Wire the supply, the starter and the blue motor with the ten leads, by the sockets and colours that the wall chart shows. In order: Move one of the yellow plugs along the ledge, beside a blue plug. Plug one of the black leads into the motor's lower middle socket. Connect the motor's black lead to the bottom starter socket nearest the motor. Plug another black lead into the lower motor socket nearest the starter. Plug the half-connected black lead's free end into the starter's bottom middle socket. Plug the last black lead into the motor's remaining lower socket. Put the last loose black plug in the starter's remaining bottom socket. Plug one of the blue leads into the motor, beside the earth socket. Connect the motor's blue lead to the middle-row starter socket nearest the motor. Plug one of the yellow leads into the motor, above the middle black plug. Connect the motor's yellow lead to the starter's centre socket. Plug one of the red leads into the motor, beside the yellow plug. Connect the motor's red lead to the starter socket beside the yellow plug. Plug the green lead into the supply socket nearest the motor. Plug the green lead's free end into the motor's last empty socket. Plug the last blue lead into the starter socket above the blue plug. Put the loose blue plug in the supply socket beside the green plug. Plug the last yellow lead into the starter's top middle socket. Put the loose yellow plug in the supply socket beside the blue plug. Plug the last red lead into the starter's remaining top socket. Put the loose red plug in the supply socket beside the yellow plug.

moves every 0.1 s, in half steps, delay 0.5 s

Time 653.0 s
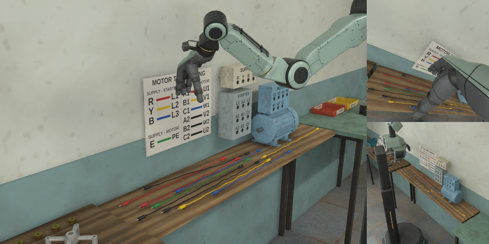C516 R507570573500600500450500587115t519487648i527625649m505626650r484626645e594554580

hold
Rm500498500
Ri497500500m500477498r500488501
Ri495500500m501448482r500451492
Ri493500499m502435455r502429465
Rm502452449r503438437
Rm502478463r503470443
Rm501495485
Rm501498492r500500491
Ri499500500m500500494r500500498
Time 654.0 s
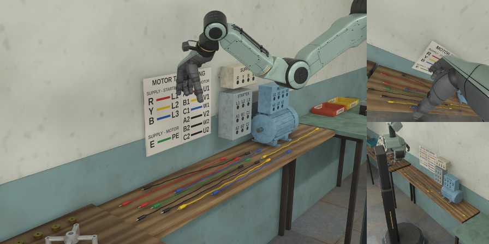C516 R507570573500600500450500587100t519487648i524625649m506587641r483594644e594554580

R510500502501498504500t500503501i500497500
R524500503502494511500t500507501i500494500m500500498
R540500506503490515500t500510501i500491500
R551502508504488519500t500511501i500491500
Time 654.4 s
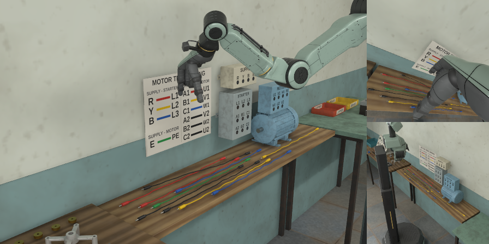C516 R507570573500600500450500587081t520487647i520621650m508553595r486548581e594554580

R559504510505486524500t500511500i500490500
R563504513505484526500t500511500i500489498
R568504518505484526500t500510500i500489492
R571508533505486524500t500508497i501489486
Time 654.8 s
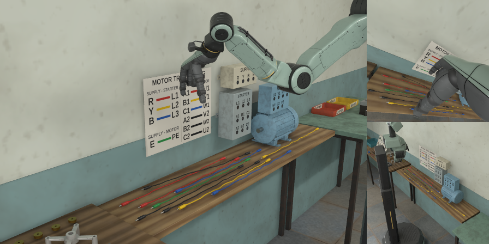C516 R510570573494600501448496585073t520492649i520615650m508553590r486548580e597559581

R574510548506488520500t500509491i502491483
R571514563505490515500t501510485i502491488
R564516576502492511500t502510482i502491494
R558518587501496504500t501509488i501490499
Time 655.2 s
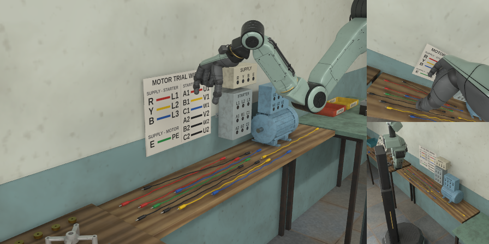C516 R522571576476597503440483578053t520506649i520602649m508553590r486548580e612576584

R551518590502498500500t501509494i501490500
R549518590t500510499i500495500
R549518590502500498500i501495500
R549518592t500505500
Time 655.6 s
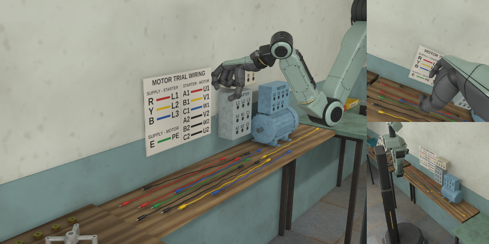C516 R538573587462592503436471572033t521518638i522588631m508552590r486548580e631592593

R549518592500498500500t500505500
R541522590t500501500
R531528588502500498500t501502500
R523532586502500498500t501503500
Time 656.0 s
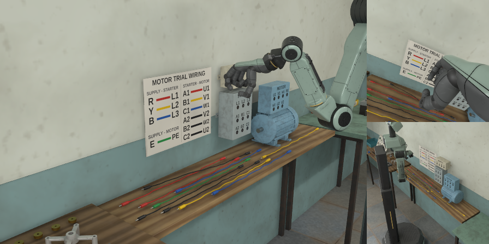C516 R550577607460592503435470570017t522530629i523578631m508552589r486548580e645600606

R521534588502500500500t500501499i500497499m500500499r500500499
R521530580502500500500i500499499m499500500r500501500
R519522565t500500499i500499499m499500500
R519516555502500500500t500502500i500501500m500500501
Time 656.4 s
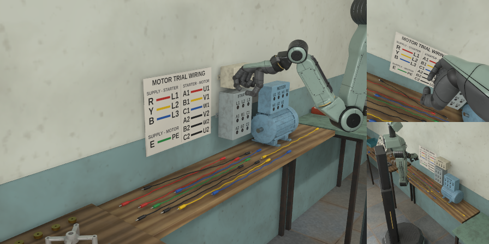C516 R560581627461592502434470569011t522535629i524576631m508552589r486548580e660603616

R520516551t500502500
R523514549r500499500
R525512550
R528510553502500500500
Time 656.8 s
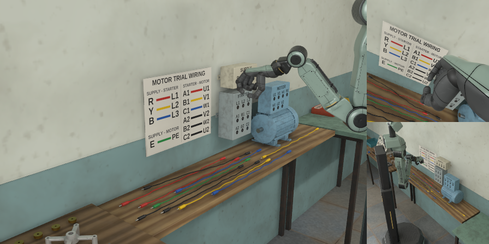C516 R565588645461592502433470568009t522536629i524574630m508552589r486549579e672604618

R528508553
R529508549
R531506547500500500500
R534502546
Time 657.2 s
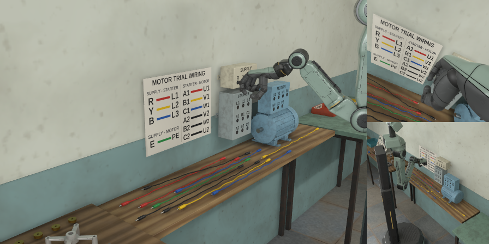C516 R570591656461592502433470568007t522538629i524575630m508552590r486549580e677604617

R534502546
R539500549502498498500
R548496555
R554492558500498500500
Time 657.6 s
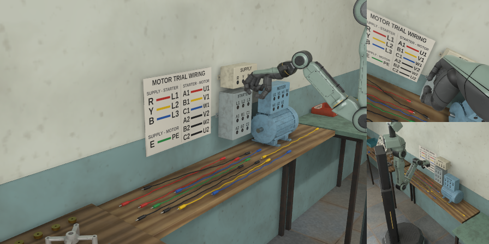C516 R577593668461592503432469567007t522538628i524575630m508552590r486548580e680604614

R556486558500498502500
R558482555500498500500
R560484555500496500500
R557486563500496502500
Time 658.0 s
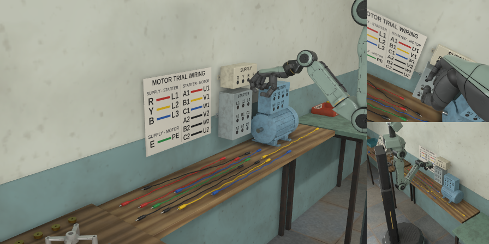C516 R585593678461592502431469566007t522538628i524575630m508552590r486548580e680604613

R555486570500496502500
R558482575500494502500
R564478578500492502500
R568474579499492504500
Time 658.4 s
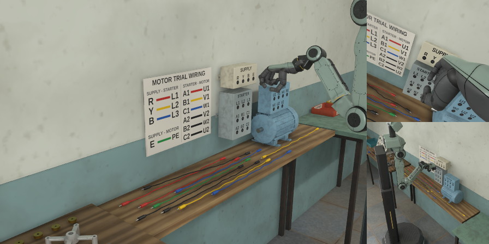C516 R598590691460591501430468564007t522538628i524575630m508552590r486548580e675604615

R568472577499492504500
R563472570499494504500
R556474565500494502500
R545480550500494502500
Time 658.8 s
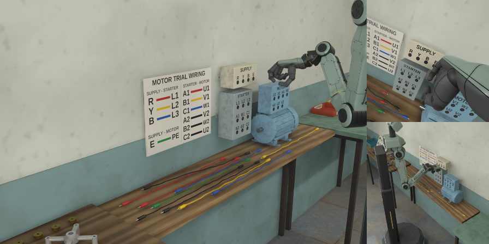C516 R612586706457590499428466561007t522538628i524575630m508552590r486548580e672604627

R532484535500496502500
R516492520
R505496507
R500500500
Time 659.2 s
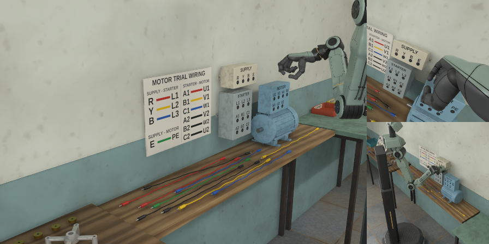C516 R627580722453588496426464557007t522538628i524575630m508552590r486548580e675601646

hold
hold
hold
B500500499
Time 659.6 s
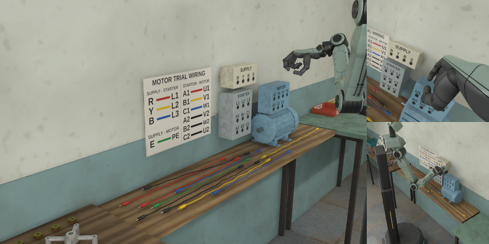C516 R633577729452588495425463555007t522538628i524575630m508552590r486548580e678597656

B500500494
B500500488
B500500481
B500500475
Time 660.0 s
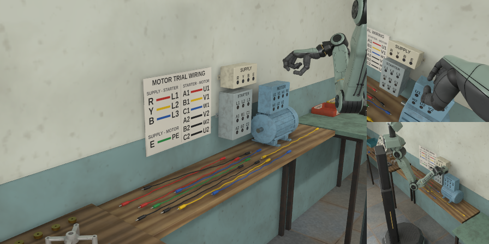C516 R633577729453588495425463555007t522538628i524575630m508552590r486548580e678597656

R502500500 B500500469
R502500500 B500500463
B500500458
B500500454
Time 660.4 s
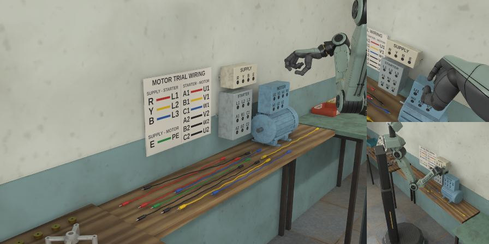C516 R636577730453588496427463557007t522538628i524575630m508552590r486548580e679597656

R502500500 B500500449
B500500445
B500500442
B500500438
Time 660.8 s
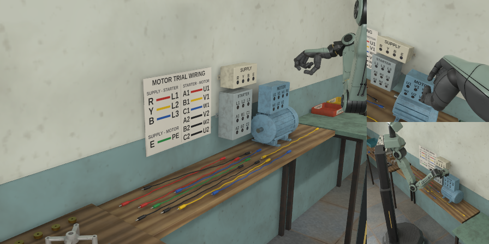C516 R650577734453588501433463564007t522538628i524575630m508552590r486548580e684597656

B500500436
B500500434
B500500433
B500500433
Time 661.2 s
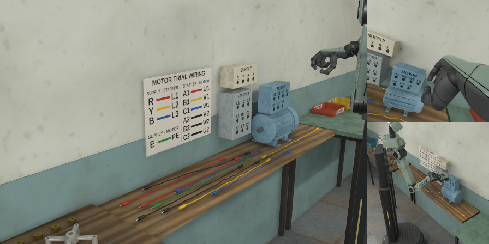C516 R672577738453588509444463574007t522538628i524575630m508552590r486548580e693597655

B500500433
R500498500 B500500433
B500500434
R500500500 B500500436
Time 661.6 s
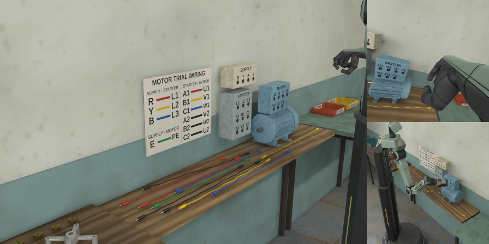C516 R700577737456588518460463584007t522538628i524575630m508552590r486548580e703597652

B500500439
B500500442
B500500445
B500500449
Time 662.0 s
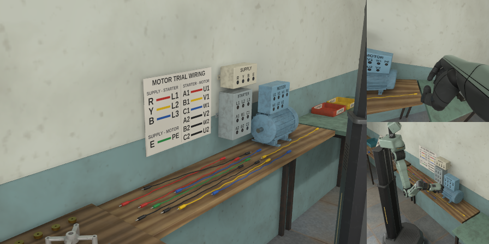C516 R728577731461588527479463590007t522538628i524575630m508552590r486548580e714597647

B500500453
B500500458
B500500464
R498500502 B500500469
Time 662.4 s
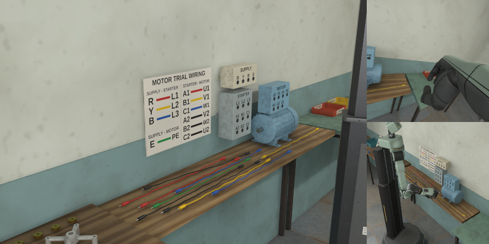C516 R752577720466588534496463593007t522538628i524575630m508552590r486548580e722597641

B500500475
B500500481
B500500487
R498500502 B500500494
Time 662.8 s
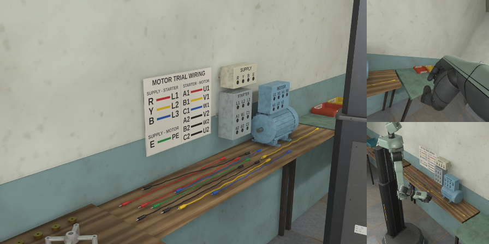C516 R768577710471588538509463592007t522538628i524575630m508552590r486548580e728597634

B497500499
B490500500
B480500500
B470500500
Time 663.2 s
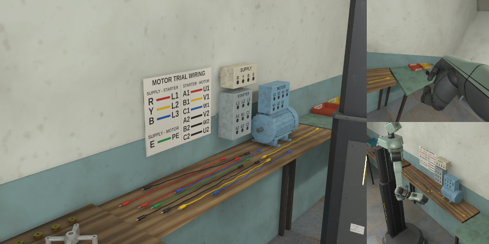C516 R775577704474588540516463592007t522538628i524575630m508552590r486548580e730597631

B461500500
B454500500
R498498498 B449500500
B445500500
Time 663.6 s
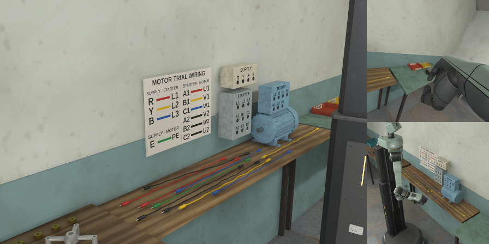C516 R774578701474588540516463592007t522538628i524575630m508552590r486548580e729597629

B442500500
B442500500
B444500499
B447500499
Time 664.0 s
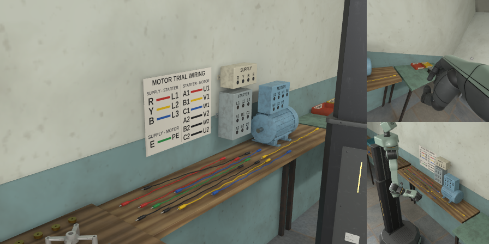C516 R764577685474588540516463591007t522538628i524575630m508552590r486548580e720597615

B451500499
B458500500
B466500500
B475500500
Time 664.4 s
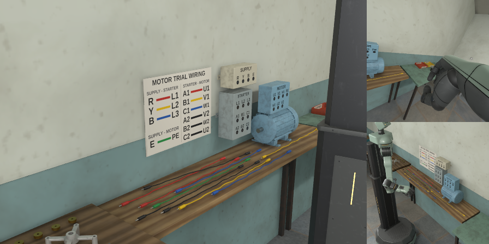C516 R750577664475588540516463591007t522538628i524575630m508552590r486548580e706597594

B485500500
B494500501
B499500505
B501500513
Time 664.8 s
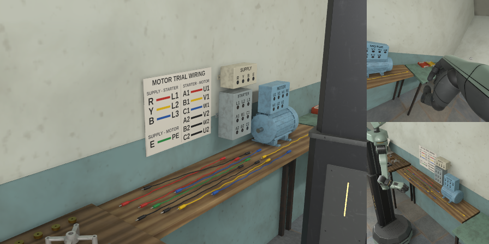C516 R737577645475588541516463591007t522538628i524575630m508552590r486548580e692597573

B501500522
B500500530
B500500537
R498500502 B500500544
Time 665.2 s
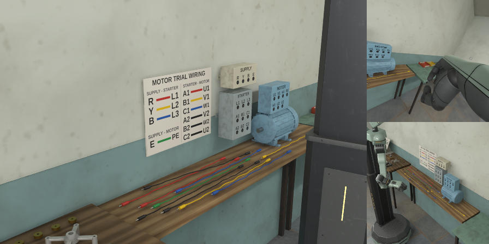C516 R735577642475588540516463591007t522538628i524575630m508552590r486548580e690597570

B500500551
B500500556
B500500559
B500500562
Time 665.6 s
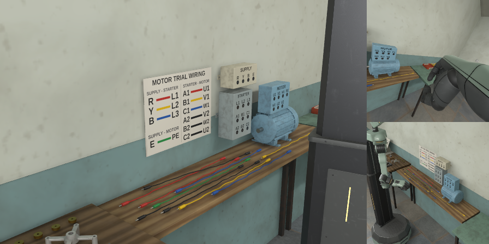C516 R725577650471588538508463593007t522538628i524575630m508552590r486548580e687597574

B500500564
R498500500 B500500565
B500500564
B500500562
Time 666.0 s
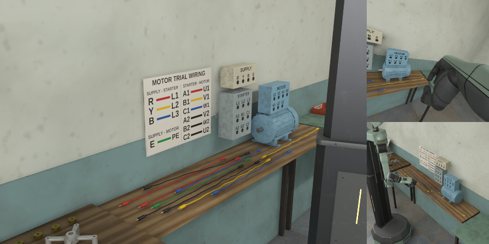C516 R708577662466588533494463593007t522538628i524575630m508552590r486548580e682597579

B500500559
B500500555
B500500550
R502500500 B500500544
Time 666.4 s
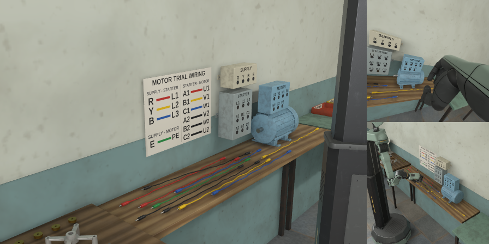C516 R683577672460588526476463590007t522538628i524575630m508552590r486548580e674597586

B500500538
B500500530
B500500522
B500500513
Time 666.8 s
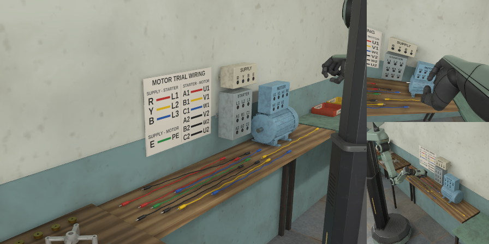C516 R659577677456588518460463584007t522538628i524575630m508552590r486548580e665597591

R504498501 B500500505
hold
hold
hold
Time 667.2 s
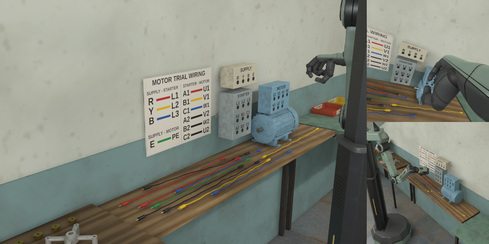C516 R644577678454588513451463579007t522538628i524575630m508552590r486548580e659597593

hold
R500502500
R500510500e500512500
R500524500e500524500
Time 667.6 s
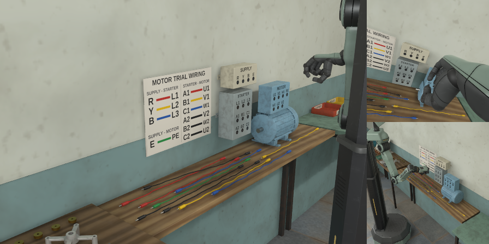C516 R642577678454588512450463578007t522538628i524575630m508552590r486548580e658597594

R500534500e500534500
R500542500e498540498
R500552500e497544493
R500548500e499542496
R500540500e500540500
R498538500e500540502
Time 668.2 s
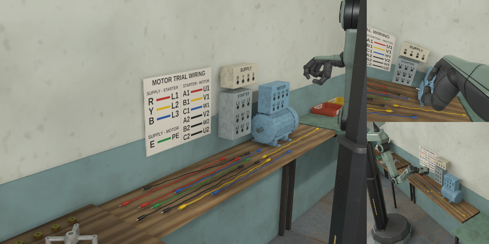C516 R642580678454588512450463578007t522538628i524575630m508552590r486548580e658600594

R498540500e500540502
R500540500e500540500
R500540500e500540500
R500540500e500540500
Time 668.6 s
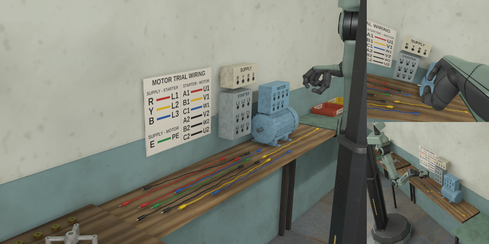C516 R642590678454588512450463578007t522538628i524575630m508552590r486548580e657609593

R500540500e500540500
R500538500e500540502
R500538500e500540502
R500538500e500540502
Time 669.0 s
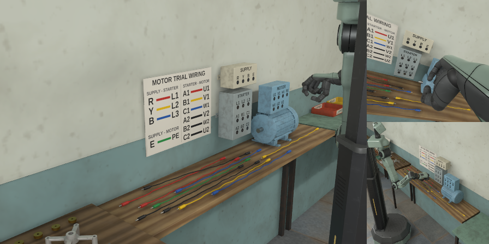C516 R642599678454588512450463578007t522538628i524575630m508552590r486548580e657618593

R500538500e500540500
R500540500e500540500
R500534500e502538502
R500524500e504534509
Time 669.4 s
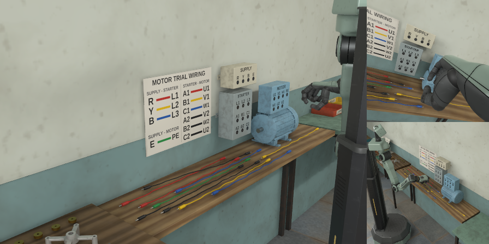C516 R642608678454588512450463578007t522538628i524575630m508552590r486548580e657627593

R500512500e503520507
hold
hold
hold
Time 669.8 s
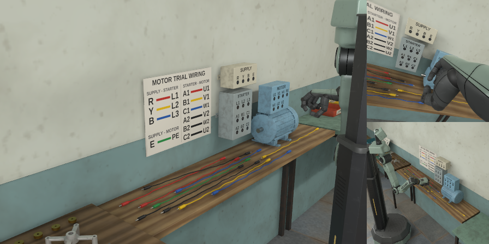C516 R642617678454588513450463578007t522538628i524575630m508552590r486548580e657636593

hold
R498504502
R488516510495496497500
R475530521489490494500
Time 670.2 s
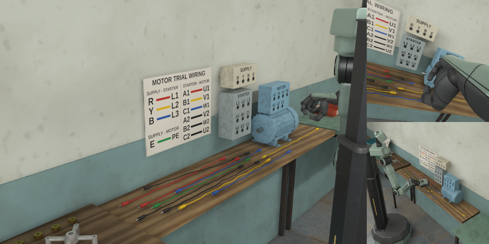C516 R642620678454588513450463578007t522538628i524575630m508552590r486548580e658641594

R462546535484486491500
R454558544478484487500
R447566548475482485500
R445568550475480485500
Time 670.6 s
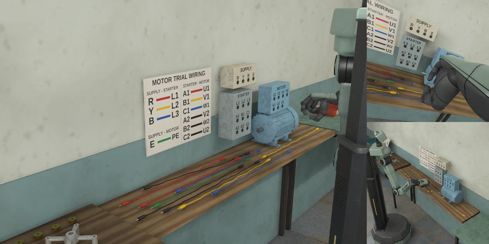C516 R642621679454588512450464578007t522538628i524575630m508552590r486548580e657640595

R445568550477482485500
R450564547478484485500
R460550535484486489500
R472532525489490492500
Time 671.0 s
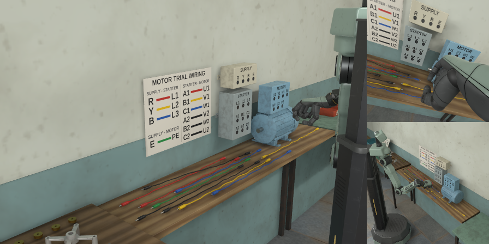C516 R634631685460591496440477577007t522538628i524575630m508552590r486548580e655638602

R485518513
R495506505500500498500
hold
R500500500
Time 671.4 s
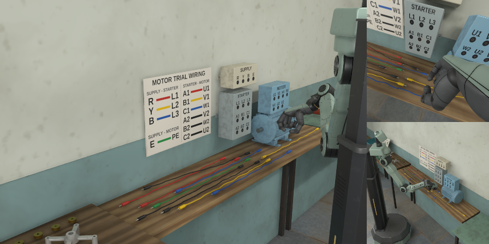C516 R623646695472592472428499569007t522538628i524575630m508552590r486548580e650631616

hold
hold
hold
R487512493t500502500i500498500
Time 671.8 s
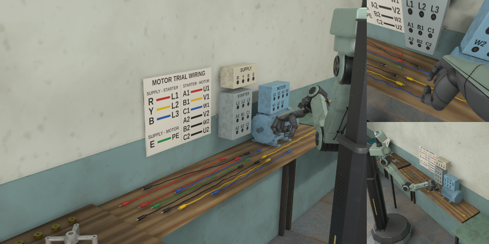C516 R619651698477591466425505565007t522538628i524575630m508552590r486548580e648628621

R470524488t500502499i500498499m500500499r500500499
R453538480500502500500t500500501i500499500m500500499r500501500
R442546474t500500499i500499500
R437552471500502500500t500503499i500496499m500500498r500500498
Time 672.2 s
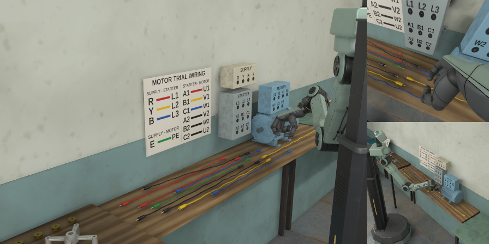C516 R619651698477591466425505566007t522538628i524575630m508552590r486548580e648628621

R437554471t500499500i500500501m500500501r500499500
R451554478500502500500t500503499i500497499m500500499r500500499
R468550485t500499501i500502501m500500502r500500501
R485544493
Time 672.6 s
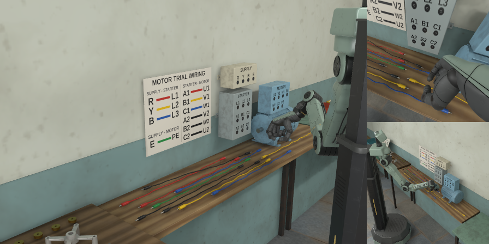C516 R611657695477591466425505566005t522539629i524574630m508552589r486548579e645631617

R495536497
R500520500
R500506500
hold
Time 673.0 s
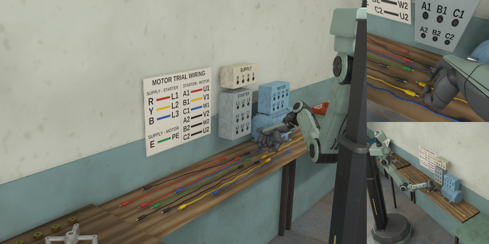C516 R599669690477591466426506567003t522540628i524572630m508552588r486548579e640636609

Ri499501501
Rt500502500i499500501
Rt500505500i500496501
R502506500
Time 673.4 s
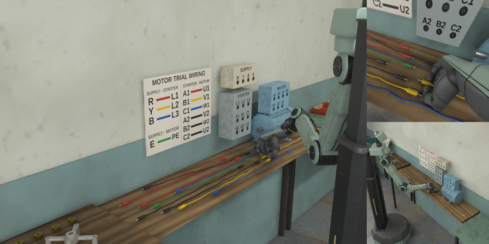C516 R598675689476591467426505567004t522540628i525573630m508552590r486548579e639637607

Rt500504500i500496501
Rt500499500i500501500
Rt500503498i500497498m500500498r500500499
Rt501507496i502493496m500499496r500500496
R502506498t501510495i502490496
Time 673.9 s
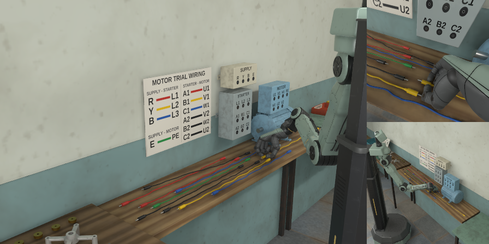C516 R598675690476591467426505567000t522543629i524570630m508552590r486548579e639637607

Rm500500496r500500496
Ri501491496m500500496r500500497
Rt501510496m500500496r500500497
Rm500500496r500501497
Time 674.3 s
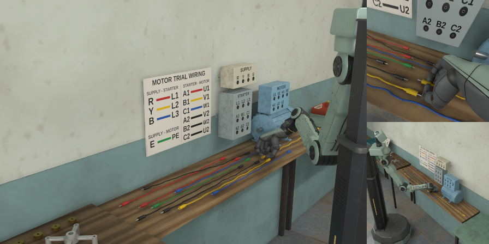C516 R598675689476591467426505567000t523544628i524570629m508552589r486548579e639637607

R500506498m500500496r500501497
hold
Rt501510495i501490496m500500497r500501497
hold
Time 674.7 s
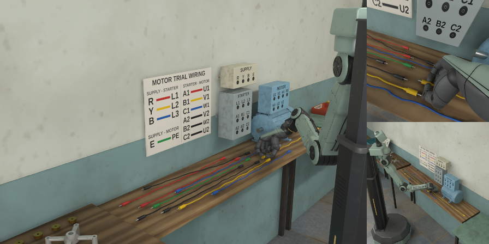C516 R598675690476591467426505567000t523544628i525569629m508552584r486548574e639637607

R500502498m500501498r500501498
R497486493
R491468486m500502498r500502499
R480456478t501506497i501494497
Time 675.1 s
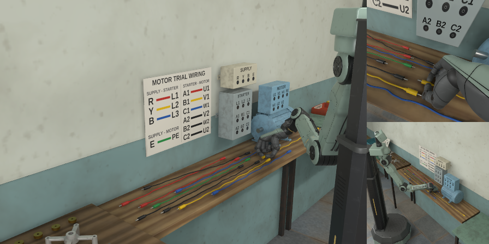C516 R598675689476591467426505567000t523545628i525569629m508552579r486549571e639637607

R470456465t501508496i501493496r500501499
R459472453i502492496
R447492440t502510495i502490495
R439500430
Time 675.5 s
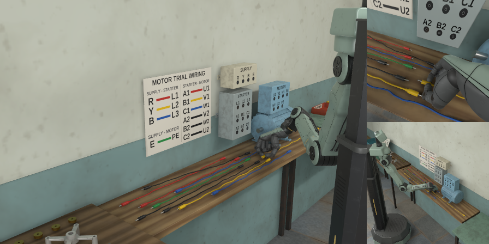C516 R597673689476591467426505567000t522545628i524568630m508553577r486551568e639637606

R434500425t502511495i502489495
R432500423t501511495
R432500423
R434500425
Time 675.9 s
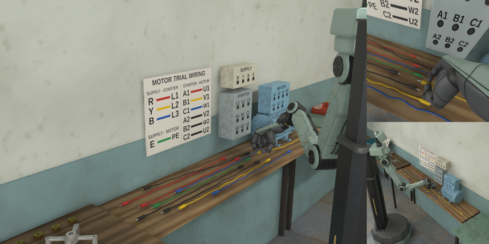C516 R589665680477591467426505567000t522544628i525569630m508554576r486552567e637639602

R434500425
R432500423
R432500423
R432500423
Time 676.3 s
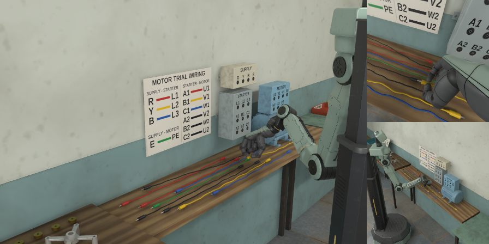C516 R574665663477591467426506567000t523544628i526568631m508554576r486552567e633644589

R432500423
R432500423
R434500425
R439504430
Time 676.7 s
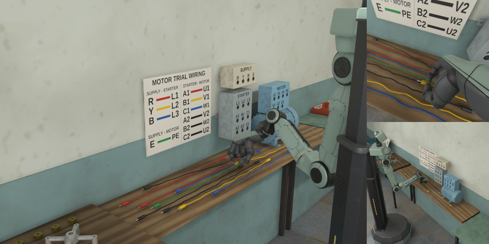C516 R557665644477591467426506567000t523544629i526568631m508554576r486552567e632646576

R445510438
R457524450
R468536465
R479540475
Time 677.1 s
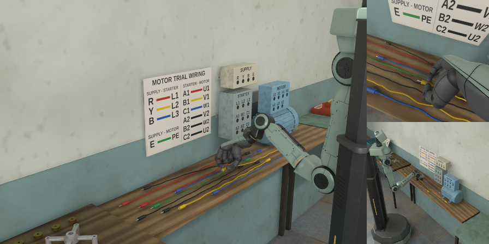C516 R543665629477591467426506567000t523544629i526568631m508554576r486552567e632647571

R485536483
R494522491
Rt501511495i501491495
Ri501490495
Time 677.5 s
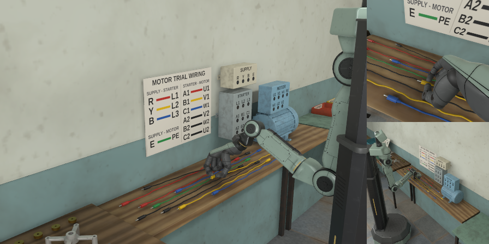C516 R532669617477591467426506567000t523544629i526568631m508554576r486552567e632647567

Rt501512494i501489494
hold
hold
hold
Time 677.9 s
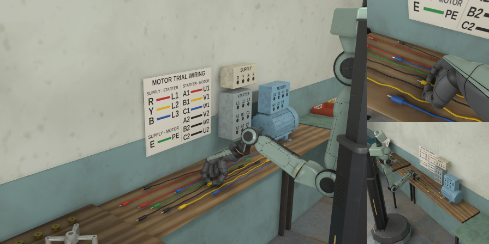C516 R529674614476591467426505567000t523544629i526568630m508554576r486552567e633648566

hold
Rt502511495i502490495m500500501r500500501
Rt501505497i501496497m500499505r500498505
Rt500497500i499504500m500498509r500497508
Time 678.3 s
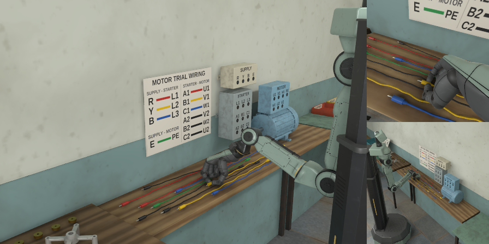C516 R529674614476591467426505567000t522544628i525568630m508554576r486552567e633648565

Rt500493501i499507501m500500508r500496509
Rt500493501i498508502m500500507r500498508
Rt500494501i498508503m500500503r500500505
Rt500496500i498508503m500500503
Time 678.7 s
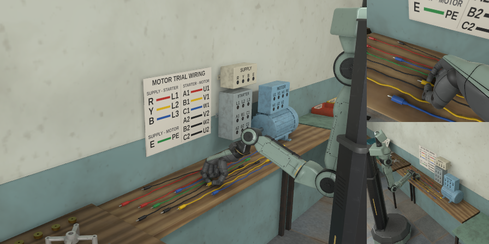C516 R529674614476591467426505567000t522544628i525568630m508554576r486552568e633648565

Rt500497500i498509504m500500503
Ri498509504
Ri498510505
Rt500500501
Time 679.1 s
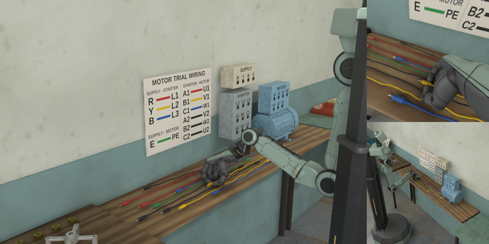C516 R529675614476591467426505567004t522538629i525571628m508553586r486548578e633648565

Ri498510505
R500498502t500501500i498510505
R500480502t500501500i498511506
R496466499
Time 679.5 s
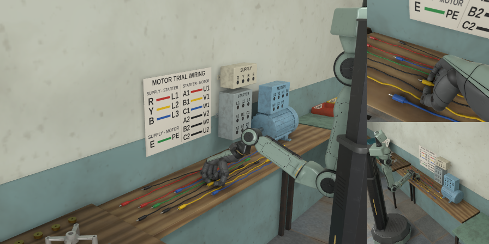C516 R529675613476591467426505567008t522535628i524572628m508553589r486549580e633648565

R488456487t500501500i500499500
R478458469500498500500i501493497
R463466450i501492497
R452472437i501495498
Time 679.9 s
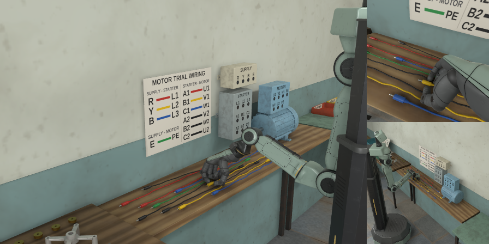C516 R529673613476591467426505567010t522536629i523578632m508553589r486549580e633648565

R447472430
R446470426i500499499
R446468426500498500500
R448470426
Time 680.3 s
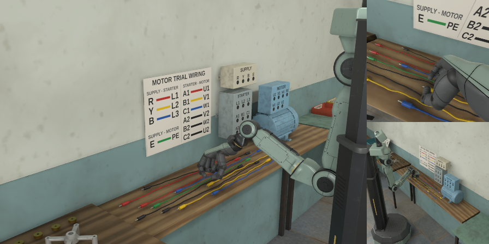C516 R525665609476591467426505567010t522537629i523579632m508553589r486549580e630647567

R449472430
R457476442
R468482457
R479488471
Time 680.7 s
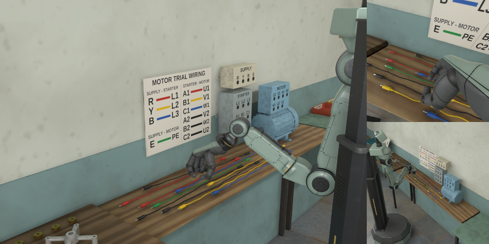C516 R512657591477592467426505567008t522537629i524575631m508553589r486549580e621646567

R491494486
R496498497
R500500500
hold
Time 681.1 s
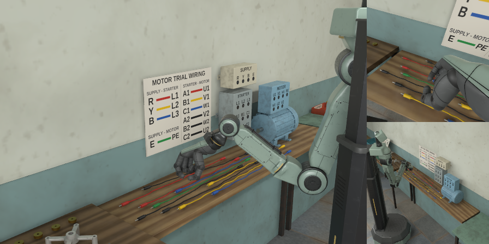C516 R502653579477592467425505566008t522537629i524575631m508553589r486549580e614645566

hold
hold
R490512488500498500500t500502500i500498500
R480524476t500501499i500498499
R471536463500498500500t501505498i501495498m500500498r500500497
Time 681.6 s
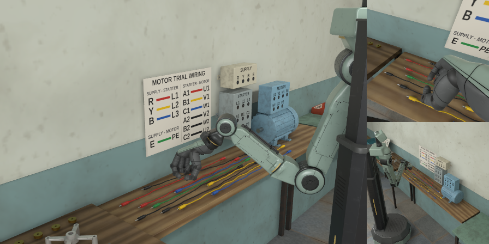C516 R500651576477591467425505566008t522537629i524575631m508553589r486549580e611644565

R463544454498496500500t500501500i500499500m500500501r501500500
R457550448t500501499i500498499m499500500r500500499
R457552448500496502500t500498501i500501501m500500501r500500502
R469552461t500499501
R482548476t500500501
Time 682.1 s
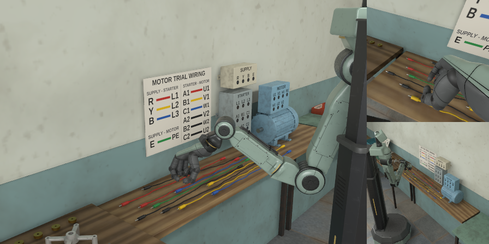C516 R498654573477591466425505565006t522538629i524574630m508553589r486549580e611644564

R492542488
R497536495
R500520500
hold
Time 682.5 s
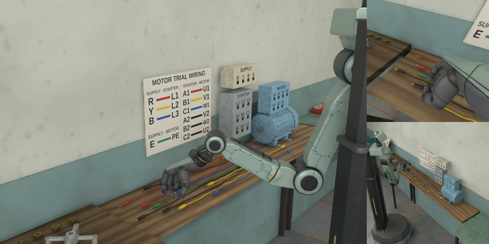C516 R489665563479591465423506563003t522540628i524572630m508552589r487549579e608643562

R502506500i499501501
hold
Rt499502500i499500501
R502502500t499505500i500496501
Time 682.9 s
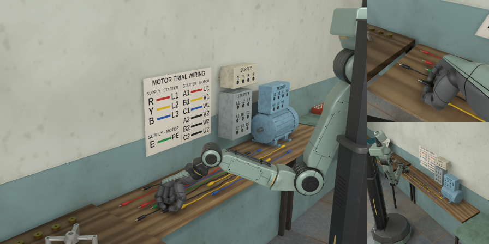C516 R486675559478591465422506563004t523540629i524573630m508553589r487549580e608643561

R504502503t500505500
R504504503t500504500i500495500
R504508501t500501499i500498499
R504510501t501505497i501494497m500500498r500500497
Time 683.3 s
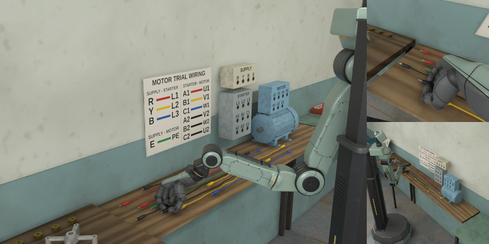C516 R486675559478591465422505563004t523540629i524572630m508553589r487549580e609643561

Rt501510495i502490495m500500496r500500496
Rt501511494i502488494
Rm500500496r500500497
R502508498t502510495m500500496r500500497
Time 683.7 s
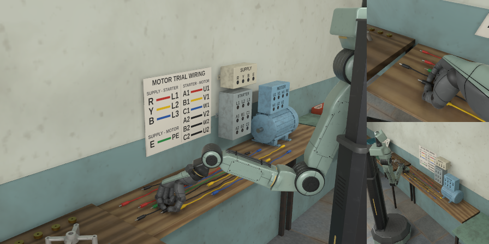C516 R486674560478591465422505563000t522544629i524570631m508553589r487549580e609643561

R502504498m500500496r500500497
R504488499m500500496r500500497
R504466501m500500496r500501497
R502438509499504504500t501509496i502491496r500501497
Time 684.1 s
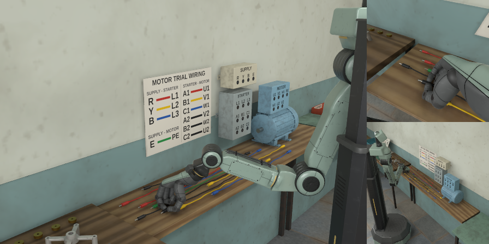C516 R486675560477591465422505563000t522545628i524569630m508553586r487549576e609643561

R505420517500508508500t501505498i501494498m500500497r500501497
R509412526500514510500m500501497r500501497
R512408533501518515500t501506497i501493497
R513406535501518516500t501507496i501492495r500501498
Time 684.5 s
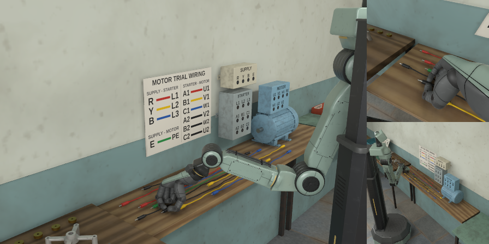C516 R487674560478591465422505563000t522545628i524569630m508553581r487549573e609643561

R513406535501518515500t502509496i502491495r500501499
R511406535501520515500t502510495i502490494
R511406537501520516500t502511494
R511406537501520516500
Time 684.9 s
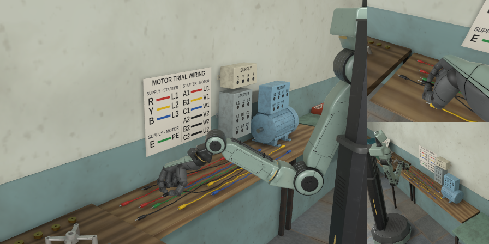C516 R487657563471590467426501568000t522545628i524569631m508553577r487550569e608643561

R511404537501520516500i502489494
R509404535501520516500
R509406537503520517500
R511406535503520515500
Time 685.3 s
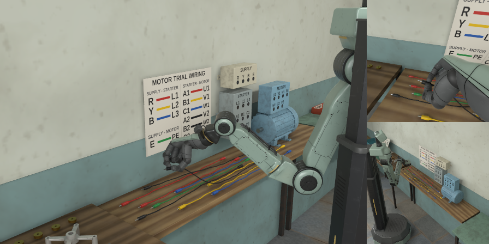C516 R490636571455585473438492578000t522545628i525568631m508554576r487551567e607643562

R511406535501520515500
R509406535501520516500
R509406535503520517500
R509406535503520517500
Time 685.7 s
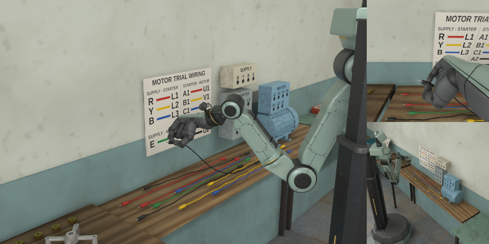C516 R492615580441579482452484586000t522545628i524568631m508554576r487551567e601640562

R509406535501520516500
R509406535501518516500t501510495i502490495
R509406535501518516500t501509496i502492496
R509408535501520516500t501507497
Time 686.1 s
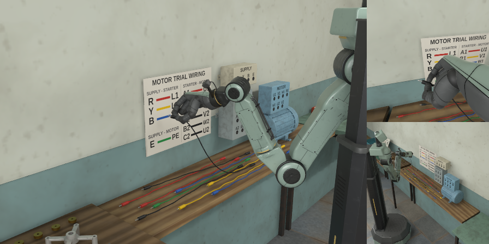C516 R494594588430571492468478592000t522545628i524568631m508554576r487551567e592636563

R510408533503520517500t501505498i501495497r500501500
R510414531503520515500t501506497i501494497
R509420528502518513500t501508496i501493496
R505436524502514513500t501509496i501491496
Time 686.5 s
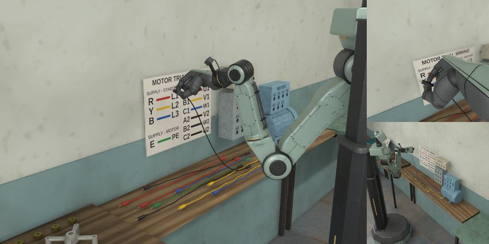C516 R496570597420560505487474596000t522545628i524568631m508554576r487551567e577626565

R505454517500510510500t501505498i500495498
R502476509
R502492502502502502500i501495497
hold
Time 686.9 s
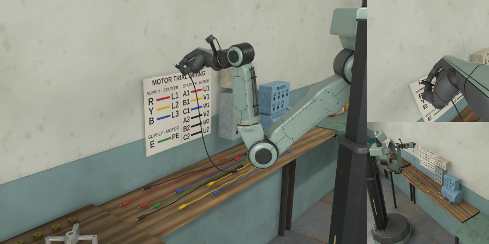C516 R498552604416551517502472596000t522544628i525568631m508554576r487552567e568618565

hold
hold
hold
hold
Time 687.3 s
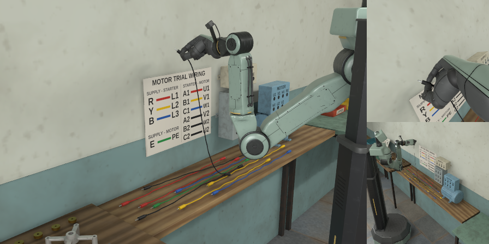C516 R499541608414546523511473596000t522544629i524568631m508554576r487552567e562611566

hold
R509492516499506504500
R519482535500512508500
R530474551501518515500
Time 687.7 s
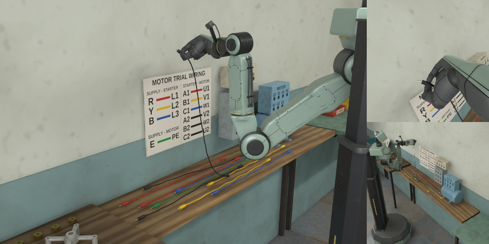C516 R499541609414545524512472595000t522544629i524568631m508554576r487552567e562612565

R538468565502522519500
R543464572501526523500
R546462577501528525500t501506497i501494497
R543462578501528523500t501507496i501493496
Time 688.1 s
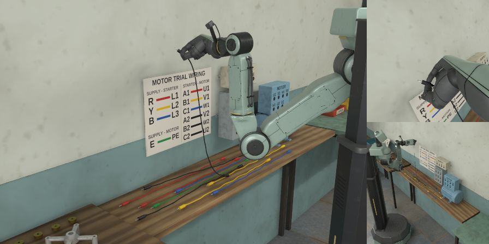C516 R500540610414544525514472595000t522544629i524568631m508554576r487552567e562612566

R543462578501528523500t501509496i501492496
R540464573501528523500t502510495i502491495
R540468565502524519500t502511495i502490495
R538486553500520510500t502512494i502489494
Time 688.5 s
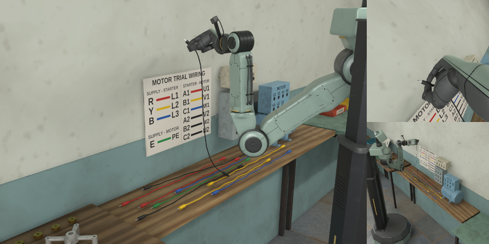C516 R509531626414530542536475590000t522544629i524568631m508554576r487552567e562611574

R542506545500514502500t502510495i502490495
R549528541497510493500t501509496i501492496
R561546543495508485500t501505498i501495498
R567554544494508480500t501506497i501494497
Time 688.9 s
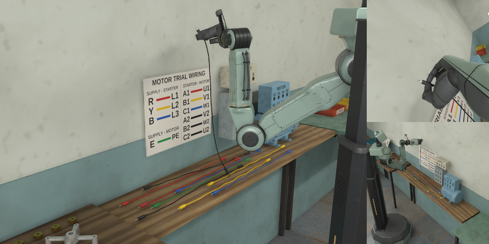C516 R518524642420516557555482582000t522545628i524568631m508554576r487552567e562609580

R568558545494508478500
R568558545492508478500t501507496i501493496
R568558547492508480500t502508496i502492496
R568558547494508480500t502509495i502491495
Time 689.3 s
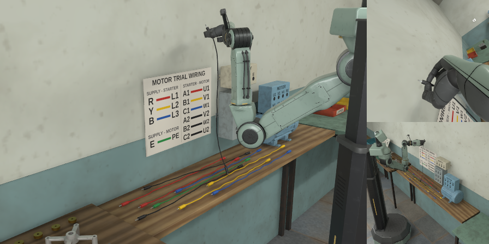C516 R528524653426515566564483575000t522545628i525568631m508554576r487552567e565610587

R568558547494508480500t502511494i502490494
R568558547492508480500t502512494i502489494
R568558547492506480500
R568558545491506482500
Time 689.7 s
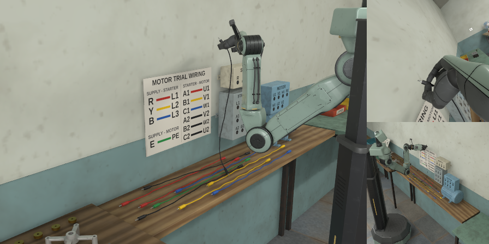C516 R544538663434529569565477573000t522545629i524568631m508554576r487552567e575617595

R570558545491508482500
R568558547489508483500
R568558547489506483500
R568558547489506483500
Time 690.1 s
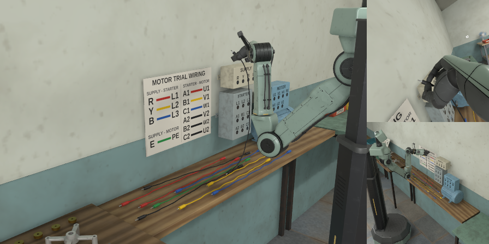C516 R559552673443543570565471570000t522545628i525568631m508554576r487552567e588624600

R568558547489506485500
R568558547488506487500
R570560549489506485500
R570560549488506487500
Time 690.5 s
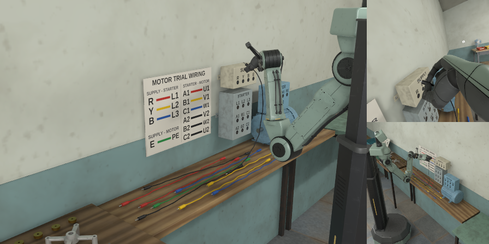C516 R575565683453555569564467570000t522545629i526568631m508554576r487552567e601630604

R568558547488508489500
R568558547488506489500
R568558548486506489500
R570558549486506489500
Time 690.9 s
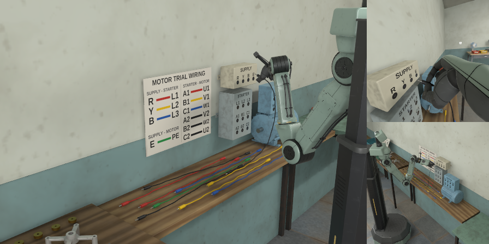C516 R591579693462566565563467570000t522545629i526568631m508554576r487552567e614634605

R568558548488506489500
R568558547488506489500
R568558547486506489500
R566556548486506489500
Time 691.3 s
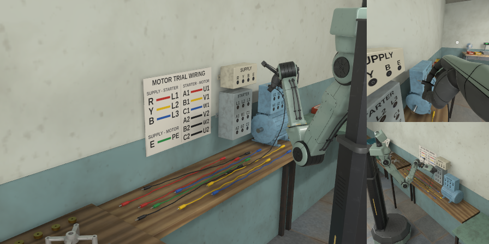C516 R607593704471575560563468571000t522545629i526568631m508554576r487552567e623636605

R557554548489506492500
R536552552493504493500
R515546556495502495500
R498536549
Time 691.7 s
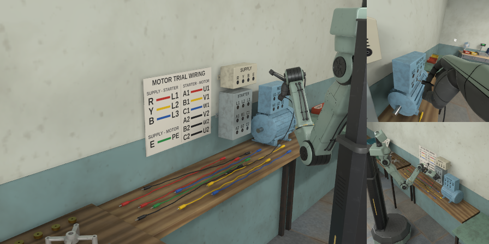C516 R623607714479583552563471572000t522545629i526568631m508554576r487552567e630636607

R490526537
R491512523
R496502509
Rt502510494i500491495
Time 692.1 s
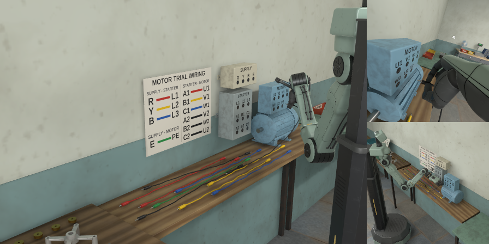C516 R636620725486589544564474572000t522545629i526568631m508554576r487552567e635635610

Rt502507497i500494497
Rt502505497i500495498
hold
hold
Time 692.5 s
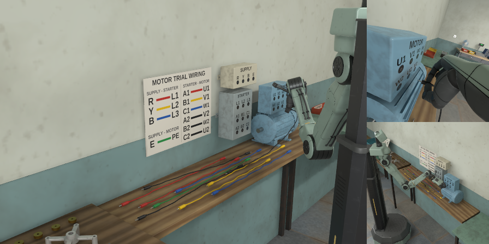C516 R636626733487589543564475573000t522545629i526568631m508554576r487552567e634633613

hold
hold
R488502510
R478504518
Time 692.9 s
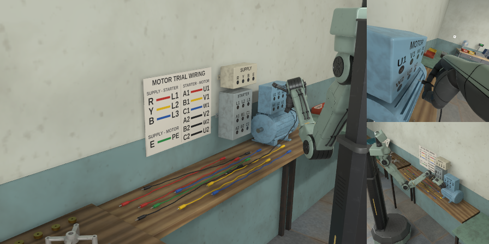C516 R636626733487589543564474572000t523545629i524568631m508554576r487552567e634633613

R478504520
R480502516
R485500511
R490498508
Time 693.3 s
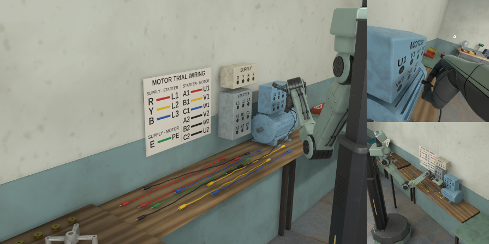C516 R635626734487589543564474572000t523544629i524568631m508554576r487552567e634633614

R493500505
R493500505
R493498505
Rt500507497i501494497
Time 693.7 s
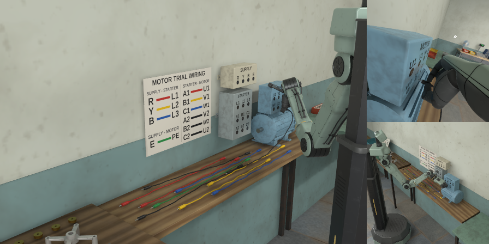C516 R631627737487589543564474572000t523544629i524568631m508554576r487552567e632631616

R495498503t501508496i502493496
Rt501509496i502491495
R496500501t502510495i502490494
Rt502511494i502489493
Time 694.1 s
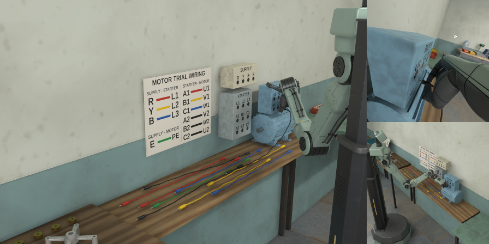C516 R629627739487589543564474572000t523544628i524568631m508554576r487552567e631630617

R496500501t502512494
hold
Rt502514493i502487492
R491500502t503517491i503483490
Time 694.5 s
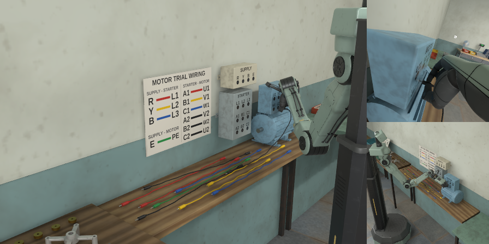C516 R629626739487589543564474572000t522544628i525568631m508554576r487552567e631630617

R489500504t503518490i503483489
R489500506i504482489
R489500506
R484500507
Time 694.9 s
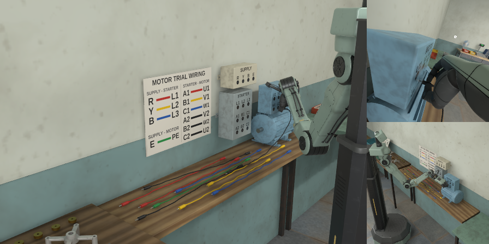C516 R629626739487589543564474572000t522545628i525569631m508554576r487552567e631630617

R484502507
R482502509
R482502511
R480500510
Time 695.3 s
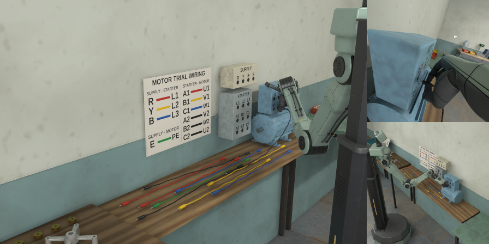C516 R628626740487589543564474572000t522545629i525569631m508554576r487552567e631630618

R482502509
R487502505
R491502504
R493502503
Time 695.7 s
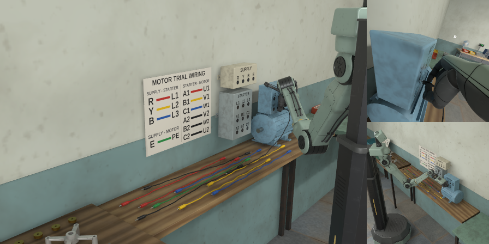C516 R627627740487589543565474572000t521545628i524569631m508554576r487552567e630629618

R498502502
R498502502
R500502500
hold
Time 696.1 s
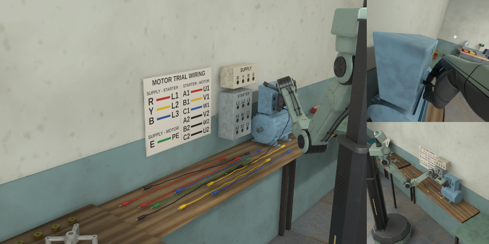C516 R627626741487589544565474572000t520545628i524569631m508554576r487552567e630629619

hold
hold
Rt502509496i502490495
R500502502t499500500i500499500
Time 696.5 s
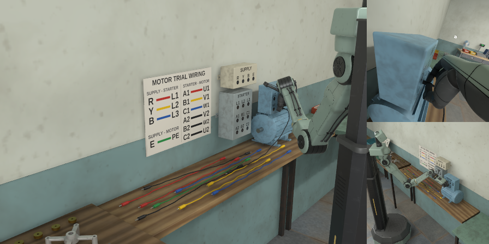C516 R627626741487589544564474572000t521545628i524569632m508554576r487552567e630629619

Rt500499500i500501500
hold
Rt500499500i500502500
R500502502t500499500
Rt500494500i499506500m500500501r500500501
Rt501492500i499507499m500499506r500498505
R500500500i499504499m500500507r500499506
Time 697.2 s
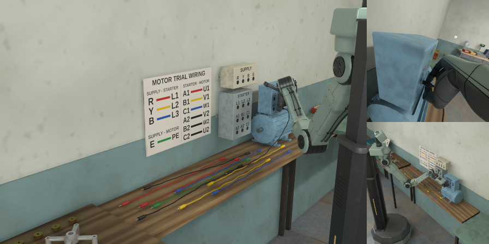C516 R627626741487589543564474572000t521544629i524569631m508554576r487552567e630629619

Rt501498500m500500507r500499506
Ri500499500m500500507r500499506
Ri500499500m500499506r500498505
R498500500m500499505r500498505
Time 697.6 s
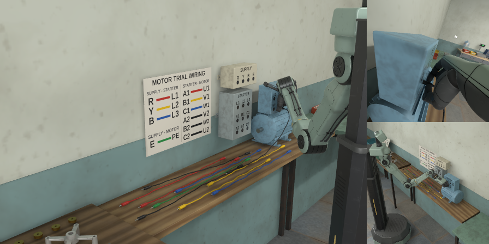C516 R627627741487589543564474572004t521541628i524573631m508554576r487552568e630629619

hold
R506494493
R518486481
R531478466
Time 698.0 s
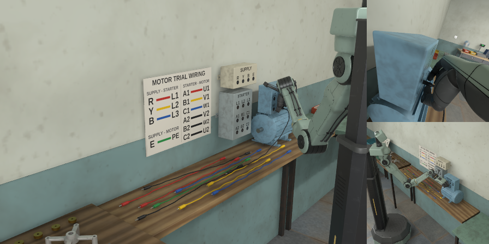C516 R627627741487589543564474572008t522537628i523576631m508553586r487550576e630629619

R540474453500498500500
R531474447498494500500
R513472447496488499500
R488472447494478501500
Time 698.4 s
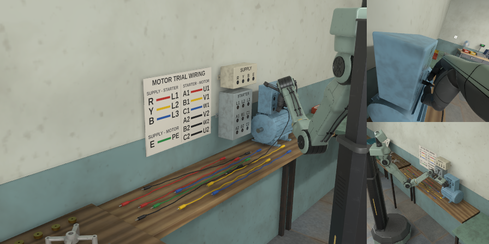C516 R628625739487589543564474572008t522537628i524575631m508552589r487548580e631630618

R469476443492470500500
R461490439490468500500
R456510436489466502500
R454526436489464502500
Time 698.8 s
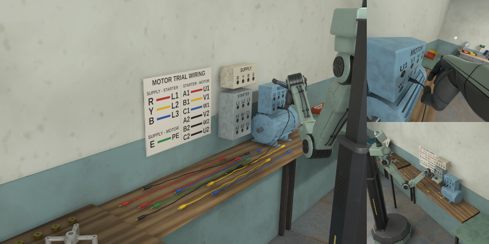C516 R634620729486589543562474574008t522537628i524575631m508552589r487548580e634632614

R456538436489464502500
R455540438489464502500
R454540436489464502500
R452540435489464502500
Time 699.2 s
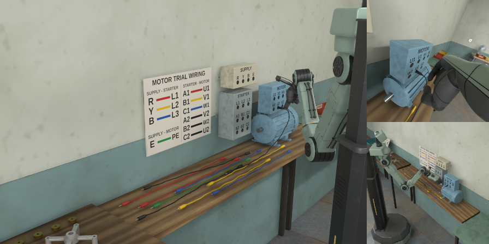C516 R627617716478591534544479587008t522537628i524575631m508552589r487548580e635635611

R452542437489464502500
R452540437489462502500
R452540435489462504500
R452542435489464504500
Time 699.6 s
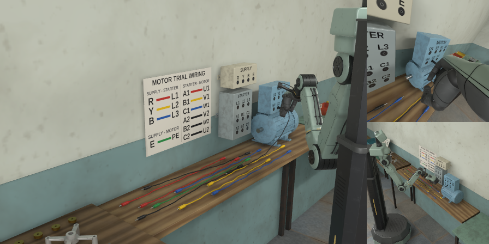C516 R617625701470593520519485597008t522537628i524575631m508552589r487548580e637639602

R452542435489464502500
R452540437489464502500
R452542437489464502500
R454540437489464502500
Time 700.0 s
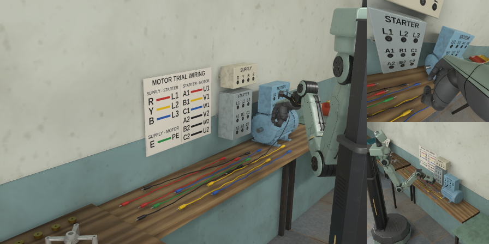C516 R606633687466594505492492599008t522537628i524575631m508552589r487548580e637642593

R455538440489468502500
R461532451492472500500
R471524463494478501500
R482514476496486501500
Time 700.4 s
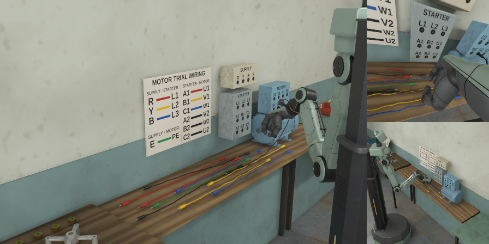C516 R594644670466593487463500593008t522537628i524575631m508552589r487548580e637645584

hold
R498502498
hold
hold
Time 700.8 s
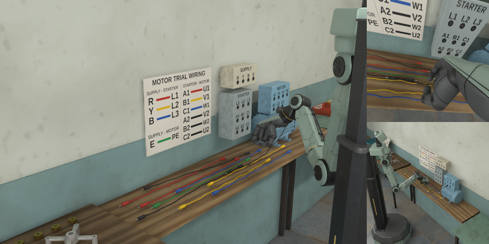C516 R586650659469592475445504584008t522537628i524575631m508552589r487548580e636646581

hold
R483508492500496500500t500502500i500498500
R464518485500494500500t501502499i501497499
R446528477500492502500t501500500i500499500
R433534470500490502500i500499500
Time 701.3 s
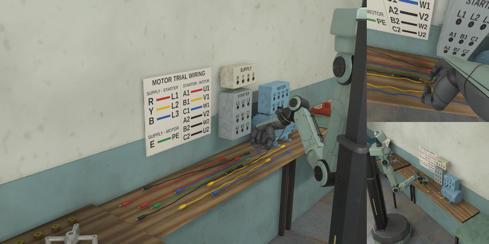C516 R584651657470591473442505581008t522537628i524575631m508552589r487548580e636646580

R424538464500488500500t500503499i500496498m500500498r500500498
R420540463500488500500t500500501i500499500m499500500r500500501
R421540466500488502500t500501500i500499500r500500501
R429538469500488502500t500500501i500502501r500500501
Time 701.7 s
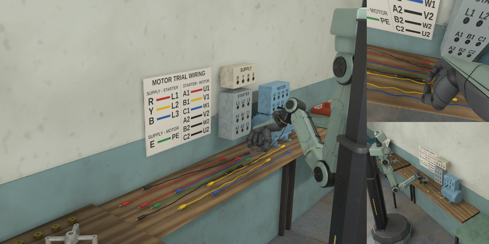C516 R579654655471591472439505579005t522539628i524573630m508552589r487548580e636646579

R446538477502492502500
R466540485502496502500
R485540493
R496536497
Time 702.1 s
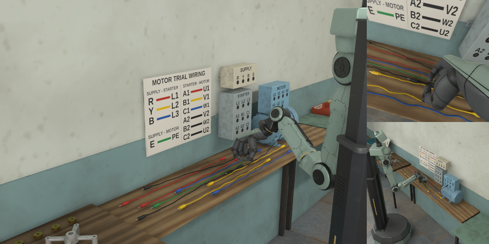C516 R562663647474591468432506573003t522539628i524572630m508552588r487548579e633647576

R500522500500500500500
hold
Ri499501502
Rt499500500
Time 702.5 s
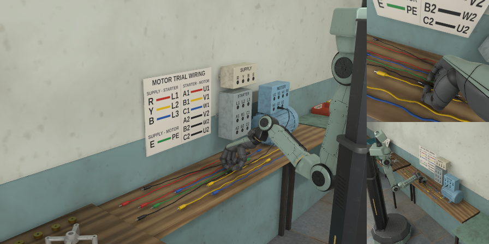C516 R551672643475591467428506569004t523539629i524573630m507552589r487548580e632647574

hold
Ri498502503
hold
hold
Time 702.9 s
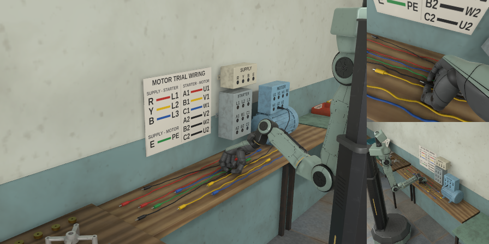C516 R551674643475591467428505569004t523539629i525572629m507552589r487548580e632647573

R504502501
R504494501
R505494503i499502502
R507496506498502500500
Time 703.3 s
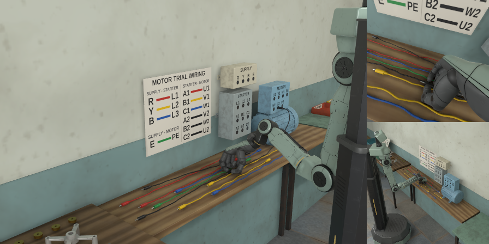C516 R551674643475591468428504569004t522539629i524572630m507552589r487548580e632647573

R507498506500504500500
R505502503i500499499
R502510500i500499498
R500516500
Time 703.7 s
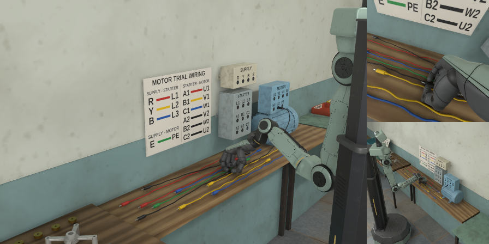C516 R551673643475591467428505569005t522539629i524574632m507552589r487548580e632647573

R500514500
hold
Ri500500501
hold
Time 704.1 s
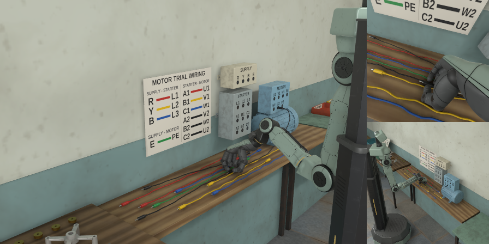C516 R552674644475591468429505570005t522539629i524574632m507552589r487548580e632647573

R502508498t500501500
R506504501t500504500i500496501
R507500504
R505506503t500504500
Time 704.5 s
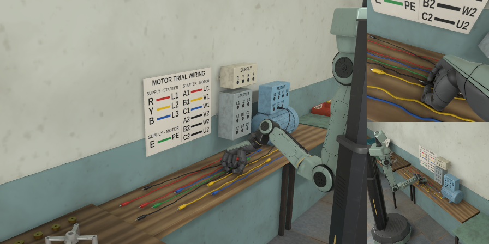C516 R552674644474591468429504570004t522539628i524573630m507552589r487548580e633647573

R502514500t500504500i500495500
Rt500499500i500499500
Rt501504498i501496498m500500499r500500498
Rt501508496i502491496m501500496r500500496
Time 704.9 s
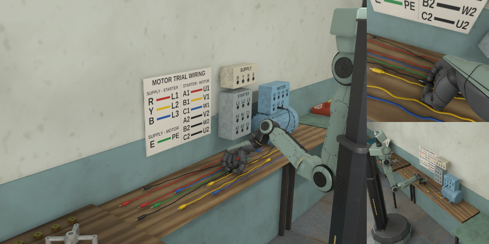C516 R553674644474591468429505570002t522541629i524572630m507552589r487548580e633647573

R502512498t501512495i502489495
Rm500500496r500500496
R503508496m500500496r500500497
R501496496m500500496r500500497
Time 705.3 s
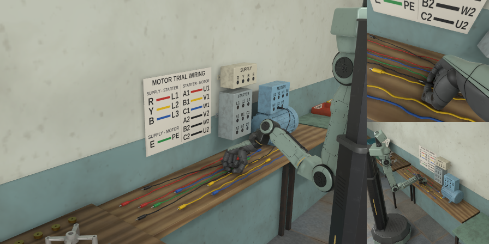C516 R553675645474591468429504570000t522542629i524570631m507552589r487548580e633647573

R500482498i501489495m500500496r500501497
R500470500m500500496r500501497
R500468500t501510495m500500496r500501497
R500478500r500501497
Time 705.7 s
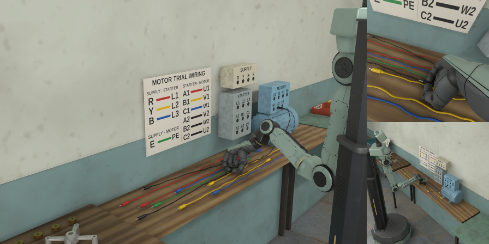C516 R553675645474591468429504570000t523544628i525569630m508552585r487549575e633647573

Rm500501498r500501497
R500498500
Rm500502498r500501498
hold
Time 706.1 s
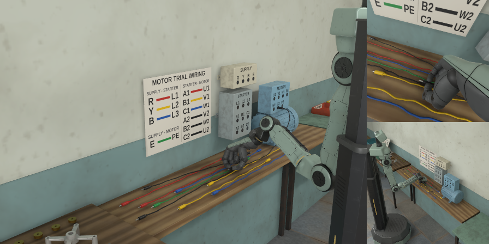C516 R553670645475591468429505570000t522544628i525568630m508552579r487550571e632647574

hold
hold
R504490503500504500500
R507480507502508500500
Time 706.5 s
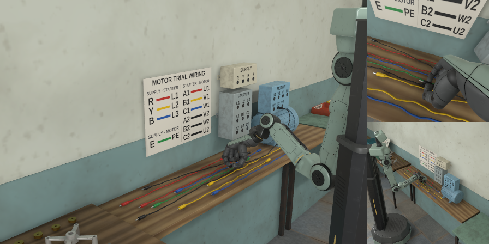C516 R553668644475591468429505570000t522544628i525568630m508553577r487551568e632647575

R513480515506512499500
R520484520508518500500
R525484528510526500500
R528482532514530501500
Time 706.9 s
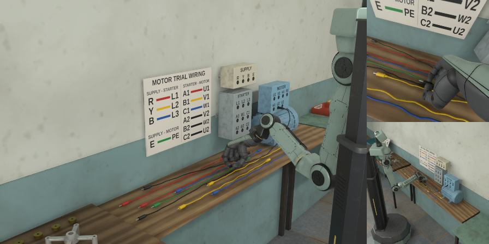C516 R553668645475591468429505570000t522544628i525568630m508554575r487551567e632647575

R530480535515532499500
R530480535515534499500
R530480535515532499500
R530480535515532499500
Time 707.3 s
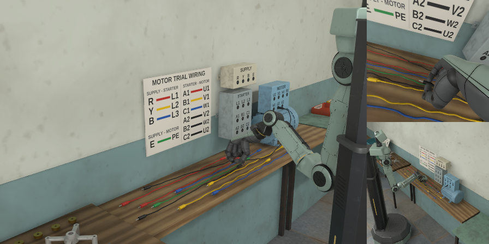C516 R557664649471593475438502579000t522545628i525568630m508554575r487551567e633647573

R528482534515532499500
R528480534516532499500
R528480534516532499500
R528480534514534501500
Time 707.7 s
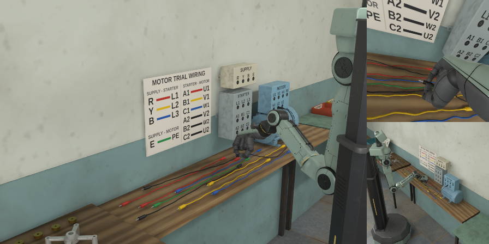C516 R564659658467594495462492592000t522545628i525568630m508554575r487551567e636648568

R528482534514534501500
R528482534515532499500
R528482534515532499500
R525480536515532499500
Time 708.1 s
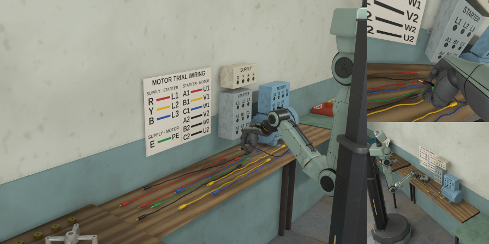C516 R570655666468594512483482597000t522545628i525568630m508554575r487551567e637648566

R527482536515532499500
R527482536515532499500
R525480536515534499500
R525482536515534499500
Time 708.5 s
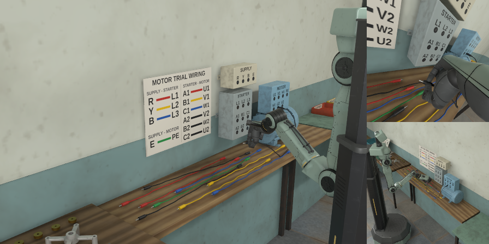C516 R577650674473592529508472596000t522545628i525568630m508554575r487551567e637648565

R525482536515532499500
R525484536515530499500
R521486535513528498500
R516492534509524498500
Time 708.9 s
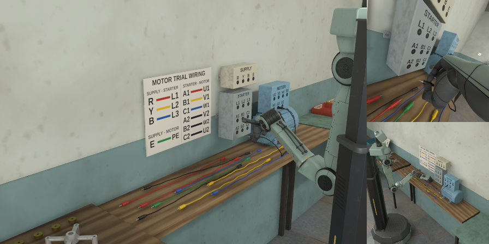C516 R583646683483588544531462587000t522545628i525568630m508554575r487551567e634648568

R506506542506516499500
R500518549504508499500
R499520547
R496518538
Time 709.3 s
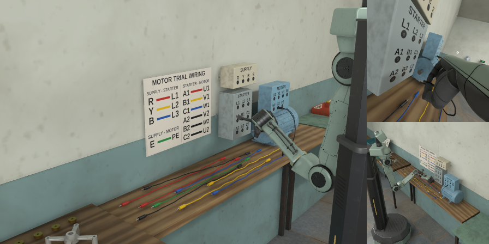C516 R590642691495582556550453573000t522545628i525568630m508554575r487551567e630647573

R496512522
R498504508
R500502502
hold
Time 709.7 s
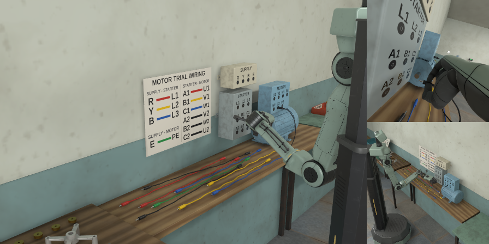C516 R591644701502580560557450565000t522545628i525568630m508554575r487551567e625645580

hold
R490500508
R482498519
R480498520
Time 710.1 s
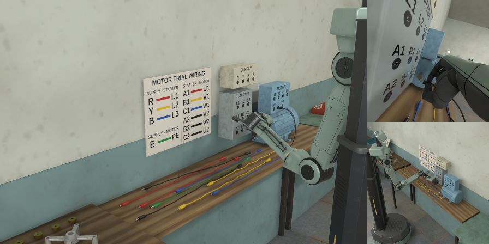C516 R591646705502580560557450565000t522545628i525568630m508554575r487551567e624644583

R482500517
R487500512
R490498508
R493500505
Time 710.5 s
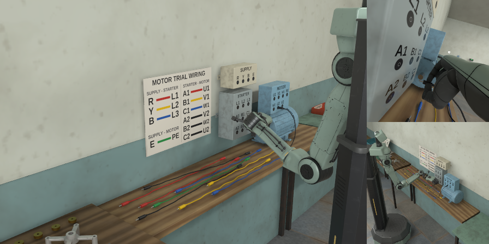C516 R590646707502580560557450565000t522545628i525568630m508554575r487551567e623644584

R493502505
R491502504
R489502504
R491502502500500500500
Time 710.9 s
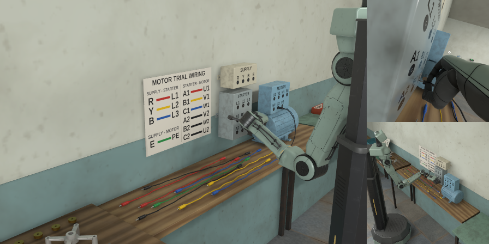C516 R586646710502580560557450565000t522545628i525568630m508554575r487551567e620642587

hold
hold
hold
R493502503t503514492i503485491
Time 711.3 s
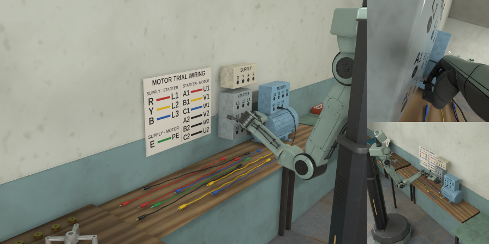C516 R585646711502580560557450565000t522545628i524568630m508554575r487551567e619642588

R489502506t503516492i503484491
R489502506i503483490
R485502505i501482489
R483502505
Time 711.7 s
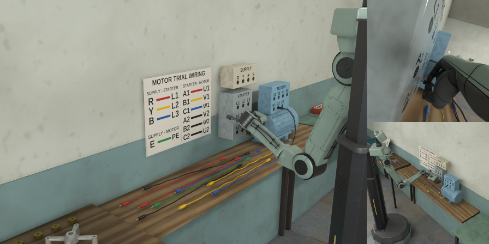C516 R585646711502580560557450565000t522545628i524568630m508554575r487551567e619642589

R482502507
R482502509
R480504508
R480504506
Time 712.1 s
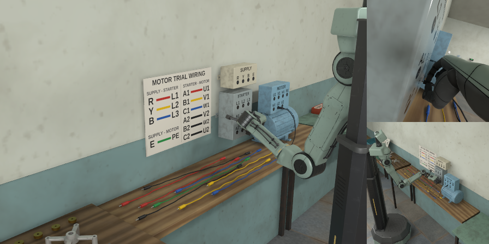C516 R584646712502580560558450565000t521545628i526569631m508554575r487551567e618641589

R480504506
R485502505
R489502504
R491502502
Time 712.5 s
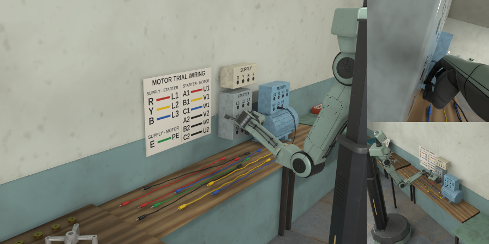C516 R583646713502580560558450564000t521546627i526569631m508554575r487551567e617641590

R496502501
R496502499
R496502499
R498502500
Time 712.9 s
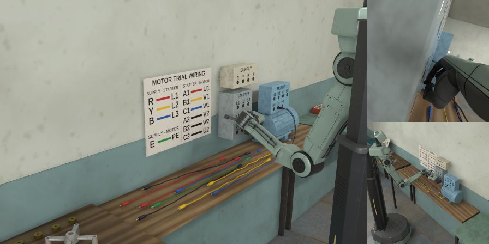C516 R583646713502580560558450564000t520546627i525569631m508554575r487551567e617641591

hold
hold
Rt502508496i501491495
R498502500t499500500i500499500
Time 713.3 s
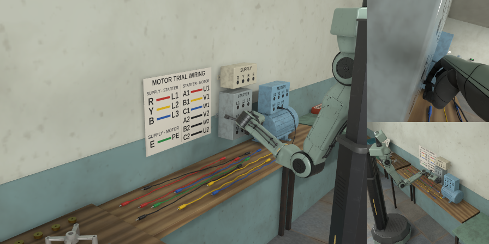C516 R583646713502580560558450565000t521546628i526569631m508554575r487551567e617641590

Rt500499500i500501500
Rt500499500
Rt500499500i500501500
Rt500499500i500501500
Rt501495500i500505500m500500501r500500501
Rt501493500i499505499m500499506r500498506
Ri498505499m500499507r500497509
Rt500498501i498501500m500500507r500498509
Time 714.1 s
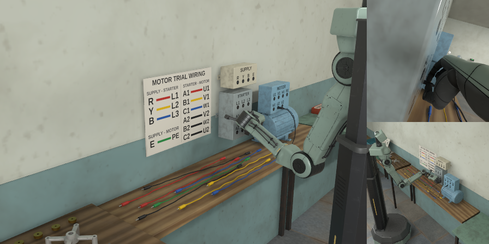C516 R583646713502580560557450565000t521544628i526570631m508554575r487551567e617641590

Rm500500507r500499506
Rm500499506r500500504
Rt501500500i500499500m500500503
Rm500500502
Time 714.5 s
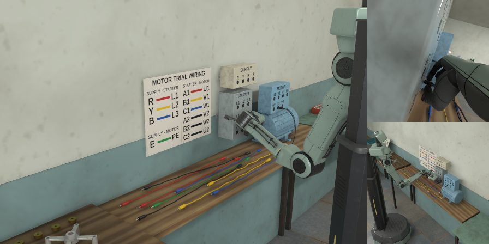C516 R583646713502580560557450565007t522539628i525575631m508554579r487550570e617641590

R504494491m500500502r500500501
R515486475
R527482459
R535480448
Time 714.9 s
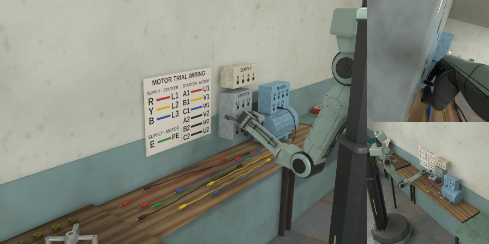C516 R583646713502580560557450565008t521538629i523576631m508553587r487548579e617641590

R525484440498496500500
R499490436494488499500
R471496431492482500500
R450504425490478500500
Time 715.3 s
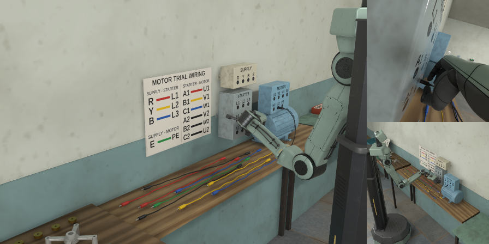C516 R585644709502580560557450565008t522537629i524575631m508553589r487548580e619642588

R438506422488474498500
R435506419488472500500
R435506419488472500500
R435506419488472500500
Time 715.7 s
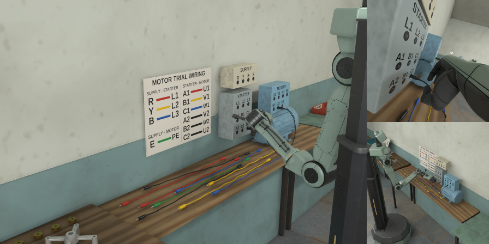C516 R587641695498581558553451570008t522537629i524575631m508553589r487548580e625645579

R435506419488472500500
R433506419488472500500
R431506419485470501500
R433506419485472501500
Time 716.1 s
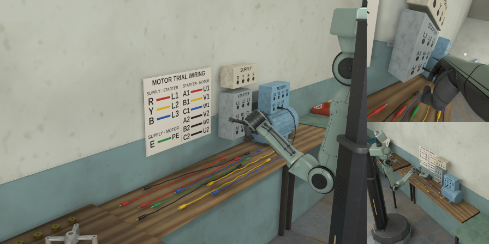C516 R573643677488586550538457582008t522537629i524575631m508553589r487548580e629647571

R433506419488472500500
R433506419488470500500
R433506419488470500500
R433506419486472499500
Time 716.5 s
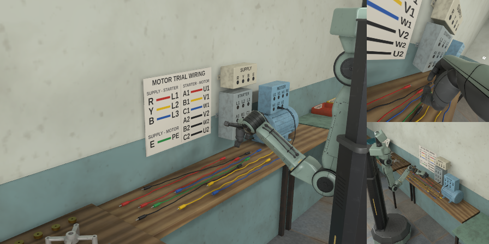C516 R558644659479589540519464591008t522537629i524575631m508553589r487548580e630647567

R433506419485472501500
R431506419485472501500
R431506419488472500500
R431506419488472500500
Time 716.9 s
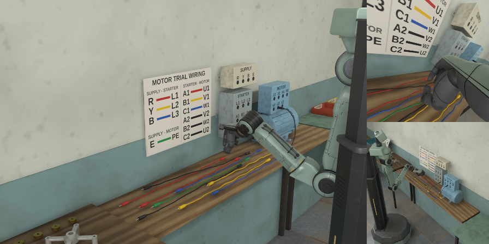C516 R543645641473592527499472596008t522537629i524575631m508553589r487548580e630647565

R433506419488472500500
R433506419486470499500
R431506419485470501500
R430506421487472502500
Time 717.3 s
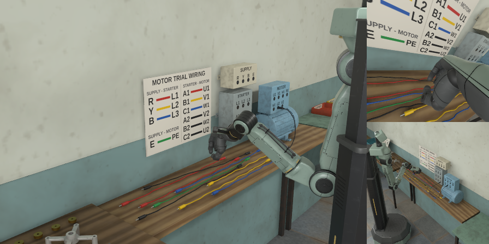C516 R528647622469594512479481596008t522537629i524575631m508553589r487548580e625647565

R431506419488472500500
R431506419488472500500
R431506419487472502500
R431506419487472502500
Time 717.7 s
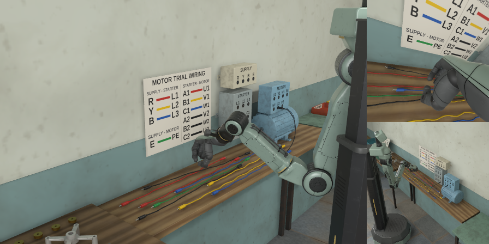C516 R513648604469595497459489590008t522537629i524575631m508553589r487548580e618646565

R432506421488472500500
R434504423488474500500
R444504435489478502500
R459502453491484502500
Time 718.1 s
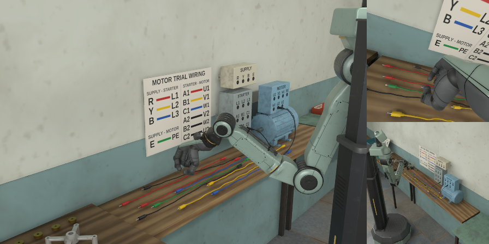C516 R496650583472594481439498579008t522537629i524575631m508553589r487548580e607642564

R473500470494490501500
R487500485
hold
hold
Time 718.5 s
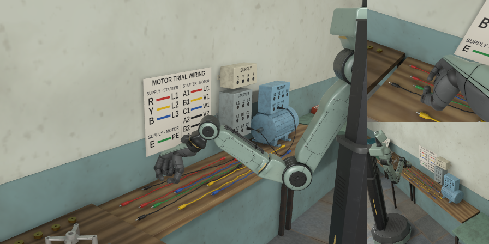C516 R483651568477593470426503567008t522537629i524575631m508553589r487548580e599639563

R500500500
hold
hold
R492512488t500502500i500498500
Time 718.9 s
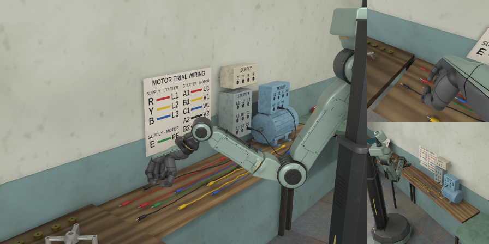C516 R478652563479592466422505562008t522537629i524575631m508553589r487548580e594637563

R482524478t500502499i500497499r500500499
R474536466500502500500t499500500i500499500r500500501
R467544461500504500500t500500499i500499500r500501500
R463550454500504502500t501503499i501496499m500500498r500500498
R463554454500504502500t500499500i500499500m500500501r500500499
R475552464t500502500i500497499m500500499
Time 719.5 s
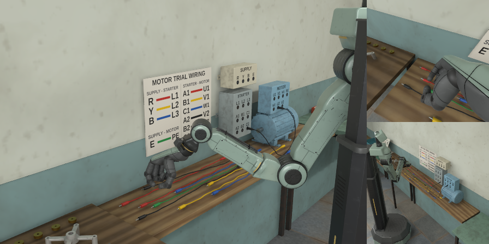C516 R477653561479591465422505562006t522538629i524574631m508553589r487548580e594637562

R486548481500502502500t500500501i500502500m500500501r500500501
R494542491t500500501r500500501
R498534498i500502501
R500518500
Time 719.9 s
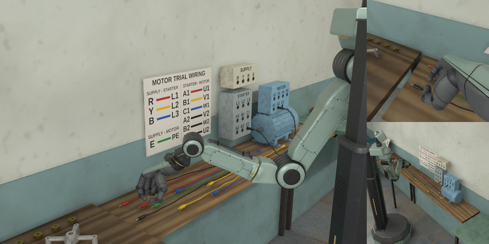C516 R469664552478591465423506564003t523540628i524572630m508553588r487549579e591636559

hold
Ri499501501
hold
Rt500502500i500500501
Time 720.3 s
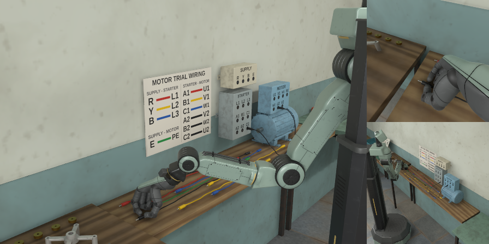C516 R466674548478591465424506565004t522540629i524573630m508553589r487549579e590635557

R504504501t500505500i500496501
R504500503
R504504503t499504500i500496500
R502510500t500500499i500499499
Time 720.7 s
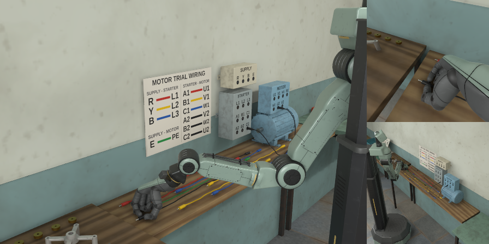C516 R466675548477591466424505565004t522540629i524572630m508553589r487549580e590635557

Rt501505497i501495497m500500498r500500498
Rt502509495i502491495m500500496r500500496
R502508502t501510495i502490496
R502508500t501510495m500500496r500500496
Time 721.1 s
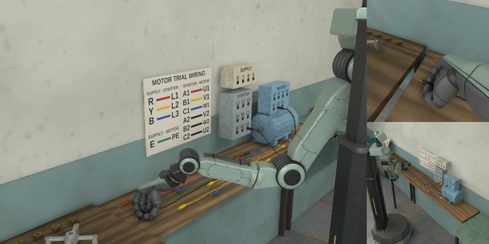C516 R466674548477591466424505565000t522543629i524570631m508553589r487549580e590635557

Rm500500496r500500497
R502504498i501491496m500500496r500500497
R502488498m500500496r500501497
R502464500
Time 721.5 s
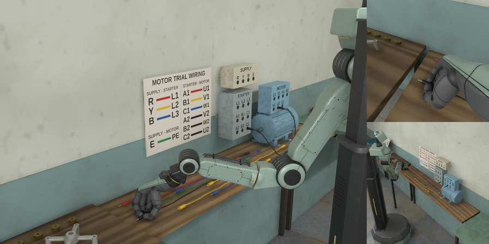C516 R466675548477591466424505565000t523544627i525568629m508553586r487549577e590635557

R504436509501504504500t501509496i501492496m500500496r500501497
R510420520500510508500t501508497i501493497r500501497
R516412530500514510500t501506497i501494497m500501497r500501497
R521408537501518515500t501508497i501493497m500501498
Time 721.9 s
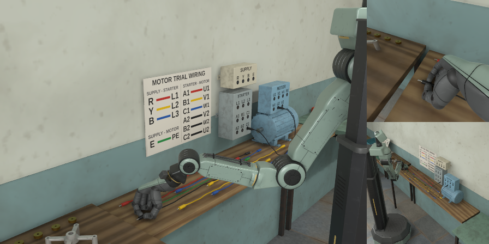C516 R466675548477591466424505565000t523544628i525568630m508553582r487549573e590635557

R521406539501520515500t501509496i501492496r500501498
R521404539501518515500t502510495i502491495
R519406539501518516500i502490495
R519406539501520516500t502511495i502489495
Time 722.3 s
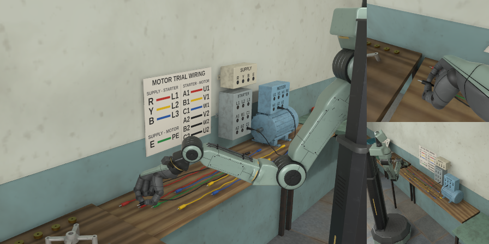C516 R468660551471590467427502569000t522544628i525568630m508553577r487550569e591635557

R521406539501520515500
R521406537503518515500
R519406537503518517500
R519406539501520516500
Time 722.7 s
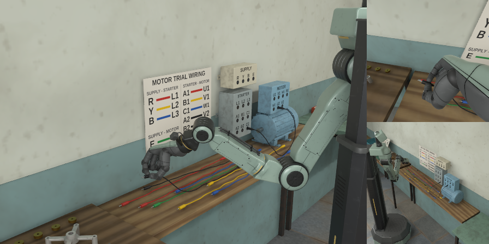C516 R472639560456586473438493578000t522544628i525568630m508554576r487551567e593637558

R519406537501520516500
R517404536501518516500
R517404536501518515500
R519406539503520515500
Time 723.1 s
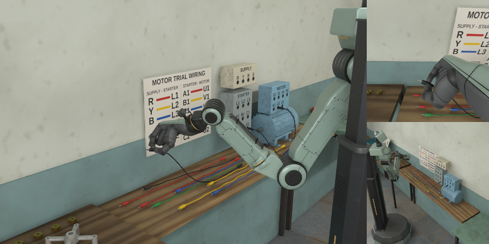C516 R476618569442580482452485586000t522544628i524568631m508554576r487551567e592636558

R519408539503520517500
R519406537501520516500
R519406537501520516500
R517408536503520517500
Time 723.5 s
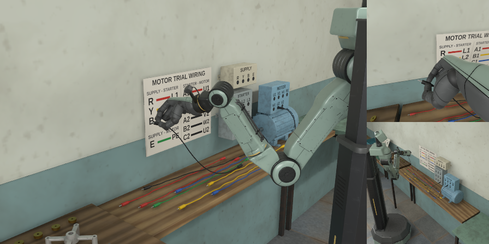C516 R480594578430571492469479593000t522544628i524568631m508554576r487551567e584631558

R517406538503520517500
R517408536501520516500
R518412534501518515500t501508497i501493496r500501500
R516418532502516513500t502509496i502491495
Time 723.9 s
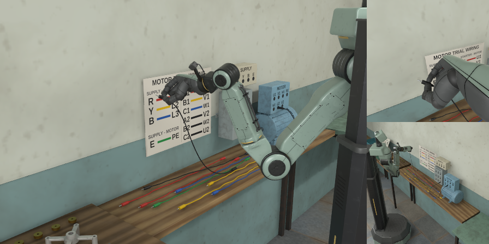C516 R484575586422562503484475596000t522544628i524568631m508554576r487551567e578627558

R511436525502514511500t501505498i501495497
R509454518502510509500
R504476509501506506500
R502492502
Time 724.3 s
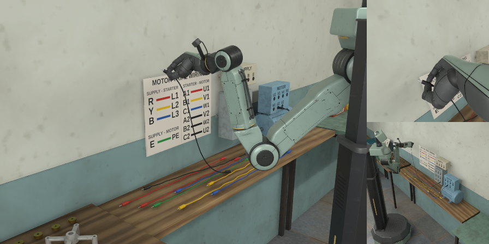C516 R488552596416551517503473596000t522544628i524568631m508554576r487551567e565616558

hold
hold
hold
hold
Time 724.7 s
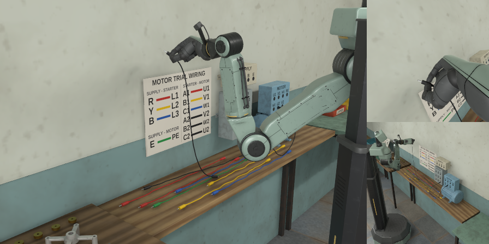C516 R490541600414546524512473595000t523544629i524568631m508554576r487552567e561610558

hold
hold
R511492517501504504500
R521484535500512510500
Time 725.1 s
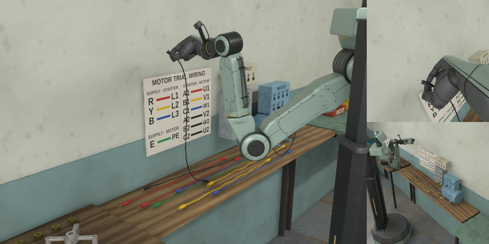C516 R490541600414545524513473595000t523544629i524568631m508554576r487552567e560610558

R530476553501518516500
R537468567502522519500
R544466574502526521500
R547464579501528523500
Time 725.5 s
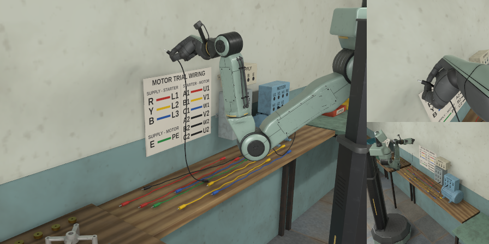C516 R490540600414545525513473595000t523544629i524568631m508554576r487552567e560610558

R545462581501528525500t501506497i501494497
R543462580501528525500t501505498i501495497
R542466576502526521500t501506497i501494496
R539472567502524519500t501507497i501493496
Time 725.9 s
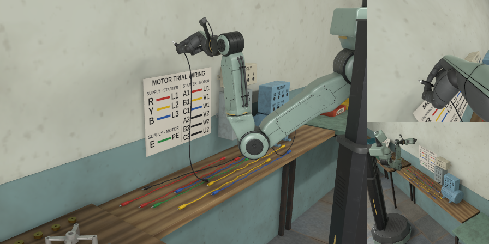C516 R498534614414534538530474592000t523544629i524568631m508554576r487552567e561610563

R540488555502518511500t502509496i502492496
R540508543502514500500t502510495i502491495
R551530541502512492500t501506497i501494497
R559546541499510484500t501505498
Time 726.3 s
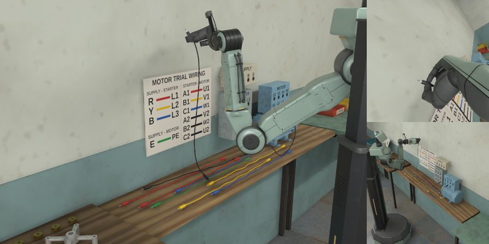C516 R508525632419518555552481583000t523544629i524568631m508554576r487552567e560609571

R565554542498510479500
R569558543498510479500t501507497
R568560545500510480500t501508496i501492496
R568558545500512478500t501509496i502491495
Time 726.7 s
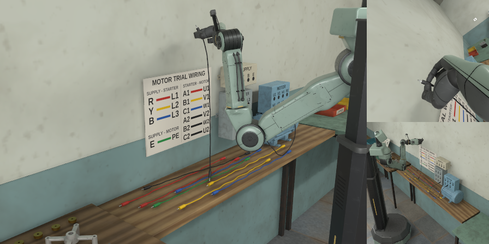C516 R518524644426513566563483575000t523544628i525568631m508554576r487552567e562609578

R568558545499512477500t502510495i502490494
R567560544498510479500t502511495i502489494
R567560544498510479500
R568558545498510479500
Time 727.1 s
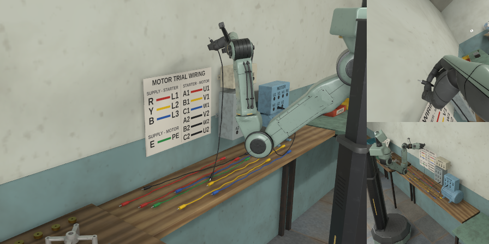C516 R533537654433524570565474571000t523544629i524568631m508554576r487552567e571617584

R568558545496510481500
R568560545496510481500
R568560545496510481500
R568560545496510481500
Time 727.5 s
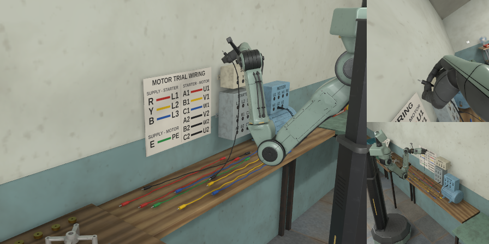C516 R549551664444535575565463566000t523544629i524568631m508554576r487552567e584627588

R568560545495510483500
R568558545493510482500
R568558547493510482500
R568560547493510482500
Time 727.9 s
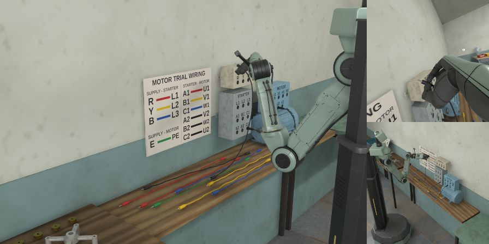C516 R565565674456545577563455563000t523544629i524568631m508554576r487552567e599635590

R567560544491510484500
R568560545491510484500
R568560547491510484500
R568558547491510486500
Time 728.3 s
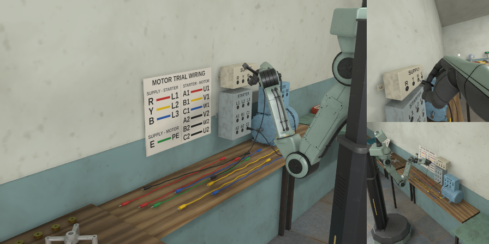C516 R581579684468554578561449561000t523544629i524568631m508554576r487552567e612640589

R566558546491510486500
R566558546491508484500
R566560546491508484500
R568560547491510486500
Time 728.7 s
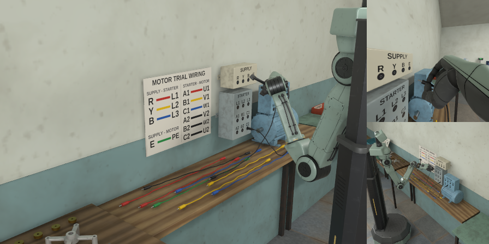C516 R597593694481563576559446560000t523544629i524568631m508554576r487552567e622643586

R564558546491510486500
R556554548491508486500
R538548555494506491500
R518542561497504495500
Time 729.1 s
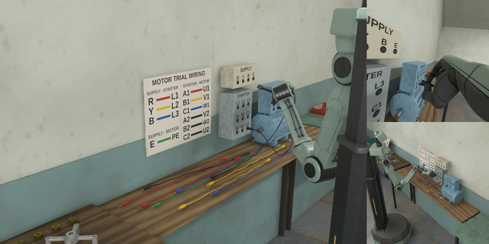C516 R613606704493570571556444561000t523544629i524568631m508554576r487552567e628644586

R505532554
R496520542
R495510524502500498500
R496502509
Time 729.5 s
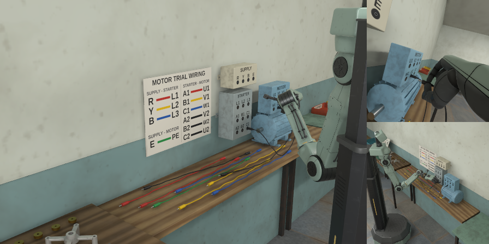C516 R627619714504575566554443562000t523544629i524568631m508554576r487552567e632644587

Rt501509496i502490495
Rt501506497i501493496
Rt501505498i501495497
hold
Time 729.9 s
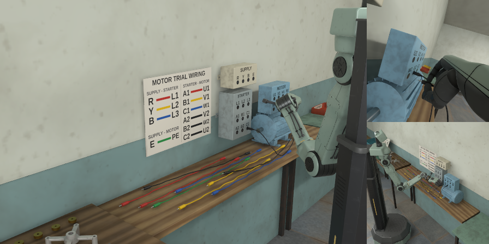C516 R629626725506576565554443562000t523545629i524568631m508554576r487552567e631642593

hold
hold
R490500510
R482500519
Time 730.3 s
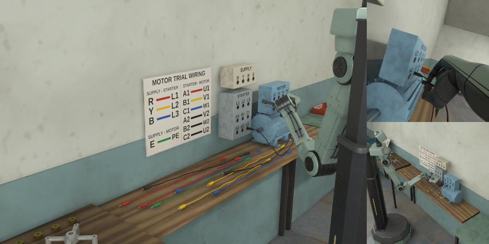C516 R628626725506575565554442561000t523544629i524568631m508554576r487552567e631642594

R480500520
R480498518
R485498511
R492498509
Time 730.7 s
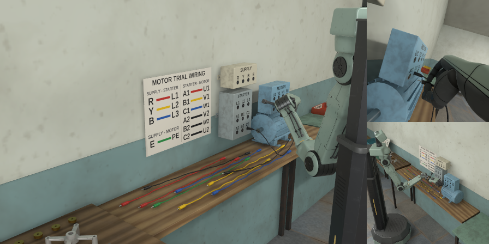C516 R627626726506575565554442561000t523544629i524568631m508554576r487552567e631642594

R493502505
R493502503
R493502503
R493500505i501494497
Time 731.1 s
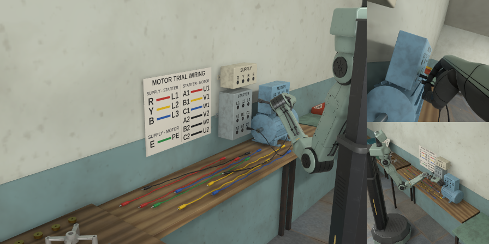C516 R624626730506575565554442561000t523544629i524568631m508554576r487552567e629640597

Rt501507497i501493496
R495502503t502508496i502491495
Rt502509496i502490495
R496502501t502510495i502489494
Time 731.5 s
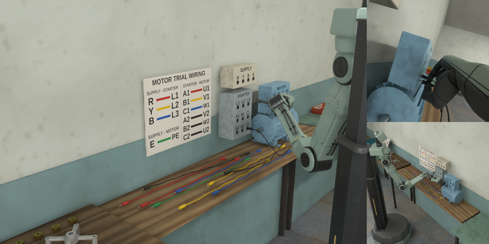C516 R622626731506575565554442561000t523544629i524568631m508554576r487552567e628640599

Rt502511495i502488494
hold
Rt503513493i503486492
R491502504t503517491i503483490
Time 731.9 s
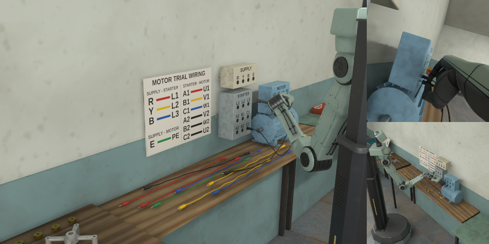C516 R622626731506575565554442561000t522545628i524568630m508554576r487552567e628640599

R488502508
R486502507i502482489
R482502507t503517491i501482488
R482504509
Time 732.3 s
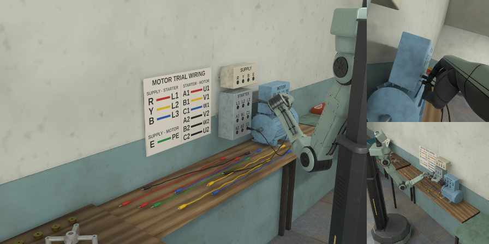C516 R622626731506575565554442561000t522545629i524568631m508554576r487552567e628640599

R482502509
R480502510
R480504510
R480504510
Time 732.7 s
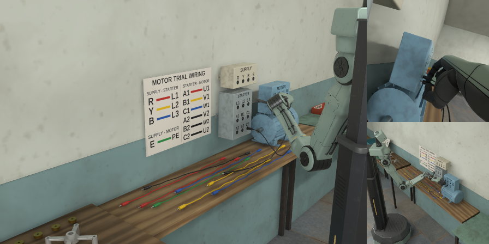C516 R621626732507575565555442561000t521545628i526568631m508554576r487552567e628639600

R480504508
R484504507
R489502506
R493502505
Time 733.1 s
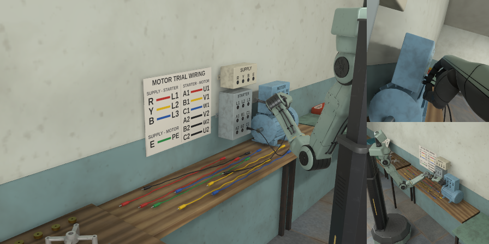C516 R620626733507575566555442561000t520546628i525569631m508554576r487552567e627639601

R495502503
R496502501
R498502502
R498502502
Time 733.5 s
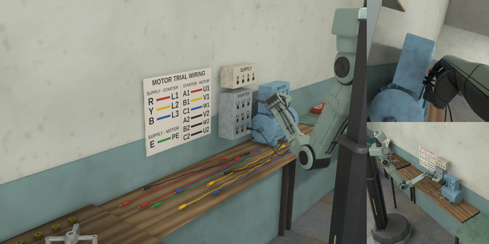C516 R620626733507575566555442561000t520546628i525569631m508554576r487552567e627638601

hold
hold
R498502502t502509496i501490495
Rt499500500i500499500
Rt500499500i500501500
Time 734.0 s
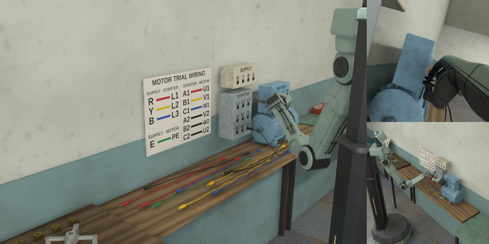C516 R620626733506575565554442561000t520545628i526569631m508554576r487552567e627639601

Rt500499500
Rt500499500i500501500
Ri500501500
Rt501495500i500505500m500500501r500500501
Rt502493500i499507499m500499506r500498505
Rt502493500i498506499m500500507r500496508
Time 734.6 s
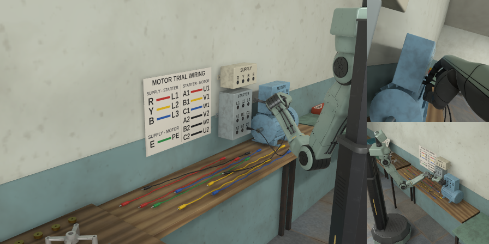C516 R620626733506575566554442561000t520544629i525570631m508554576r487552567e627639601

Rt501497500i498502499m500500507r500497508
Ri499499500m500500507r500499507
Rt500501500m500499506r500500505
R498500500m500499505
hold
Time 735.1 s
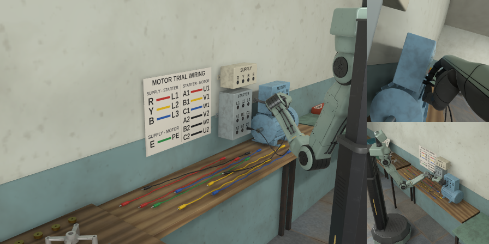C516 R620627733506575565554442561005t521540628i525574631m508553577r487552568e627639601

R504496491
R515488477
R526482460
R535482448
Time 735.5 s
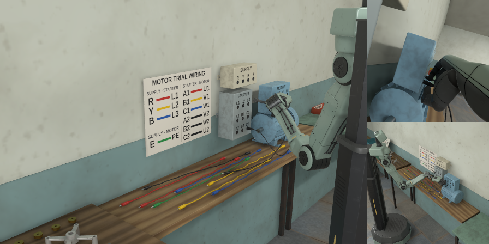C516 R620627733506575565554442561009t522537628i524576631m508553587r487549578e627639601

R530486445496494501500
R513496447492488500500
R492506449490484500500
R475516450488478500500
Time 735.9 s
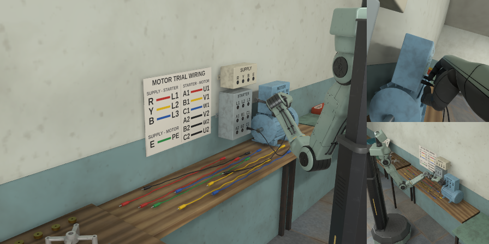C516 R621626731506575565554442561008t522537628i524576631m508552589r487549579e628640599

R468520449485472501500
R464522444483470503500
R463522443481468502500
R461524443482468500500
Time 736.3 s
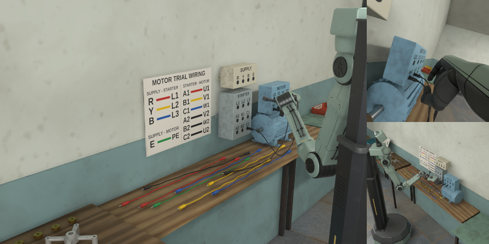C516 R626623719503577563551444565008t522537628i524576631m508552589r487549579e632643591

R461524443481468502500
R458524445481468502500
R458524445481468502500
R460524445481468502500
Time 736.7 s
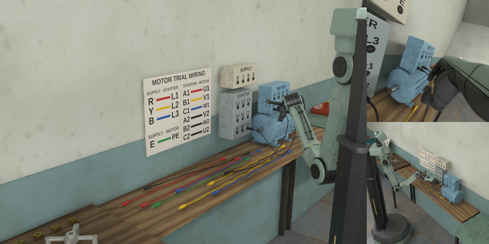C516 R619627706491583555537452579008t522537628i524576631m508552589r487549579e634645582

R461526443481468502500
R461524443481468502500
R458524445481468502500
R458524447481468502500
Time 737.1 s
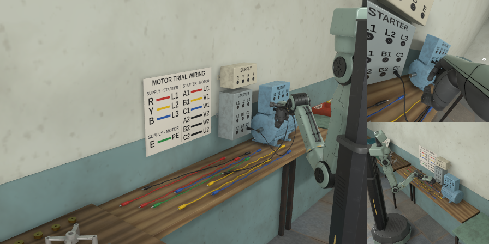C516 R609633693479590539517464592008t522537628i524576631m508552589r487549579e636647577

R458526445481468502500
R458526445481468502500
R458526445481468502500
R458526445481468502500
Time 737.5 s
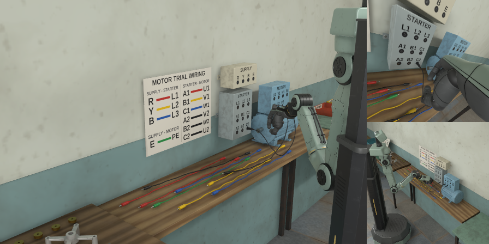C516 R600638680471593521494476597008t522537628i524576631m508552589r487549579e637647574

R458526447482470500500
R459524451482472500500
R466520458484476501500
R476514469487482502500
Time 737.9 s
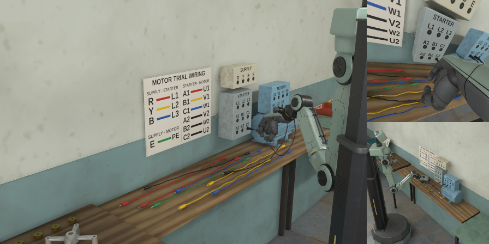C516 R590644667467594501471489595008t522537628i524576631m508552589r487549579e637647572

R486508481493488503500
R494504491496494501500
R496502497
hold
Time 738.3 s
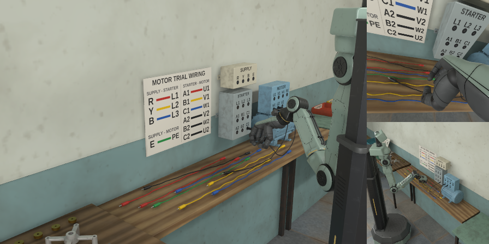C516 R581649654468593481450501587008t522537628i524576631m508552589r487549579e636647573

hold
hold
R483510494500502500500i500498500
R462524488500506500500i500499500
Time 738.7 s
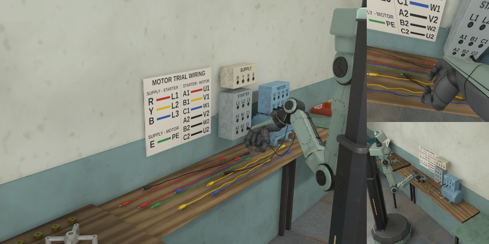C516 R577651648470591473442505581008t522537628i524576631m508552589r487549579e636647574

R440536482500510500500t501504499i501495498m500500498r500500499
R425544479502514500500t500502500i500499500m499500500r500500501
R419548477502516500500t501502499i501497499r500499500
R421550476502516502500t501505498i501495498m500500497r500500497
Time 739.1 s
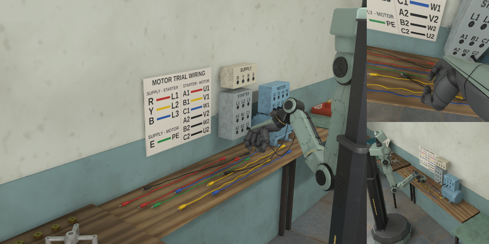C516 R576652648470591472442505581008t522537628i524576631m508552589r487549579e636647574

R437552481502512502500t500498500i500500501m500501501r500500501
R456550487502508502500t499499501i499502501r500500501
R475546491
R493538496m500500501
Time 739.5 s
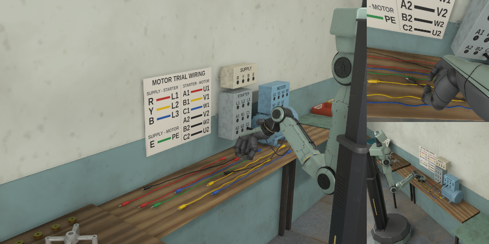C516 R562660645468591475449506586004t522540628i524572630m508552589r487549579e635648569

R500522500500502500500t500500501
R502510498
hold
Ri500501502
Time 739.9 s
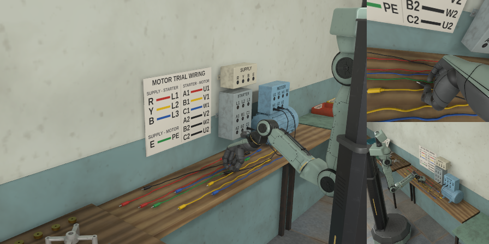C516 R549671641466591478455505589004t522540628i524572630m508553589r487548580e636648566

R504508501t501501501i500500502
R504504501t500504500i500497501
R506502501t500505500i500496501
R506508501i500495500
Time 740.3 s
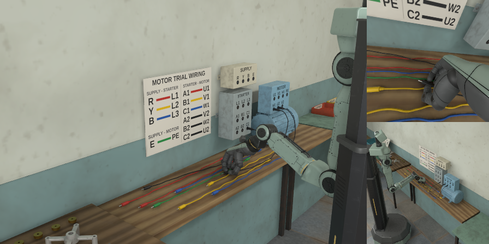C516 R549674641465591478456505590004t522540628i524572629m508553590r487548580e637648564

R504514501t500504500i500495500
R504516499t500499500i500499500
Rt500503498i500497498m500500498r500500499
Rt500504498i501496498m500500496r500500497
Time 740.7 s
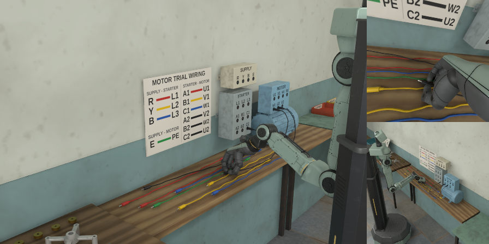C516 R549674642465591478456505590001t522542629i524571630m508553590r487548580e637648564

Rt500505498i501495498r500500496
Rm500500496
R502510498t500506498i501494498m500500496r500500497
R502498498t500506498m500500496r500501497
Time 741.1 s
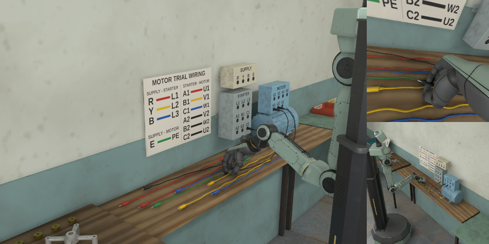C516 R549674642465591479456504590000t523543629i525569630m508553590r487548580e637648564

R502482498t500507498i501493498m500500497r500501497
R500472498t500507497m500500497r500501497
R500468500i501492496m500500497r500501497
R500480500t500505498i500495498m500500497r500501497
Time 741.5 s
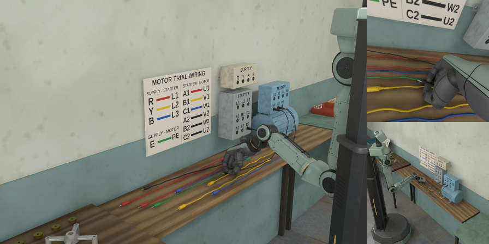C516 R549674642465591479456504590000t523543628i525569629m508553585r487548576e637648564

R500490500m500501497r500501497
Rm500501497
Ri501495497r500501498
hold
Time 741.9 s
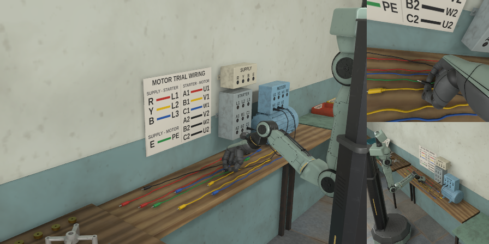C516 R549670642466591478456505590000t523544628i525568631m508553581r487549572e636648565

hold
R503490505502502500500
R508480510504506501500
R513478515508512500500
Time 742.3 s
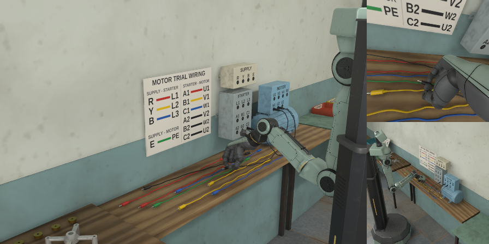C516 R549668641466591478456505590000t522544629i524568631m508554577r487550569e635648566

R520482520511518498500
R527480528515524497500
R530476533517528497500i501494497
R532476535517530497500
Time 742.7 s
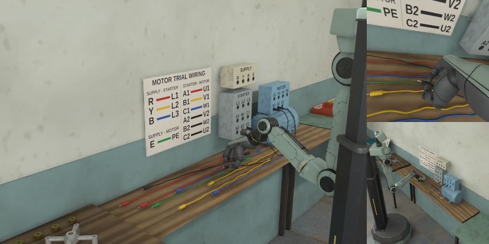C516 R550667642465591479458504590000t522544629i525568631m508554576r487551568e635648566

R532476535519530496500t500507496i501493496
R532476535519530496500t501508496i502492496
R532476535519530496500t501509495i502491495
R531478537519532496500t501510495i502490494
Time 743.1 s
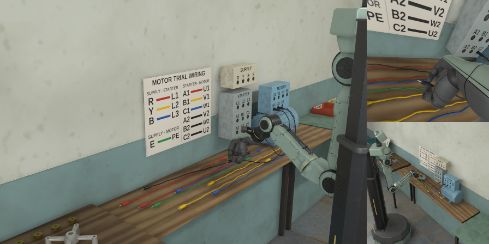C516 R555662648465593494472496596000t522544629i525568631m508554576r487551568e637648564

R531478537519532496500t501511494i502489493
R529478537519530496500i502489494
R529478537519530496500
R527478536519530496500
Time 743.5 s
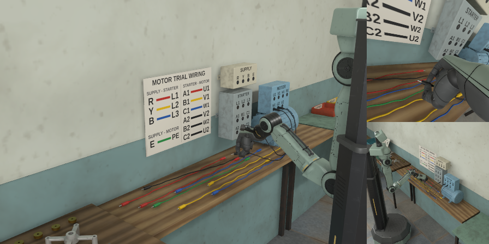C516 R562656657468594514495483598000t523544629i525568631m508554576r487551568e638648562

R529476537519530498500
R529478537519530498500
R529478537519530496500
R527478536519530496500
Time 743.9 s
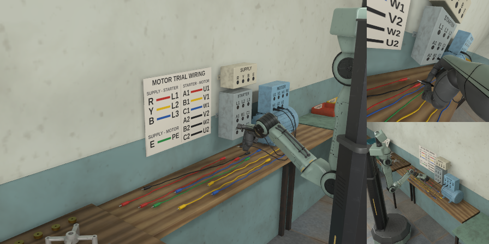C516 R570651666476591534517469594000t523544628i525568631m508554576r487551568e637648563

R527478538517530495500
R525484538515526497500
R519490537513522497500
R511504545509516498500t500510495i501491494m500500499r500501499
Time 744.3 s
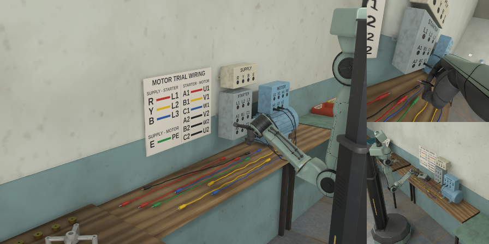C516 R577646675488585551536456582000t523544628i525568631m508554576r487551568e635648565

R502516551506508499500t500506497i500494497
R498520549t500505497
R496518538t500507497
R498510522500500500500t501508496i502492495
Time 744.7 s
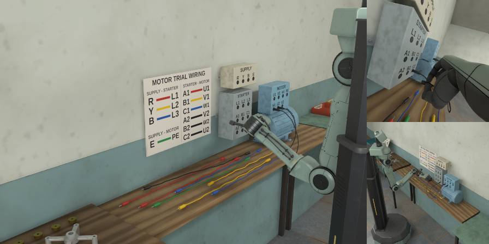C516 R584641684502578563551445567000t523544628i525568631m508554576r487551568e629647570

R498504508t501509496i502491495
Rt501508496i502492495
R500500500t500505497i501495497
R502500500
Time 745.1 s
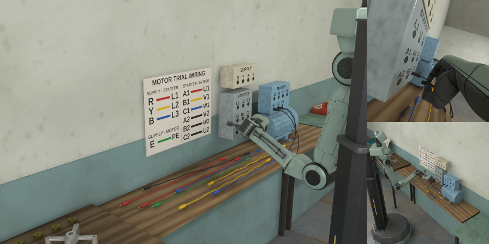C516 R585644694506576565554443561000t522544628i524568631m508554575r487552567e625646576

R500500500t500505498
hold
hold
R490498510
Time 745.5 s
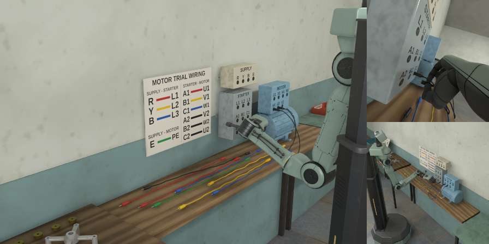C516 R584645696506576565554443561000t523544629i525568631m508554575r487552567e624645578

R482498519
R480500520
R482500519
R487498514
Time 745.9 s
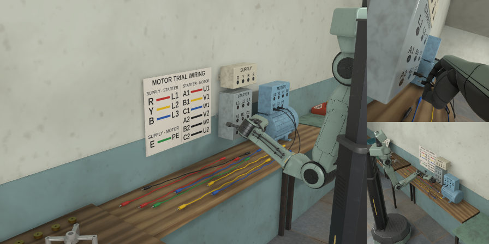C516 R584645696506576565554443561000t522544629i525568631m508554575r487552567e624645578

R493498507
R493500505
R493502505
R493502503
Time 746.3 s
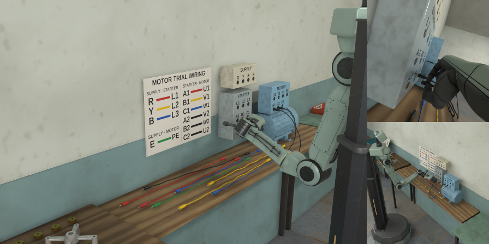C516 R581645700507576565554442561000t522544629i525568631m508554575r487552567e621644581

R493500503t501506497
R493500503t502507497i501493497
Rt502508496i501492496
Rt502509495i501491495
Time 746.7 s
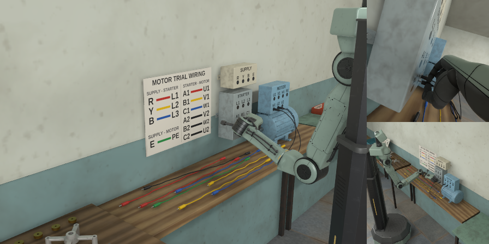C516 R579645702507576565554443561000t522544629i525568631m508554575r487552567e619643583

Rt503510495i502490494
Rt503511494i502489493
Ri502489494
Rt503513493i503487492m500500501r500500501
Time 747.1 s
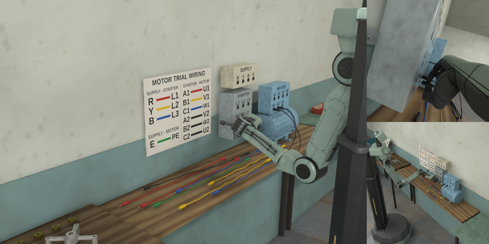C516 R578645702506576565554443561000t521544628i525568631m508554575r487552567e618643583

R493502505t504517491i504484490
R488502508i503483490
R488502508t504518490
R489500506
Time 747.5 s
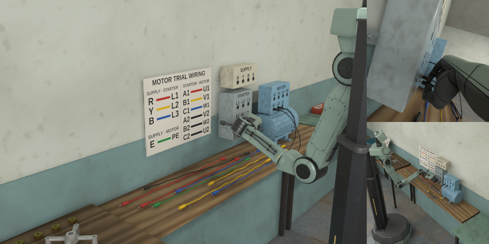C516 R578645702506576565554443561000t521544628i524568631m508554575r487552567e618643583

R486500507
R482502509
R482502509
R482502509t506517491i503482489m500500499
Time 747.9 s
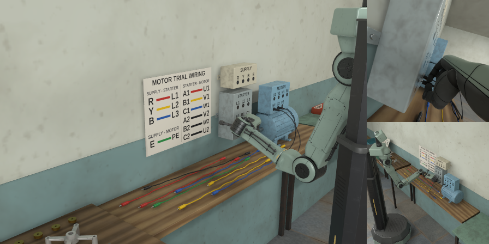C516 R577646703507576565554443561000t521545628i524568631m508554576r486552568e617643584

R482502509
R484502509
R491500504
R496500501
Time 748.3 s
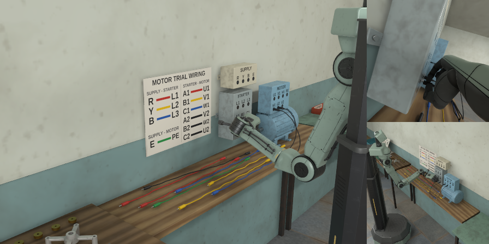C516 R576645704507576565555443561000t519545628i526569631m508554576r486552568e616642585

R500500500
R502500498
R504498499
R504498499
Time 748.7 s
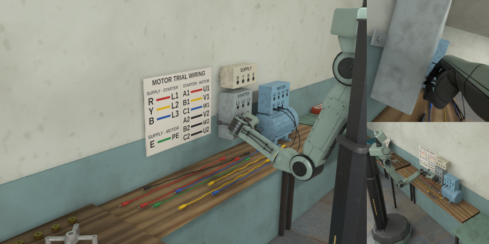C516 R575645705507576565555443561000t520546628i524569632m508554575r486552568e615642586

R504500499t505515492i504483489r500500499
hold
Rt505517490i504482488
hold
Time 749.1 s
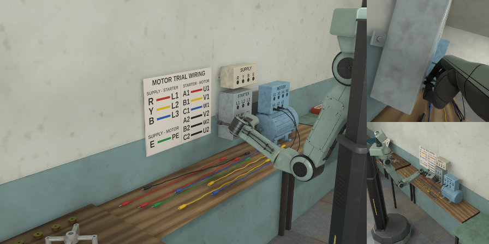C516 R575645704506576565554443561000t521545628i524569632m508554575r486552568e616642586

hold
R502500500t503509496i502491495
R500500502t499500500i499500500
Rt500499500i500501500
Rt500499500
Rt501499500i500501500
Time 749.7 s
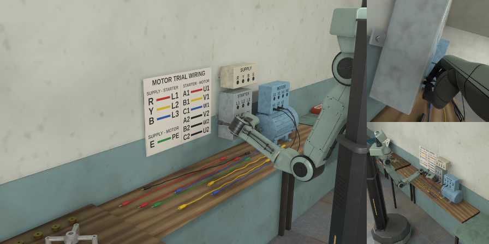C516 R575645704506576565554442562000t522545628i524568631m508554575r486552567e616642585

R502500498t500499500i499502500
R509492484t500495500i499506500m500500501r500500501
R519486467t500492500i499506499m500499506r500498505
R530482453t501495500m500498509r500496508
R532480443498498500500i500501499m500498509r500497508
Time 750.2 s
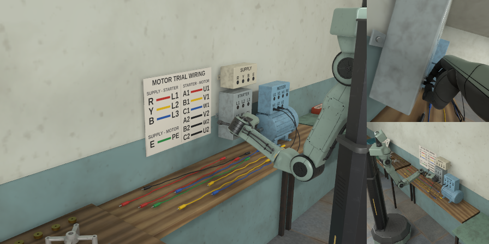C516 R575645704506576565554442561000t521543628i525569632m508554575r487552567e616642586

R512486443496490499500m500500507r500499507
R488494449492484498500m500501505r500500505
R464502448488478500500m500500503
R446506446486472499500m500500502r500500502
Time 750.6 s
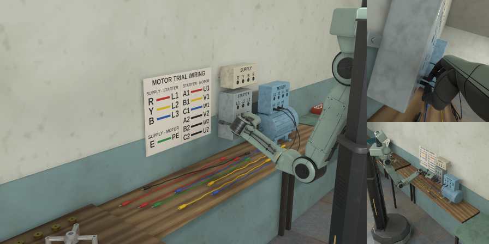C516 R577644701506576565554443562006t521539628i524574631m508553577r487552568e618643583

R438506443486470499500
R435506440484468499500m500501501
R432508441482466500500
R432508441482466500500
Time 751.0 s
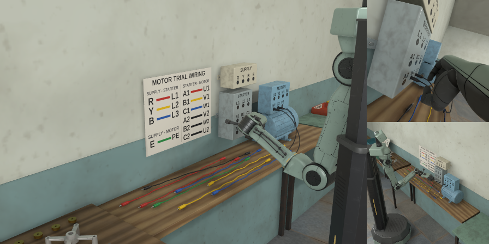C516 R580641688502578563549444567008t522537628i524576630m508552587r487549578e625646574

R434506442484466501500
R434508442484466501500
R434508442484466501500
R430508441482466500500
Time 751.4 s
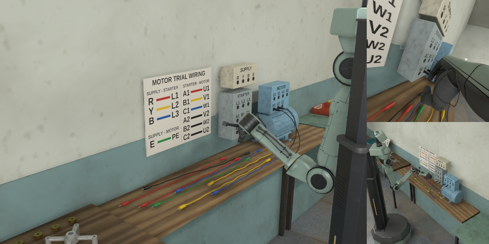C516 R566642675490584553532452582008t522537628i524576630m508552589r487549580e627647570

R430506441482466500500
R430506443484466501500
R430508443484466501500
R430508441482466500500
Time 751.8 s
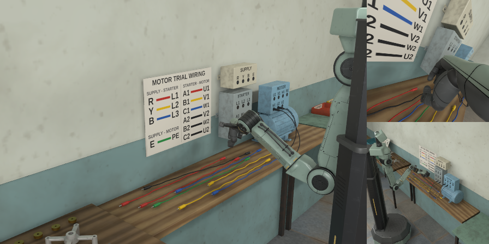C516 R550644662478590538510463593008t522537628i524576630m508553589r487549580e627647569

R430506441482466498500
R430508443484466499500
R430508443484466501500
R430508443482466500500
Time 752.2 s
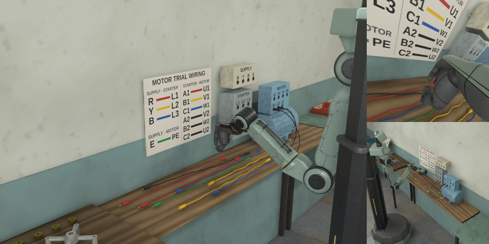C516 R535646648471594520485475596008t522537628i524576630m508553589r487549580e623646570

R430508443482466500500
R430508443484468501500
R432508445484470501500
R437506450484472501500
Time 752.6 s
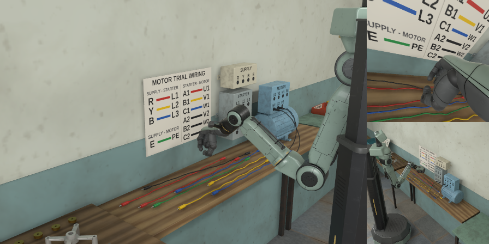C516 R517649633469595498458488590008t522537628i524576630m508553589r487549580e614644574

R451504461487478502500
R467504473491484502500
R482502486496490501500
R493500494
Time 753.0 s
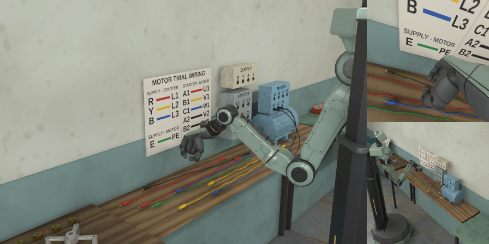C516 R503650621472594481439498579008t522537628i524576630m508553589r487549580e608641577

hold
hold
R500500502498500500500
hold
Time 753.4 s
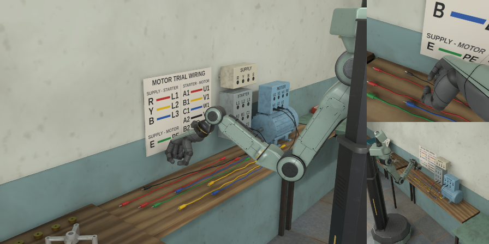C516 R492651611476592468426505567008t522537628i524576630m508553589r487549580e600638579

R500500500
hold
R498500498500502500500t500498500i500502500
R493502496498508502500t500494501i499506500
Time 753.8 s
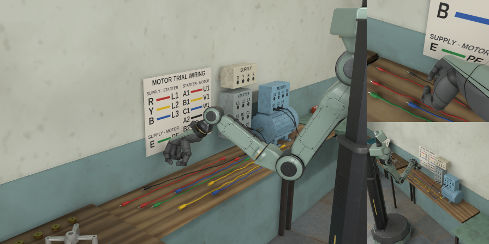C516 R491651610477592467425505566008t522537628i524576630m508553589r487549580e600638579

R485504493497514504500t500491502i499509500
R478508489495520505500t500490502i499510500
R474510487493526507500t499490502i498511503
R472510486493530507500t497489507i498509507
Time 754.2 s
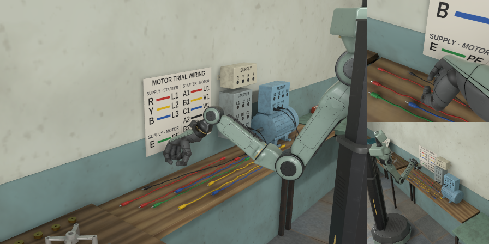C516 R491652610477591466425506566008t522537628i524576630m508553589r487549580e599638580

R471508484493530507500t496488512i497511513
R471508482493528507500t498489515i498509514
R471510482494528507500
R471510484495528505500
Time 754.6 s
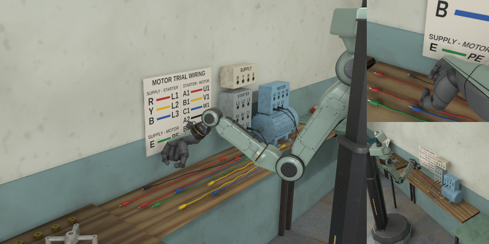C516 R488652609472590466432506573021t522529630i523584630m508553589r487549580e599638578

R471510484493528505500t500498501
R471508484493530507500t500500501i500500501
R471510484493530507500
R471510482493528507500
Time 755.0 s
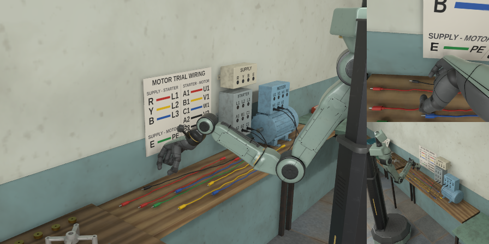C516 R481654606460586468449508586042t519514642i519599644m508553589r487549580e598638574

R471508484493528507500
R471508484493528505500
R473510484493526505500
R478512487495522505500
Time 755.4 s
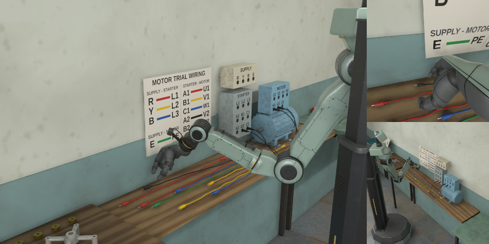C516 R473656602450582474469511595047t519511647i519600648m508553589r487549580e594637571

R484518491497516504500
R489530496498510502500
R496542499
R505536495
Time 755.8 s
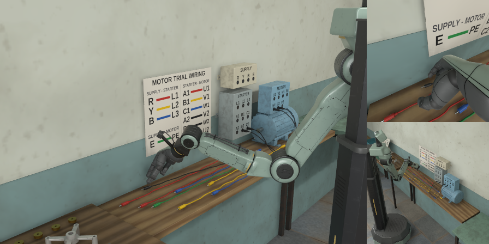C516 R466658599441579481490516598046t519511648i519600649m508553589r487549580e589634568

R515522489
R522508480
R530506475
R530504475
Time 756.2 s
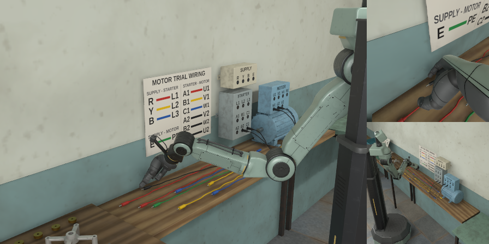C516 R462663597437576487502519598046t519511648i519600649m508553589r487549580e585632566

R530504475
R525498479
R520488484i499500499
R507472493
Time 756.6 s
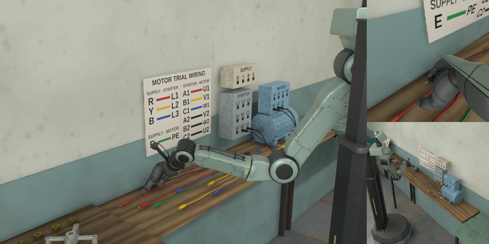C516 R464668595436576487502519598046t519511648i520601649m508553589r487549580e588634564

R500462500
R498472502
hold
R500500502
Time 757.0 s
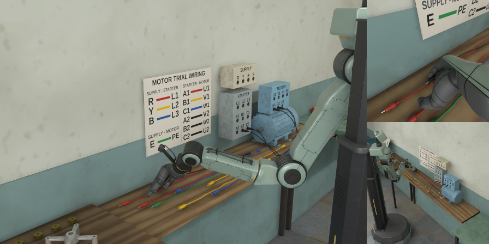C516 R470668590436576487502518598046t519511648i520600649m508553589r487549580e594637562

hold
hold
hold
R503498505502494498500t500502497i500497495
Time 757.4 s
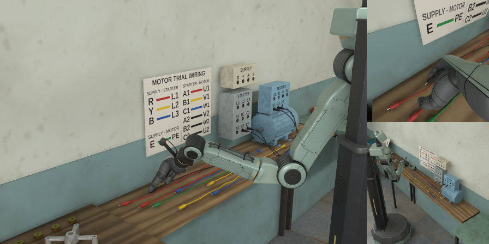C516 R471662589437576487502519598046t519512648i519600648m508553589r487549580e593637562

R508498510505486497500t501505490i502493489
R509498516505480497500t502509483i503491484
R511498518505478495500t502509484i502491488
R511498518507476495500t502509489i502491493
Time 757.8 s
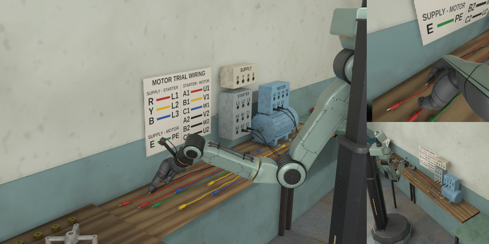C516 R471662589437576487502519598046t519512648i519600648m508553589r487549580e593637562

R511498518507474495500t501510496i501490498
R511498518505474495500t500510499i501490500
R511496518507476495500t500507500i501495500
R511498518507476495500i500495500
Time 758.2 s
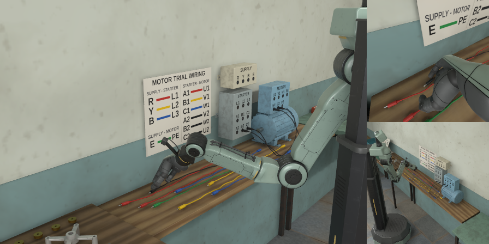C516 R473661591440578483493516598036t520518639i521592637m508553589r487549580e595638564

R511498518505474495500t500505500i500496500
R510498520505474495500t500497499i500497499
R511498518507476495500t501503498i502492497m500500497r500500498
R511496518507476495500t500499500i500499500m500499500r500499500
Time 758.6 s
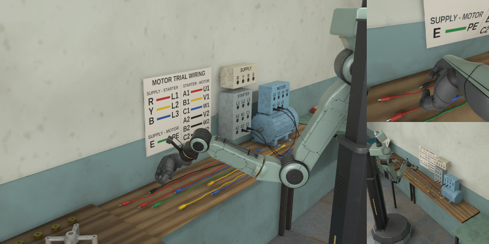C516 R475661595447581476475512596018t522530629i523581631m508553589r487549580e598639567

R511496518507476495500t500503501m500500501
R511498518507476495500t500500501i499502501r500500501
R511498517505474495500t501505498i501495498m500500498r500501498
R511498518505474495500t500501500i500501500m499500500r500501500
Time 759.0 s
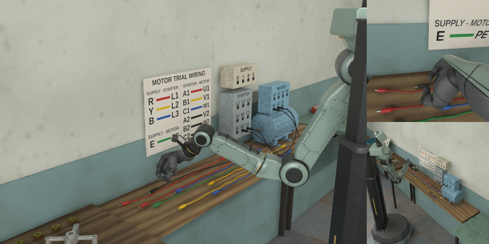C516 R478661599456585470457509590010t522535629i523576631m508553589r487549580e599639570

R509498518507476495500t500501500m500500501
R507500514505482495500
R506498509503486496500
R503498505502492498500
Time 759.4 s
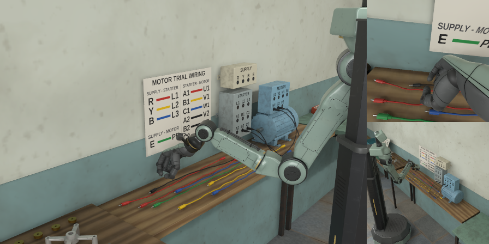C516 R481660602465588468441506581009t522535629i524574630m508552590r487548580e599639573

R502500502
R502500500500498500500
hold
hold
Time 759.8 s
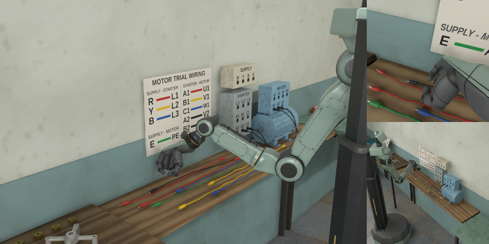C516 R483660606475591467428505569007t523537628i524575630m508552590r487549579e598637577

R486510491t500501500i500499500
R469520480m500500499
R457526471t500504498i501496498m500500497r500500498
R451532468t499502500i500499500m500500499r500499500
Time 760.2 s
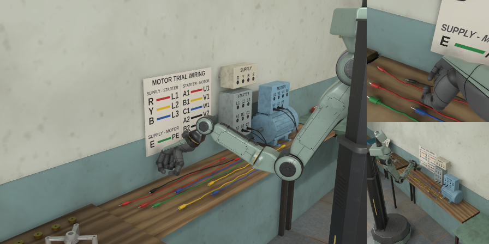C516 R484660607477591466425505566008t523537628i524575630m508552590r487549579e598637578

R460538474t500502499i500497499
R475542483t500498501i500501501m500500502
R487540493t500499500i500499500m500500501
R496534499t500500501i500501501
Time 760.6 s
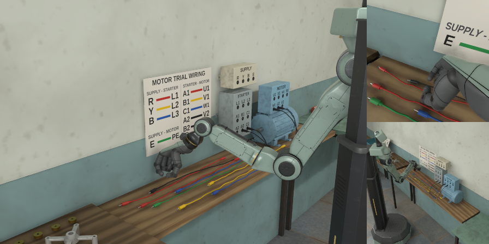C516 R481662605477591466425505566007t523538628i524575630m508552590r487549579e596636577

R502520500
hold
hold
Rt499500502
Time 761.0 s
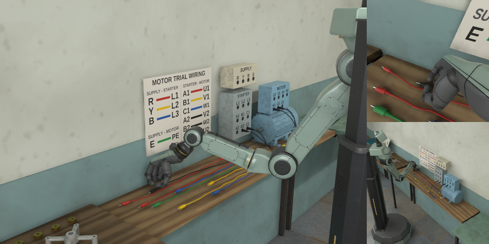C516 R472671599477591466425506566003t523540628i524572630m508552589r487548579e591634576

hold
hold
Rt498500502
Rt499499501i500497500
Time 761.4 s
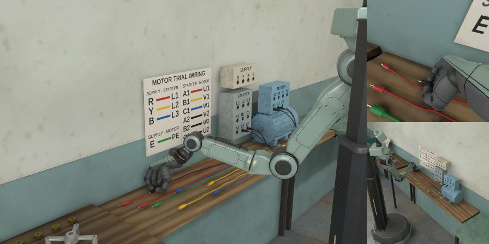C516 R472674599476591466425505566004t523540628i524573630m508552589r487548579e592634576

R500512500i500495500
R500514500
Ri500495500
Rt499499501i500495500
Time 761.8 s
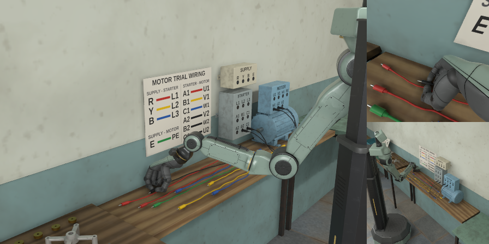C516 R472674599476591466425505566004t523540628i524573631m508552589r487548579e592635576

Ri500495500
Ri500499500
Rt500504500i501497498m500500499r500501499
Rt500509498i501493496m500500496r500500497
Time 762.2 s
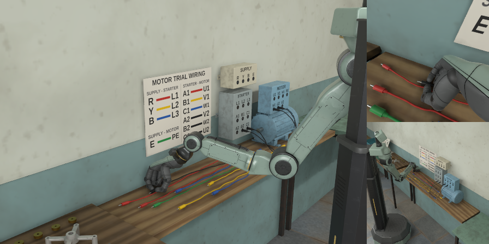C516 R472675599476591466425505566003t523539628i524569631m508552589r487548579e592635576

Rt500513496i502489494r500500496
R500504500m500500496r500500496
R498490500t500512496m500500496r500500497
R498478500i502489494m500500496r500500497
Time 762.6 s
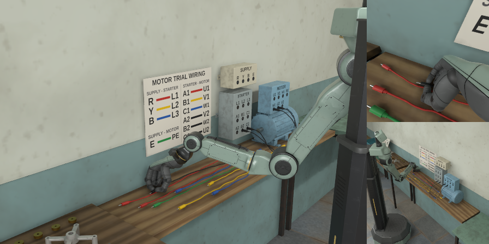C516 R471675599476591466425505566001t523539627i525565631m508552589r487548579e592635576

R500468500m500500496r500501497
R502470500t500507497i501493496m500500496r500501497
R502482502t500505498i501494497m500500496r500501497
Rm500500496r500501497
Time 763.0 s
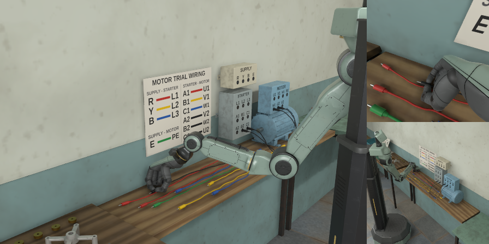C516 R472674599477591466425505566000t523540628i525565630m508552585r487548575e592635575

Rt500506498m500501497r500501497
R500500498r500501498
R500498498
Rm500501499r500502499
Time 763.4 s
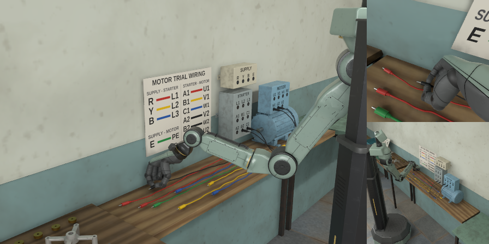C516 R472669599477591466425505566000t523541628i525565631m508553580r487549572e591634576

hold
hold
R504482501500502502500
R509460504501506504500
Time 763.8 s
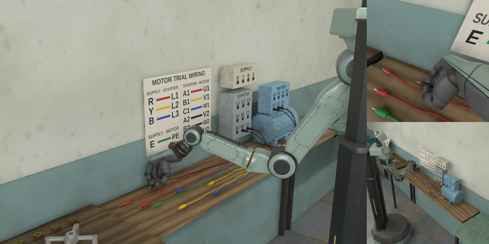C516 R472668599477591466425505566000t523541629i525565631m508554576r487550568e591634576

R517442506502510511500
R525428507503514515500
R531416510504518519500t500508497i501493496
R533406509504520521500t501509496i502492495
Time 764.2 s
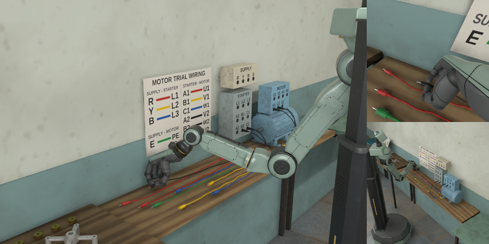C516 R472668599477591466425505566000t523541629i525565631m508554575r486552567e591634576

R533404509502520521500t501510495i502490494
R533404509503520523500t501511495i502489494
R533404509503520523500t501512494i502488493
R533404509504520521500
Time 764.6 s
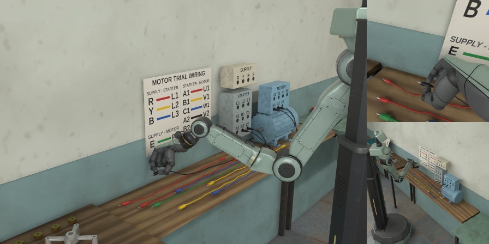C516 R476651601462588472433495574000t523541629i525565631m508554575r486552567e597637574

R531404508504520521500
R531404508503520523500
R531404508503520523500
R531404510504522521500
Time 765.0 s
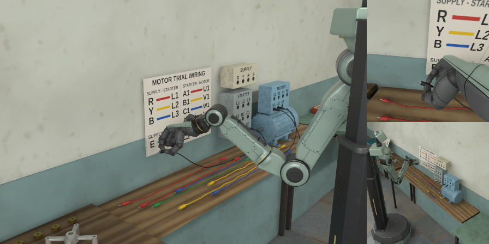C516 R482632603446582481446483582000t523541629i525565631m508554575r486552567e601640572

R531402510504522521500
R531402508503522523500
R531404508503522523500
R529404508506520522500
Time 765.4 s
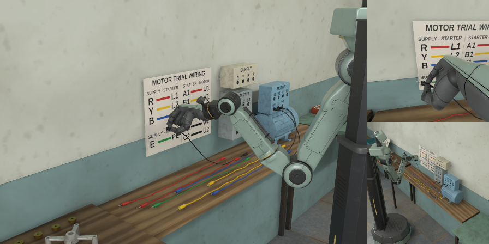C516 R489610606430571493463473589000t523541629i525565631m508554575r486552567e602640570

R529404508506520522500
R529402508503522523500
R529404510503522523500
R529406508503522523500
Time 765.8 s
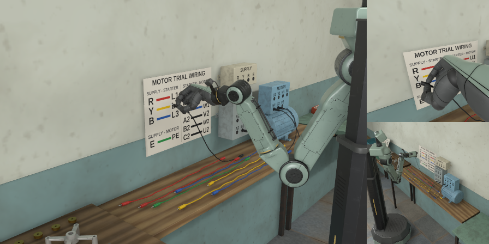C516 R496588608419558508484466593000t523541629i525565631m508554575r486552567e599639568

R527408508504520521500
R523416507504518519500
R519434508505516515500t500510495i502490494
R513452505504512511500t500512494i502489493
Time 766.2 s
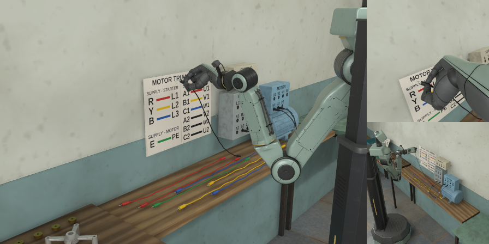C516 R503566611413543523505462592000t523541629i525565631m508554575r486552567e590635567

R508474502501506506500t500511495i502490494
Rt500507497i501493496
Rt500506497i501494497
hold
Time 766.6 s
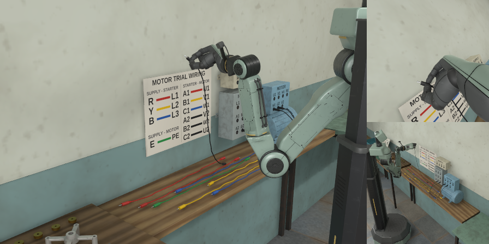C516 R509546613412529537524461589000t523541629i525565631m508554575r486552567e579628565

hold
hold
hold
hold
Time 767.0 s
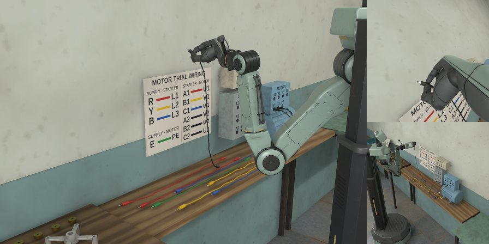C516 R510541614412525540529461588000t523541629i525565631m508554575r486552567e575625564

R511490517503506505500
R521482537504514509500
R532474555503522513500
R539468569507526516500
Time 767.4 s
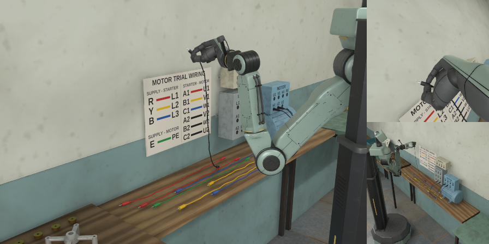C516 R510541614412525540529461588000t523541629i525565631m508554575r486552567e576625564

R544464576509528516500i501494496
R545462579511530518500t501508496i502493495
R547460581511530518500t501509496i502492495
R545462581511528517500t501510495i502491494
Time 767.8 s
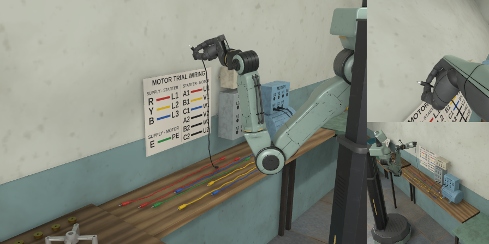C516 R514537621415519549540461583000t523541629i525565631m508554575r486552567e575625566

R539468571511524515500t501511495i502489494
R533476558510520510500t501512494i502488493
R530488543505514507500
R532504535497508504500t501511495i499490494
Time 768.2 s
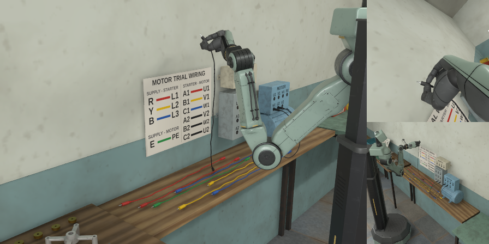C516 R524529637425506566559462571000t523541629i525565631m508554575r486552567e575624572

R542524535488502498500t501507496i496493495
R553540539482498496500t501506497i495494496
R564550546476496495500t501506497i498494496
R570556549473496494500t501508497i500493496
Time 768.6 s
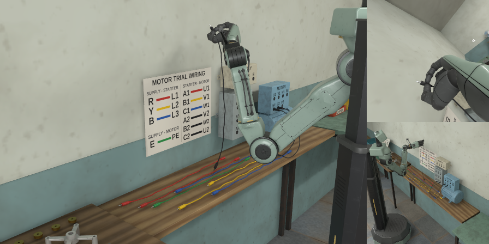C516 R533522652437494577573463557000t523541629i530565632m508554575r486552567e575622582

R571558551473496492500t502509496i502492496
R571558551473496492500t502510495i502491495
R571556553473496494500t502511495i502490494
R573556554473496492500t502513494i502489493
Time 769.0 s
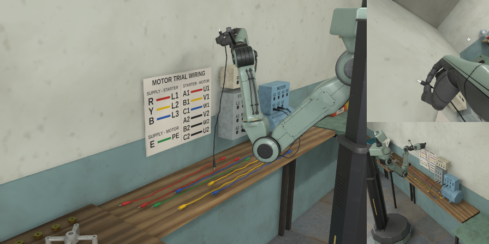C516 R543529661437503578573468560000t523541629i525565631m508554575r486552567e579623587

R573558554473496492500
R571558553471496494500
R573558554471496492500t502512494i500488492
R573556554473494492500
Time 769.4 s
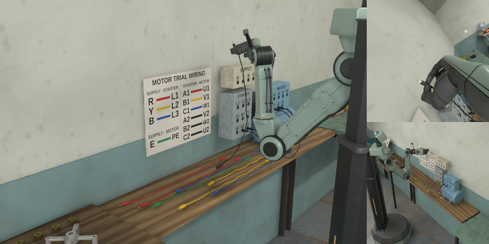C516 R559543672435521573570479569000t523541629i525565632m508554575r486552567e588626597

R573558554473496494500
R574558556473496492500i493488492
R572558556473496492500t504513493
R572558556473496494500
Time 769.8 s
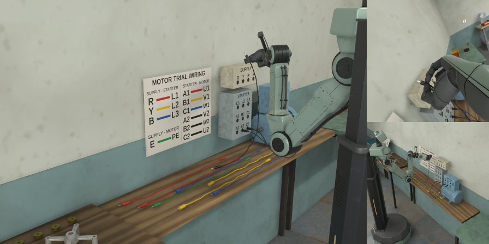C516 R575557683433538564566491574000t523541629i529565632m508554575r486552567e601627609

R573558554476496495500
R573558554479496494500t505513493i499488492
R570558555477496493500
R570558555477496493500
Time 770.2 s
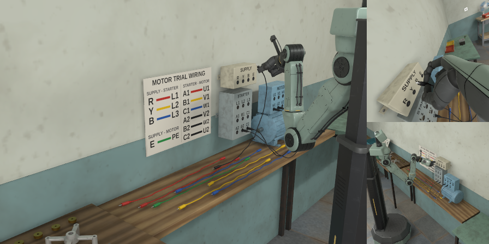C516 R591571695433553552563504578000t522541629i531564632m508554575r486552567e617626619

R570560555477496493500i496487491
R570560555475498493500
R570560555473498492500
R568560555473496492500t504513493i499488492
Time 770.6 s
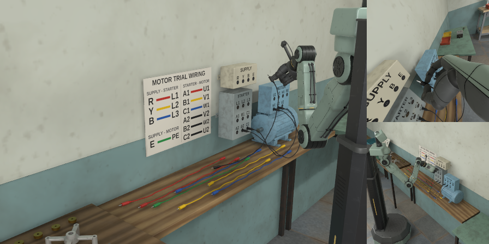C516 R608585706433564538560516578000t523541629i530564632m508554575r486552567e631625624

R565556554473496492500
R561552553473496492500
R559552551475498493500i498487491
R557552548477498491500
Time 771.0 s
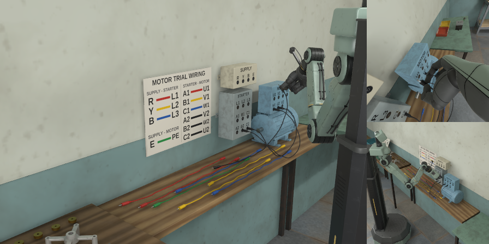C516 R626600719436574520558531575000t524541629i527565632m508554575r486552567e644620630

R544550546483498492500
R520546543489498494500t498510496i502492496
R494540538495500495500
R482526527
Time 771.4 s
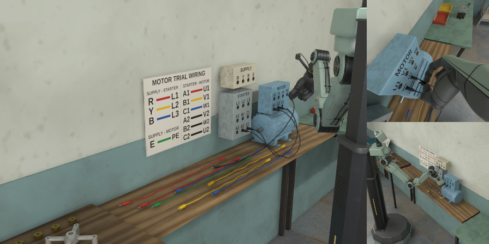C516 R638612728437578502556543570000t525541629i531565632m508554575r486552567e650613637

R485510513t499511495
hold
hold
R500500500500500500500t499508496i501494496m500500498r500501498
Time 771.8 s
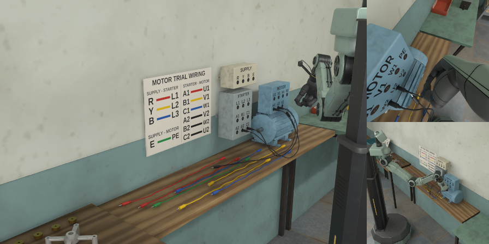C516 R647622737440579490556551565000t525546627i526560629m508554575r486552567e654603644

Rt499503499i501499499m500501497r500501497
Rt499499500i500502501m500500499r500500499
Ri500501500m500499504r500498503
Rm500498506r500498505
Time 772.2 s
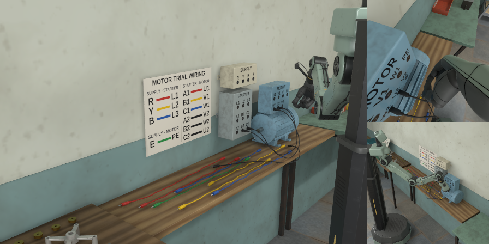C516 R645625740441580491557550565000t524546628i526560629m508554575r486552567e652601645

Rt499501499i500499499m500499506r500498506
Rt500506497i501495497m500499504
Rt501510495i502491494m500500501r500500501
Ri502491495m500501497r500501497
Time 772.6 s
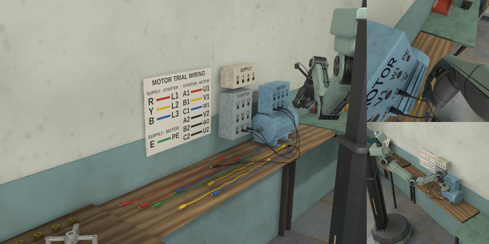C516 R645625740441580491557550565000t523546628i526562630m508555573r487552565e652601645

Rt500503498i500496498m500500497
Rt499498501i497502501m500500497r500501497
Rm500500499r500500499
Rt499498500i499501500m500500502r500499502
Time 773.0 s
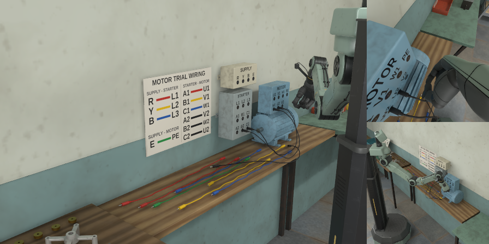C516 R645625740441580491557550565000t523547627i526561629m508553580r487550572e652601645

Rt500500499i500499499m500500504r500499503
Rt501505497i502495497r500499503
Rt502510495i502491494m500500501r500500501
Rt501509496i501492495m500501497r500501498
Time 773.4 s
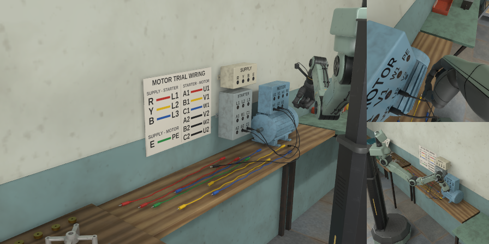C516 R645625740441580491557550565000t522546628i526562630m508553577r487551568e652601645

R501498494502500500500t501505498i500495497m500500497r500501497
R504494478508498500500t500499500i498501500m500499501r500499501
R506488462516496499500t500492502i498511502m500500507r500498507
R506486450521494498500t499487502i497517502m500500507r500498510
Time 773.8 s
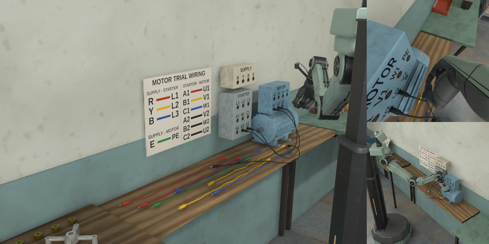C516 R645625740441580491557550565000t522546626i527561629m508553580r487550571e652601645

R507484444523492499500t500490502m499500508r500499508
R503486437525490499500i498507501m499499506
R498488428525488499500i499501500
R489494422525484499500
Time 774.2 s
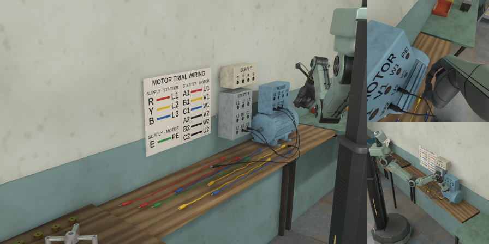C516 R645624737441581494557546568000t522547626i527561629m508553579r487550570e653604643

R472504417523476499500t500501500
R452516413517470497500
R437526420511468496500
R429534428505468495500
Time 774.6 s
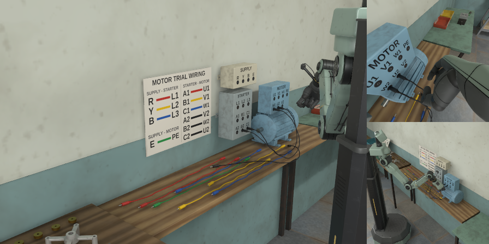C516 R646621724443582506553531579010t522536628i524577631m508552589r487548579e653619631

R426536432503468495500
R424536431503466496500
R424536431503466496500
R424536431503468495500
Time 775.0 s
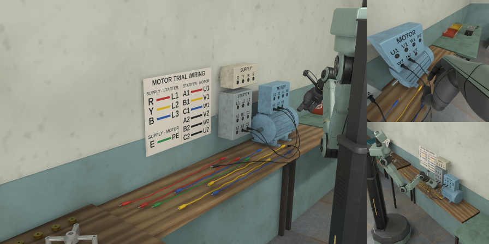C516 R638622706444582510539516591009t522537628i524577631m508552590r487548580e651632614

R424536431503468495500t500501500
R426536432503468495500
R426536432503468495500
R424536431503466496500
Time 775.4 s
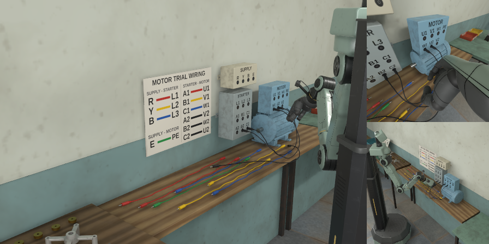C516 R622630691447585499516511598009t522537628i524577631m508552590r487548580e645640600

R424536431503468496500
R426534434503470495500
R429532437503470495500
R436530442503472496500
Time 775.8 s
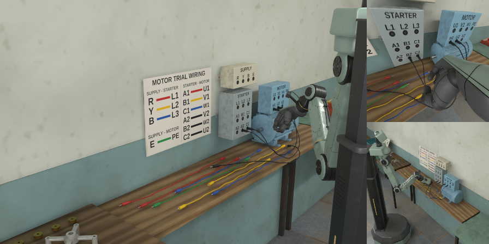C516 R605638675453588490493508599008t522537628i524577631m508552590r487548580e640644588

R452524456502478498500
R467516471500486500500
R484508487500494500500
R495502495500498500500
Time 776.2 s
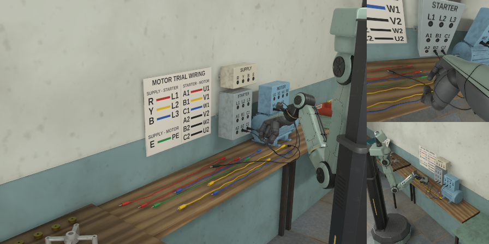C516 R586647658462591481467506594008t522538628i524577631m508552590r487548580e637647575

hold
hold
hold
R483508505t500501500i500498500
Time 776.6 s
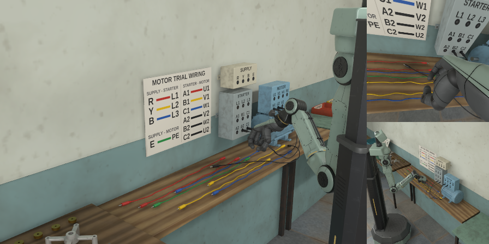C516 R579651651466591478456505590008t522538628i524577631m508552590r487548580e637647571

R463516509500502500500t500499500i499500500
R447522512500504500500t500503498i500496498m500500498r500500498
R434526513500504500500t500501500i500498500m500501500r500500501
R423530515500504500500t501502499i501498499r500500499
R417532516502506502500t501505498i501495498m500500497r500500497
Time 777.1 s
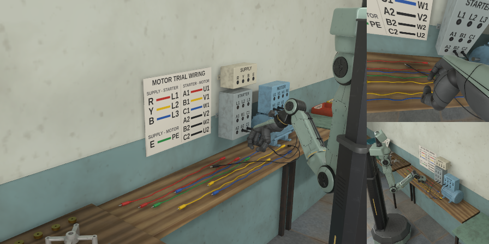C516 R579651651466591478456505589008t522538628i524577631m508552590r487548580e637647570

R415534517502506502500t500500501i500500501m500500501r500500501
R415534515500506500500t500501500i500499500m501500500r500500501
R422532515502506500500t499497502i499503502m500500503
R430530514502506502500t500499501m500500501r500500501
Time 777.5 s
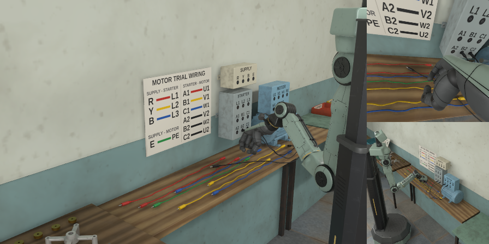C516 R567656653466591478457506590005t522539627i524574630m508552588r487548579e634647573

R451534510
R470538506
R487538503
R498532502
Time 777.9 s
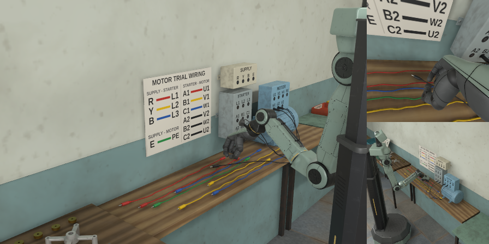C516 R546664658465591479461507592003t523541628i524573630m508552589r487548579e626645579

R500520500502502500500
hold
Ri500500501
hold
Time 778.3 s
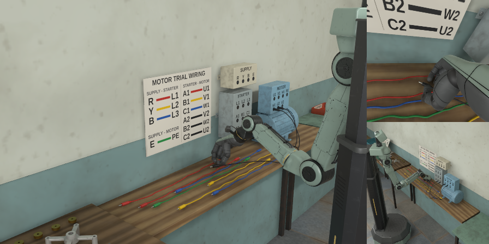C516 R537671660464591479463506593005t522540629i524574631m508552590r487548580e624645581

Ri500499500
hold
R500500498t499500500
R502494498i499499501
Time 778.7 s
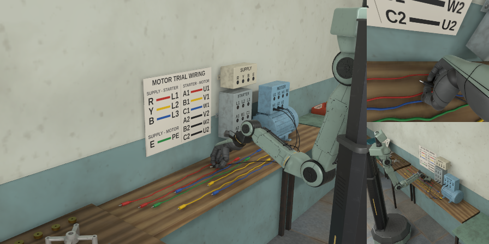C516 R536675660464591481463505593004t522540629i524574630m508552590r487548580e624645580

R504492501
R505494503
R507498504i500500499
R507502504
R504508501
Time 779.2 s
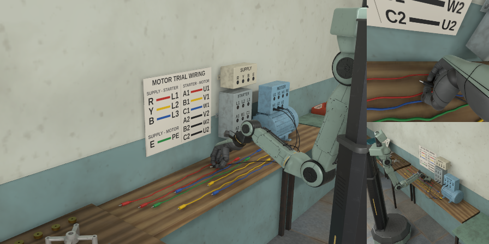C516 R536674660464591481464505593004t522540629i524573630m508552589r487548580e624645580

R502514500
R500510500
Rt500500501
hold
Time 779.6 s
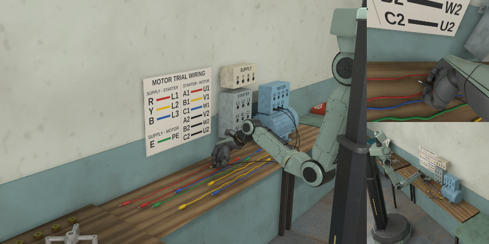C516 R538673661464591481464505593004t522540629i524573631m508552589r487548580e624645580

hold
hold
R498504500t499499501i500497501
R496502499t500499501i501496501
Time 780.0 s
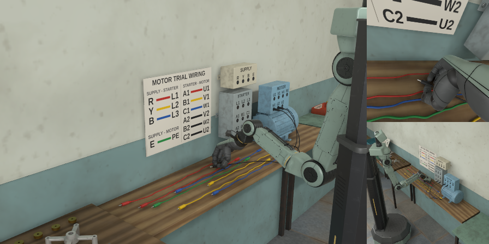C516 R538674661464591481464505593004t522540628i524573630m508552589r487548580e625645580

R496506499i501495500
R498512500i500494500
R498514500i500495500
Ri500495500
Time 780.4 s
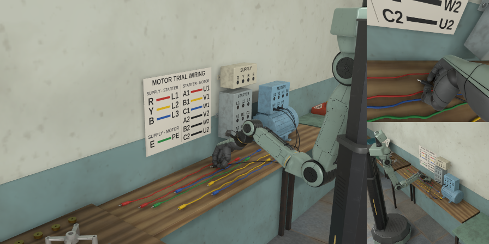C516 R538674661464591481464505593004t523540628i524573630m508552589r487548580e625645580

Rt500503500i500498499r500500499
Rt500508498i501494496m500500497r500500497
Rt501513496i502490494m500500496r500500496
R498508498t501513496i502490494
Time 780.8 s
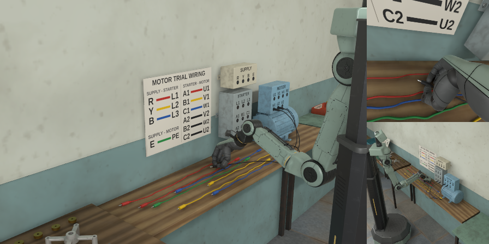C516 R538675661464591481464505593002t522539628i525568631m508552589r487548580e625645580

R498490500m500500496r500500496
R496470499i502490494m500500496
R495448493501502504500t502511496i502491495m500500496r500500497
R495434487503506507500t501507498i501494497m500500496r500501497
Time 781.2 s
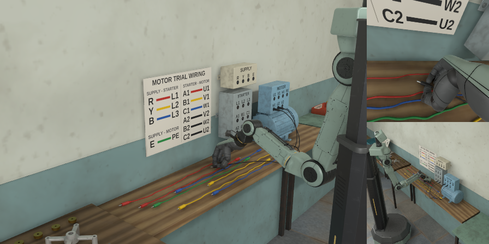C516 R538675661464591481464505593001t522539627i525565630m508552589r487548579e625645580

R490430478504508511500t501506498m500500496r500501497
R485430472505510513500t501507497i501493496r500501497
R486432471505510513500t502509496i502492495m500500497r500501497
R486430471505510513500t502510496i502491495m500501497
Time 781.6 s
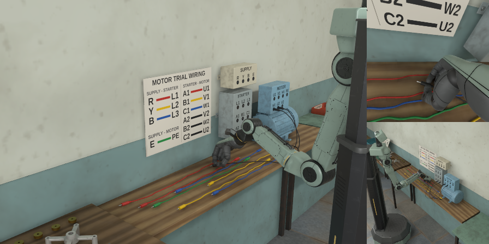C516 R538672661464591480464506593000t522541628i525565631m508552583r487548574e624645580

R486430471505510513500t502511495i502490494r500501498
R484432470505510513500t502512495i502488493m500501499r500502499
R484432470505510515500
R484432470505510515500
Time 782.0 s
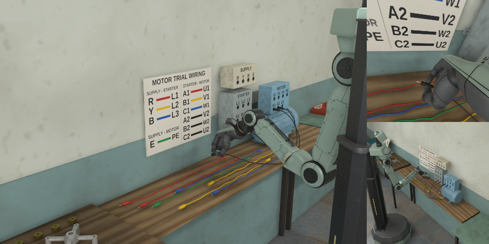C516 R535656656456589486469500595000t522541628i525565631m508553579r487549571e624645578

R486432471505510513500t501510495i501490494r500500499
R486432471505510513500t501511495i501489493
R484432470505510513500t502512494
R484432470507510514500
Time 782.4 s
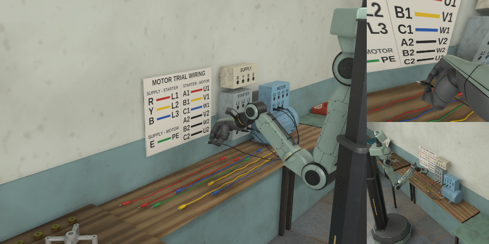C516 R531641650446584495478492597000t522541629i525565631m508553576r487551568e624646576

R484432470507510514500
R486432471505510515500
R486432471505510515500t502510495
R484432470505510513500t502509495i502491494
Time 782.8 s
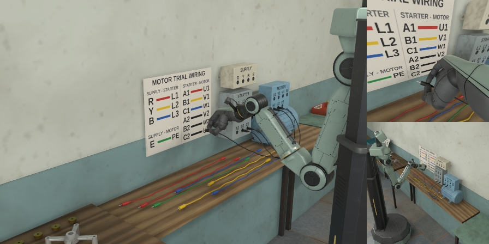C516 R528625644437578503487486598000t522541629i525565631m508554576r487552567e621645574

R484432470505510513500t502508496i502492495m500501499
R484432470505510513500t501505498i501494497
R484432470505510513500
R484432470505510513500
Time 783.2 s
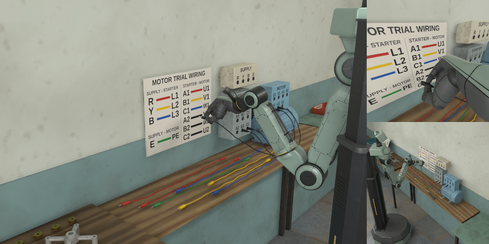C516 R524609638430570513498479598000t522541629i525565631m508554576r487552567e616644574

R482432470507510514500
R482434470507510514500t501506497i501494496
R484432470505510513500t501507497i501493496
R484432470505512515500t501505498i501494497
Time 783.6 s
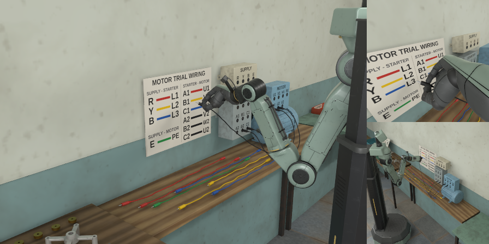C516 R520593631424561522508475597000t522541628i525565631m508554575r487552567e607642573

R484432470507512516500
R482432470507510514500t501507497i501493496
R482432470505510513500t501506497i501495496
R484432470505510515500
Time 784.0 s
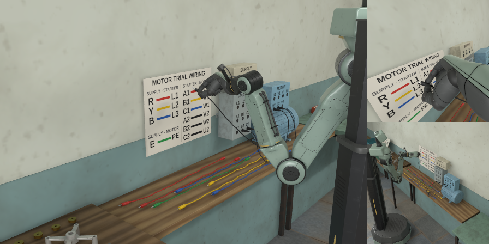C516 R516578625420552531519472594000t522541629i525565631m508555575r487552567e596637570

R484434470507510514500
R484436470507510514500t501505498i501494497
R487444475505508513500
R489456482504506509500
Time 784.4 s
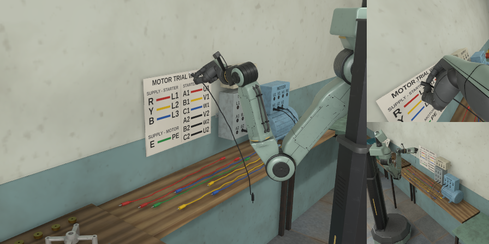C516 R512562619419541541530470591000t522541629i525565631m508555575r487552567e584631565

R494476491503504505500
hold
hold
hold
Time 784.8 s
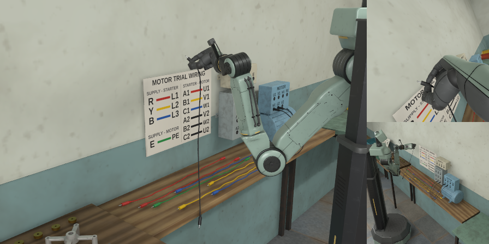C516 R508545612418529550542470586000t522541628i525565631m508555575r487552567e572622558

hold
hold
hold
hold
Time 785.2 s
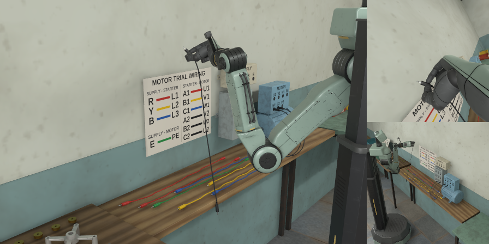C516 R507540610419526553545469584000t522541628i525565631m508555575r487552567e570620556

hold
hold
hold
hold
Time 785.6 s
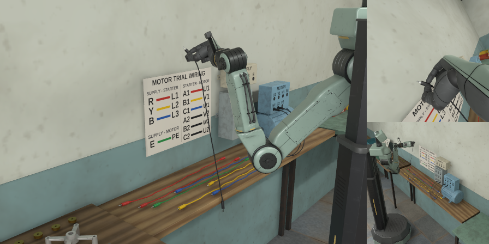C516 R507540610419526552545469584000t522541628i525565631m508555575r487552567e570620556

hold
hold
hold
hold
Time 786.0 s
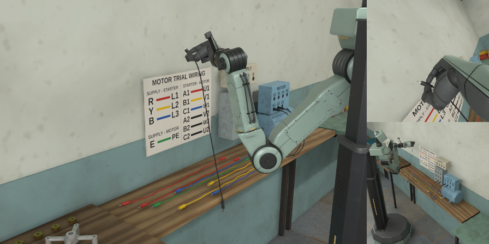C516 R507540610419526552545469584000t522541628i525565631m508555575r487552567e570620556

R506494509499502504500
R512490521501506506500
R515488526503506507500
R517488526502506509500
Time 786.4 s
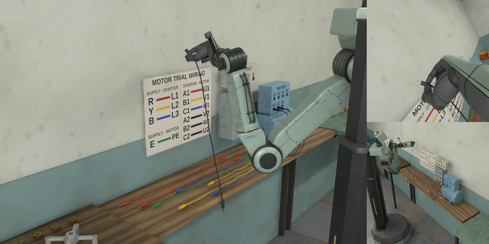C516 R507540610419526552545469584000t522541628i525565631m508555575r487552567e570620556

R518488524502508509500
R516488522502508509500
R516488524502506509500
R515488526505506507500
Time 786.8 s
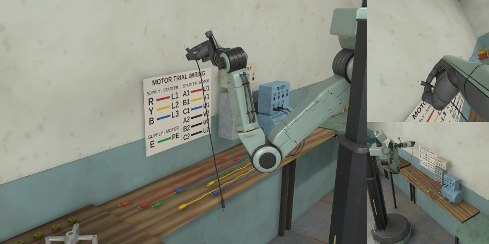C516 R508539612419524554547470583000t522541628i525565631m508555575r487552567e570620557

R516488524505508507500
R516486524502508509500
R516486524502506509500
R516488524502506509500
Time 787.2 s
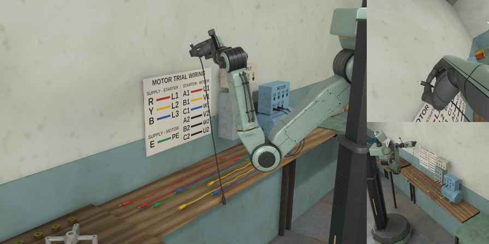C516 R512536618421517559553472580000t522541628i525565631m508555575r487552567e570620560

R518488524502508509500
R516488524503508507500
R516488524503506507500
R515488526504506509500
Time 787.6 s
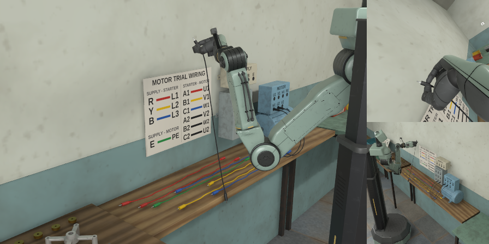C516 R515533624423511563559473576000t522541628i525565631m508555575r487552567e570621563

R515488526504506509500
R516488524503506507500
R516488524503506507500
R516488524505506507500
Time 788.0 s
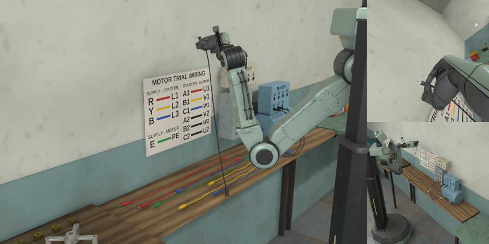C516 R519530629426505567564475573000t522541628i525565631m508555575r487552567e570620566

R516488524505506507500
R516488524505506507500
R515488526504506509500
R515488526504506509500
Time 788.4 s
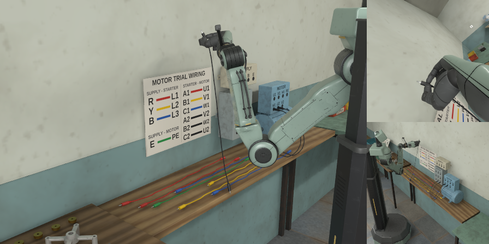C516 R523527635429499570569478569000t522541628i525565631m508555575r487552567e571620570

R516488524505506507500
R516488524503506507500
R516486524503506507500
R516486524505506507500
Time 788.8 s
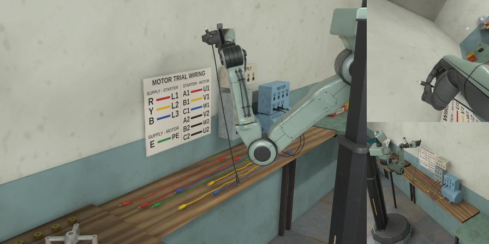C516 R526524640432493573573479565000t522541628i525565631m508555575r487552567e571620573

R516488524505506507500
R515488526505506507500
R515488526505506507500
R514490521503504507500
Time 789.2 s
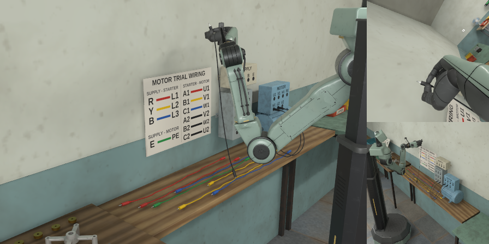C516 R530522646436487576577482561000t522541628i525565631m508555575r487552567e571620577

R510494512
hold
hold
hold
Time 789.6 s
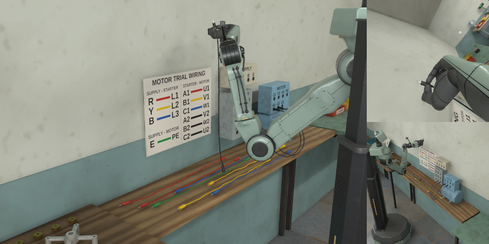C516 R534518651441481578580484557000t522541628i525565631m508555575r487552567e572619581

hold
hold
hold
hold
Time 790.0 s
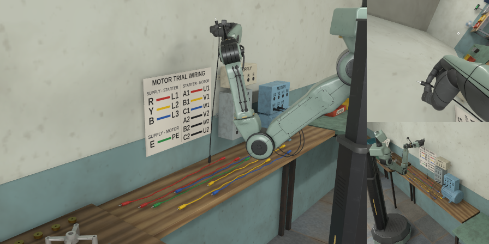C516 R536517654443478579582485555000t522541628i525565631m508555575r487552567e572619583

hold
hold
hold
hold
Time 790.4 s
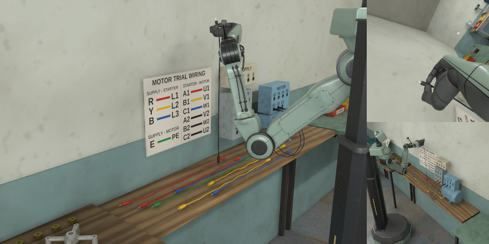C516 R536517654443478579582485555000t522541628i525565631m508555575r487552567e572619583

hold
hold
hold
hold
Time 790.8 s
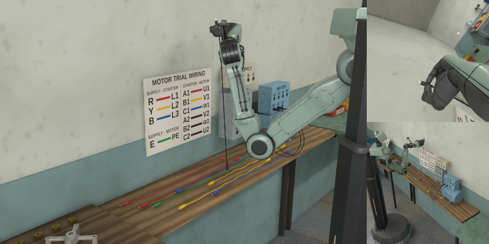C516 R536517654443478579582485555000t522541628i525565631m508555575r487552567e572619583

hold
R502500502
R514510511496498497500
R531524520491498496500
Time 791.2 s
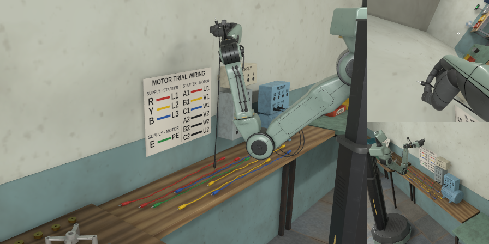C516 R536517654443478579582485555000t522541628i525565631m508555575r487552567e572619583

R548538534483496494500
R559548543479494492500
R566556548477492491500
R569558551475492491500t501507497i502492496
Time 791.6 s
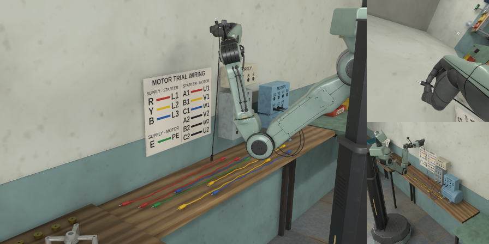C516 R536517654443478579582485555000t522541628i525565631m508555575r487552567e572619583

R571558551474492489500t501508496i502491495
R571558551473492490500t501509496i502490494
R571560551473492490500t501511495i502489493
R571560551474492489500t501512495i502488493
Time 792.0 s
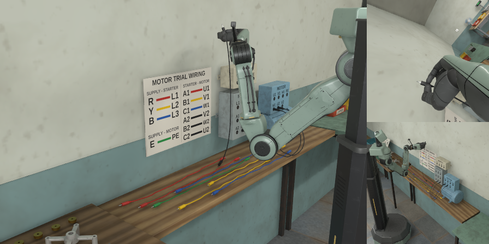C516 R545525661439490579579488560000t522541628i525565631m508555575r487552567e578622588

R569558553474494489500
R569558553473494490500t501512494
R571558553473492490500i498489493
R571558553474492489500
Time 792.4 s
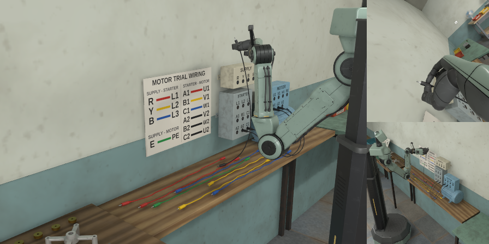C516 R560539672434508574574495567000t522541628i525565631m508555575r487552567e589625599

R571560553474492489500
R569560553473492490500
R569558553473492490500
R569558553476492489500
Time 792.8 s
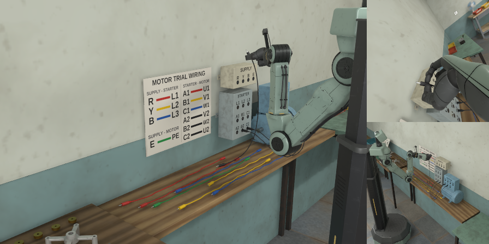C516 R576554683431527567570504571000t521541629i529564631m508555575r487552567e603626611

R569560553480492490500
R569560553479494492500
R569560553479494492500
R569560553480492490500
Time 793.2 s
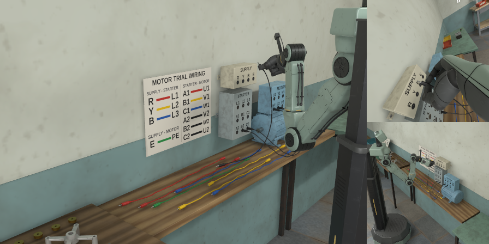C516 R594570696429547553565515574000t521541628i525565631m508555575r487552567e623626622

R568562555478494489500
R568560555476494489500
R566560554474494489500
R566560554474494489500
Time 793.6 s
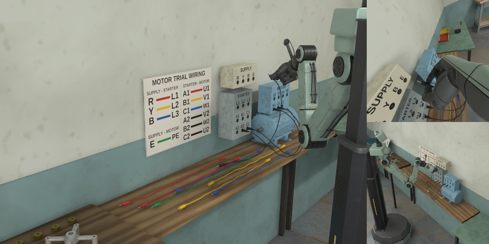C516 R607582706429558541562523575000t521541628i525565631m508555575r487552567e633625624

R563558554474494489500
R559554551474494489500
R556552548476494489500
R554552548480494490500t503512495
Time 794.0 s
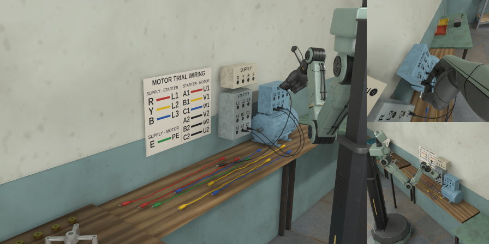C516 R623597717432569525559532574000t521541628i525565631m508555575r487552567e643621629

R540550545484496491500
R518548544489498494500
R494540540495500495500
R477532532
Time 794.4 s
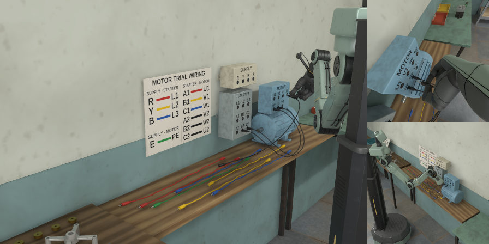C516 R638610727436577505557544569000t521541628i525565631m508555575r487552567e651613637

R475522521
R484510509
R493502505t502510495i502490494
Rt502506497i501494496
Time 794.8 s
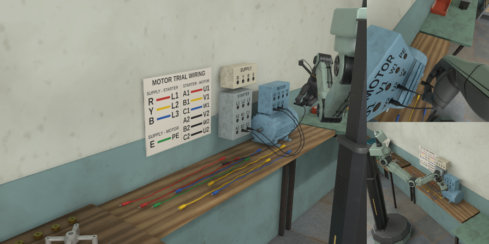C516 R647622737439579491556551565000t521542629i525565631m508555575r487552567e654603644

Rt502505498
hold
hold
hold
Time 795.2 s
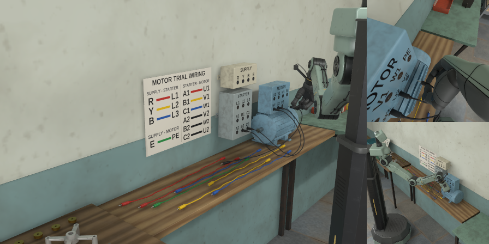C516 R643627741440580490557551565000t521542629i525565631m508555575r487552567e652601645

R489500506
R477502514
R474502515
R479500514
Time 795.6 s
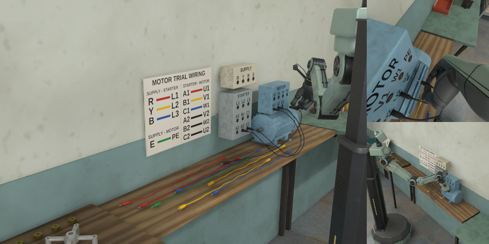C516 R643627742441580491558550565000t522541629i525565631m508555575r487552567e652601645

R486498509
R491498506
R493498507
R494498507
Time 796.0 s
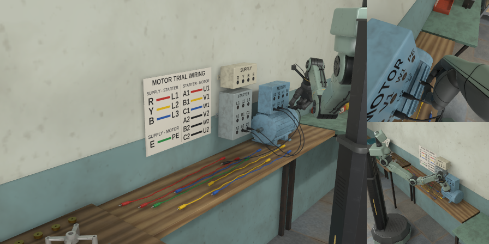C516 R641627743440580491557550565000t522541629i525565631m508555575r487552567e650600646

R495498505
R493498503t501507497
Rt501508496i501492495
R495500503t502509496i502491495
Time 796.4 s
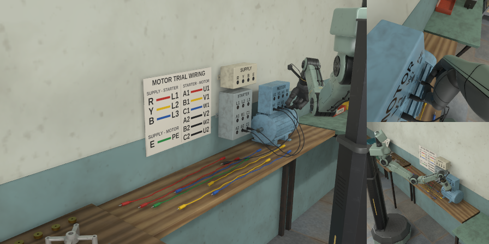C516 R637627746441580491558550565000t522541629i525565631m508555575r487552567e648598648

Rt502510495i502490494
Rt502511495i502489493
R496498501i502488493
hold
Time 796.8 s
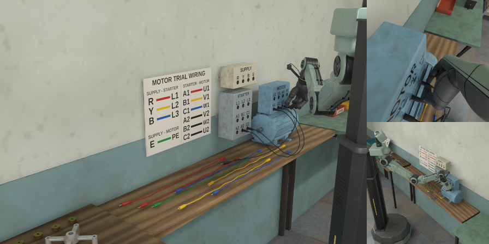C516 R636627746441580491558550565000t522541629i525565631m508555575r487552567e648597648

Rt503514493i503486491m500499501r500500501
R493500503t503517491i504483489
R489498506t503518490i504483488
R486498507t503519490i504481488
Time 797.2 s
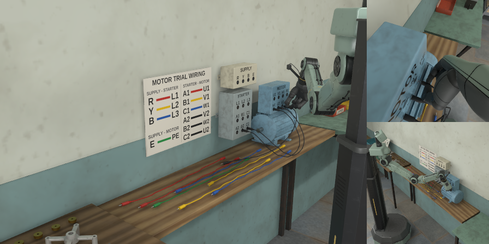C516 R636627747441580491558550565000t521541629i525565631m508555575r487552567e648597648

R489498506
R486496507
R484496509
R482498509
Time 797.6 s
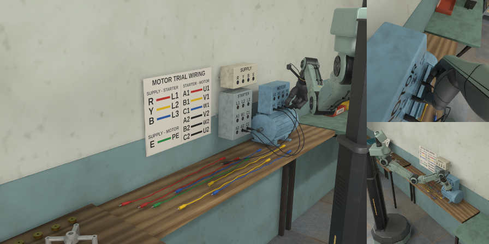C516 R636627747441580491558550565000t521542628i525565631m508554576r487552568e648597648

R480498508
R478496510
R482498509
R487498505
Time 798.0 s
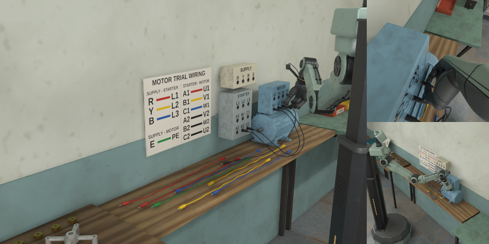C516 R635627747441580491558550564000t521542628i525565632m508554576r487552568e647596649

R489500504
R493500503
R496502501
R496502499
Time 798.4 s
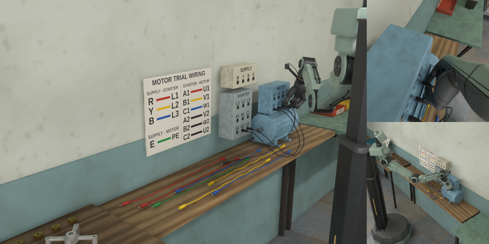C516 R634626748441580491558550564000t520542628i525566632m508554576r487552568e647595650

R496502499
hold
hold
hold
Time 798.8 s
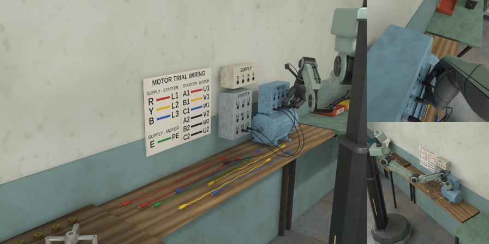C516 R634626748440580491558550564000t520542628i525565632m508554576r487552568e647595649

R496502499500498500500t503509496i502490494
Rt499500500i500499500
Rt500499500i500501500
hold
Rt500499500i500501500
Rt500498500i500501500
Rt500494500i499505500m500500501
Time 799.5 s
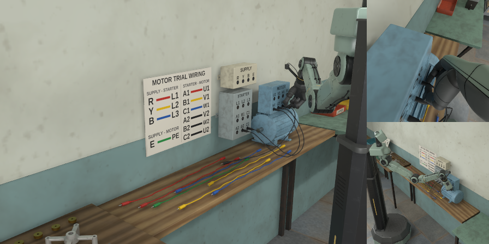C516 R634627748441580491558550565000t520542628i525565632m508554576r487552568e647595649

Rt501492500i498511499m500499506r500498505
Rt502494500i499511498m500500507r500497508
Rt502499500i500505499m500500507r500497508
Rt501502500i500499499m500500507r500499506
R500498500t500504500i500497500m500499506r500500504
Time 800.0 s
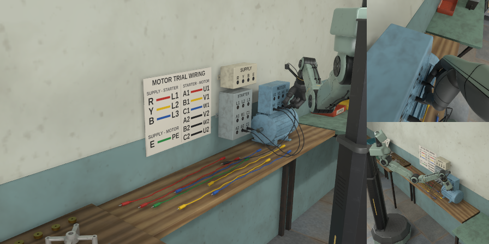C516 R634627748441580491557550565002t520540628i524567632m508554576r487552568e647595649

R498498498r500500503
R498496498m500500502
R507494493m500500501
R523486486
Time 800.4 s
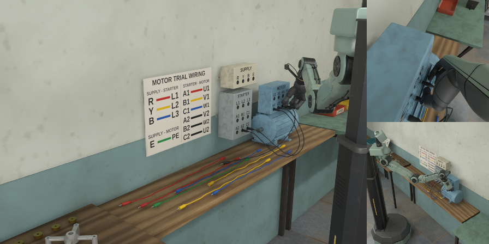C516 R634627748441580491557550565012t522534628i524578630m508553584r487548576e647595649

R542482474
R559478463502500500500
R561484451506498499500
R549494441511494498500
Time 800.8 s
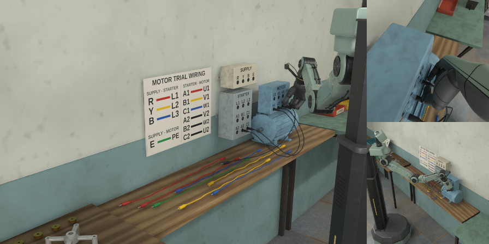C516 R634626748441580491557550565007t522537628i524575630m508552589r487548579e647596649

R538502434515494499500
R533506429519492498500
R532510425523490497500
R525516417523488497500
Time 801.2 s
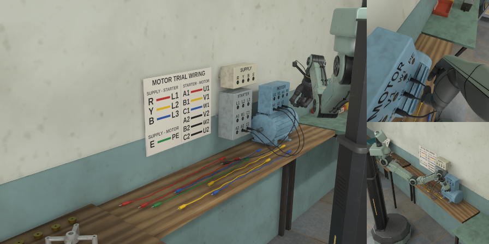C516 R644622741441580493558548566007t522538628i524575630m508552589r487548579e651599646

R511520408523482497500
R488524408523476499500
R462528417517470497500
R441530429511466496500
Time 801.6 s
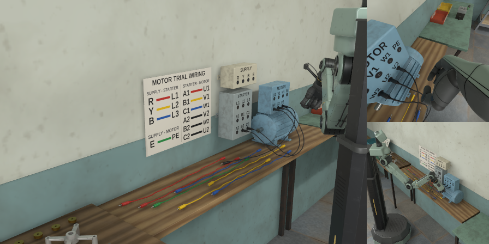C516 R652623726443582501555537574007t522538628i524575630m508552589r487548579e656614634

R427532438507464495500
R419532445505464497500
R415530446505462497500
R417530446505464497500
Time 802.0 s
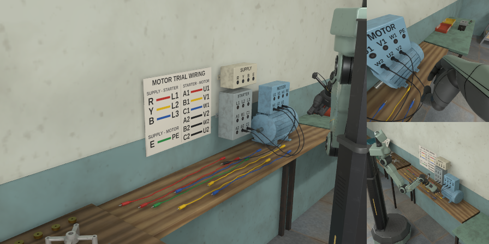C516 R652627707445583509545521587007t522538628i524575630m508552589r487548579e656631614

R417530446505464497500
R415530446503464495500
R415530446503464495500
R417528446505464497500
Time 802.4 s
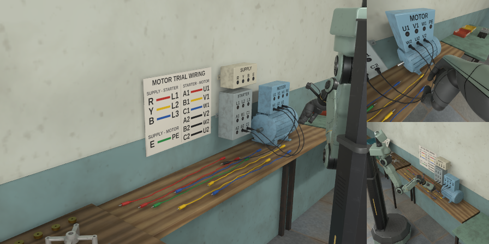C516 R636634693448585499521513597007t522538628i524575630m508552589r487548579e650639601

R417530446505464497500
R419530447505466497500
R423526450505468497500
R432522455505472497500
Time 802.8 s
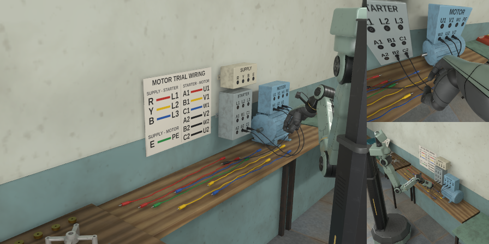C516 R617641681454588489494509599007t522538628i524575630m508552589r487548579e644643592

R448518467502478498500
R466512479500486498500
R484506491500492500500
R495502497
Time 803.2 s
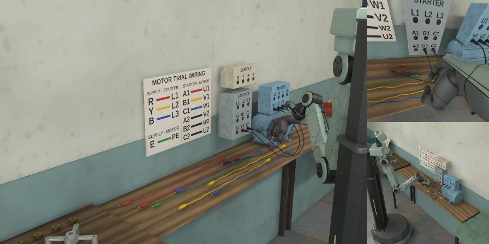C516 R599647669461590481468506595007t522538628i524575630m508552589r487548579e639645584

hold
hold
hold
R481508502500502500500t500501500i500498500
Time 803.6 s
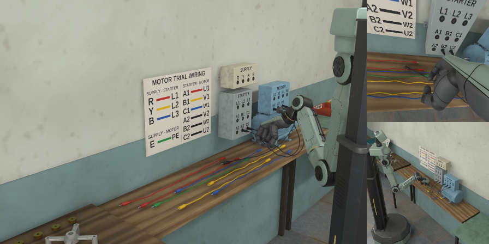C516 R589651663467591477455506589007t522538628i524575630m508552589r487548579e637646580

R460518506500504500500
R439528510500504500500t501504498i501495498m500500498r500500498
R422534513502506500500t500501500i500499500m500500501r500500501
R413538515502506500500t500502499i500498499m500501500r500500499
R409538516502508500500t500498501i500502501m500500502r500500501
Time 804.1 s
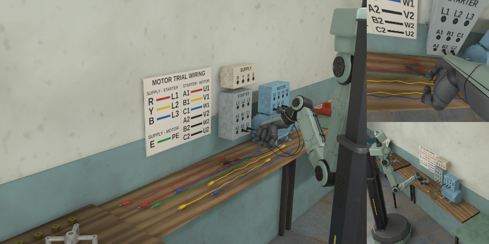C516 R589651662466591477454505589007t522538628i524575630m508552589r487548579e637646580

R409538514502508500500t500500501
R416538513502506500500i500501501r500500501
R436540512502506500500
R458542508
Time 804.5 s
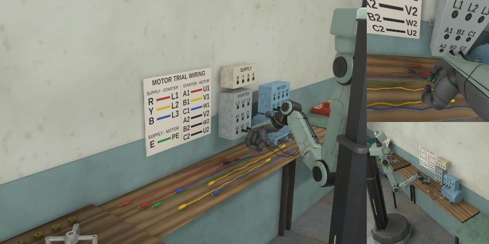C516 R576657665466591478457506590003t522540627i524572629m508552588r487548578e634646580

R479540504502502502500
R494536501
R500522498
R502508498
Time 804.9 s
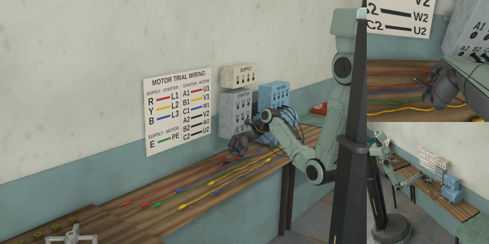C516 R554667669465591480461506592004t522540629i524573631m508552590r487548580e627645583

hold
Rt499499501
R500506500
R500500500i499500500
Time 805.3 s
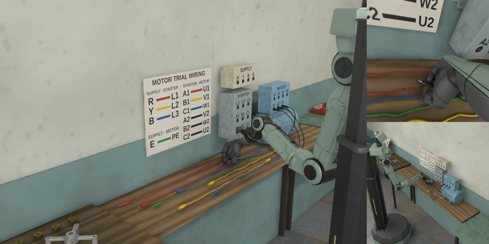C516 R550674670464591480462506593004t522540629i524573631m508552590r487548580e627645583

R502492500t499499501
R502492502500504500500
R504496503500508500500
R504500503500508500500
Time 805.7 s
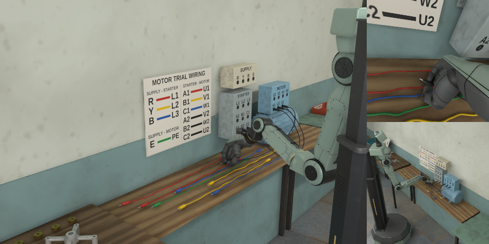C516 R550675670464591481463505593003t523540628i524573631m508552590r487548580e627645582

R503500505500506500500
R502508502
R500514500
hold
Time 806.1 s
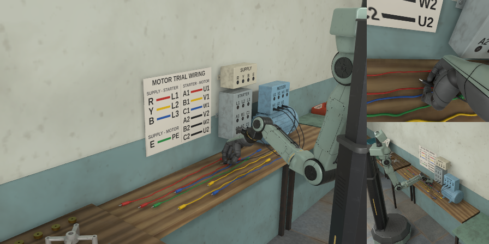C516 R550673670464591481464505593004t522540629i524573631m508552590r487548580e627645582

R500510498
Rt501500500
hold
Rr500500501
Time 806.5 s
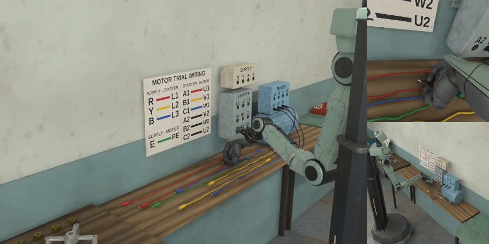C516 R551674671463591483468505595004t522539629i524573631m508552590r487548579e628645581

hold
Rt500501500
R500506498t500503500i501497500
R498502498t500505500i501495500
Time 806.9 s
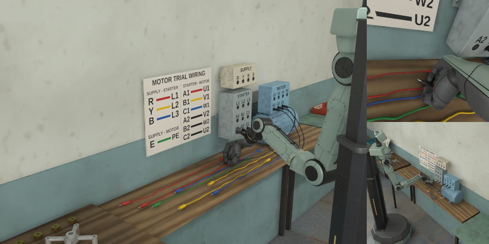C516 R551674671463592483468504595004t522539629i524573631m508552590r487548579e627645581

hold
R498510500t500504500i500495500
R500514500t500499500i500499500
Rt500503498i500496498m500500498r500500499
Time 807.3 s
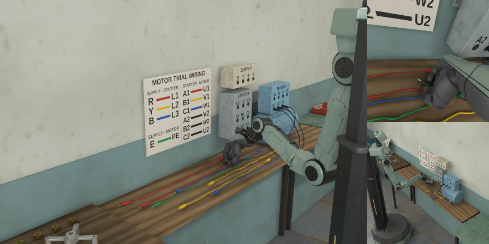C516 R551674671464592483468504595004t522539629i524573631m508552590r487548579e627645581

Rt500504498i501495497m500500497r500501497
Rt500505498m500499496r500500497
Rt500504499i500497499m500500496r500501497
hold
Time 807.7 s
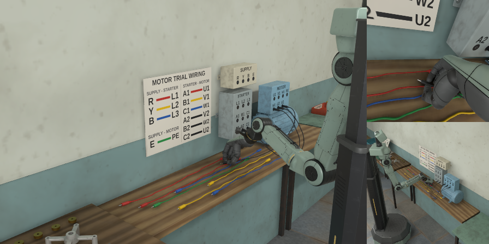C516 R551674671463592483468504595000t522542629i524569631m508552590r487548579e627645581

R500504498t501505499i501496498m500501497r500501498
R500490498t500504500i500497499
R500476500t500504499
R500466500i501496498
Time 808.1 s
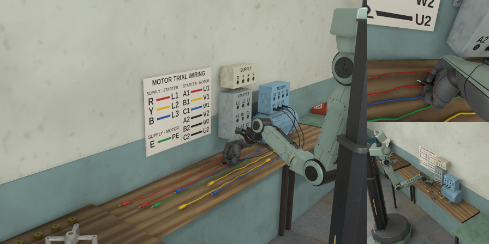C516 R551674671464592483468504595000t522542628i525567630m508552587r487549577e627645581

R502472500t501505498i501495498m500500498r500500498
R500484500i501494497m500500496r500501497
hold
Rm500500496r500501497
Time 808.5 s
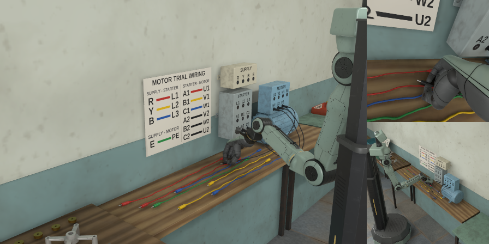C516 R551674670463591483468505595000t522543628i525567630m508553583r487550574e627645581

Rm500501497r500501497
hold
hold
R507488497502504500500
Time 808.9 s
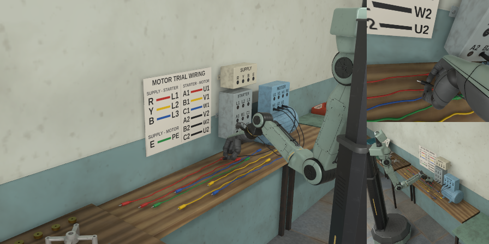C516 R551668670463591483468505595000t522543629i525567631m508553581r487550572e627645583

R518478493504508499500
R534478482507512497500
R548480475511518496500t501506497m500500499r500500499
R562478468515524497500
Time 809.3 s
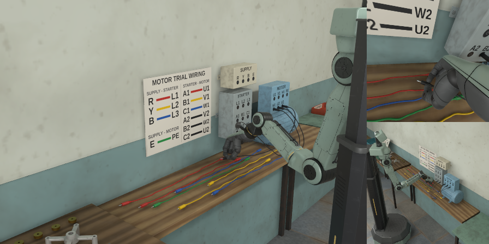C516 R551668670463591483468505595000t522543629i524567631m508554577r487551569e627645583

R571476461519526496500t501507497i502493496
R571474463519528496500t501509496i502492495
R566474466519530496500t501510496i502491495
R558474477520530494500t501511495i501489494
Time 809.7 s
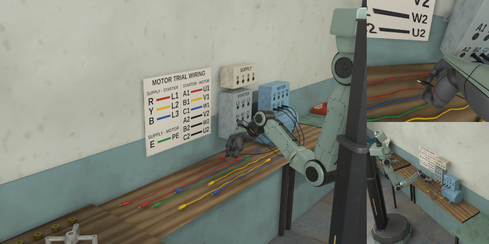C516 R555665669463592488474502596000t522543629i524567631m508554577r487551568e629646579

R548474485520530494500t502512494i502488493
R534474495520530494500
R522474504520530494500
R511476518520530494500
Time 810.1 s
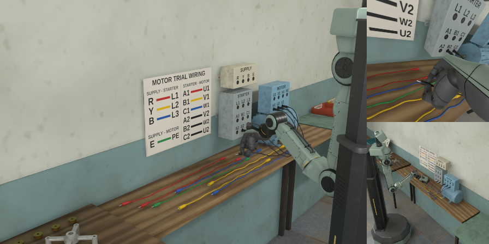C516 R570659662465593507493489599000t522543628i525567631m508554576r487551568e638648563

R501476527520530494500
R491474533519530496500
R484474538519530496500
R484476540520530494500
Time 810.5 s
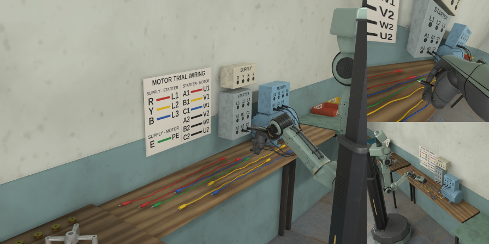C516 R581653659473592529515474595000t522544629i526567631m508554576r487551568e645648554

R484476538520528494500
R485480536519526496500
R486486538515522497500
R488500547511514498500t501508496i500491495
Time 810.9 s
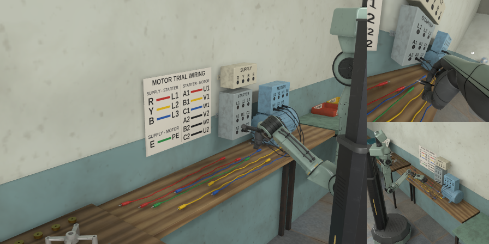C516 R582647665485587547535460585000t523544629i526567631m508554576r487551568e641648559

R491514553506508499500t501507497i500493496
R494520550t501506497i500494496
R496518540t501507497i500493496
R498510522t501508496i501492495
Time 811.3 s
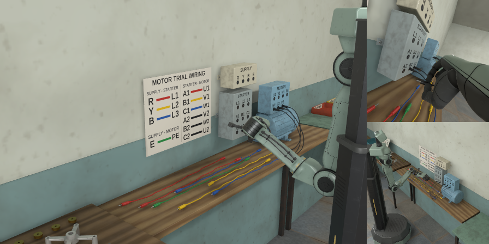C516 R580641674501579561550447568000t523544629i526567631m508554576r487551568e630647568

R498504508t501509496i501490495
R500502502t501508496i501492495
Rt501505498i501494497
hold
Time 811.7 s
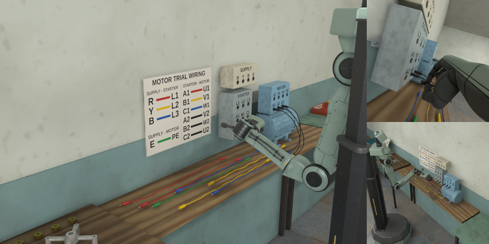C516 R578643685507576565555443561000t522544629i525567631m508554576r487551568e623646574

hold
hold
R490502508
R480502516
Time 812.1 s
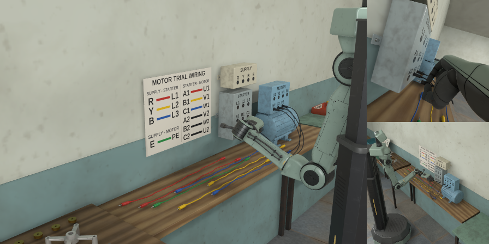C516 R577645688506576565554443561000t522544629i524567631m508554576r487551568e622645576

R478502518
R481504514
R486500509500500500500
R491500506
R493500505
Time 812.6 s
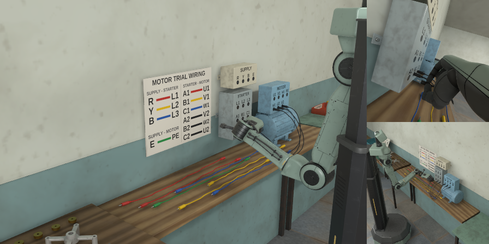C516 R577645689506576565554443561000t522543629i524567631m508554576r487551568e622645576

R493498505
R493498505
Rt501506497
R495500503t501507496i501493496
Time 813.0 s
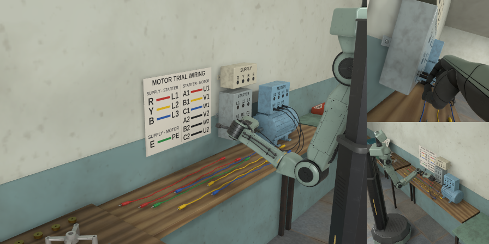C516 R573646692506576565554443561000t522543629i525567631m508554576r487551568e618644579

Rt502508496i502492495
Rt502510495i502491494
Rt502511495i502489494
Rt502512494i502488493
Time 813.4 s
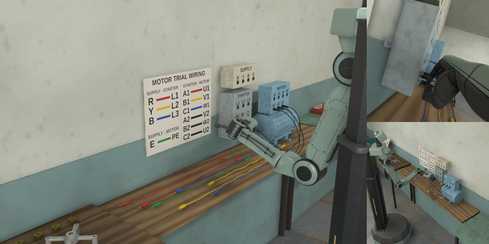C516 R571645693506576565554443561000t522543629i524567631m508554576r487551568e617643580

hold
Rt503514493i503486492
R493500503t503517491i503483490
R491500506t503518490i504483489
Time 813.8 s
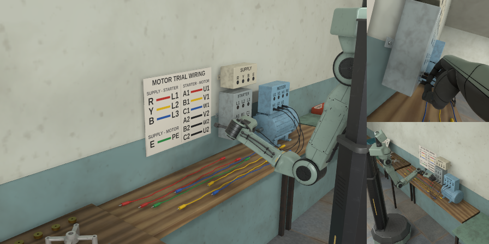C516 R571645693506576565554443561000t522544628i525567631m508554576r487551568e617643581

R489502506i503481488
R487502505
R486502507
R486502507
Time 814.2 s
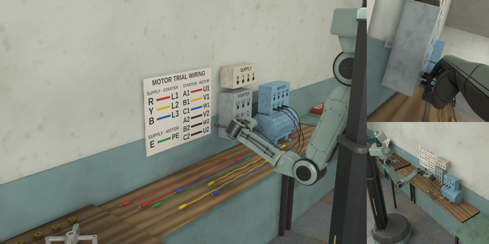C516 R571645693506576565555443561000t522544629i525568631m508554576r487551568e617643581

R484502509
R482502511
R482502509
R484502507
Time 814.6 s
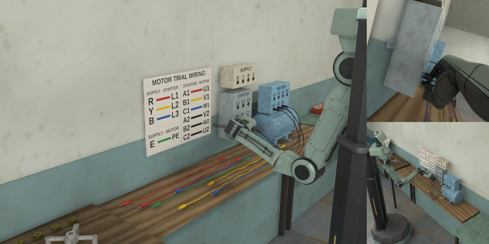C516 R570645694507576565555443561000t520545628i524568632m508554576r487551568e615643582

R489502506
R493502505
R495502503
R500500502
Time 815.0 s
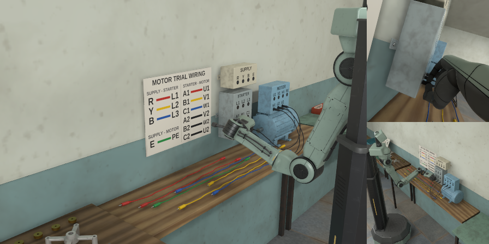C516 R569645695507576565555443561000t520545628i524568632m508554576r487551568e614642582

R500500500
hold
R500500500
hold
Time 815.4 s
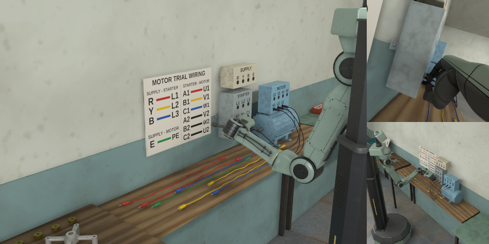C516 R569645695506576565555443561000t519545628i524568632m508554576r487551568e614642582

hold
Rt502509496i502490495
Rt499500500i500499500
Rt500499500i500501500
Rt500499500
R500502502t500499500i500501500
Rt500498500i500502500
Rt500494500i499506500m500500501r500500501
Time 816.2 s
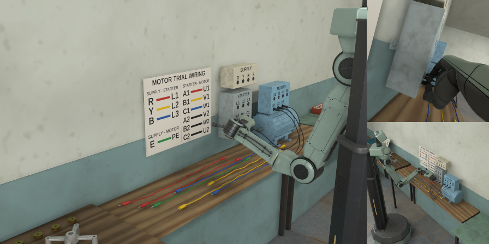C516 R569645695506576565554443561000t520544629i524568632m508554576r487551568e615642582

Rt502492501i499508499m500499506r500498506
Rt502495500i499505499m500500507r500499506
Rt502499500i500501499m500500507r500499506
Rm500500507r500499506
Rm499499506r500499505
Rr500499504
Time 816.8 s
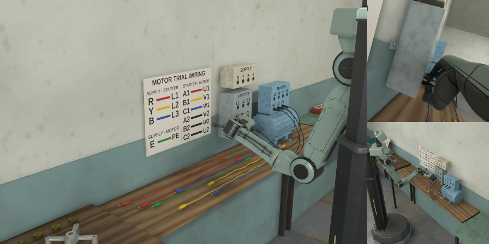C516 R569645695506576565554443561004t520540629i524573632m508554576r487551568e615642582

Rm500500502
R504496491m500500501
R515490475m500500501r500500501
R527482459
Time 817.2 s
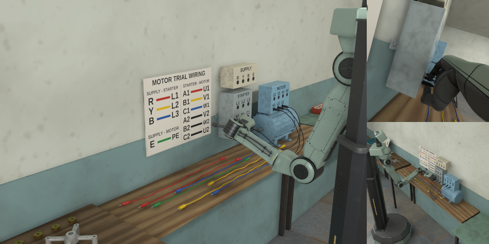C516 R569645695506576565554443561008t522537629i524576631m508553586r487549576e615642582

R537480446500498500500
R532484445496494499500
R517492448494488499500
R502498451492482498500
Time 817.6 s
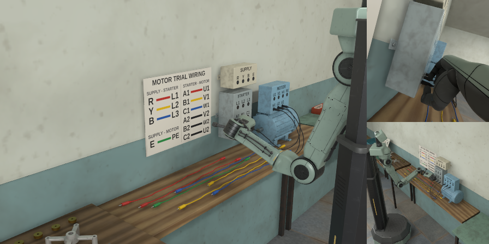C516 R570645694506576565554443561008t522537629i524576631m508552589r487549579e615643582

R489504453488476500500
R483506452484472499500
R482506449484468499500
R480506447484466501500
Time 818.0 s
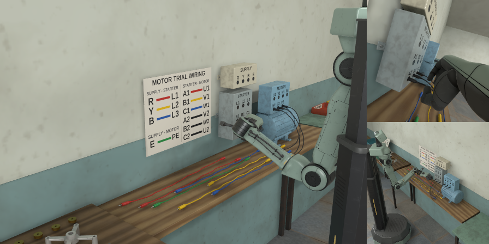C516 R576641681503577564551444565008t522537629i524576631m508552589r487549580e625646572

R480506447484468501500
R480506447484468501500
R480506447484466499500
R480506447484466499500
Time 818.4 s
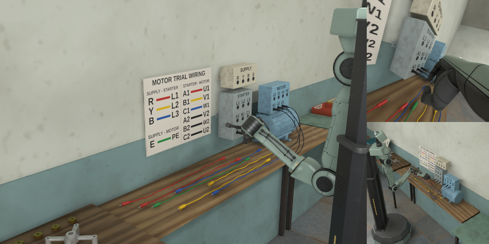C516 R573642671493583556537450578008t522537629i524576631m508552589r487549580e631647567

R478508449484466501500
R478508449482466500500
R478508449482468500500
R478508449484468501500
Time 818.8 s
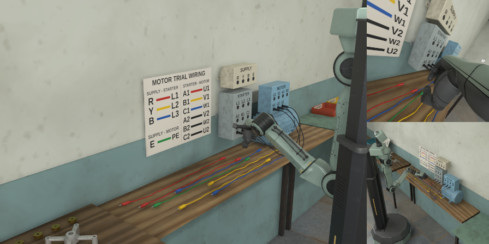C516 R568644658480589542516461591008t522537629i524576631m508552589r487549580e638648562

R478508449484466501500
R478508449482466500500
R478508449482468498500
R478508449482468498500
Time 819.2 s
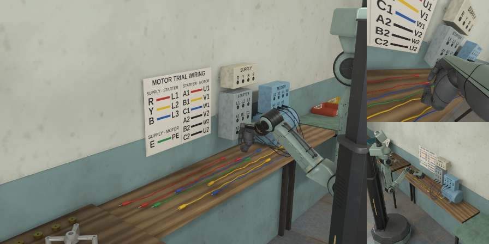C516 R561646644471593522489474596008t522537629i524576631m508552589r487549580e642648558

R478508449482466500500
R477508451482466500500
R475508450484468501500
R475508450484468499500
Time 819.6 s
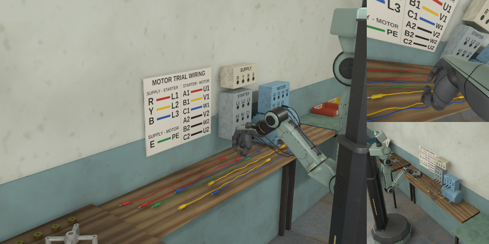C516 R557647633469595505467484593008t522537629i524576631m508552589r487549580e643648558

R477508452484468499500
R481508461486474499500
R486506471488482500500
R489504482492488500500
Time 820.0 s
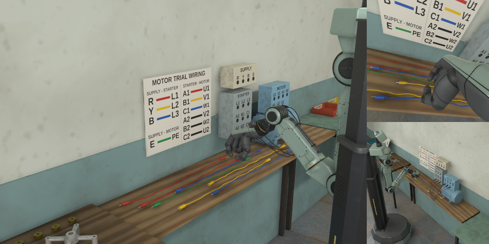C516 R552649621470594486445495583008t522537629i524576631m508552589r487549580e641648559

R495502493496494501500
hold
R500500500
hold
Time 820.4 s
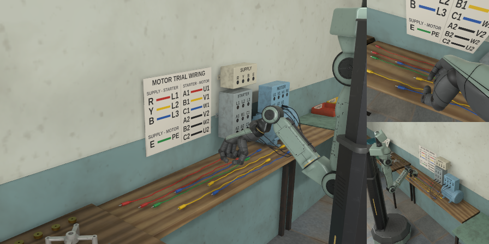C516 R547651609476592469427504568008t522537629i524576631m508552589r487549580e637648562

hold
R490512490500498500500t500501500i500498500
R480526480t500500499i500499499
R472538468500496500500t501504498i501495498m500500498r500500498
R465546460500494500500t500502500i500499500m500500501r500499500
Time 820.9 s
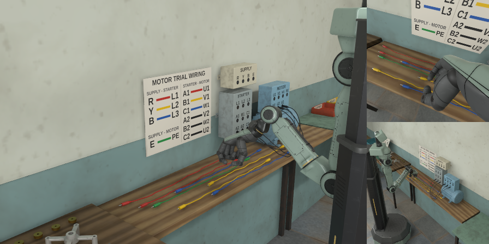C516 R546651608476591467425505566008t522537629i524576631m508552589r487549580e637648563

R458552457500494500500t500502499i500497499m500501500r500500499
R458556457500496500500t500498501i500501501m500500501r500500501
R470554467500496500500t500499500i500499500
R484550480t500502499i500497499m500500498r500500499
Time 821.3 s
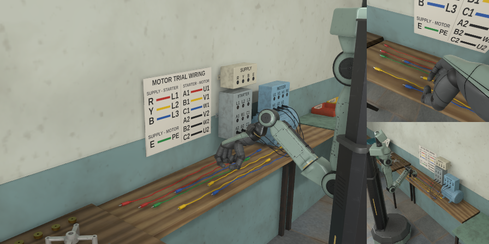C516 R543655605477591466424505565007t522538628i524575630m508552589r487549580e638648562

R491542492t500501501i500500501m500500501r500500501
R498534498i500501501
R500520500r500500501
hold
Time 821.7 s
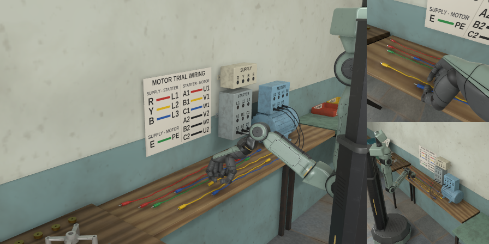C516 R534667596480591465422506562004t522539628i524573630m508552589r487548579e640648560

Ri499503502
hold
Rt500502500i499501502
Rt500505500i500497502
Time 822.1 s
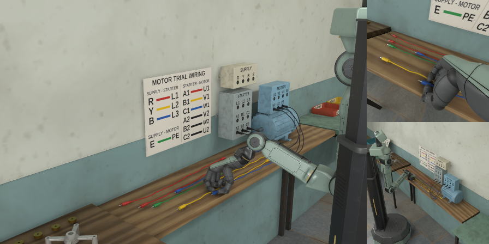C516 R532674594479591465421505561003t522540629i525571629m508552590r487548580e642648559

R502508498t500505500
Rt500505500i500496501
Rt500502498i500498499m500500499
Rt501506496i501494497m500500497r500500497
Rt501511494i502490495m500499496r500500496
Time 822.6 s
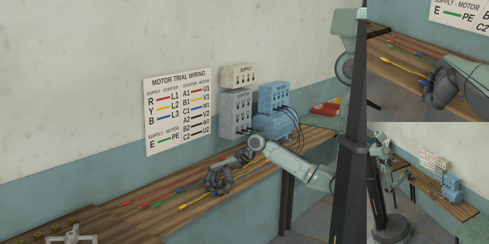C516 R532675594479591465421505561002t522540629i524571629m508552590r487548580e642648559

R502508498i502489495m500500496
Rt501511495m500500496r500500496
Rm500500496
Rm500500496r500500497
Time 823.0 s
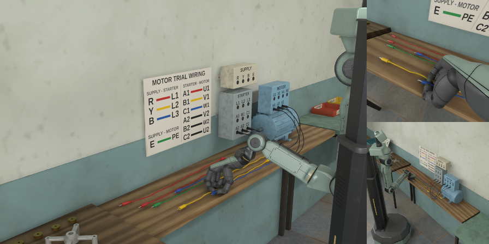C516 R532674595478591465421505562000t522544629i524570631m508552590r487548580e642648559

Rm500500496r500501497
hold
Rm500500496r500501497
hold
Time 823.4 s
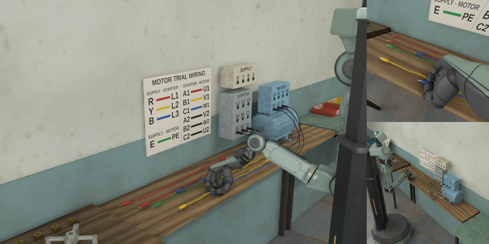C516 R532675595478591465421505562000t522545628i525569630m508552584r487549575e642648559

Rm500501497r500501497
R502504498
R502486498
R502464498498500500500m500501499r500501499
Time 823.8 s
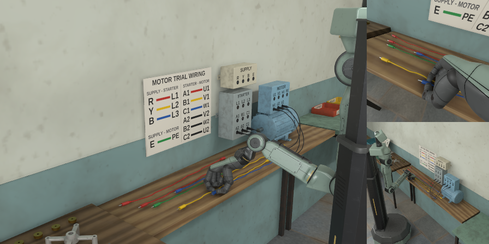C516 R532675595479591465421505562000t522545628i525569630m508552580r487549572e642648559

R499438504495502505500t501509496i502490496
R496422509492504509500t501505497i501494497
R492410517487506514500t501505498
R490404520484506519500t501506497i501493497
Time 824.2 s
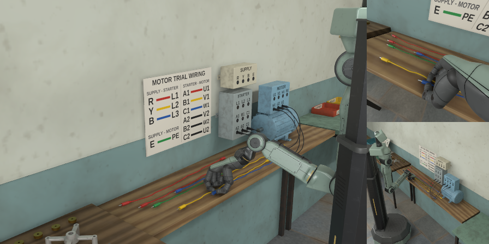C516 R532675595479591465421505561000t522545628i525569630m508553577r487550569e642648559

R489400522483506521500t501508496i501493496
R489398522481508521500t501509495i502492495
R490400520481508521500t501510495i502490495
R490400520481508521500t501511494i502489494
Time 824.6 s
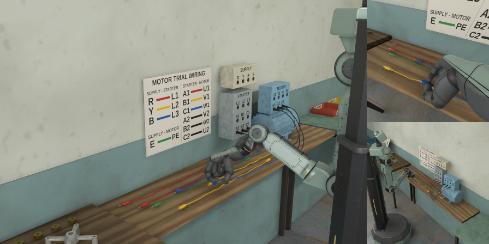C516 R532662595475589463422504563000t522545628i525569631m508554576r487551568e639648561

R489398522481508523500
R489400522481508523500t501512494
R490400520483508521500
R488400520483508521500t501510495i502491495
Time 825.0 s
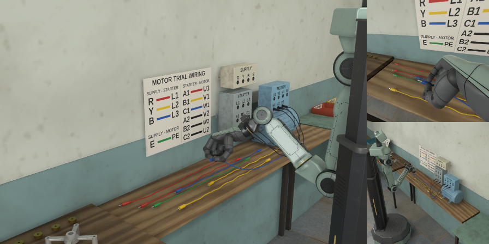C516 R529639600459579454426500567000t522545628i524568630m508554576r487551568e632648566

R488402520481508523500t501506497i501494497
R488402520481508523500t501505498i501495498r500501499
R490400518483508523500
R490400518483508521500t501506497i501494497
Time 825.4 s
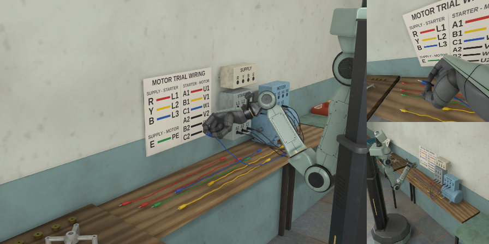C516 R526616604444564447430498572000t522545628i524568630m508554576r487551568e625646574

R488400520481508521500t501507496i501493496
R486402520481510523500t501508496i501492496
R488402518483510523500t501510495i502491495r500499501
R488402518483508523500t501511495i502490495
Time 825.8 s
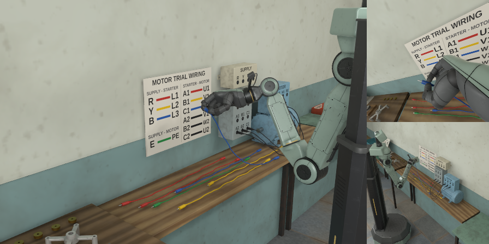C516 R523593609431546444435496576000t522545628i524568631m508554576r487552567e617643584

R488406518483508521500t501512494i502489494
R489412516484508519500
R491430513487506516500
R494450509491504513500
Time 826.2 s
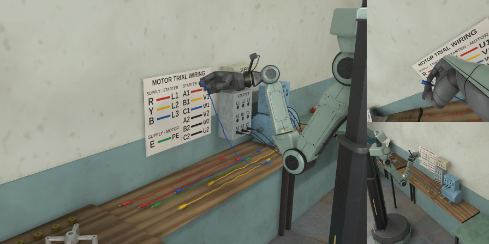C516 R520570613421526444441496581000t522545628i524568631m508554576r487552567e609637593

R497472504494504507500t501510495i502490495
Rt501506497i501494497r500501499
R500500500t501505497i501495497
hold
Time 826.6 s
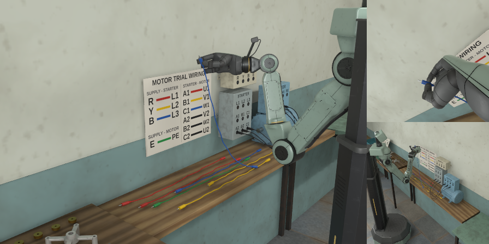C516 R517548617416506447447498585000t522545629i524569631m508554576r487551568e601631602

hold
hold
hold
R502498502i501494497
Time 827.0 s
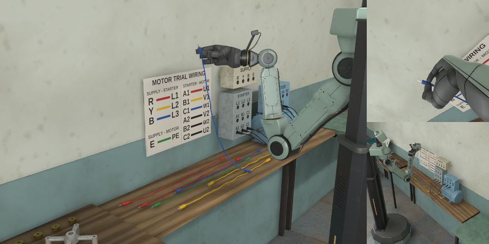C516 R516540618414499449449499586000t522545629i524569631m508554576r487552568e598628604

R511490515500500502500t501506497
R522480531499500504500
R537466550497502505500t501507497
R546458564495502505500i501493497
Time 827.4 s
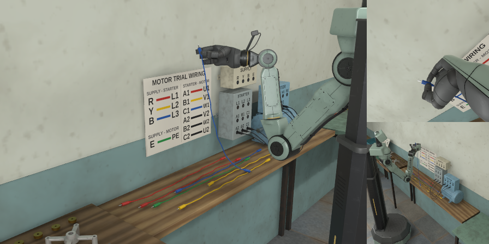C516 R516541618414499449449499586000t522545628i524569630m508554576r487552567e598628604

R549454571495502505500
R552450574494502507500
R552450576494502507500
R551452572495502505500t501508496
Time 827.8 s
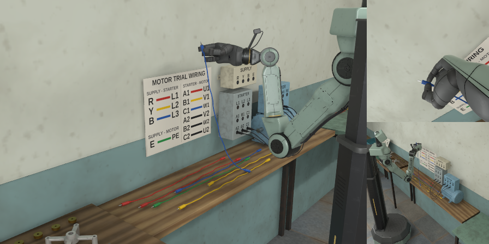C516 R520537623414497449449498586000t522544628i524569630m508554576r487552567e599627607

R545458562497504505500i502492496
R536468552497504505500
R533488539498506500500
R534508531501510494500
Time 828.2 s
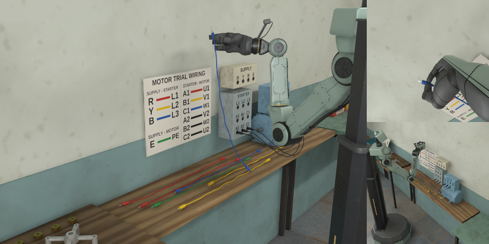C516 R531526639413491451451499587000t522544628i524568631m508554576r487552567e605621620

R545528532502518490500
R556542538505524485500
R565550544506528481500t501509495
R568554548506528481500t501510495i501490495r500499501
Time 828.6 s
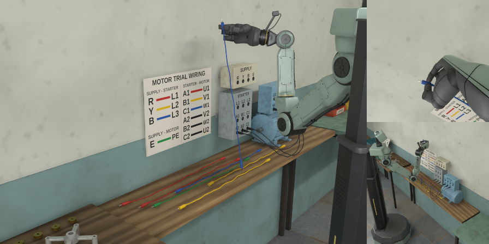C516 R541518652413487453453500588000t522545628i525568631m508554576r487552567e612614631

R570556549506528479500t501511494i501489494
R568554548504530478500t502512494
R568556548504530478500t502512494
R568556548507528477500
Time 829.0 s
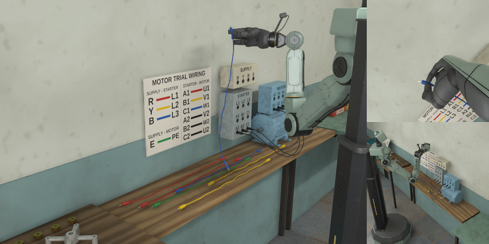C516 R552526661406497467467502594000t522545628i525568631m508554576r487552567e619615632

R568556548505528476500
R566556548503528476500
R563554550503528476500
R565556550501528476500
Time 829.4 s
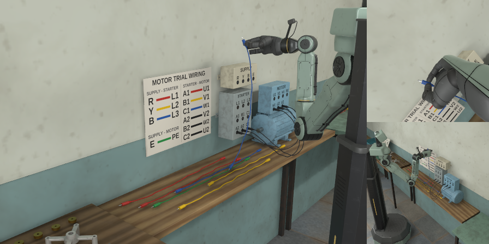C516 R567539672401512489489502599000t522545628i524568631m508554576r487551568e629619631

R565556550501526474500
R563556550499524473500
R563556552499526473500
R563556552498526471500
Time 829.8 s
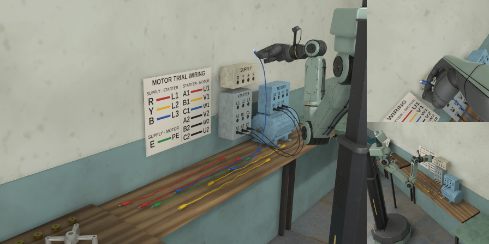C516 R583552684405530511511499599000t522545628i524568631m508554576r487551568e636623627

R563554552496524471500
R563556554496524471500
R563556554496522471500
R561556553494522470500
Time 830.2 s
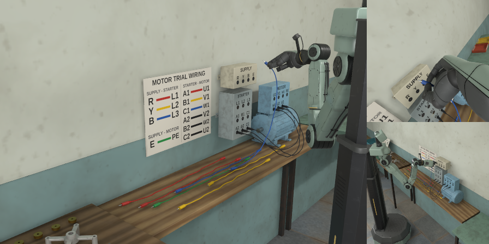C516 R598565696416547528529495596000t522545628i524568631m508554576r487551568e639625624

R561556553492524470500
R559556553492522468500
R559554553494522468500
R558556555494522470500
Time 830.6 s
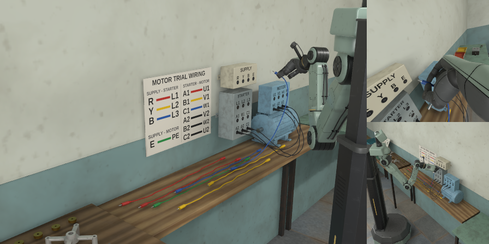C516 R614579708434564540544490589000t522545628i524568631m508554576r487551568e640627622

R558556555492522470500
R552554554493520472500
R533552558496516479500
R512550560499510485500
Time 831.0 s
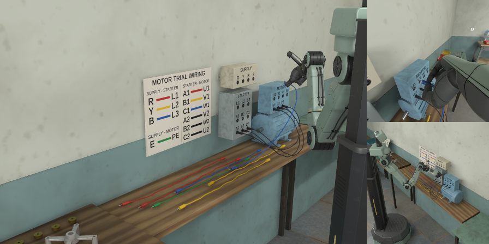C516 R629592719458579544555484582000t522545628i524568631m508554576r487551568e640627622

R496538552500506492500
R490526541
R491514525502500498500
R494506509
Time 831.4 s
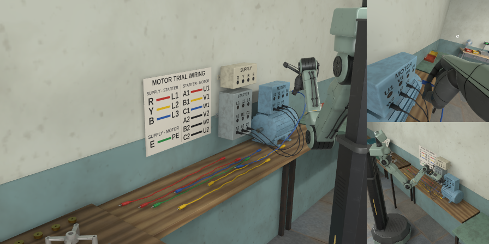C516 R643605731481588543563477574000t522545628i524568631m508554576r487551568e639626623

Rt501510495i502490494
R498500502t501506497i502493496r500501499
Rt500505498i501494497
hold
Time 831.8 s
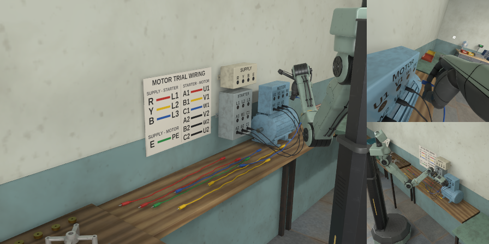C516 R643612741487590542564475572000t522545628i524568631m508554576r487551568e637624626

hold
hold
hold
R490500508
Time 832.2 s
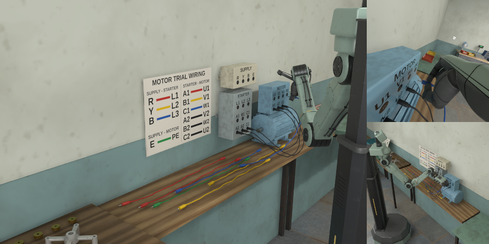C516 R643613742487589543564474572000t522545628i525568631m508554576r487552567e637624626

R480500516
R478498518
R482498517
R487500512
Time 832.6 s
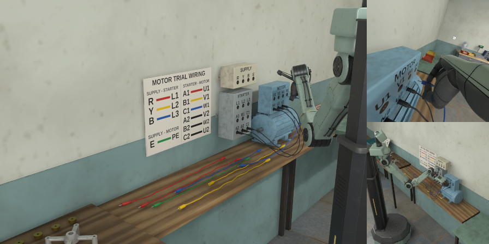C516 R643613742487589543564474572000t522544629i524568631m508554576r487552567e637624626

R490500508
R493500505
R493498503
R491498502t501507497
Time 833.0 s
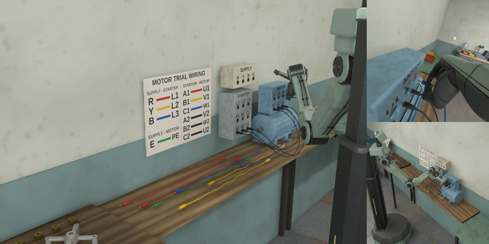C516 R639613746487589543564474572000t522544629i524568631m508554576r487552567e635623627

R491500502
Rt502508497i502492496r500499501
Rt502509496i502491495
Rt502510495i502490494
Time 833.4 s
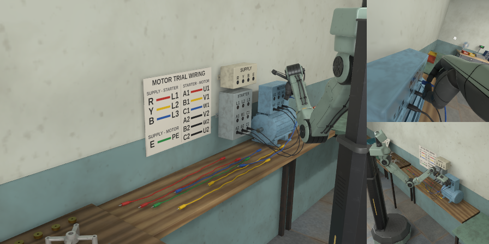C516 R637613747487589543564474572000t522544629i524568631m508554576r487552567e634621629

Rt502511494i502489493
Rt502512494i502488493
R496500501
hold
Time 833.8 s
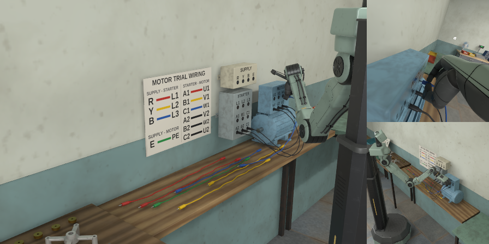C516 R637613747487589543564474572000t522545629i525569631m508554576r487552567e634621629

Rt503514493i503486492
R491500504t504517490i504483489
R489500506
R487500505t503518490i503482489
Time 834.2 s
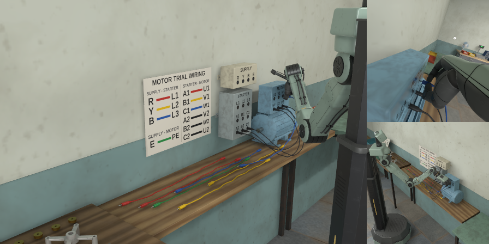C516 R636613747487589543564474572000t521545629i524569631m508554576r487551568e634621629

R487500505i504482489
R486500507
R482500509
R482502509
R480502508
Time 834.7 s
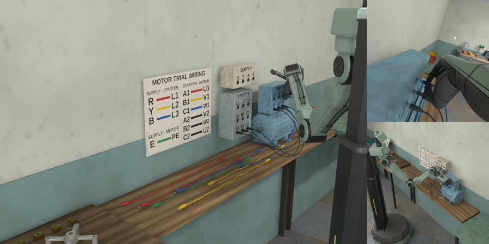C516 R636613748487589543564474572000t522545629i524569631m508554576r487551568e633621629

R480502510
R482502509
R487500505
R491500504
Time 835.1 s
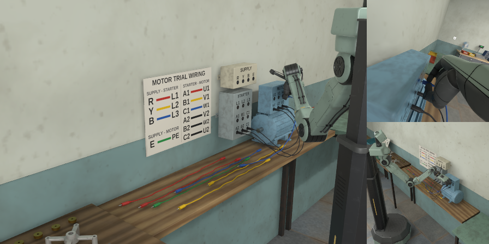C516 R635613748487589543565474572000t520546628i524569631m508554576r487551568e633620630

R495500503
R498500502
R498500500
hold
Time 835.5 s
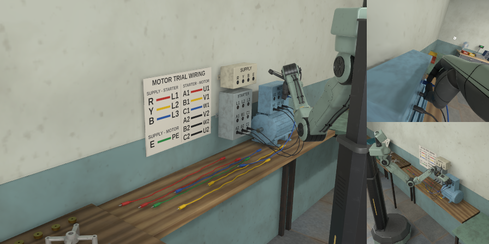C516 R634613749487589543565474572000t520546628i524569632m508554576r487551568e632620630

R498500500
hold
hold
Rt502509496i502490495
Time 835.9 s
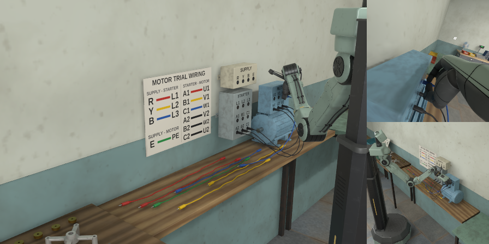C516 R634613749487589543564474572000t520546628i524569632m508554576r487551568e632620630

Rt499500500i500499500
Rt500499500i500501500
hold
Rt500499500i500501500
Rt500499500i500501500
R500502500t500494500i499505500m500500501r500500501
Rt502492501i499507499m500499506r500498505
Rt502494500i499505499m500498509r500499506
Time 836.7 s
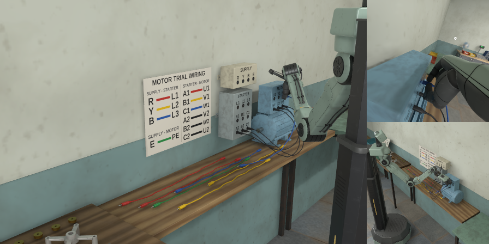C516 R634612749487589543564474572000t520545629i524570632m508554576r487551568e633620630

Ri500501499m500498509r500499506
Rm500500507r500499506
Rm500501505r500499506
Ri500499500m500500503r500499504
Rt501501500m500500502
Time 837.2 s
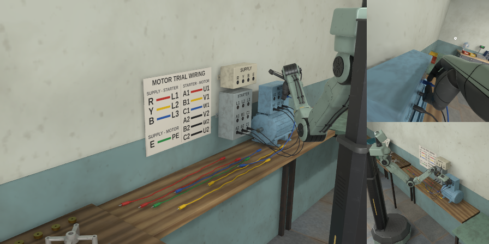C516 R634613749487589543564474572005t520540629i524575632m508553577r487551569e633620630

hold
Rr500500501
R506496493
R519486479
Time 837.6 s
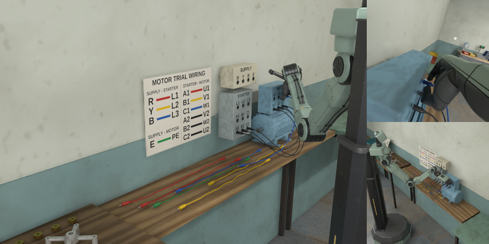C516 R634613749487589543564474572008t522537629i523576631m508552587r487549577e633620630

R532478464
R543476450500498500500
R541478437500492500500
R530484422502484500500
R514488411502476500500
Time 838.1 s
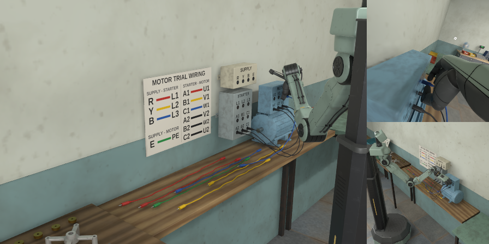C516 R635612748487589543564474572007t522538629i524575631m508552589r487549580e633620630

R506494401502470500500
R501496396502468498500
R499498396500466500500
R494502399498464500500
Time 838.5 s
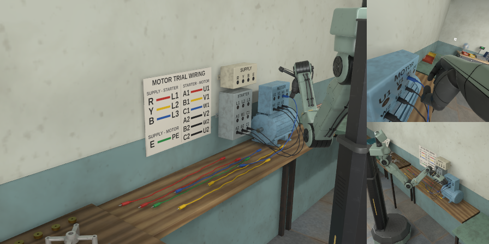C516 R643607735485589544561473575007t522538629i524575631m508552589r487549580e637625625

R487510403498464500500
R475520411496462501500
R465530423492462500500
R456540436490464500500
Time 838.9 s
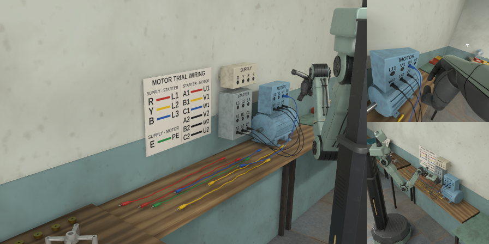C516 R643605713477588542543470585007t522538629i524575631m508552589r487549580e643634612

R446550446488464500500
R438558455484464499500
R431564466482466498500
R428568471482466498500
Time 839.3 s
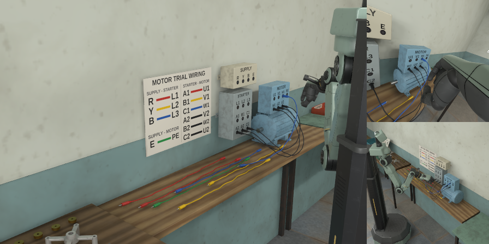C516 R638610690466589531515472595007t522538629i524575631m508552589r487549580e647641597

R426568473484468499500
R426568475484468497500
R426568475484468497500
R429566475484470499500
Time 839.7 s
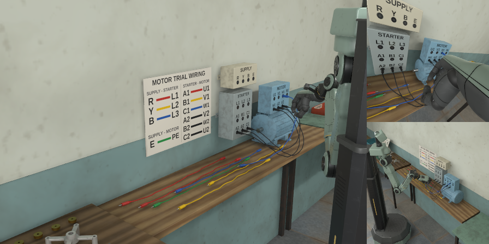C516 R626620680462591515492481598007t522538629i524575631m508552589r487549580e646643591

R431564476484472499500
R441554480488476498500
R456540485492482498500
R473524490494488501500
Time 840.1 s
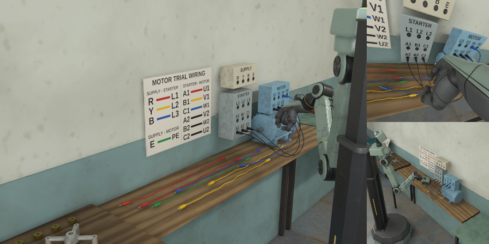C516 R609636674463593494468493594007t522538629i524575631m508552589r487549580e642644587

R489510496
hold
R500500500500500500500
hold
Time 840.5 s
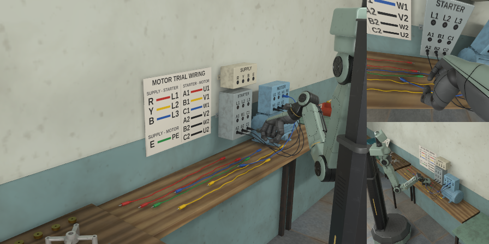C516 R596649668468592477449504586007t522538629i524575631m508552589r487549580e638645586

hold
R482512496500502500500t500502500i500498500
R465524491500506500500t500501499i501497499r500500499
R448536485500512500500t500499500i500498500r500499500
R434546483500514500500t500500499i500498499
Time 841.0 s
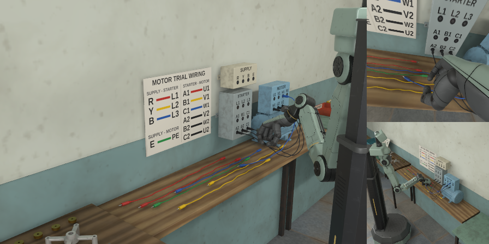C516 R593651667468591474446505584007t522538629i524575631m508552589r487549580e638644587

R428552481502516500500t500504499i500496499m500500498r500500498
R428554483502516500500t500499500i500499500m500501500r500501500
R444554486502512500500t500502500i500498499m500500499r500501499
R463550490502508500500t500499501i500502501m500500502r500500501
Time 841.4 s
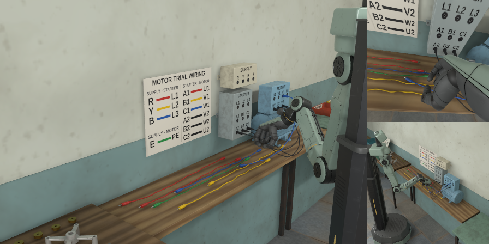C516 R588654666467591475449506586005t523539628i524573630m508552589r487549580e637645584

R483544494m500500501
R495538497
R500522500
hold
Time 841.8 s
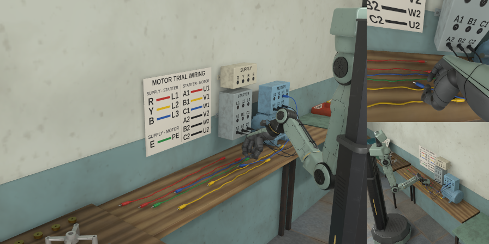C516 R572666663466591478459506591003t522540628i524571630m508552588r487549579e635647575

R500508500t499500501
Ri499501500
Rt499500502
hold
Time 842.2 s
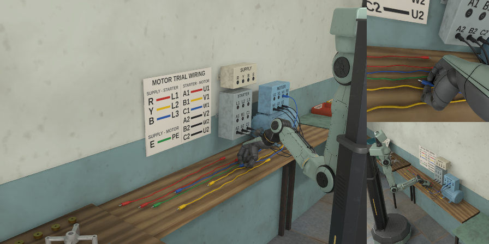C516 R569674662465591480461505592004t523539628i524573631m508552589r487548579e635647571

Rt498500502
hold
Rt499498501i500498500
R502504502i500495500
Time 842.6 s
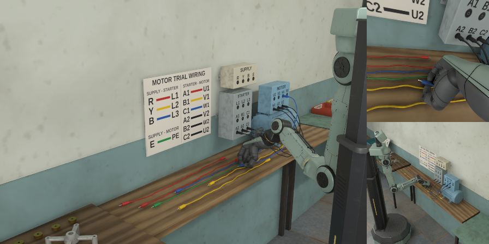C516 R569674662465591480461505592004t523540628i524573631m508552589r487548579e636647571

R502502502i501495500
R502508500i501495500
R502512500i501495500
R502512500i500495500
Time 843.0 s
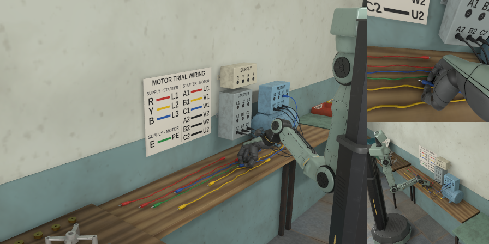C516 R569674662465591480461505592004t523540628i524573631m508552589r487548579e636647571

Ri500495500
R500512498i500494499
Rt499504500i501497498
Rt499509498i501493496m500500497r500500497
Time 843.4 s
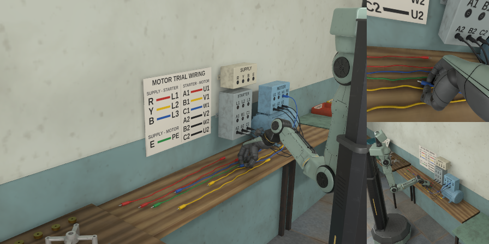C516 R569674662465591480461505592003t524539628i525569631m508552589r487548579e636647571

R500508498t500513496i502489493m500500496r500500496
R500488500
R506466499500502500500m500500496r500500497
R521454496502508500500t500510496i502490495m500500496r500500497
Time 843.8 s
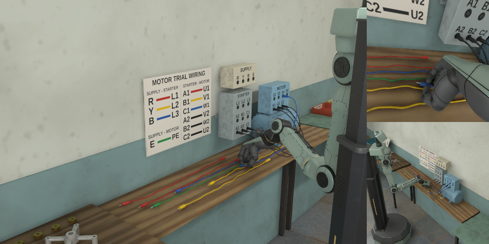C516 R569674662464591481461504592001t524538628i525565631m508552589r487548579e636647571

R541454488506514499500t499507497i501493496m500500496r500500497
R565458481513522497500t499506498i501494497m500500496r500501497
R582464476515528497500t500507497i502493496m500500496r500501497
R591466476517530497500t501509496i502492495r500501497
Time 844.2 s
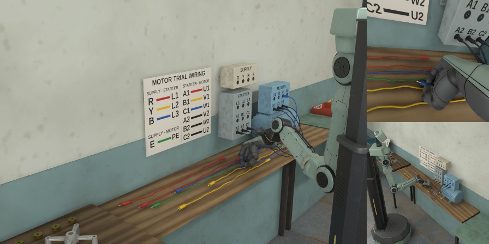C516 R569672662465591480461505592000t523541628i525565631m508553586r487549576e635647571

R590464480517532495500t501510495i502491494m500500497r500501497
R580462488517534495500t501511495i501489494m500501497
R564460499517534495500t501512494i502488493r500501498
R547460512517534495500r500502499
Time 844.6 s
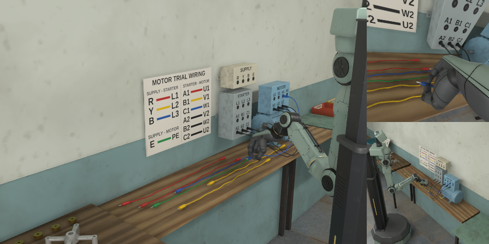C516 R580663659464593492474499597000t523540629i525565631m508553581r487549572e638648565

R532458525519534496500
R512456539518532493500
R496452552518532493500
R479452565519534496500
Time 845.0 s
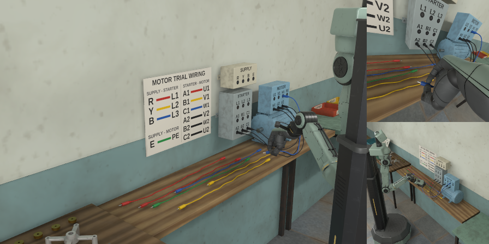C516 R600653656467593515502484599000t523541629i525564631m508554576r487550568e644647545

R469452573519534496500
R464450576519534496500
R462450576519532496500
R462452574517530495500
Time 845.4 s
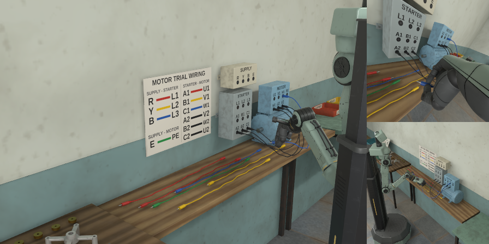C516 R605644664476591533523472593000t523541629i525564631m508554576r487552568e645647547

R467462571515528497500
R473484570511520498500
R482506568506510499500
R490516557504504499500
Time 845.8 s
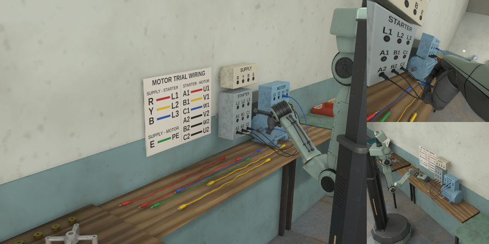C516 R599633681489586550545459579000t523541629i525564631m508554576r487552568e637648565

R494520542
R498514522
hold
R500500500t501510495i502490494
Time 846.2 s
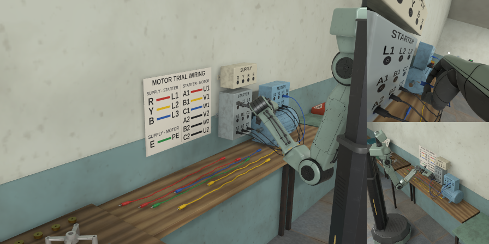C516 R593627697501581559557451566000t523541629i525564631m508554576r487552568e623644582

Rt500507497i501494496r500500499
Rt500506498i501495497
hold
hold
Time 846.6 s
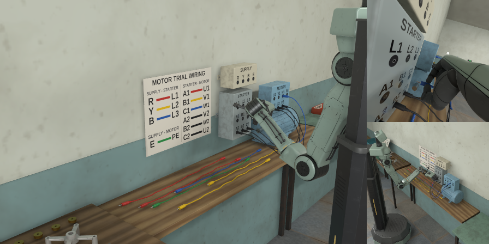C516 R592630705502580560557450565000t523541629i525564631m508554576r487552568e621642587

R492498511t501506497
R484496519
R481498521
R484498517
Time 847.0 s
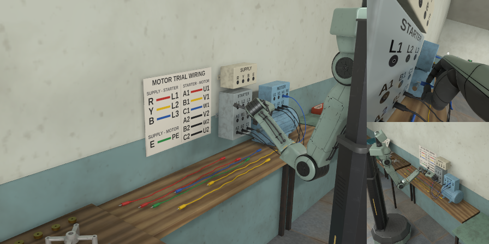C516 R592630705502580560557450565000t523541629i525565631m508554576r487552567e621642587

R487496512
R493498507
R493502505
R493502505
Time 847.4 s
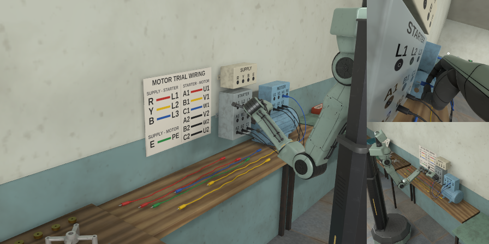C516 R590630708502580560557450565000t523541629i525565631m508554576r487552567e619642589

R493502503
R493502503i501494496
R493502503t501507497i502493496
Rt501508496i502491495
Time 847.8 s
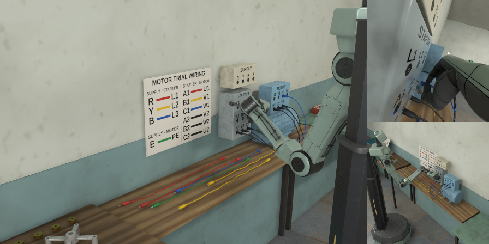C516 R587630710502580560557450565000t523541629i525565631m508554576r487552567e617640592

Rt501509496
Rt502511495i502489494
Rt502512495i502488493
hold
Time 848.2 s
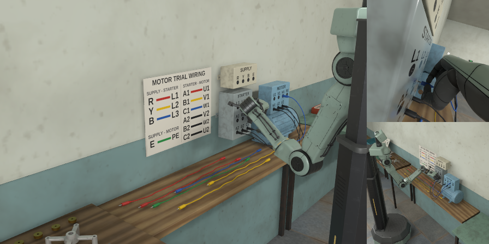C516 R586630711502580560557450565000t523541629i525565631m508554576r487552567e616640592

Ri499487491
Rt502511494
hold
Rt504510495i503489493
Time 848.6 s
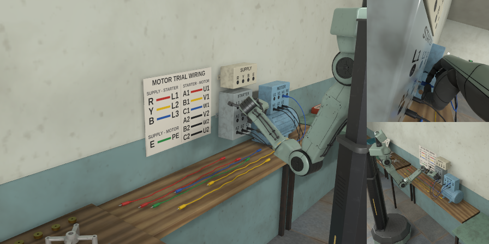C516 R586630711502580560557450565000t523542628i527565632m508554576r487552567e616640593

Rt504513493i503487492r500500501
R496502501t504517490i504483488
R489502502t503518490i502482488
R489500504t503518491i504483489
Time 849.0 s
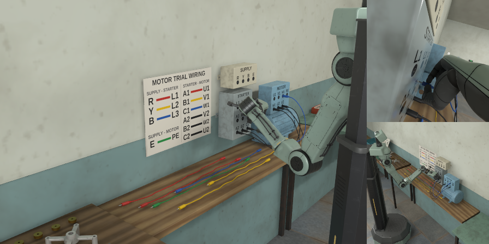C516 R586630711502580560557450565000t522541629i525565631m508554576r487552567e616640593

R487502505t503519490i504481488
R486502507
R486502507
R484502509
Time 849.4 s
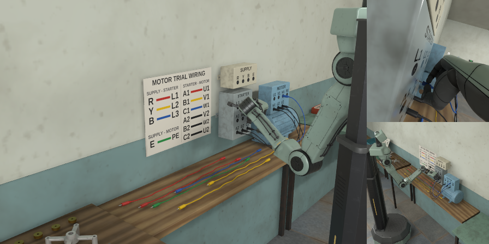C516 R586630711502580560557450565000t523541629i525565631m508554576r487552568e616640593

R482504509
R482504509
R482504509
R484502507t504518491
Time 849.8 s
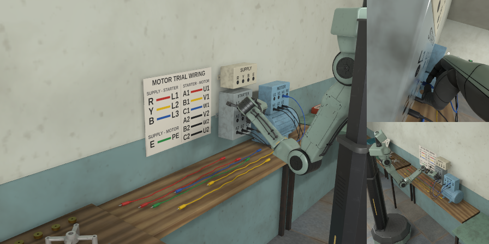C516 R585630712502580560558450564000t522542629i525565632m508554576r487552568e615639593

R489502504
R493502503
R498502502
R498502500
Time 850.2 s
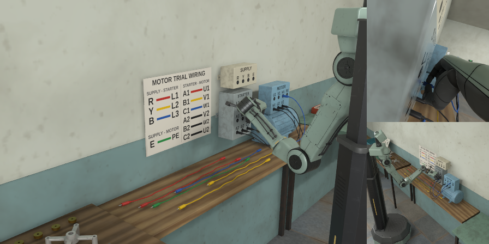C516 R584630712502580560558450564000t520542628i525566632m508554576r487552568e614639594

R498502500
hold
R498502500
hold
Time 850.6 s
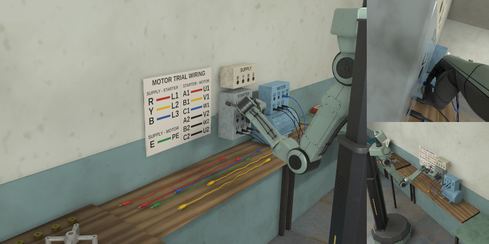C516 R584630712502580560558450565000t520543629i525566632m508554576r487552568e615639594

hold
Rt502510495i502488493
Rt500501500i500499500
Rt500499500i500501500
hold
Rt500498500i500501500
Ri500501500
Rt500495500i500505500
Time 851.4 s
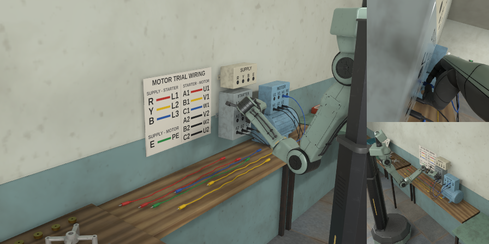C516 R584630712502580560557450565000t521543629i524566632m508554576r487552568e615639594

Rt501494500i499510499m500499506r500498505
Rt501496500i499509498m500498509r500497508
Rt501499500i499504498m500499510r500497508
Rt501502500i500499499m500500507r500499506
Rm500501505r500499504
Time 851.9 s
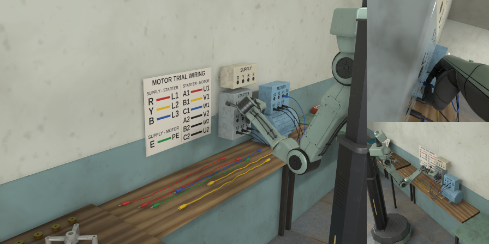C516 R584630712502580560557450565002t520540629i524569633m508554576r487552568e615639594

R505500497i500498500r500500503
R512502490t500501500
R517504487r500500501
R519504486
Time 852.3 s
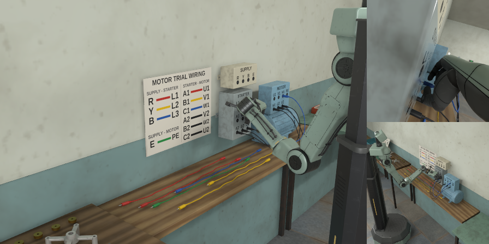C516 R584631712502580560557450565009t521536629i523577631m508552585r487549576e615639594

R515502487
R507500493
hold
hold
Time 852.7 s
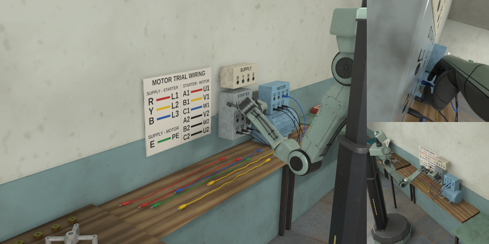C516 R585631711502580560557450565007t522538629i524575631m508553589r487549579e616640593

Ri500499500
Rt500504500i500495500
hold
Rt500504500i500495500
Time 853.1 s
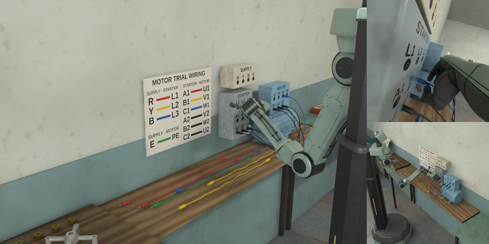C516 R588631709502580560557450565006t522538629i524575631m508553589r487548579e618641590

Rt500503500i500495500
Rt500503500i500495500
Rt500503500i500495500
Rt500504500i500495500
Rt501502498i501497498
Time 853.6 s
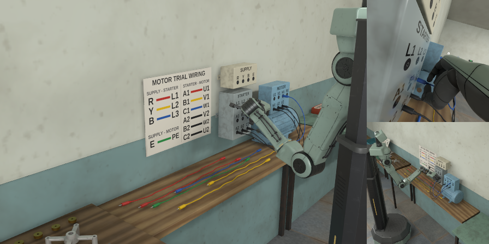C516 R588631709502580560557450565001t522542629i524570631m508553589r487548579e618641590

Rt501510495i502490494m500500498r500500498
Rt503517490i504484489m500500496r500500496
Rt503518490i504483489
Ri504482489m500500496r500500496
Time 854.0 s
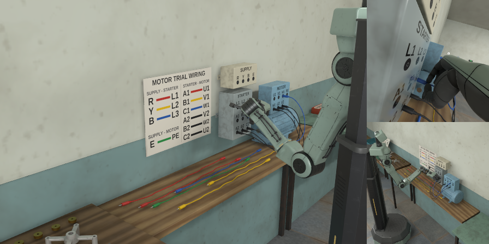C516 R588631709502580560557450565000t522544629i525566631m508553589r487548579e618641590

R498500500t503517490i504482488m500500496r500500497
Rr500500497
Ri504482488m500500496r500501497
hold
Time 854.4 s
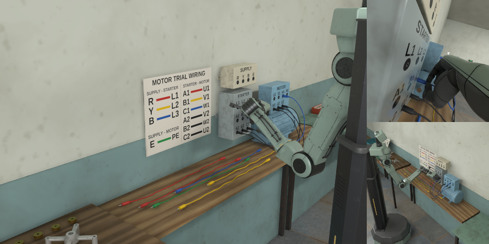C516 R588631709502580560557450565000t522547628i525565631m508553586r487549576e618641590

Rm500500496r500501497
hold
Rm500500497r500501497
hold
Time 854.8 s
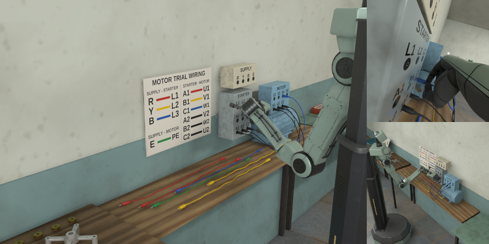C516 R588631709502580560557450565000t522547628i525565632m508553581r487549572e618641590

Rm500501498r500501498
R496500501
R493500503
R489500506
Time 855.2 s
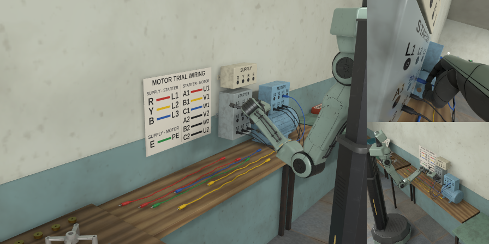C516 R588631709502580560557450565000t522547628i525565632m509553577r487550568e618641590

R486500507
R484500509
R482500509
R480500510
R482502511
R486500507
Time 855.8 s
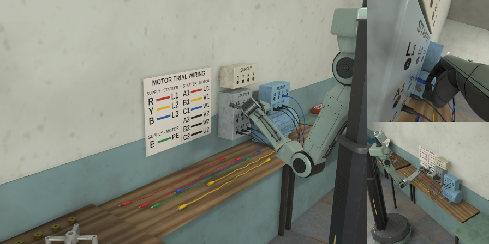C516 R588631709503580560557450565000t521547628i525565632m509554576r487551567e618641591

R491500506
R493500505
R495500503
R498500502
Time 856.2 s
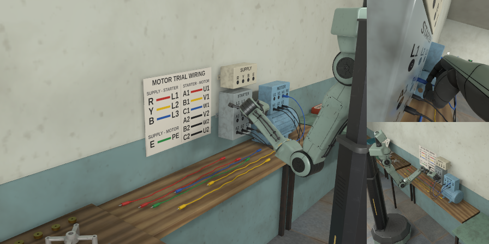C516 R587631710503580560558450564000t521547627i525565632m509554576r487551567e617640592

hold
hold
hold
hold
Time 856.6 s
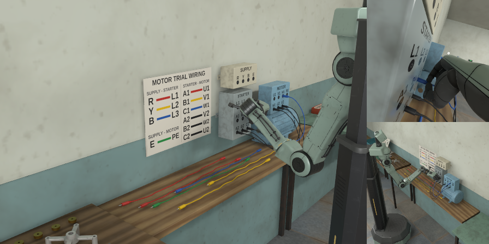C516 R587631710502580560558450565000t521547627i525565632m509554576r487551567e617640591

R498500502t504515492i504483489m500500501r500501501
R498500500t503506496i502493494m500499505r500499505
Rt502495500i500505498m499501509r500500508
Rt501490502i499510499m499499511r500497511
Rt500489503i498510500m500499509
R500498498t500493502
R511490484t500498500i500502500m500500502
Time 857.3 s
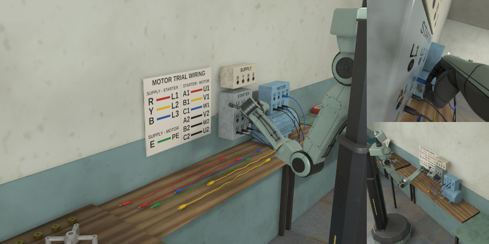C516 R587631710502580560557450565000t521547628i525565632m509554576r487551568e617640591

R525484468
R534480452t500501499i500499500
R534480442498496500500
R512490433494490501500
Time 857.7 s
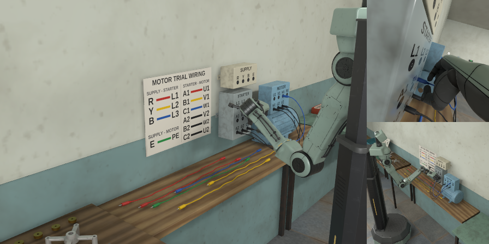C516 R587631710502580560557450565007t522538629i524575630m508552588r487548579e617640591

R486502428492482500500
R463512423490474498500
R449516418486470499500
R444516415484468499500
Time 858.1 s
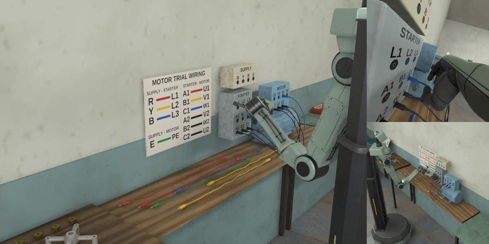C516 R592628701502580560557450565008t522537629i524576631m508553589r487548580e620643587

R442518415486466499500
R440518414486466499500
R442518415484466501500
R442520415484466501500
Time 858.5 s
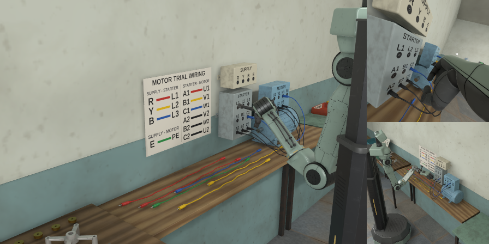C516 R587629685493584554545454576007t522538628i524575631m508553589r487548580e626646577

R439520416484466499500
R439518416484464499500
R440518414484464501500
R440518414485466501500
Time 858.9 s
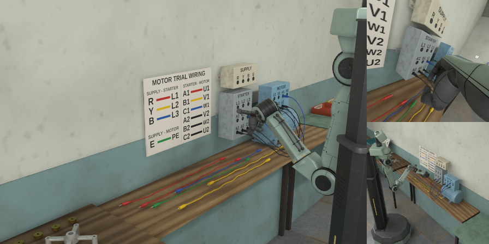C516 R574632665481589542525463589007t522538628i524575631m508553589r487548580e631647569

R439520416484466501500
R439520416484466501500
R439518416484466501500
R438518414484466501500
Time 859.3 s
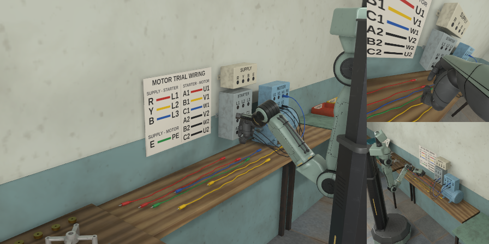C516 R560637646473593526500473596007t522538628i524575631m508553589r487548580e634648564

R438518414484466499500
R438520414486466499500
R438520416485466501500
R438518416484466501500
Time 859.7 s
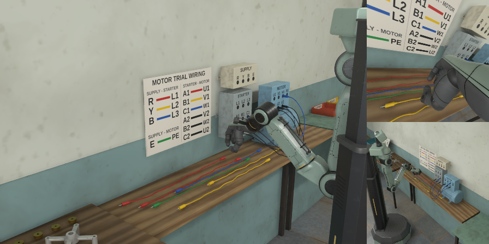C516 R545641624468595506473485595007t522538628i524575631m508553589r487548580e634648563

R438518416484466501500
R439518420485466501500
R444516425485470501500
R457512440487476502500
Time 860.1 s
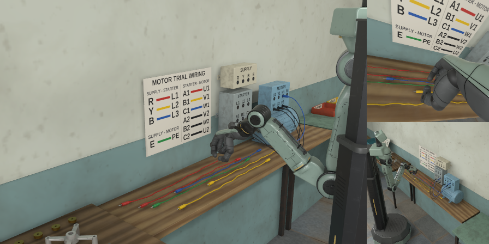C516 R533645607469595491453493588007t522538628i524575631m508553589r487548580e632648563

R470510459492484500500
R482506478496490501500
R492500490498496502500
hold
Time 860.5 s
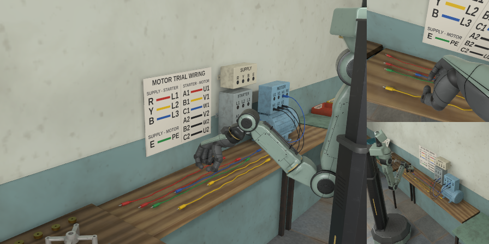C516 R519649589474593474432502574007t522538628i524575631m508553589r487548580e626647564

hold
hold
R492514490t500502500i500498500
R480526478t500501499i500497499
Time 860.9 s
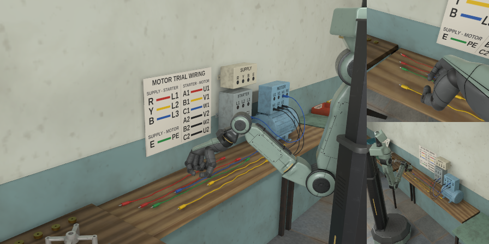C516 R514651581477591467425505566007t522538628i524575631m508553589r487548580e622646565

R470538465t500499500i500499500
R464546456t500499500i500499500
R461554451500498500500t500503499i501496498m500500498r500500498
R461556453t500500501i500499500m500500501r500501500
R471554463t500501500i500499500m500500501r500500501
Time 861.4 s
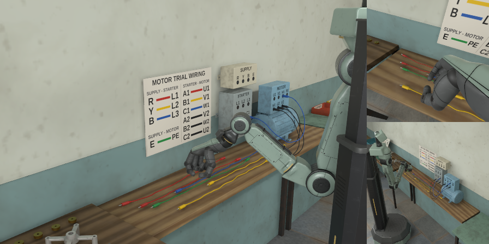C516 R513652580477591466425505566007t522538628i524575631m508553589r487548580e622646565

R482550478t500500501i500502501r500500501
R492542490
R498534498i500501500
R500520500
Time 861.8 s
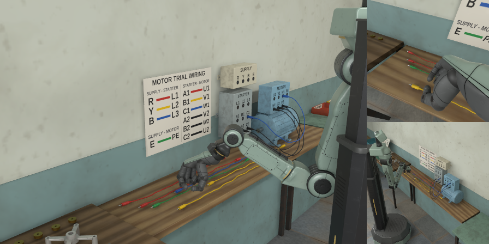C516 R505662571478591466424506565006t522538628i524573630m508553589r487548579e621646563

R502508500
hold
Ri499500501
Rt499501500
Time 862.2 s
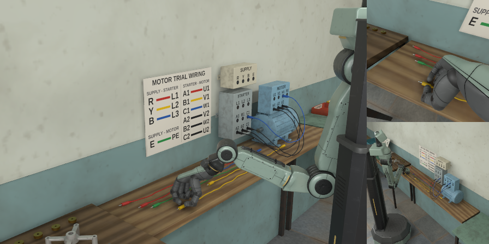C516 R500673565478591466424506565005t522539629i524573630m508552590r487548580e621646562

R504504503t500505500i500496501
R505502505
R505506503i500496501
R504510501t500499500i500501500
Rt500503498i500497498m500500498r500500498
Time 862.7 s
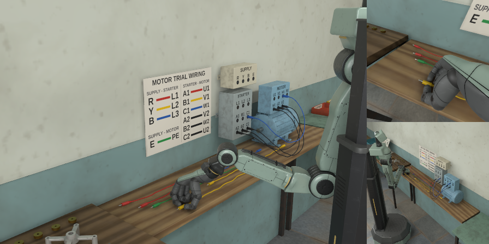C516 R500675565477591466424505565004t523540628i524573630m508553590r487548580e622646562

Rt501507496i502493496m500499496r500500496
Rt501510495i502490496
R502508500m500500496r500500496
Rm500500496r500500497
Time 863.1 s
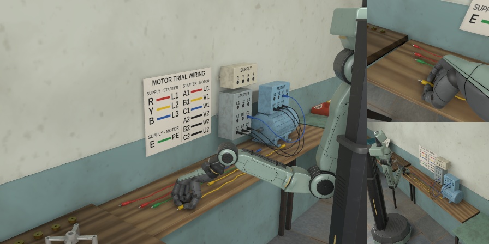C516 R500675566477591466424505565000t523543629i524570630m508553590r487548580e622646562

R502504500t501510496i501491496m500500496r500500497
R502488500m500500496r500501497
R502466500498502500500m500500496r500501497
R500438508499506504500t501508496i501491496m500500496r500501497
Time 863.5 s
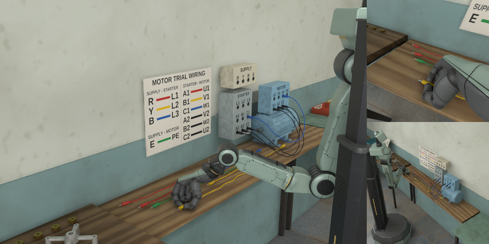C516 R500675566477591466424505565000t523544627i525568629m508552585r487548576e622646562

R503422515499508506500t500505498i500495498m500500496r500501497
R505414524500514510500t500504498i501495498m500501497r500501497
R506408532499518514500t500505498i501494498
R505404534499520516500t501507497i501493497m500502499r500502499
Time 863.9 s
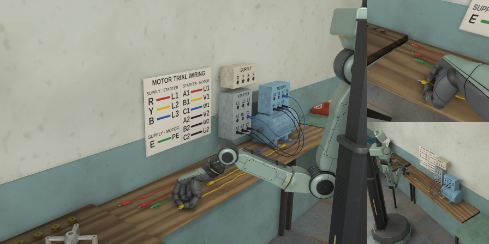C516 R501673566477591466424505565000t523545628i525569630m508552581r487549572e622646562

R505404536499520516500t501508496i501492496
R505406534501520515500t502510495i502491495
R506406532501520515500t502511495i502490495
R506404532499520516500
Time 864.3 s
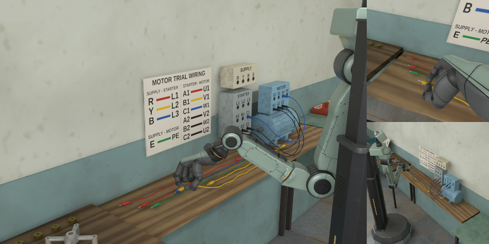C516 R501655570468589468430501572000t522544628i524569630m508553576r487550568e620646562

R505404534499520516500i502489494
R505404534501522516500
R505406534501522516500
R503406533499520516500
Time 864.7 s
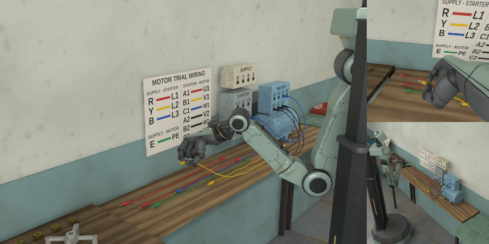C516 R502634578453584474443493582000t522544628i525568630m508554576r487552568e616645563

R503406533499520514500
R505406534501522515500
R506406532501522516500
R504406531499520516500
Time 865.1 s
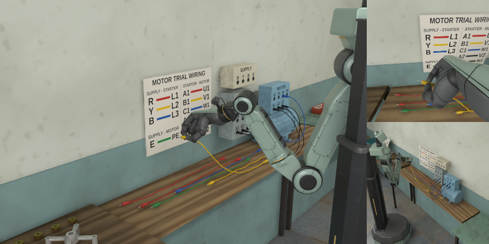C516 R503612586439577483458487590000t522545628i524568630m508554576r487552568e608643564

R504406531499520516500t501509496i502491495
R504406531501520516500t501508496i502492496r500500499
R504406531501520515500t501507497i501493496
R504406531501522515500t501508496i501492495
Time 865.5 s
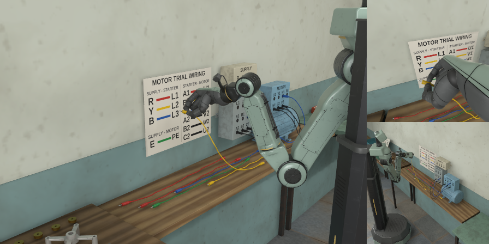C516 R504591594428569493475483595000t522545628i524568630m508554576r487552568e595638565

R504408531501522516500t501507497i501493496
R502412529499520516500t501506497i501494497
R503420527499518514500t501507497i501493497
R504436521500514510500t501506497i501494497
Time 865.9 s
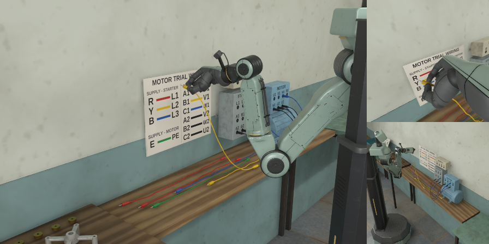C516 R505569601419559505492481598000t522544628i525568630m508554576r487552567e581629567

R503452515500510508500t501505498
R500474508501506506500i501495497
hold
hold
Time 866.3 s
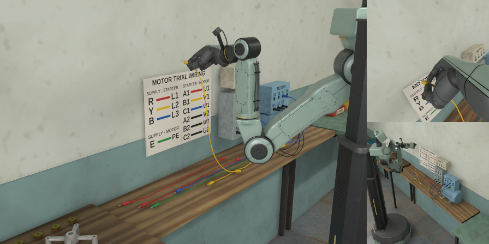C516 R505549609415550518510482598000t522544628i524568630m508554576r487552567e566616568

hold
hold
hold
hold
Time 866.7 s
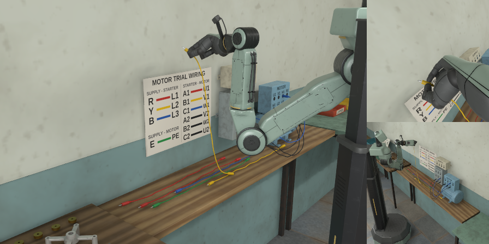C516 R506540612414545523517483597000t522544629i524568630m508554576r487552567e560609569

hold
hold
hold
hold
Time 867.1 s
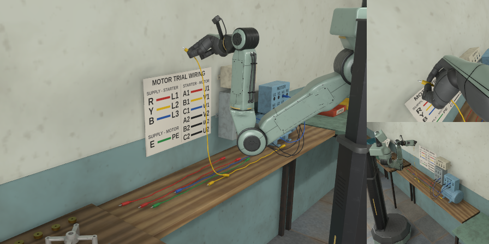C516 R506540612414545523517482597000t522544629i524568630m508554576r487552567e560609568

hold
hold
hold
hold
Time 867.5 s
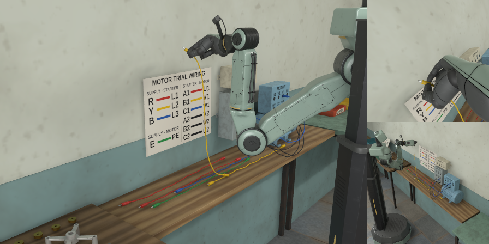C516 R506540612414545523517482597000t522544629i524568630m508554576r487552567e560609568

hold
R509492516502506500500
R519482537502512502500
R530474555503518505500
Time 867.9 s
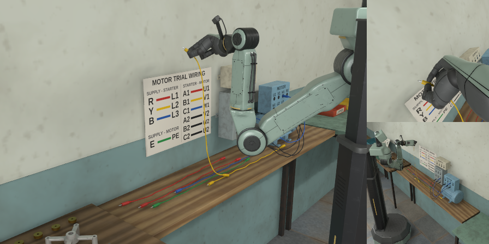C516 R506540612414545523517482597000t522544629i524568630m508554576r487552567e560609568

R535468568505522505500
R540462575505524505500
R543460580505526505500
R542460582505528505500
R541460582505528505500t501506497i501494497
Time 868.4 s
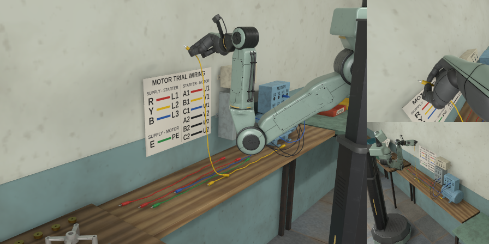C516 R509537617415543529523482596000t522544629i524568630m508554576r487552567e559607572

R538464573505524505500t501507497i501493496
R534472562505522505500t502508496i502491496
R531486549504516501500t502510496i502490495
R531502537503512496500t501508496i501492495
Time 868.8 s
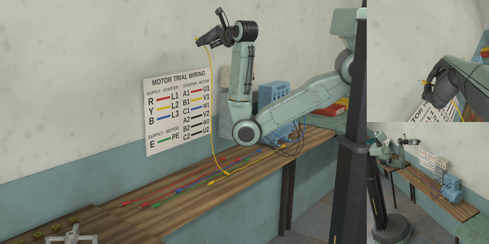C516 R518529635420539546541479589000t522544629i524568630m508554576r487552567e557602582

R542522533502510492500t501507497i501493496
R554538535500508488500t501505498i501495497
R563548541501508484500
R568554547502510482500t501506497i501494497
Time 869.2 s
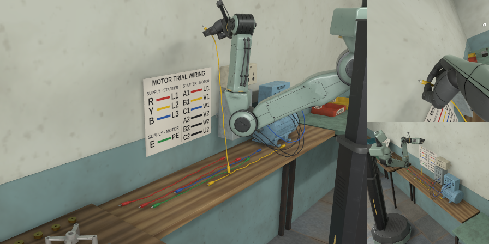C516 R526522650427535559555478580000t522544628i524568630m508554576r487552567e557598589

R570556547502510480500t501507496i501493496
R570556547500512480500t501509496i502492495
R570556545500512482500t501510496i502491495
R570556547500510482500t501511495i502489494
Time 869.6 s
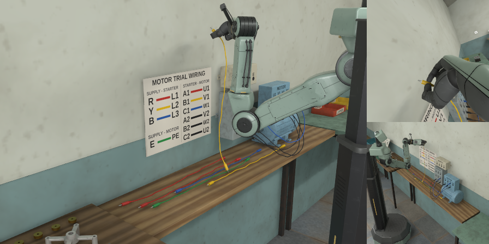C516 R535526658434538565560474576000t523544629i524568630m508554576r487552567e562602595

R570556547500510482500
R570556547500510482500t502511494
R570556547499510484500
R570556547499510484500
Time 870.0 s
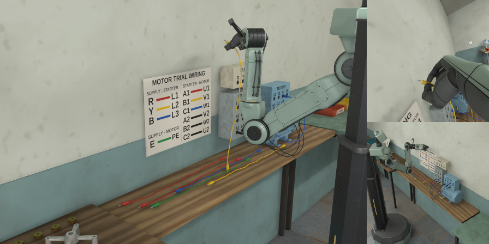C516 R552539669446547570561465571000t523544628i524568630m508554576r487552567e574612602

R570556547497510483500
R570556547497510485500
R572558547497508485500
R570556547495508485500
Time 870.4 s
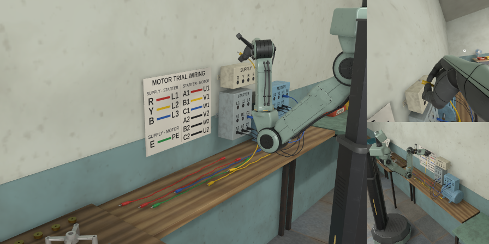C516 R568552679458554573560456567000t522545629i524568631m508554576r487552567e589622605

R570556547495510487500
R570556547495510487500
R570556547495510487500
R570556549495508487500
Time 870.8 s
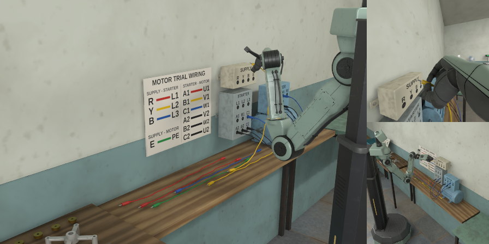C516 R585565690470560575559450563000t523545628i524568631m508554576r487552567e604630605

R572556549495508487500
R572558547492510488500
R570556547492510488500
R568556548493508486500
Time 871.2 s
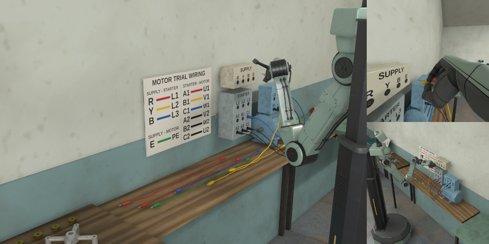C516 R601578700482566573557447562000t523545628i524568631m508554576r487552567e617636603

R566554548495508487500
R559552549496508489500
R540546555495506493500
R520540561497504495500
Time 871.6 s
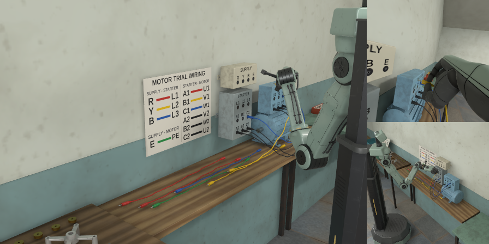C516 R618591711493571570556445562000t523545628i524568631m508554576r487552567e625638601

R505532556
R496522542
R493508523
R496500509
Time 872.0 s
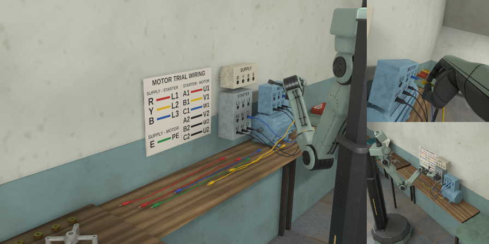C516 R633604721504575566554443562000t523545628i524568631m508554576r487552567e631639601

Rt501509496i502490495
Rt500505498i501494497
Rt500504498i501495497
hold
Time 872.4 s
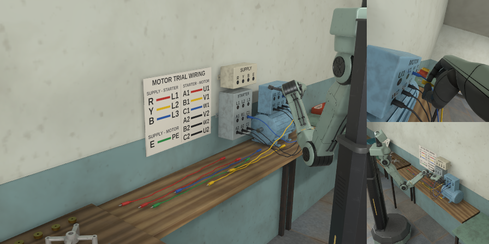C516 R636612733507576564554443562000t523545628i524568631m508554576r487552567e632637606

hold
hold
hold
hold
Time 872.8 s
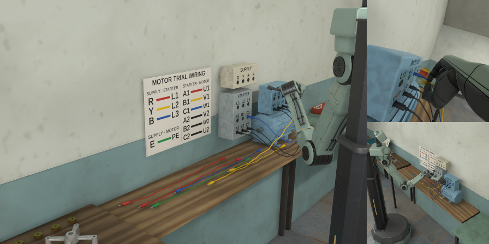C516 R636612734507576565554443561000t523544629i524568631m508554576r487552567e632636607

hold
R490502508
R480502518
R478502520
R480502516
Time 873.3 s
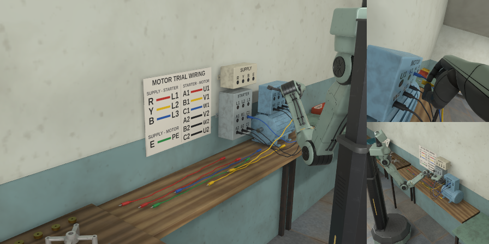C516 R636612734507576565554443561000t522544629i524568630m508554576r487552567e632636607

R485500511
R490500508
R493498505
R495498505
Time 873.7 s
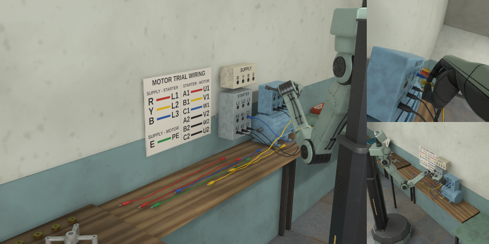C516 R633612737506576565554443561000t522544629i524568630m508554576r487552567e631636608

R493500505
Rt501506498i501494497
R493502503t502507497i502492496
Rt502509496i502491495
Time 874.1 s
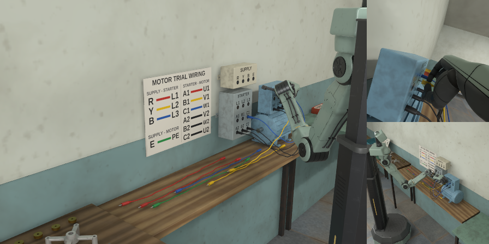C516 R630613739507576565554443561000t522544629i524568630m508554576r487552567e629634610

Rt502510496i502490495
Rt503511495i502489494
hold
Ri502488493
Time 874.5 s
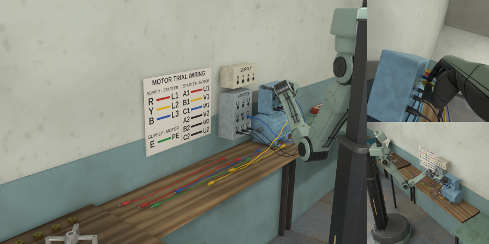C516 R630612740507576565554443561000t522544629i524568630m508554576r487552567e629634611

Rt503513494i502486492r500500501
R493500505t503516491i503483489
R489500506t503517491
R489502506i503482489
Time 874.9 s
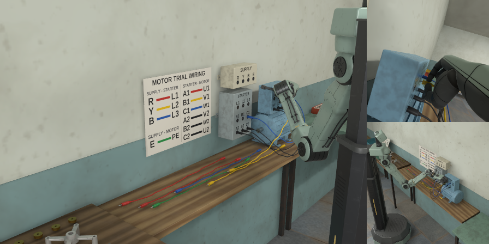C516 R629612740507576565554443561000t522545628i525568631m508554576r487552567e629634611

R488502508
R486502509
R482502509
R482502511
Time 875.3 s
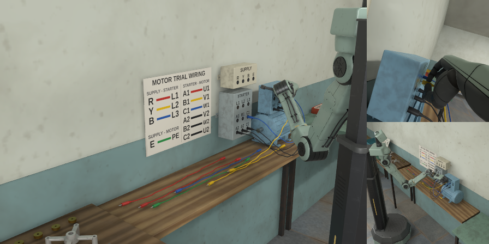C516 R629612740507576565554443561000t522545628i525568631m508554576r487552568e628634611

R482502511
R480502510
R484502509
R486502507
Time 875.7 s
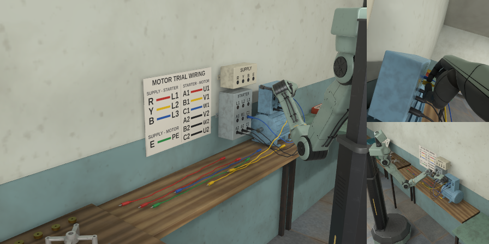C516 R628612741507576565555443561000t521545628i524568631m508554576r487552568e628633612

R491502506
R493500505
R497500504t506517491i504482488
R498500502
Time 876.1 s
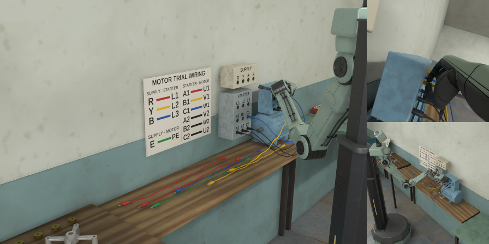C516 R627613741507576565555443561000t520545628i524568631m508554576r487552568e627633612

R498500502
hold
hold
hold
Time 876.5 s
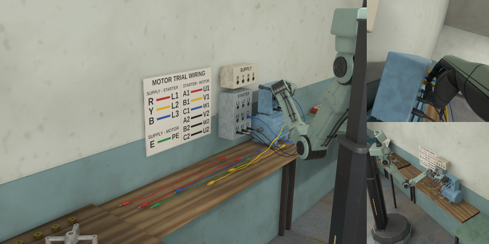C516 R627613741507576565555443561000t520545628i524568631m508554576r487552568e627633612

R498500502t503509496i502490495
Rt499500500i500499500
Rt500499500i500501500
Rt500499500
Rt501499500i500501500
Ri500501500
Rt500495500i499506500m500500501
Rt501493500i499507499m500499506r500498505
Rm500499507r500497508
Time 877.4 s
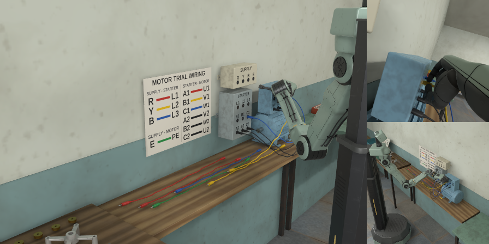C516 R627612741506576565554443561000t520544629i524569631m508554576r487552568e627633612

Rt501498500i500501499m500500507r500497508
Ri500499500m500500507r500499506
Rt501501500m500499506r500499504
Rm500499505r500500503
Rm500500502
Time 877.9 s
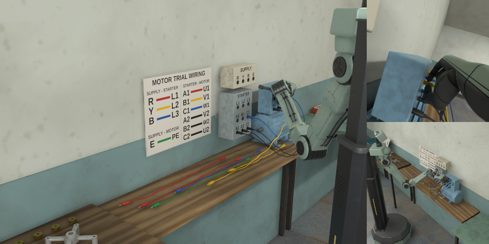C516 R627613742506576565554443561006t521539628i524574631m508554577r487552569e627633612

R504496489m500500501
R513490474m500500501
R527484459
R535482446500498500500
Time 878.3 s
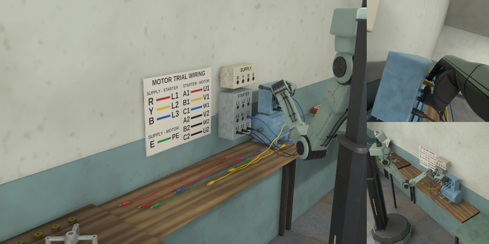C516 R627613742507576565554443561008t522537628i524576630m508553587r487549578e627633612

R530488443496494499500
R511502447492488500500
R490514449489480502500
R472524447485474501500
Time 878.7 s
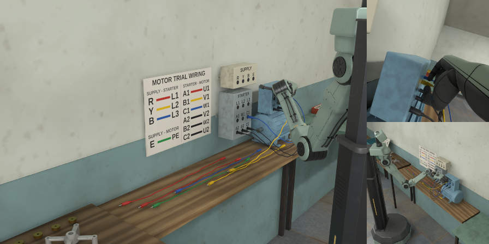C516 R628611739507576565554443561007t522538628i524576630m508552589r487549579e628634611

R464530444484470501500
R461534441484468501500
R459536441482468500500
R459536443482468500500
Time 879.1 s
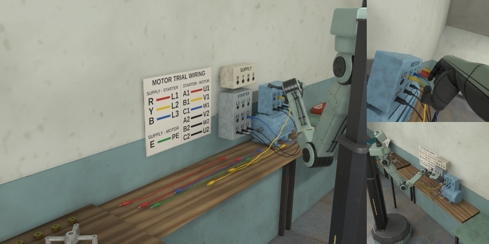C516 R633609727503577563551444565007t522538628i524576630m508552589r487549579e632638603

R459534443481466502500
R459534443481466502500
R459534443482466500500
R459536441482466500500
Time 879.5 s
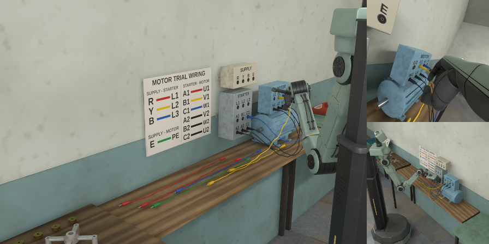C516 R625616714490584554535452581007t522538628i524576630m508552589r487549579e634642595

R459536441481466502500
R457536442479466502500
R456536444479466502500
R456536444482466500500
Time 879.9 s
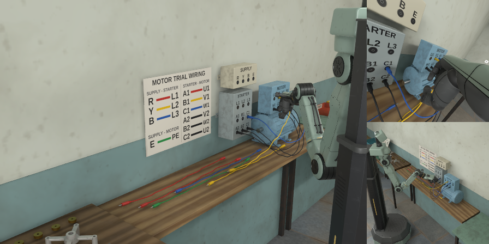C516 R614625699477590536511465593007t522538628i524576630m508552589r487549579e636644587

R457536442482466500500
R457536442481466502500
R457536442481468502500
R455536442480468500500
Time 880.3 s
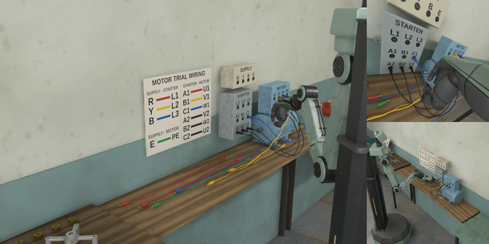C516 R604633685470594517487479597007t522538628i524576630m508552589r487549579e637645584

R456536444482468500500
R457534448483468503500
R464530456484474501500
R474522466488480500500
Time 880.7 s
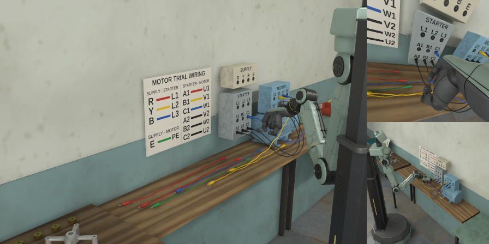C516 R595640673468595499465489593007t522538628i524576630m508552589r487549579e637646582

R484512478492488500500
R492506490496494501500
hold
hold
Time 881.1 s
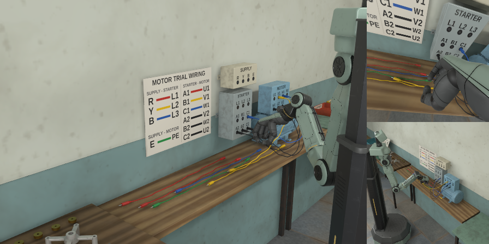C516 R586648660470593479444500583007t522538628i524576630m508552589r487549579e636646581

R500500500
hold
hold
R482512496t500502500i500498500
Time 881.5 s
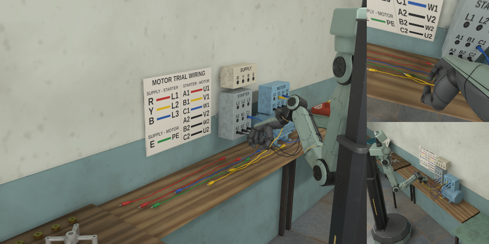C516 R582651654472591470436505576007t522538628i524576630m508552589r487549579e636646581

R461524492500502500500t500502499i500497499m500500499
R441536488500504500500t499500500i500499500m499500500
R429546486500506500500t500500499i500499500m499500500
R422552482502506500500t501504499i501496499m500500498r500500498
R422552482502506502500t500499500i500500501m500500501r500500501
R438550485t500502500i500497499m501500499r500500499
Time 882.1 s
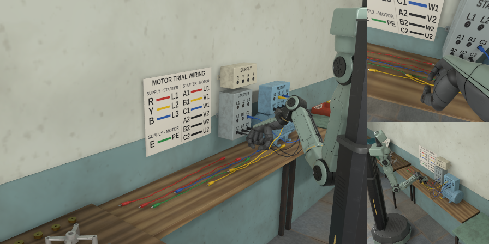C516 R580652654472591470435505576007t522538628i524575630m508552589r487549579e635646580

R459550492502504500500t499499501i499502500m500500502r500500501
R478546496t500500501i500501500
R494540499
R502524500
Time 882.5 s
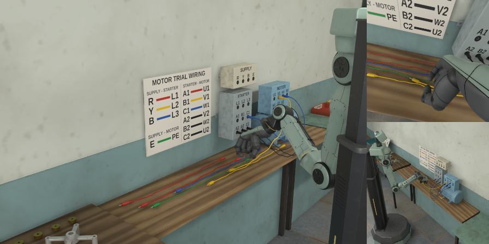C516 R565662651472591471438506578004t522539628i524573630m507552589r487549579e633647576

hold
hold
Ri499501502
R502508498
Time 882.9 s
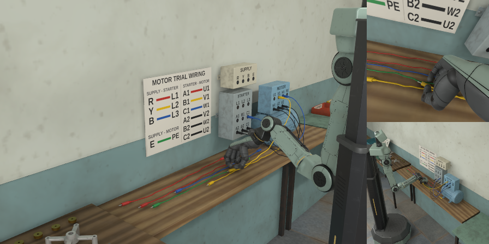C516 R555672649471591472440506580003t522540628i524573630m508552589r487549579e633647573

R502502498498500500500
R502488498
R505472503i499502502
R514458511i500501500
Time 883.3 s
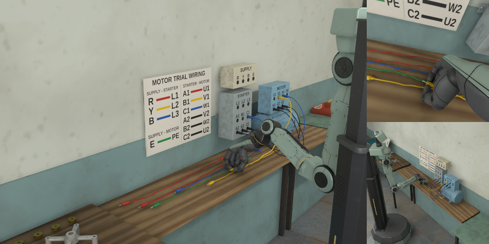C516 R554674649470591472440505580004t523540628i525572629m508552590r487549579e633647572

R525454517i500500499
R535458528i500499499
R540466533
R535474528
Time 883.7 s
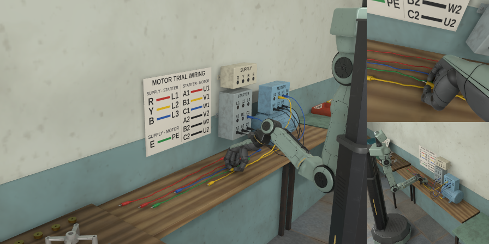C516 R555673649470591472440505580004t522540629i524573631m508552590r487549579e633647572

R525482519
R513490509
R505496503
hold
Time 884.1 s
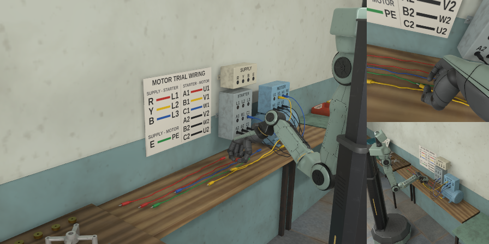C516 R560664653470591472440505580004t522540629i524574631m508552590r487549579e632646576

hold
hold
R489510494500502500500
R477520485500504500500
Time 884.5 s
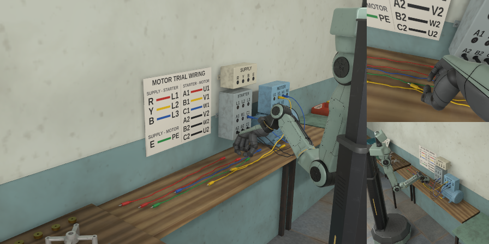C516 R566660657470591472440505580004t522540629i524573631m508552590r487549579e632646580

R468532477500506500500
R466538475500506500500
R473542480500504500500
R484542491
R493540494500502500500
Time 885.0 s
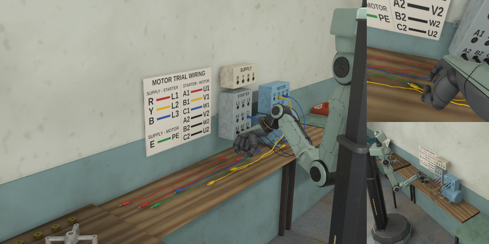C516 R565660657470591472440505580004t522540629i524573631m508552590r487549579e632646579

R498532498
R500516500
R502508498
R502508498500500500500
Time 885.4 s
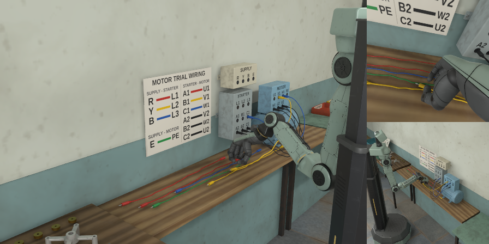C516 R558668652470591473443506582004t522540629i524573631m508552590r487549579e633647574

hold
Ri500501502
Ri499502502
hold
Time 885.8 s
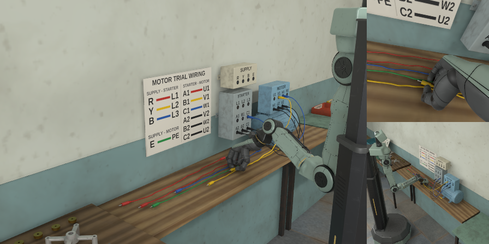C516 R557674652469591473444505583004t522540629i524572629m508552590r487549579e634647572

Rt500503500i500498501
R502510498t499505500i500497501
R502512498
Ri499502501
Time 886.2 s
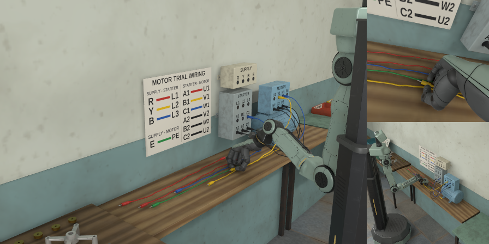C516 R557674652469591474444505583004t523540629i524572629m508552590r487549579e634647572

Rt500499500
Rt500502498i500497499m500500498r500500499
Rt501506497i501492498m500499496r500500496
Rt501510495i502489496
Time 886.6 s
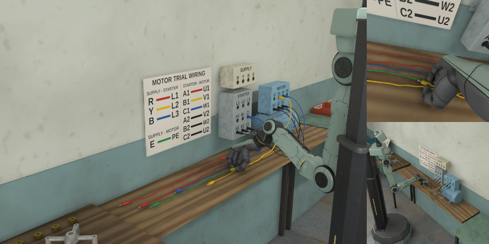C516 R557674652469591474444504583001t523541629i524572630m508552590r487549579e634647572

Rt500499501i500502502m500500501r500500502
Rt500504499i500498500m500501501r500500502
R503502496t501508497i501494498m500501498r500501498
R501486496t501510496i501491497m500500496r500500496
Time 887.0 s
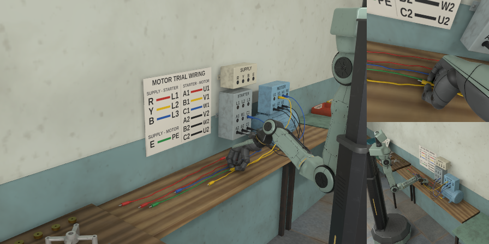C516 R557675652469591474444504583000t522543628i524572629m508552590r487549579e634647572

R500474498t501510495m500500496
R500466500t501510495m500500496r500500497
R502474500i502490495m500500496r500500497
R500486500m500500496r500501497
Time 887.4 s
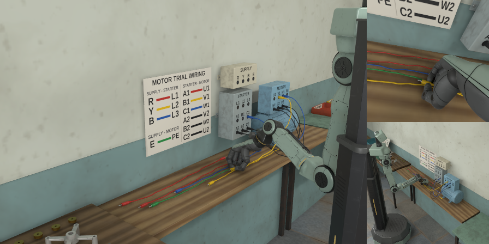C516 R557675652469591474444505583000t523544627i525570628m508552588r487549579e634647572

R500494502m500500496r500501497
hold
Rm500501497r500501497
hold
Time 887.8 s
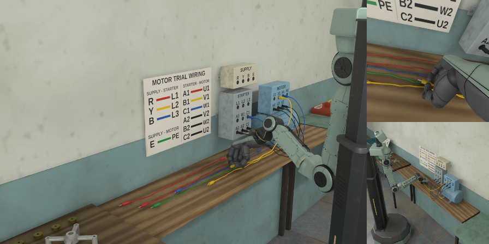C516 R557670652469591473444505583000t523546628i524570630m508552583r487549574e633647573

hold
R502488502502502500500m500501499r500501499
R505478505504506499500
R511474508506514499500
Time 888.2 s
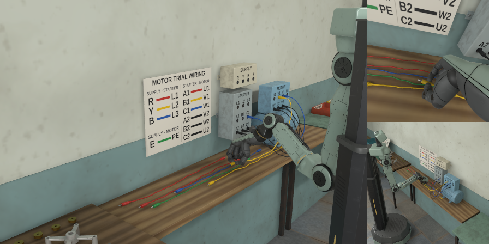C516 R557668652469591473444505583000t523546628i525570630m508552578r487550570e633647574

R516476513510520500500
R519472518515524499500
R522468523517528497500
R524466523517530497500
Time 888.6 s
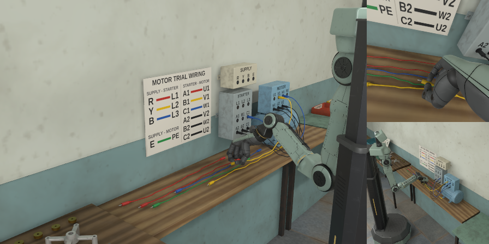C516 R557667652469591474444505583000t523546628i525570630m508553576r487551568e633647574

R523466525516530499500
R523466525517530497500
R522466523517532497500
R522466523519532498500
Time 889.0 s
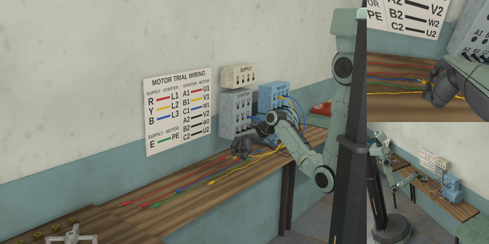C516 R561661656467593486457498590000t523546628i524570630m508554576r487552568e634647571

R521466525519530498500
R521466525519530498500
R521466525517530497500
R521466525517532497500
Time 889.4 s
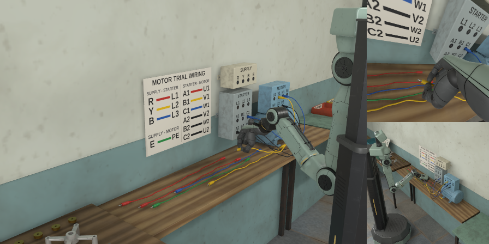C516 R566653662467594505479487597000t523546628i524570630m508554576r487552568e635648568

R521466527519532498500
R520468524519530498500
R520468524517530497500
R519468526517532497500
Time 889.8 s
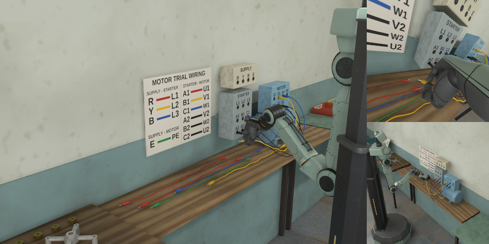C516 R572646668472593526502474596000t523546628i524570630m508554576r487552568e635648566

R519468526517532497500
R519470526517530497500
R520470524516528499500
R515476526515524499500
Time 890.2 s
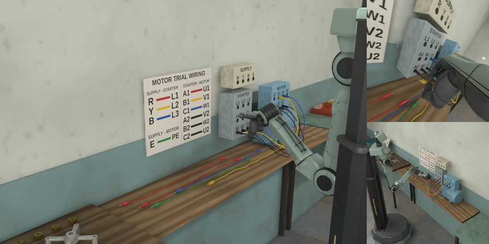C516 R577638674482588544524461589000t523546628i524570630m508554576r487552568e633647568

R511486527511520498500
R505500538509514498500
R501512547504508499500
R499518547
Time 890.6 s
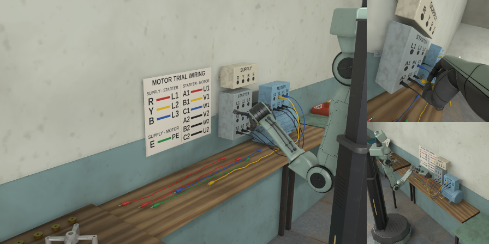C516 R582630681495582557543450575000t523546628i524570630m508554576r487552568e627646573

R496518538
R497512524
hold
R500500500
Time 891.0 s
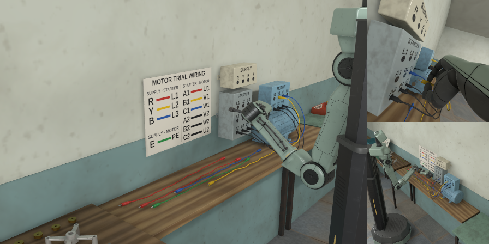C516 R585627688505576565553443563000t523546628i524570630m508554576r487552568e622645577

R500500500
hold
hold
R488502508
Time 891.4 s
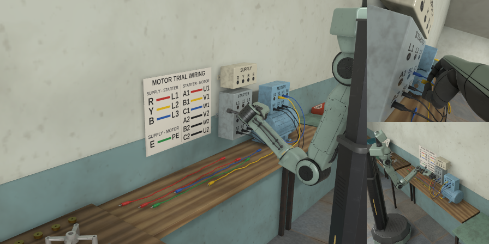C516 R585631697506576565554443562000t523546628i524570630m508554576r487552568e620644582

R478502516
R478502520
R480502516
R485500511
R492498509
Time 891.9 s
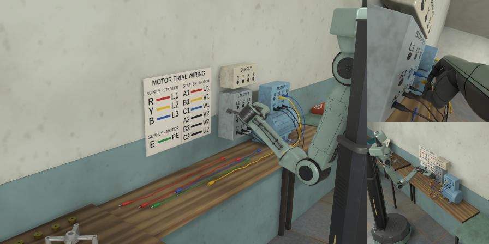C516 R585631697506576565554443562000t523546628i524570630m508554576r487552568e620644582

R495500505
R493500505
R493500505
R493500503
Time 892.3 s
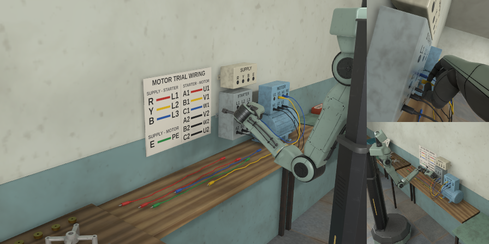C516 R580631701506576565554443562000t523546628i524570630m508554576r487552568e617642585

R493500503
hold
hold
R493500505t501512494i502488494
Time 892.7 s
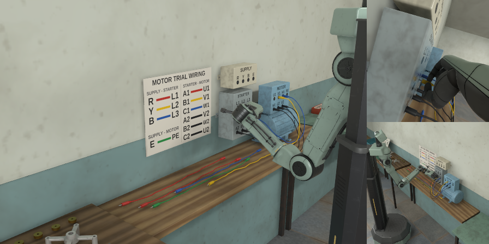C516 R579631702506576565554443562000t523546628i524570630m508554576r487552568e616642586

R489500506t502516491i503485492
R489500506
R489500506t502517491i503484491
R486502507t503516491
R484504509500500500500
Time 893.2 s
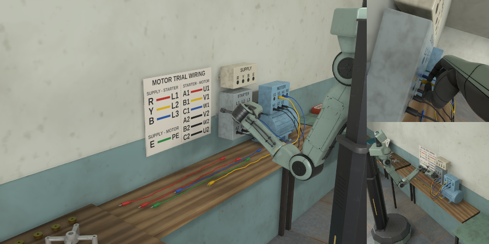C516 R578631702506576565554443562000t523546628i524570630m508554576r487552568e615641587

R482504507
R480504508t506516491i496482489
R480506508
R482506509
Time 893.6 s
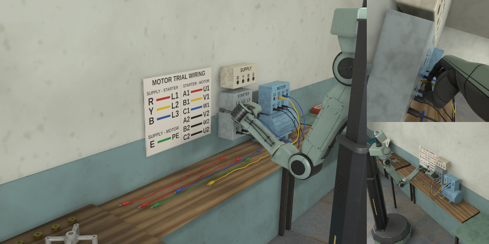C516 R577631703506576565554443561000t522546628i526570631m508554576r487552568e614641588

R491506506
R498504502t507516491i501482489
R500504500
R504502499
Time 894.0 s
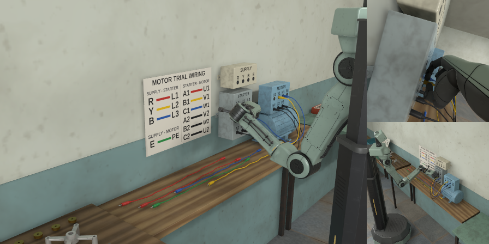C516 R576631704507575565556443560000t519547627i531570632m508554576r487552568e613640589

R507502497
R505500497
hold
R502500498
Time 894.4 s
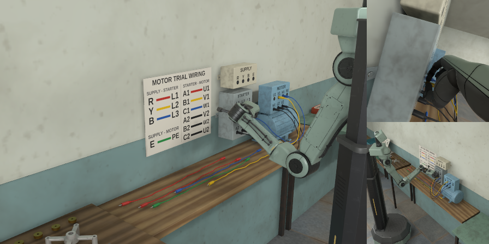C516 R575631704506576565555443561000t521546628i526571631m508554576r487552568e613640589

hold
hold
R502500500
R502500502
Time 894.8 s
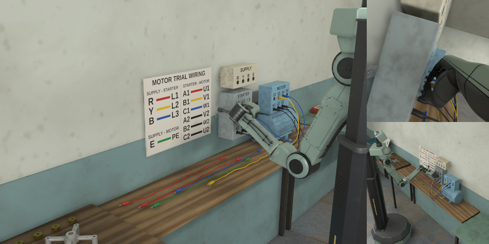C516 R575631704506576565554443562000t524546628i524570631m508554576r487552568e613640589

R499500504
R497500505
R494500507
R493500507
hold
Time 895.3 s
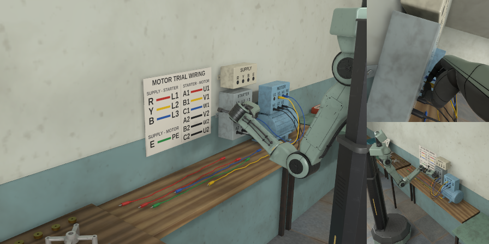C516 R575631704507576565554443562000t524546628i524570631m508554576r487552568e613640589

R495500505
R497500504
hold
hold
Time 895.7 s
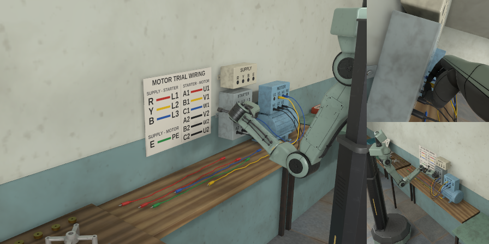C516 R575631704507576565555443561000t523546628i524569631m508554576r487552568e613640589

R500500502t504514493i503488493
Rt503510495i502491495r500500499
R500500502t503507496i501493496
Rt502506497i500495497
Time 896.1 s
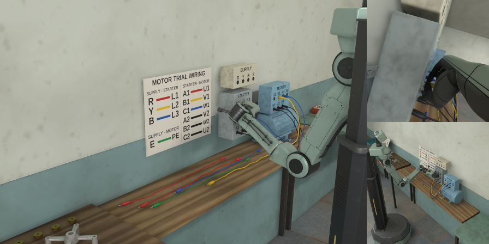C516 R575631704506576565554443561000t523546628i524569631m508554576r487552568e613640589

R500500500t501505498i500496498
Rt501504498i500497498
R502500498t500503499i500498499m500500501r500500501
R505500497r500500502
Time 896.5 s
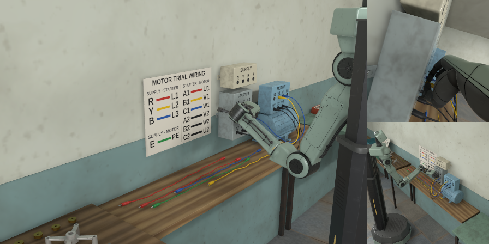C516 R576631704506576565554443561000t524546629i525570631m508554576r487552567e613640589

R507500495t500502499m500499503r500499503
R509500494i500498499m500499503r500499503
Rm500499503r500499503
Rm500500503
Rt499502499r500499502
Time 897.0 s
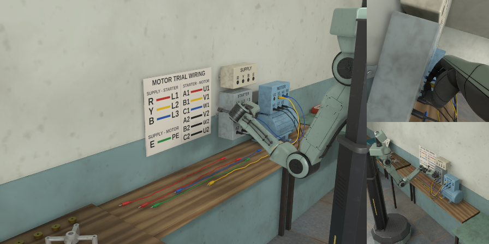C516 R575631704506576565554443561000t524545629i524570630m508554576r487552567e613640589

Rm500500502
Ri500499499r500499502
Rm500500501
R504500499m500500501
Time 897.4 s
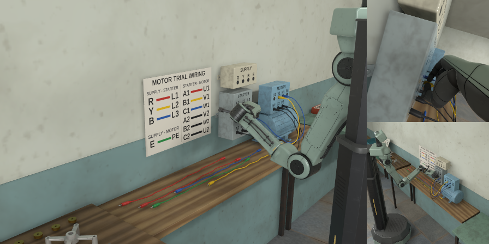C516 R576631703506576565554443561000t524545629i524570631m508553579r487550571e614641588

R507500495
R509500494m500500501
R510500492
R512500492
R512500492
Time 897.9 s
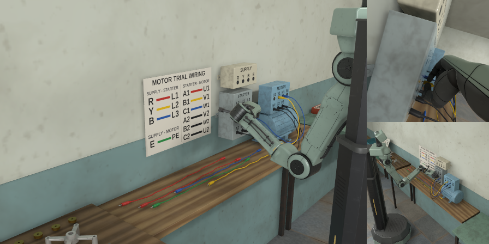C516 R577631703506576565554443561000t524545629i524570630m508553582r487549574e614641588

R510500492
R509502494
R507502497t500501499
hold
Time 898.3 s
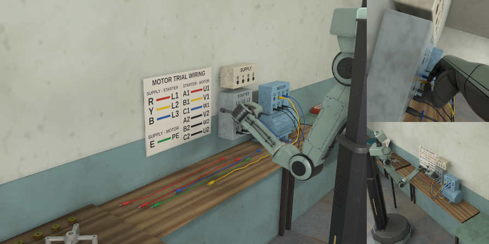C516 R578631702506576565554443561000t523545629i524570630m508553583r487549574e615641587

R500500498t499500500
hold
R500500500
Ri500499500
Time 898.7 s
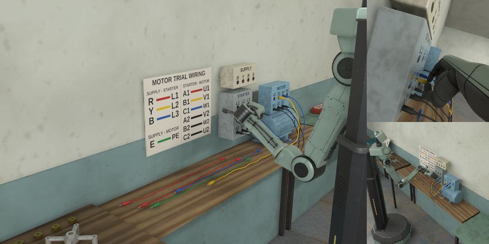C516 R581631700506576565554443561000t523546628i524570630m508553583r487549574e617642585

Ri500500501m500500507r500499506
Rt500504501i500496501
Rt500499501
Rt500499500i500498500
Rt501503497i501496497m500500499
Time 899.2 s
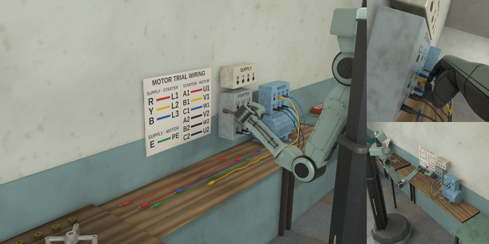C516 R581631700506576565554443561000t522546628i524569630m508553583r487549574e617642585

Rt502510495i502493495m500500496r500500497
Rt501509496r500500496
Rm500500496
Rt502509495i502490494m500500496r500500496
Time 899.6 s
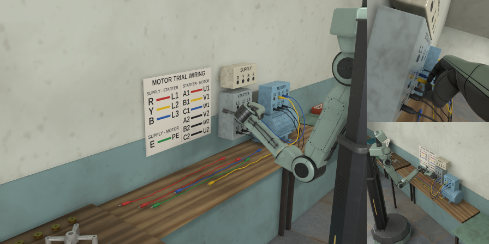C516 R581631700506576565554443561000t522547629i524568632m508553589r487548579e617642585

Rt502510494i502488493m500500496
Rt502512493i502486492m500500496r500500497
Rt502514493i502485491m500500496r500501497
Rt502512493i502486491r500501497
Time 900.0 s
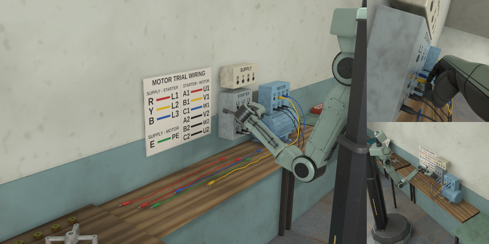C516 R581631700506576565555443561000t522548628i525568631m508553586r487548577e617642585

R498498502t502508496i502490494m500500497r500501497
R497500504t502507497i502491495m500500497r500501497
R495500505i502490495m500501497
R491500506t502510495i502489493r500501498
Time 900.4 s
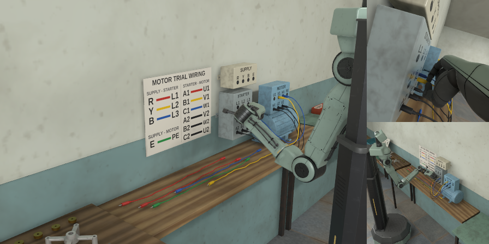C516 R581631700506576565555443561000t522548627i525568631m508553582r487548573e617642585

R489500506t503511494i503487492r499502499
R486500507t504513493i503485491
R484502509t504515492i503484490
R482502511t504516491i502482488
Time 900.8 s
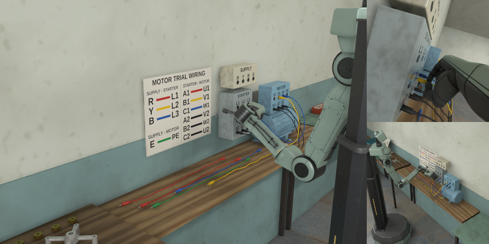C516 R581631700507576565555443561000t522549627i524568631m508553578r487550569e617642585

R477504512
R473504511
R480502508
R491502506
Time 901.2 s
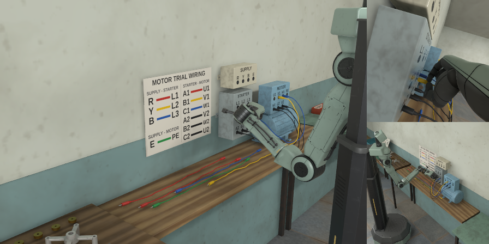C516 R580631701507576565555443561000t521549627i526569632m508554576r486552567e616642586

R497500504
R500500502
hold
R498500500
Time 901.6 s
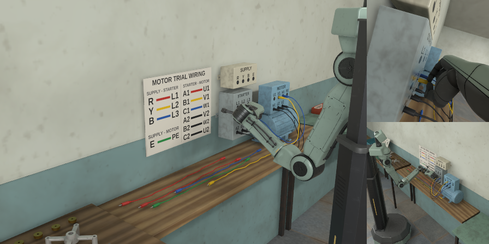C516 R579631701507576565555443561000t519550627i524568631m508554576r486552567e615641586

R498500500
hold
hold
Rt505513492i504484490m500500501r500499501
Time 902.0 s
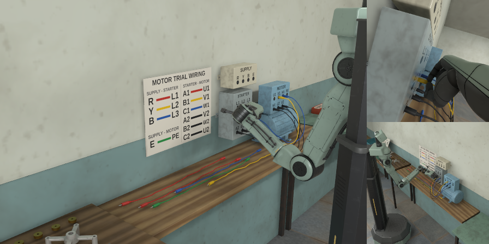C516 R579631702506576565555443561000t520549627i524568631m508554576r486552567e616642586

Rt504504497i502493495m500499506r501498505
Rt503492501i500503498m500499510r501499506
Rt502488502i499507499m500501509r501497509
R498500502t502488502i499508500m500500507r500498508
Rm500499504r500499506
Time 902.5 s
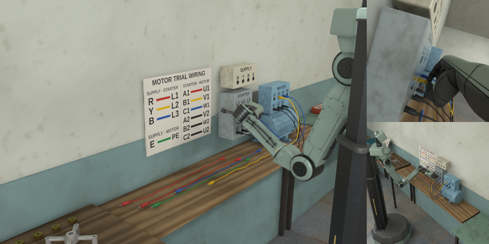C516 R579631702507576565555443561000t520549627i524568631m508554576r486552567e616642586

Rt500498500i500502501m500499504
Rr500500501
Rt500501500
hold
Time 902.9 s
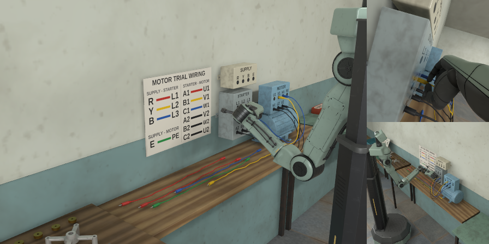C516 R579631701506576565555443561003t522541628i524572629m508553585r487549575e616642586

hold
hold
R506494491
R517488475
R527482459
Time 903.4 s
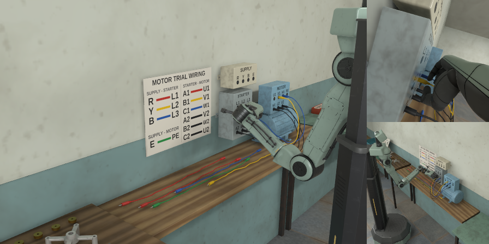C516 R579631702506576565554443561008t522537629i524576631m508552590r487548580e616642586

R533480448500498500500
R522486441498494500500
R498496440494488499500
R467504440490482498500
R444510435488476500500
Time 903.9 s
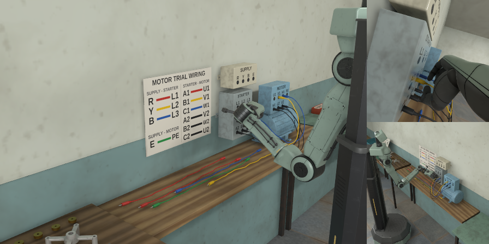C516 R581630699506576565554443561008t522537629i524576631m508552590r487548580e617642584

R432516431486472499500
R428516430484468499500
R426516430484468499500
R426516430484468499500
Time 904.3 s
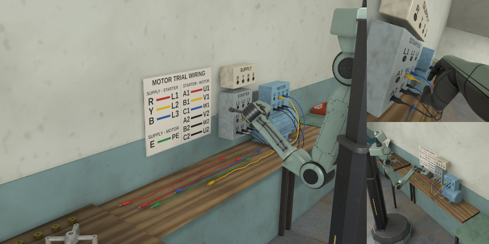C516 R584627686503577564551444565008t522537629i524576631m508552590r487548580e623645576

R425516430484468501500
R425516430484468501500
R425516430484468501500
R425516430484468501500
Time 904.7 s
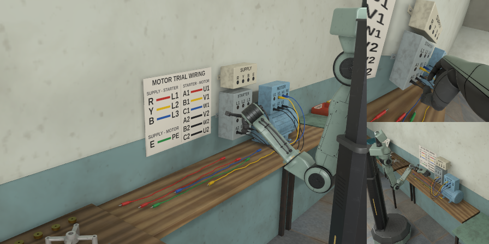C516 R570630671491583555535451579008t522537629i524576631m508552590r487548580e625646571

R425516430484468499500
R425516430484468499500
R425516430482468500500
R424516431482468500500
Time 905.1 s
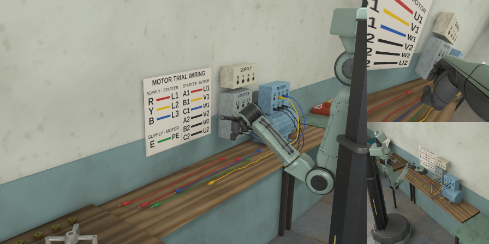C516 R551634653479589540512461591008t522537629i524576631m508552590r487548580e624646569

R423518429484466501500
R423518429484468501500
R423516429484468501500
R424516431484468501500
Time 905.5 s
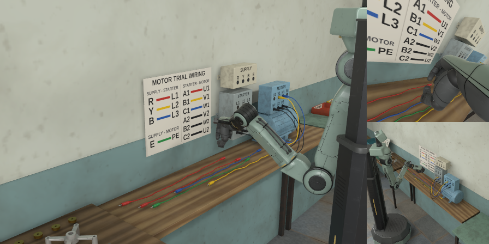C516 R536638639473593526492471595008t522537629i524576631m508552590r487548580e621646568

R422516431484468501500
R422516431484468501500
R423516429484468501500
R423516429484468501500
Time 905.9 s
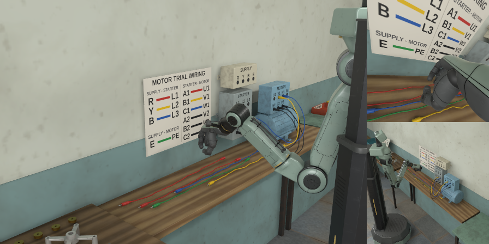C516 R518642623469595508470482594008t522537629i524576631m508552590r487548580e615645569

R424516431485468501500
R427516436485470501500
R438514444487476502500
R453510458490482500500
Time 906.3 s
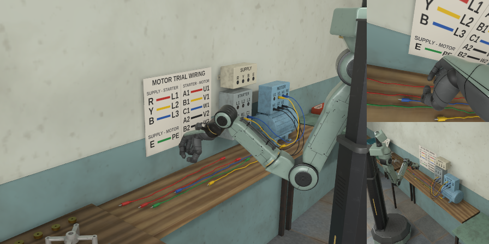C516 R501646607470595490448493585008t522537629i524576631m508552590r487548580e607642570

R471504474494488501500
R486500489
R495500497498500502500
R498500500498500502500
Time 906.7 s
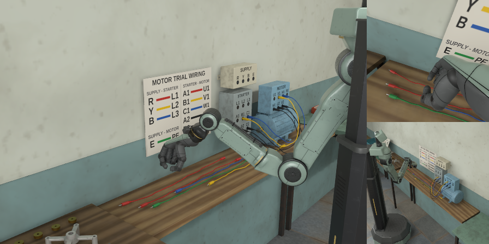C516 R485649591475593473429502571008t522537629i524576631m508552590r487548580e597638571

hold
hold
R492512488i500498500
R482526476i500499499
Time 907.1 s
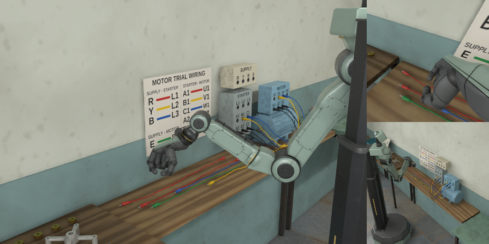C516 R478651585478592466423505563008t522537629i524576631m508552590r487548580e592635571

R475538464500502500500t500504498i500495498m500500498r500500498
R468546457500504500500t500502500i500499500m500500499r499500500
R465554452t500502499i500498499r500500499
R463554452500502500500t500504498i501495498m500500497r500501497
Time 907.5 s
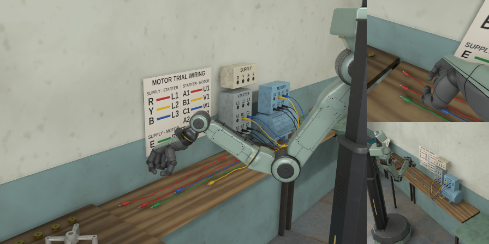C516 R477651585478591465423505563008t522537629i524576631m508552590r487548580e592635571

R473552464t500498500i500500501m500500501r500500501
R484548478500502502500t500501500i500498500m499500500r500500501
R494544489t499498502i499503502m500500502
R500534498t500500501m500500501r500500501
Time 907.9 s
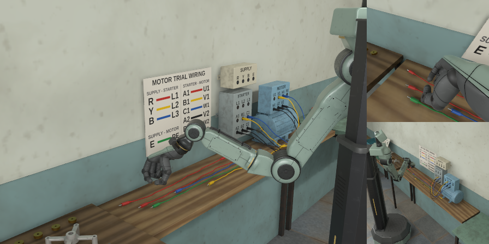C516 R472659578478591466424506564004t522540628i524572630m508552589r487548579e591635568

R502518500t500499501
R502512500i500501500
Rt498499501
Rt498499501
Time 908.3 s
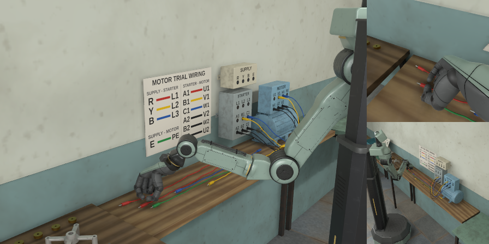C516 R465671570478591466424506565003t522540627i524571630m508552588r486548579e588634565

hold
Rt498502500i500499501
R504504503t498505500i500496501
R505500505
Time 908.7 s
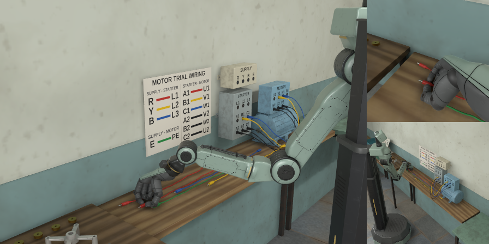C516 R465675569477591466424506565004t524540628i524572630m508552589r486548580e589634565

R505506505t499504500i501495500
R504512503t499499499i500499499
Rt500503497i501495497m500500498r500500498
Rt500508495i502492495m500500496r500500496
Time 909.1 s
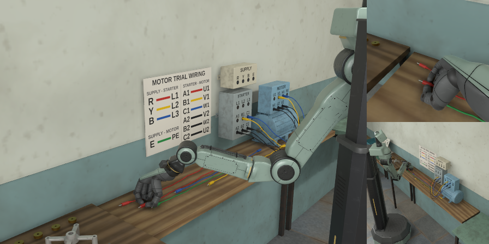C516 R465675569477591466425506565004t524540629i524572630m508552589r486548580e589634565

R502510502t500511495i502490495
Rm500500496r500500496
Rm500500496r500500497
R502506502i501490495m500500496r500500497
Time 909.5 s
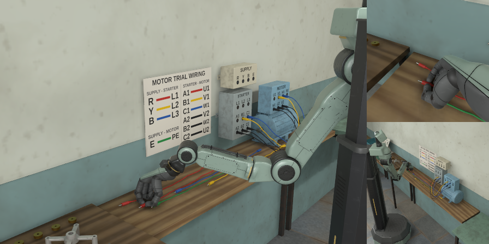C516 R466674569477591466424505565000t524543629i525569631m508552589r486548580e589634565

R502490502t499511495m500500496r500501497
R504466503
R505438507501504504500t500509496i502492496m500500496r500501497
R512420513502510509500t500506498i501495498r500501497
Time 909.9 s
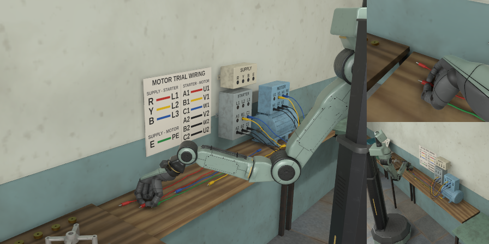C516 R466675570477591466424506565000t524543627i525567630m508552585r486548576e589634565

R518412520502514513500t500507497i501494497m500501497r500501497
R523408525501516515500t501508497i501493496m500501498
R525406528501518515500t501509496i502491495r500501498
R525404528501518516500t501510495i502490495m500501499r500501499
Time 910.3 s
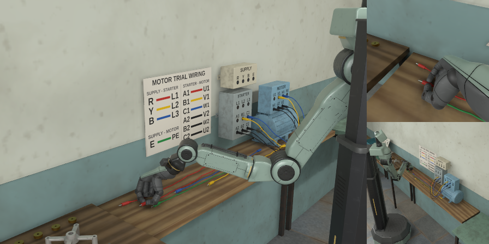C516 R466672570477591466425506565000t523544628i525567630m508552580r486549572e589634565

R525404526501518516500t501511494i502490494
R523406525501520515500t501512494i501489494
R523406527501520515500i502489494
R523406527501518515500
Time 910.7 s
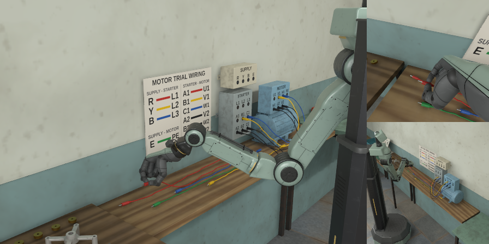C516 R469652574466589470431498573000t523544628i525568631m508553577r486550569e592636565

R523406527501518516500
R523404527501520516500
R525404526501520516500
R523404525503518515500
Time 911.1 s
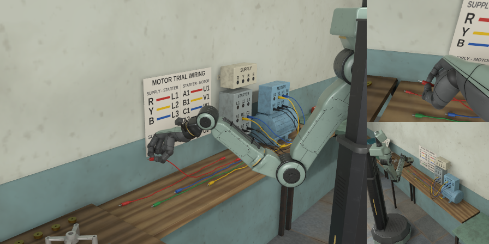C516 R475628581449583478445488583000t523544628i524568631m508554576r486551568e593637564

R521404527503518515500
R521406527501520516500
R523406525501520516500
R523404525503520517500
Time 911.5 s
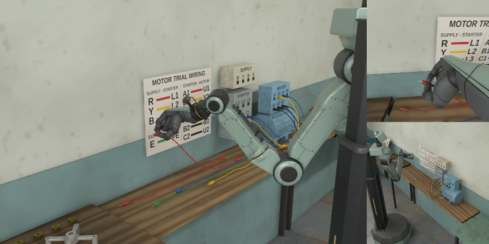C516 R479610586438577485458483589000t523544628i525568631m508554576r486551568e591635564

R521404525503520517500
R521406525501520515500
R523406525501518515500
R521408525501518516500
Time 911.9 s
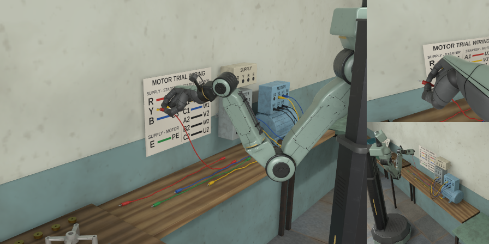C516 R484588593427568496474477594000t523544628i525568631m508554576r486551568e584631564

R520412524501518516500t501510496i501490495
R518420522501518515500t502511495i502489494
R515436515502514511500t502510496i502490495
R512452511502510509500t502511495i502489494
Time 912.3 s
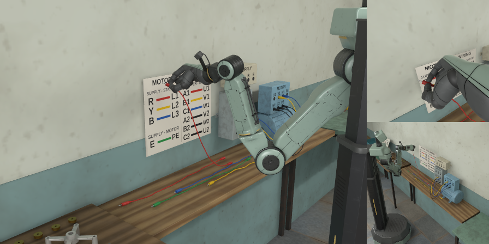C516 R489567599420559509491474596000t523544628i525568631m508554576r486551568e574624564

R505474507t501507497i501492496r500501499
Rt501505498i501495497
R500500500
hold
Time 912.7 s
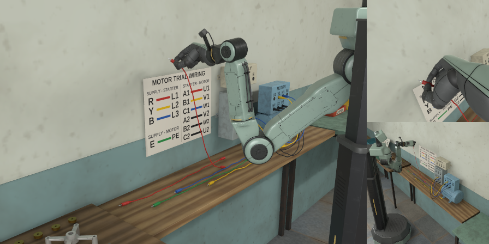C516 R494545605415548521509473596000t523544629i525568631m508554576r486551568e562612563

hold
hold
hold
hold
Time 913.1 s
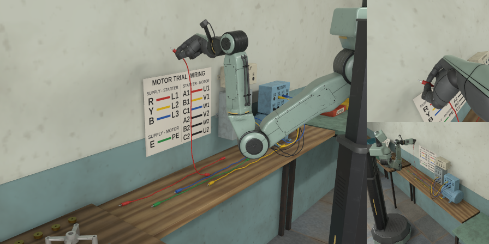C516 R495540606414545524513473595000t523544629i524568631m508554576r486552567e561610563

hold
hold
R511492518501506506500
R523484537500514510500
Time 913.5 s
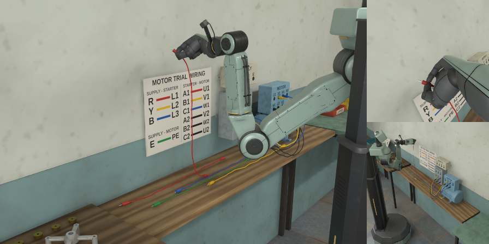C516 R495540606414545524513473595000t523544629i525568631m508554576r486552567e561610563

R534476556501520516500
R541470570502524521500
R545466579501526523500t501506497i501494497r500500501
R547464581501528525500
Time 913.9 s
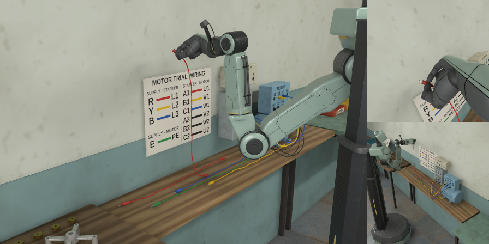C516 R495540606414545524513473595000t523544629i525568631m508554576r486552567e561610563

R546462583503530525500
R545464581503530523500t501507496i501493496
R543468572502526521500t501508496i502492496
R538476563501522516500t501509495i502491495
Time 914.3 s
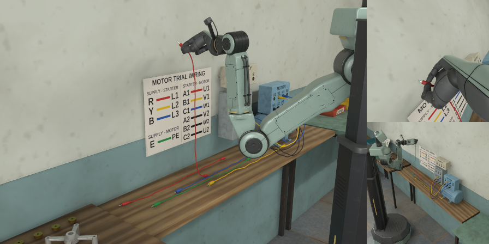C516 R502535618414535537529474592000t523544629i525568631m508554576r486552567e561611568

R541496551501518506500t501508496i502492496
R547520542501514496500t501507497i501493496
R557538540501512486500t500505498i500495497r500500499
R569548543500510480500i500494497
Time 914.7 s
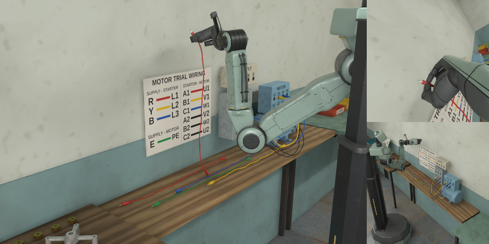C516 R513526637419519555552480583000t523544629i525568631m508554576r486552568e562610577

R574556546499510477500t501507496i501493496
R576558548497512477500t501508496i501492496
R574556548497512477500t502509495i502491495
R574556546499512477500t501511495i502490495r500500501
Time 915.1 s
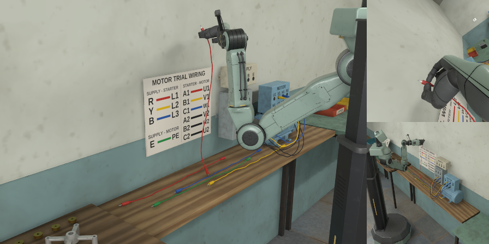C516 R523525650426514566564483575000t524544629i525568631m508554576r486552568e564610584

R574556546499512475500t501512494i502489494
R574556548497512477500
R574558548494512478500
R574558548495512476500
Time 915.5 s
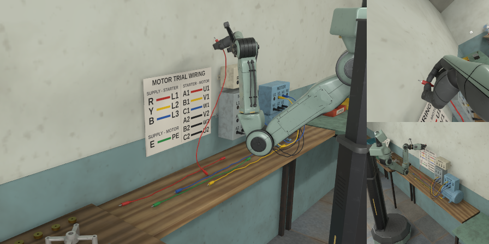C516 R541539661436528572566472570000t523544629i524568631m508554576r486552567e578621591

R572556547497510477500
R574556546494510478500
R574558546494512480500
R574558548494512480500
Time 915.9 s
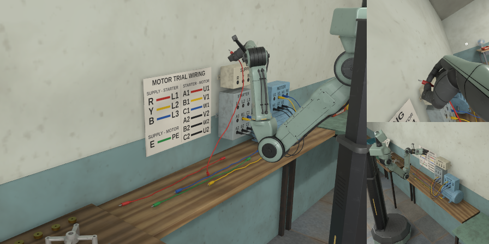C516 R556550670447538576566462565000t523544629i524568631m508554576r486552568e588627594

R574556548492510480500
R574556548491510482500
R574558550489510482500
R574558550489510482500
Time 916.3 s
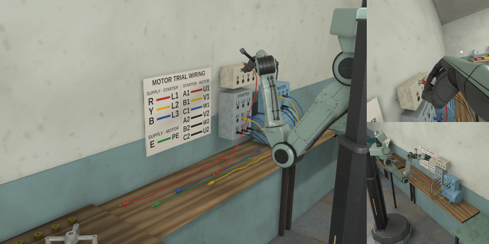C516 R574564681460550577563454562000t523544629i524568631m508554576r486552568e602633596

R574558548489510482500
R572556547491510482500
R572558547489510482500
R574558550489512483500
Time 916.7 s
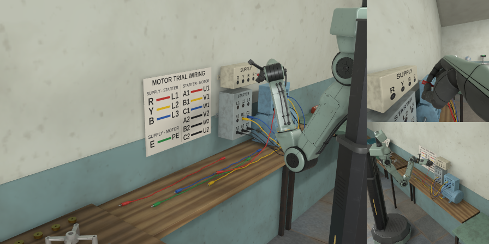C516 R591577691474559576561448560000t523544629i524568631m508554576r486552568e614638596

R570556549491510484500
R563554550491508484500
R546550556492508488500
R524544562495506493500
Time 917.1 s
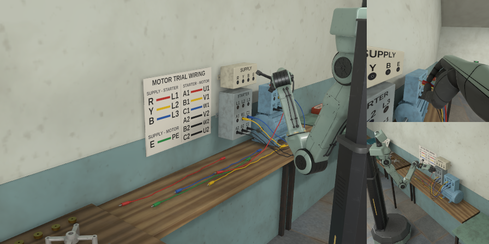C516 R609591702488568572558445561000t523544629i524568631m508554576r486552568e623640595

R505534556499502496500
R495520544
R495510525
R496502509
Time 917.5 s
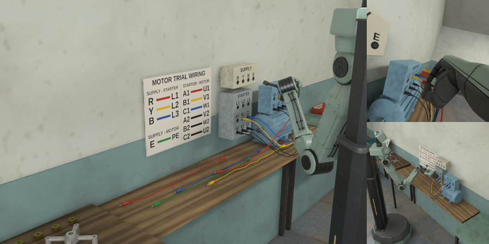C516 R625604712502575567555443562000t523544629i524568631m508554576r486552568e629641596

Rt501509495i502490494
R498498502t501506497i501493496r500500499
Rt501505498i501495497
hold
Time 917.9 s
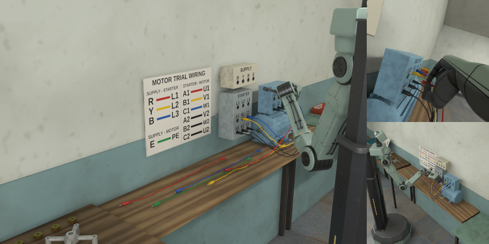C516 R629612724506576564554443562000t523544629i524568631m508554576r486552568e629639600

hold
R490500508
R480500516
R478500518
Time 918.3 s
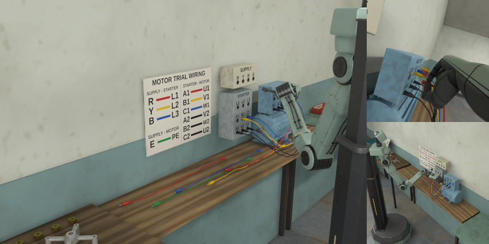C516 R628612726506576565554443562000t523544629i524568631m508554576r486552568e629639601

R480500516
R487498512
R492500509
R493500505
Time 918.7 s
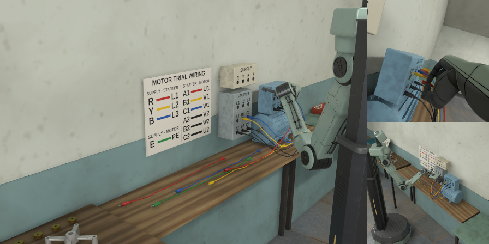C516 R627612727506576565554443562000t524544629i524568631m508554576r486552567e629639602

R493500505
R493500503
R493500503t501506497i501494497
Rt501507496i501493496r500500501
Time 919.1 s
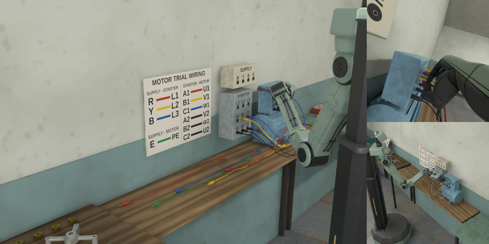C516 R623612730507576565554443562000t524544629i524568631m508554576r486552567e627637605

R495500503t501508496i502491495
Rt501509496i502490495
Rt502510495i502489494
Rt502511494i502488493
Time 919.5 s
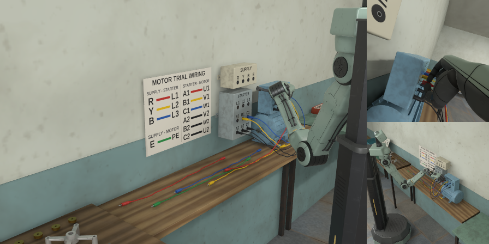C516 R622612731506576565554443561000t523544629i524568631m508554576r486552567e626636605

hold
Rt502513493i503486492
R493500505t503517491i504483490
R489500506i504483489
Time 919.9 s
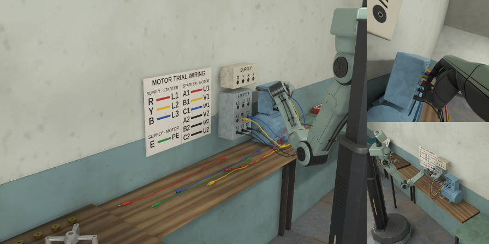C516 R622613731506576565554443561000t523544629i525568631m508554576r486552568e626636605

R486500507t503518490
R488500508i504482489
R486502507
R484502509
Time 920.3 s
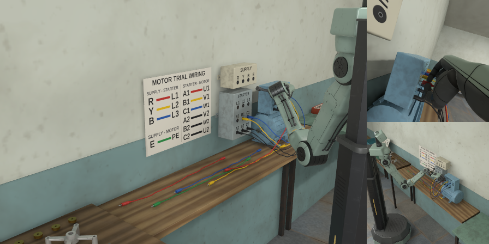C516 R622613731506576565554443561000t523544628i524568631m508554576r486552568e626636605

R482502509
R480502510
R480502510
R484502509
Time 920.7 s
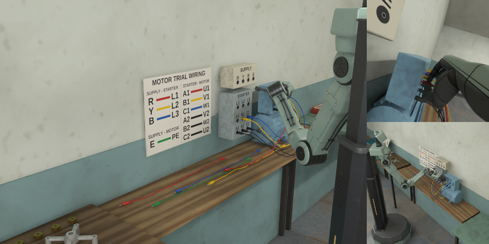C516 R621613732507576565555443561000t522545628i524568631m508554576r486552568e625636606

R486502507t503517491
R491502506
R495500503
R498500502
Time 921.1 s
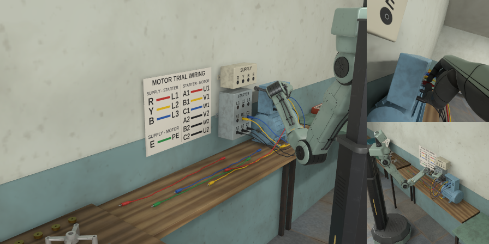C516 R620613733507576565555443561000t522545628i524568631m508554576r486552568e625635607

R498500502
R498500502
hold
hold
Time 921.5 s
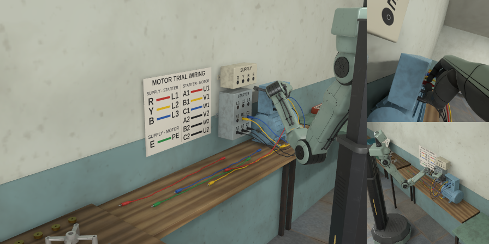C516 R620613733507576565555443561000t521545628i524568631m508554576r486552568e625635607

hold
Rt502509496i502490495
R498500500t500501500i500499500
Rt500499500i500501500
hold
Rt500499499i500501499
R500502502t500499500i500501500
Rt500494500i499505500m500500501
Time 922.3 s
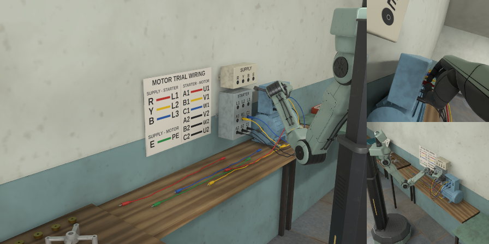C516 R620612733506576565554443561000t522545628i524568631m508554576r486552568e625635607

Rt501492501i499507500m500499506r500498505
Rt501494500i499506499m500499507r500499506
Rt501499500i500502499m500500507r500499506
Rt500501500m500500507r500499506
Ri500499500m500499506r500498505
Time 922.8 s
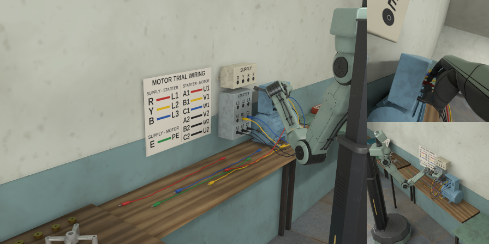C516 R619612733506576565554443562000t521543628i524570631m508554576r486552568e625635607

Rm500499505r500498505
Ri500499500
R504496491
R515490477
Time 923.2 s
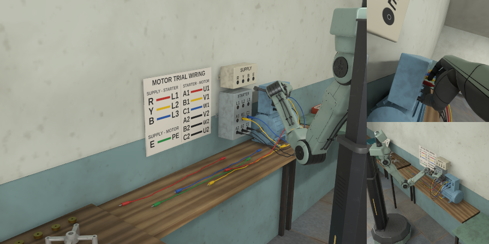C516 R620613733506576565554443562009t522537629i523576631m508553583r486551574e625635607

R526484460
R535478448
R530478445498494500500
R513478447494488501500
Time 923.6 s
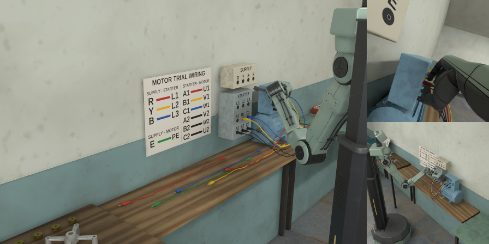C516 R620612733506576565554443562008t522537629i524576631m508552589r486549579e625635607

R493480452490484500500
R477482452485478501500
R469494451484472501500
R466510446484470501500
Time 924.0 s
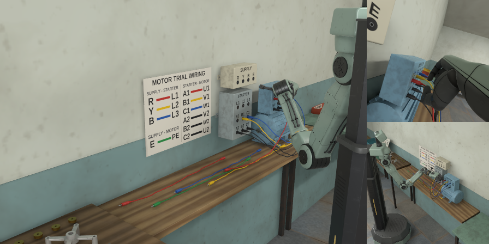C516 R625609723506576565554443562007t522537629i524575631m508552589r486549580e627638602

R464526446481468502500
R462536445481468502500
R462544445481468502500
R462546447481468502500
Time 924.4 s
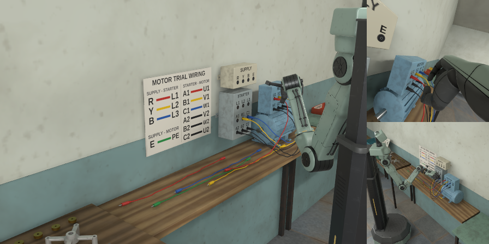C516 R622605712496581559544449573007t522537629i524575631m508552589r486549580e630640599

R462548445481468502500
R462548445481468502500
R460546447481468502500
R460548447482468500500
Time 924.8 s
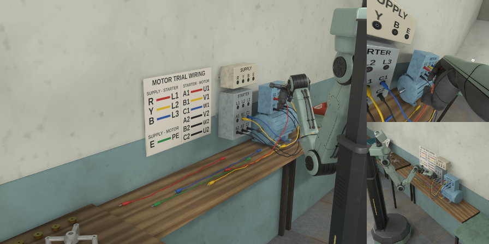C516 R614611699483587546525459588007t522537629i524575631m508552589r486549580e632642594

R460548447482468500500
R460548447481468502500
R460548447481468502500
R460548447481468502500
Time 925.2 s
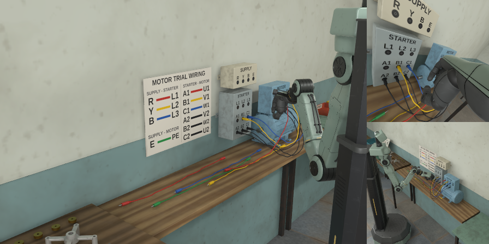C516 R604622686473592528504472596007t522537629i524575631m508552589r486549580e634644587

R460548447481468502500
R460548447481468502500
R460546447481468502500
R463544452481470502500
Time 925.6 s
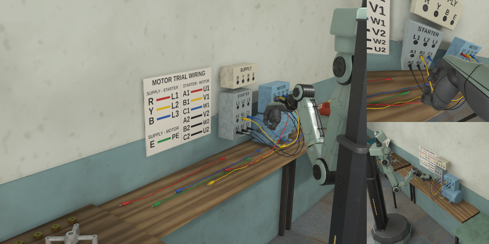C516 R595632674468594509480484597007t522537629i524575631m508552589r486549580e636646582

R470538459485476501500
R476528469489482502500
R484516480491488502500
R494508491
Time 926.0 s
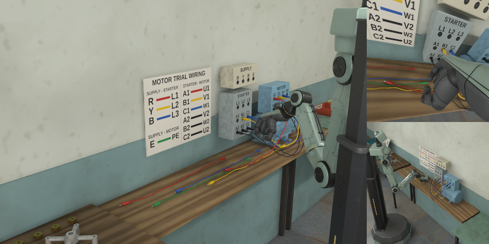C516 R586643661467594488458497590007t522537629i524575631m508552589r486549580e636646578

hold
R500500500500500500500
hold
hold
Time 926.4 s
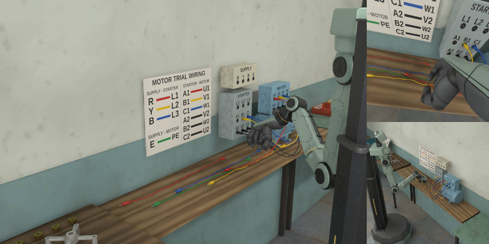C516 R580650652470592474443504582007t522537629i524575631m508552589r486549580e636647576

R480512498t500502500i500498500
R460526498500502500500t500502499i500497499r500500499
R438538495500504500500t500500499i500499500r501500500
R424546495500504500500t500500499i500499499r501500500
R415550495500504500500t501503499i501496499m500500498r500500498
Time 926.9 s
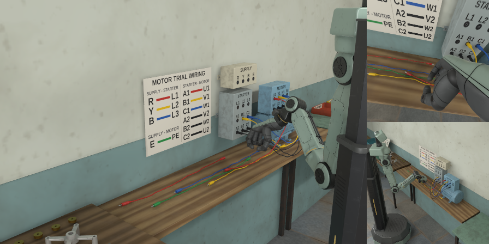C516 R579651651470591472442505581007t522537629i524575631m508552589r486549580e636647576

R415550495502506500500t500499500i500500501m500500501r499500500
R432552494t500502500i500498500m500500499r499500500
R452550496t500499501i500502501m500500501r500500502
R476546499t500500501i500501500
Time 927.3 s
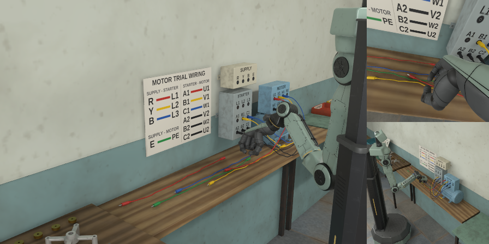C516 R568657651470591472443506582005t522539628i524573630m508552589r487549579e635647575

R494540499
R500524498
R500508498500502500500
R500508500
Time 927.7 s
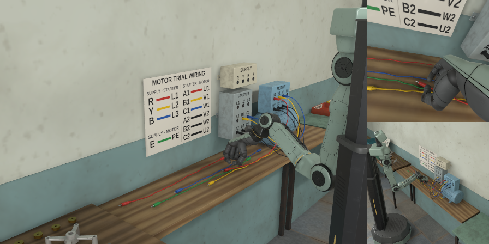C516 R552669650470591473445506583004t522539628i524572630m508552589r486549579e632647574

hold
Rt500501501i500499500
R500510500t500504501i500496500
R500512500
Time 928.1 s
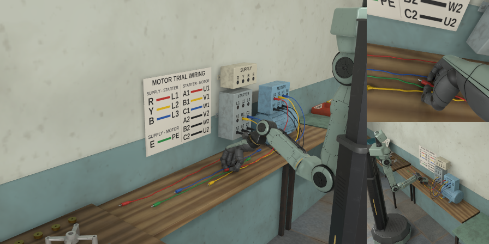C516 R550674650469591474445505584004t523540628i524573630m508552589r487549580e632647573

Rt499499501i500495501
Ri500495500
Ri500495500
Ri501495500
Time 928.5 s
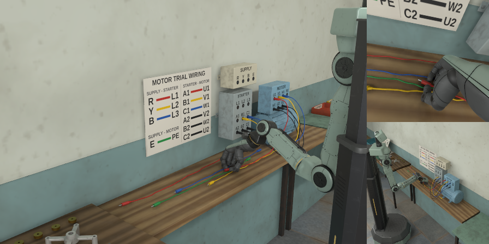C516 R550674650469591474446505584004t523540628i524573630m508552589r487549580e632647573

Ri500495500
Rt500504499i501496498m500500499r500500499
Rt500510497i501493496m500500496r500500496
R501508496t500514495i502489493
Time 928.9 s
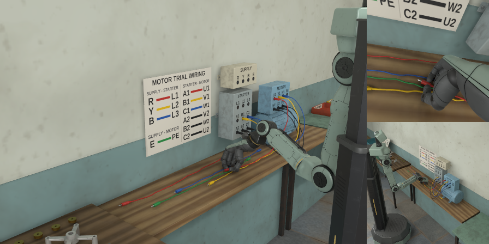C516 R550675650468591474446505584002t523539628i524569631m508552589r487549580e632647572

R500490498t501513495m500500496r500500496
R502470500500502500500i502490495m500500496r500500497
R503456505502506500500t501510496i502491495m500500496r500500497
R509454508506510499500t500506498i501494497m500500496r500500497
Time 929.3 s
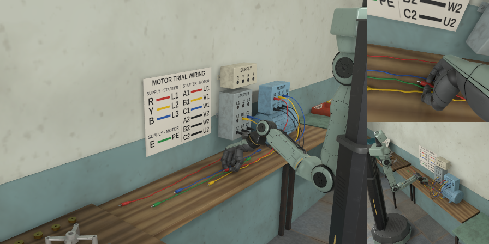C516 R550675650468591474446505584001t523539628i525566630m508552589r487549580e632647573

R514460511511516498500t500507497i501493496m500500496r500501497
R520466514513522498500t501508497i501492496m500500496r500501497
R523466517515528499500t502510496i502491495m500500497r500501497
R525464517517532497500t502511495i502490494m500501497r500501497
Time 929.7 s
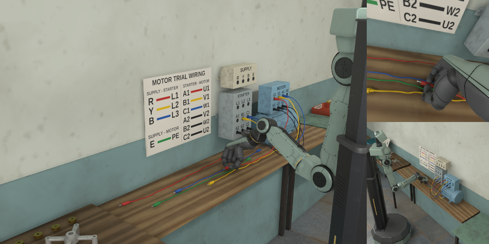C516 R550671650468591475447505585000t523542628i525566630m508553583r487549575e632647573

R525462519519532498500i502489494
R522462521519532498500t501512495i502488494r500501498
R525464519519532498500r500501499
R525464519519532498500
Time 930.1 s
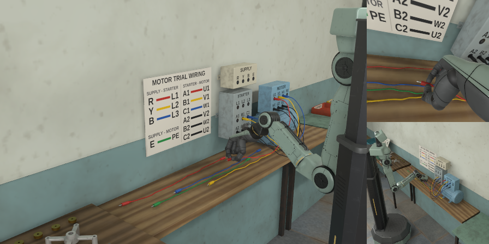C516 R554662654466593487460498592000t522542628i525566631m508553578r487550571e633647571

R522462521519532498500
R522462521519532498500
R522464521519532498500
R522464521519532498500
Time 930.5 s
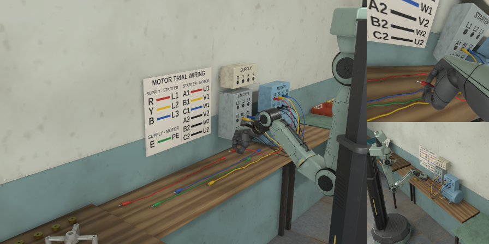C516 R559653659467594509484485598000t522542629i525566631m508554576r487551568e634648567

R522464521519532496500
R520464520519532496500
R520464522519534498500
R520464522517534497500
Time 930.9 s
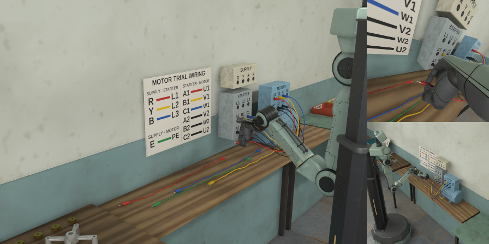C516 R565645664473592529508472596000t522542629i525565631m508554576r487551568e634648566

R520466520517532497500
R520466522517530497500
R518472522515528497500
R513482525513522498500
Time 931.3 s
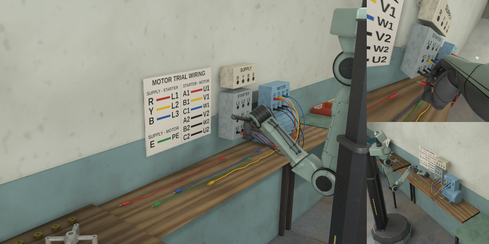C516 R571636669485586548530458586000t522542629i525565631m508554576r487551568e631647568

R505498536509514498500
R501512547504510499500t501510495i502490494
R498518549t501507497i501493496m500501499r500501499
R498518540t501508496i502492495m500501500
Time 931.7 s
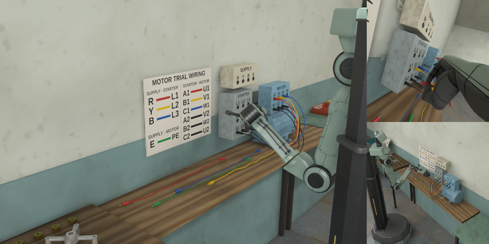C516 R576628675499579561548447570000t522542629i525565631m508554576r487551568e624646572

R497512524t501509495i502491494
R498504508t501511495i502490494
R500502502t501509496i501491495
Rt501506498i501494497
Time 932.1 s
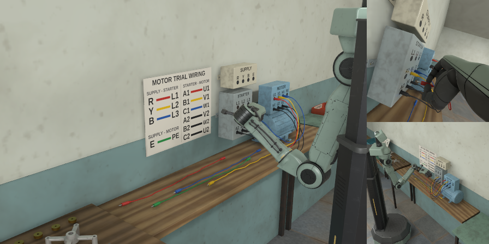C516 R578628684506576565555443562000t522542629i525566631m508554576r487551568e620645577

R500500500
Rt501506497
hold
hold
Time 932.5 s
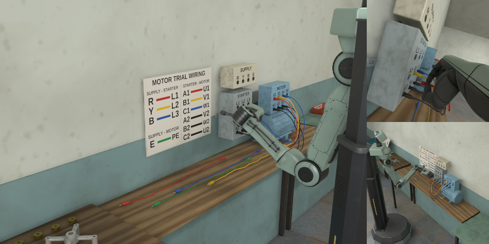C516 R577630688506576565554443562000t522542629i525565631m508555576r487552567e618644579

hold
hold
hold
hold
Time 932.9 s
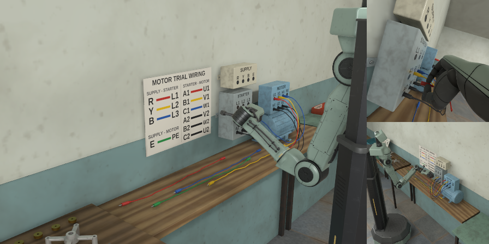C516 R577630688506576565554443562000t522541629i525565631m508555576r487552567e618644579

R492498509
R482496519
R480496520
R484496519
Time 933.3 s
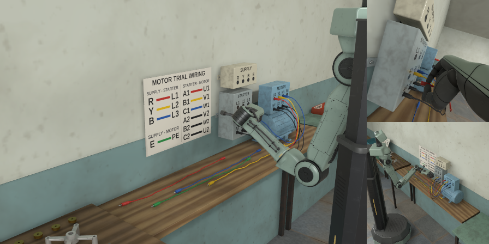C516 R577630688506576565554443562000t522541629i525565631m508555576r487552567e618644579

R489496514
R491498506
R491502502
R493502505
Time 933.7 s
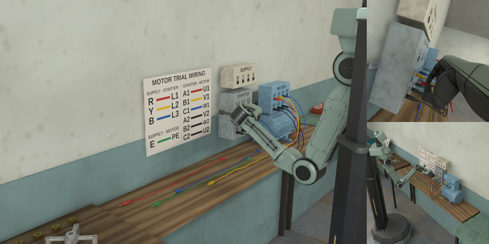C516 R575630691506576565554443562000t522541629i525565631m508555576r487552567e616643581

R493502505
R493502503r500500501
Rt501508497i501492496
Rt502509496i502491495
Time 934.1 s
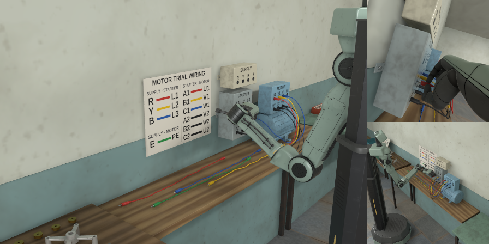C516 R572630693506576565554443562000t522541629i525565631m508555576r487552567e614642584

Rt502510495i502490494
Rt502511495i502489493
Rt502512494i502488492
hold
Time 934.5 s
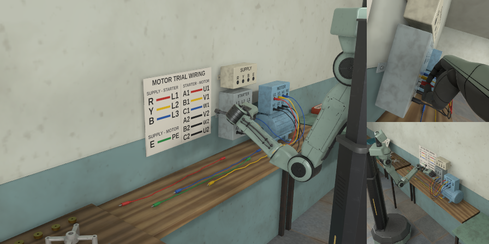C516 R572630694506576565555443562000t522542629i525566631m508555576r487552567e613641584

hold
hold
R493500505t502514493i503486491
R489502506t503517491i504483489
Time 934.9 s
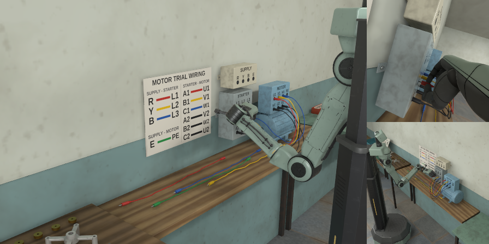C516 R571630694506576565555443562000t522542629i525566631m508555576r487552568e613641584

R489502506t503518491
R489502506i504482488
R486502507
R484502509
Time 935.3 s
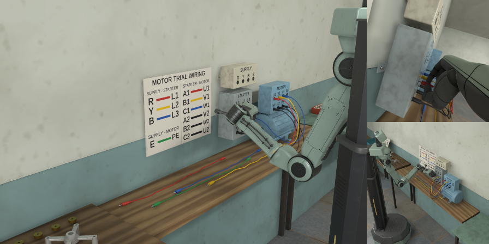C516 R571630694506576565555443562000t522542628i525566631m508555576r487552568e613641584

R484502509
R482502511
R484502509
R484502507
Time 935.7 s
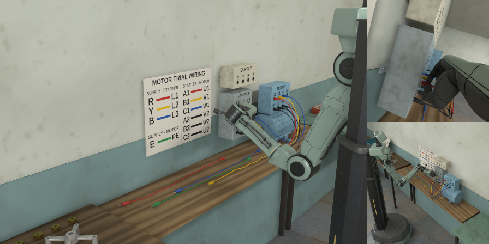C516 R570630695506576565555443561000t521543628i525566631m508555576r487552568e612641585

R489502506
R491502504
R495500503
R500500502
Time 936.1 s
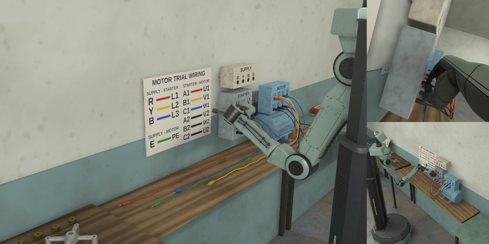C516 R569630696507576565555443561000t520543628i525566631m508555576r487552568e611640586

hold
R500500500
hold
hold
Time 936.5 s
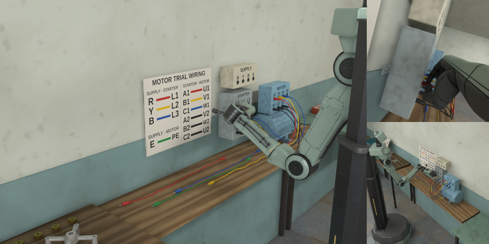C516 R569630696506576565555443561000t520543628i525566631m508555576r487552568e611640586

hold
Rt502509496i502491495
Rt499500500i500499500
Rt500499500i500501500
Rt500499500
R500502502t500499500i500501500
Ri500501500
Rt500495500i499506500m500500501
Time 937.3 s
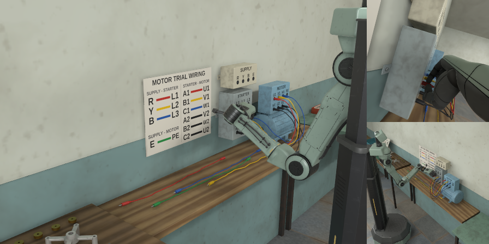C516 R569630696506576565555443562000t520542629i525566631m508555576r487552568e611640586

Rt502492501i499510499m500499506r500498505
Rt502493500m500499507r500499506
Rt502498500i500503499m500500507r500499506
Rt501502500m499500507r500499506
Rt500504500m499499506r500498505
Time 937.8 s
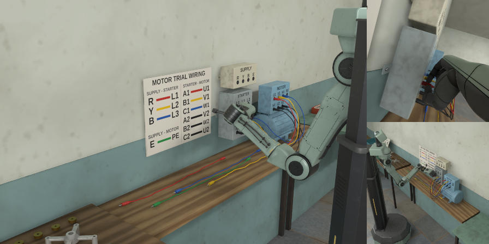C516 R569630696506576565554443562002t520540629i525568632m508555576r487552568e611640586

R498500500m500499505r500498505
R498502498m500500502
R504498489m500500501
R515490475m500500501
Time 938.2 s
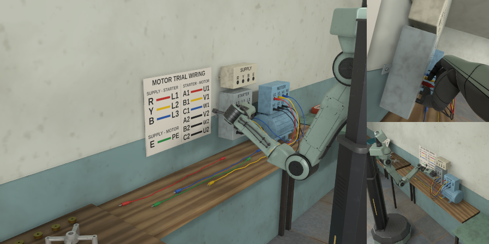C516 R569630696506576565554443562012t522534629i524576631m508554583r487551574e611640586

R524484460
R533480448
R525486440498494500500
R502496439494486499500
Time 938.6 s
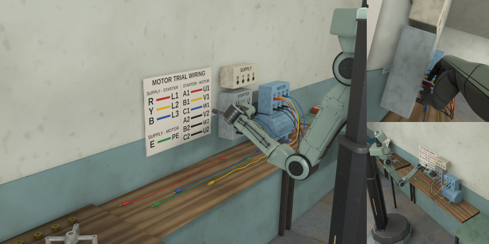C516 R569630695506576565554443562008t522537629i524576631m508553589r487548579e611640586

R476504438490480498500
R454512434486474499500
R443516431484470499500
R439518428484468499500
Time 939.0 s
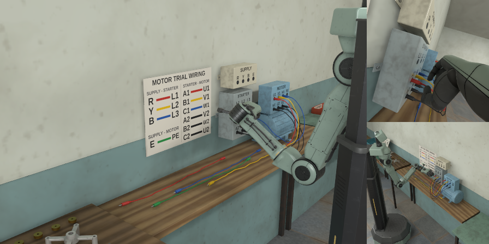C516 R574627685505576565554443562007t522538629i524576631m508553590r487548580e616643580

R437520426484468501500
R437518428482466500500
R437516428482466500500
R437518428484466501500
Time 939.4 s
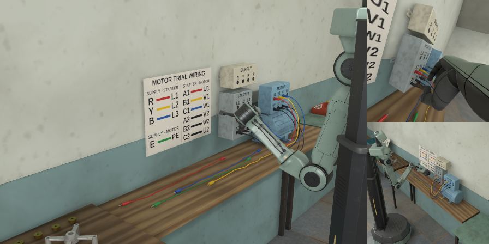C516 R567628671495581558542448575007t522538629i524576631m508553590r487548580e621645573

R437520428484466501500
R437520428482466500500
R435518430482466498500
R435518430482466500500
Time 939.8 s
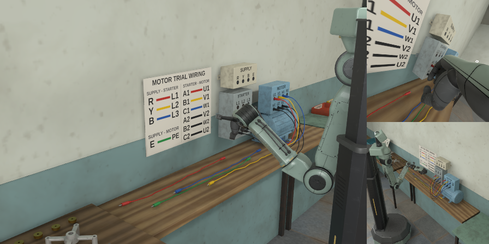C516 R553632654483587545521458588008t522538629i524576631m508553590r487548580e623646569

R435518428482466500500
R435518428484466501500
R435518430484466501500
R435520430482466500500
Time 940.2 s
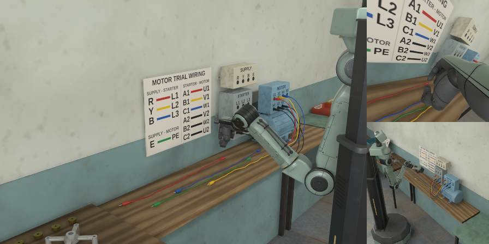C516 R538637638474592529498469595007t522538629i524576631m508553590r487548580e623646567

R433520429482466500500
R433518429482466500500
R433518427482468500500
R433518429484468501500
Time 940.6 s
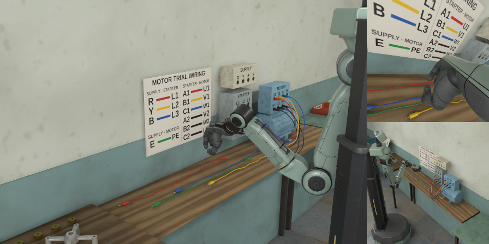C516 R523641621469595510473481594007t522538629i524576631m508553590r487548580e619646567

R436518432484468501500
R438516434484470501500
R446514444485474501500
R460512457489480502500
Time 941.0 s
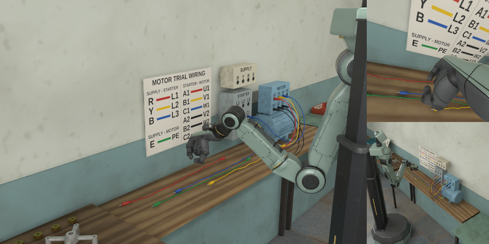C516 R509646605470595490450493586007t522538629i524576631m508553590r487548580e614644567

R475506474493488503500
R488502487496494501500
hold
hold
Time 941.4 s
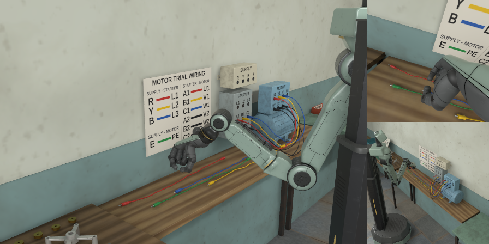C516 R495649589475593473432503573007t522538629i524576631m508553590r487548580e606642568

hold
hold
R490512490t500502500i500498500
R480526480500498500500t500502499i500497499m500500499r500500499
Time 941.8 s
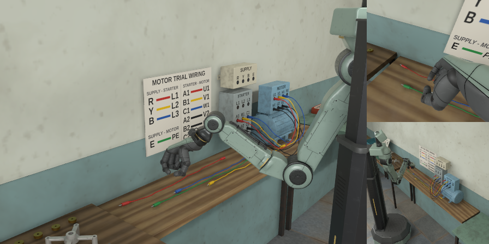C516 R490651584477591467426505567007t522538629i524576631m508553590r487548580e602640569

R471538472t501500500i500499500m500499500r500500501
R464548464500498502500t500500499i500499499m500499500r500500501
R459554459500496502500t501504498i501496498m500500498r500500498
R461556459t500499500i500500501m500501500r500500499
R471554470t500502499i500497499m500501499r500500498
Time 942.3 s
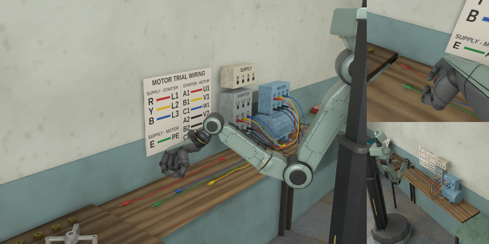C516 R489653582477591467426505567006t522538629i524575631m508553590r487548580e602640568

R483550482t499499501i499502501m500500502r500500501
R493542493500500502500t500500501m500500501
R500534498
R502518500
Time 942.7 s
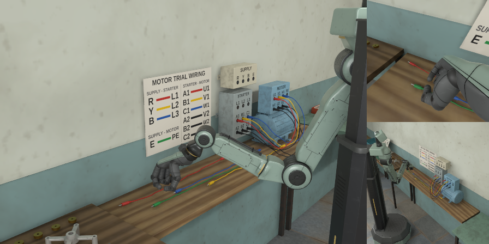C516 R480664574478591466424505565002t523541627i524572629m508552588r487549579e600640566

R502506500i500500501
hold
hold
R502504500t500503500i500498501
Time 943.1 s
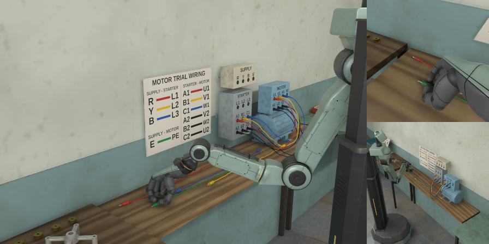C516 R477674571477591466424505564004t522540628i524573630m508552590r487548579e599639565

R502502500t499505500i500496501
R502504500
R502508500t500504500i501495500
Rt500500499i500498499
R502510500498500498500t501505497i501495497m500500497r500500498
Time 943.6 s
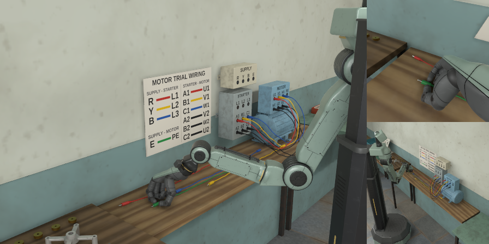C516 R477675571477591466424505564004t523540629i524573630m508553590r487548579e600640565

Rt501509495i501491495m500499496r500500496
Rt502510495
Rt502510495i502491496m500500496r500500496
R504504499m500500496r500500497
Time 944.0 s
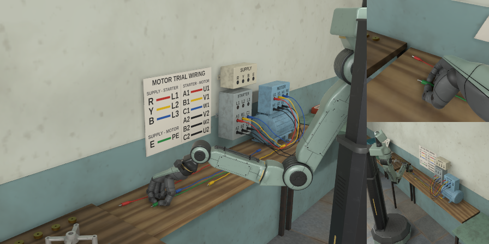C516 R477675571476591466424504564000t522544629i525569631m508553590r487548579e600640565

R504486499t501510496m500500496r500500497
R502460500i501490496m500500496r500501497
R503432507499504504500t500506497i500494497m500500496r500501497
R507416514498508508500t501505498i501494498m500500496r500501497
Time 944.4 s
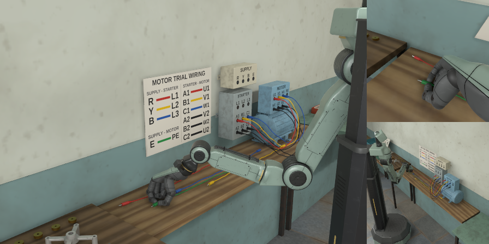C516 R477675571477591465424505564000t522544627i525568629m508552586r487549576e600640565

R512404521498510512500t501504498i501496498m500500497r500501497
R515398526499512516500t501505497i501495497m500501498
R515398526497514516500t501507497i501493497m500501498r500501498
R513398525497514516500t501508496i501492496m500502499r500502499
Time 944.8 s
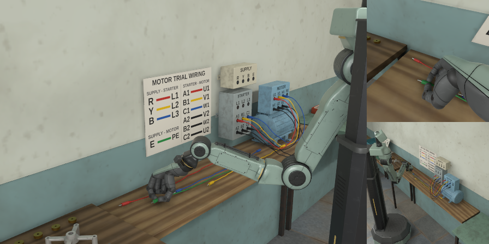C516 R477669571476591465424505565000t522545628i525568630m508552581r487549572e599639565

R513396525497514516500t501509496m500501499
R515398526497516516500t502510495i502491495
R513398525499516516500
R513396525499514516500t502511495i502489495
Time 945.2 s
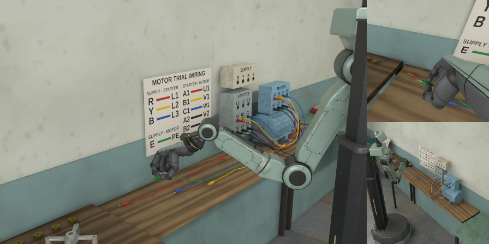C516 R480647576464587467430498571000t522544628i525568630m508553577r487550568e600640566

R513396525496514518500
R513398525496514518500
R513398525497514516500
R513398525499514516500
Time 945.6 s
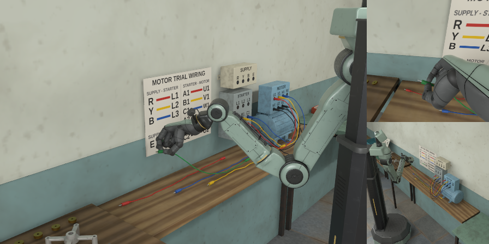C516 R482624582450581470440491579000t522544628i525568630m508554576r487552568e598639567

R513398525499516516500
R514400523497516516500
R512400523497514516500
R511398525499514516500t501510495i502491495
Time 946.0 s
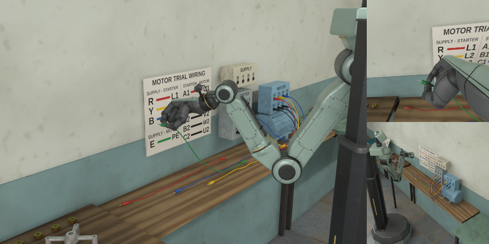C516 R485598588435572476452485586000t522544628i524568631m508554576r487552568e589634569

R513398525498514518500t501509496i502493496
R514400523496514518500t501505498i501496498r500500499
R512404523497516516500
R510412520499514514500
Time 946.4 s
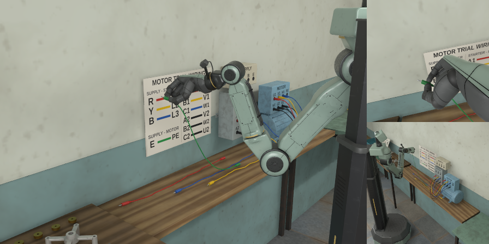C516 R488578593425564482463482591000t522544628i524568631m508554576r487552568e582629571

R509428516500510512500i501495497
R506448511498508510500
R503472507r500500501
hold
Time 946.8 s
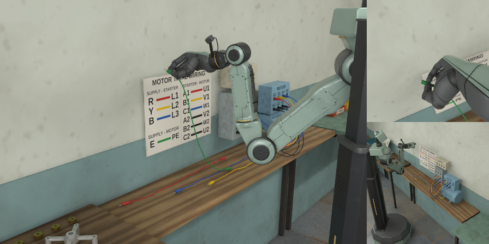C516 R490555599416553490476479595000t522544629i525568631m508554576r487552567e570619573

hold
hold
hold
R502500500
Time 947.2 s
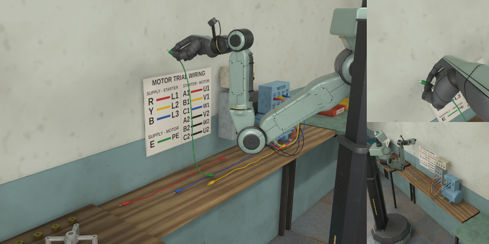C516 R492540603411546496484479597000t522544629i525568631m508554576r487552567e562610574

hold
hold
R511492518502506502500
R521482537501510504500
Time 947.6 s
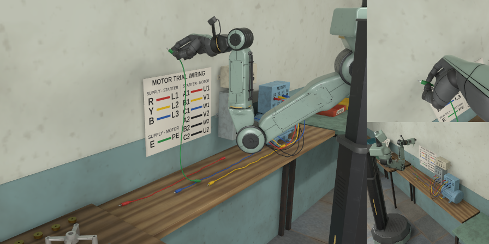C516 R491540603411546496485479597000t522544629i525568631m508554576r487552568e561609574

R532474555501514506500
R539468571501518506500
R545464581500522508500
R546462583500522508500
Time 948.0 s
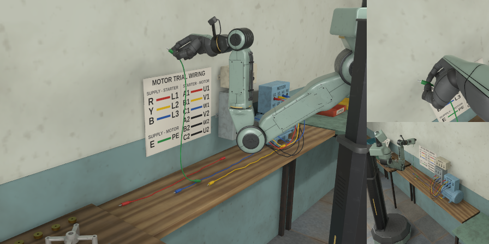C516 R492540603411545496485479597000t522544629i525568631m508554576r487552568e561609575

R546462583500522508500i500495497
R545464581500522508500
R543474570501520504500
R541486557500518500500
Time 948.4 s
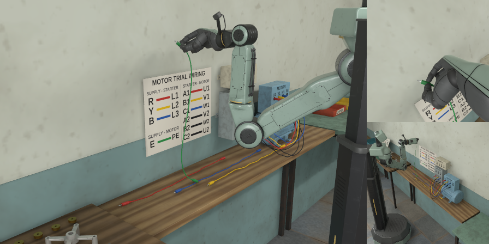C516 R499533617409541508498477597000t522544629i525568631m508554576r487552568e561607581

R549508551501518494500
R557530548502520488500
R567540550501522484500
R571542553500522480500t501506497
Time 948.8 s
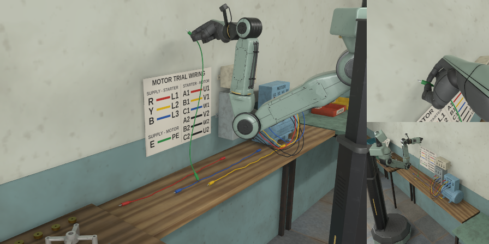C516 R510525636409536522515478596000t522544629i524568630m508554576r487552568e561602592

R573546554500522480500t501508497i501493497
R573546554502522480500t502509496i502492496
R572546556500522480500t502510495i502491495
R572546556500522480500t502511495i502490494
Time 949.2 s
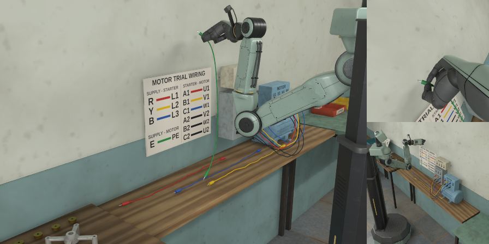C516 R522529648416541535527475593000t522544629i524568630m508554576r487552568e564602599

R570546555500522480500i502489494
R570544555498522479500
R572546556496520479500
R572546558496520479500
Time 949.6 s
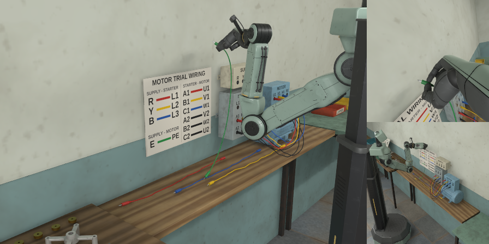C516 R539540660430552548538470588000t523544629i525568631m508554576r487552568e571608604

R570546557498520479500
R570546555496522479500
R570544555496522479500
R570546557494520478500
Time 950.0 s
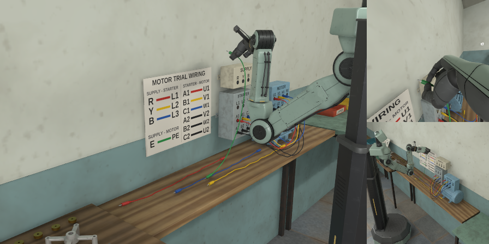C516 R556550673447563558546465581000t523545629i526568631m508554576r487552568e581613609

R572546559494520478500
R572546558494520478500
R568546557496520479500
R562546557496518481500
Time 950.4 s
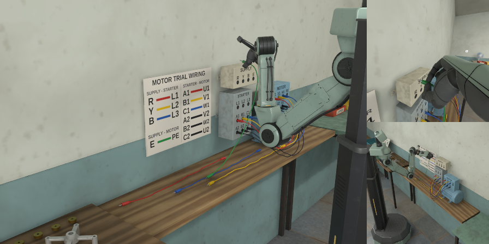C516 R574561686467571562552459575000t523545629i526568631m508554576r487552568e591619612

R545544562497514485500
R523542566500508492500
R505534556501504496500
R496524542
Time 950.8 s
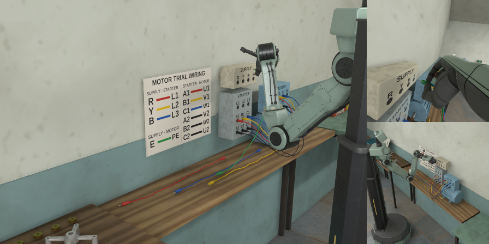C516 R591572698489578561556454569000t523545629i526568631m508554576r487552568e600623615

R493512523
R496502507
R498498502t502510495i501490494
Rt501506497i500493496r500500499
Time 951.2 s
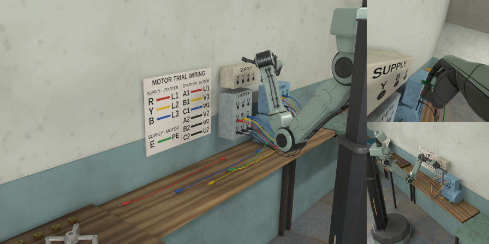C516 R600582712502580559557450565000t523545629i526568631m508554576r487552568e607625616

Rt501505498i500495497
hold
hold
hold
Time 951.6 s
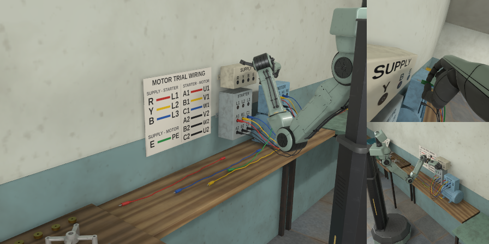C516 R599584717502580560558450565000t523545629i526568631m508554576r487552568e609625617

R490502508
R480504516
R476506518
R479504514
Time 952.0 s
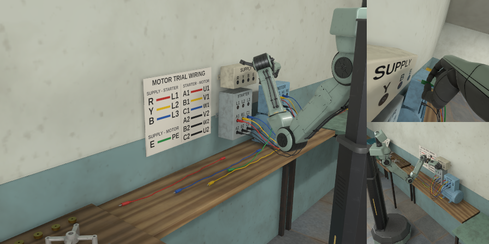C516 R599584717502580560558450565000t523544629i525568631m508554576r487552567e608625617

R486500509
R491498506
R493500505
R493502505
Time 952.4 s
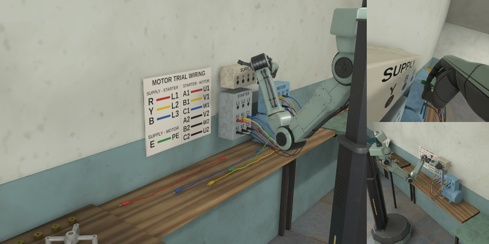C516 R597585719502580560558450565000t523544629i525568631m508554576r487552567e608624617

R493502505
Ri501494497r500500501
R495502503t501507497i501493496
R495502503t501508496i501492496
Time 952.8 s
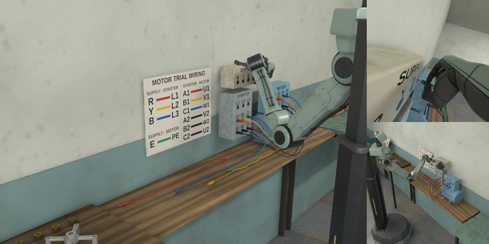C516 R593585721502580560558450565000t523544629i525568631m508554576r487552567e606623618

Rt502509496i502490495
Rt502510495
Rt502511495i502488494
hold
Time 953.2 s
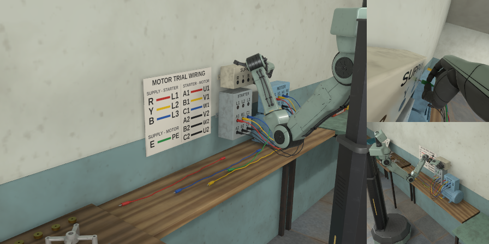C516 R593585722502580560558450564000t523544629i525568631m508554576r487552567e605622618

Rt503513493i502486492
R491500502t504517491i504484490
R489500506i504483489
R488502508t503518490
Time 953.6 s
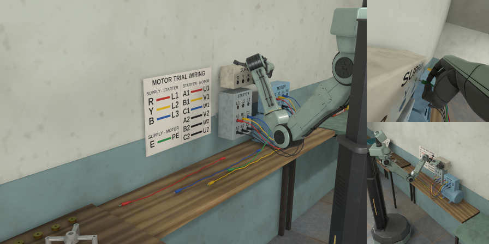C516 R593585722502580560558450564000t523545628i525568631m508554576r487552568e605622618

R486502507
R484502507
R484502509
R482504511
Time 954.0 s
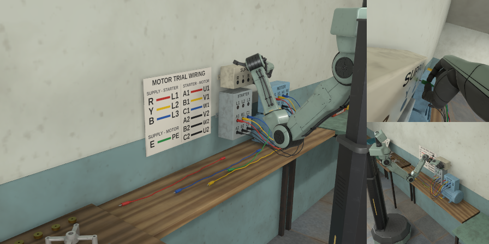C516 R592585722502580560558450564000t523545629i524568631m508554576r487552568e605622618

R480504510
R482504511
R482504509
R486504507
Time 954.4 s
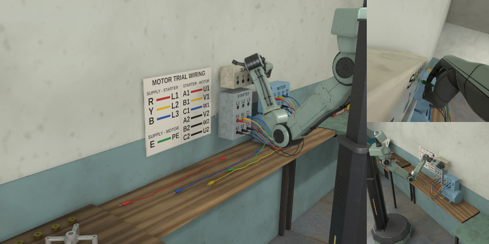C516 R591585723502580560558450564000t521545628i524568631m508554576r487552568e604622619

R491504506
R493502505
R497502504
R498502502
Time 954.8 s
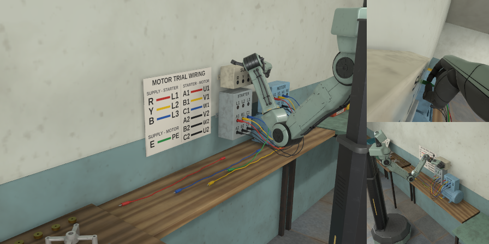C516 R590585724502580560558450564000t521545628i524569631m508554576r487552568e604621619

R498502502
hold
hold
hold
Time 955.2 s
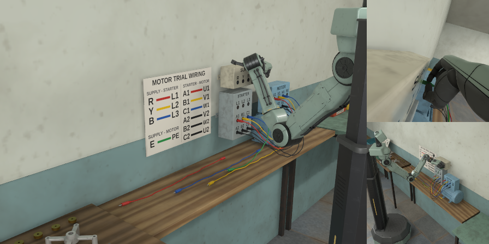C516 R590585724502580560558450564000t521545628i524569631m508554576r487552568e604621619

R498502502t502509495i502491495
R498502500t499500500i500499500
Rt500499500i500501500
hold
Rt500499500i500501500
Rt500498500i500501500
Rt500494500i499505499m500500501r500500501
Rt501493500i499506499m500499506r500498505
Rt501495500i499506499m500498509r500499506
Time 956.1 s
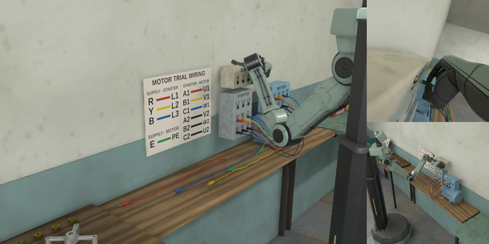C516 R590585723502580560558450565000t521544628i524570631m508554576r487552568e604621619

Ri500501500m500498509r500499506
Rm500500507r500499506
Rm500501505r500498505
Rr500498504
hold
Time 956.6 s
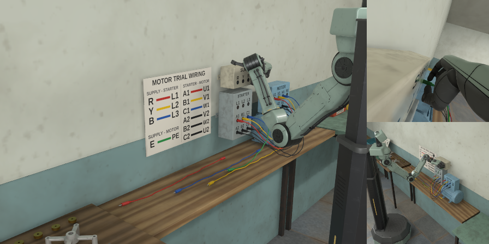C516 R590585723502580560557450565007t521538628i524576630m508553579r487551570e604621619

R506496491r500500502
R517488477r500500501
R528480461
R542474445500498500500
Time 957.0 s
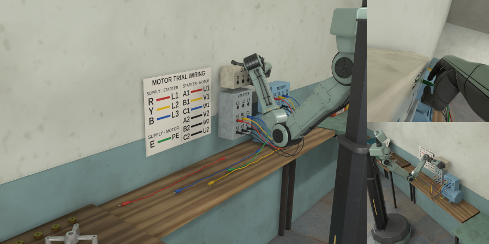C516 R590585723502580560557450565008t522537628i524576630m508552588r487549578e604621619

R544468435500492498500
R536458432500486498500
R528458434500480498500
R519466437501474496500
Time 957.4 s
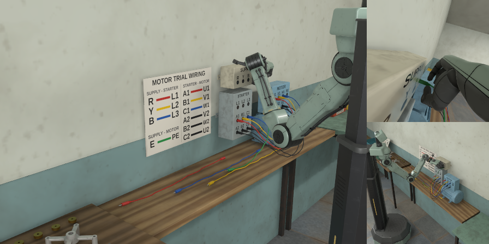C516 R593583720502580560557450565008t522537628i524576630m508553589r487549580e605622618

R510486443496472497500
R501512453492474498500
R492542460488472500500
R486566460482470500500
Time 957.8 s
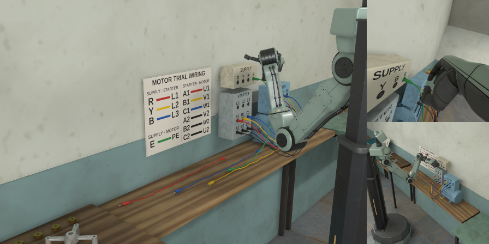C516 R601575705498579561552449568008t522537628i524576630m508553589r487549580e608625616

R482576460480468500500
R481578461480468500500
R481580461482468500500
R481582461480468500500
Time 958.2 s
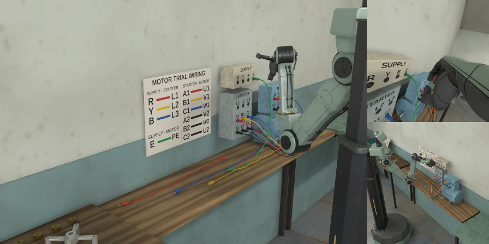C516 R602575693487581558536450579008t522537628i524576630m508553589r487549580e612627615

R479582461480468500500
R479582461480468500500
R479580463480468500500
R479580463482468500500
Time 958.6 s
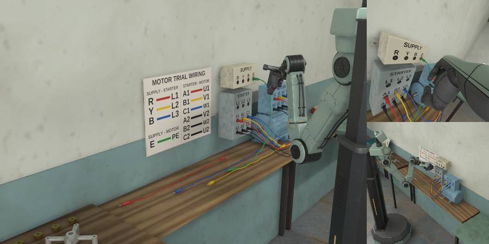C516 R597592684475588541515462591008t522537628i524576630m508553589r487549580e620634607

R479580463481468502500
R479582461479468502500
R479582463482468500500
R479582463482468500500
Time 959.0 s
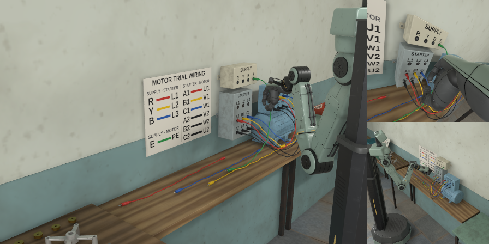C516 R592610675469593521492475597008t522537628i524576630m508553589r487549580e628641596

R479578463482470500500
R481574465482472500500
R484562470485476501500
R488546479490482500500
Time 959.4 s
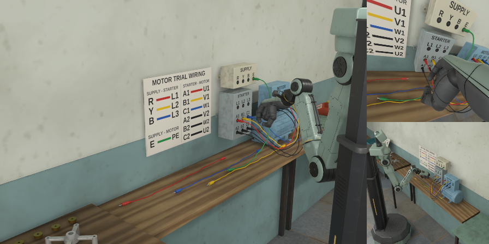C516 R587628665466594499468489594008t522537628i524576630m508553589r487549580e633644586

R493530486492488500500
R495514493
hold
R500500500
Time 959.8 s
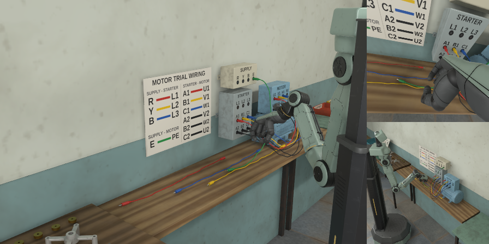C516 R582645656468592479448502585008t522537628i524576630m508553589r487549580e636646579

hold
hold
R482512498t501502500i500498500
R462524494500502498500t501502499i500497499r500500499
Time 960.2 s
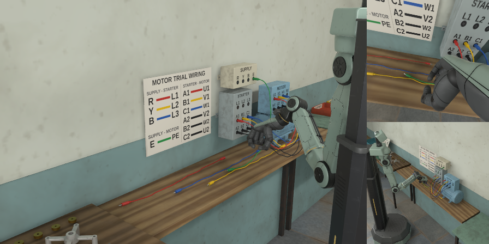C516 R581651653469591472442505581008t522537628i524576630m508553589r487549580e636646578

R443538490500506498500t501500500i500499500r500499500
R427546489500508500500i500499500r500499500
R419550488500506500500t501504499i501496499m500500498r500500498
R421552488502506500500t500500501i500499500m500500501r500501500
R436552491502506500500t500501500i500499500
R458550494502506502500t499499501i499502501
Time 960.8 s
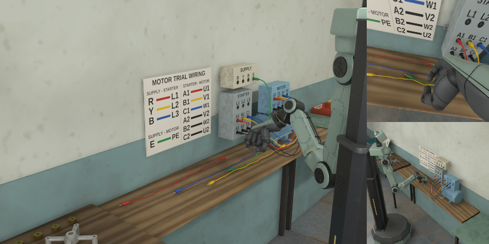C516 R577654653470591472442506581006t522538628i524574630m508553589r487549580e635647576

R478546496r500500501
R495540497
R502524500
R502508500
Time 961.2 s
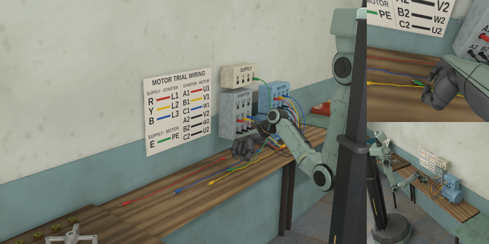C516 R560664651470591474446506584003t523540628i524571630m508553588r487548578e633647573

hold
hold
R500510500i500497501
Ri500496501
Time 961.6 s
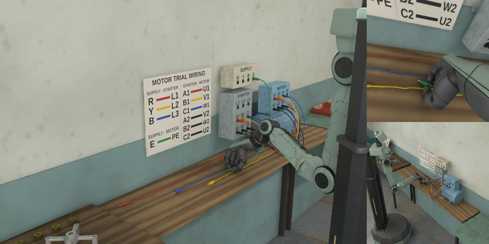C516 R554674650468591475448505585005t522539628i524573630m508553590r487549580e634647571

Ri500495501
Ri501494500
R502512498t499500500i501494499
Ri501494499
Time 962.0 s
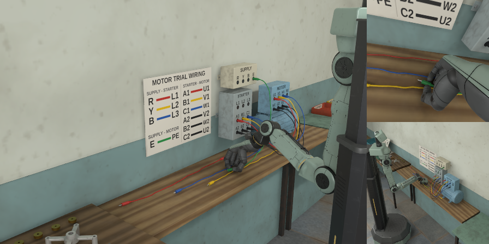C516 R554675650468591475448505585005t523539628i524573630m508553590r487549580e634647570

Ri500495500
Rt499502500i500499499m500500499
Rt500507498i501495497m500500497r500500497
R502508498t500511497i502491495m500499496r500500496
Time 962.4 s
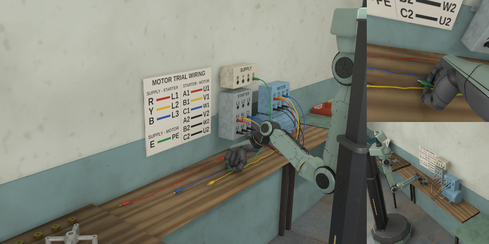C516 R553674651467591476448504585004t523538628i524570631m508553590r487549580e634647570

R500488498t500513496i502489495m500500496
R504466501i502490495m500500496r500500497
R519448506500504502500t501510496i502491495m500500496r500500497
R543442509501510504500t500506498i501494497m500500496r500500497
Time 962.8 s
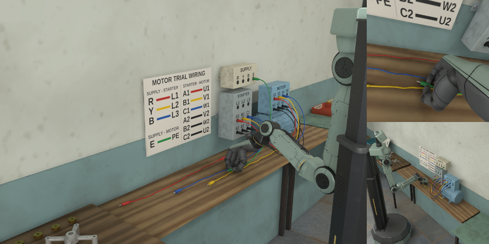C516 R554675651467591476448504585002t523538628i525566631m508553590r487549580e634647570

R567444512503516507500m500500496r500500497
R583444515504518509500t500507497i500493496m500500496r500501497
R590444518504520509500t501508496i501492495m500500496r500501497
R592444519504522509500t501509496i501491495m500500497r500501497
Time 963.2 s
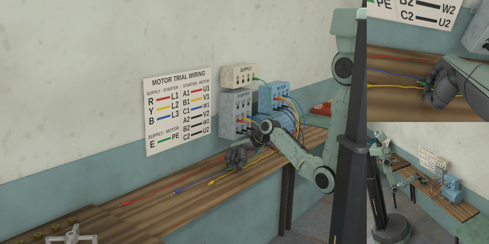C516 R554671650468591475448505585000t523541628i525565631m508553585r487549576e633647571

R592444519504520509500t501511495i501490494m500501497r500501497
R593444517504520509500t501512494i502489493
R593444517504522509500m500501499r500501498
R592444519504522509500r500501499
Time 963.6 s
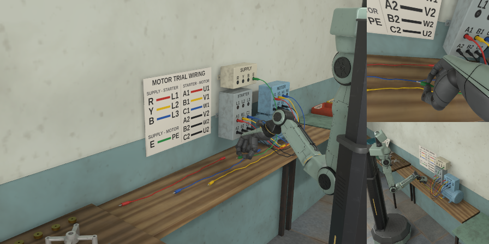C516 R567658653461590481458500591000t522541629i525565631m508553580r487549572e637648567

R589446524502522509500
R590446531500522508500
R588448538499522506500
R585450546495524505500
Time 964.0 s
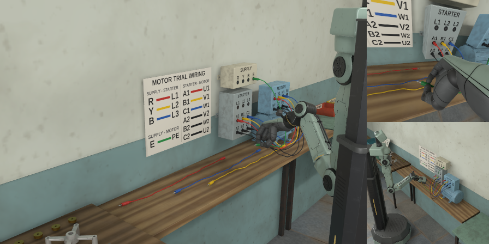C516 R588646657451587492473494596000t522541629i525565631m508553576r487550568e639648563

R579452555493524505500
R575454564489524504500
R571458574485526503500
R565462581483526503500
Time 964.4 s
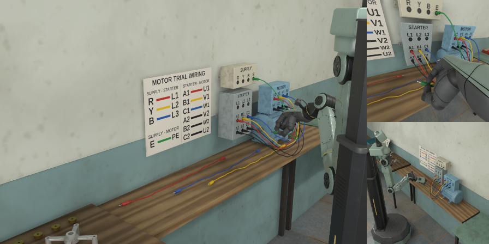C516 R607633662444583503491490599000t522541628i525565631m508554576r487551567e640648567

R556466587482524500500
R551470592480524500500
R543476599478524500500
R536480603476522499500
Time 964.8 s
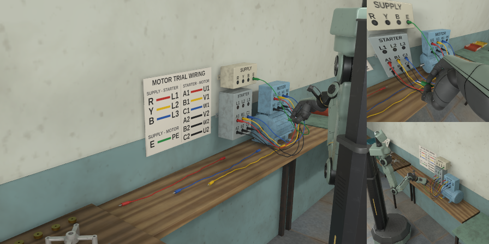C516 R625622674442581509509495599000t522541628i525565631m508554576r487551567e646645584

R532482604476522499500
R530482602478522500500
R526484591480520498500
R522488582480518498500
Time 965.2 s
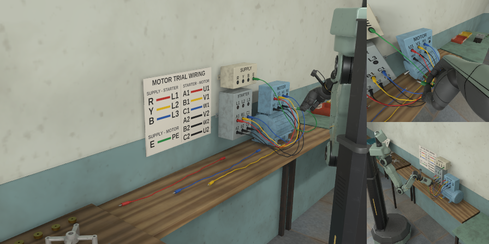C516 R640614695441581508530513595000t522541628i525565631m508554576r487551567e654632612

R519490575480516498500
R518490571482514498500
R517490567482514496500
R514494562484512497500
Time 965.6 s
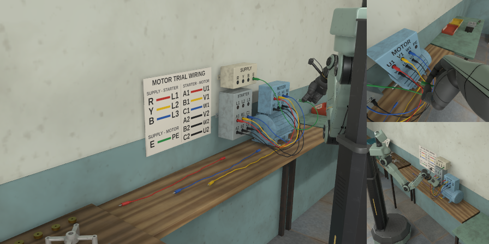C516 R647611715441581502542529586000t522541628i525565631m508554576r487551567e657620628

R502504560488510498500
R490516557492510498500
R478524547t500511495i502488493
R473524531500502498500
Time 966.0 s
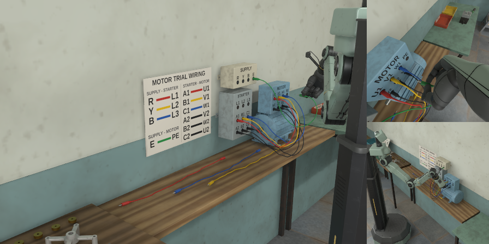C516 R653608734441580494552544573000t522541628i525565631m508554576r487551567e659599646

R481518514
hold
R498502502t500509496i502490494
Rt499506498i501493496
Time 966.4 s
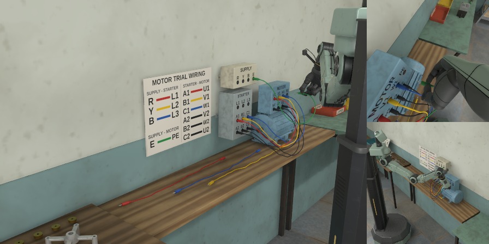C516 R653609745440580490557551565000t522541628i525565631m508554576r487551567e658587652

Rt499504498i501494496
hold
hold
hold
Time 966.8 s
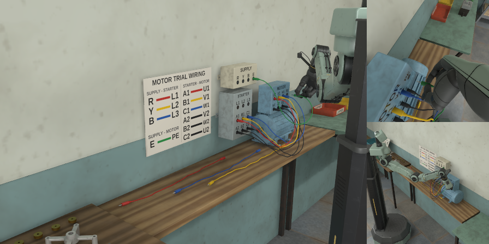C516 R650612749441580490557550565000t522541628i525565631m508554576r487551567e656585653

hold
hold
R492502509
R484504519
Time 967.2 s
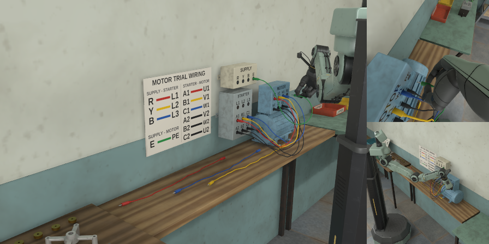C516 R650612750441580491558550565000t521541629i525565631m508554576r487551567e655585653

R481502523
R486504520t500506497
R489502512t500507497i501493496
R492500509t500505498i501494497
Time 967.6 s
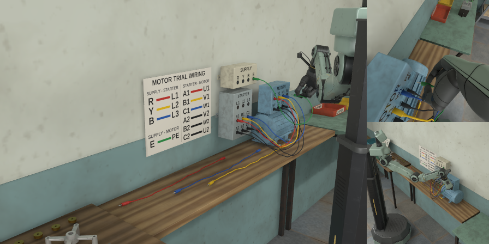C516 R650612750441580491558550565000t521541629i525565631m508554576r487551567e655585653

R491498504
R491498502
R492500500i501494496
R492498500
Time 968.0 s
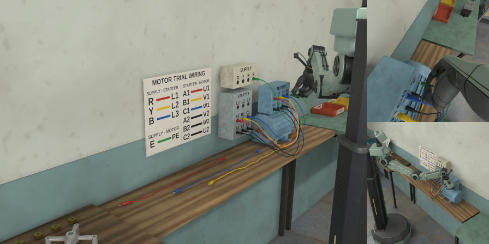C516 R646613754441580490557550565000t521541628i525565631m508554576r487551567e654580655

R494498501t500506498i501493496
Rt501507497i502492495
R496500501t501508496i502491494
Rt501509496i502489493
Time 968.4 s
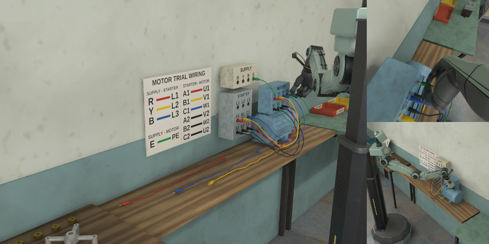C516 R644613755441580491558550565000t521541628i525565631m508554576r487551567e653579656

Rt501510496
Rt502511495i503488492
Rt502513494i503486491
R495498503t503516492i504483488
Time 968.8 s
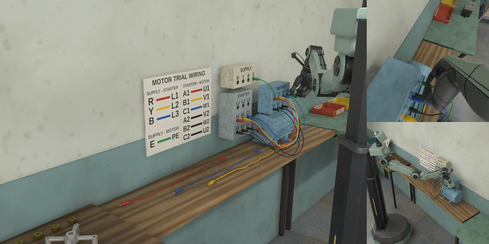C516 R644613755441580491558550565000t521541628i525565631m508554576r487551567e652579656

R491498506t503517492
R488498508t503518492i504481488
R486498507
R486496507
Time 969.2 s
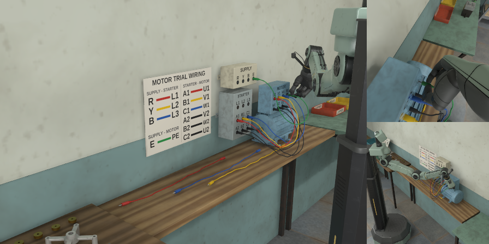C516 R644613755441580491558550565000t521541628i525565631m508554576r487551567e652579656

R484498507
R482498509
R482498509
R480498510
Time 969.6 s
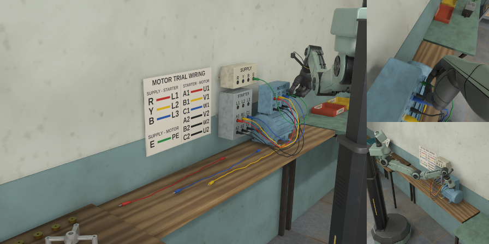C516 R643613756441580491558550564000t521542628i525565631m508554576r487551567e652578656

R480498510i505480486
R482500507
R493500503
R496500501
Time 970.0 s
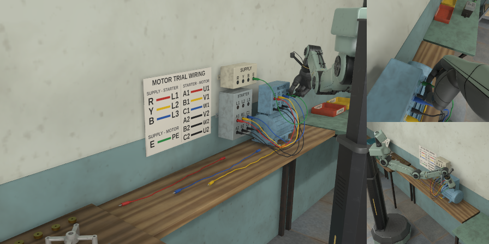C516 R642613757441580491558550564000t519542628i525565632m508554576r487551567e651576657

R498502500
R498502498
R498502498
hold
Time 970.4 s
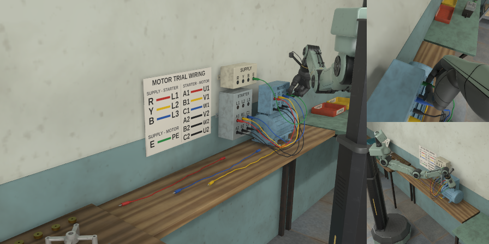C516 R641613757441580491558550564000t518543628i525565632m508554576r487551567e651576657

hold
hold
Rt502509496i502490493
Rt499500500i500499500
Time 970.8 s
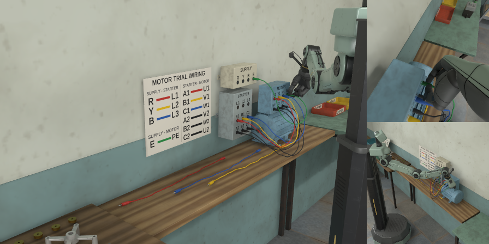C516 R641613757441580491558550565000t519542628i525565632m508554576r487551567e651576657

Rt500499500i500501500
Rt500499500
Rt500499500i500501500
Rt500499500i500501500
Rt500495500i499505500m500500501r500500501
R500500502t502491502i499511499m500499506r500498506
Rt503492500i499510498m500498509
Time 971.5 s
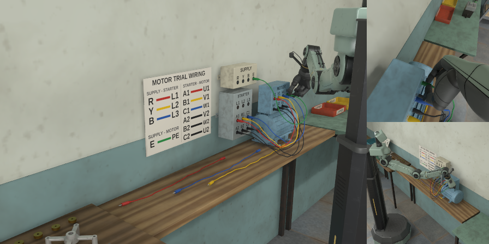C516 R641613757441580491558550565000t519541628i525567632m508554576r487551567e651576657

R500498500t502498500i499505499m500498509r500499506
Rt501502500i500499500m500500507r500499506
Rt500504500i500498500m500501505r500499506
R498498500t500504500
R496498497
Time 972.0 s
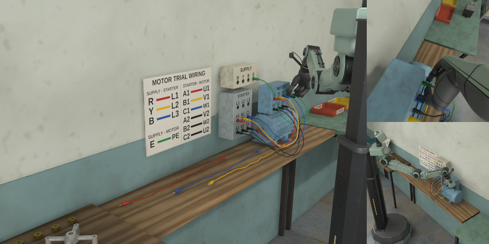C516 R641613757441580491558550565010t520535629i524574631m508553579r487550571e651576657

R506494493r500500501
R524486484
R542480474
R557480461502498500500
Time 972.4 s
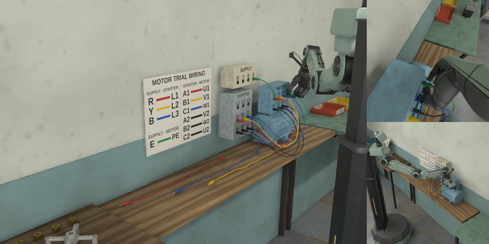C516 R641613757441580491558550565010t522535629i524575631m508552588r487549578e651576657

R552484454506498501500
R532494451510496500500
R514502450512494500500
R507506446515494499500
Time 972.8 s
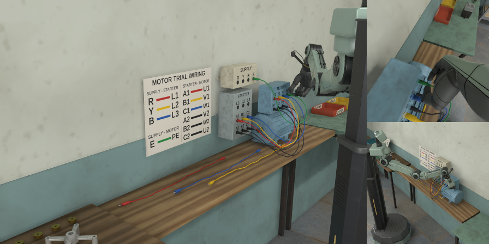C516 R644611755441580491558550565007t522538629i524575630m508553589r487548580e652578656

R504508442516494499500
R501510437518492500500
R501512435518492500500
R496514430518490500500
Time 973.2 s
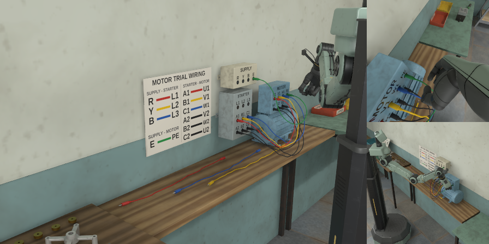C516 R654608744441581496557545569007t522538629i524575630m508553589r487548580e658590651

R489514422520488500500
R482516417522486500500
R467520412520484500500
R450524412518480500500
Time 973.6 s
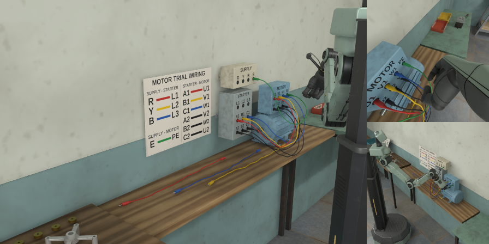C516 R654610732443582505554533577007t522538629i524575630m508553589r487548580e658607640

R435524419513476498500
R425524430507474497500
R419524439505474497500
R414524442502474498500
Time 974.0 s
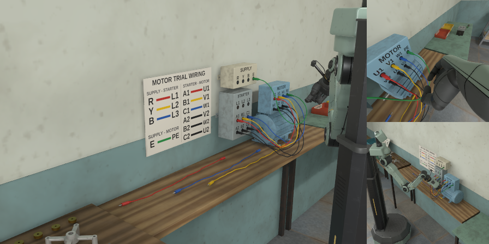C516 R651613714443581514548519586007t522538629i524575630m508553589r487548580e657624624

R414522444500476498500
R414522444500476498500
R414522444500474498500
R414522444501474496500
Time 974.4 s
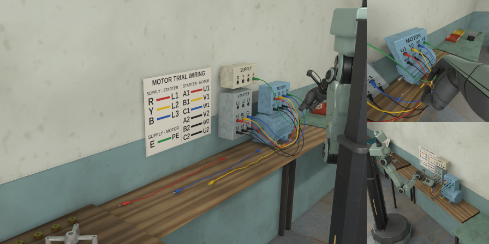C516 R636618697443581512533509594007t522538629i524575630m508553589r487548580e651636607

R413522446501476496500
R414522444500476498500
R414522444502476498500
R414520444502476498500
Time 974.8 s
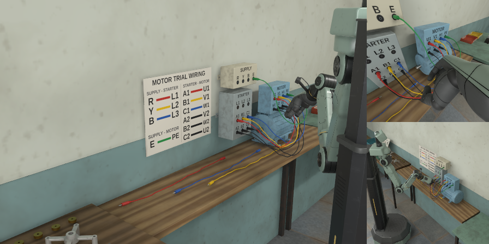C516 R617623685444583503516507598007t522538629i524575630m508553589r487548580e644641597

R414522444500476498500
R415522444500476498500
R415520444503476496500
R414522444503476496500
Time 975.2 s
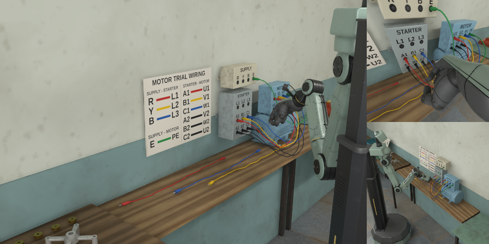C516 R598628672447585494498506600007t522538629i524575630m508553589r487548580e638644589

R414522444500476498500
R414522442500476498500
R414522444502476498500
R414522444502476498500
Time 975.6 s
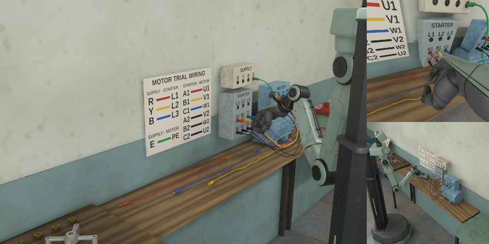C516 R576634658452587485478504597007t522538629i524575630m508553589r487548580e633646580

R412520443500476498500
R412520443500476498500
R414522444502476498500
R414522444502478498500
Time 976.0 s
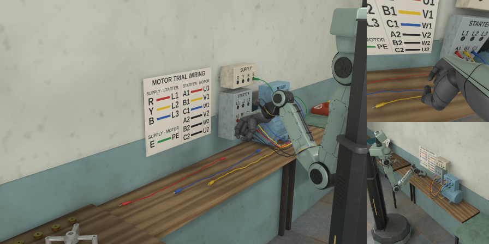C516 R559638646457588479462504593007t522538629i524575630m508553589r487548580e631646577

R412520443500478498500
R414520444500476498500
R419520449502478498500
R428518455502482498500
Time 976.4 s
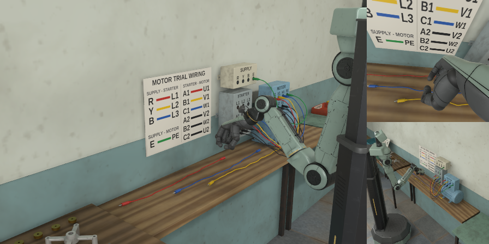C516 R540643634464589473446504584007t522538629i524575630m508553589r487548580e626646576

R446512465500486498500
R464506478500490500500
R482504490
R493502496
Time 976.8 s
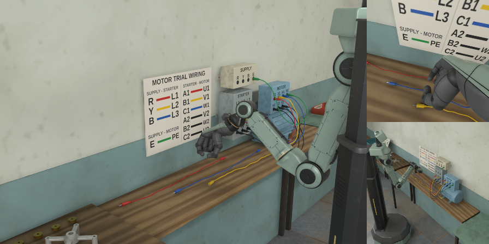C516 R521648621472591468432505573007t522538629i524575630m508553589r487548580e619644577

hold
hold
hold
R490510490500498500500t500501500i500498500
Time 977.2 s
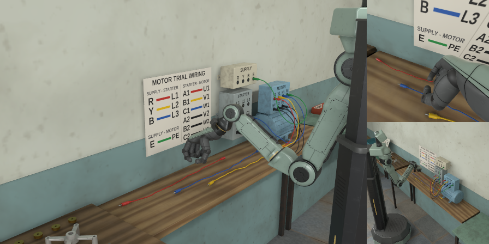C516 R510651614477591466425506566007t522538629i524575630m508553589r487548580e612643578

R480524478t500500499
R471538463t501504498i501495498m500500498r500500498
R462546456500498500500t500501500i500499500m499500501r500500501
R457552450t501502499i501498499m499500500r500500499
R457554450502498502500t500498501i500501501m500500502r500500501
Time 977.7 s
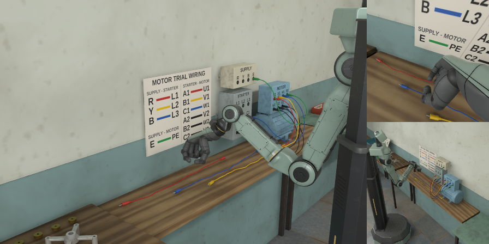C516 R510651614477591466425505566007t522538629i524575630m508553589r487548580e612642577

R469554461t500499501
R482550476i499501501
R492544490
R498536498
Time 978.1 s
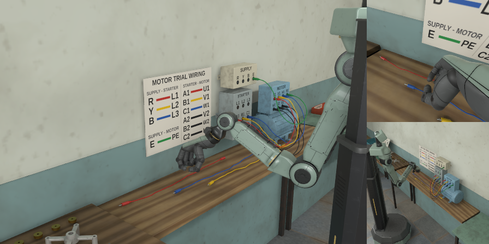C516 R503659607478591466424506565003t522540628i524572629m508553588r487548579e611643575

R502520500
R502506500500500500500
hold
Ri500501501
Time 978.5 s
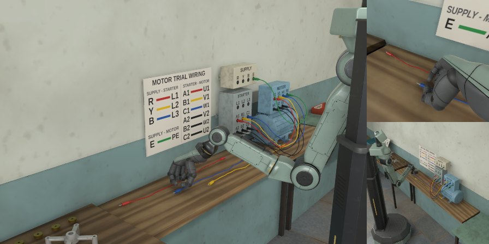C516 R496670598478591466423505564005t522539629i524573630m508553590r487548580e611643571

Rt500502500i500499501
R502502500t500505500i501496501
R502502502
R502504502t500504500i500495500
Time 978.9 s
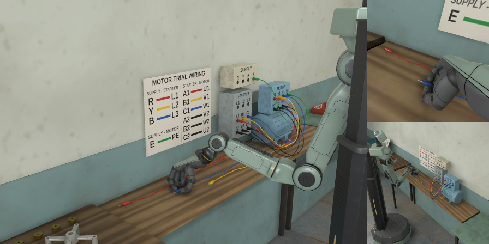C516 R495675598477591466423505564004t522539629i524573630m508553590r487548580e612644571

R502506500t500499500i500499500
R502508500t500503498i500496498m500500498r500500499
Rt501508495i501492495m500499496r500500496
Rt501511494i502490494
Rt501510495i502491496m500500496r500500496
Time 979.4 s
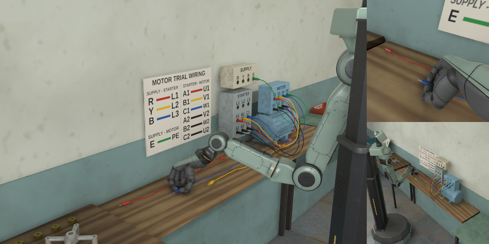C516 R495675598477591466423505564000t522543629i525570631m508553590r487548580e612644571

Rt501510495i502491496m500500496r500500497
R502502498m500500496r500500497
R502484498m500500496r500500497
R500460498i501490496m500500496r500501497
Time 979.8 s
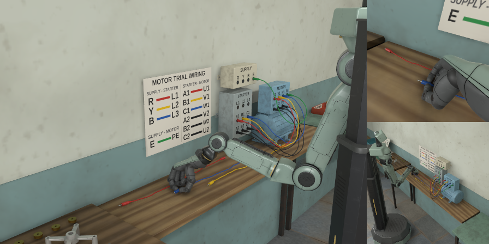C516 R495675598477591466423504564000t523543628i525568630m508553588r487549578e612644571

R495432497499504506500t501509496i501491496m500500496r500501497
R491416492496508511500t501508497i501492497m500500496r500501497
R487406485495510515500t501507497i501494497m500501497r500501497
R483400482494512517500t501508496i501493496
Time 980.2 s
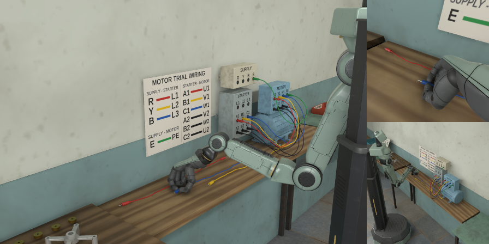C516 R496675598477591466423505564000t523544627i525568630m508552583r487549574e612644571

R481398482494514519500t501510495i501492495m500502499r500502498
R481398482496514520500t502511495i502491495
R481398482496514520500
R481400482494514519500t502512495i502490495
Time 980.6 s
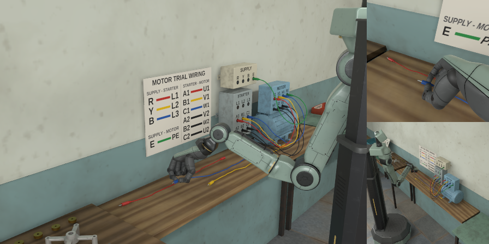C516 R495661597472590466425502567000t522544628i525568630m508552578r487550570e611643571

R480400480494514521500
R481400482494516521500
R481398482496514520500
R482398480496514520500
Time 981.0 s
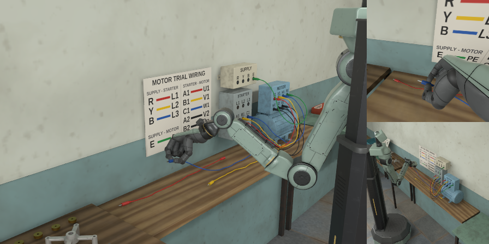C516 R490638593456583467433494574000t522544628i525568630m508554576r487552567e607642571

R480400480494514521500
R480400480494514521500
R479400481496516522500
R479400481496516520500t502510495
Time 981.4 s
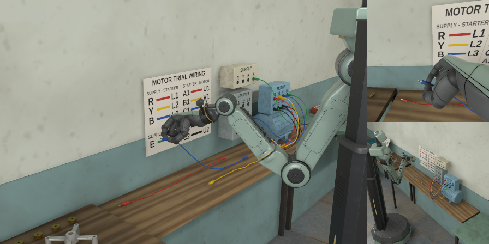C516 R485615590439574470444487582000t522544629i525568631m508554576r487552567e600639570

R480400480496514520500t502511494i502489494
R480400480496514522500
R480400480496516522500t501509495i501491495
R482400480496516522500t501506497i501494497m500500499
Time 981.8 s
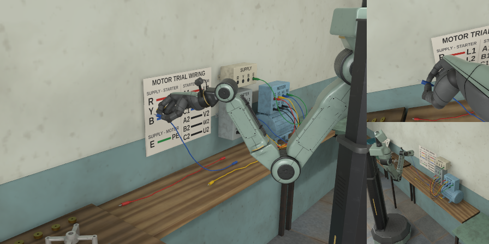C516 R479589585424560476458482589000t522544629i525568631m508554576r487552567e586633566

R482404480496514520500t501504498i501495498
R481414482496512518500t501506497i501494497
R487430485497510516500t501505498i501495498
R492448490498508512500t501506497i501494497
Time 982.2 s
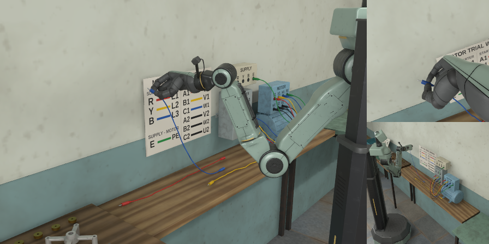C516 R475569582414549482469480593000t523544628i525568631m508554576r487552567e577626563

R495472495t501505497i501495497
R498492500500502502500
Rt501505498m500500501
hold
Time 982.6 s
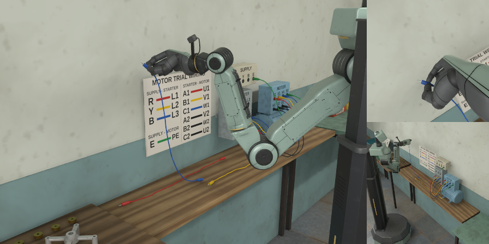C516 R469545577406534492484479596000t523544629i525568631m508554575r487552567e564614555

hold
hold
hold
hold
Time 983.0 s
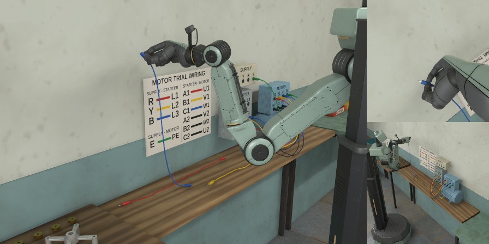C516 R468540577405530494488480597000t523544628i525568631m508554575r487552567e562612554

hold
hold
R511492517499504504500
R521482535499510506500
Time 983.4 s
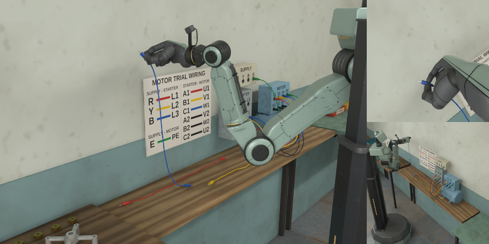C516 R468540577405530494488480597000t523544629i525568630m508554576r487552567e562612554

R534472556498514508500
R541466570498518512500
R546462577495520513500
R549460581495522513500t501507497i501494497
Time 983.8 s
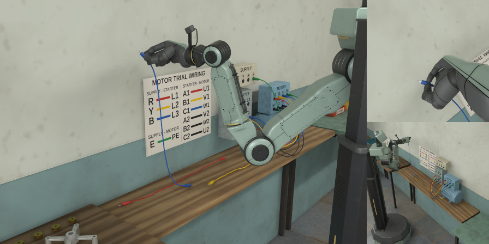C516 R469540577405530495488480597000t523544629i525568630m508554576r487552567e563612554

R549458581497524514500t501506497i501495497
R545462579498524512500t501507497i501494497
R541470568498520510500t501508496i501493496
R539480557499516506500t501510496i501491496
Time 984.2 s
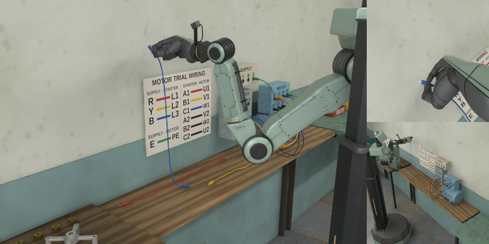C516 R475534588403523504499480598000t523544629i525568630m508554576r487552567e562612558

R543504550500516498500t501508496i501493496
R550528545500516490500t501505498i501495498m500500499
R558546546501516484500t501505497
R565552552502518480500t501507497i501493497
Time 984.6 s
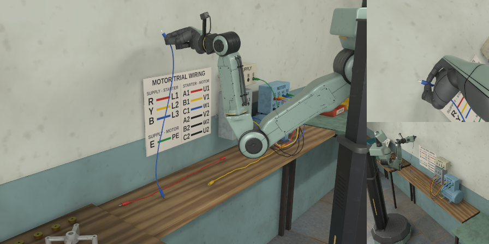C516 R486525607403514520517484597000t523544628i525568630m508554576r487552567e560609565

R567556552500518478500t501506497i501495497
R567556552500518478500t501507497i501493497
R567556552500518478500t501508496i502492496m500500501
R566556554500518478500t501509495i502491495
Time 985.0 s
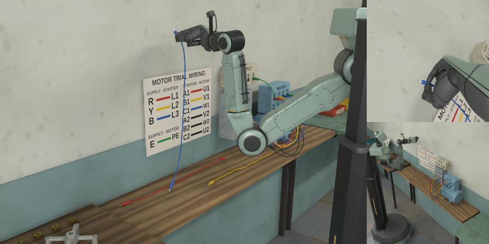C516 R496526619406515531529484594000t522544629i524568631m508554576r487552567e561610570

R566556554500518478500t501511495
R566556554498518479500t502512494i502489494
R567556552498518479500
R567556552499518477500
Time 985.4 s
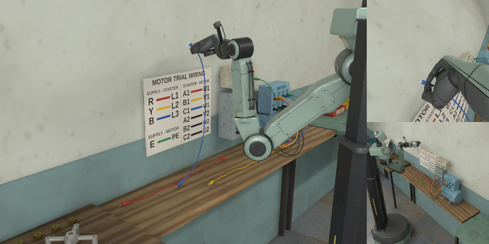C516 R512539631414529543538478590000t522544629i524568631m508554575r487552567e568617575

R566556554498518479500
R565556554496518479500
R565556554496518479500
R565556554496518479500
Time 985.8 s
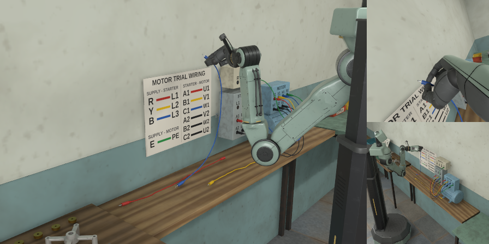C516 R528552643427542553545471585000t522544629i525568631m508554576r487552567e577624580

R566556554494516478500
R566556554494516478500
R564556556494516478500
R564556556494518480500
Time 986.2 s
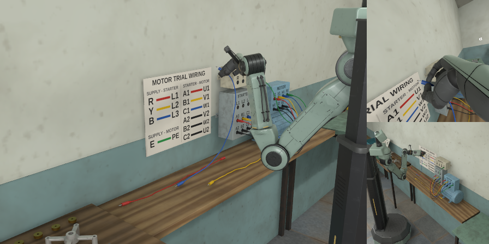C516 R543565655442554561551465579000t523544629i526568631m508554576r487552567e588630584

R565558554492518480500
R566558554492516480500
R566556556492516480500
R564556556492516480500
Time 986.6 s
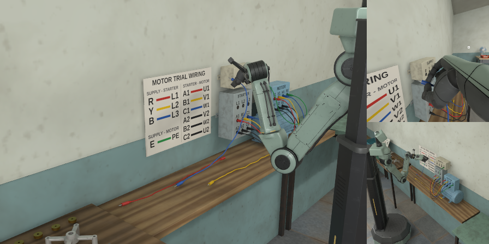C516 R561580669462566565554459573000t523544629i526567631m508554576r487552567e601636588

R562556556494516480500
R558554557494516480500
R541552561495512487500
R520546563498506491500
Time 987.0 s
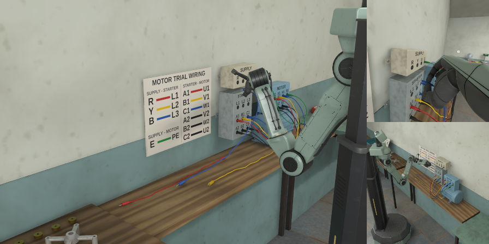C516 R575592680478573564556456570000t523544629i526567631m508554576r487552567e608638589

R503536556
R496524542
R495510524
R496502509502500500500
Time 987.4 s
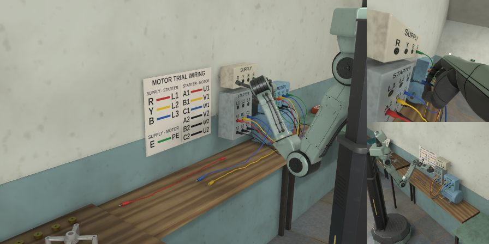C516 R590605692497579561557452566000t523544629i526568631m508554576r487552567e614640591

Rt502510495i501490495
Rt501507497i500494497m500500499
Rt501506497
Ri500495497
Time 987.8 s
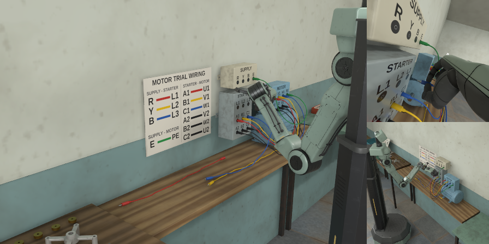C516 R593614704502580559557450565000t523544629i526568631m508554576r487552567e616639594

hold
hold
hold
R488500508
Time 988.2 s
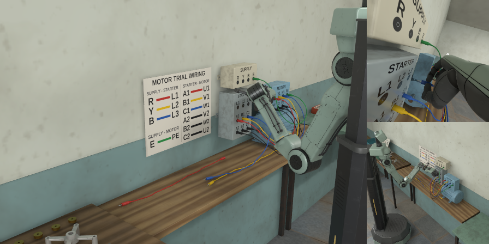C516 R592614705502580560557450565000t523544629i526568631m508554576r487552567e616639594

R478500516
R478502518
R480502516
R485500511
R491500506
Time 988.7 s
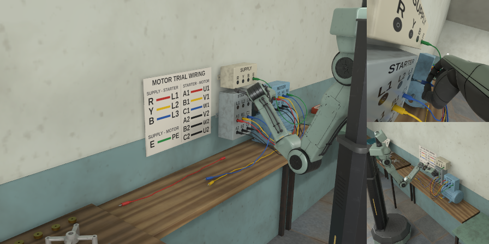C516 R592614705502580560557450565000t523544629i525568631m508554575r487552567e616639594

R493500505
R493500505
R493502503
R493502503t502507497i501493497m500500501
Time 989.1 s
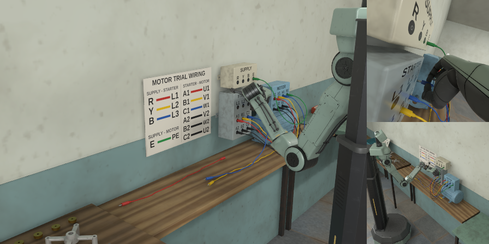C516 R588614709502580560557450565000t523544629i525568631m508554575r487552567e613637597

Rt502508497i501492496
R495500503t502509496i501491495
Rt502510495i502490494
Rt502511495i502489494
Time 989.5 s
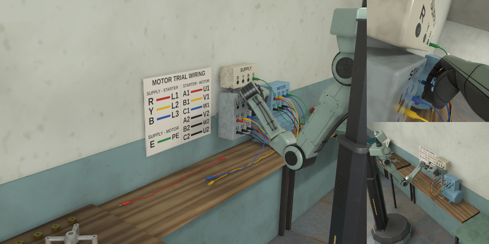C516 R586614710502580560557450565000t523544629i525568631m508554575r487552567e612636598

Ri502488494
hold
Rt503514493i503486492
R493502505t503517491i503483490
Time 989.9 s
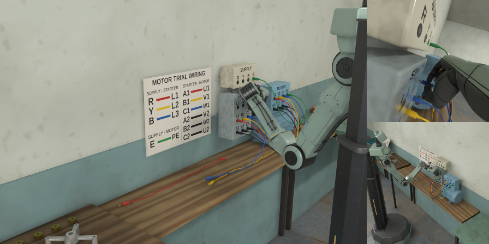C516 R586614710502580560558450565000t522544629i524568631m508554576r487552567e612636598

R489502506t503518490
R489502506i503482488
R485502505
R484502507
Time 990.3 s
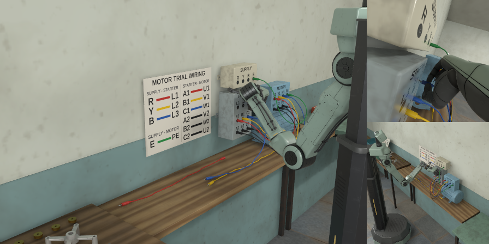C516 R586614711502580560558450565000t522544629i524568631m508554576r487552567e612636598

R484502509
R484502509
R482502511
R482502509
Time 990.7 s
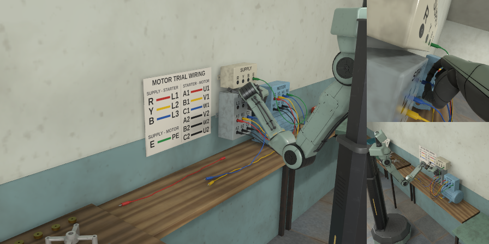C516 R585614711502580560558450565000t522545628i526568632m508554576r487552567e611636599

R484502507
R486502507
R491502506
R493502503
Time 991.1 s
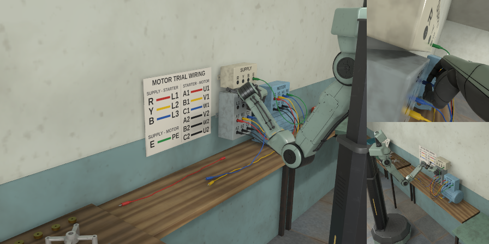C516 R584614712502580560558450565000t521545628i524568631m508554576r487552567e610635600

R498500502
R498500502
R498500502
hold
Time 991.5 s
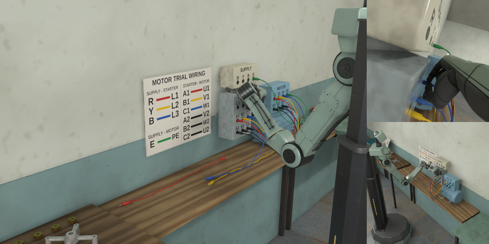C516 R583614712502580560558450564000t520545628i524568631m508554576r487552567e610635600

R498500502
hold
hold
Rt502509496i502490495
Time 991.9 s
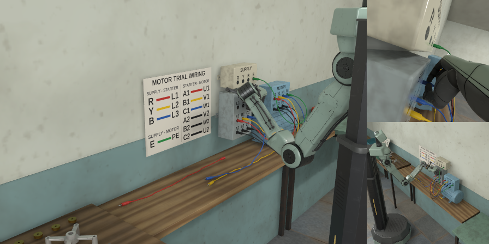C516 R584614712502580560558450565000t521545628i524568631m508554576r487552567e610635600

Rt499500500i500499500
Rt500499500i500501500
R498502502
Rt501499500i500501500
Ri500501500
Rt500495500i499505500m500500501r500500501
Rt501492500i499507499m500499506r500498506
Rt501494500m500500507
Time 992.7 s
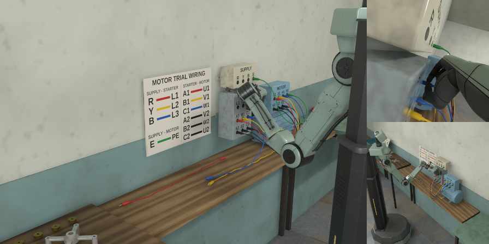C516 R583614712502580560557450565000t520543629i524569631m508554576r487552567e610635600

Rt501498500i500502499m500500507r500499506
Rm500500507r500499506
Ri500499500m500499506r500499506
Ri500499500
Rr500499503
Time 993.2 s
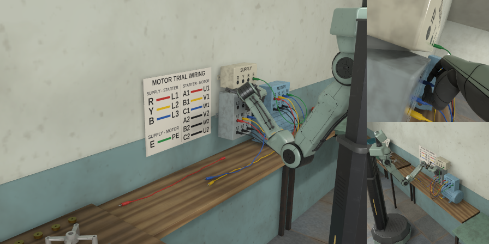C516 R583615712502580560557450565006t521539629i524574631m508554578r487551569e610635600

R506496491m500500501
R517488475
R529480459
R535476448500498500500
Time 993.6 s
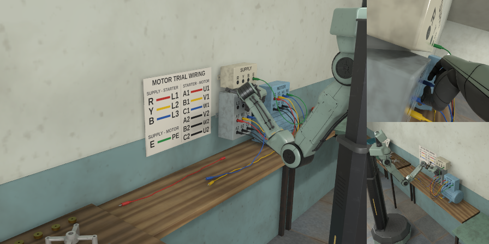C516 R583615712502580560557450565009t522537629i524576630m508553587r487549577e610635600

R528476444496494499500
R510476449492486500500
R489480453490480500500
R475484454485474501500
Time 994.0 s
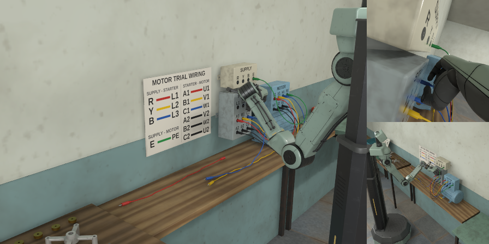C516 R585613710502580560557450565008t522537629i524575630m508553589r487548580e611636598

R465498452484468501500
R463520450484466501500
R461536449484466501500
R461544449483466503500
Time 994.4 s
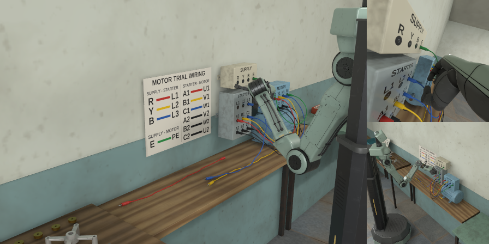C516 R590608698498581558554452569008t522537629i524575630m508553589r487548580e615639594

R461548449483466503500
R461550449481466502500
R461550449481466502500
R459550449483464503500
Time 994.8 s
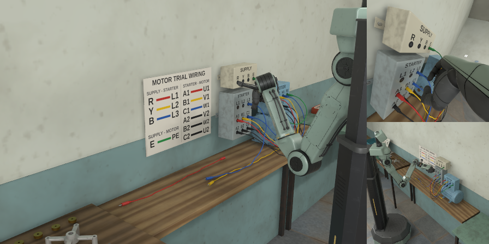C516 R582608687486587547536460584008t522537629i524575630m508553589r487548580e616640591

R459550449483464503500
R461550449481466502500
R459550451481466502500
R459550451483466503500
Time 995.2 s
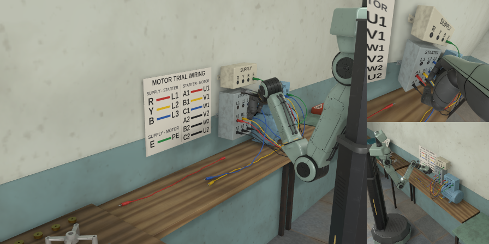C516 R573619675475592531514472595008t522537629i524575630m508553589r487548580e621643585

R459550451483464503500
R459550449483464503500
R459550451483466503500
R461548453483468503500
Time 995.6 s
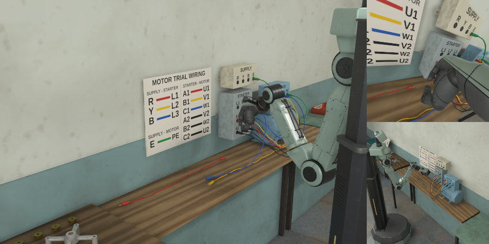C516 R564630663468594511488484598008t522537629i524575630m508553589r487548580e625645580

R465540460485474503500
R473530470489480502500
R484520480494486501500
R493510493496494501500
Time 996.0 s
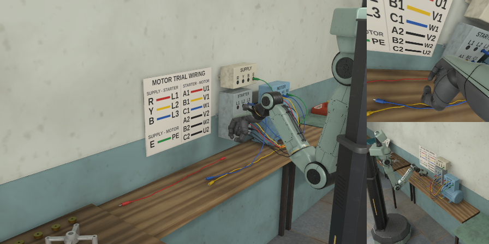C516 R554641651467594491463496593008t522537629i524575630m508553589r487548580e628646577

hold
R500500500
hold
hold
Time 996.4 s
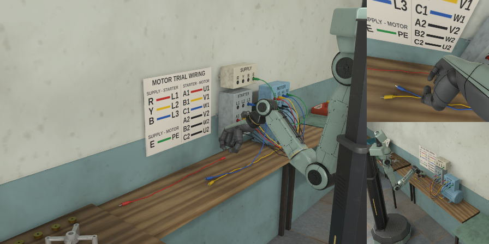C516 R547650641469592475445504583008t522537629i524575630m508553589r487548580e628646576

hold
R487512491t500502500i500498500
R475526481500504500500t501502499i501498499r500500499
R463538470500506500500t501500500i500499500r500501500
R454546464500506500500i500499500
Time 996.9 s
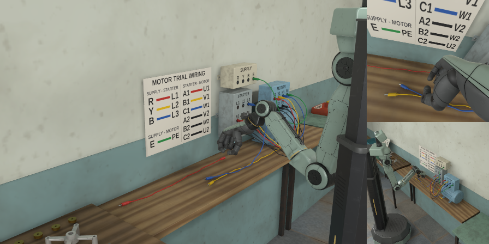C516 R546651640469591473442505582008t522537629i524575630m508553589r487548580e628646576

R449552461500508500500t500504498i500495498m500499498r500500498
R449554461500508500500t500501500i500499500m499500501r500499500
R461554470502506500500t500502499i500498499m499500500r500500499
R475550481502504500500t500499501i500502501m500500501r500500501
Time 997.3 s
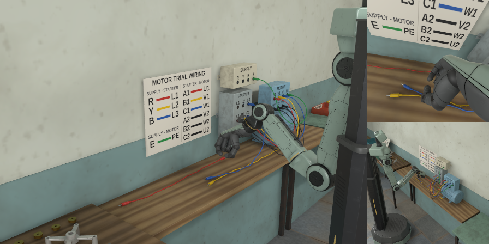C516 R542655637469591473444505583006t522539628i524574630m508553589r487548580e628646574

R490542490i500501501
R498534498
R500520500
hold
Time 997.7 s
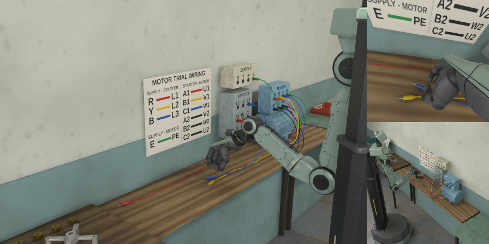C516 R531666629469591474448506585003t523540627i524572629m508552589r487548579e629647570

Ri499501501
R500506500t499500501
Ri499502502
R502506500498500500500
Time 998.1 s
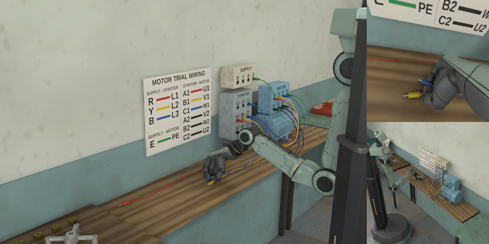C516 R528675627468591475449505586004t523540628i524572630m508552589r487548579e631647567

R502504500t500502500i500499501
R502502500t500505500i501496501
hold
R502506500t500504500i501495500
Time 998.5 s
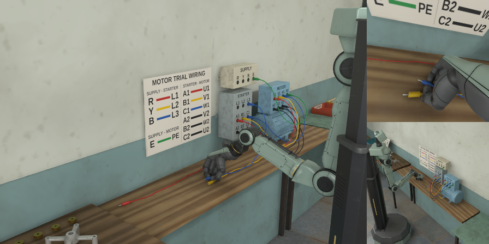C516 R528675627468591476449505586003t522540628i524572630m508552589r487548579e631647567

R502508498t500501499i500498499
R502508498t500506497i500494497m500500498r500500498
Rt501510495i501490495m500500496r500500496
Rt501512495i502489495
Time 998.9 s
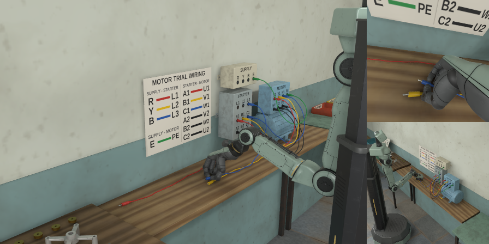C516 R528675628467591475449505586000t523542629i525570631m508552589r487548579e631647567

Rt501511495m500500496r500500496
Rm500500496r500500497
R500500498m500500496r500500497
R500478500m500500496r500501497
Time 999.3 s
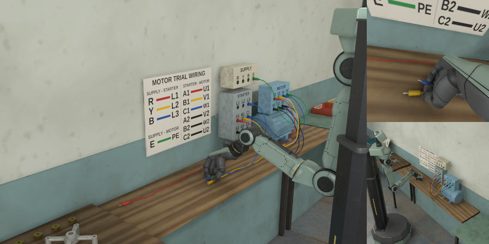C516 R529675628467591475449505586000t523544628i525568630m508552588r487548578e631647567

R505454505502504500500m500500496r500501497
R517438518506510499500t501509495i501491495r500501497
R531432529509516498500t501507497i501493497m500500497r500501497
R542428543513522498500t501509496i501492496m500501497
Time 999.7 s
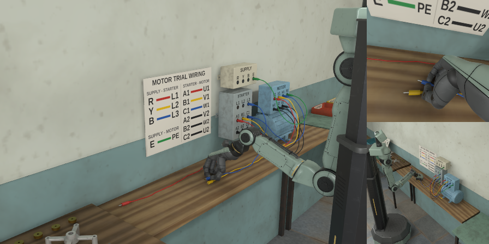C516 R529675628467591475449505586000t523544628i525568630m508553583r487549574e631647567

R550426553515526497500t501510495i501491495r500501498
R554426556517528497500t501511494i501489494r499502499
R554426556517530497500i502489494
R552426555517530497500
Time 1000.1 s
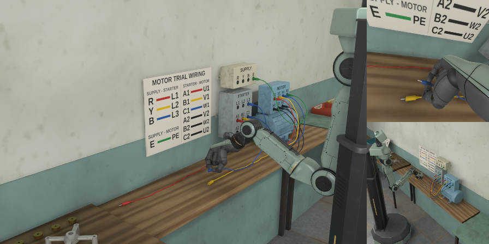C516 R531664630467592480454503589000t522544628i525568630m508553578r487550570e630647568

R552424557517530495500
R554424558519530496500
R552426557519530498500
R552426557517530497500
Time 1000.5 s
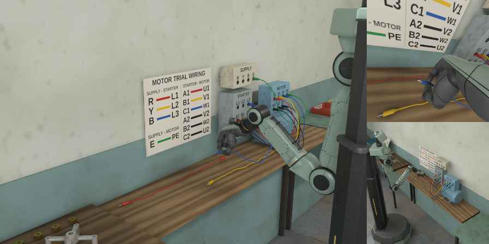C516 R543648642465594498473492596000t522544628i524568630m508554576r486551568e629647569

R552426555517532495500
R552426557519532496500
R552426557519530496500
R552426557517530495500
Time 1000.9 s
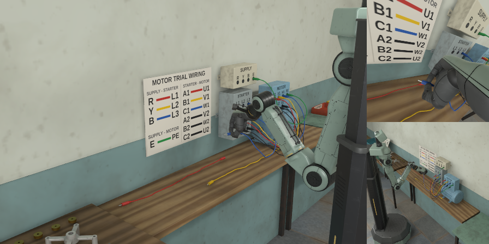C516 R555631655469593518495480598000t522544628i524568630m508554576r486552568e625646574

R552426557517530497500
R550426557519530498500
R550426557519532496500
R551426559519532496500
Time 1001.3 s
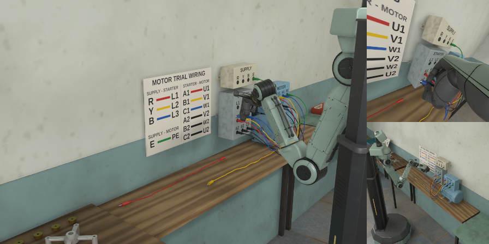C516 R567615668477590536517467593000t522544628i524568630m508554576r486552568e618643582

R549428559517530497500
R546436556517528497500
R536452556515522497500
R521478559511516498500
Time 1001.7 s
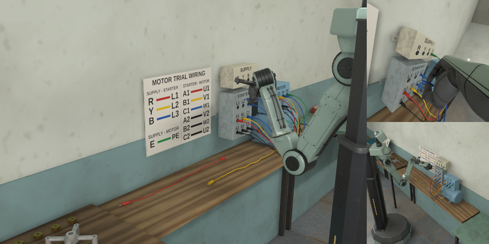C516 R579598681488585551536455582000t522544628i524568630m508554576r486552568e610638591

R508500559506510499500
R502514551
R498516538
R496512520
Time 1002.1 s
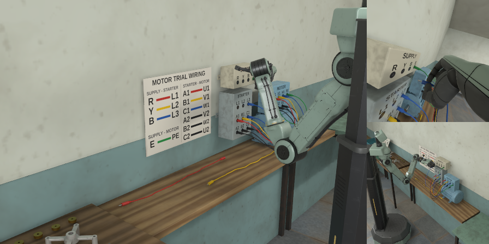C516 R590584694502578562551445567000t522544628i524568630m508554576r486552568e604632602

R499504506t501510495i502490495m500501500
Rt501507497i501493497r500500499
R500500500t501505498i501495498
hold
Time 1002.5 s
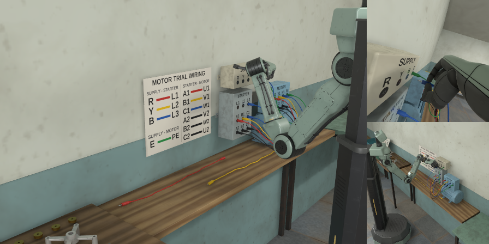C516 R592584707507576564555443562000t522544628i524568630m508554576r486552568e604629608

Ri501495497
hold
hold
R500500500
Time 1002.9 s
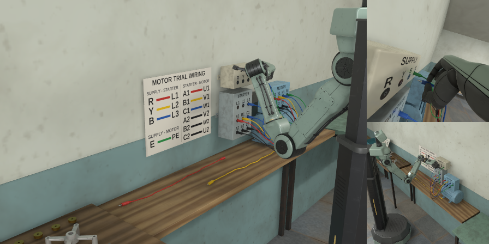C516 R592585708507576565554443561000t522544629i524568631m508554576r486552567e605629608

R495500503
R485500511
R480498518
R478498520
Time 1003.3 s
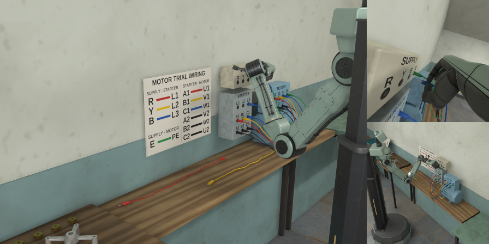C516 R592585708507576565554443561000t522544629i524568631m508554576r486552567e605629608

R483498515
R488500510
R493500507
R493500505
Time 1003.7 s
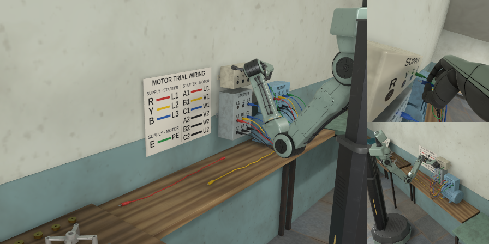C516 R590585710507576565554443561000t522544629i524568631m508554576r486552567e604628609

R493502503
R493502503i501494497
R493502505t501507497i501493497r500500501
Rt501508496i502492496
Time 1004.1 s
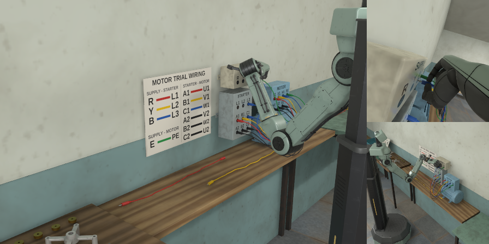C516 R586585713507576565554443561000t522544629i524568631m508554576r486552567e602626611

Rt502509495i502491495
Rt502510495i502490494
Rt502511495i502488494
hold
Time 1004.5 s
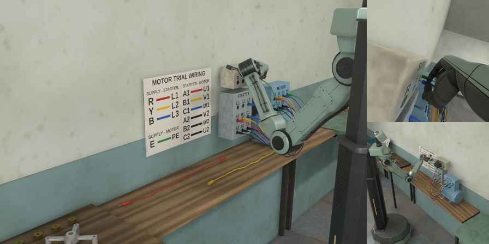C516 R585585714507576565555443561000t522544629i524568631m508554576r486552567e602626611

hold
R491502502t502513493i502487492
R487502505t503516491i503483490
R486502507t503517491
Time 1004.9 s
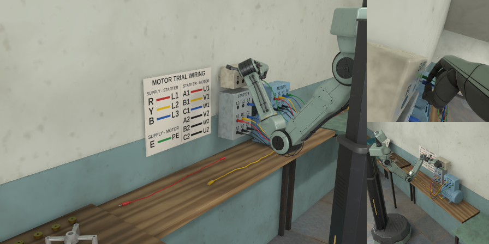C516 R585585714507576565555443561000t522545628i525568630m508554576r486552568e602626611

R487504505i504482489
R484504507
R482504509
R482504509
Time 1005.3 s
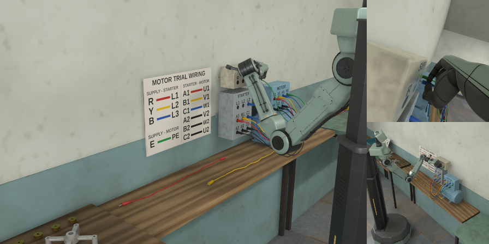C516 R585585714507576565555443561000t522545628i524568631m508554576r486552568e602626611

R480504510
R478504510
R482504509
R487504505
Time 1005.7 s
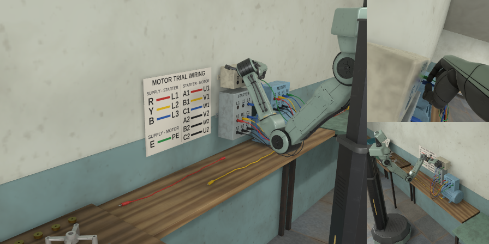C516 R584585715507576565555443561000t521545628i524568631m508554576r486552568e601625612

R489504504
R493502503
R496502501
R498502500
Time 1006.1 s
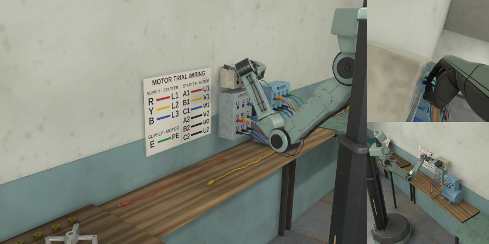C516 R583585716507576565555443561000t520546628i524569631m508554576r486552568e600624612

hold
hold
hold
hold
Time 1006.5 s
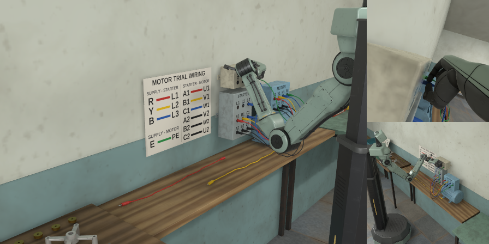C516 R583585716507576565555443561000t520545628i524568631m508554576r486552568e600624612

Rt502509495i502491495
Rt499500500i500499500
Rt500499500i500501500
Rt500499500
Rt501499500i500501500
hold
Rt500495500i499505499m500500501
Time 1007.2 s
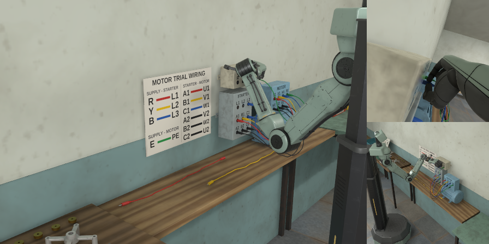C516 R583585715507576565555443561000t521545628i524568631m508554576r486552568e601625612

Rt501494500i499506499m500499506r500498505
Ri499506499m500499507r500499506
Ri500502500m500500507r500499506
Ri500499500m500500507r501499506
Rm500499506r501498505
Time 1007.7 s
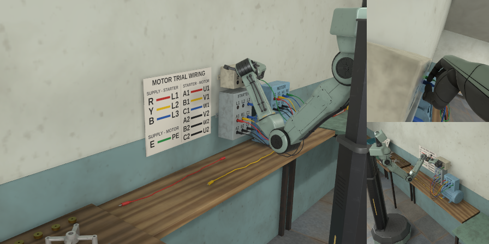C516 R583585715507576565554443561000t521543628i524571631m508554576r486552568e600625612

Rm500499505r501498505
Rt501500500r500499503
R506496491
R515488475
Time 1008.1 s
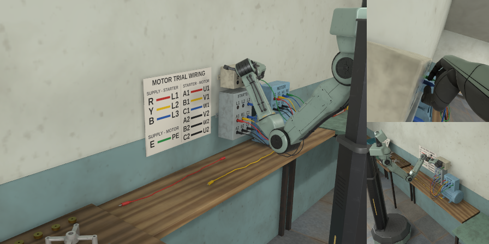C516 R582585716507576565554443561009t522538628i523577630m508553583r486551573e601625612

R526482460
R535478448500498500500
R530472445498494500500
R514466450494488499500
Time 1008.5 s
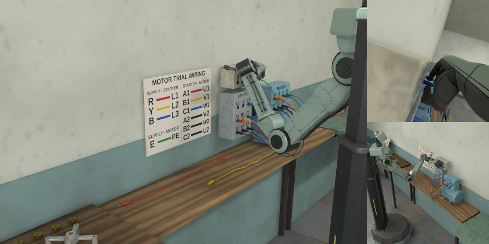C516 R582585716507576565554443561008t522537628i524575630m508553589r487548579e601625612

R497462454492482498500
R482460456490476498500
R474470456488472498500
R470490457486470499500
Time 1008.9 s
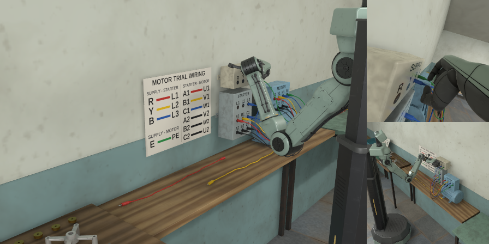C516 R588581707506576565554443562008t522537628i524575630m508553589r487548580e602627609

R470516457484470499500
R470542455484468499500
R471558453484468499500
R471564453484468499500
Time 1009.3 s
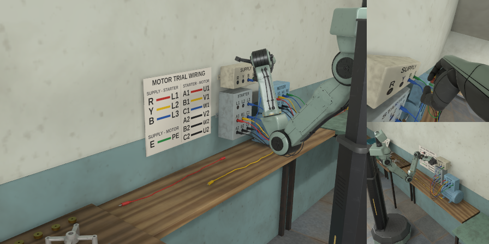C516 R587574696498579562544445571008t522537628i524575630m508553589r487548580e600625611

R468568455484468499500
R468570455482468500500
R468570455482466500500
R468570455482466498500
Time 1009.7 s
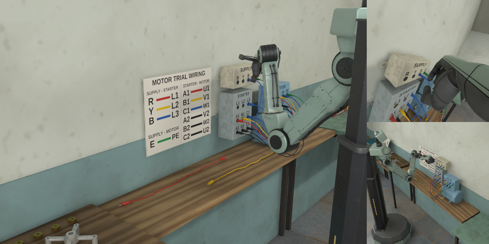C516 R580577686486585551525453585008t522537628i524575630m508553589r487548580e600626610

R467568452484468499500
R466568454484468501500
R466570454482468500500
R468570455482468500500
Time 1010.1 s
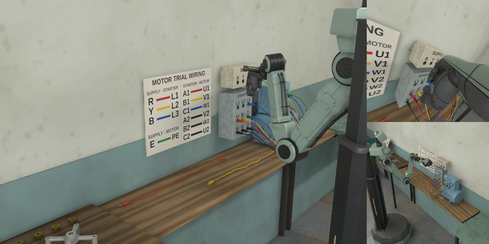C516 R572592675476590536503464593008t522537628i524575630m508553589r487548580e607633603

R466570454484466501500
R466570454484466499500
R466570454484468499500
R464570454482468500500
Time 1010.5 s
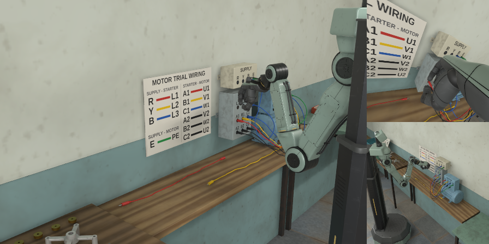C516 R564607664470594518478475594008t522537628i524575630m508553589r487548580e615638595

R464572456482468500500
R464572456484468499500
R464568454484470499500
R468564457484472501500
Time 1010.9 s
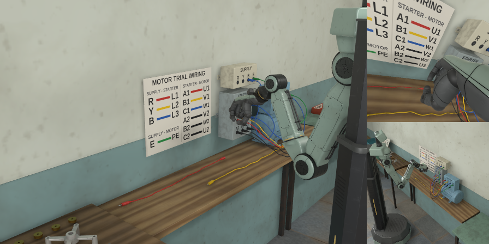C516 R557622653470595499455487588008t522537628i524575630m508553589r487548580e621642588

R472556466487476502500
R479542475490482500500
R487528483492488498500
R494514491
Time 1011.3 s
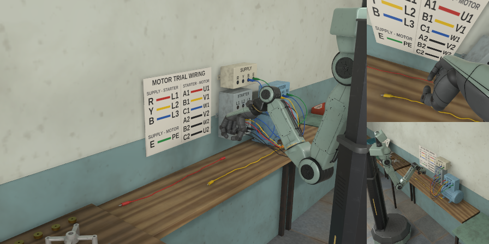C516 R549637642473594480434497575008t522537628i524575630m508553589r487548580e624644583

hold
R500500500500500502500
hold
hold
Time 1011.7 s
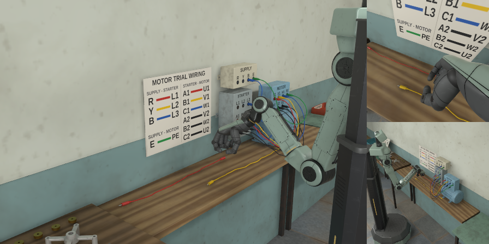C516 R542649634479592466421504561008t522537628i524575630m508553589r487548580e624645581

hold
R492512488t500502500i500498500
R482526476t500502499i500497499r500500499
R474538466500498498500t500501500i500499500r500499500
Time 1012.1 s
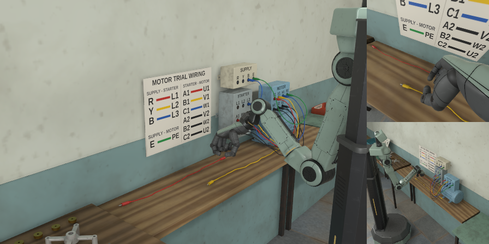C516 R542651632480591464420505559008t522537628i524575630m508553589r487548580e624645581

R466546458i500499500r500499500
R461554451t500504499i501496499m500500498r500500498
R463556452500498502500t500501500i500500501m499500500r500501500
R473554464t500502499i500498499r500501500
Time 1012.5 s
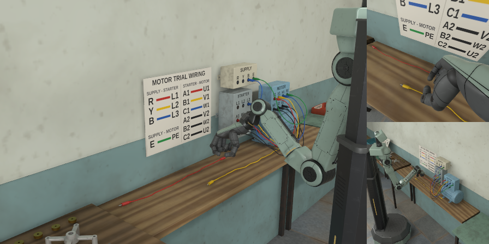C516 R541652632479591464420505559007t522537628i524575630m508553589r487548580e625645580

R484550478t500499501i500502501
R492542490i500501500m500500501r500500501
R498536498
R500520502502500500500
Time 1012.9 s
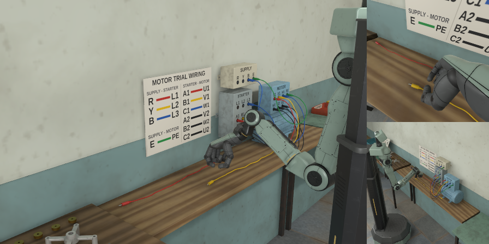C516 R534662623481591464419506558005t523539628i524573630m508553589r487548579e626646574

hold
R502506500
Ri499502502
Rt499501501i499500502
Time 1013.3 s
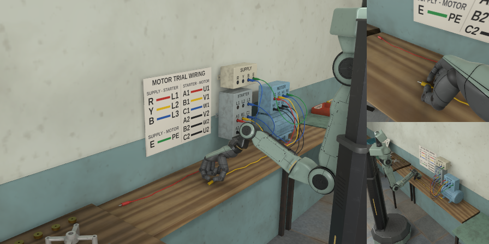C516 R529673617481591463418506557003t523540628i524573630m507553589r487549579e629647570

R502504500t500505500i500497501
R504502503i500496501
R504506503i500495500
R502508500t500500499i500499500
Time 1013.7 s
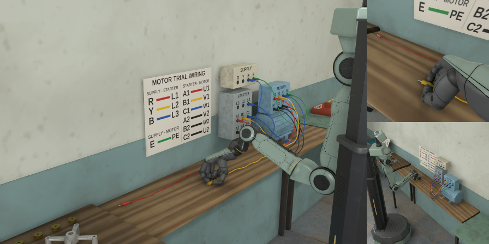C516 R529675617481591465418505557003t523540628i525572629m508552590r487549580e629647569

Rt500505497i500496498m500500497r500500497
Rt501509495i502492496m500500496r500500496
R502508500t501511495i502491495
Ri502491496m500500496r500500496
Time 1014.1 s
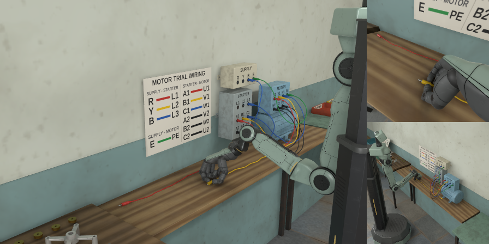C516 R529675617481591465418505557000t523543629i525570630m508552590r487549580e629647569

Rm500500496
R502504498r500500497
R502486498m500500496r500501497
R498462498
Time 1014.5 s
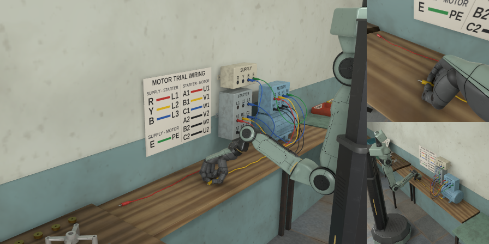C516 R529675618480591465418505557000t522544627i525569629m508553587r487549578e629647569

R487436491499504504500t501510495i501490495m500500496r500501497
R479422483498506508500t501507497i501493497m500500497r500501497
R469418473498508512500t500506498i500494498m501500497r500501497
R458414467497510514500t501507497i501493497m500501498
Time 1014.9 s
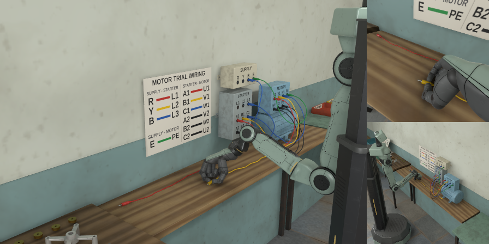C516 R529675618480591465418505558000t523545628i525569629m508553583r487549574e629647569

R456414465497510516500t501508496i501492496m500501498r500501498
R456414465497510516500t502510495i502491495
R456414465497510516500t502511495i502490495
R456412467497510516500
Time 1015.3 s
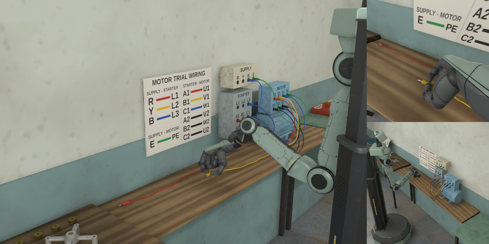C516 R527663616477591465420503560000t523545628i525569630m508553578r487550570e627647571

R456414467497510516500i502489494
R456414465497510516500
R456414465497510516500
R456414465497510516500
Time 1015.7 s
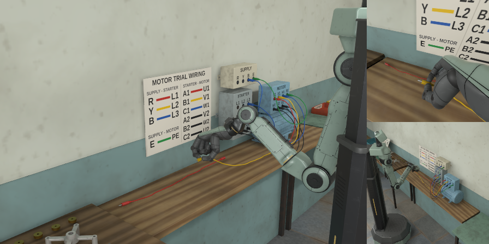C516 R516643608464587466425495566000t522545628i525568630m508554576r487551567e622646572

R456414465497510516500
R456414465497510516500
R456414465497510516500
R456414465497512516500
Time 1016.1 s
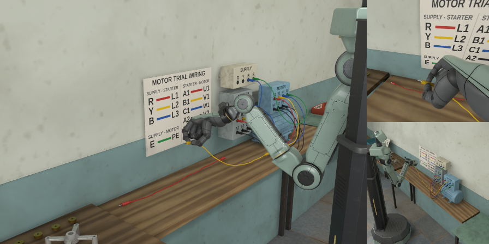C516 R506623601451581468432488572000t523545628i525569630m508554576r487551567e612643573

R457416463497512516500
R455416462499510516500
R456414465499510516500
R456414465499512516500
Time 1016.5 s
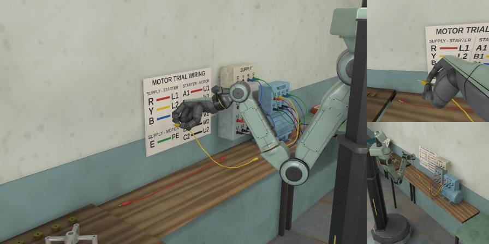C516 R495604593440574470440482578000t523545628i525568630m508554576r487551567e599639573

R456414465496512518500t501510495i501490495
R456414465496510518500t502511494i502489494
R457414463499510516500
R456416465499512516500t502509496i502491495
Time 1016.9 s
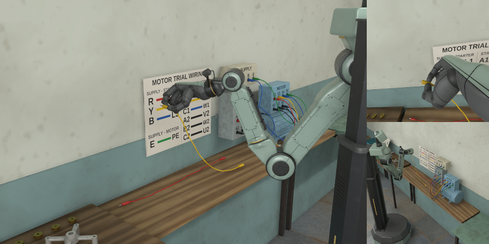C516 R485584585429566475449477583000t523545628i525568630m508554576r487551567e585632569

R458420465497512516500t501510495i501490494
R462426468497510514500t501511495i501489494
R468438475500508512500
R477456481500506510500
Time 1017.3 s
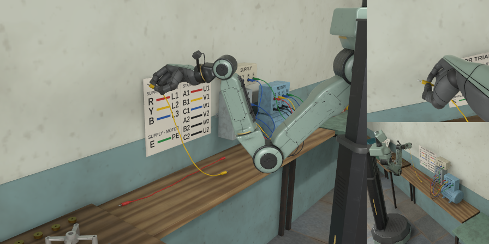C516 R474565578419556480459473587000t522545628i524568630m508554576r487551567e572622563

R490476490t502510495i502490495
Rt502508496i502491496
Rt501505498i501495497
hold
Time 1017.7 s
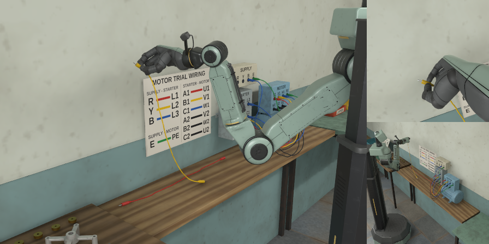C516 R464546570413546486470471591000t523545628i524568630m508554576r487551567e561610555

hold
hold
hold
hold
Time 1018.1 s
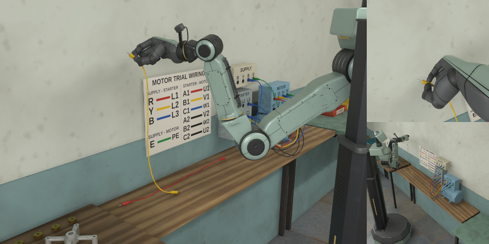C516 R461540568410543489474469591000t523545629i525568631m508554576r487551567e558607552

hold
hold
R509492516497506504500
R521482535494512509500
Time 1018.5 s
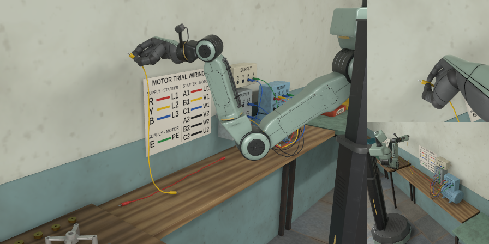C516 R461540568410543489474469591000t523545629i524569630m508554576r487551567e558607552

R532474551493518513500
R538468563492522517500
R543462570492524521500i501494497
R546460575490526520500t501507497i501493497
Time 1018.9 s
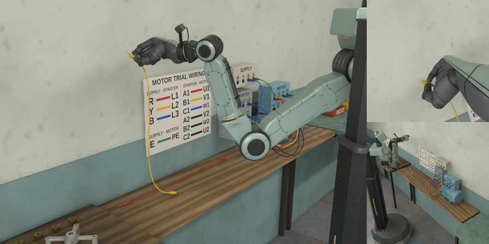C516 R461540568410542488474469591000t523545629i524569630m508554576r487551567e558607552

R546460575490528520500t501508496i502492496
R544460574489528522500t501509495i502491495
R539466567490526518500t501510495i502490494
R536474556493522515500t502511495i502489494
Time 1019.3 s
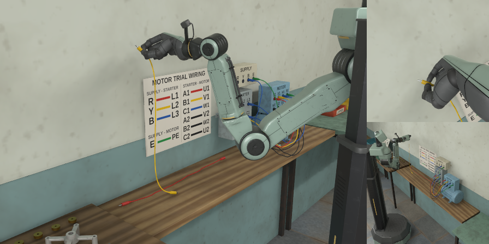C516 R467534579406533498489472595000t523545629i524569630m508554576r487551567e559608554

R534490546496518507500
R533510539500516498500t502510496i502490495
R541532539502518488500t501508496i501491495
R549548541504520482500t500505498i500494497
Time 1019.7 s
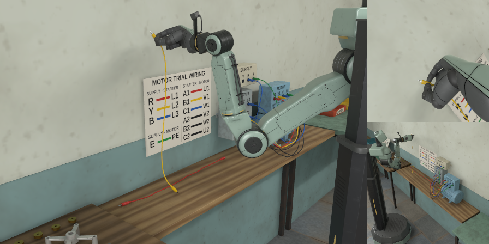C516 R478525596403517516512480597000t523545629i525568631m508554576r487551567e558607559

R554554546506522479500
R557560550507522477500t501507497i501493496
R559562551507524477500t501508496i501492496
R559562551507524477500t502509495i502491495
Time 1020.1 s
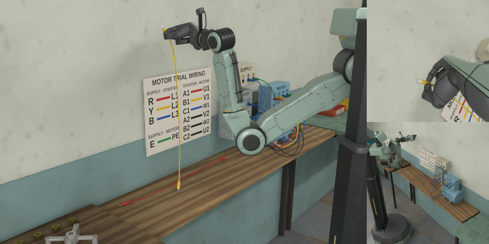C516 R486522608405513529527484595000t523545629i526569631m508554576r487551567e558607562

R557562550505524476500t502510494i502490494
R557562550505524476500t502511494i502489493
R559562551505522476500
R559562551505522476500i502489494
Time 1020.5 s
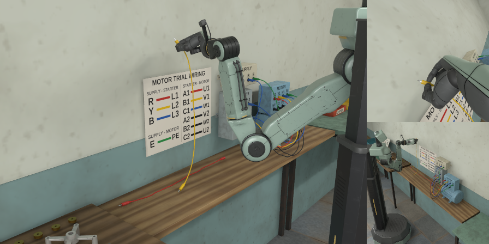C516 R498535618414525544538475589000t522545629i525568631m508554576r487551567e564614565

R557562550505522475500
R557562552505522475500
R557562552503522476500
R557562552503522476500
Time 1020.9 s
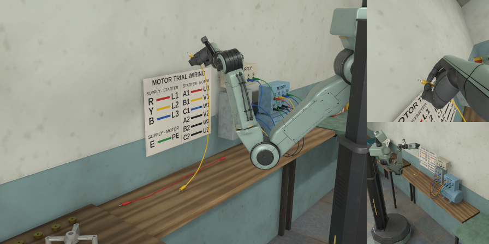C516 R512549630429537560548464580000t523545628i524568630m508554576r487551567e573623568

R557562552503522474500
R555562552503522474500
R555562552503522476500
R557564552501520476500
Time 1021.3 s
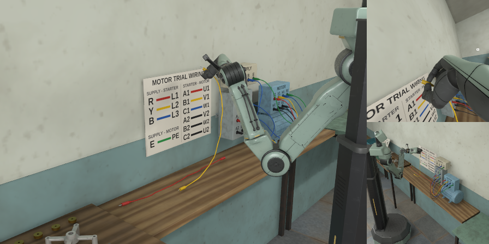C516 R526564642447546571552451570000t523545629i524568630m508554576r487551567e584631571

R557564552501520474500t501508497i502492496
R557562552501520474500t501506497i502493496
R557562552501520474500t501505498i501494497
R557564552501520474500
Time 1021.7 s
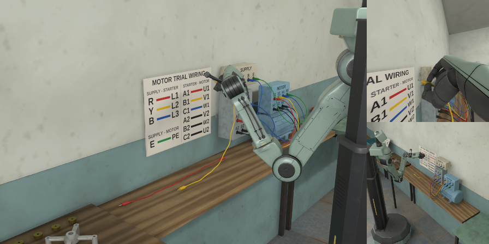C516 R540578654469552579552440560000t523545628i524568630m508554576r487551567e596637574

R556562554503518476500t501506497
R556558556502516478500t501505498
R556548558501514484500t500506497
R555536560500510488500t501507497i502492496
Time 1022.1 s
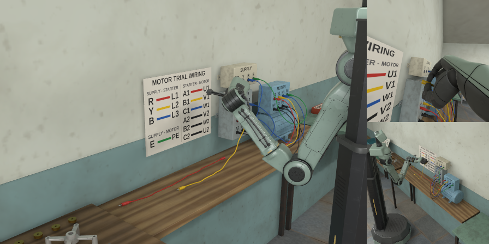C516 R554592666492556583548429552000t523545629i525568631m508554576r487551567e606641575

R553526562t501509496i502491495
R551516561500502498500t501510495i502490494
R541508549t502511495i502489494
R529504537t502511494
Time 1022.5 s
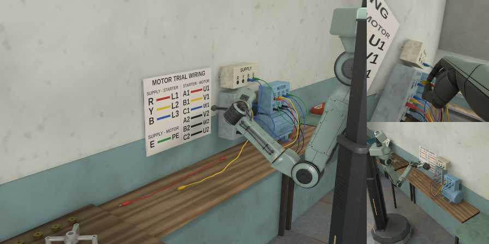C516 R568606678514554583540420545000t523545629i524568631m508554576r487551567e615644576

R514502519
R505500507t501509495i501490494
Rt501508496i501491495
Rt500504498i500495497
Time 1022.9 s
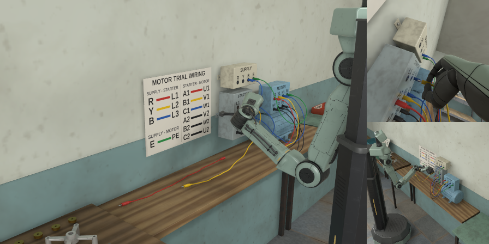C516 R581613692522553582538418543000t523545629i525568631m508554576r487551567e619644578

hold
hold
hold
hold
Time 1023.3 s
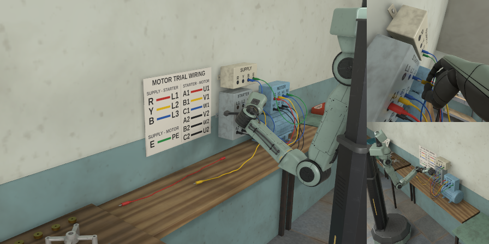C516 R585614697522553582538418543000t523545629i526568631m508554576r487551567e620644580

R492500509
R482500519
R480502520
R482502517
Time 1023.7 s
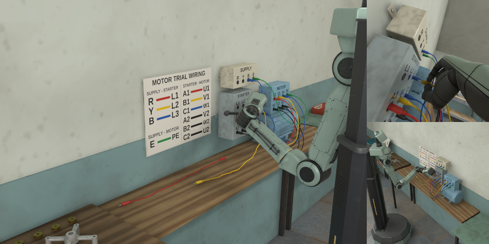C516 R585613697522553582538418543000t523544629i525568630m508554576r487551567e620644580

R487500512
R491498506
R493500505
R493500505
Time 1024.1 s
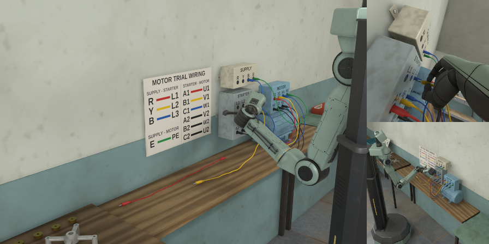C516 R583613699522553582538418543000t523544629i525568630m508554576r487551567e619643581

R493500505
Rt501506498i501494497
R495502503t501507497i501493496
Rt502508497i502492496
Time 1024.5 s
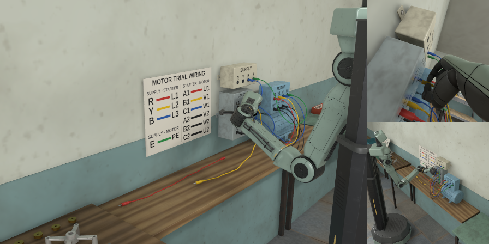C516 R580614702522553582538418543000t523544629i525568630m508554576r487551567e616642584

Rt502509496i502491495
Rt502510495i502490494
Rt503511495i502488494
hold
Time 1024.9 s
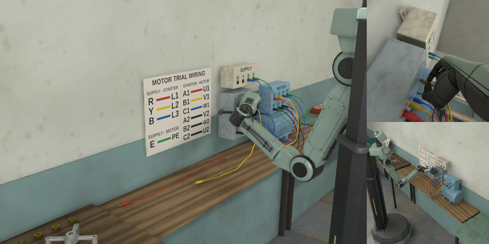C516 R579614703522553582538418543000t522544629i525568630m508554576r487551567e615642585

Rt503513493i503487492
R493502505t503517491i503484489
R489504506i502483489
R486504507t503518491
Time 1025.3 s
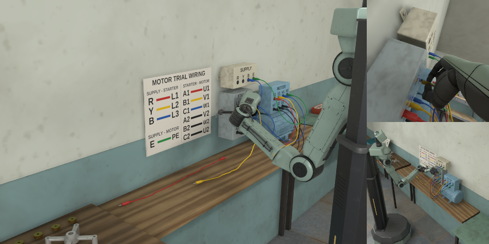C516 R579614703521553582538418543000t522545628i525568630m508554576r487551567e615642585

R488502508
R486504507
R484504509
R483504511
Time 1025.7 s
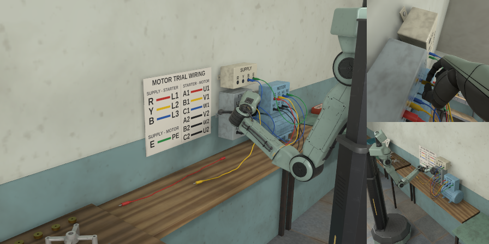C516 R578614703521553582538418543000t522545628i526568631m508554576r487551567e615642585

R482504511
R481506512
R481506512t506517490
R486504509
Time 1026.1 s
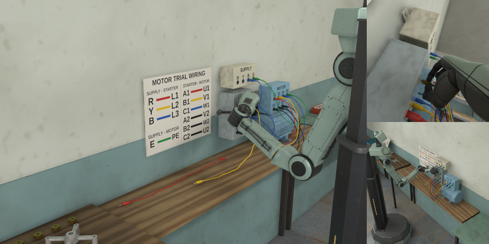C516 R577614704522553582539418542000t521545628i526569631m508554576r487551567e614641586

R493504505
R498502502
R500500500
R502500500
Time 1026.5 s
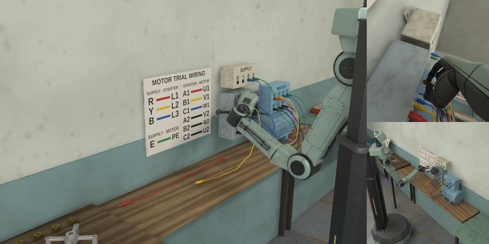C516 R576614705522553582539418542000t519546628i526569631m508554576r487551567e613641587

R502500498
hold
hold
hold
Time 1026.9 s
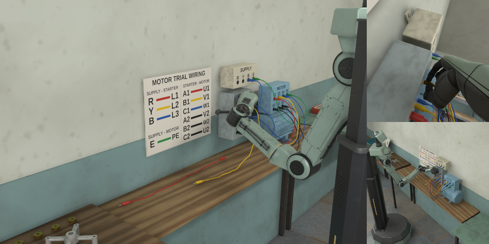C516 R576614705521553582539418542000t519546628i526569631m508554576r487551567e613641587

hold
Rt503513493i501486492
Rt501505498i500495498
R500500500t500499500i501500500
Ri501501500
Ri501501500
Rt500499500i500501500
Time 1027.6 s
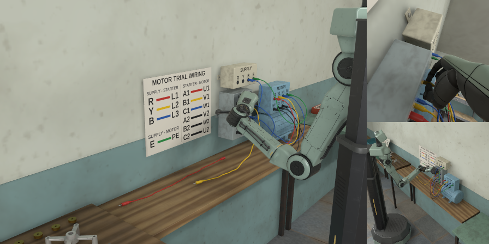C516 R576614705522553582538418543000t520546628i526569631m508554576r487551567e613641587

Rt500497500i500503500
Rt501493500i499507499m500499504r500499504
Rt502492500m500499507r500498506
Rt502496500i498503499m500500507r500499506
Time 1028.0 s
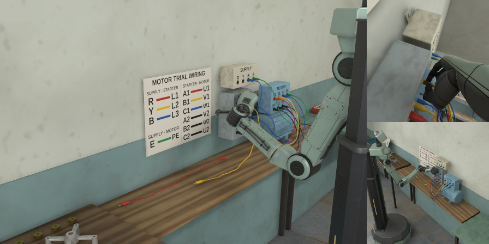C516 R576614704522553582538418543000t520544628i525570631m508554576r487551567e613641587

Rm500500507r500499507
R500500500i499499500m500500507r500499506
Rr500499505
Rr500499503
R501500496i500499500m500500502
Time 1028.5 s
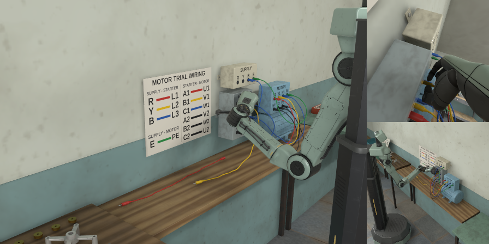C516 R576614705522553582538418543009t521537628i525576630m508553581r487550571e613641587

R508496481
R517490465
R529486449
R533488439498498500500
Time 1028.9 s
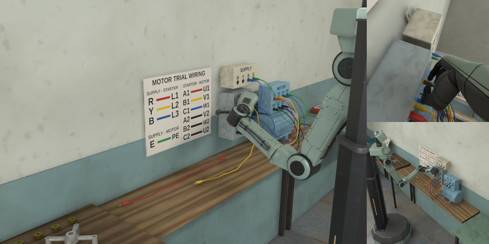C516 R576614705522553582538418543008t522537628i524576630m508552588r487549578e613641587

R517496444494492501500
R501506455488486500500
R484516460484482499500
R473524460480478500500
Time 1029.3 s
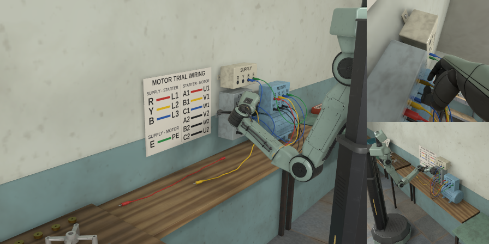C516 R578613701522553582538418543008t522537628i524575630m508552589r487548579e615642584

R470526459477474501500
R466526456477472501500
R466526456475472501500
R466526458475472501500
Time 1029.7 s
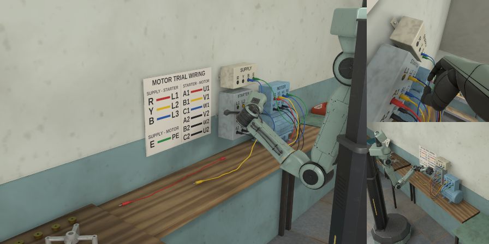C516 R582612688516557581535420549008t522537628i524575630m508552590r487548579e622645576

R466528458475472501500
R466528458475472501500
R466528458475472501500
R466528458475472501500
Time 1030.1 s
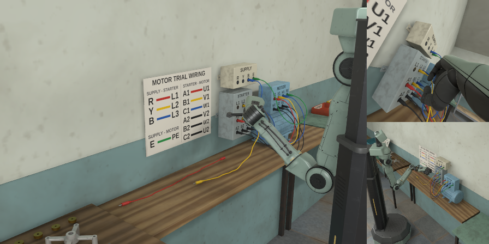C516 R574619679501569572524430567008t522537628i524575630m508552590r487548579e627647571

R466528458475472501500
R465528460475472501500
R467528461475472501500
R465528460475472501500
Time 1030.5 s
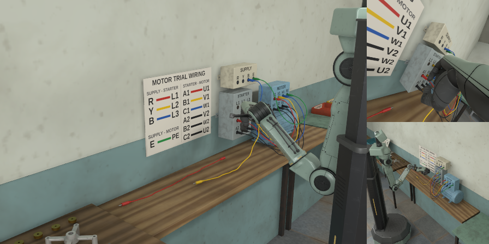C516 R565625669487582556509444583008t522537628i524575630m508552590r487548579e629647568

R465528460475472501500
R465530460475472501500
R463530462475472501500
R463530462475472501500
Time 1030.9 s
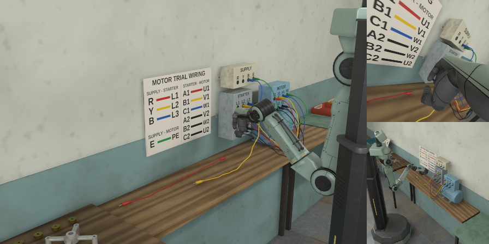C516 R557632659476590537490460591008t522537628i524575630m508552590r487548579e630647568

R463530460473472501500
R463530462475472503500
R464528464477474501500
R468526467477476501500
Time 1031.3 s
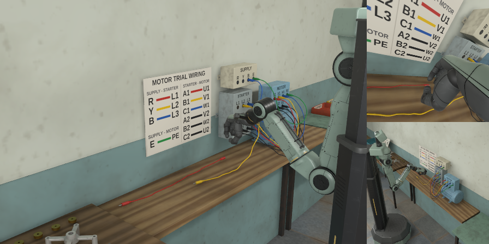C516 R548639648470594514470477593008t522537628i524575630m508552590r487548579e629647570

R473522474482480500500
R481516482488486500500
R492508490494494501500
R498502498498498502500
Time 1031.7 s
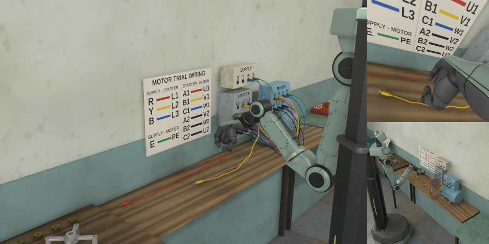C516 R540646638469594489450494587008t522537628i524575630m508552590r487548579e626646573

hold
R500500500
hold
hold
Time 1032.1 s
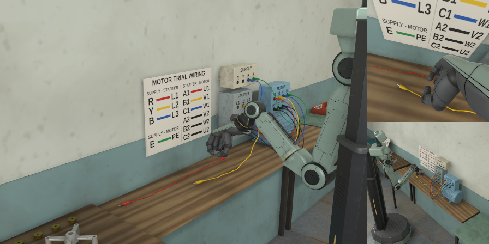C516 R534650632472592472438505578008t522537628i524575630m508552590r487548579e623645576

R489512492500502500500t500501500i500498500
R477526481t501500500i500499500
R466540469500504500500t501504498i501496498m500500498r500500499
R457548463500506500500t500502500i500499500m499500500r500500501
R452552457500506500500t500502499i500497499m500500499r500501500
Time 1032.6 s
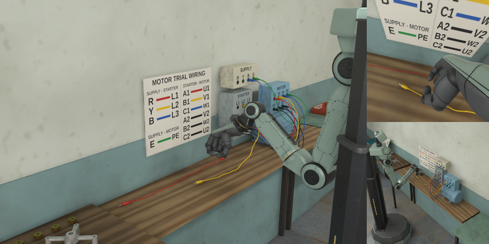C516 R533651631472591471437505577008t522537628i524575630m508552590r487548579e624645576

R452554457500506502500t501504499i501495499m500500497r500501497
R464554468500506502500t500500501i500501501m500500501r500500501
R478550479r500499501
R490542490
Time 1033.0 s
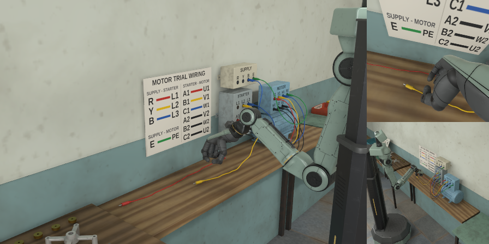C516 R527658626471591471439506579005t522539628i524573630m508552589r487548579e624646574

R498534498
R500520500
R502508500
hold
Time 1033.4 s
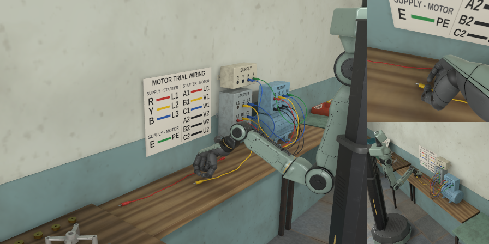C516 R518669619470591472442506581001t523541628i524571630m508552588r487549579e625646570

Ri499501501
Rt500502500i500499501
R502504500t500505500i500496501
R504502501
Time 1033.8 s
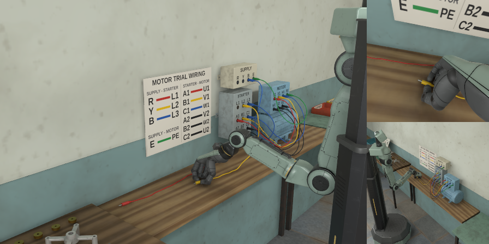C516 R517675618469591472442505581004t522540629i524573630m508552590r487548580e626647569

R504506501t500504500i500495500
R502510498t500500499i500498499
Rt501504497i501495497m500500497r500501497
Rt501509495i502491495m500500496r500500496
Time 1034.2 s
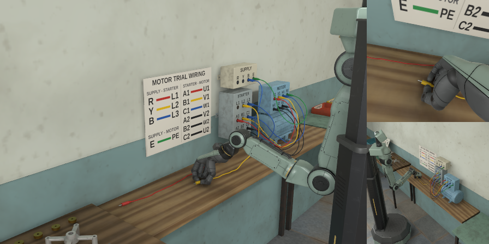C516 R517675618469591473442505581003t522540629i524572630m508552590r487548580e626647568

Rt501511495
R502508498i501491496m500500496r500500497
Rm500500496r500500497
R502504498r500500497
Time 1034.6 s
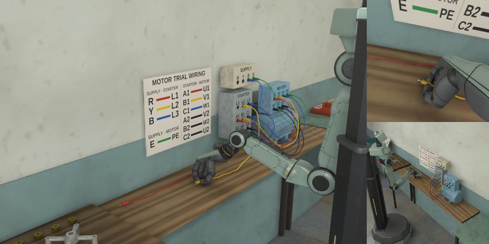C516 R517675618469591473442505581000t523543628i525569630m508552589r487548579e626647568

R502488498m500500496r500500497
R504466501m500500496r500501497
R510446510502506498500t501509496i501491496r500501497
R522438523506512499500t501507497i501492497m501500497r500501497
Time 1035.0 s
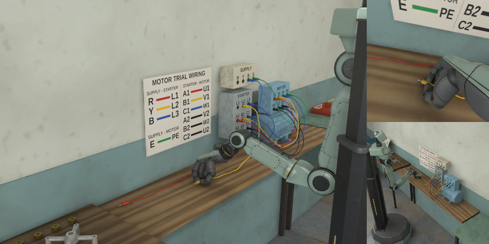C516 R517675618469591473442505581000t523544628i525568629m508552584r487548575e626647568

R536434536510520500500t501506497i501494497m500501497r500501497
R548432546515526499500t501508496i501493496
R553430552517528497500t502509496i502492496m500501498r500502499
R553430552517530497500t502510495i502490495m500501499r500502499
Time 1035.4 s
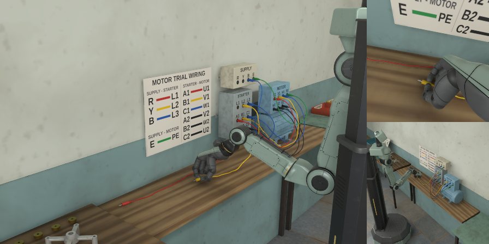C516 R518670619469591473443505582000t522544628i524569630m508552579r487549571e626647569

R551430551515530497500t502511495
R550432553515528497500i502489495
R552432554517528497500
R552432554517530497500
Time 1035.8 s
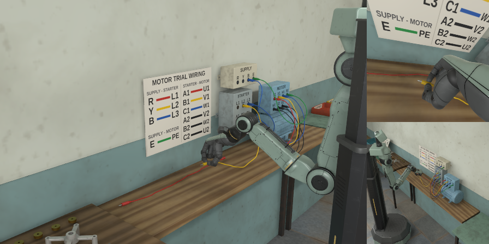C516 R527655627466593487457497590000t522544628i524568630m508553576r487550568e626647569

R552430554517530497500
R552430554517530497500
R550430553517530497500
R550430553517530497500
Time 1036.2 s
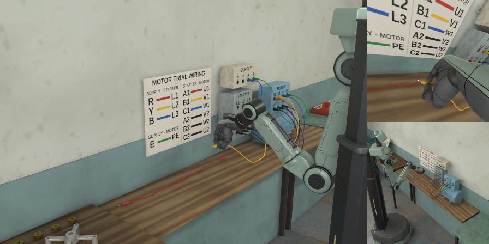C516 R538640640467594505478487597000t523544628i525568631m508554575r487552567e624646571

R550430555517532497500
R550432555517532495500
R550432553517530495500
R550432553517530497500
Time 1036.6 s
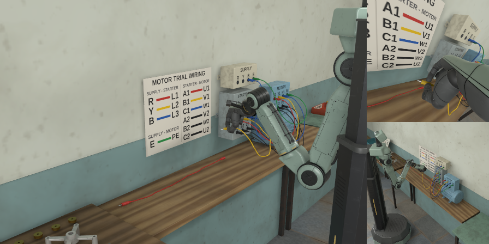C516 R551624652471593524500475597000t523544629i526568631m508554575r487552567e619645575

R550432555517530497500
R548432555517530497500
R550430555519530498500
R548434555519530498500
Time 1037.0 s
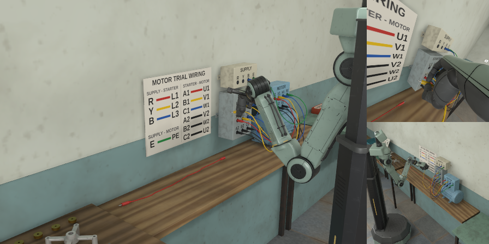C516 R562609664480589541521463590000t523544629i526568631m508554575r487552567e611642582

R545440552517528497500
R536452552513524498500
R523476556509516498500
R508502559506508499500
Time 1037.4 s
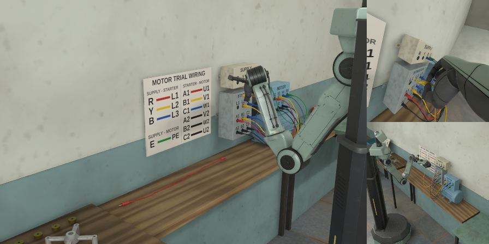C516 R574594677492583555540452578000t523544629i526568631m508554575r487552567e604637590

R502514551504504499500
R498516540
R495512524502500500500
hold
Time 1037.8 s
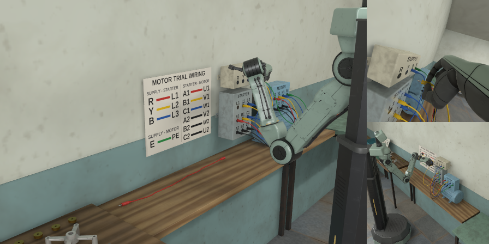C516 R584581689504577564553444564000t523544629i526568631m508554575r487552567e599631600

R500502500t502510495i501491495
Rt502506497i500494497
Rt501505497i499495497
hold
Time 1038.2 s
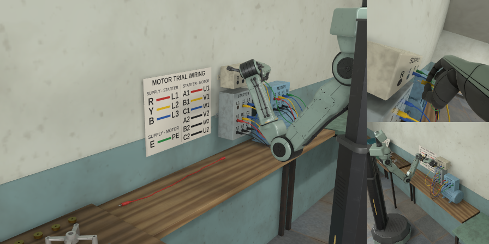C516 R584584699507576565554443561000t523544629i526568631m508554575r487552567e601629604

Rt501505498
hold
hold
hold
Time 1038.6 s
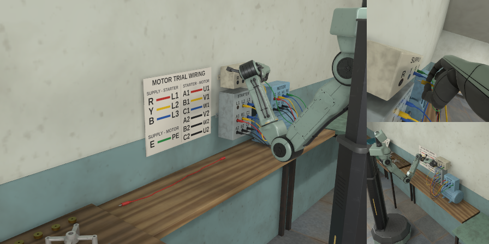C516 R584585700507576565554442561000t523544629i525568631m508554575r487552567e601630604

hold
hold
R490500510
R480500518
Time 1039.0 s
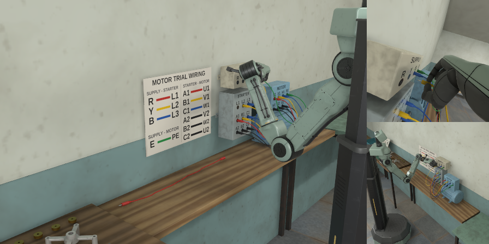C516 R584585700507575565554442561000t523544629i524568631m508554575r487552567e601630604

R480500520
R482500517
R487500512
R490498508
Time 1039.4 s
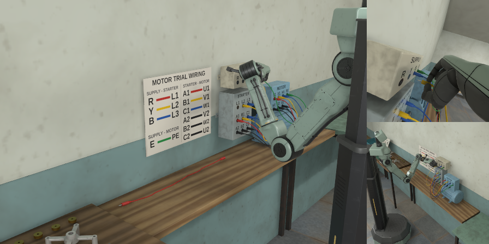C516 R584585700507576565554442561000t523544629i524568631m508554575r487552567e601630604

R493498507
R493500505
R493500503
R493500503t501507497i501494497
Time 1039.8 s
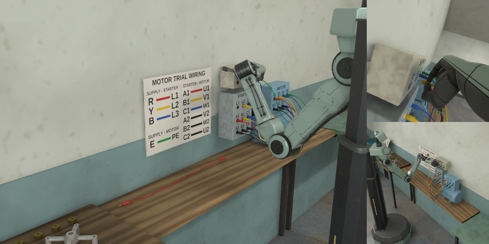C516 R580585704507576565554442561000t523544629i524568631m508554575r487552567e599628606

Rt501508496i501493496
R495502503t502509496i502492496
Rt502510495i502491494
Rt502511495i502490494
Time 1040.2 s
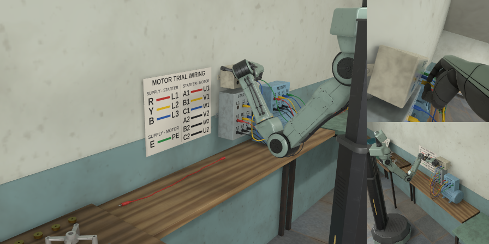C516 R578585705507575565554442561000t523544629i524568631m508554575r487552567e598627607

Rt502512495i502489494
hold
hold
hold
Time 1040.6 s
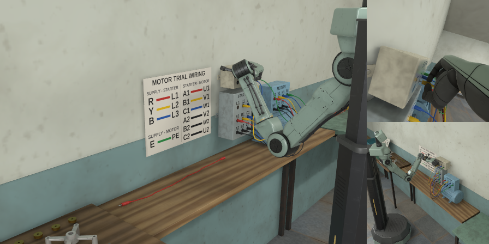C516 R578585705507575565555442561000t522544628i525568631m508554575r487552567e598626607

hold
hold
R493502505t503513493i502487492
R488502508t503517490i503484489
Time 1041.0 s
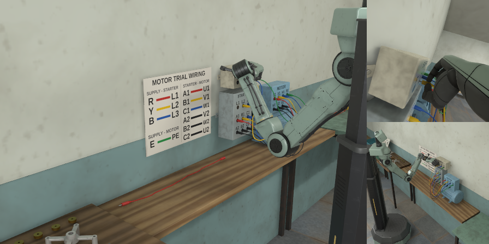C516 R578584705506575565554442561000t522544629i525568631m508554575r487552567e598626607

R486502509i504483489
R488502508t504518490i504482489
R486504509
R483504511
R483504511
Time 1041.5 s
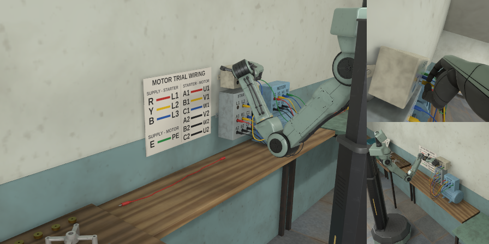C516 R578585706506575565554442561000t522545629i525568631m508554575r487552567e598626607

R483504513
R483504511
R484504509
R488502510
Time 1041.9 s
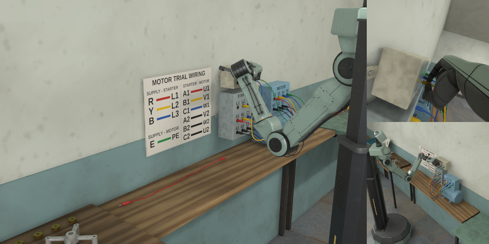C516 R577585706507575565555442561000t521545628i524568631m508554575r487552567e597626607

R490502508
R495502505
R499502504
hold
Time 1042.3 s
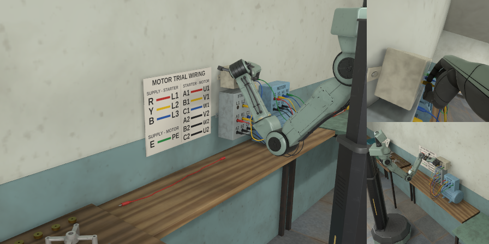C516 R575585707507575565555442561000t520545628i524568631m508554575r487552567e596625608

R499500504
hold
Rt504518490
hold
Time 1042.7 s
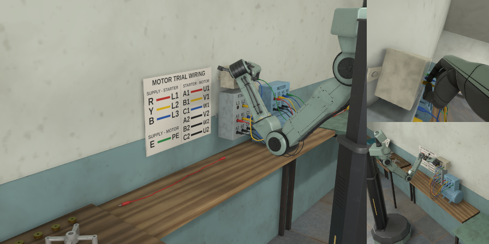C516 R575585707506575565555442561000t520545628i524568631m508554575r487552567e597625607

R500502502
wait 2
Rt502509496i502490495
Rt500501500i500499500
Rt500499500i500501500
Rt500499500
Rt500499500i500501500
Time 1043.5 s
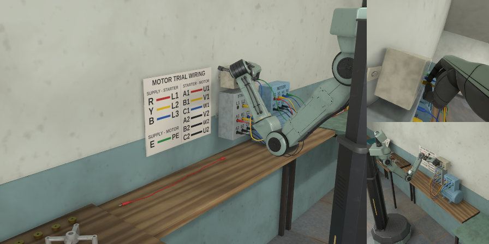C516 R575585707506575565554442561000t521545628i524568631m508554575r487552567e597625607

Rt500499500i500502500
Rt500495500i499506500m500500501r500500501
Rt501492500i499508499m500499506r500498505
Rt502492500i499505499m500499507r500499506
Rt502498500i500501499m500500507r500499506
Ri500499500m500500507r500499506
Rm500500506r500498505
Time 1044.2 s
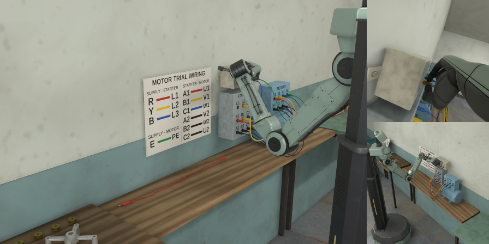C516 R575585707507575565554442561000t520543628i524570631m508554575r487552567e597625607

Ri500499500m500500503r500498505
Rm500500502
R504496491m500500502
R515488475
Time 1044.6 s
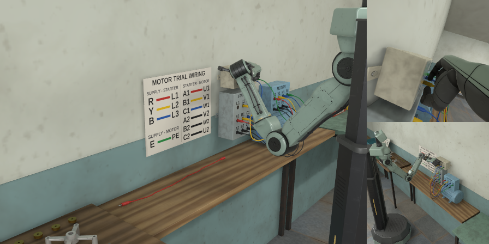C516 R576585707507576565554442561011t522535628i523577630m508553582r487551573e597625608

R527484459
R534482446498498500500m500500501
R522490441496496499500
R497504442494492499500
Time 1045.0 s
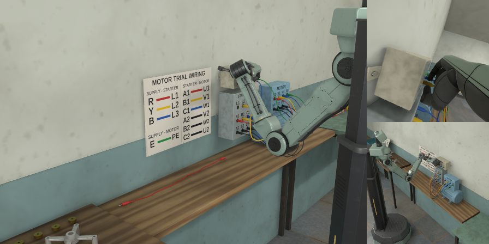C516 R575585707507576565554442561008t522537628i524576630m508553587r487548579e597625608

R471520441492486500500
R449532439490480500500
R437540436488478500500
R434540435486476499500
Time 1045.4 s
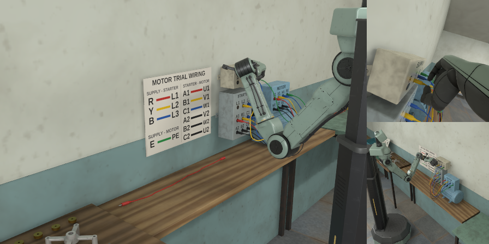C516 R580582699506576565554443562008t522537628i524575630m508553589r487548580e598628605

R434540435485476501500
R434542435485476501500
R432542433486474499500
R432542433486474499500
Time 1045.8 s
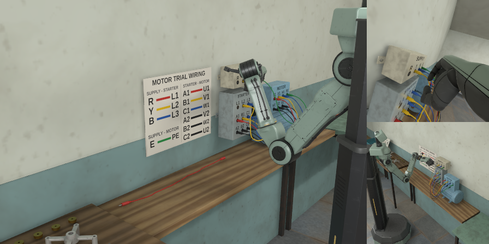C516 R575586685499579561547446570008t522537628i524575630m508553590r487548580e598631597

R434542435485476501500
R434540435487476502500
R432540435487474502500
R432542435485474501500
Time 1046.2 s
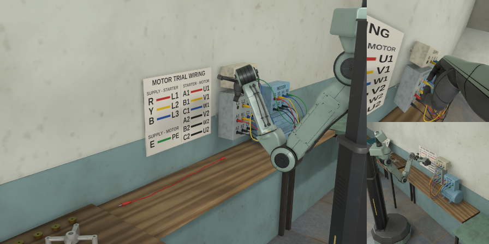C516 R559595671489585552533454582008t522537628i524575630m508553590r487548580e598634589

R434542435485476501500
R432542435485476501500
R432542435485474501500
R432542435485474501500
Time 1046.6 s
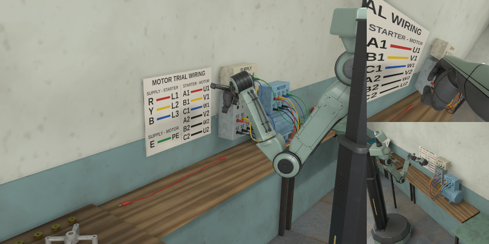C516 R541606654479589540514463592008t522537628i524575630m508553590r487548580e598637580

R432540435487476502500
R431540437487476502500
R431542437485474501500
R431542437485474501500
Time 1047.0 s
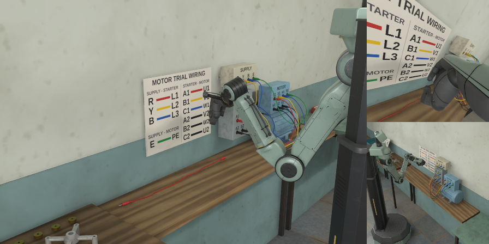C516 R527614640473592528499471596008t522537628i524575630m508553590r487548580e598638576

R431540437487476502500
R432540435487476503500
R431540437487476503500
R429542437487474502500
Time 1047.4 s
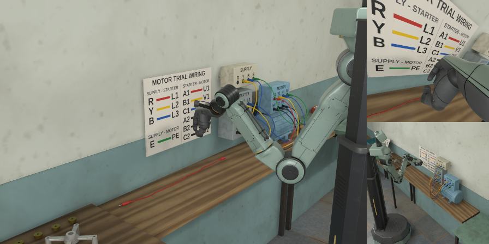C516 R512624625469594513481481596008t522537628i524575630m508553590r487548580e597638573

R429542437485474501500
R429540437485476501500
R431540439487478503500
R434538442489478504500
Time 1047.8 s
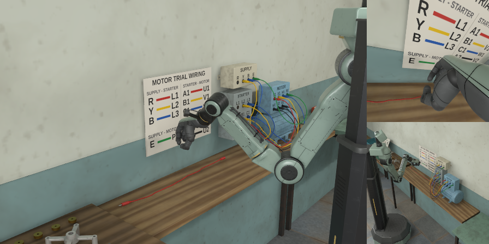C516 R496633610468595498463490592008t522537628i524575630m508553590r487548580e595637570

R445532450489480502500
R458522465491486502500
R474514478495492503500
R487506491498496502500
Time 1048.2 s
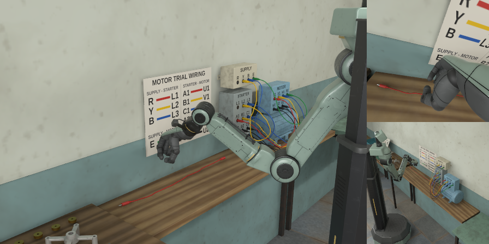C516 R480643595471594482446499584008t522537628i524575630m508553590r487548580e590634569

hold
R500498502500500502500
hold
hold
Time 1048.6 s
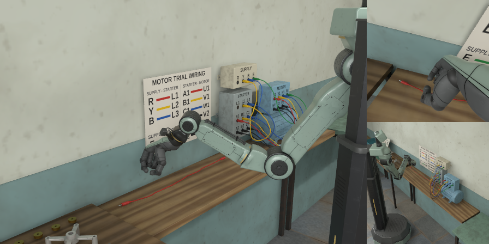C516 R468650584473592471434505575008t522537628i524575630m508553590r487548580e584631568

R489512494t500502500i500498500
R474526487500502500500t500502499i500497499m500500499r500500499
R460538478500504500500t500500501i500499500m500499500r500500501
R451546472500504500500t500499500i500499500r500501500
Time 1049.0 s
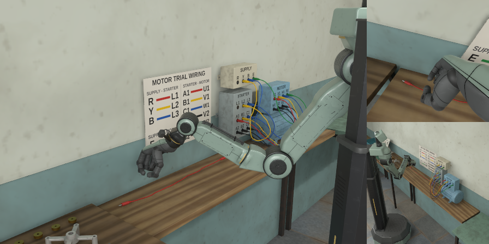C516 R466651582473591469433505574008t522537628i524575630m508553590r487548580e584631568

R445552468500506500500t500504499i501496499m500500498r500500498
R445554468t500501500i500499500m500501500r499500500
R458552475502504502500t500503499i500498499m500500499r500500499
R475548485t500499501i500502501m500500501r500500501
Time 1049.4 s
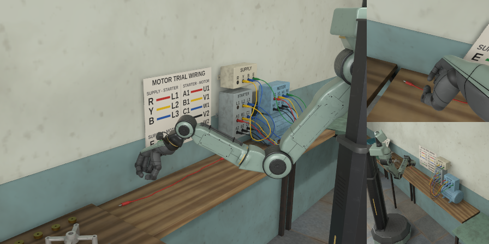C516 R463654581473591469433505574006t522538628i524574630m508553590r487548580e582630568

R489542494m500500501
R498534500i500502501
R502520500
hold
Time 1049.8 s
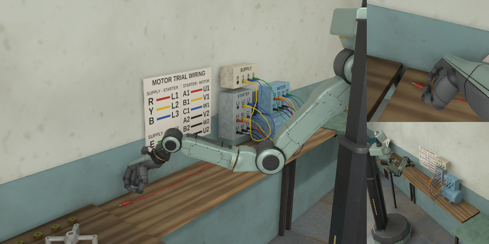C516 R451665575473591470436506576002t523540628i524571630m508552588r487548578e575624565

Ri499501501
R502506500
Rt500502500i500499501
R504502501t500505500i500496501
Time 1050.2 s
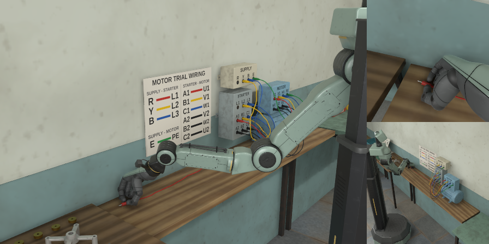C516 R448675572472591471436505577004t522540629i524573630m508553589r486548579e572622564

R505500503
R504504503t500504500i501495500
R502510500t500500499i500498499
Rt500504497i501495497m500500497r500500498
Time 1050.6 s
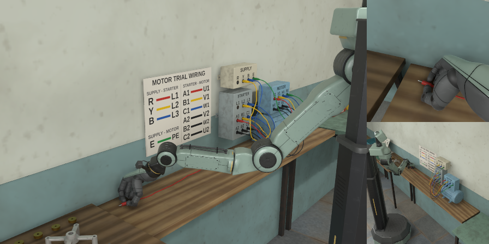C516 R448675572471591471436505577004t522540629i524573630m508553590r486548579e572622564

Rt501509495i501491495m500499496r500500496
Rt501511494i502490495
Rm500500496r500500496
Rt501510495m500500496r500500497
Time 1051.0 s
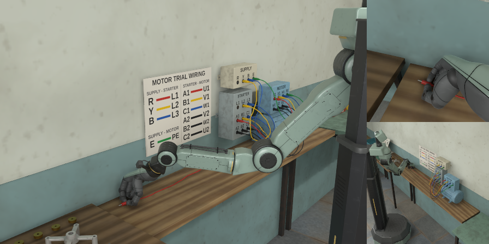C516 R448674573471591471437505577000t523543629i524570631m508553590r486548579e573623564

R502504498m500500496r500500497
R500486498m500500496r500501497
R500462498
R500432498499502504500t501509496i501492496m500500496r500501497
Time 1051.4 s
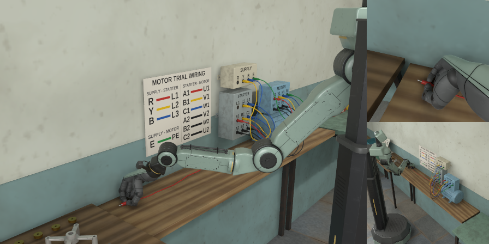C516 R448675573471591471437505577000t523544628i525568629m508552586r487549576e573623564

R505416495498506510500t501508497i501493497r500501497
R508406491499508514500t501509496i501492496m500501497r500501497
R506400489501508516500t502510496i502491496r500501498
R506398489499508516500t502511495i502490495r500502499
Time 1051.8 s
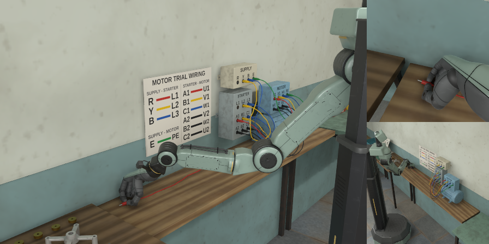C516 R448674573472591471437505577000t523544628i525568630m508552581r487549572e573623564

R506396489499508516500m500501499r500501499
R506396489498510518500i502489495
R507396487500510518500
R507396487500508518500
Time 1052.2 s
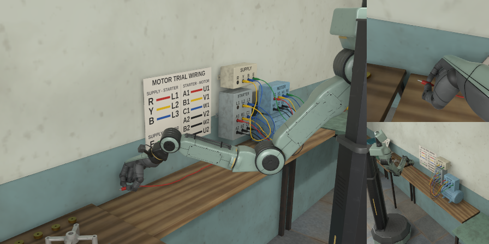C516 R449656572464589472440501580000t522544628i525568630m508552577r486550569e575625563

R507394487498508518500
R507396487498510518500
R506396489500510518500
R506396489501510516500
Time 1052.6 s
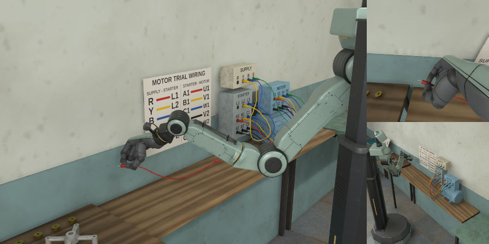C516 R450633570451583474446493584000t523545628i525568630m508554576r486552567e576626560

R505396487498510518500
R505398487498508518500
R506400489500508518500
R506400489500510518500t501508496i500493496
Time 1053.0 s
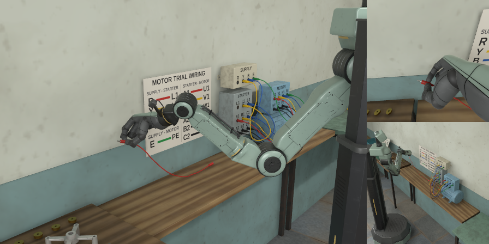C516 R451607567436574479455486588000t523544629i526568631m508554576r486552567e573623557

R507398487500510518500t501505498i500495498
R507398487500510518500
R506400489498510518500
R504404489499508516500
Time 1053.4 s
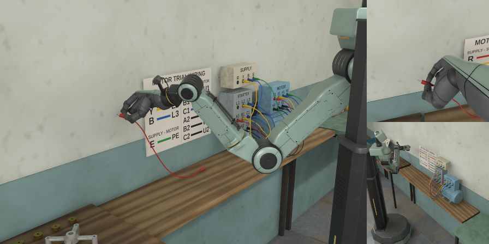C516 R452586564426566483462481591000t523544629i526568631m508554576r486552567e568619554

R504412489501508515500
R504430491499506514500
R504450493500504510500
R502472498
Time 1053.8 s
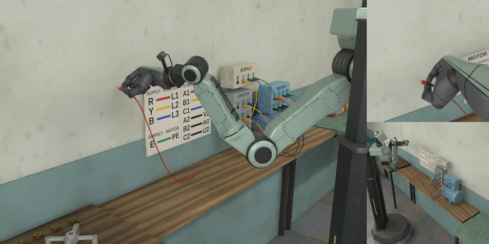C516 R453563562417555489472476593000t523544629i525568631m508554576r486552567e562611549

R500490500500502502500
hold
hold
hold
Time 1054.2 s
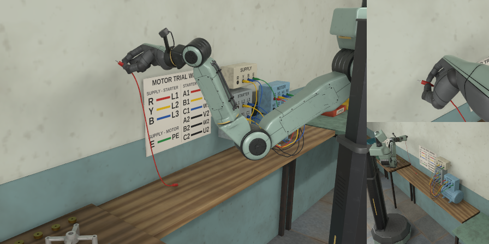C516 R453544560411545494481474594000t523544629i525568631m508554576r486552567e557603544

R502500500
hold
hold
hold
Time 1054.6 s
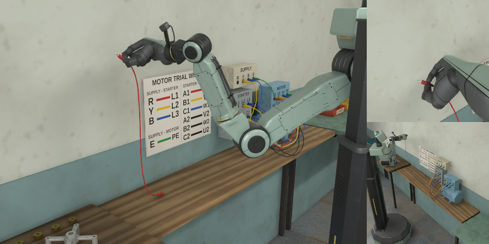C516 R453540560410543496483473595000t523544629i525568631m508554576r486552567e556601543

hold
R511492517499504504500
R521484535496510509500
R534474556495514515500
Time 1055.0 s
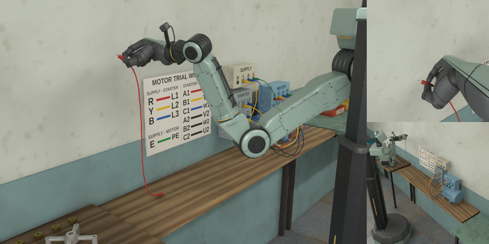C516 R453540560410543496483473595000t523544629i525568631m508554576r486552567e556601543

R541466568494518517500
R546464575492522521500
R547464579491524523500t501507497i501494497
R547462579494524521500t501508496i501493496
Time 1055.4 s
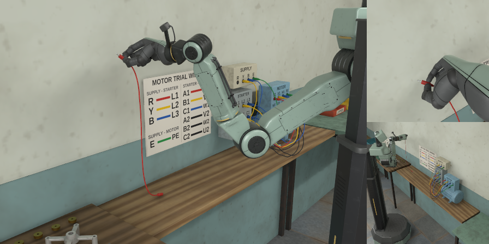C516 R454539561409541497484473595000t523544629i525568631m508554576r486552567e556602544

R544462576494522521500t501509495i501492495
R538468565494518519500t501510495i501491495
R532476553497516514500t501509496i501492496
R527492538499514506500t501508496i501493496
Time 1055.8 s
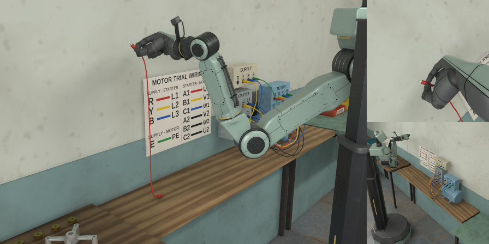C516 R463532576405529507501477597000t523544629i525568631m508554576r486552567e557604548

R527508530500512500500t501505498i501496498
R534526531504514491500
R545540538505518485500
R552552545504520480500t501506497i501495497
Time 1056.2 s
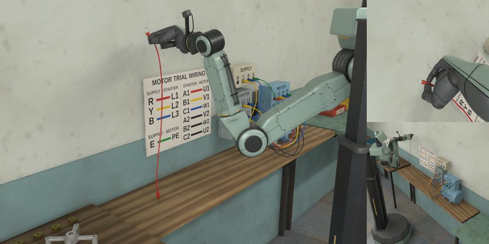C516 R473524593403514522519483597000t523544629i524568631m508554576r486552567e556604554

R557558548507522477500t502507496i501493496
R559562551507522475500t502508496i501492496
R559562551507524475500t502509495i502491495
R559562553505524476500t502511495
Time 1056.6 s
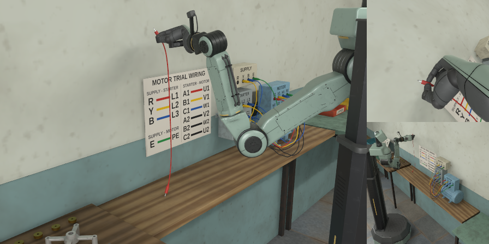C516 R480525601406514531529482594000t523544629i525568631m508554576r486552567e558606556

R559562553505524476500t501512494i502489494
R559562551505522475500
R559562551505522475500
R559562553505524475500t502512494
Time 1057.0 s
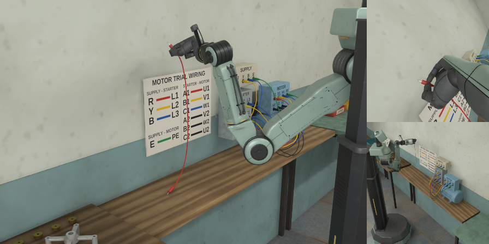C516 R493538612416527546539473588000t523544628i524568631m508554576r486552567e564614559

R559562553505524475500
R559562553505522475500
R559562553505522475500
R557562552503522476500
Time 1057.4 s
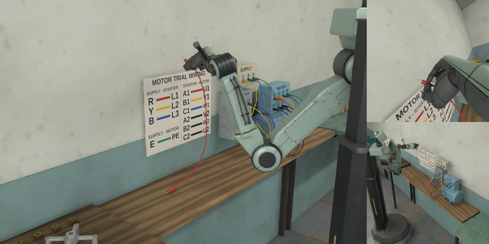C516 R507553624431539561548461579000t523544628i524568631m508554576r486552567e573623563

R557562552503522476500
R556562554503522474500
R556562554501520474500t501510495i502491495
R559564553501520474500t501509496i502492496
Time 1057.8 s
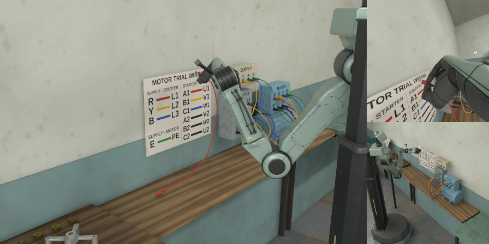C516 R522567636451548573551448569000t523544629i524568631m508554576r486552567e583631567

R559564553501522476500t501508496i501493496
R558564555503522476500t501509496i501492496
R556564554503520474500t501510495i501490495
R556562554501520476500t501509496i501492496
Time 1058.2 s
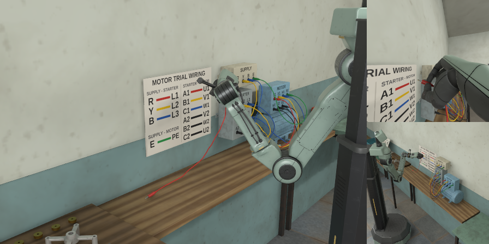C516 R536581648473553580551437559000t523544629i524568631m508554576r486552567e594637571

R558558557500520478500t502510495i502490495
R557548561502514482500t502509496i502492496
R557536563500510488500t502510495i502490495
R555524562499506494500t501511494i502489494
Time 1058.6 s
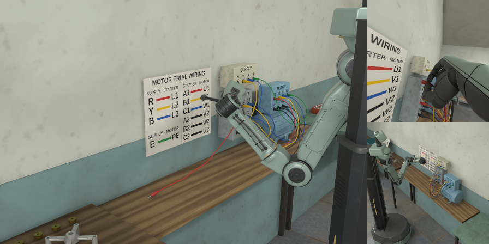C516 R550596660497555583546427550000t523544629i524568631m508554576r486552567e605641573

R551516559t501512494
R541510549
R529504537
R514502521
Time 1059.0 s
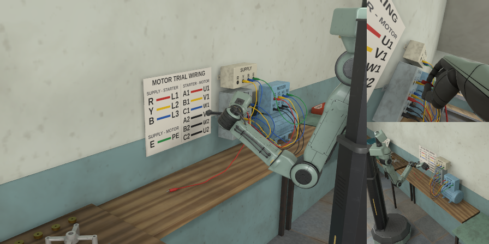C516 R564609673518553583539419544000t523544629i525568631m508554576r486552567e613643575

R505500507t502510495i502491495
Rt501509496
R500498500t501505497i501495497m500500499
hold
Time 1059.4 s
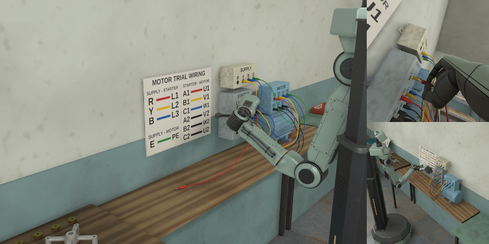C516 R575613686522553582538418543000t523544629i524568631m508554576r486552567e618644577

hold
hold
R492502509
R482502517
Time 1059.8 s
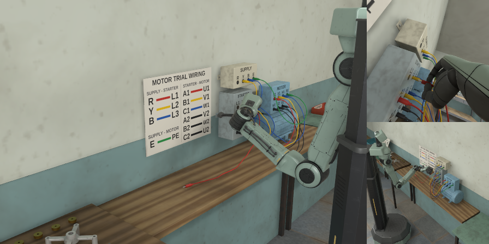C516 R577613689521553582538418543000t523544629i525568631m508554576r486552567e618644577

R480502520
R482502517
R487502512
R490500508
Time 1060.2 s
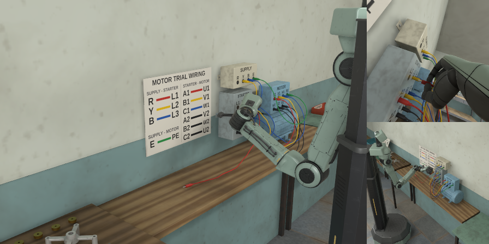C516 R577613689521553582538418543000t523544628i525568631m508554575r486552567e618644578

R493498505
R493498505
R493500503
R493500503t501506498m500500501
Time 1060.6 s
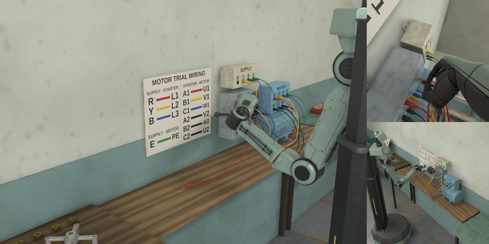C516 R574614693522553582538418543000t523544628i524568631m508554575r486552567e615643581

Rt501508497i501493497
Rt502509496i502492496
R497502504t502510496i502491496
Rt502511495i502490495
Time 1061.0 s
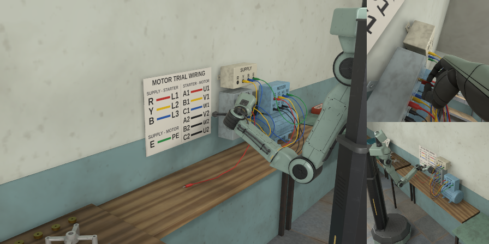C516 R572614694522553582538418543000t523544628i525568630m508554575r486552567e613642582

Ri502489494
Rt503512494
Rt503514493i502487493
R493502505t503517491i502483490
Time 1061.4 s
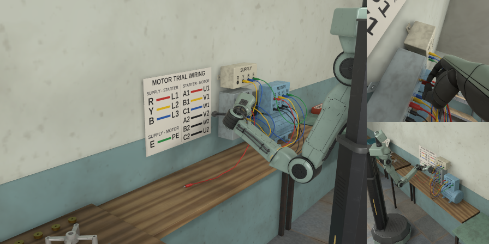C516 R571614694521553582539418543000t522544628i524568631m508554576r486552567e613642582

R489504506t504518490
R489504506i503482489
R486504507
R484504509
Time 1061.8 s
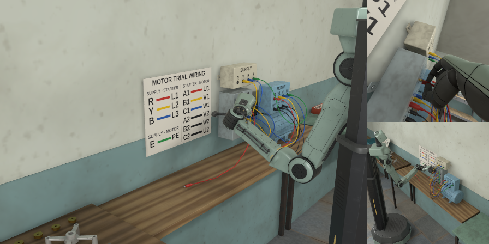C516 R571614694521553582539418543000t522545628i525568631m508554576r486552567e613642582

R482504511
R482504511
R483504511
R483506511
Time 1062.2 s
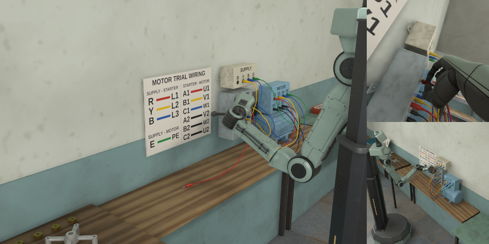C516 R571614695522553582539418543000t522545628i527569631m508554576r486552567e612641583

R484504509
R488504508t504517491
R491504506
R495502503
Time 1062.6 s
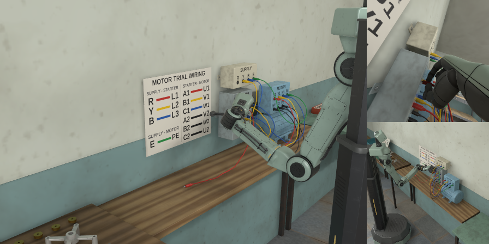C516 R569614696522553582539418543000t521545628i526569631m508554576r486552567e611641584

R498500502
R500500502
hold
hold
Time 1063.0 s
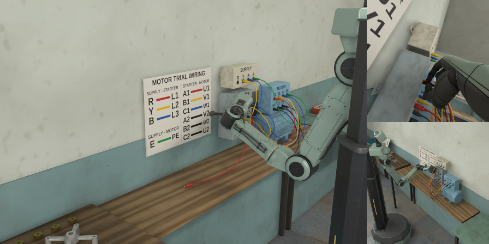C516 R569614696522553582539418542000t520545628i526569631m508554576r486552567e610641584

hold
hold
R500502500t502509496i501490495
Rt501500500i500499500
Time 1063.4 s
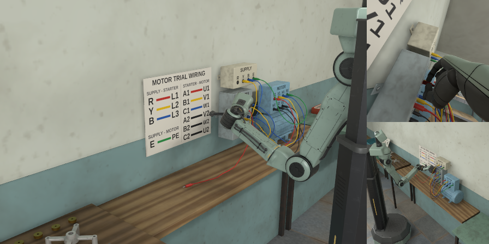C516 R569614696521553582539418543000t521545628i526568631m508554576r486552567e611641584

Rt500499500i500501500
Rt500499500
Rt500499500i500501500
Ri500501500
R500500502t500495500i500505500m500500501r500500501
Rt501492500i499507499m500499506r500498506
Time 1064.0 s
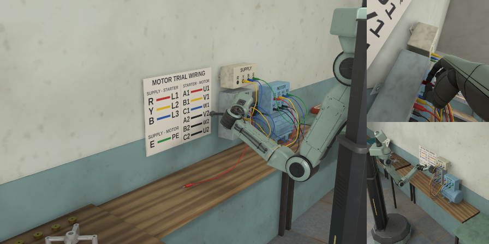C516 R569614696521553582539418543000t521545629i526569632m508554576r486552567e611641584

Ri498506499m500498509r500497508
Rt501497500i498502499m500498509r500497508
Rt501501500i499499500m500500507r500499506
Rm500501505r500500505
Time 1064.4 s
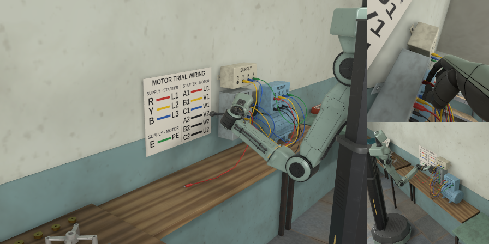C516 R569614696521553582538418543000t521543629i526571632m508554576r486552567e611641584

hold
hold
hold
hold
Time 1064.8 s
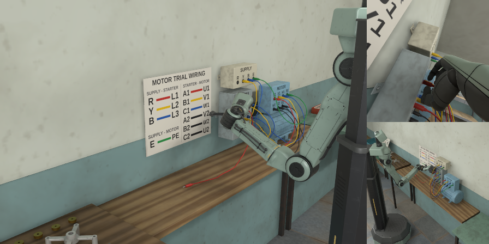C516 R569614696521553582538418543009t522536629i524577631m508552585r487548576e611641584

R504498489
R514494472
R523488456
R532486443500498500500
R526492442496494499500
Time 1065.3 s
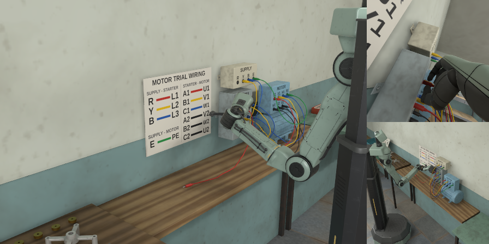C516 R569614696521553582538418543008t522538629i524575631m508553589r487549579e611641584

R508502451492490500500
R490512457486486499500
R477520461482480498500
R467524461480476500500
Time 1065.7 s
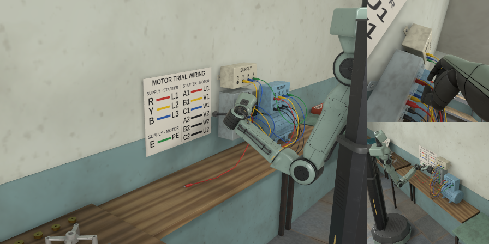C516 R572612689521553582538418543007t522538629i524575631m508553589r487549579e614643580

R466526458477474501500
R464526458475472501500
R464528458475470501500
R464528458475472501500
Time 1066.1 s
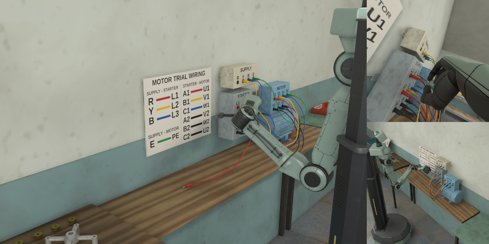C516 R573614677513560579533422553007t522538629i524575631m508553589r487549579e621645573

R463526460475472501500
R463528460475472501500
R465528460475472501500
R465528460475472501500
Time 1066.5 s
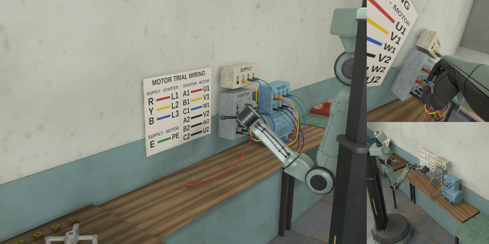C516 R564620668497573568521433572007t522538629i524575631m508553589r487549579e625646569

R463526460475472501500
R463528460475470501500
R461528461475470501500
R461528461475472501500
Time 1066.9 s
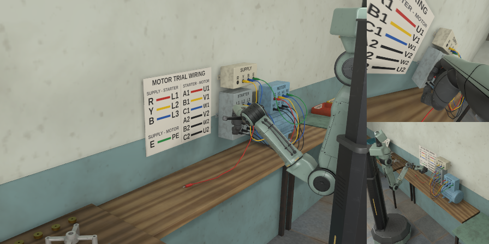C516 R555627658484584552504448585007t522538629i524575631m508553589r487549579e627647568

R463530462475472501500
R463530462475472501500
R461528461475472501500
R461530461475472501500
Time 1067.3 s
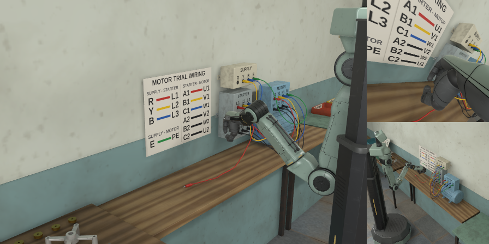C516 R546634648474592531484465592007t522538629i524575631m508553589r487549579e627647568

R461530461475472501500
R461530463475474501500
R462528466477474501500
R469524471479478502500
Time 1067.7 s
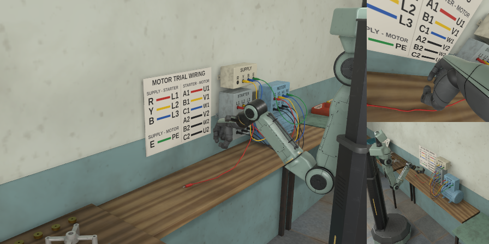C516 R537641638469595507464482592007t522538629i524575631m508553589r487549579e625646570

R478518479484484501500
R486512487492490500500
R493506493496496501500
hold
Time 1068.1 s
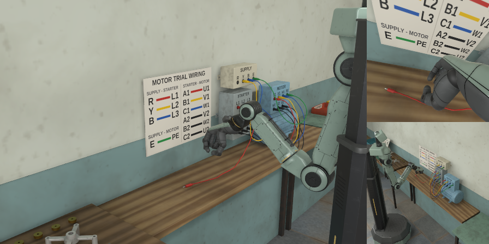C516 R528647629470594484446497584007t522538629i524575631m508553589r487549579e622646573

hold
hold
hold
R487512491t500501500i500498500
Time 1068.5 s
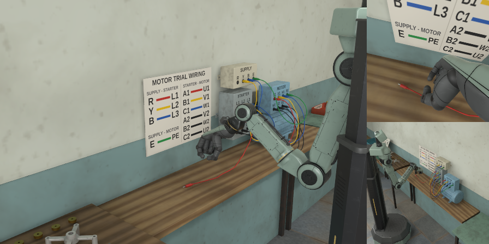C516 R523651624472592471437505577007t522538629i524575631m508553589r487549579e620645576

R475526481500502500500t500500499i500498499
R466538469500504500500t501504498i501494497m500500498r500500498
R457548463500504500500t500501500i500499500m500500501r500500501
R452552457500504500500t500501500i500498500m500499500r500499500
R452554457500506500500t500504499i500496499m500500497r500500497
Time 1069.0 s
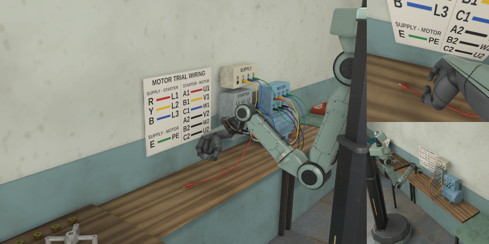C516 R522652623471591471437505577007t522538629i524575631m508553589r487549579e620645575

R462552468t500499500i500501500m500500501r500500501
R477548481t500499501i500502501r500500501
R489544492500502502500m500500502
R498536498m500500501
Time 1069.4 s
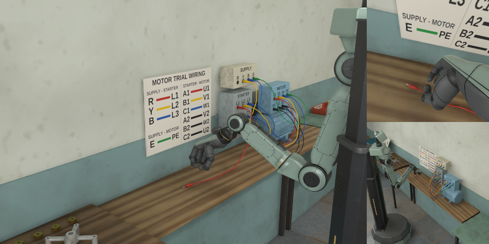C516 R514660616471591471439506579003t523540628i524572630m508553589r487549579e619645573

R502518500
R502508500
Ri499501501
hold
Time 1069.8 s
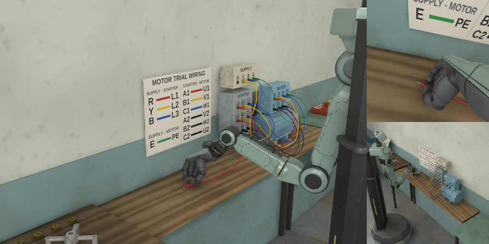C516 R507672610471591471440506580003t522540628i524572630m508552589r487548580e619645570

R502506500t500502500i500500501
R504504501t500505500i500496501
R504502501
R504504501t500504500
R502508500t500500499i500499499
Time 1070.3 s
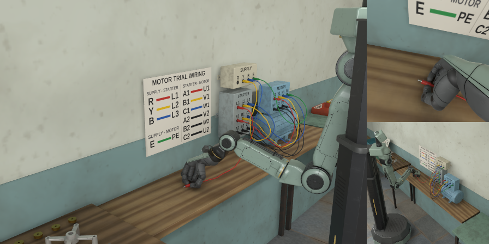C516 R506675610470591472441505580004t522539628i524572630m508552590r487548580e620646569

R502510500t500505497i501495497m500500497r500501497
Rt501509495i502492495m500499496r500500496
Rt501510495i502491496
Rm500500496r500500497
Rt501510496m500500496r500500497
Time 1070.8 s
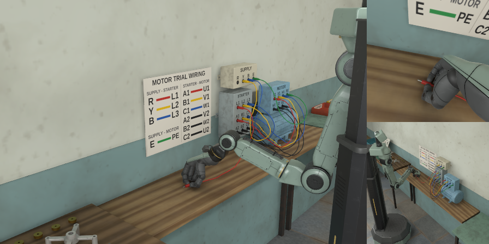C516 R506675610470591472441505580000t522543629i524569631m508552590r487548580e620646569

R502504498i501491496m500500496r500500497
R502486498m500500496r500501497
R504464501m500500496r500501497
R510444510504506501500
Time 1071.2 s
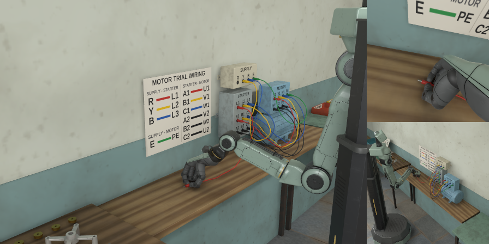C516 R506675611470591472441505580000t523544627i525569629m508552586r487548576e620646569

R524438521508512500500t501507497i501493497m500500497r500501497
R538436534511520498500t501505498i501494498m500501497r500501497
R550434547513526498500t501507497i501493497
R555432552515528497500t501508496i501492496m500502498r500501498
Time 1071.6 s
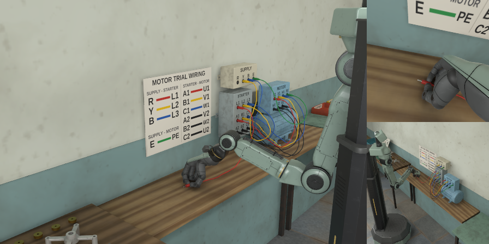C516 R507674610470591472441506580000t523545628i525569630m508552582r487549573e620646569

R555430552517530497500t501509495i502491495
R555430552517530497500t501510495i502490495r500501499
R555432552517530497500
R555432552517530497500t502511495i502489495
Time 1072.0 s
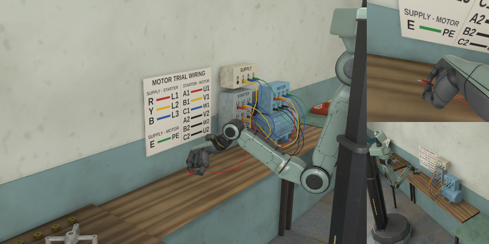C516 R512661615468592480449501586000t522544628i524569630m508552577r486550569e620646570

R555430552517530497500
R553430552517530497500
R553430552517530497500
R554430554517530497500
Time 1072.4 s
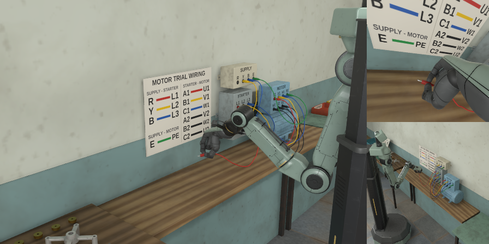C516 R524646627466594498469491595000t522544628i525568630m508554576r486551567e620646570

R554432554517530497500
R552432554517530497500
R552432554517532497500
R552432554517532497500
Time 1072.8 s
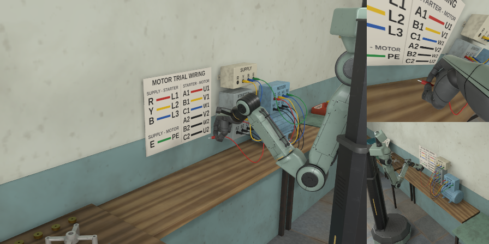C516 R537630639469593517491479597000t523544628i525568631m508554575r486552567e616644572

R552430554517530497500
R552430554517530497500
R552432554517532497500
R552432554517532497500
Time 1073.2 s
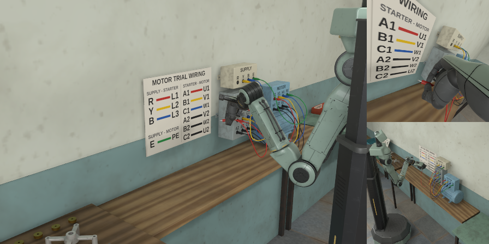C516 R549615652475590535512467594000t523544628i525568631m508554575r486552567e610642577

R550434553517530497500
R546440554517528497500
R540450553515524497500
R526476554511516498500
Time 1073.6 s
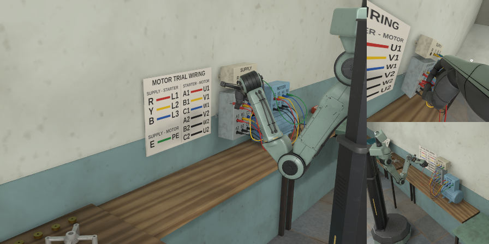C516 R561599664486586550532456584000t523544628i525568631m508554575r486552567e602638584

R511500557506510499500
R502516551
R496518542
R497512524
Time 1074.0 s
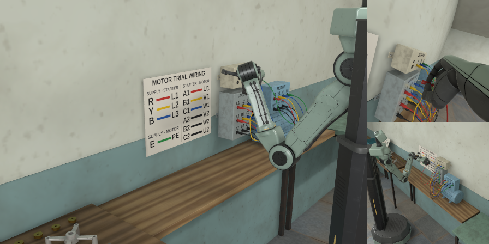C516 R573585676500579561549447569000t523544628i525568631m508554575r486552567e596632593

R498504508
Rt501509496i501491495
Rt501506498i501494497
Rt501505498i501496497
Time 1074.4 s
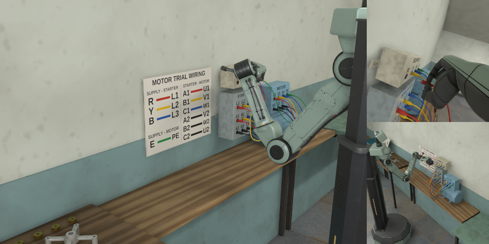C516 R577583688507576564554443562000t523544628i525568631m508554575r486552567e596630599

hold
hold
hold
hold
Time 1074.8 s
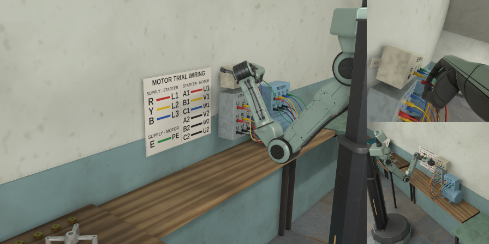C516 R577585691507576565554443562000t523544628i525568631m508554575r486552567e597630599

hold
hold
R490500508
R480500518
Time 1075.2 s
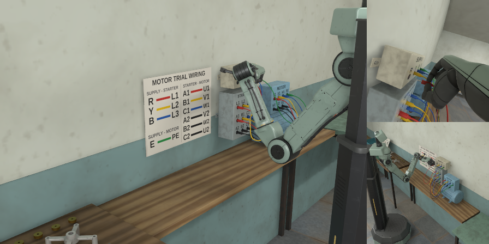C516 R577585691506576565554443562000t523544629i525568630m508554575r486552567e597630599

R480498520
R482498517
R487500512
R491500506
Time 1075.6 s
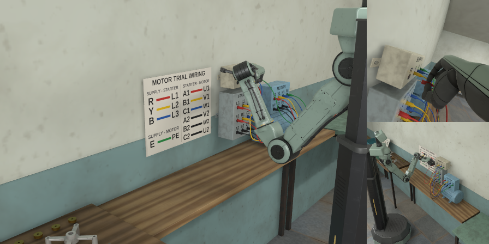C516 R577585691506576565554443562000t523544629i525568630m508554575r486552567e597630599

R493500505
R493500505
R495500503
R493500503i501494498
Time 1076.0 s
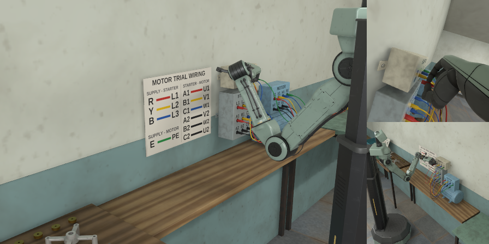C516 R573585695507576565554443562000t523544629i525568630m508554575r486552567e595628602

Rt501506497i501493497
R495502503t502508496i501492496
Rt502509496i501491495
Rt502510495i502490494
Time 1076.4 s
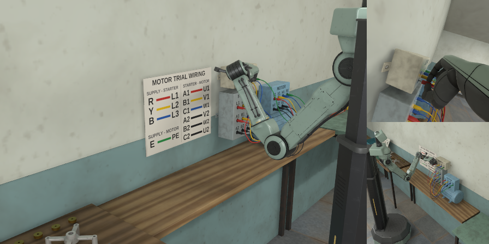C516 R571585697507576565554443561000t523544628i525568630m508554575r486552567e594627602

Rt502511495i502489494
hold
hold
R493502505t503513494i503487493
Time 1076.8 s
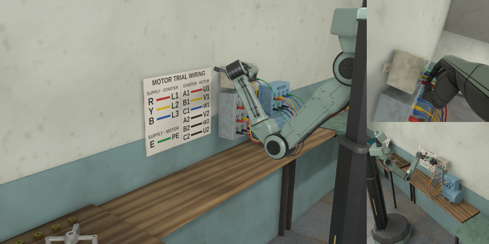C516 R570584697506576565555443561000t522544628i525568630m508554575r486552567e594627602

R489502506t503516491i503484490
R488504508t503517491
R486504507t504517491i502482489
R484504507
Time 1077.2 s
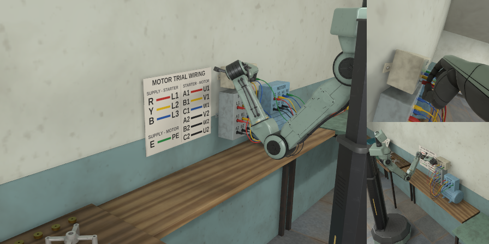C516 R570585697506576565554443561000t522544628i524568630m508554575r486552567e594627602

R482504509
R484502509
R484502509
R482504511
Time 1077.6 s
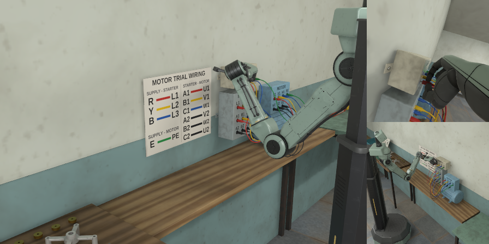C516 R570585698507576565555443561000t521545628i527569631m508554575r486552567e593626603

R484504509
R489502506t505517491
R493502505
R495500503
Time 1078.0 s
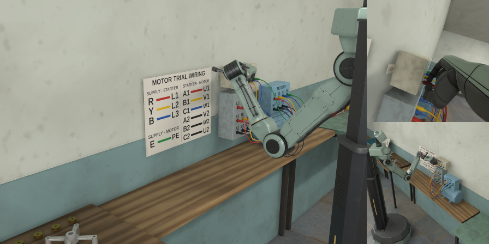C516 R568585699506576565555443561000t520545628i524568631m508554575r486552567e592625603

R500500502
hold
R500500500
R500500500
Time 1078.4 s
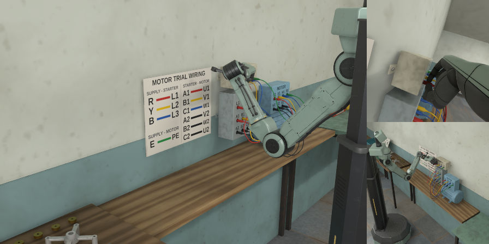C516 R568585699506576565555443561000t520545628i524568631m508554575r486552567e592625603

hold
hold
Rt502509496i502491495
Rt499500500i500499500
Rt500499500i500501500
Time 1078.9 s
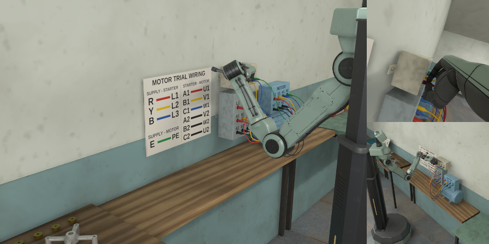C516 R568585699506576565554443561000t520545628i524568631m508554575r486552567e593626603

Rt500499500
Rt501499500i500501500
Ri500501500
Rt500495500i499505500m500500501r500500501
Rt501490501i499510499m500499506r500498506
Rt502486500i499512499m500499507r500497508
Rt501492500i499507499m500500507r500498509
Rt501497500m499500507r500499506
Rm499500506r500500504
Rm500499505r500500503
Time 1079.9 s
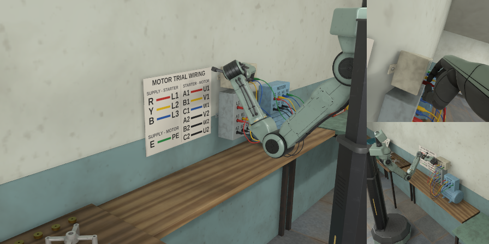C516 R568585699506576565554443562001t521542628i524571631m508554576r486552567e593626603

hold
hold
R498500500m500500501
R504496493
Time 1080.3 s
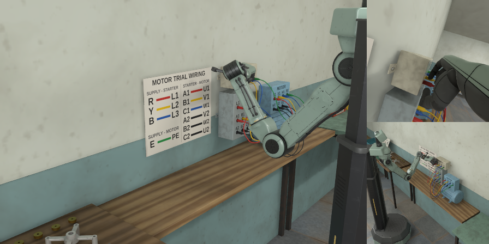C516 R568585699506576565554443562018t522531629i523582630m508553584r487549577e593626603

R513490478
R526484460
R537480446
R540478433501500496500
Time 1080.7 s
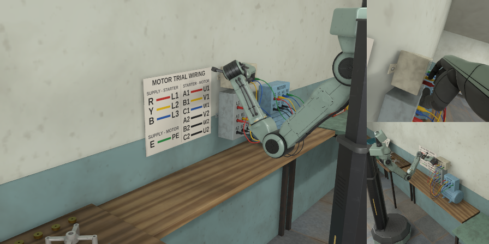C516 R568585699506576565554443562017t522531629i523582630m508552589r486549580e593626603

R534478421502500490500
R524480413503500484500
R519482408504500482500
R515484405504500480500
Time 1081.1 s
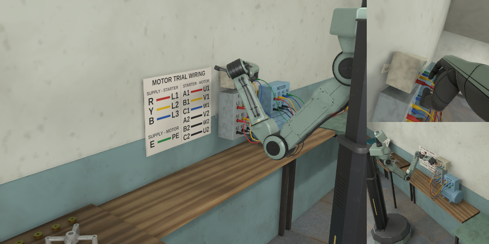C516 R572582692506576565554443561017t522531629i523582630m508552590r486549580e593627601

R515484405504500478500
R515484407504500480500
R514484413504500482500
R510488429503502484500
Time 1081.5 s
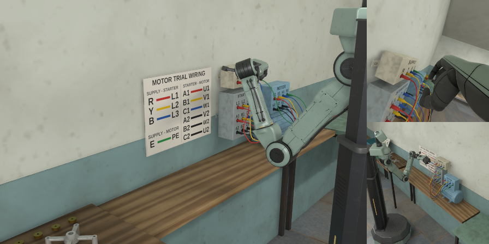C516 R578577674512573567549437561017t522531629i523582630m508552590r486549580e594631594

R508492449502502488500
R504494468502500492500
R503498484
R501500496498502498500
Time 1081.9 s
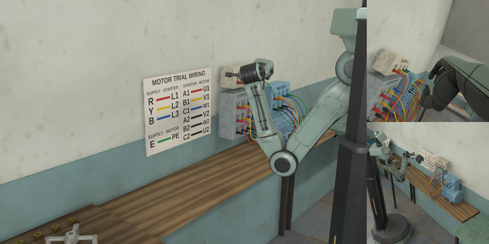C516 R582573654521568570539429558017t522531629i523582630m508552590r486549580e594635581

R500500500
hold
hold
hold
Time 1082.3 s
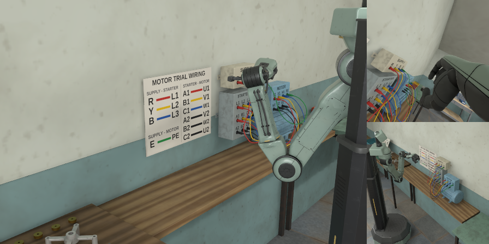C516 R583571643526565571533425557017t522531629i523582630m508552590r486549580e595636574

hold
hold
hold
hold
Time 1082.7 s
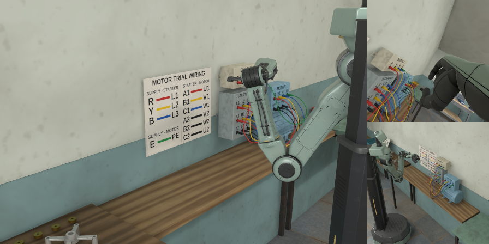C516 R584572643527565571533425557017t522531629i523582630m508552590r486549580e594636574

hold
hold
hold
hold
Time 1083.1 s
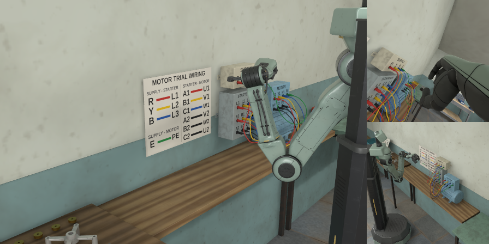C516 R584572643527565570533425557017t522531629i523582630m508552590r486549580e594636574

hold
hold
hold
hold
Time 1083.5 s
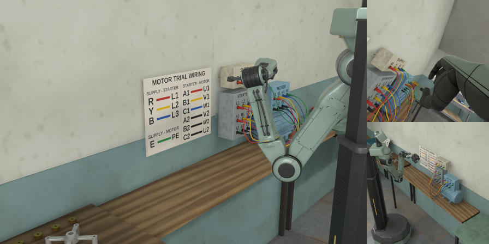C516 R584572643527565570533425557017t522531629i523582630m508552590r486549580e594636574

done
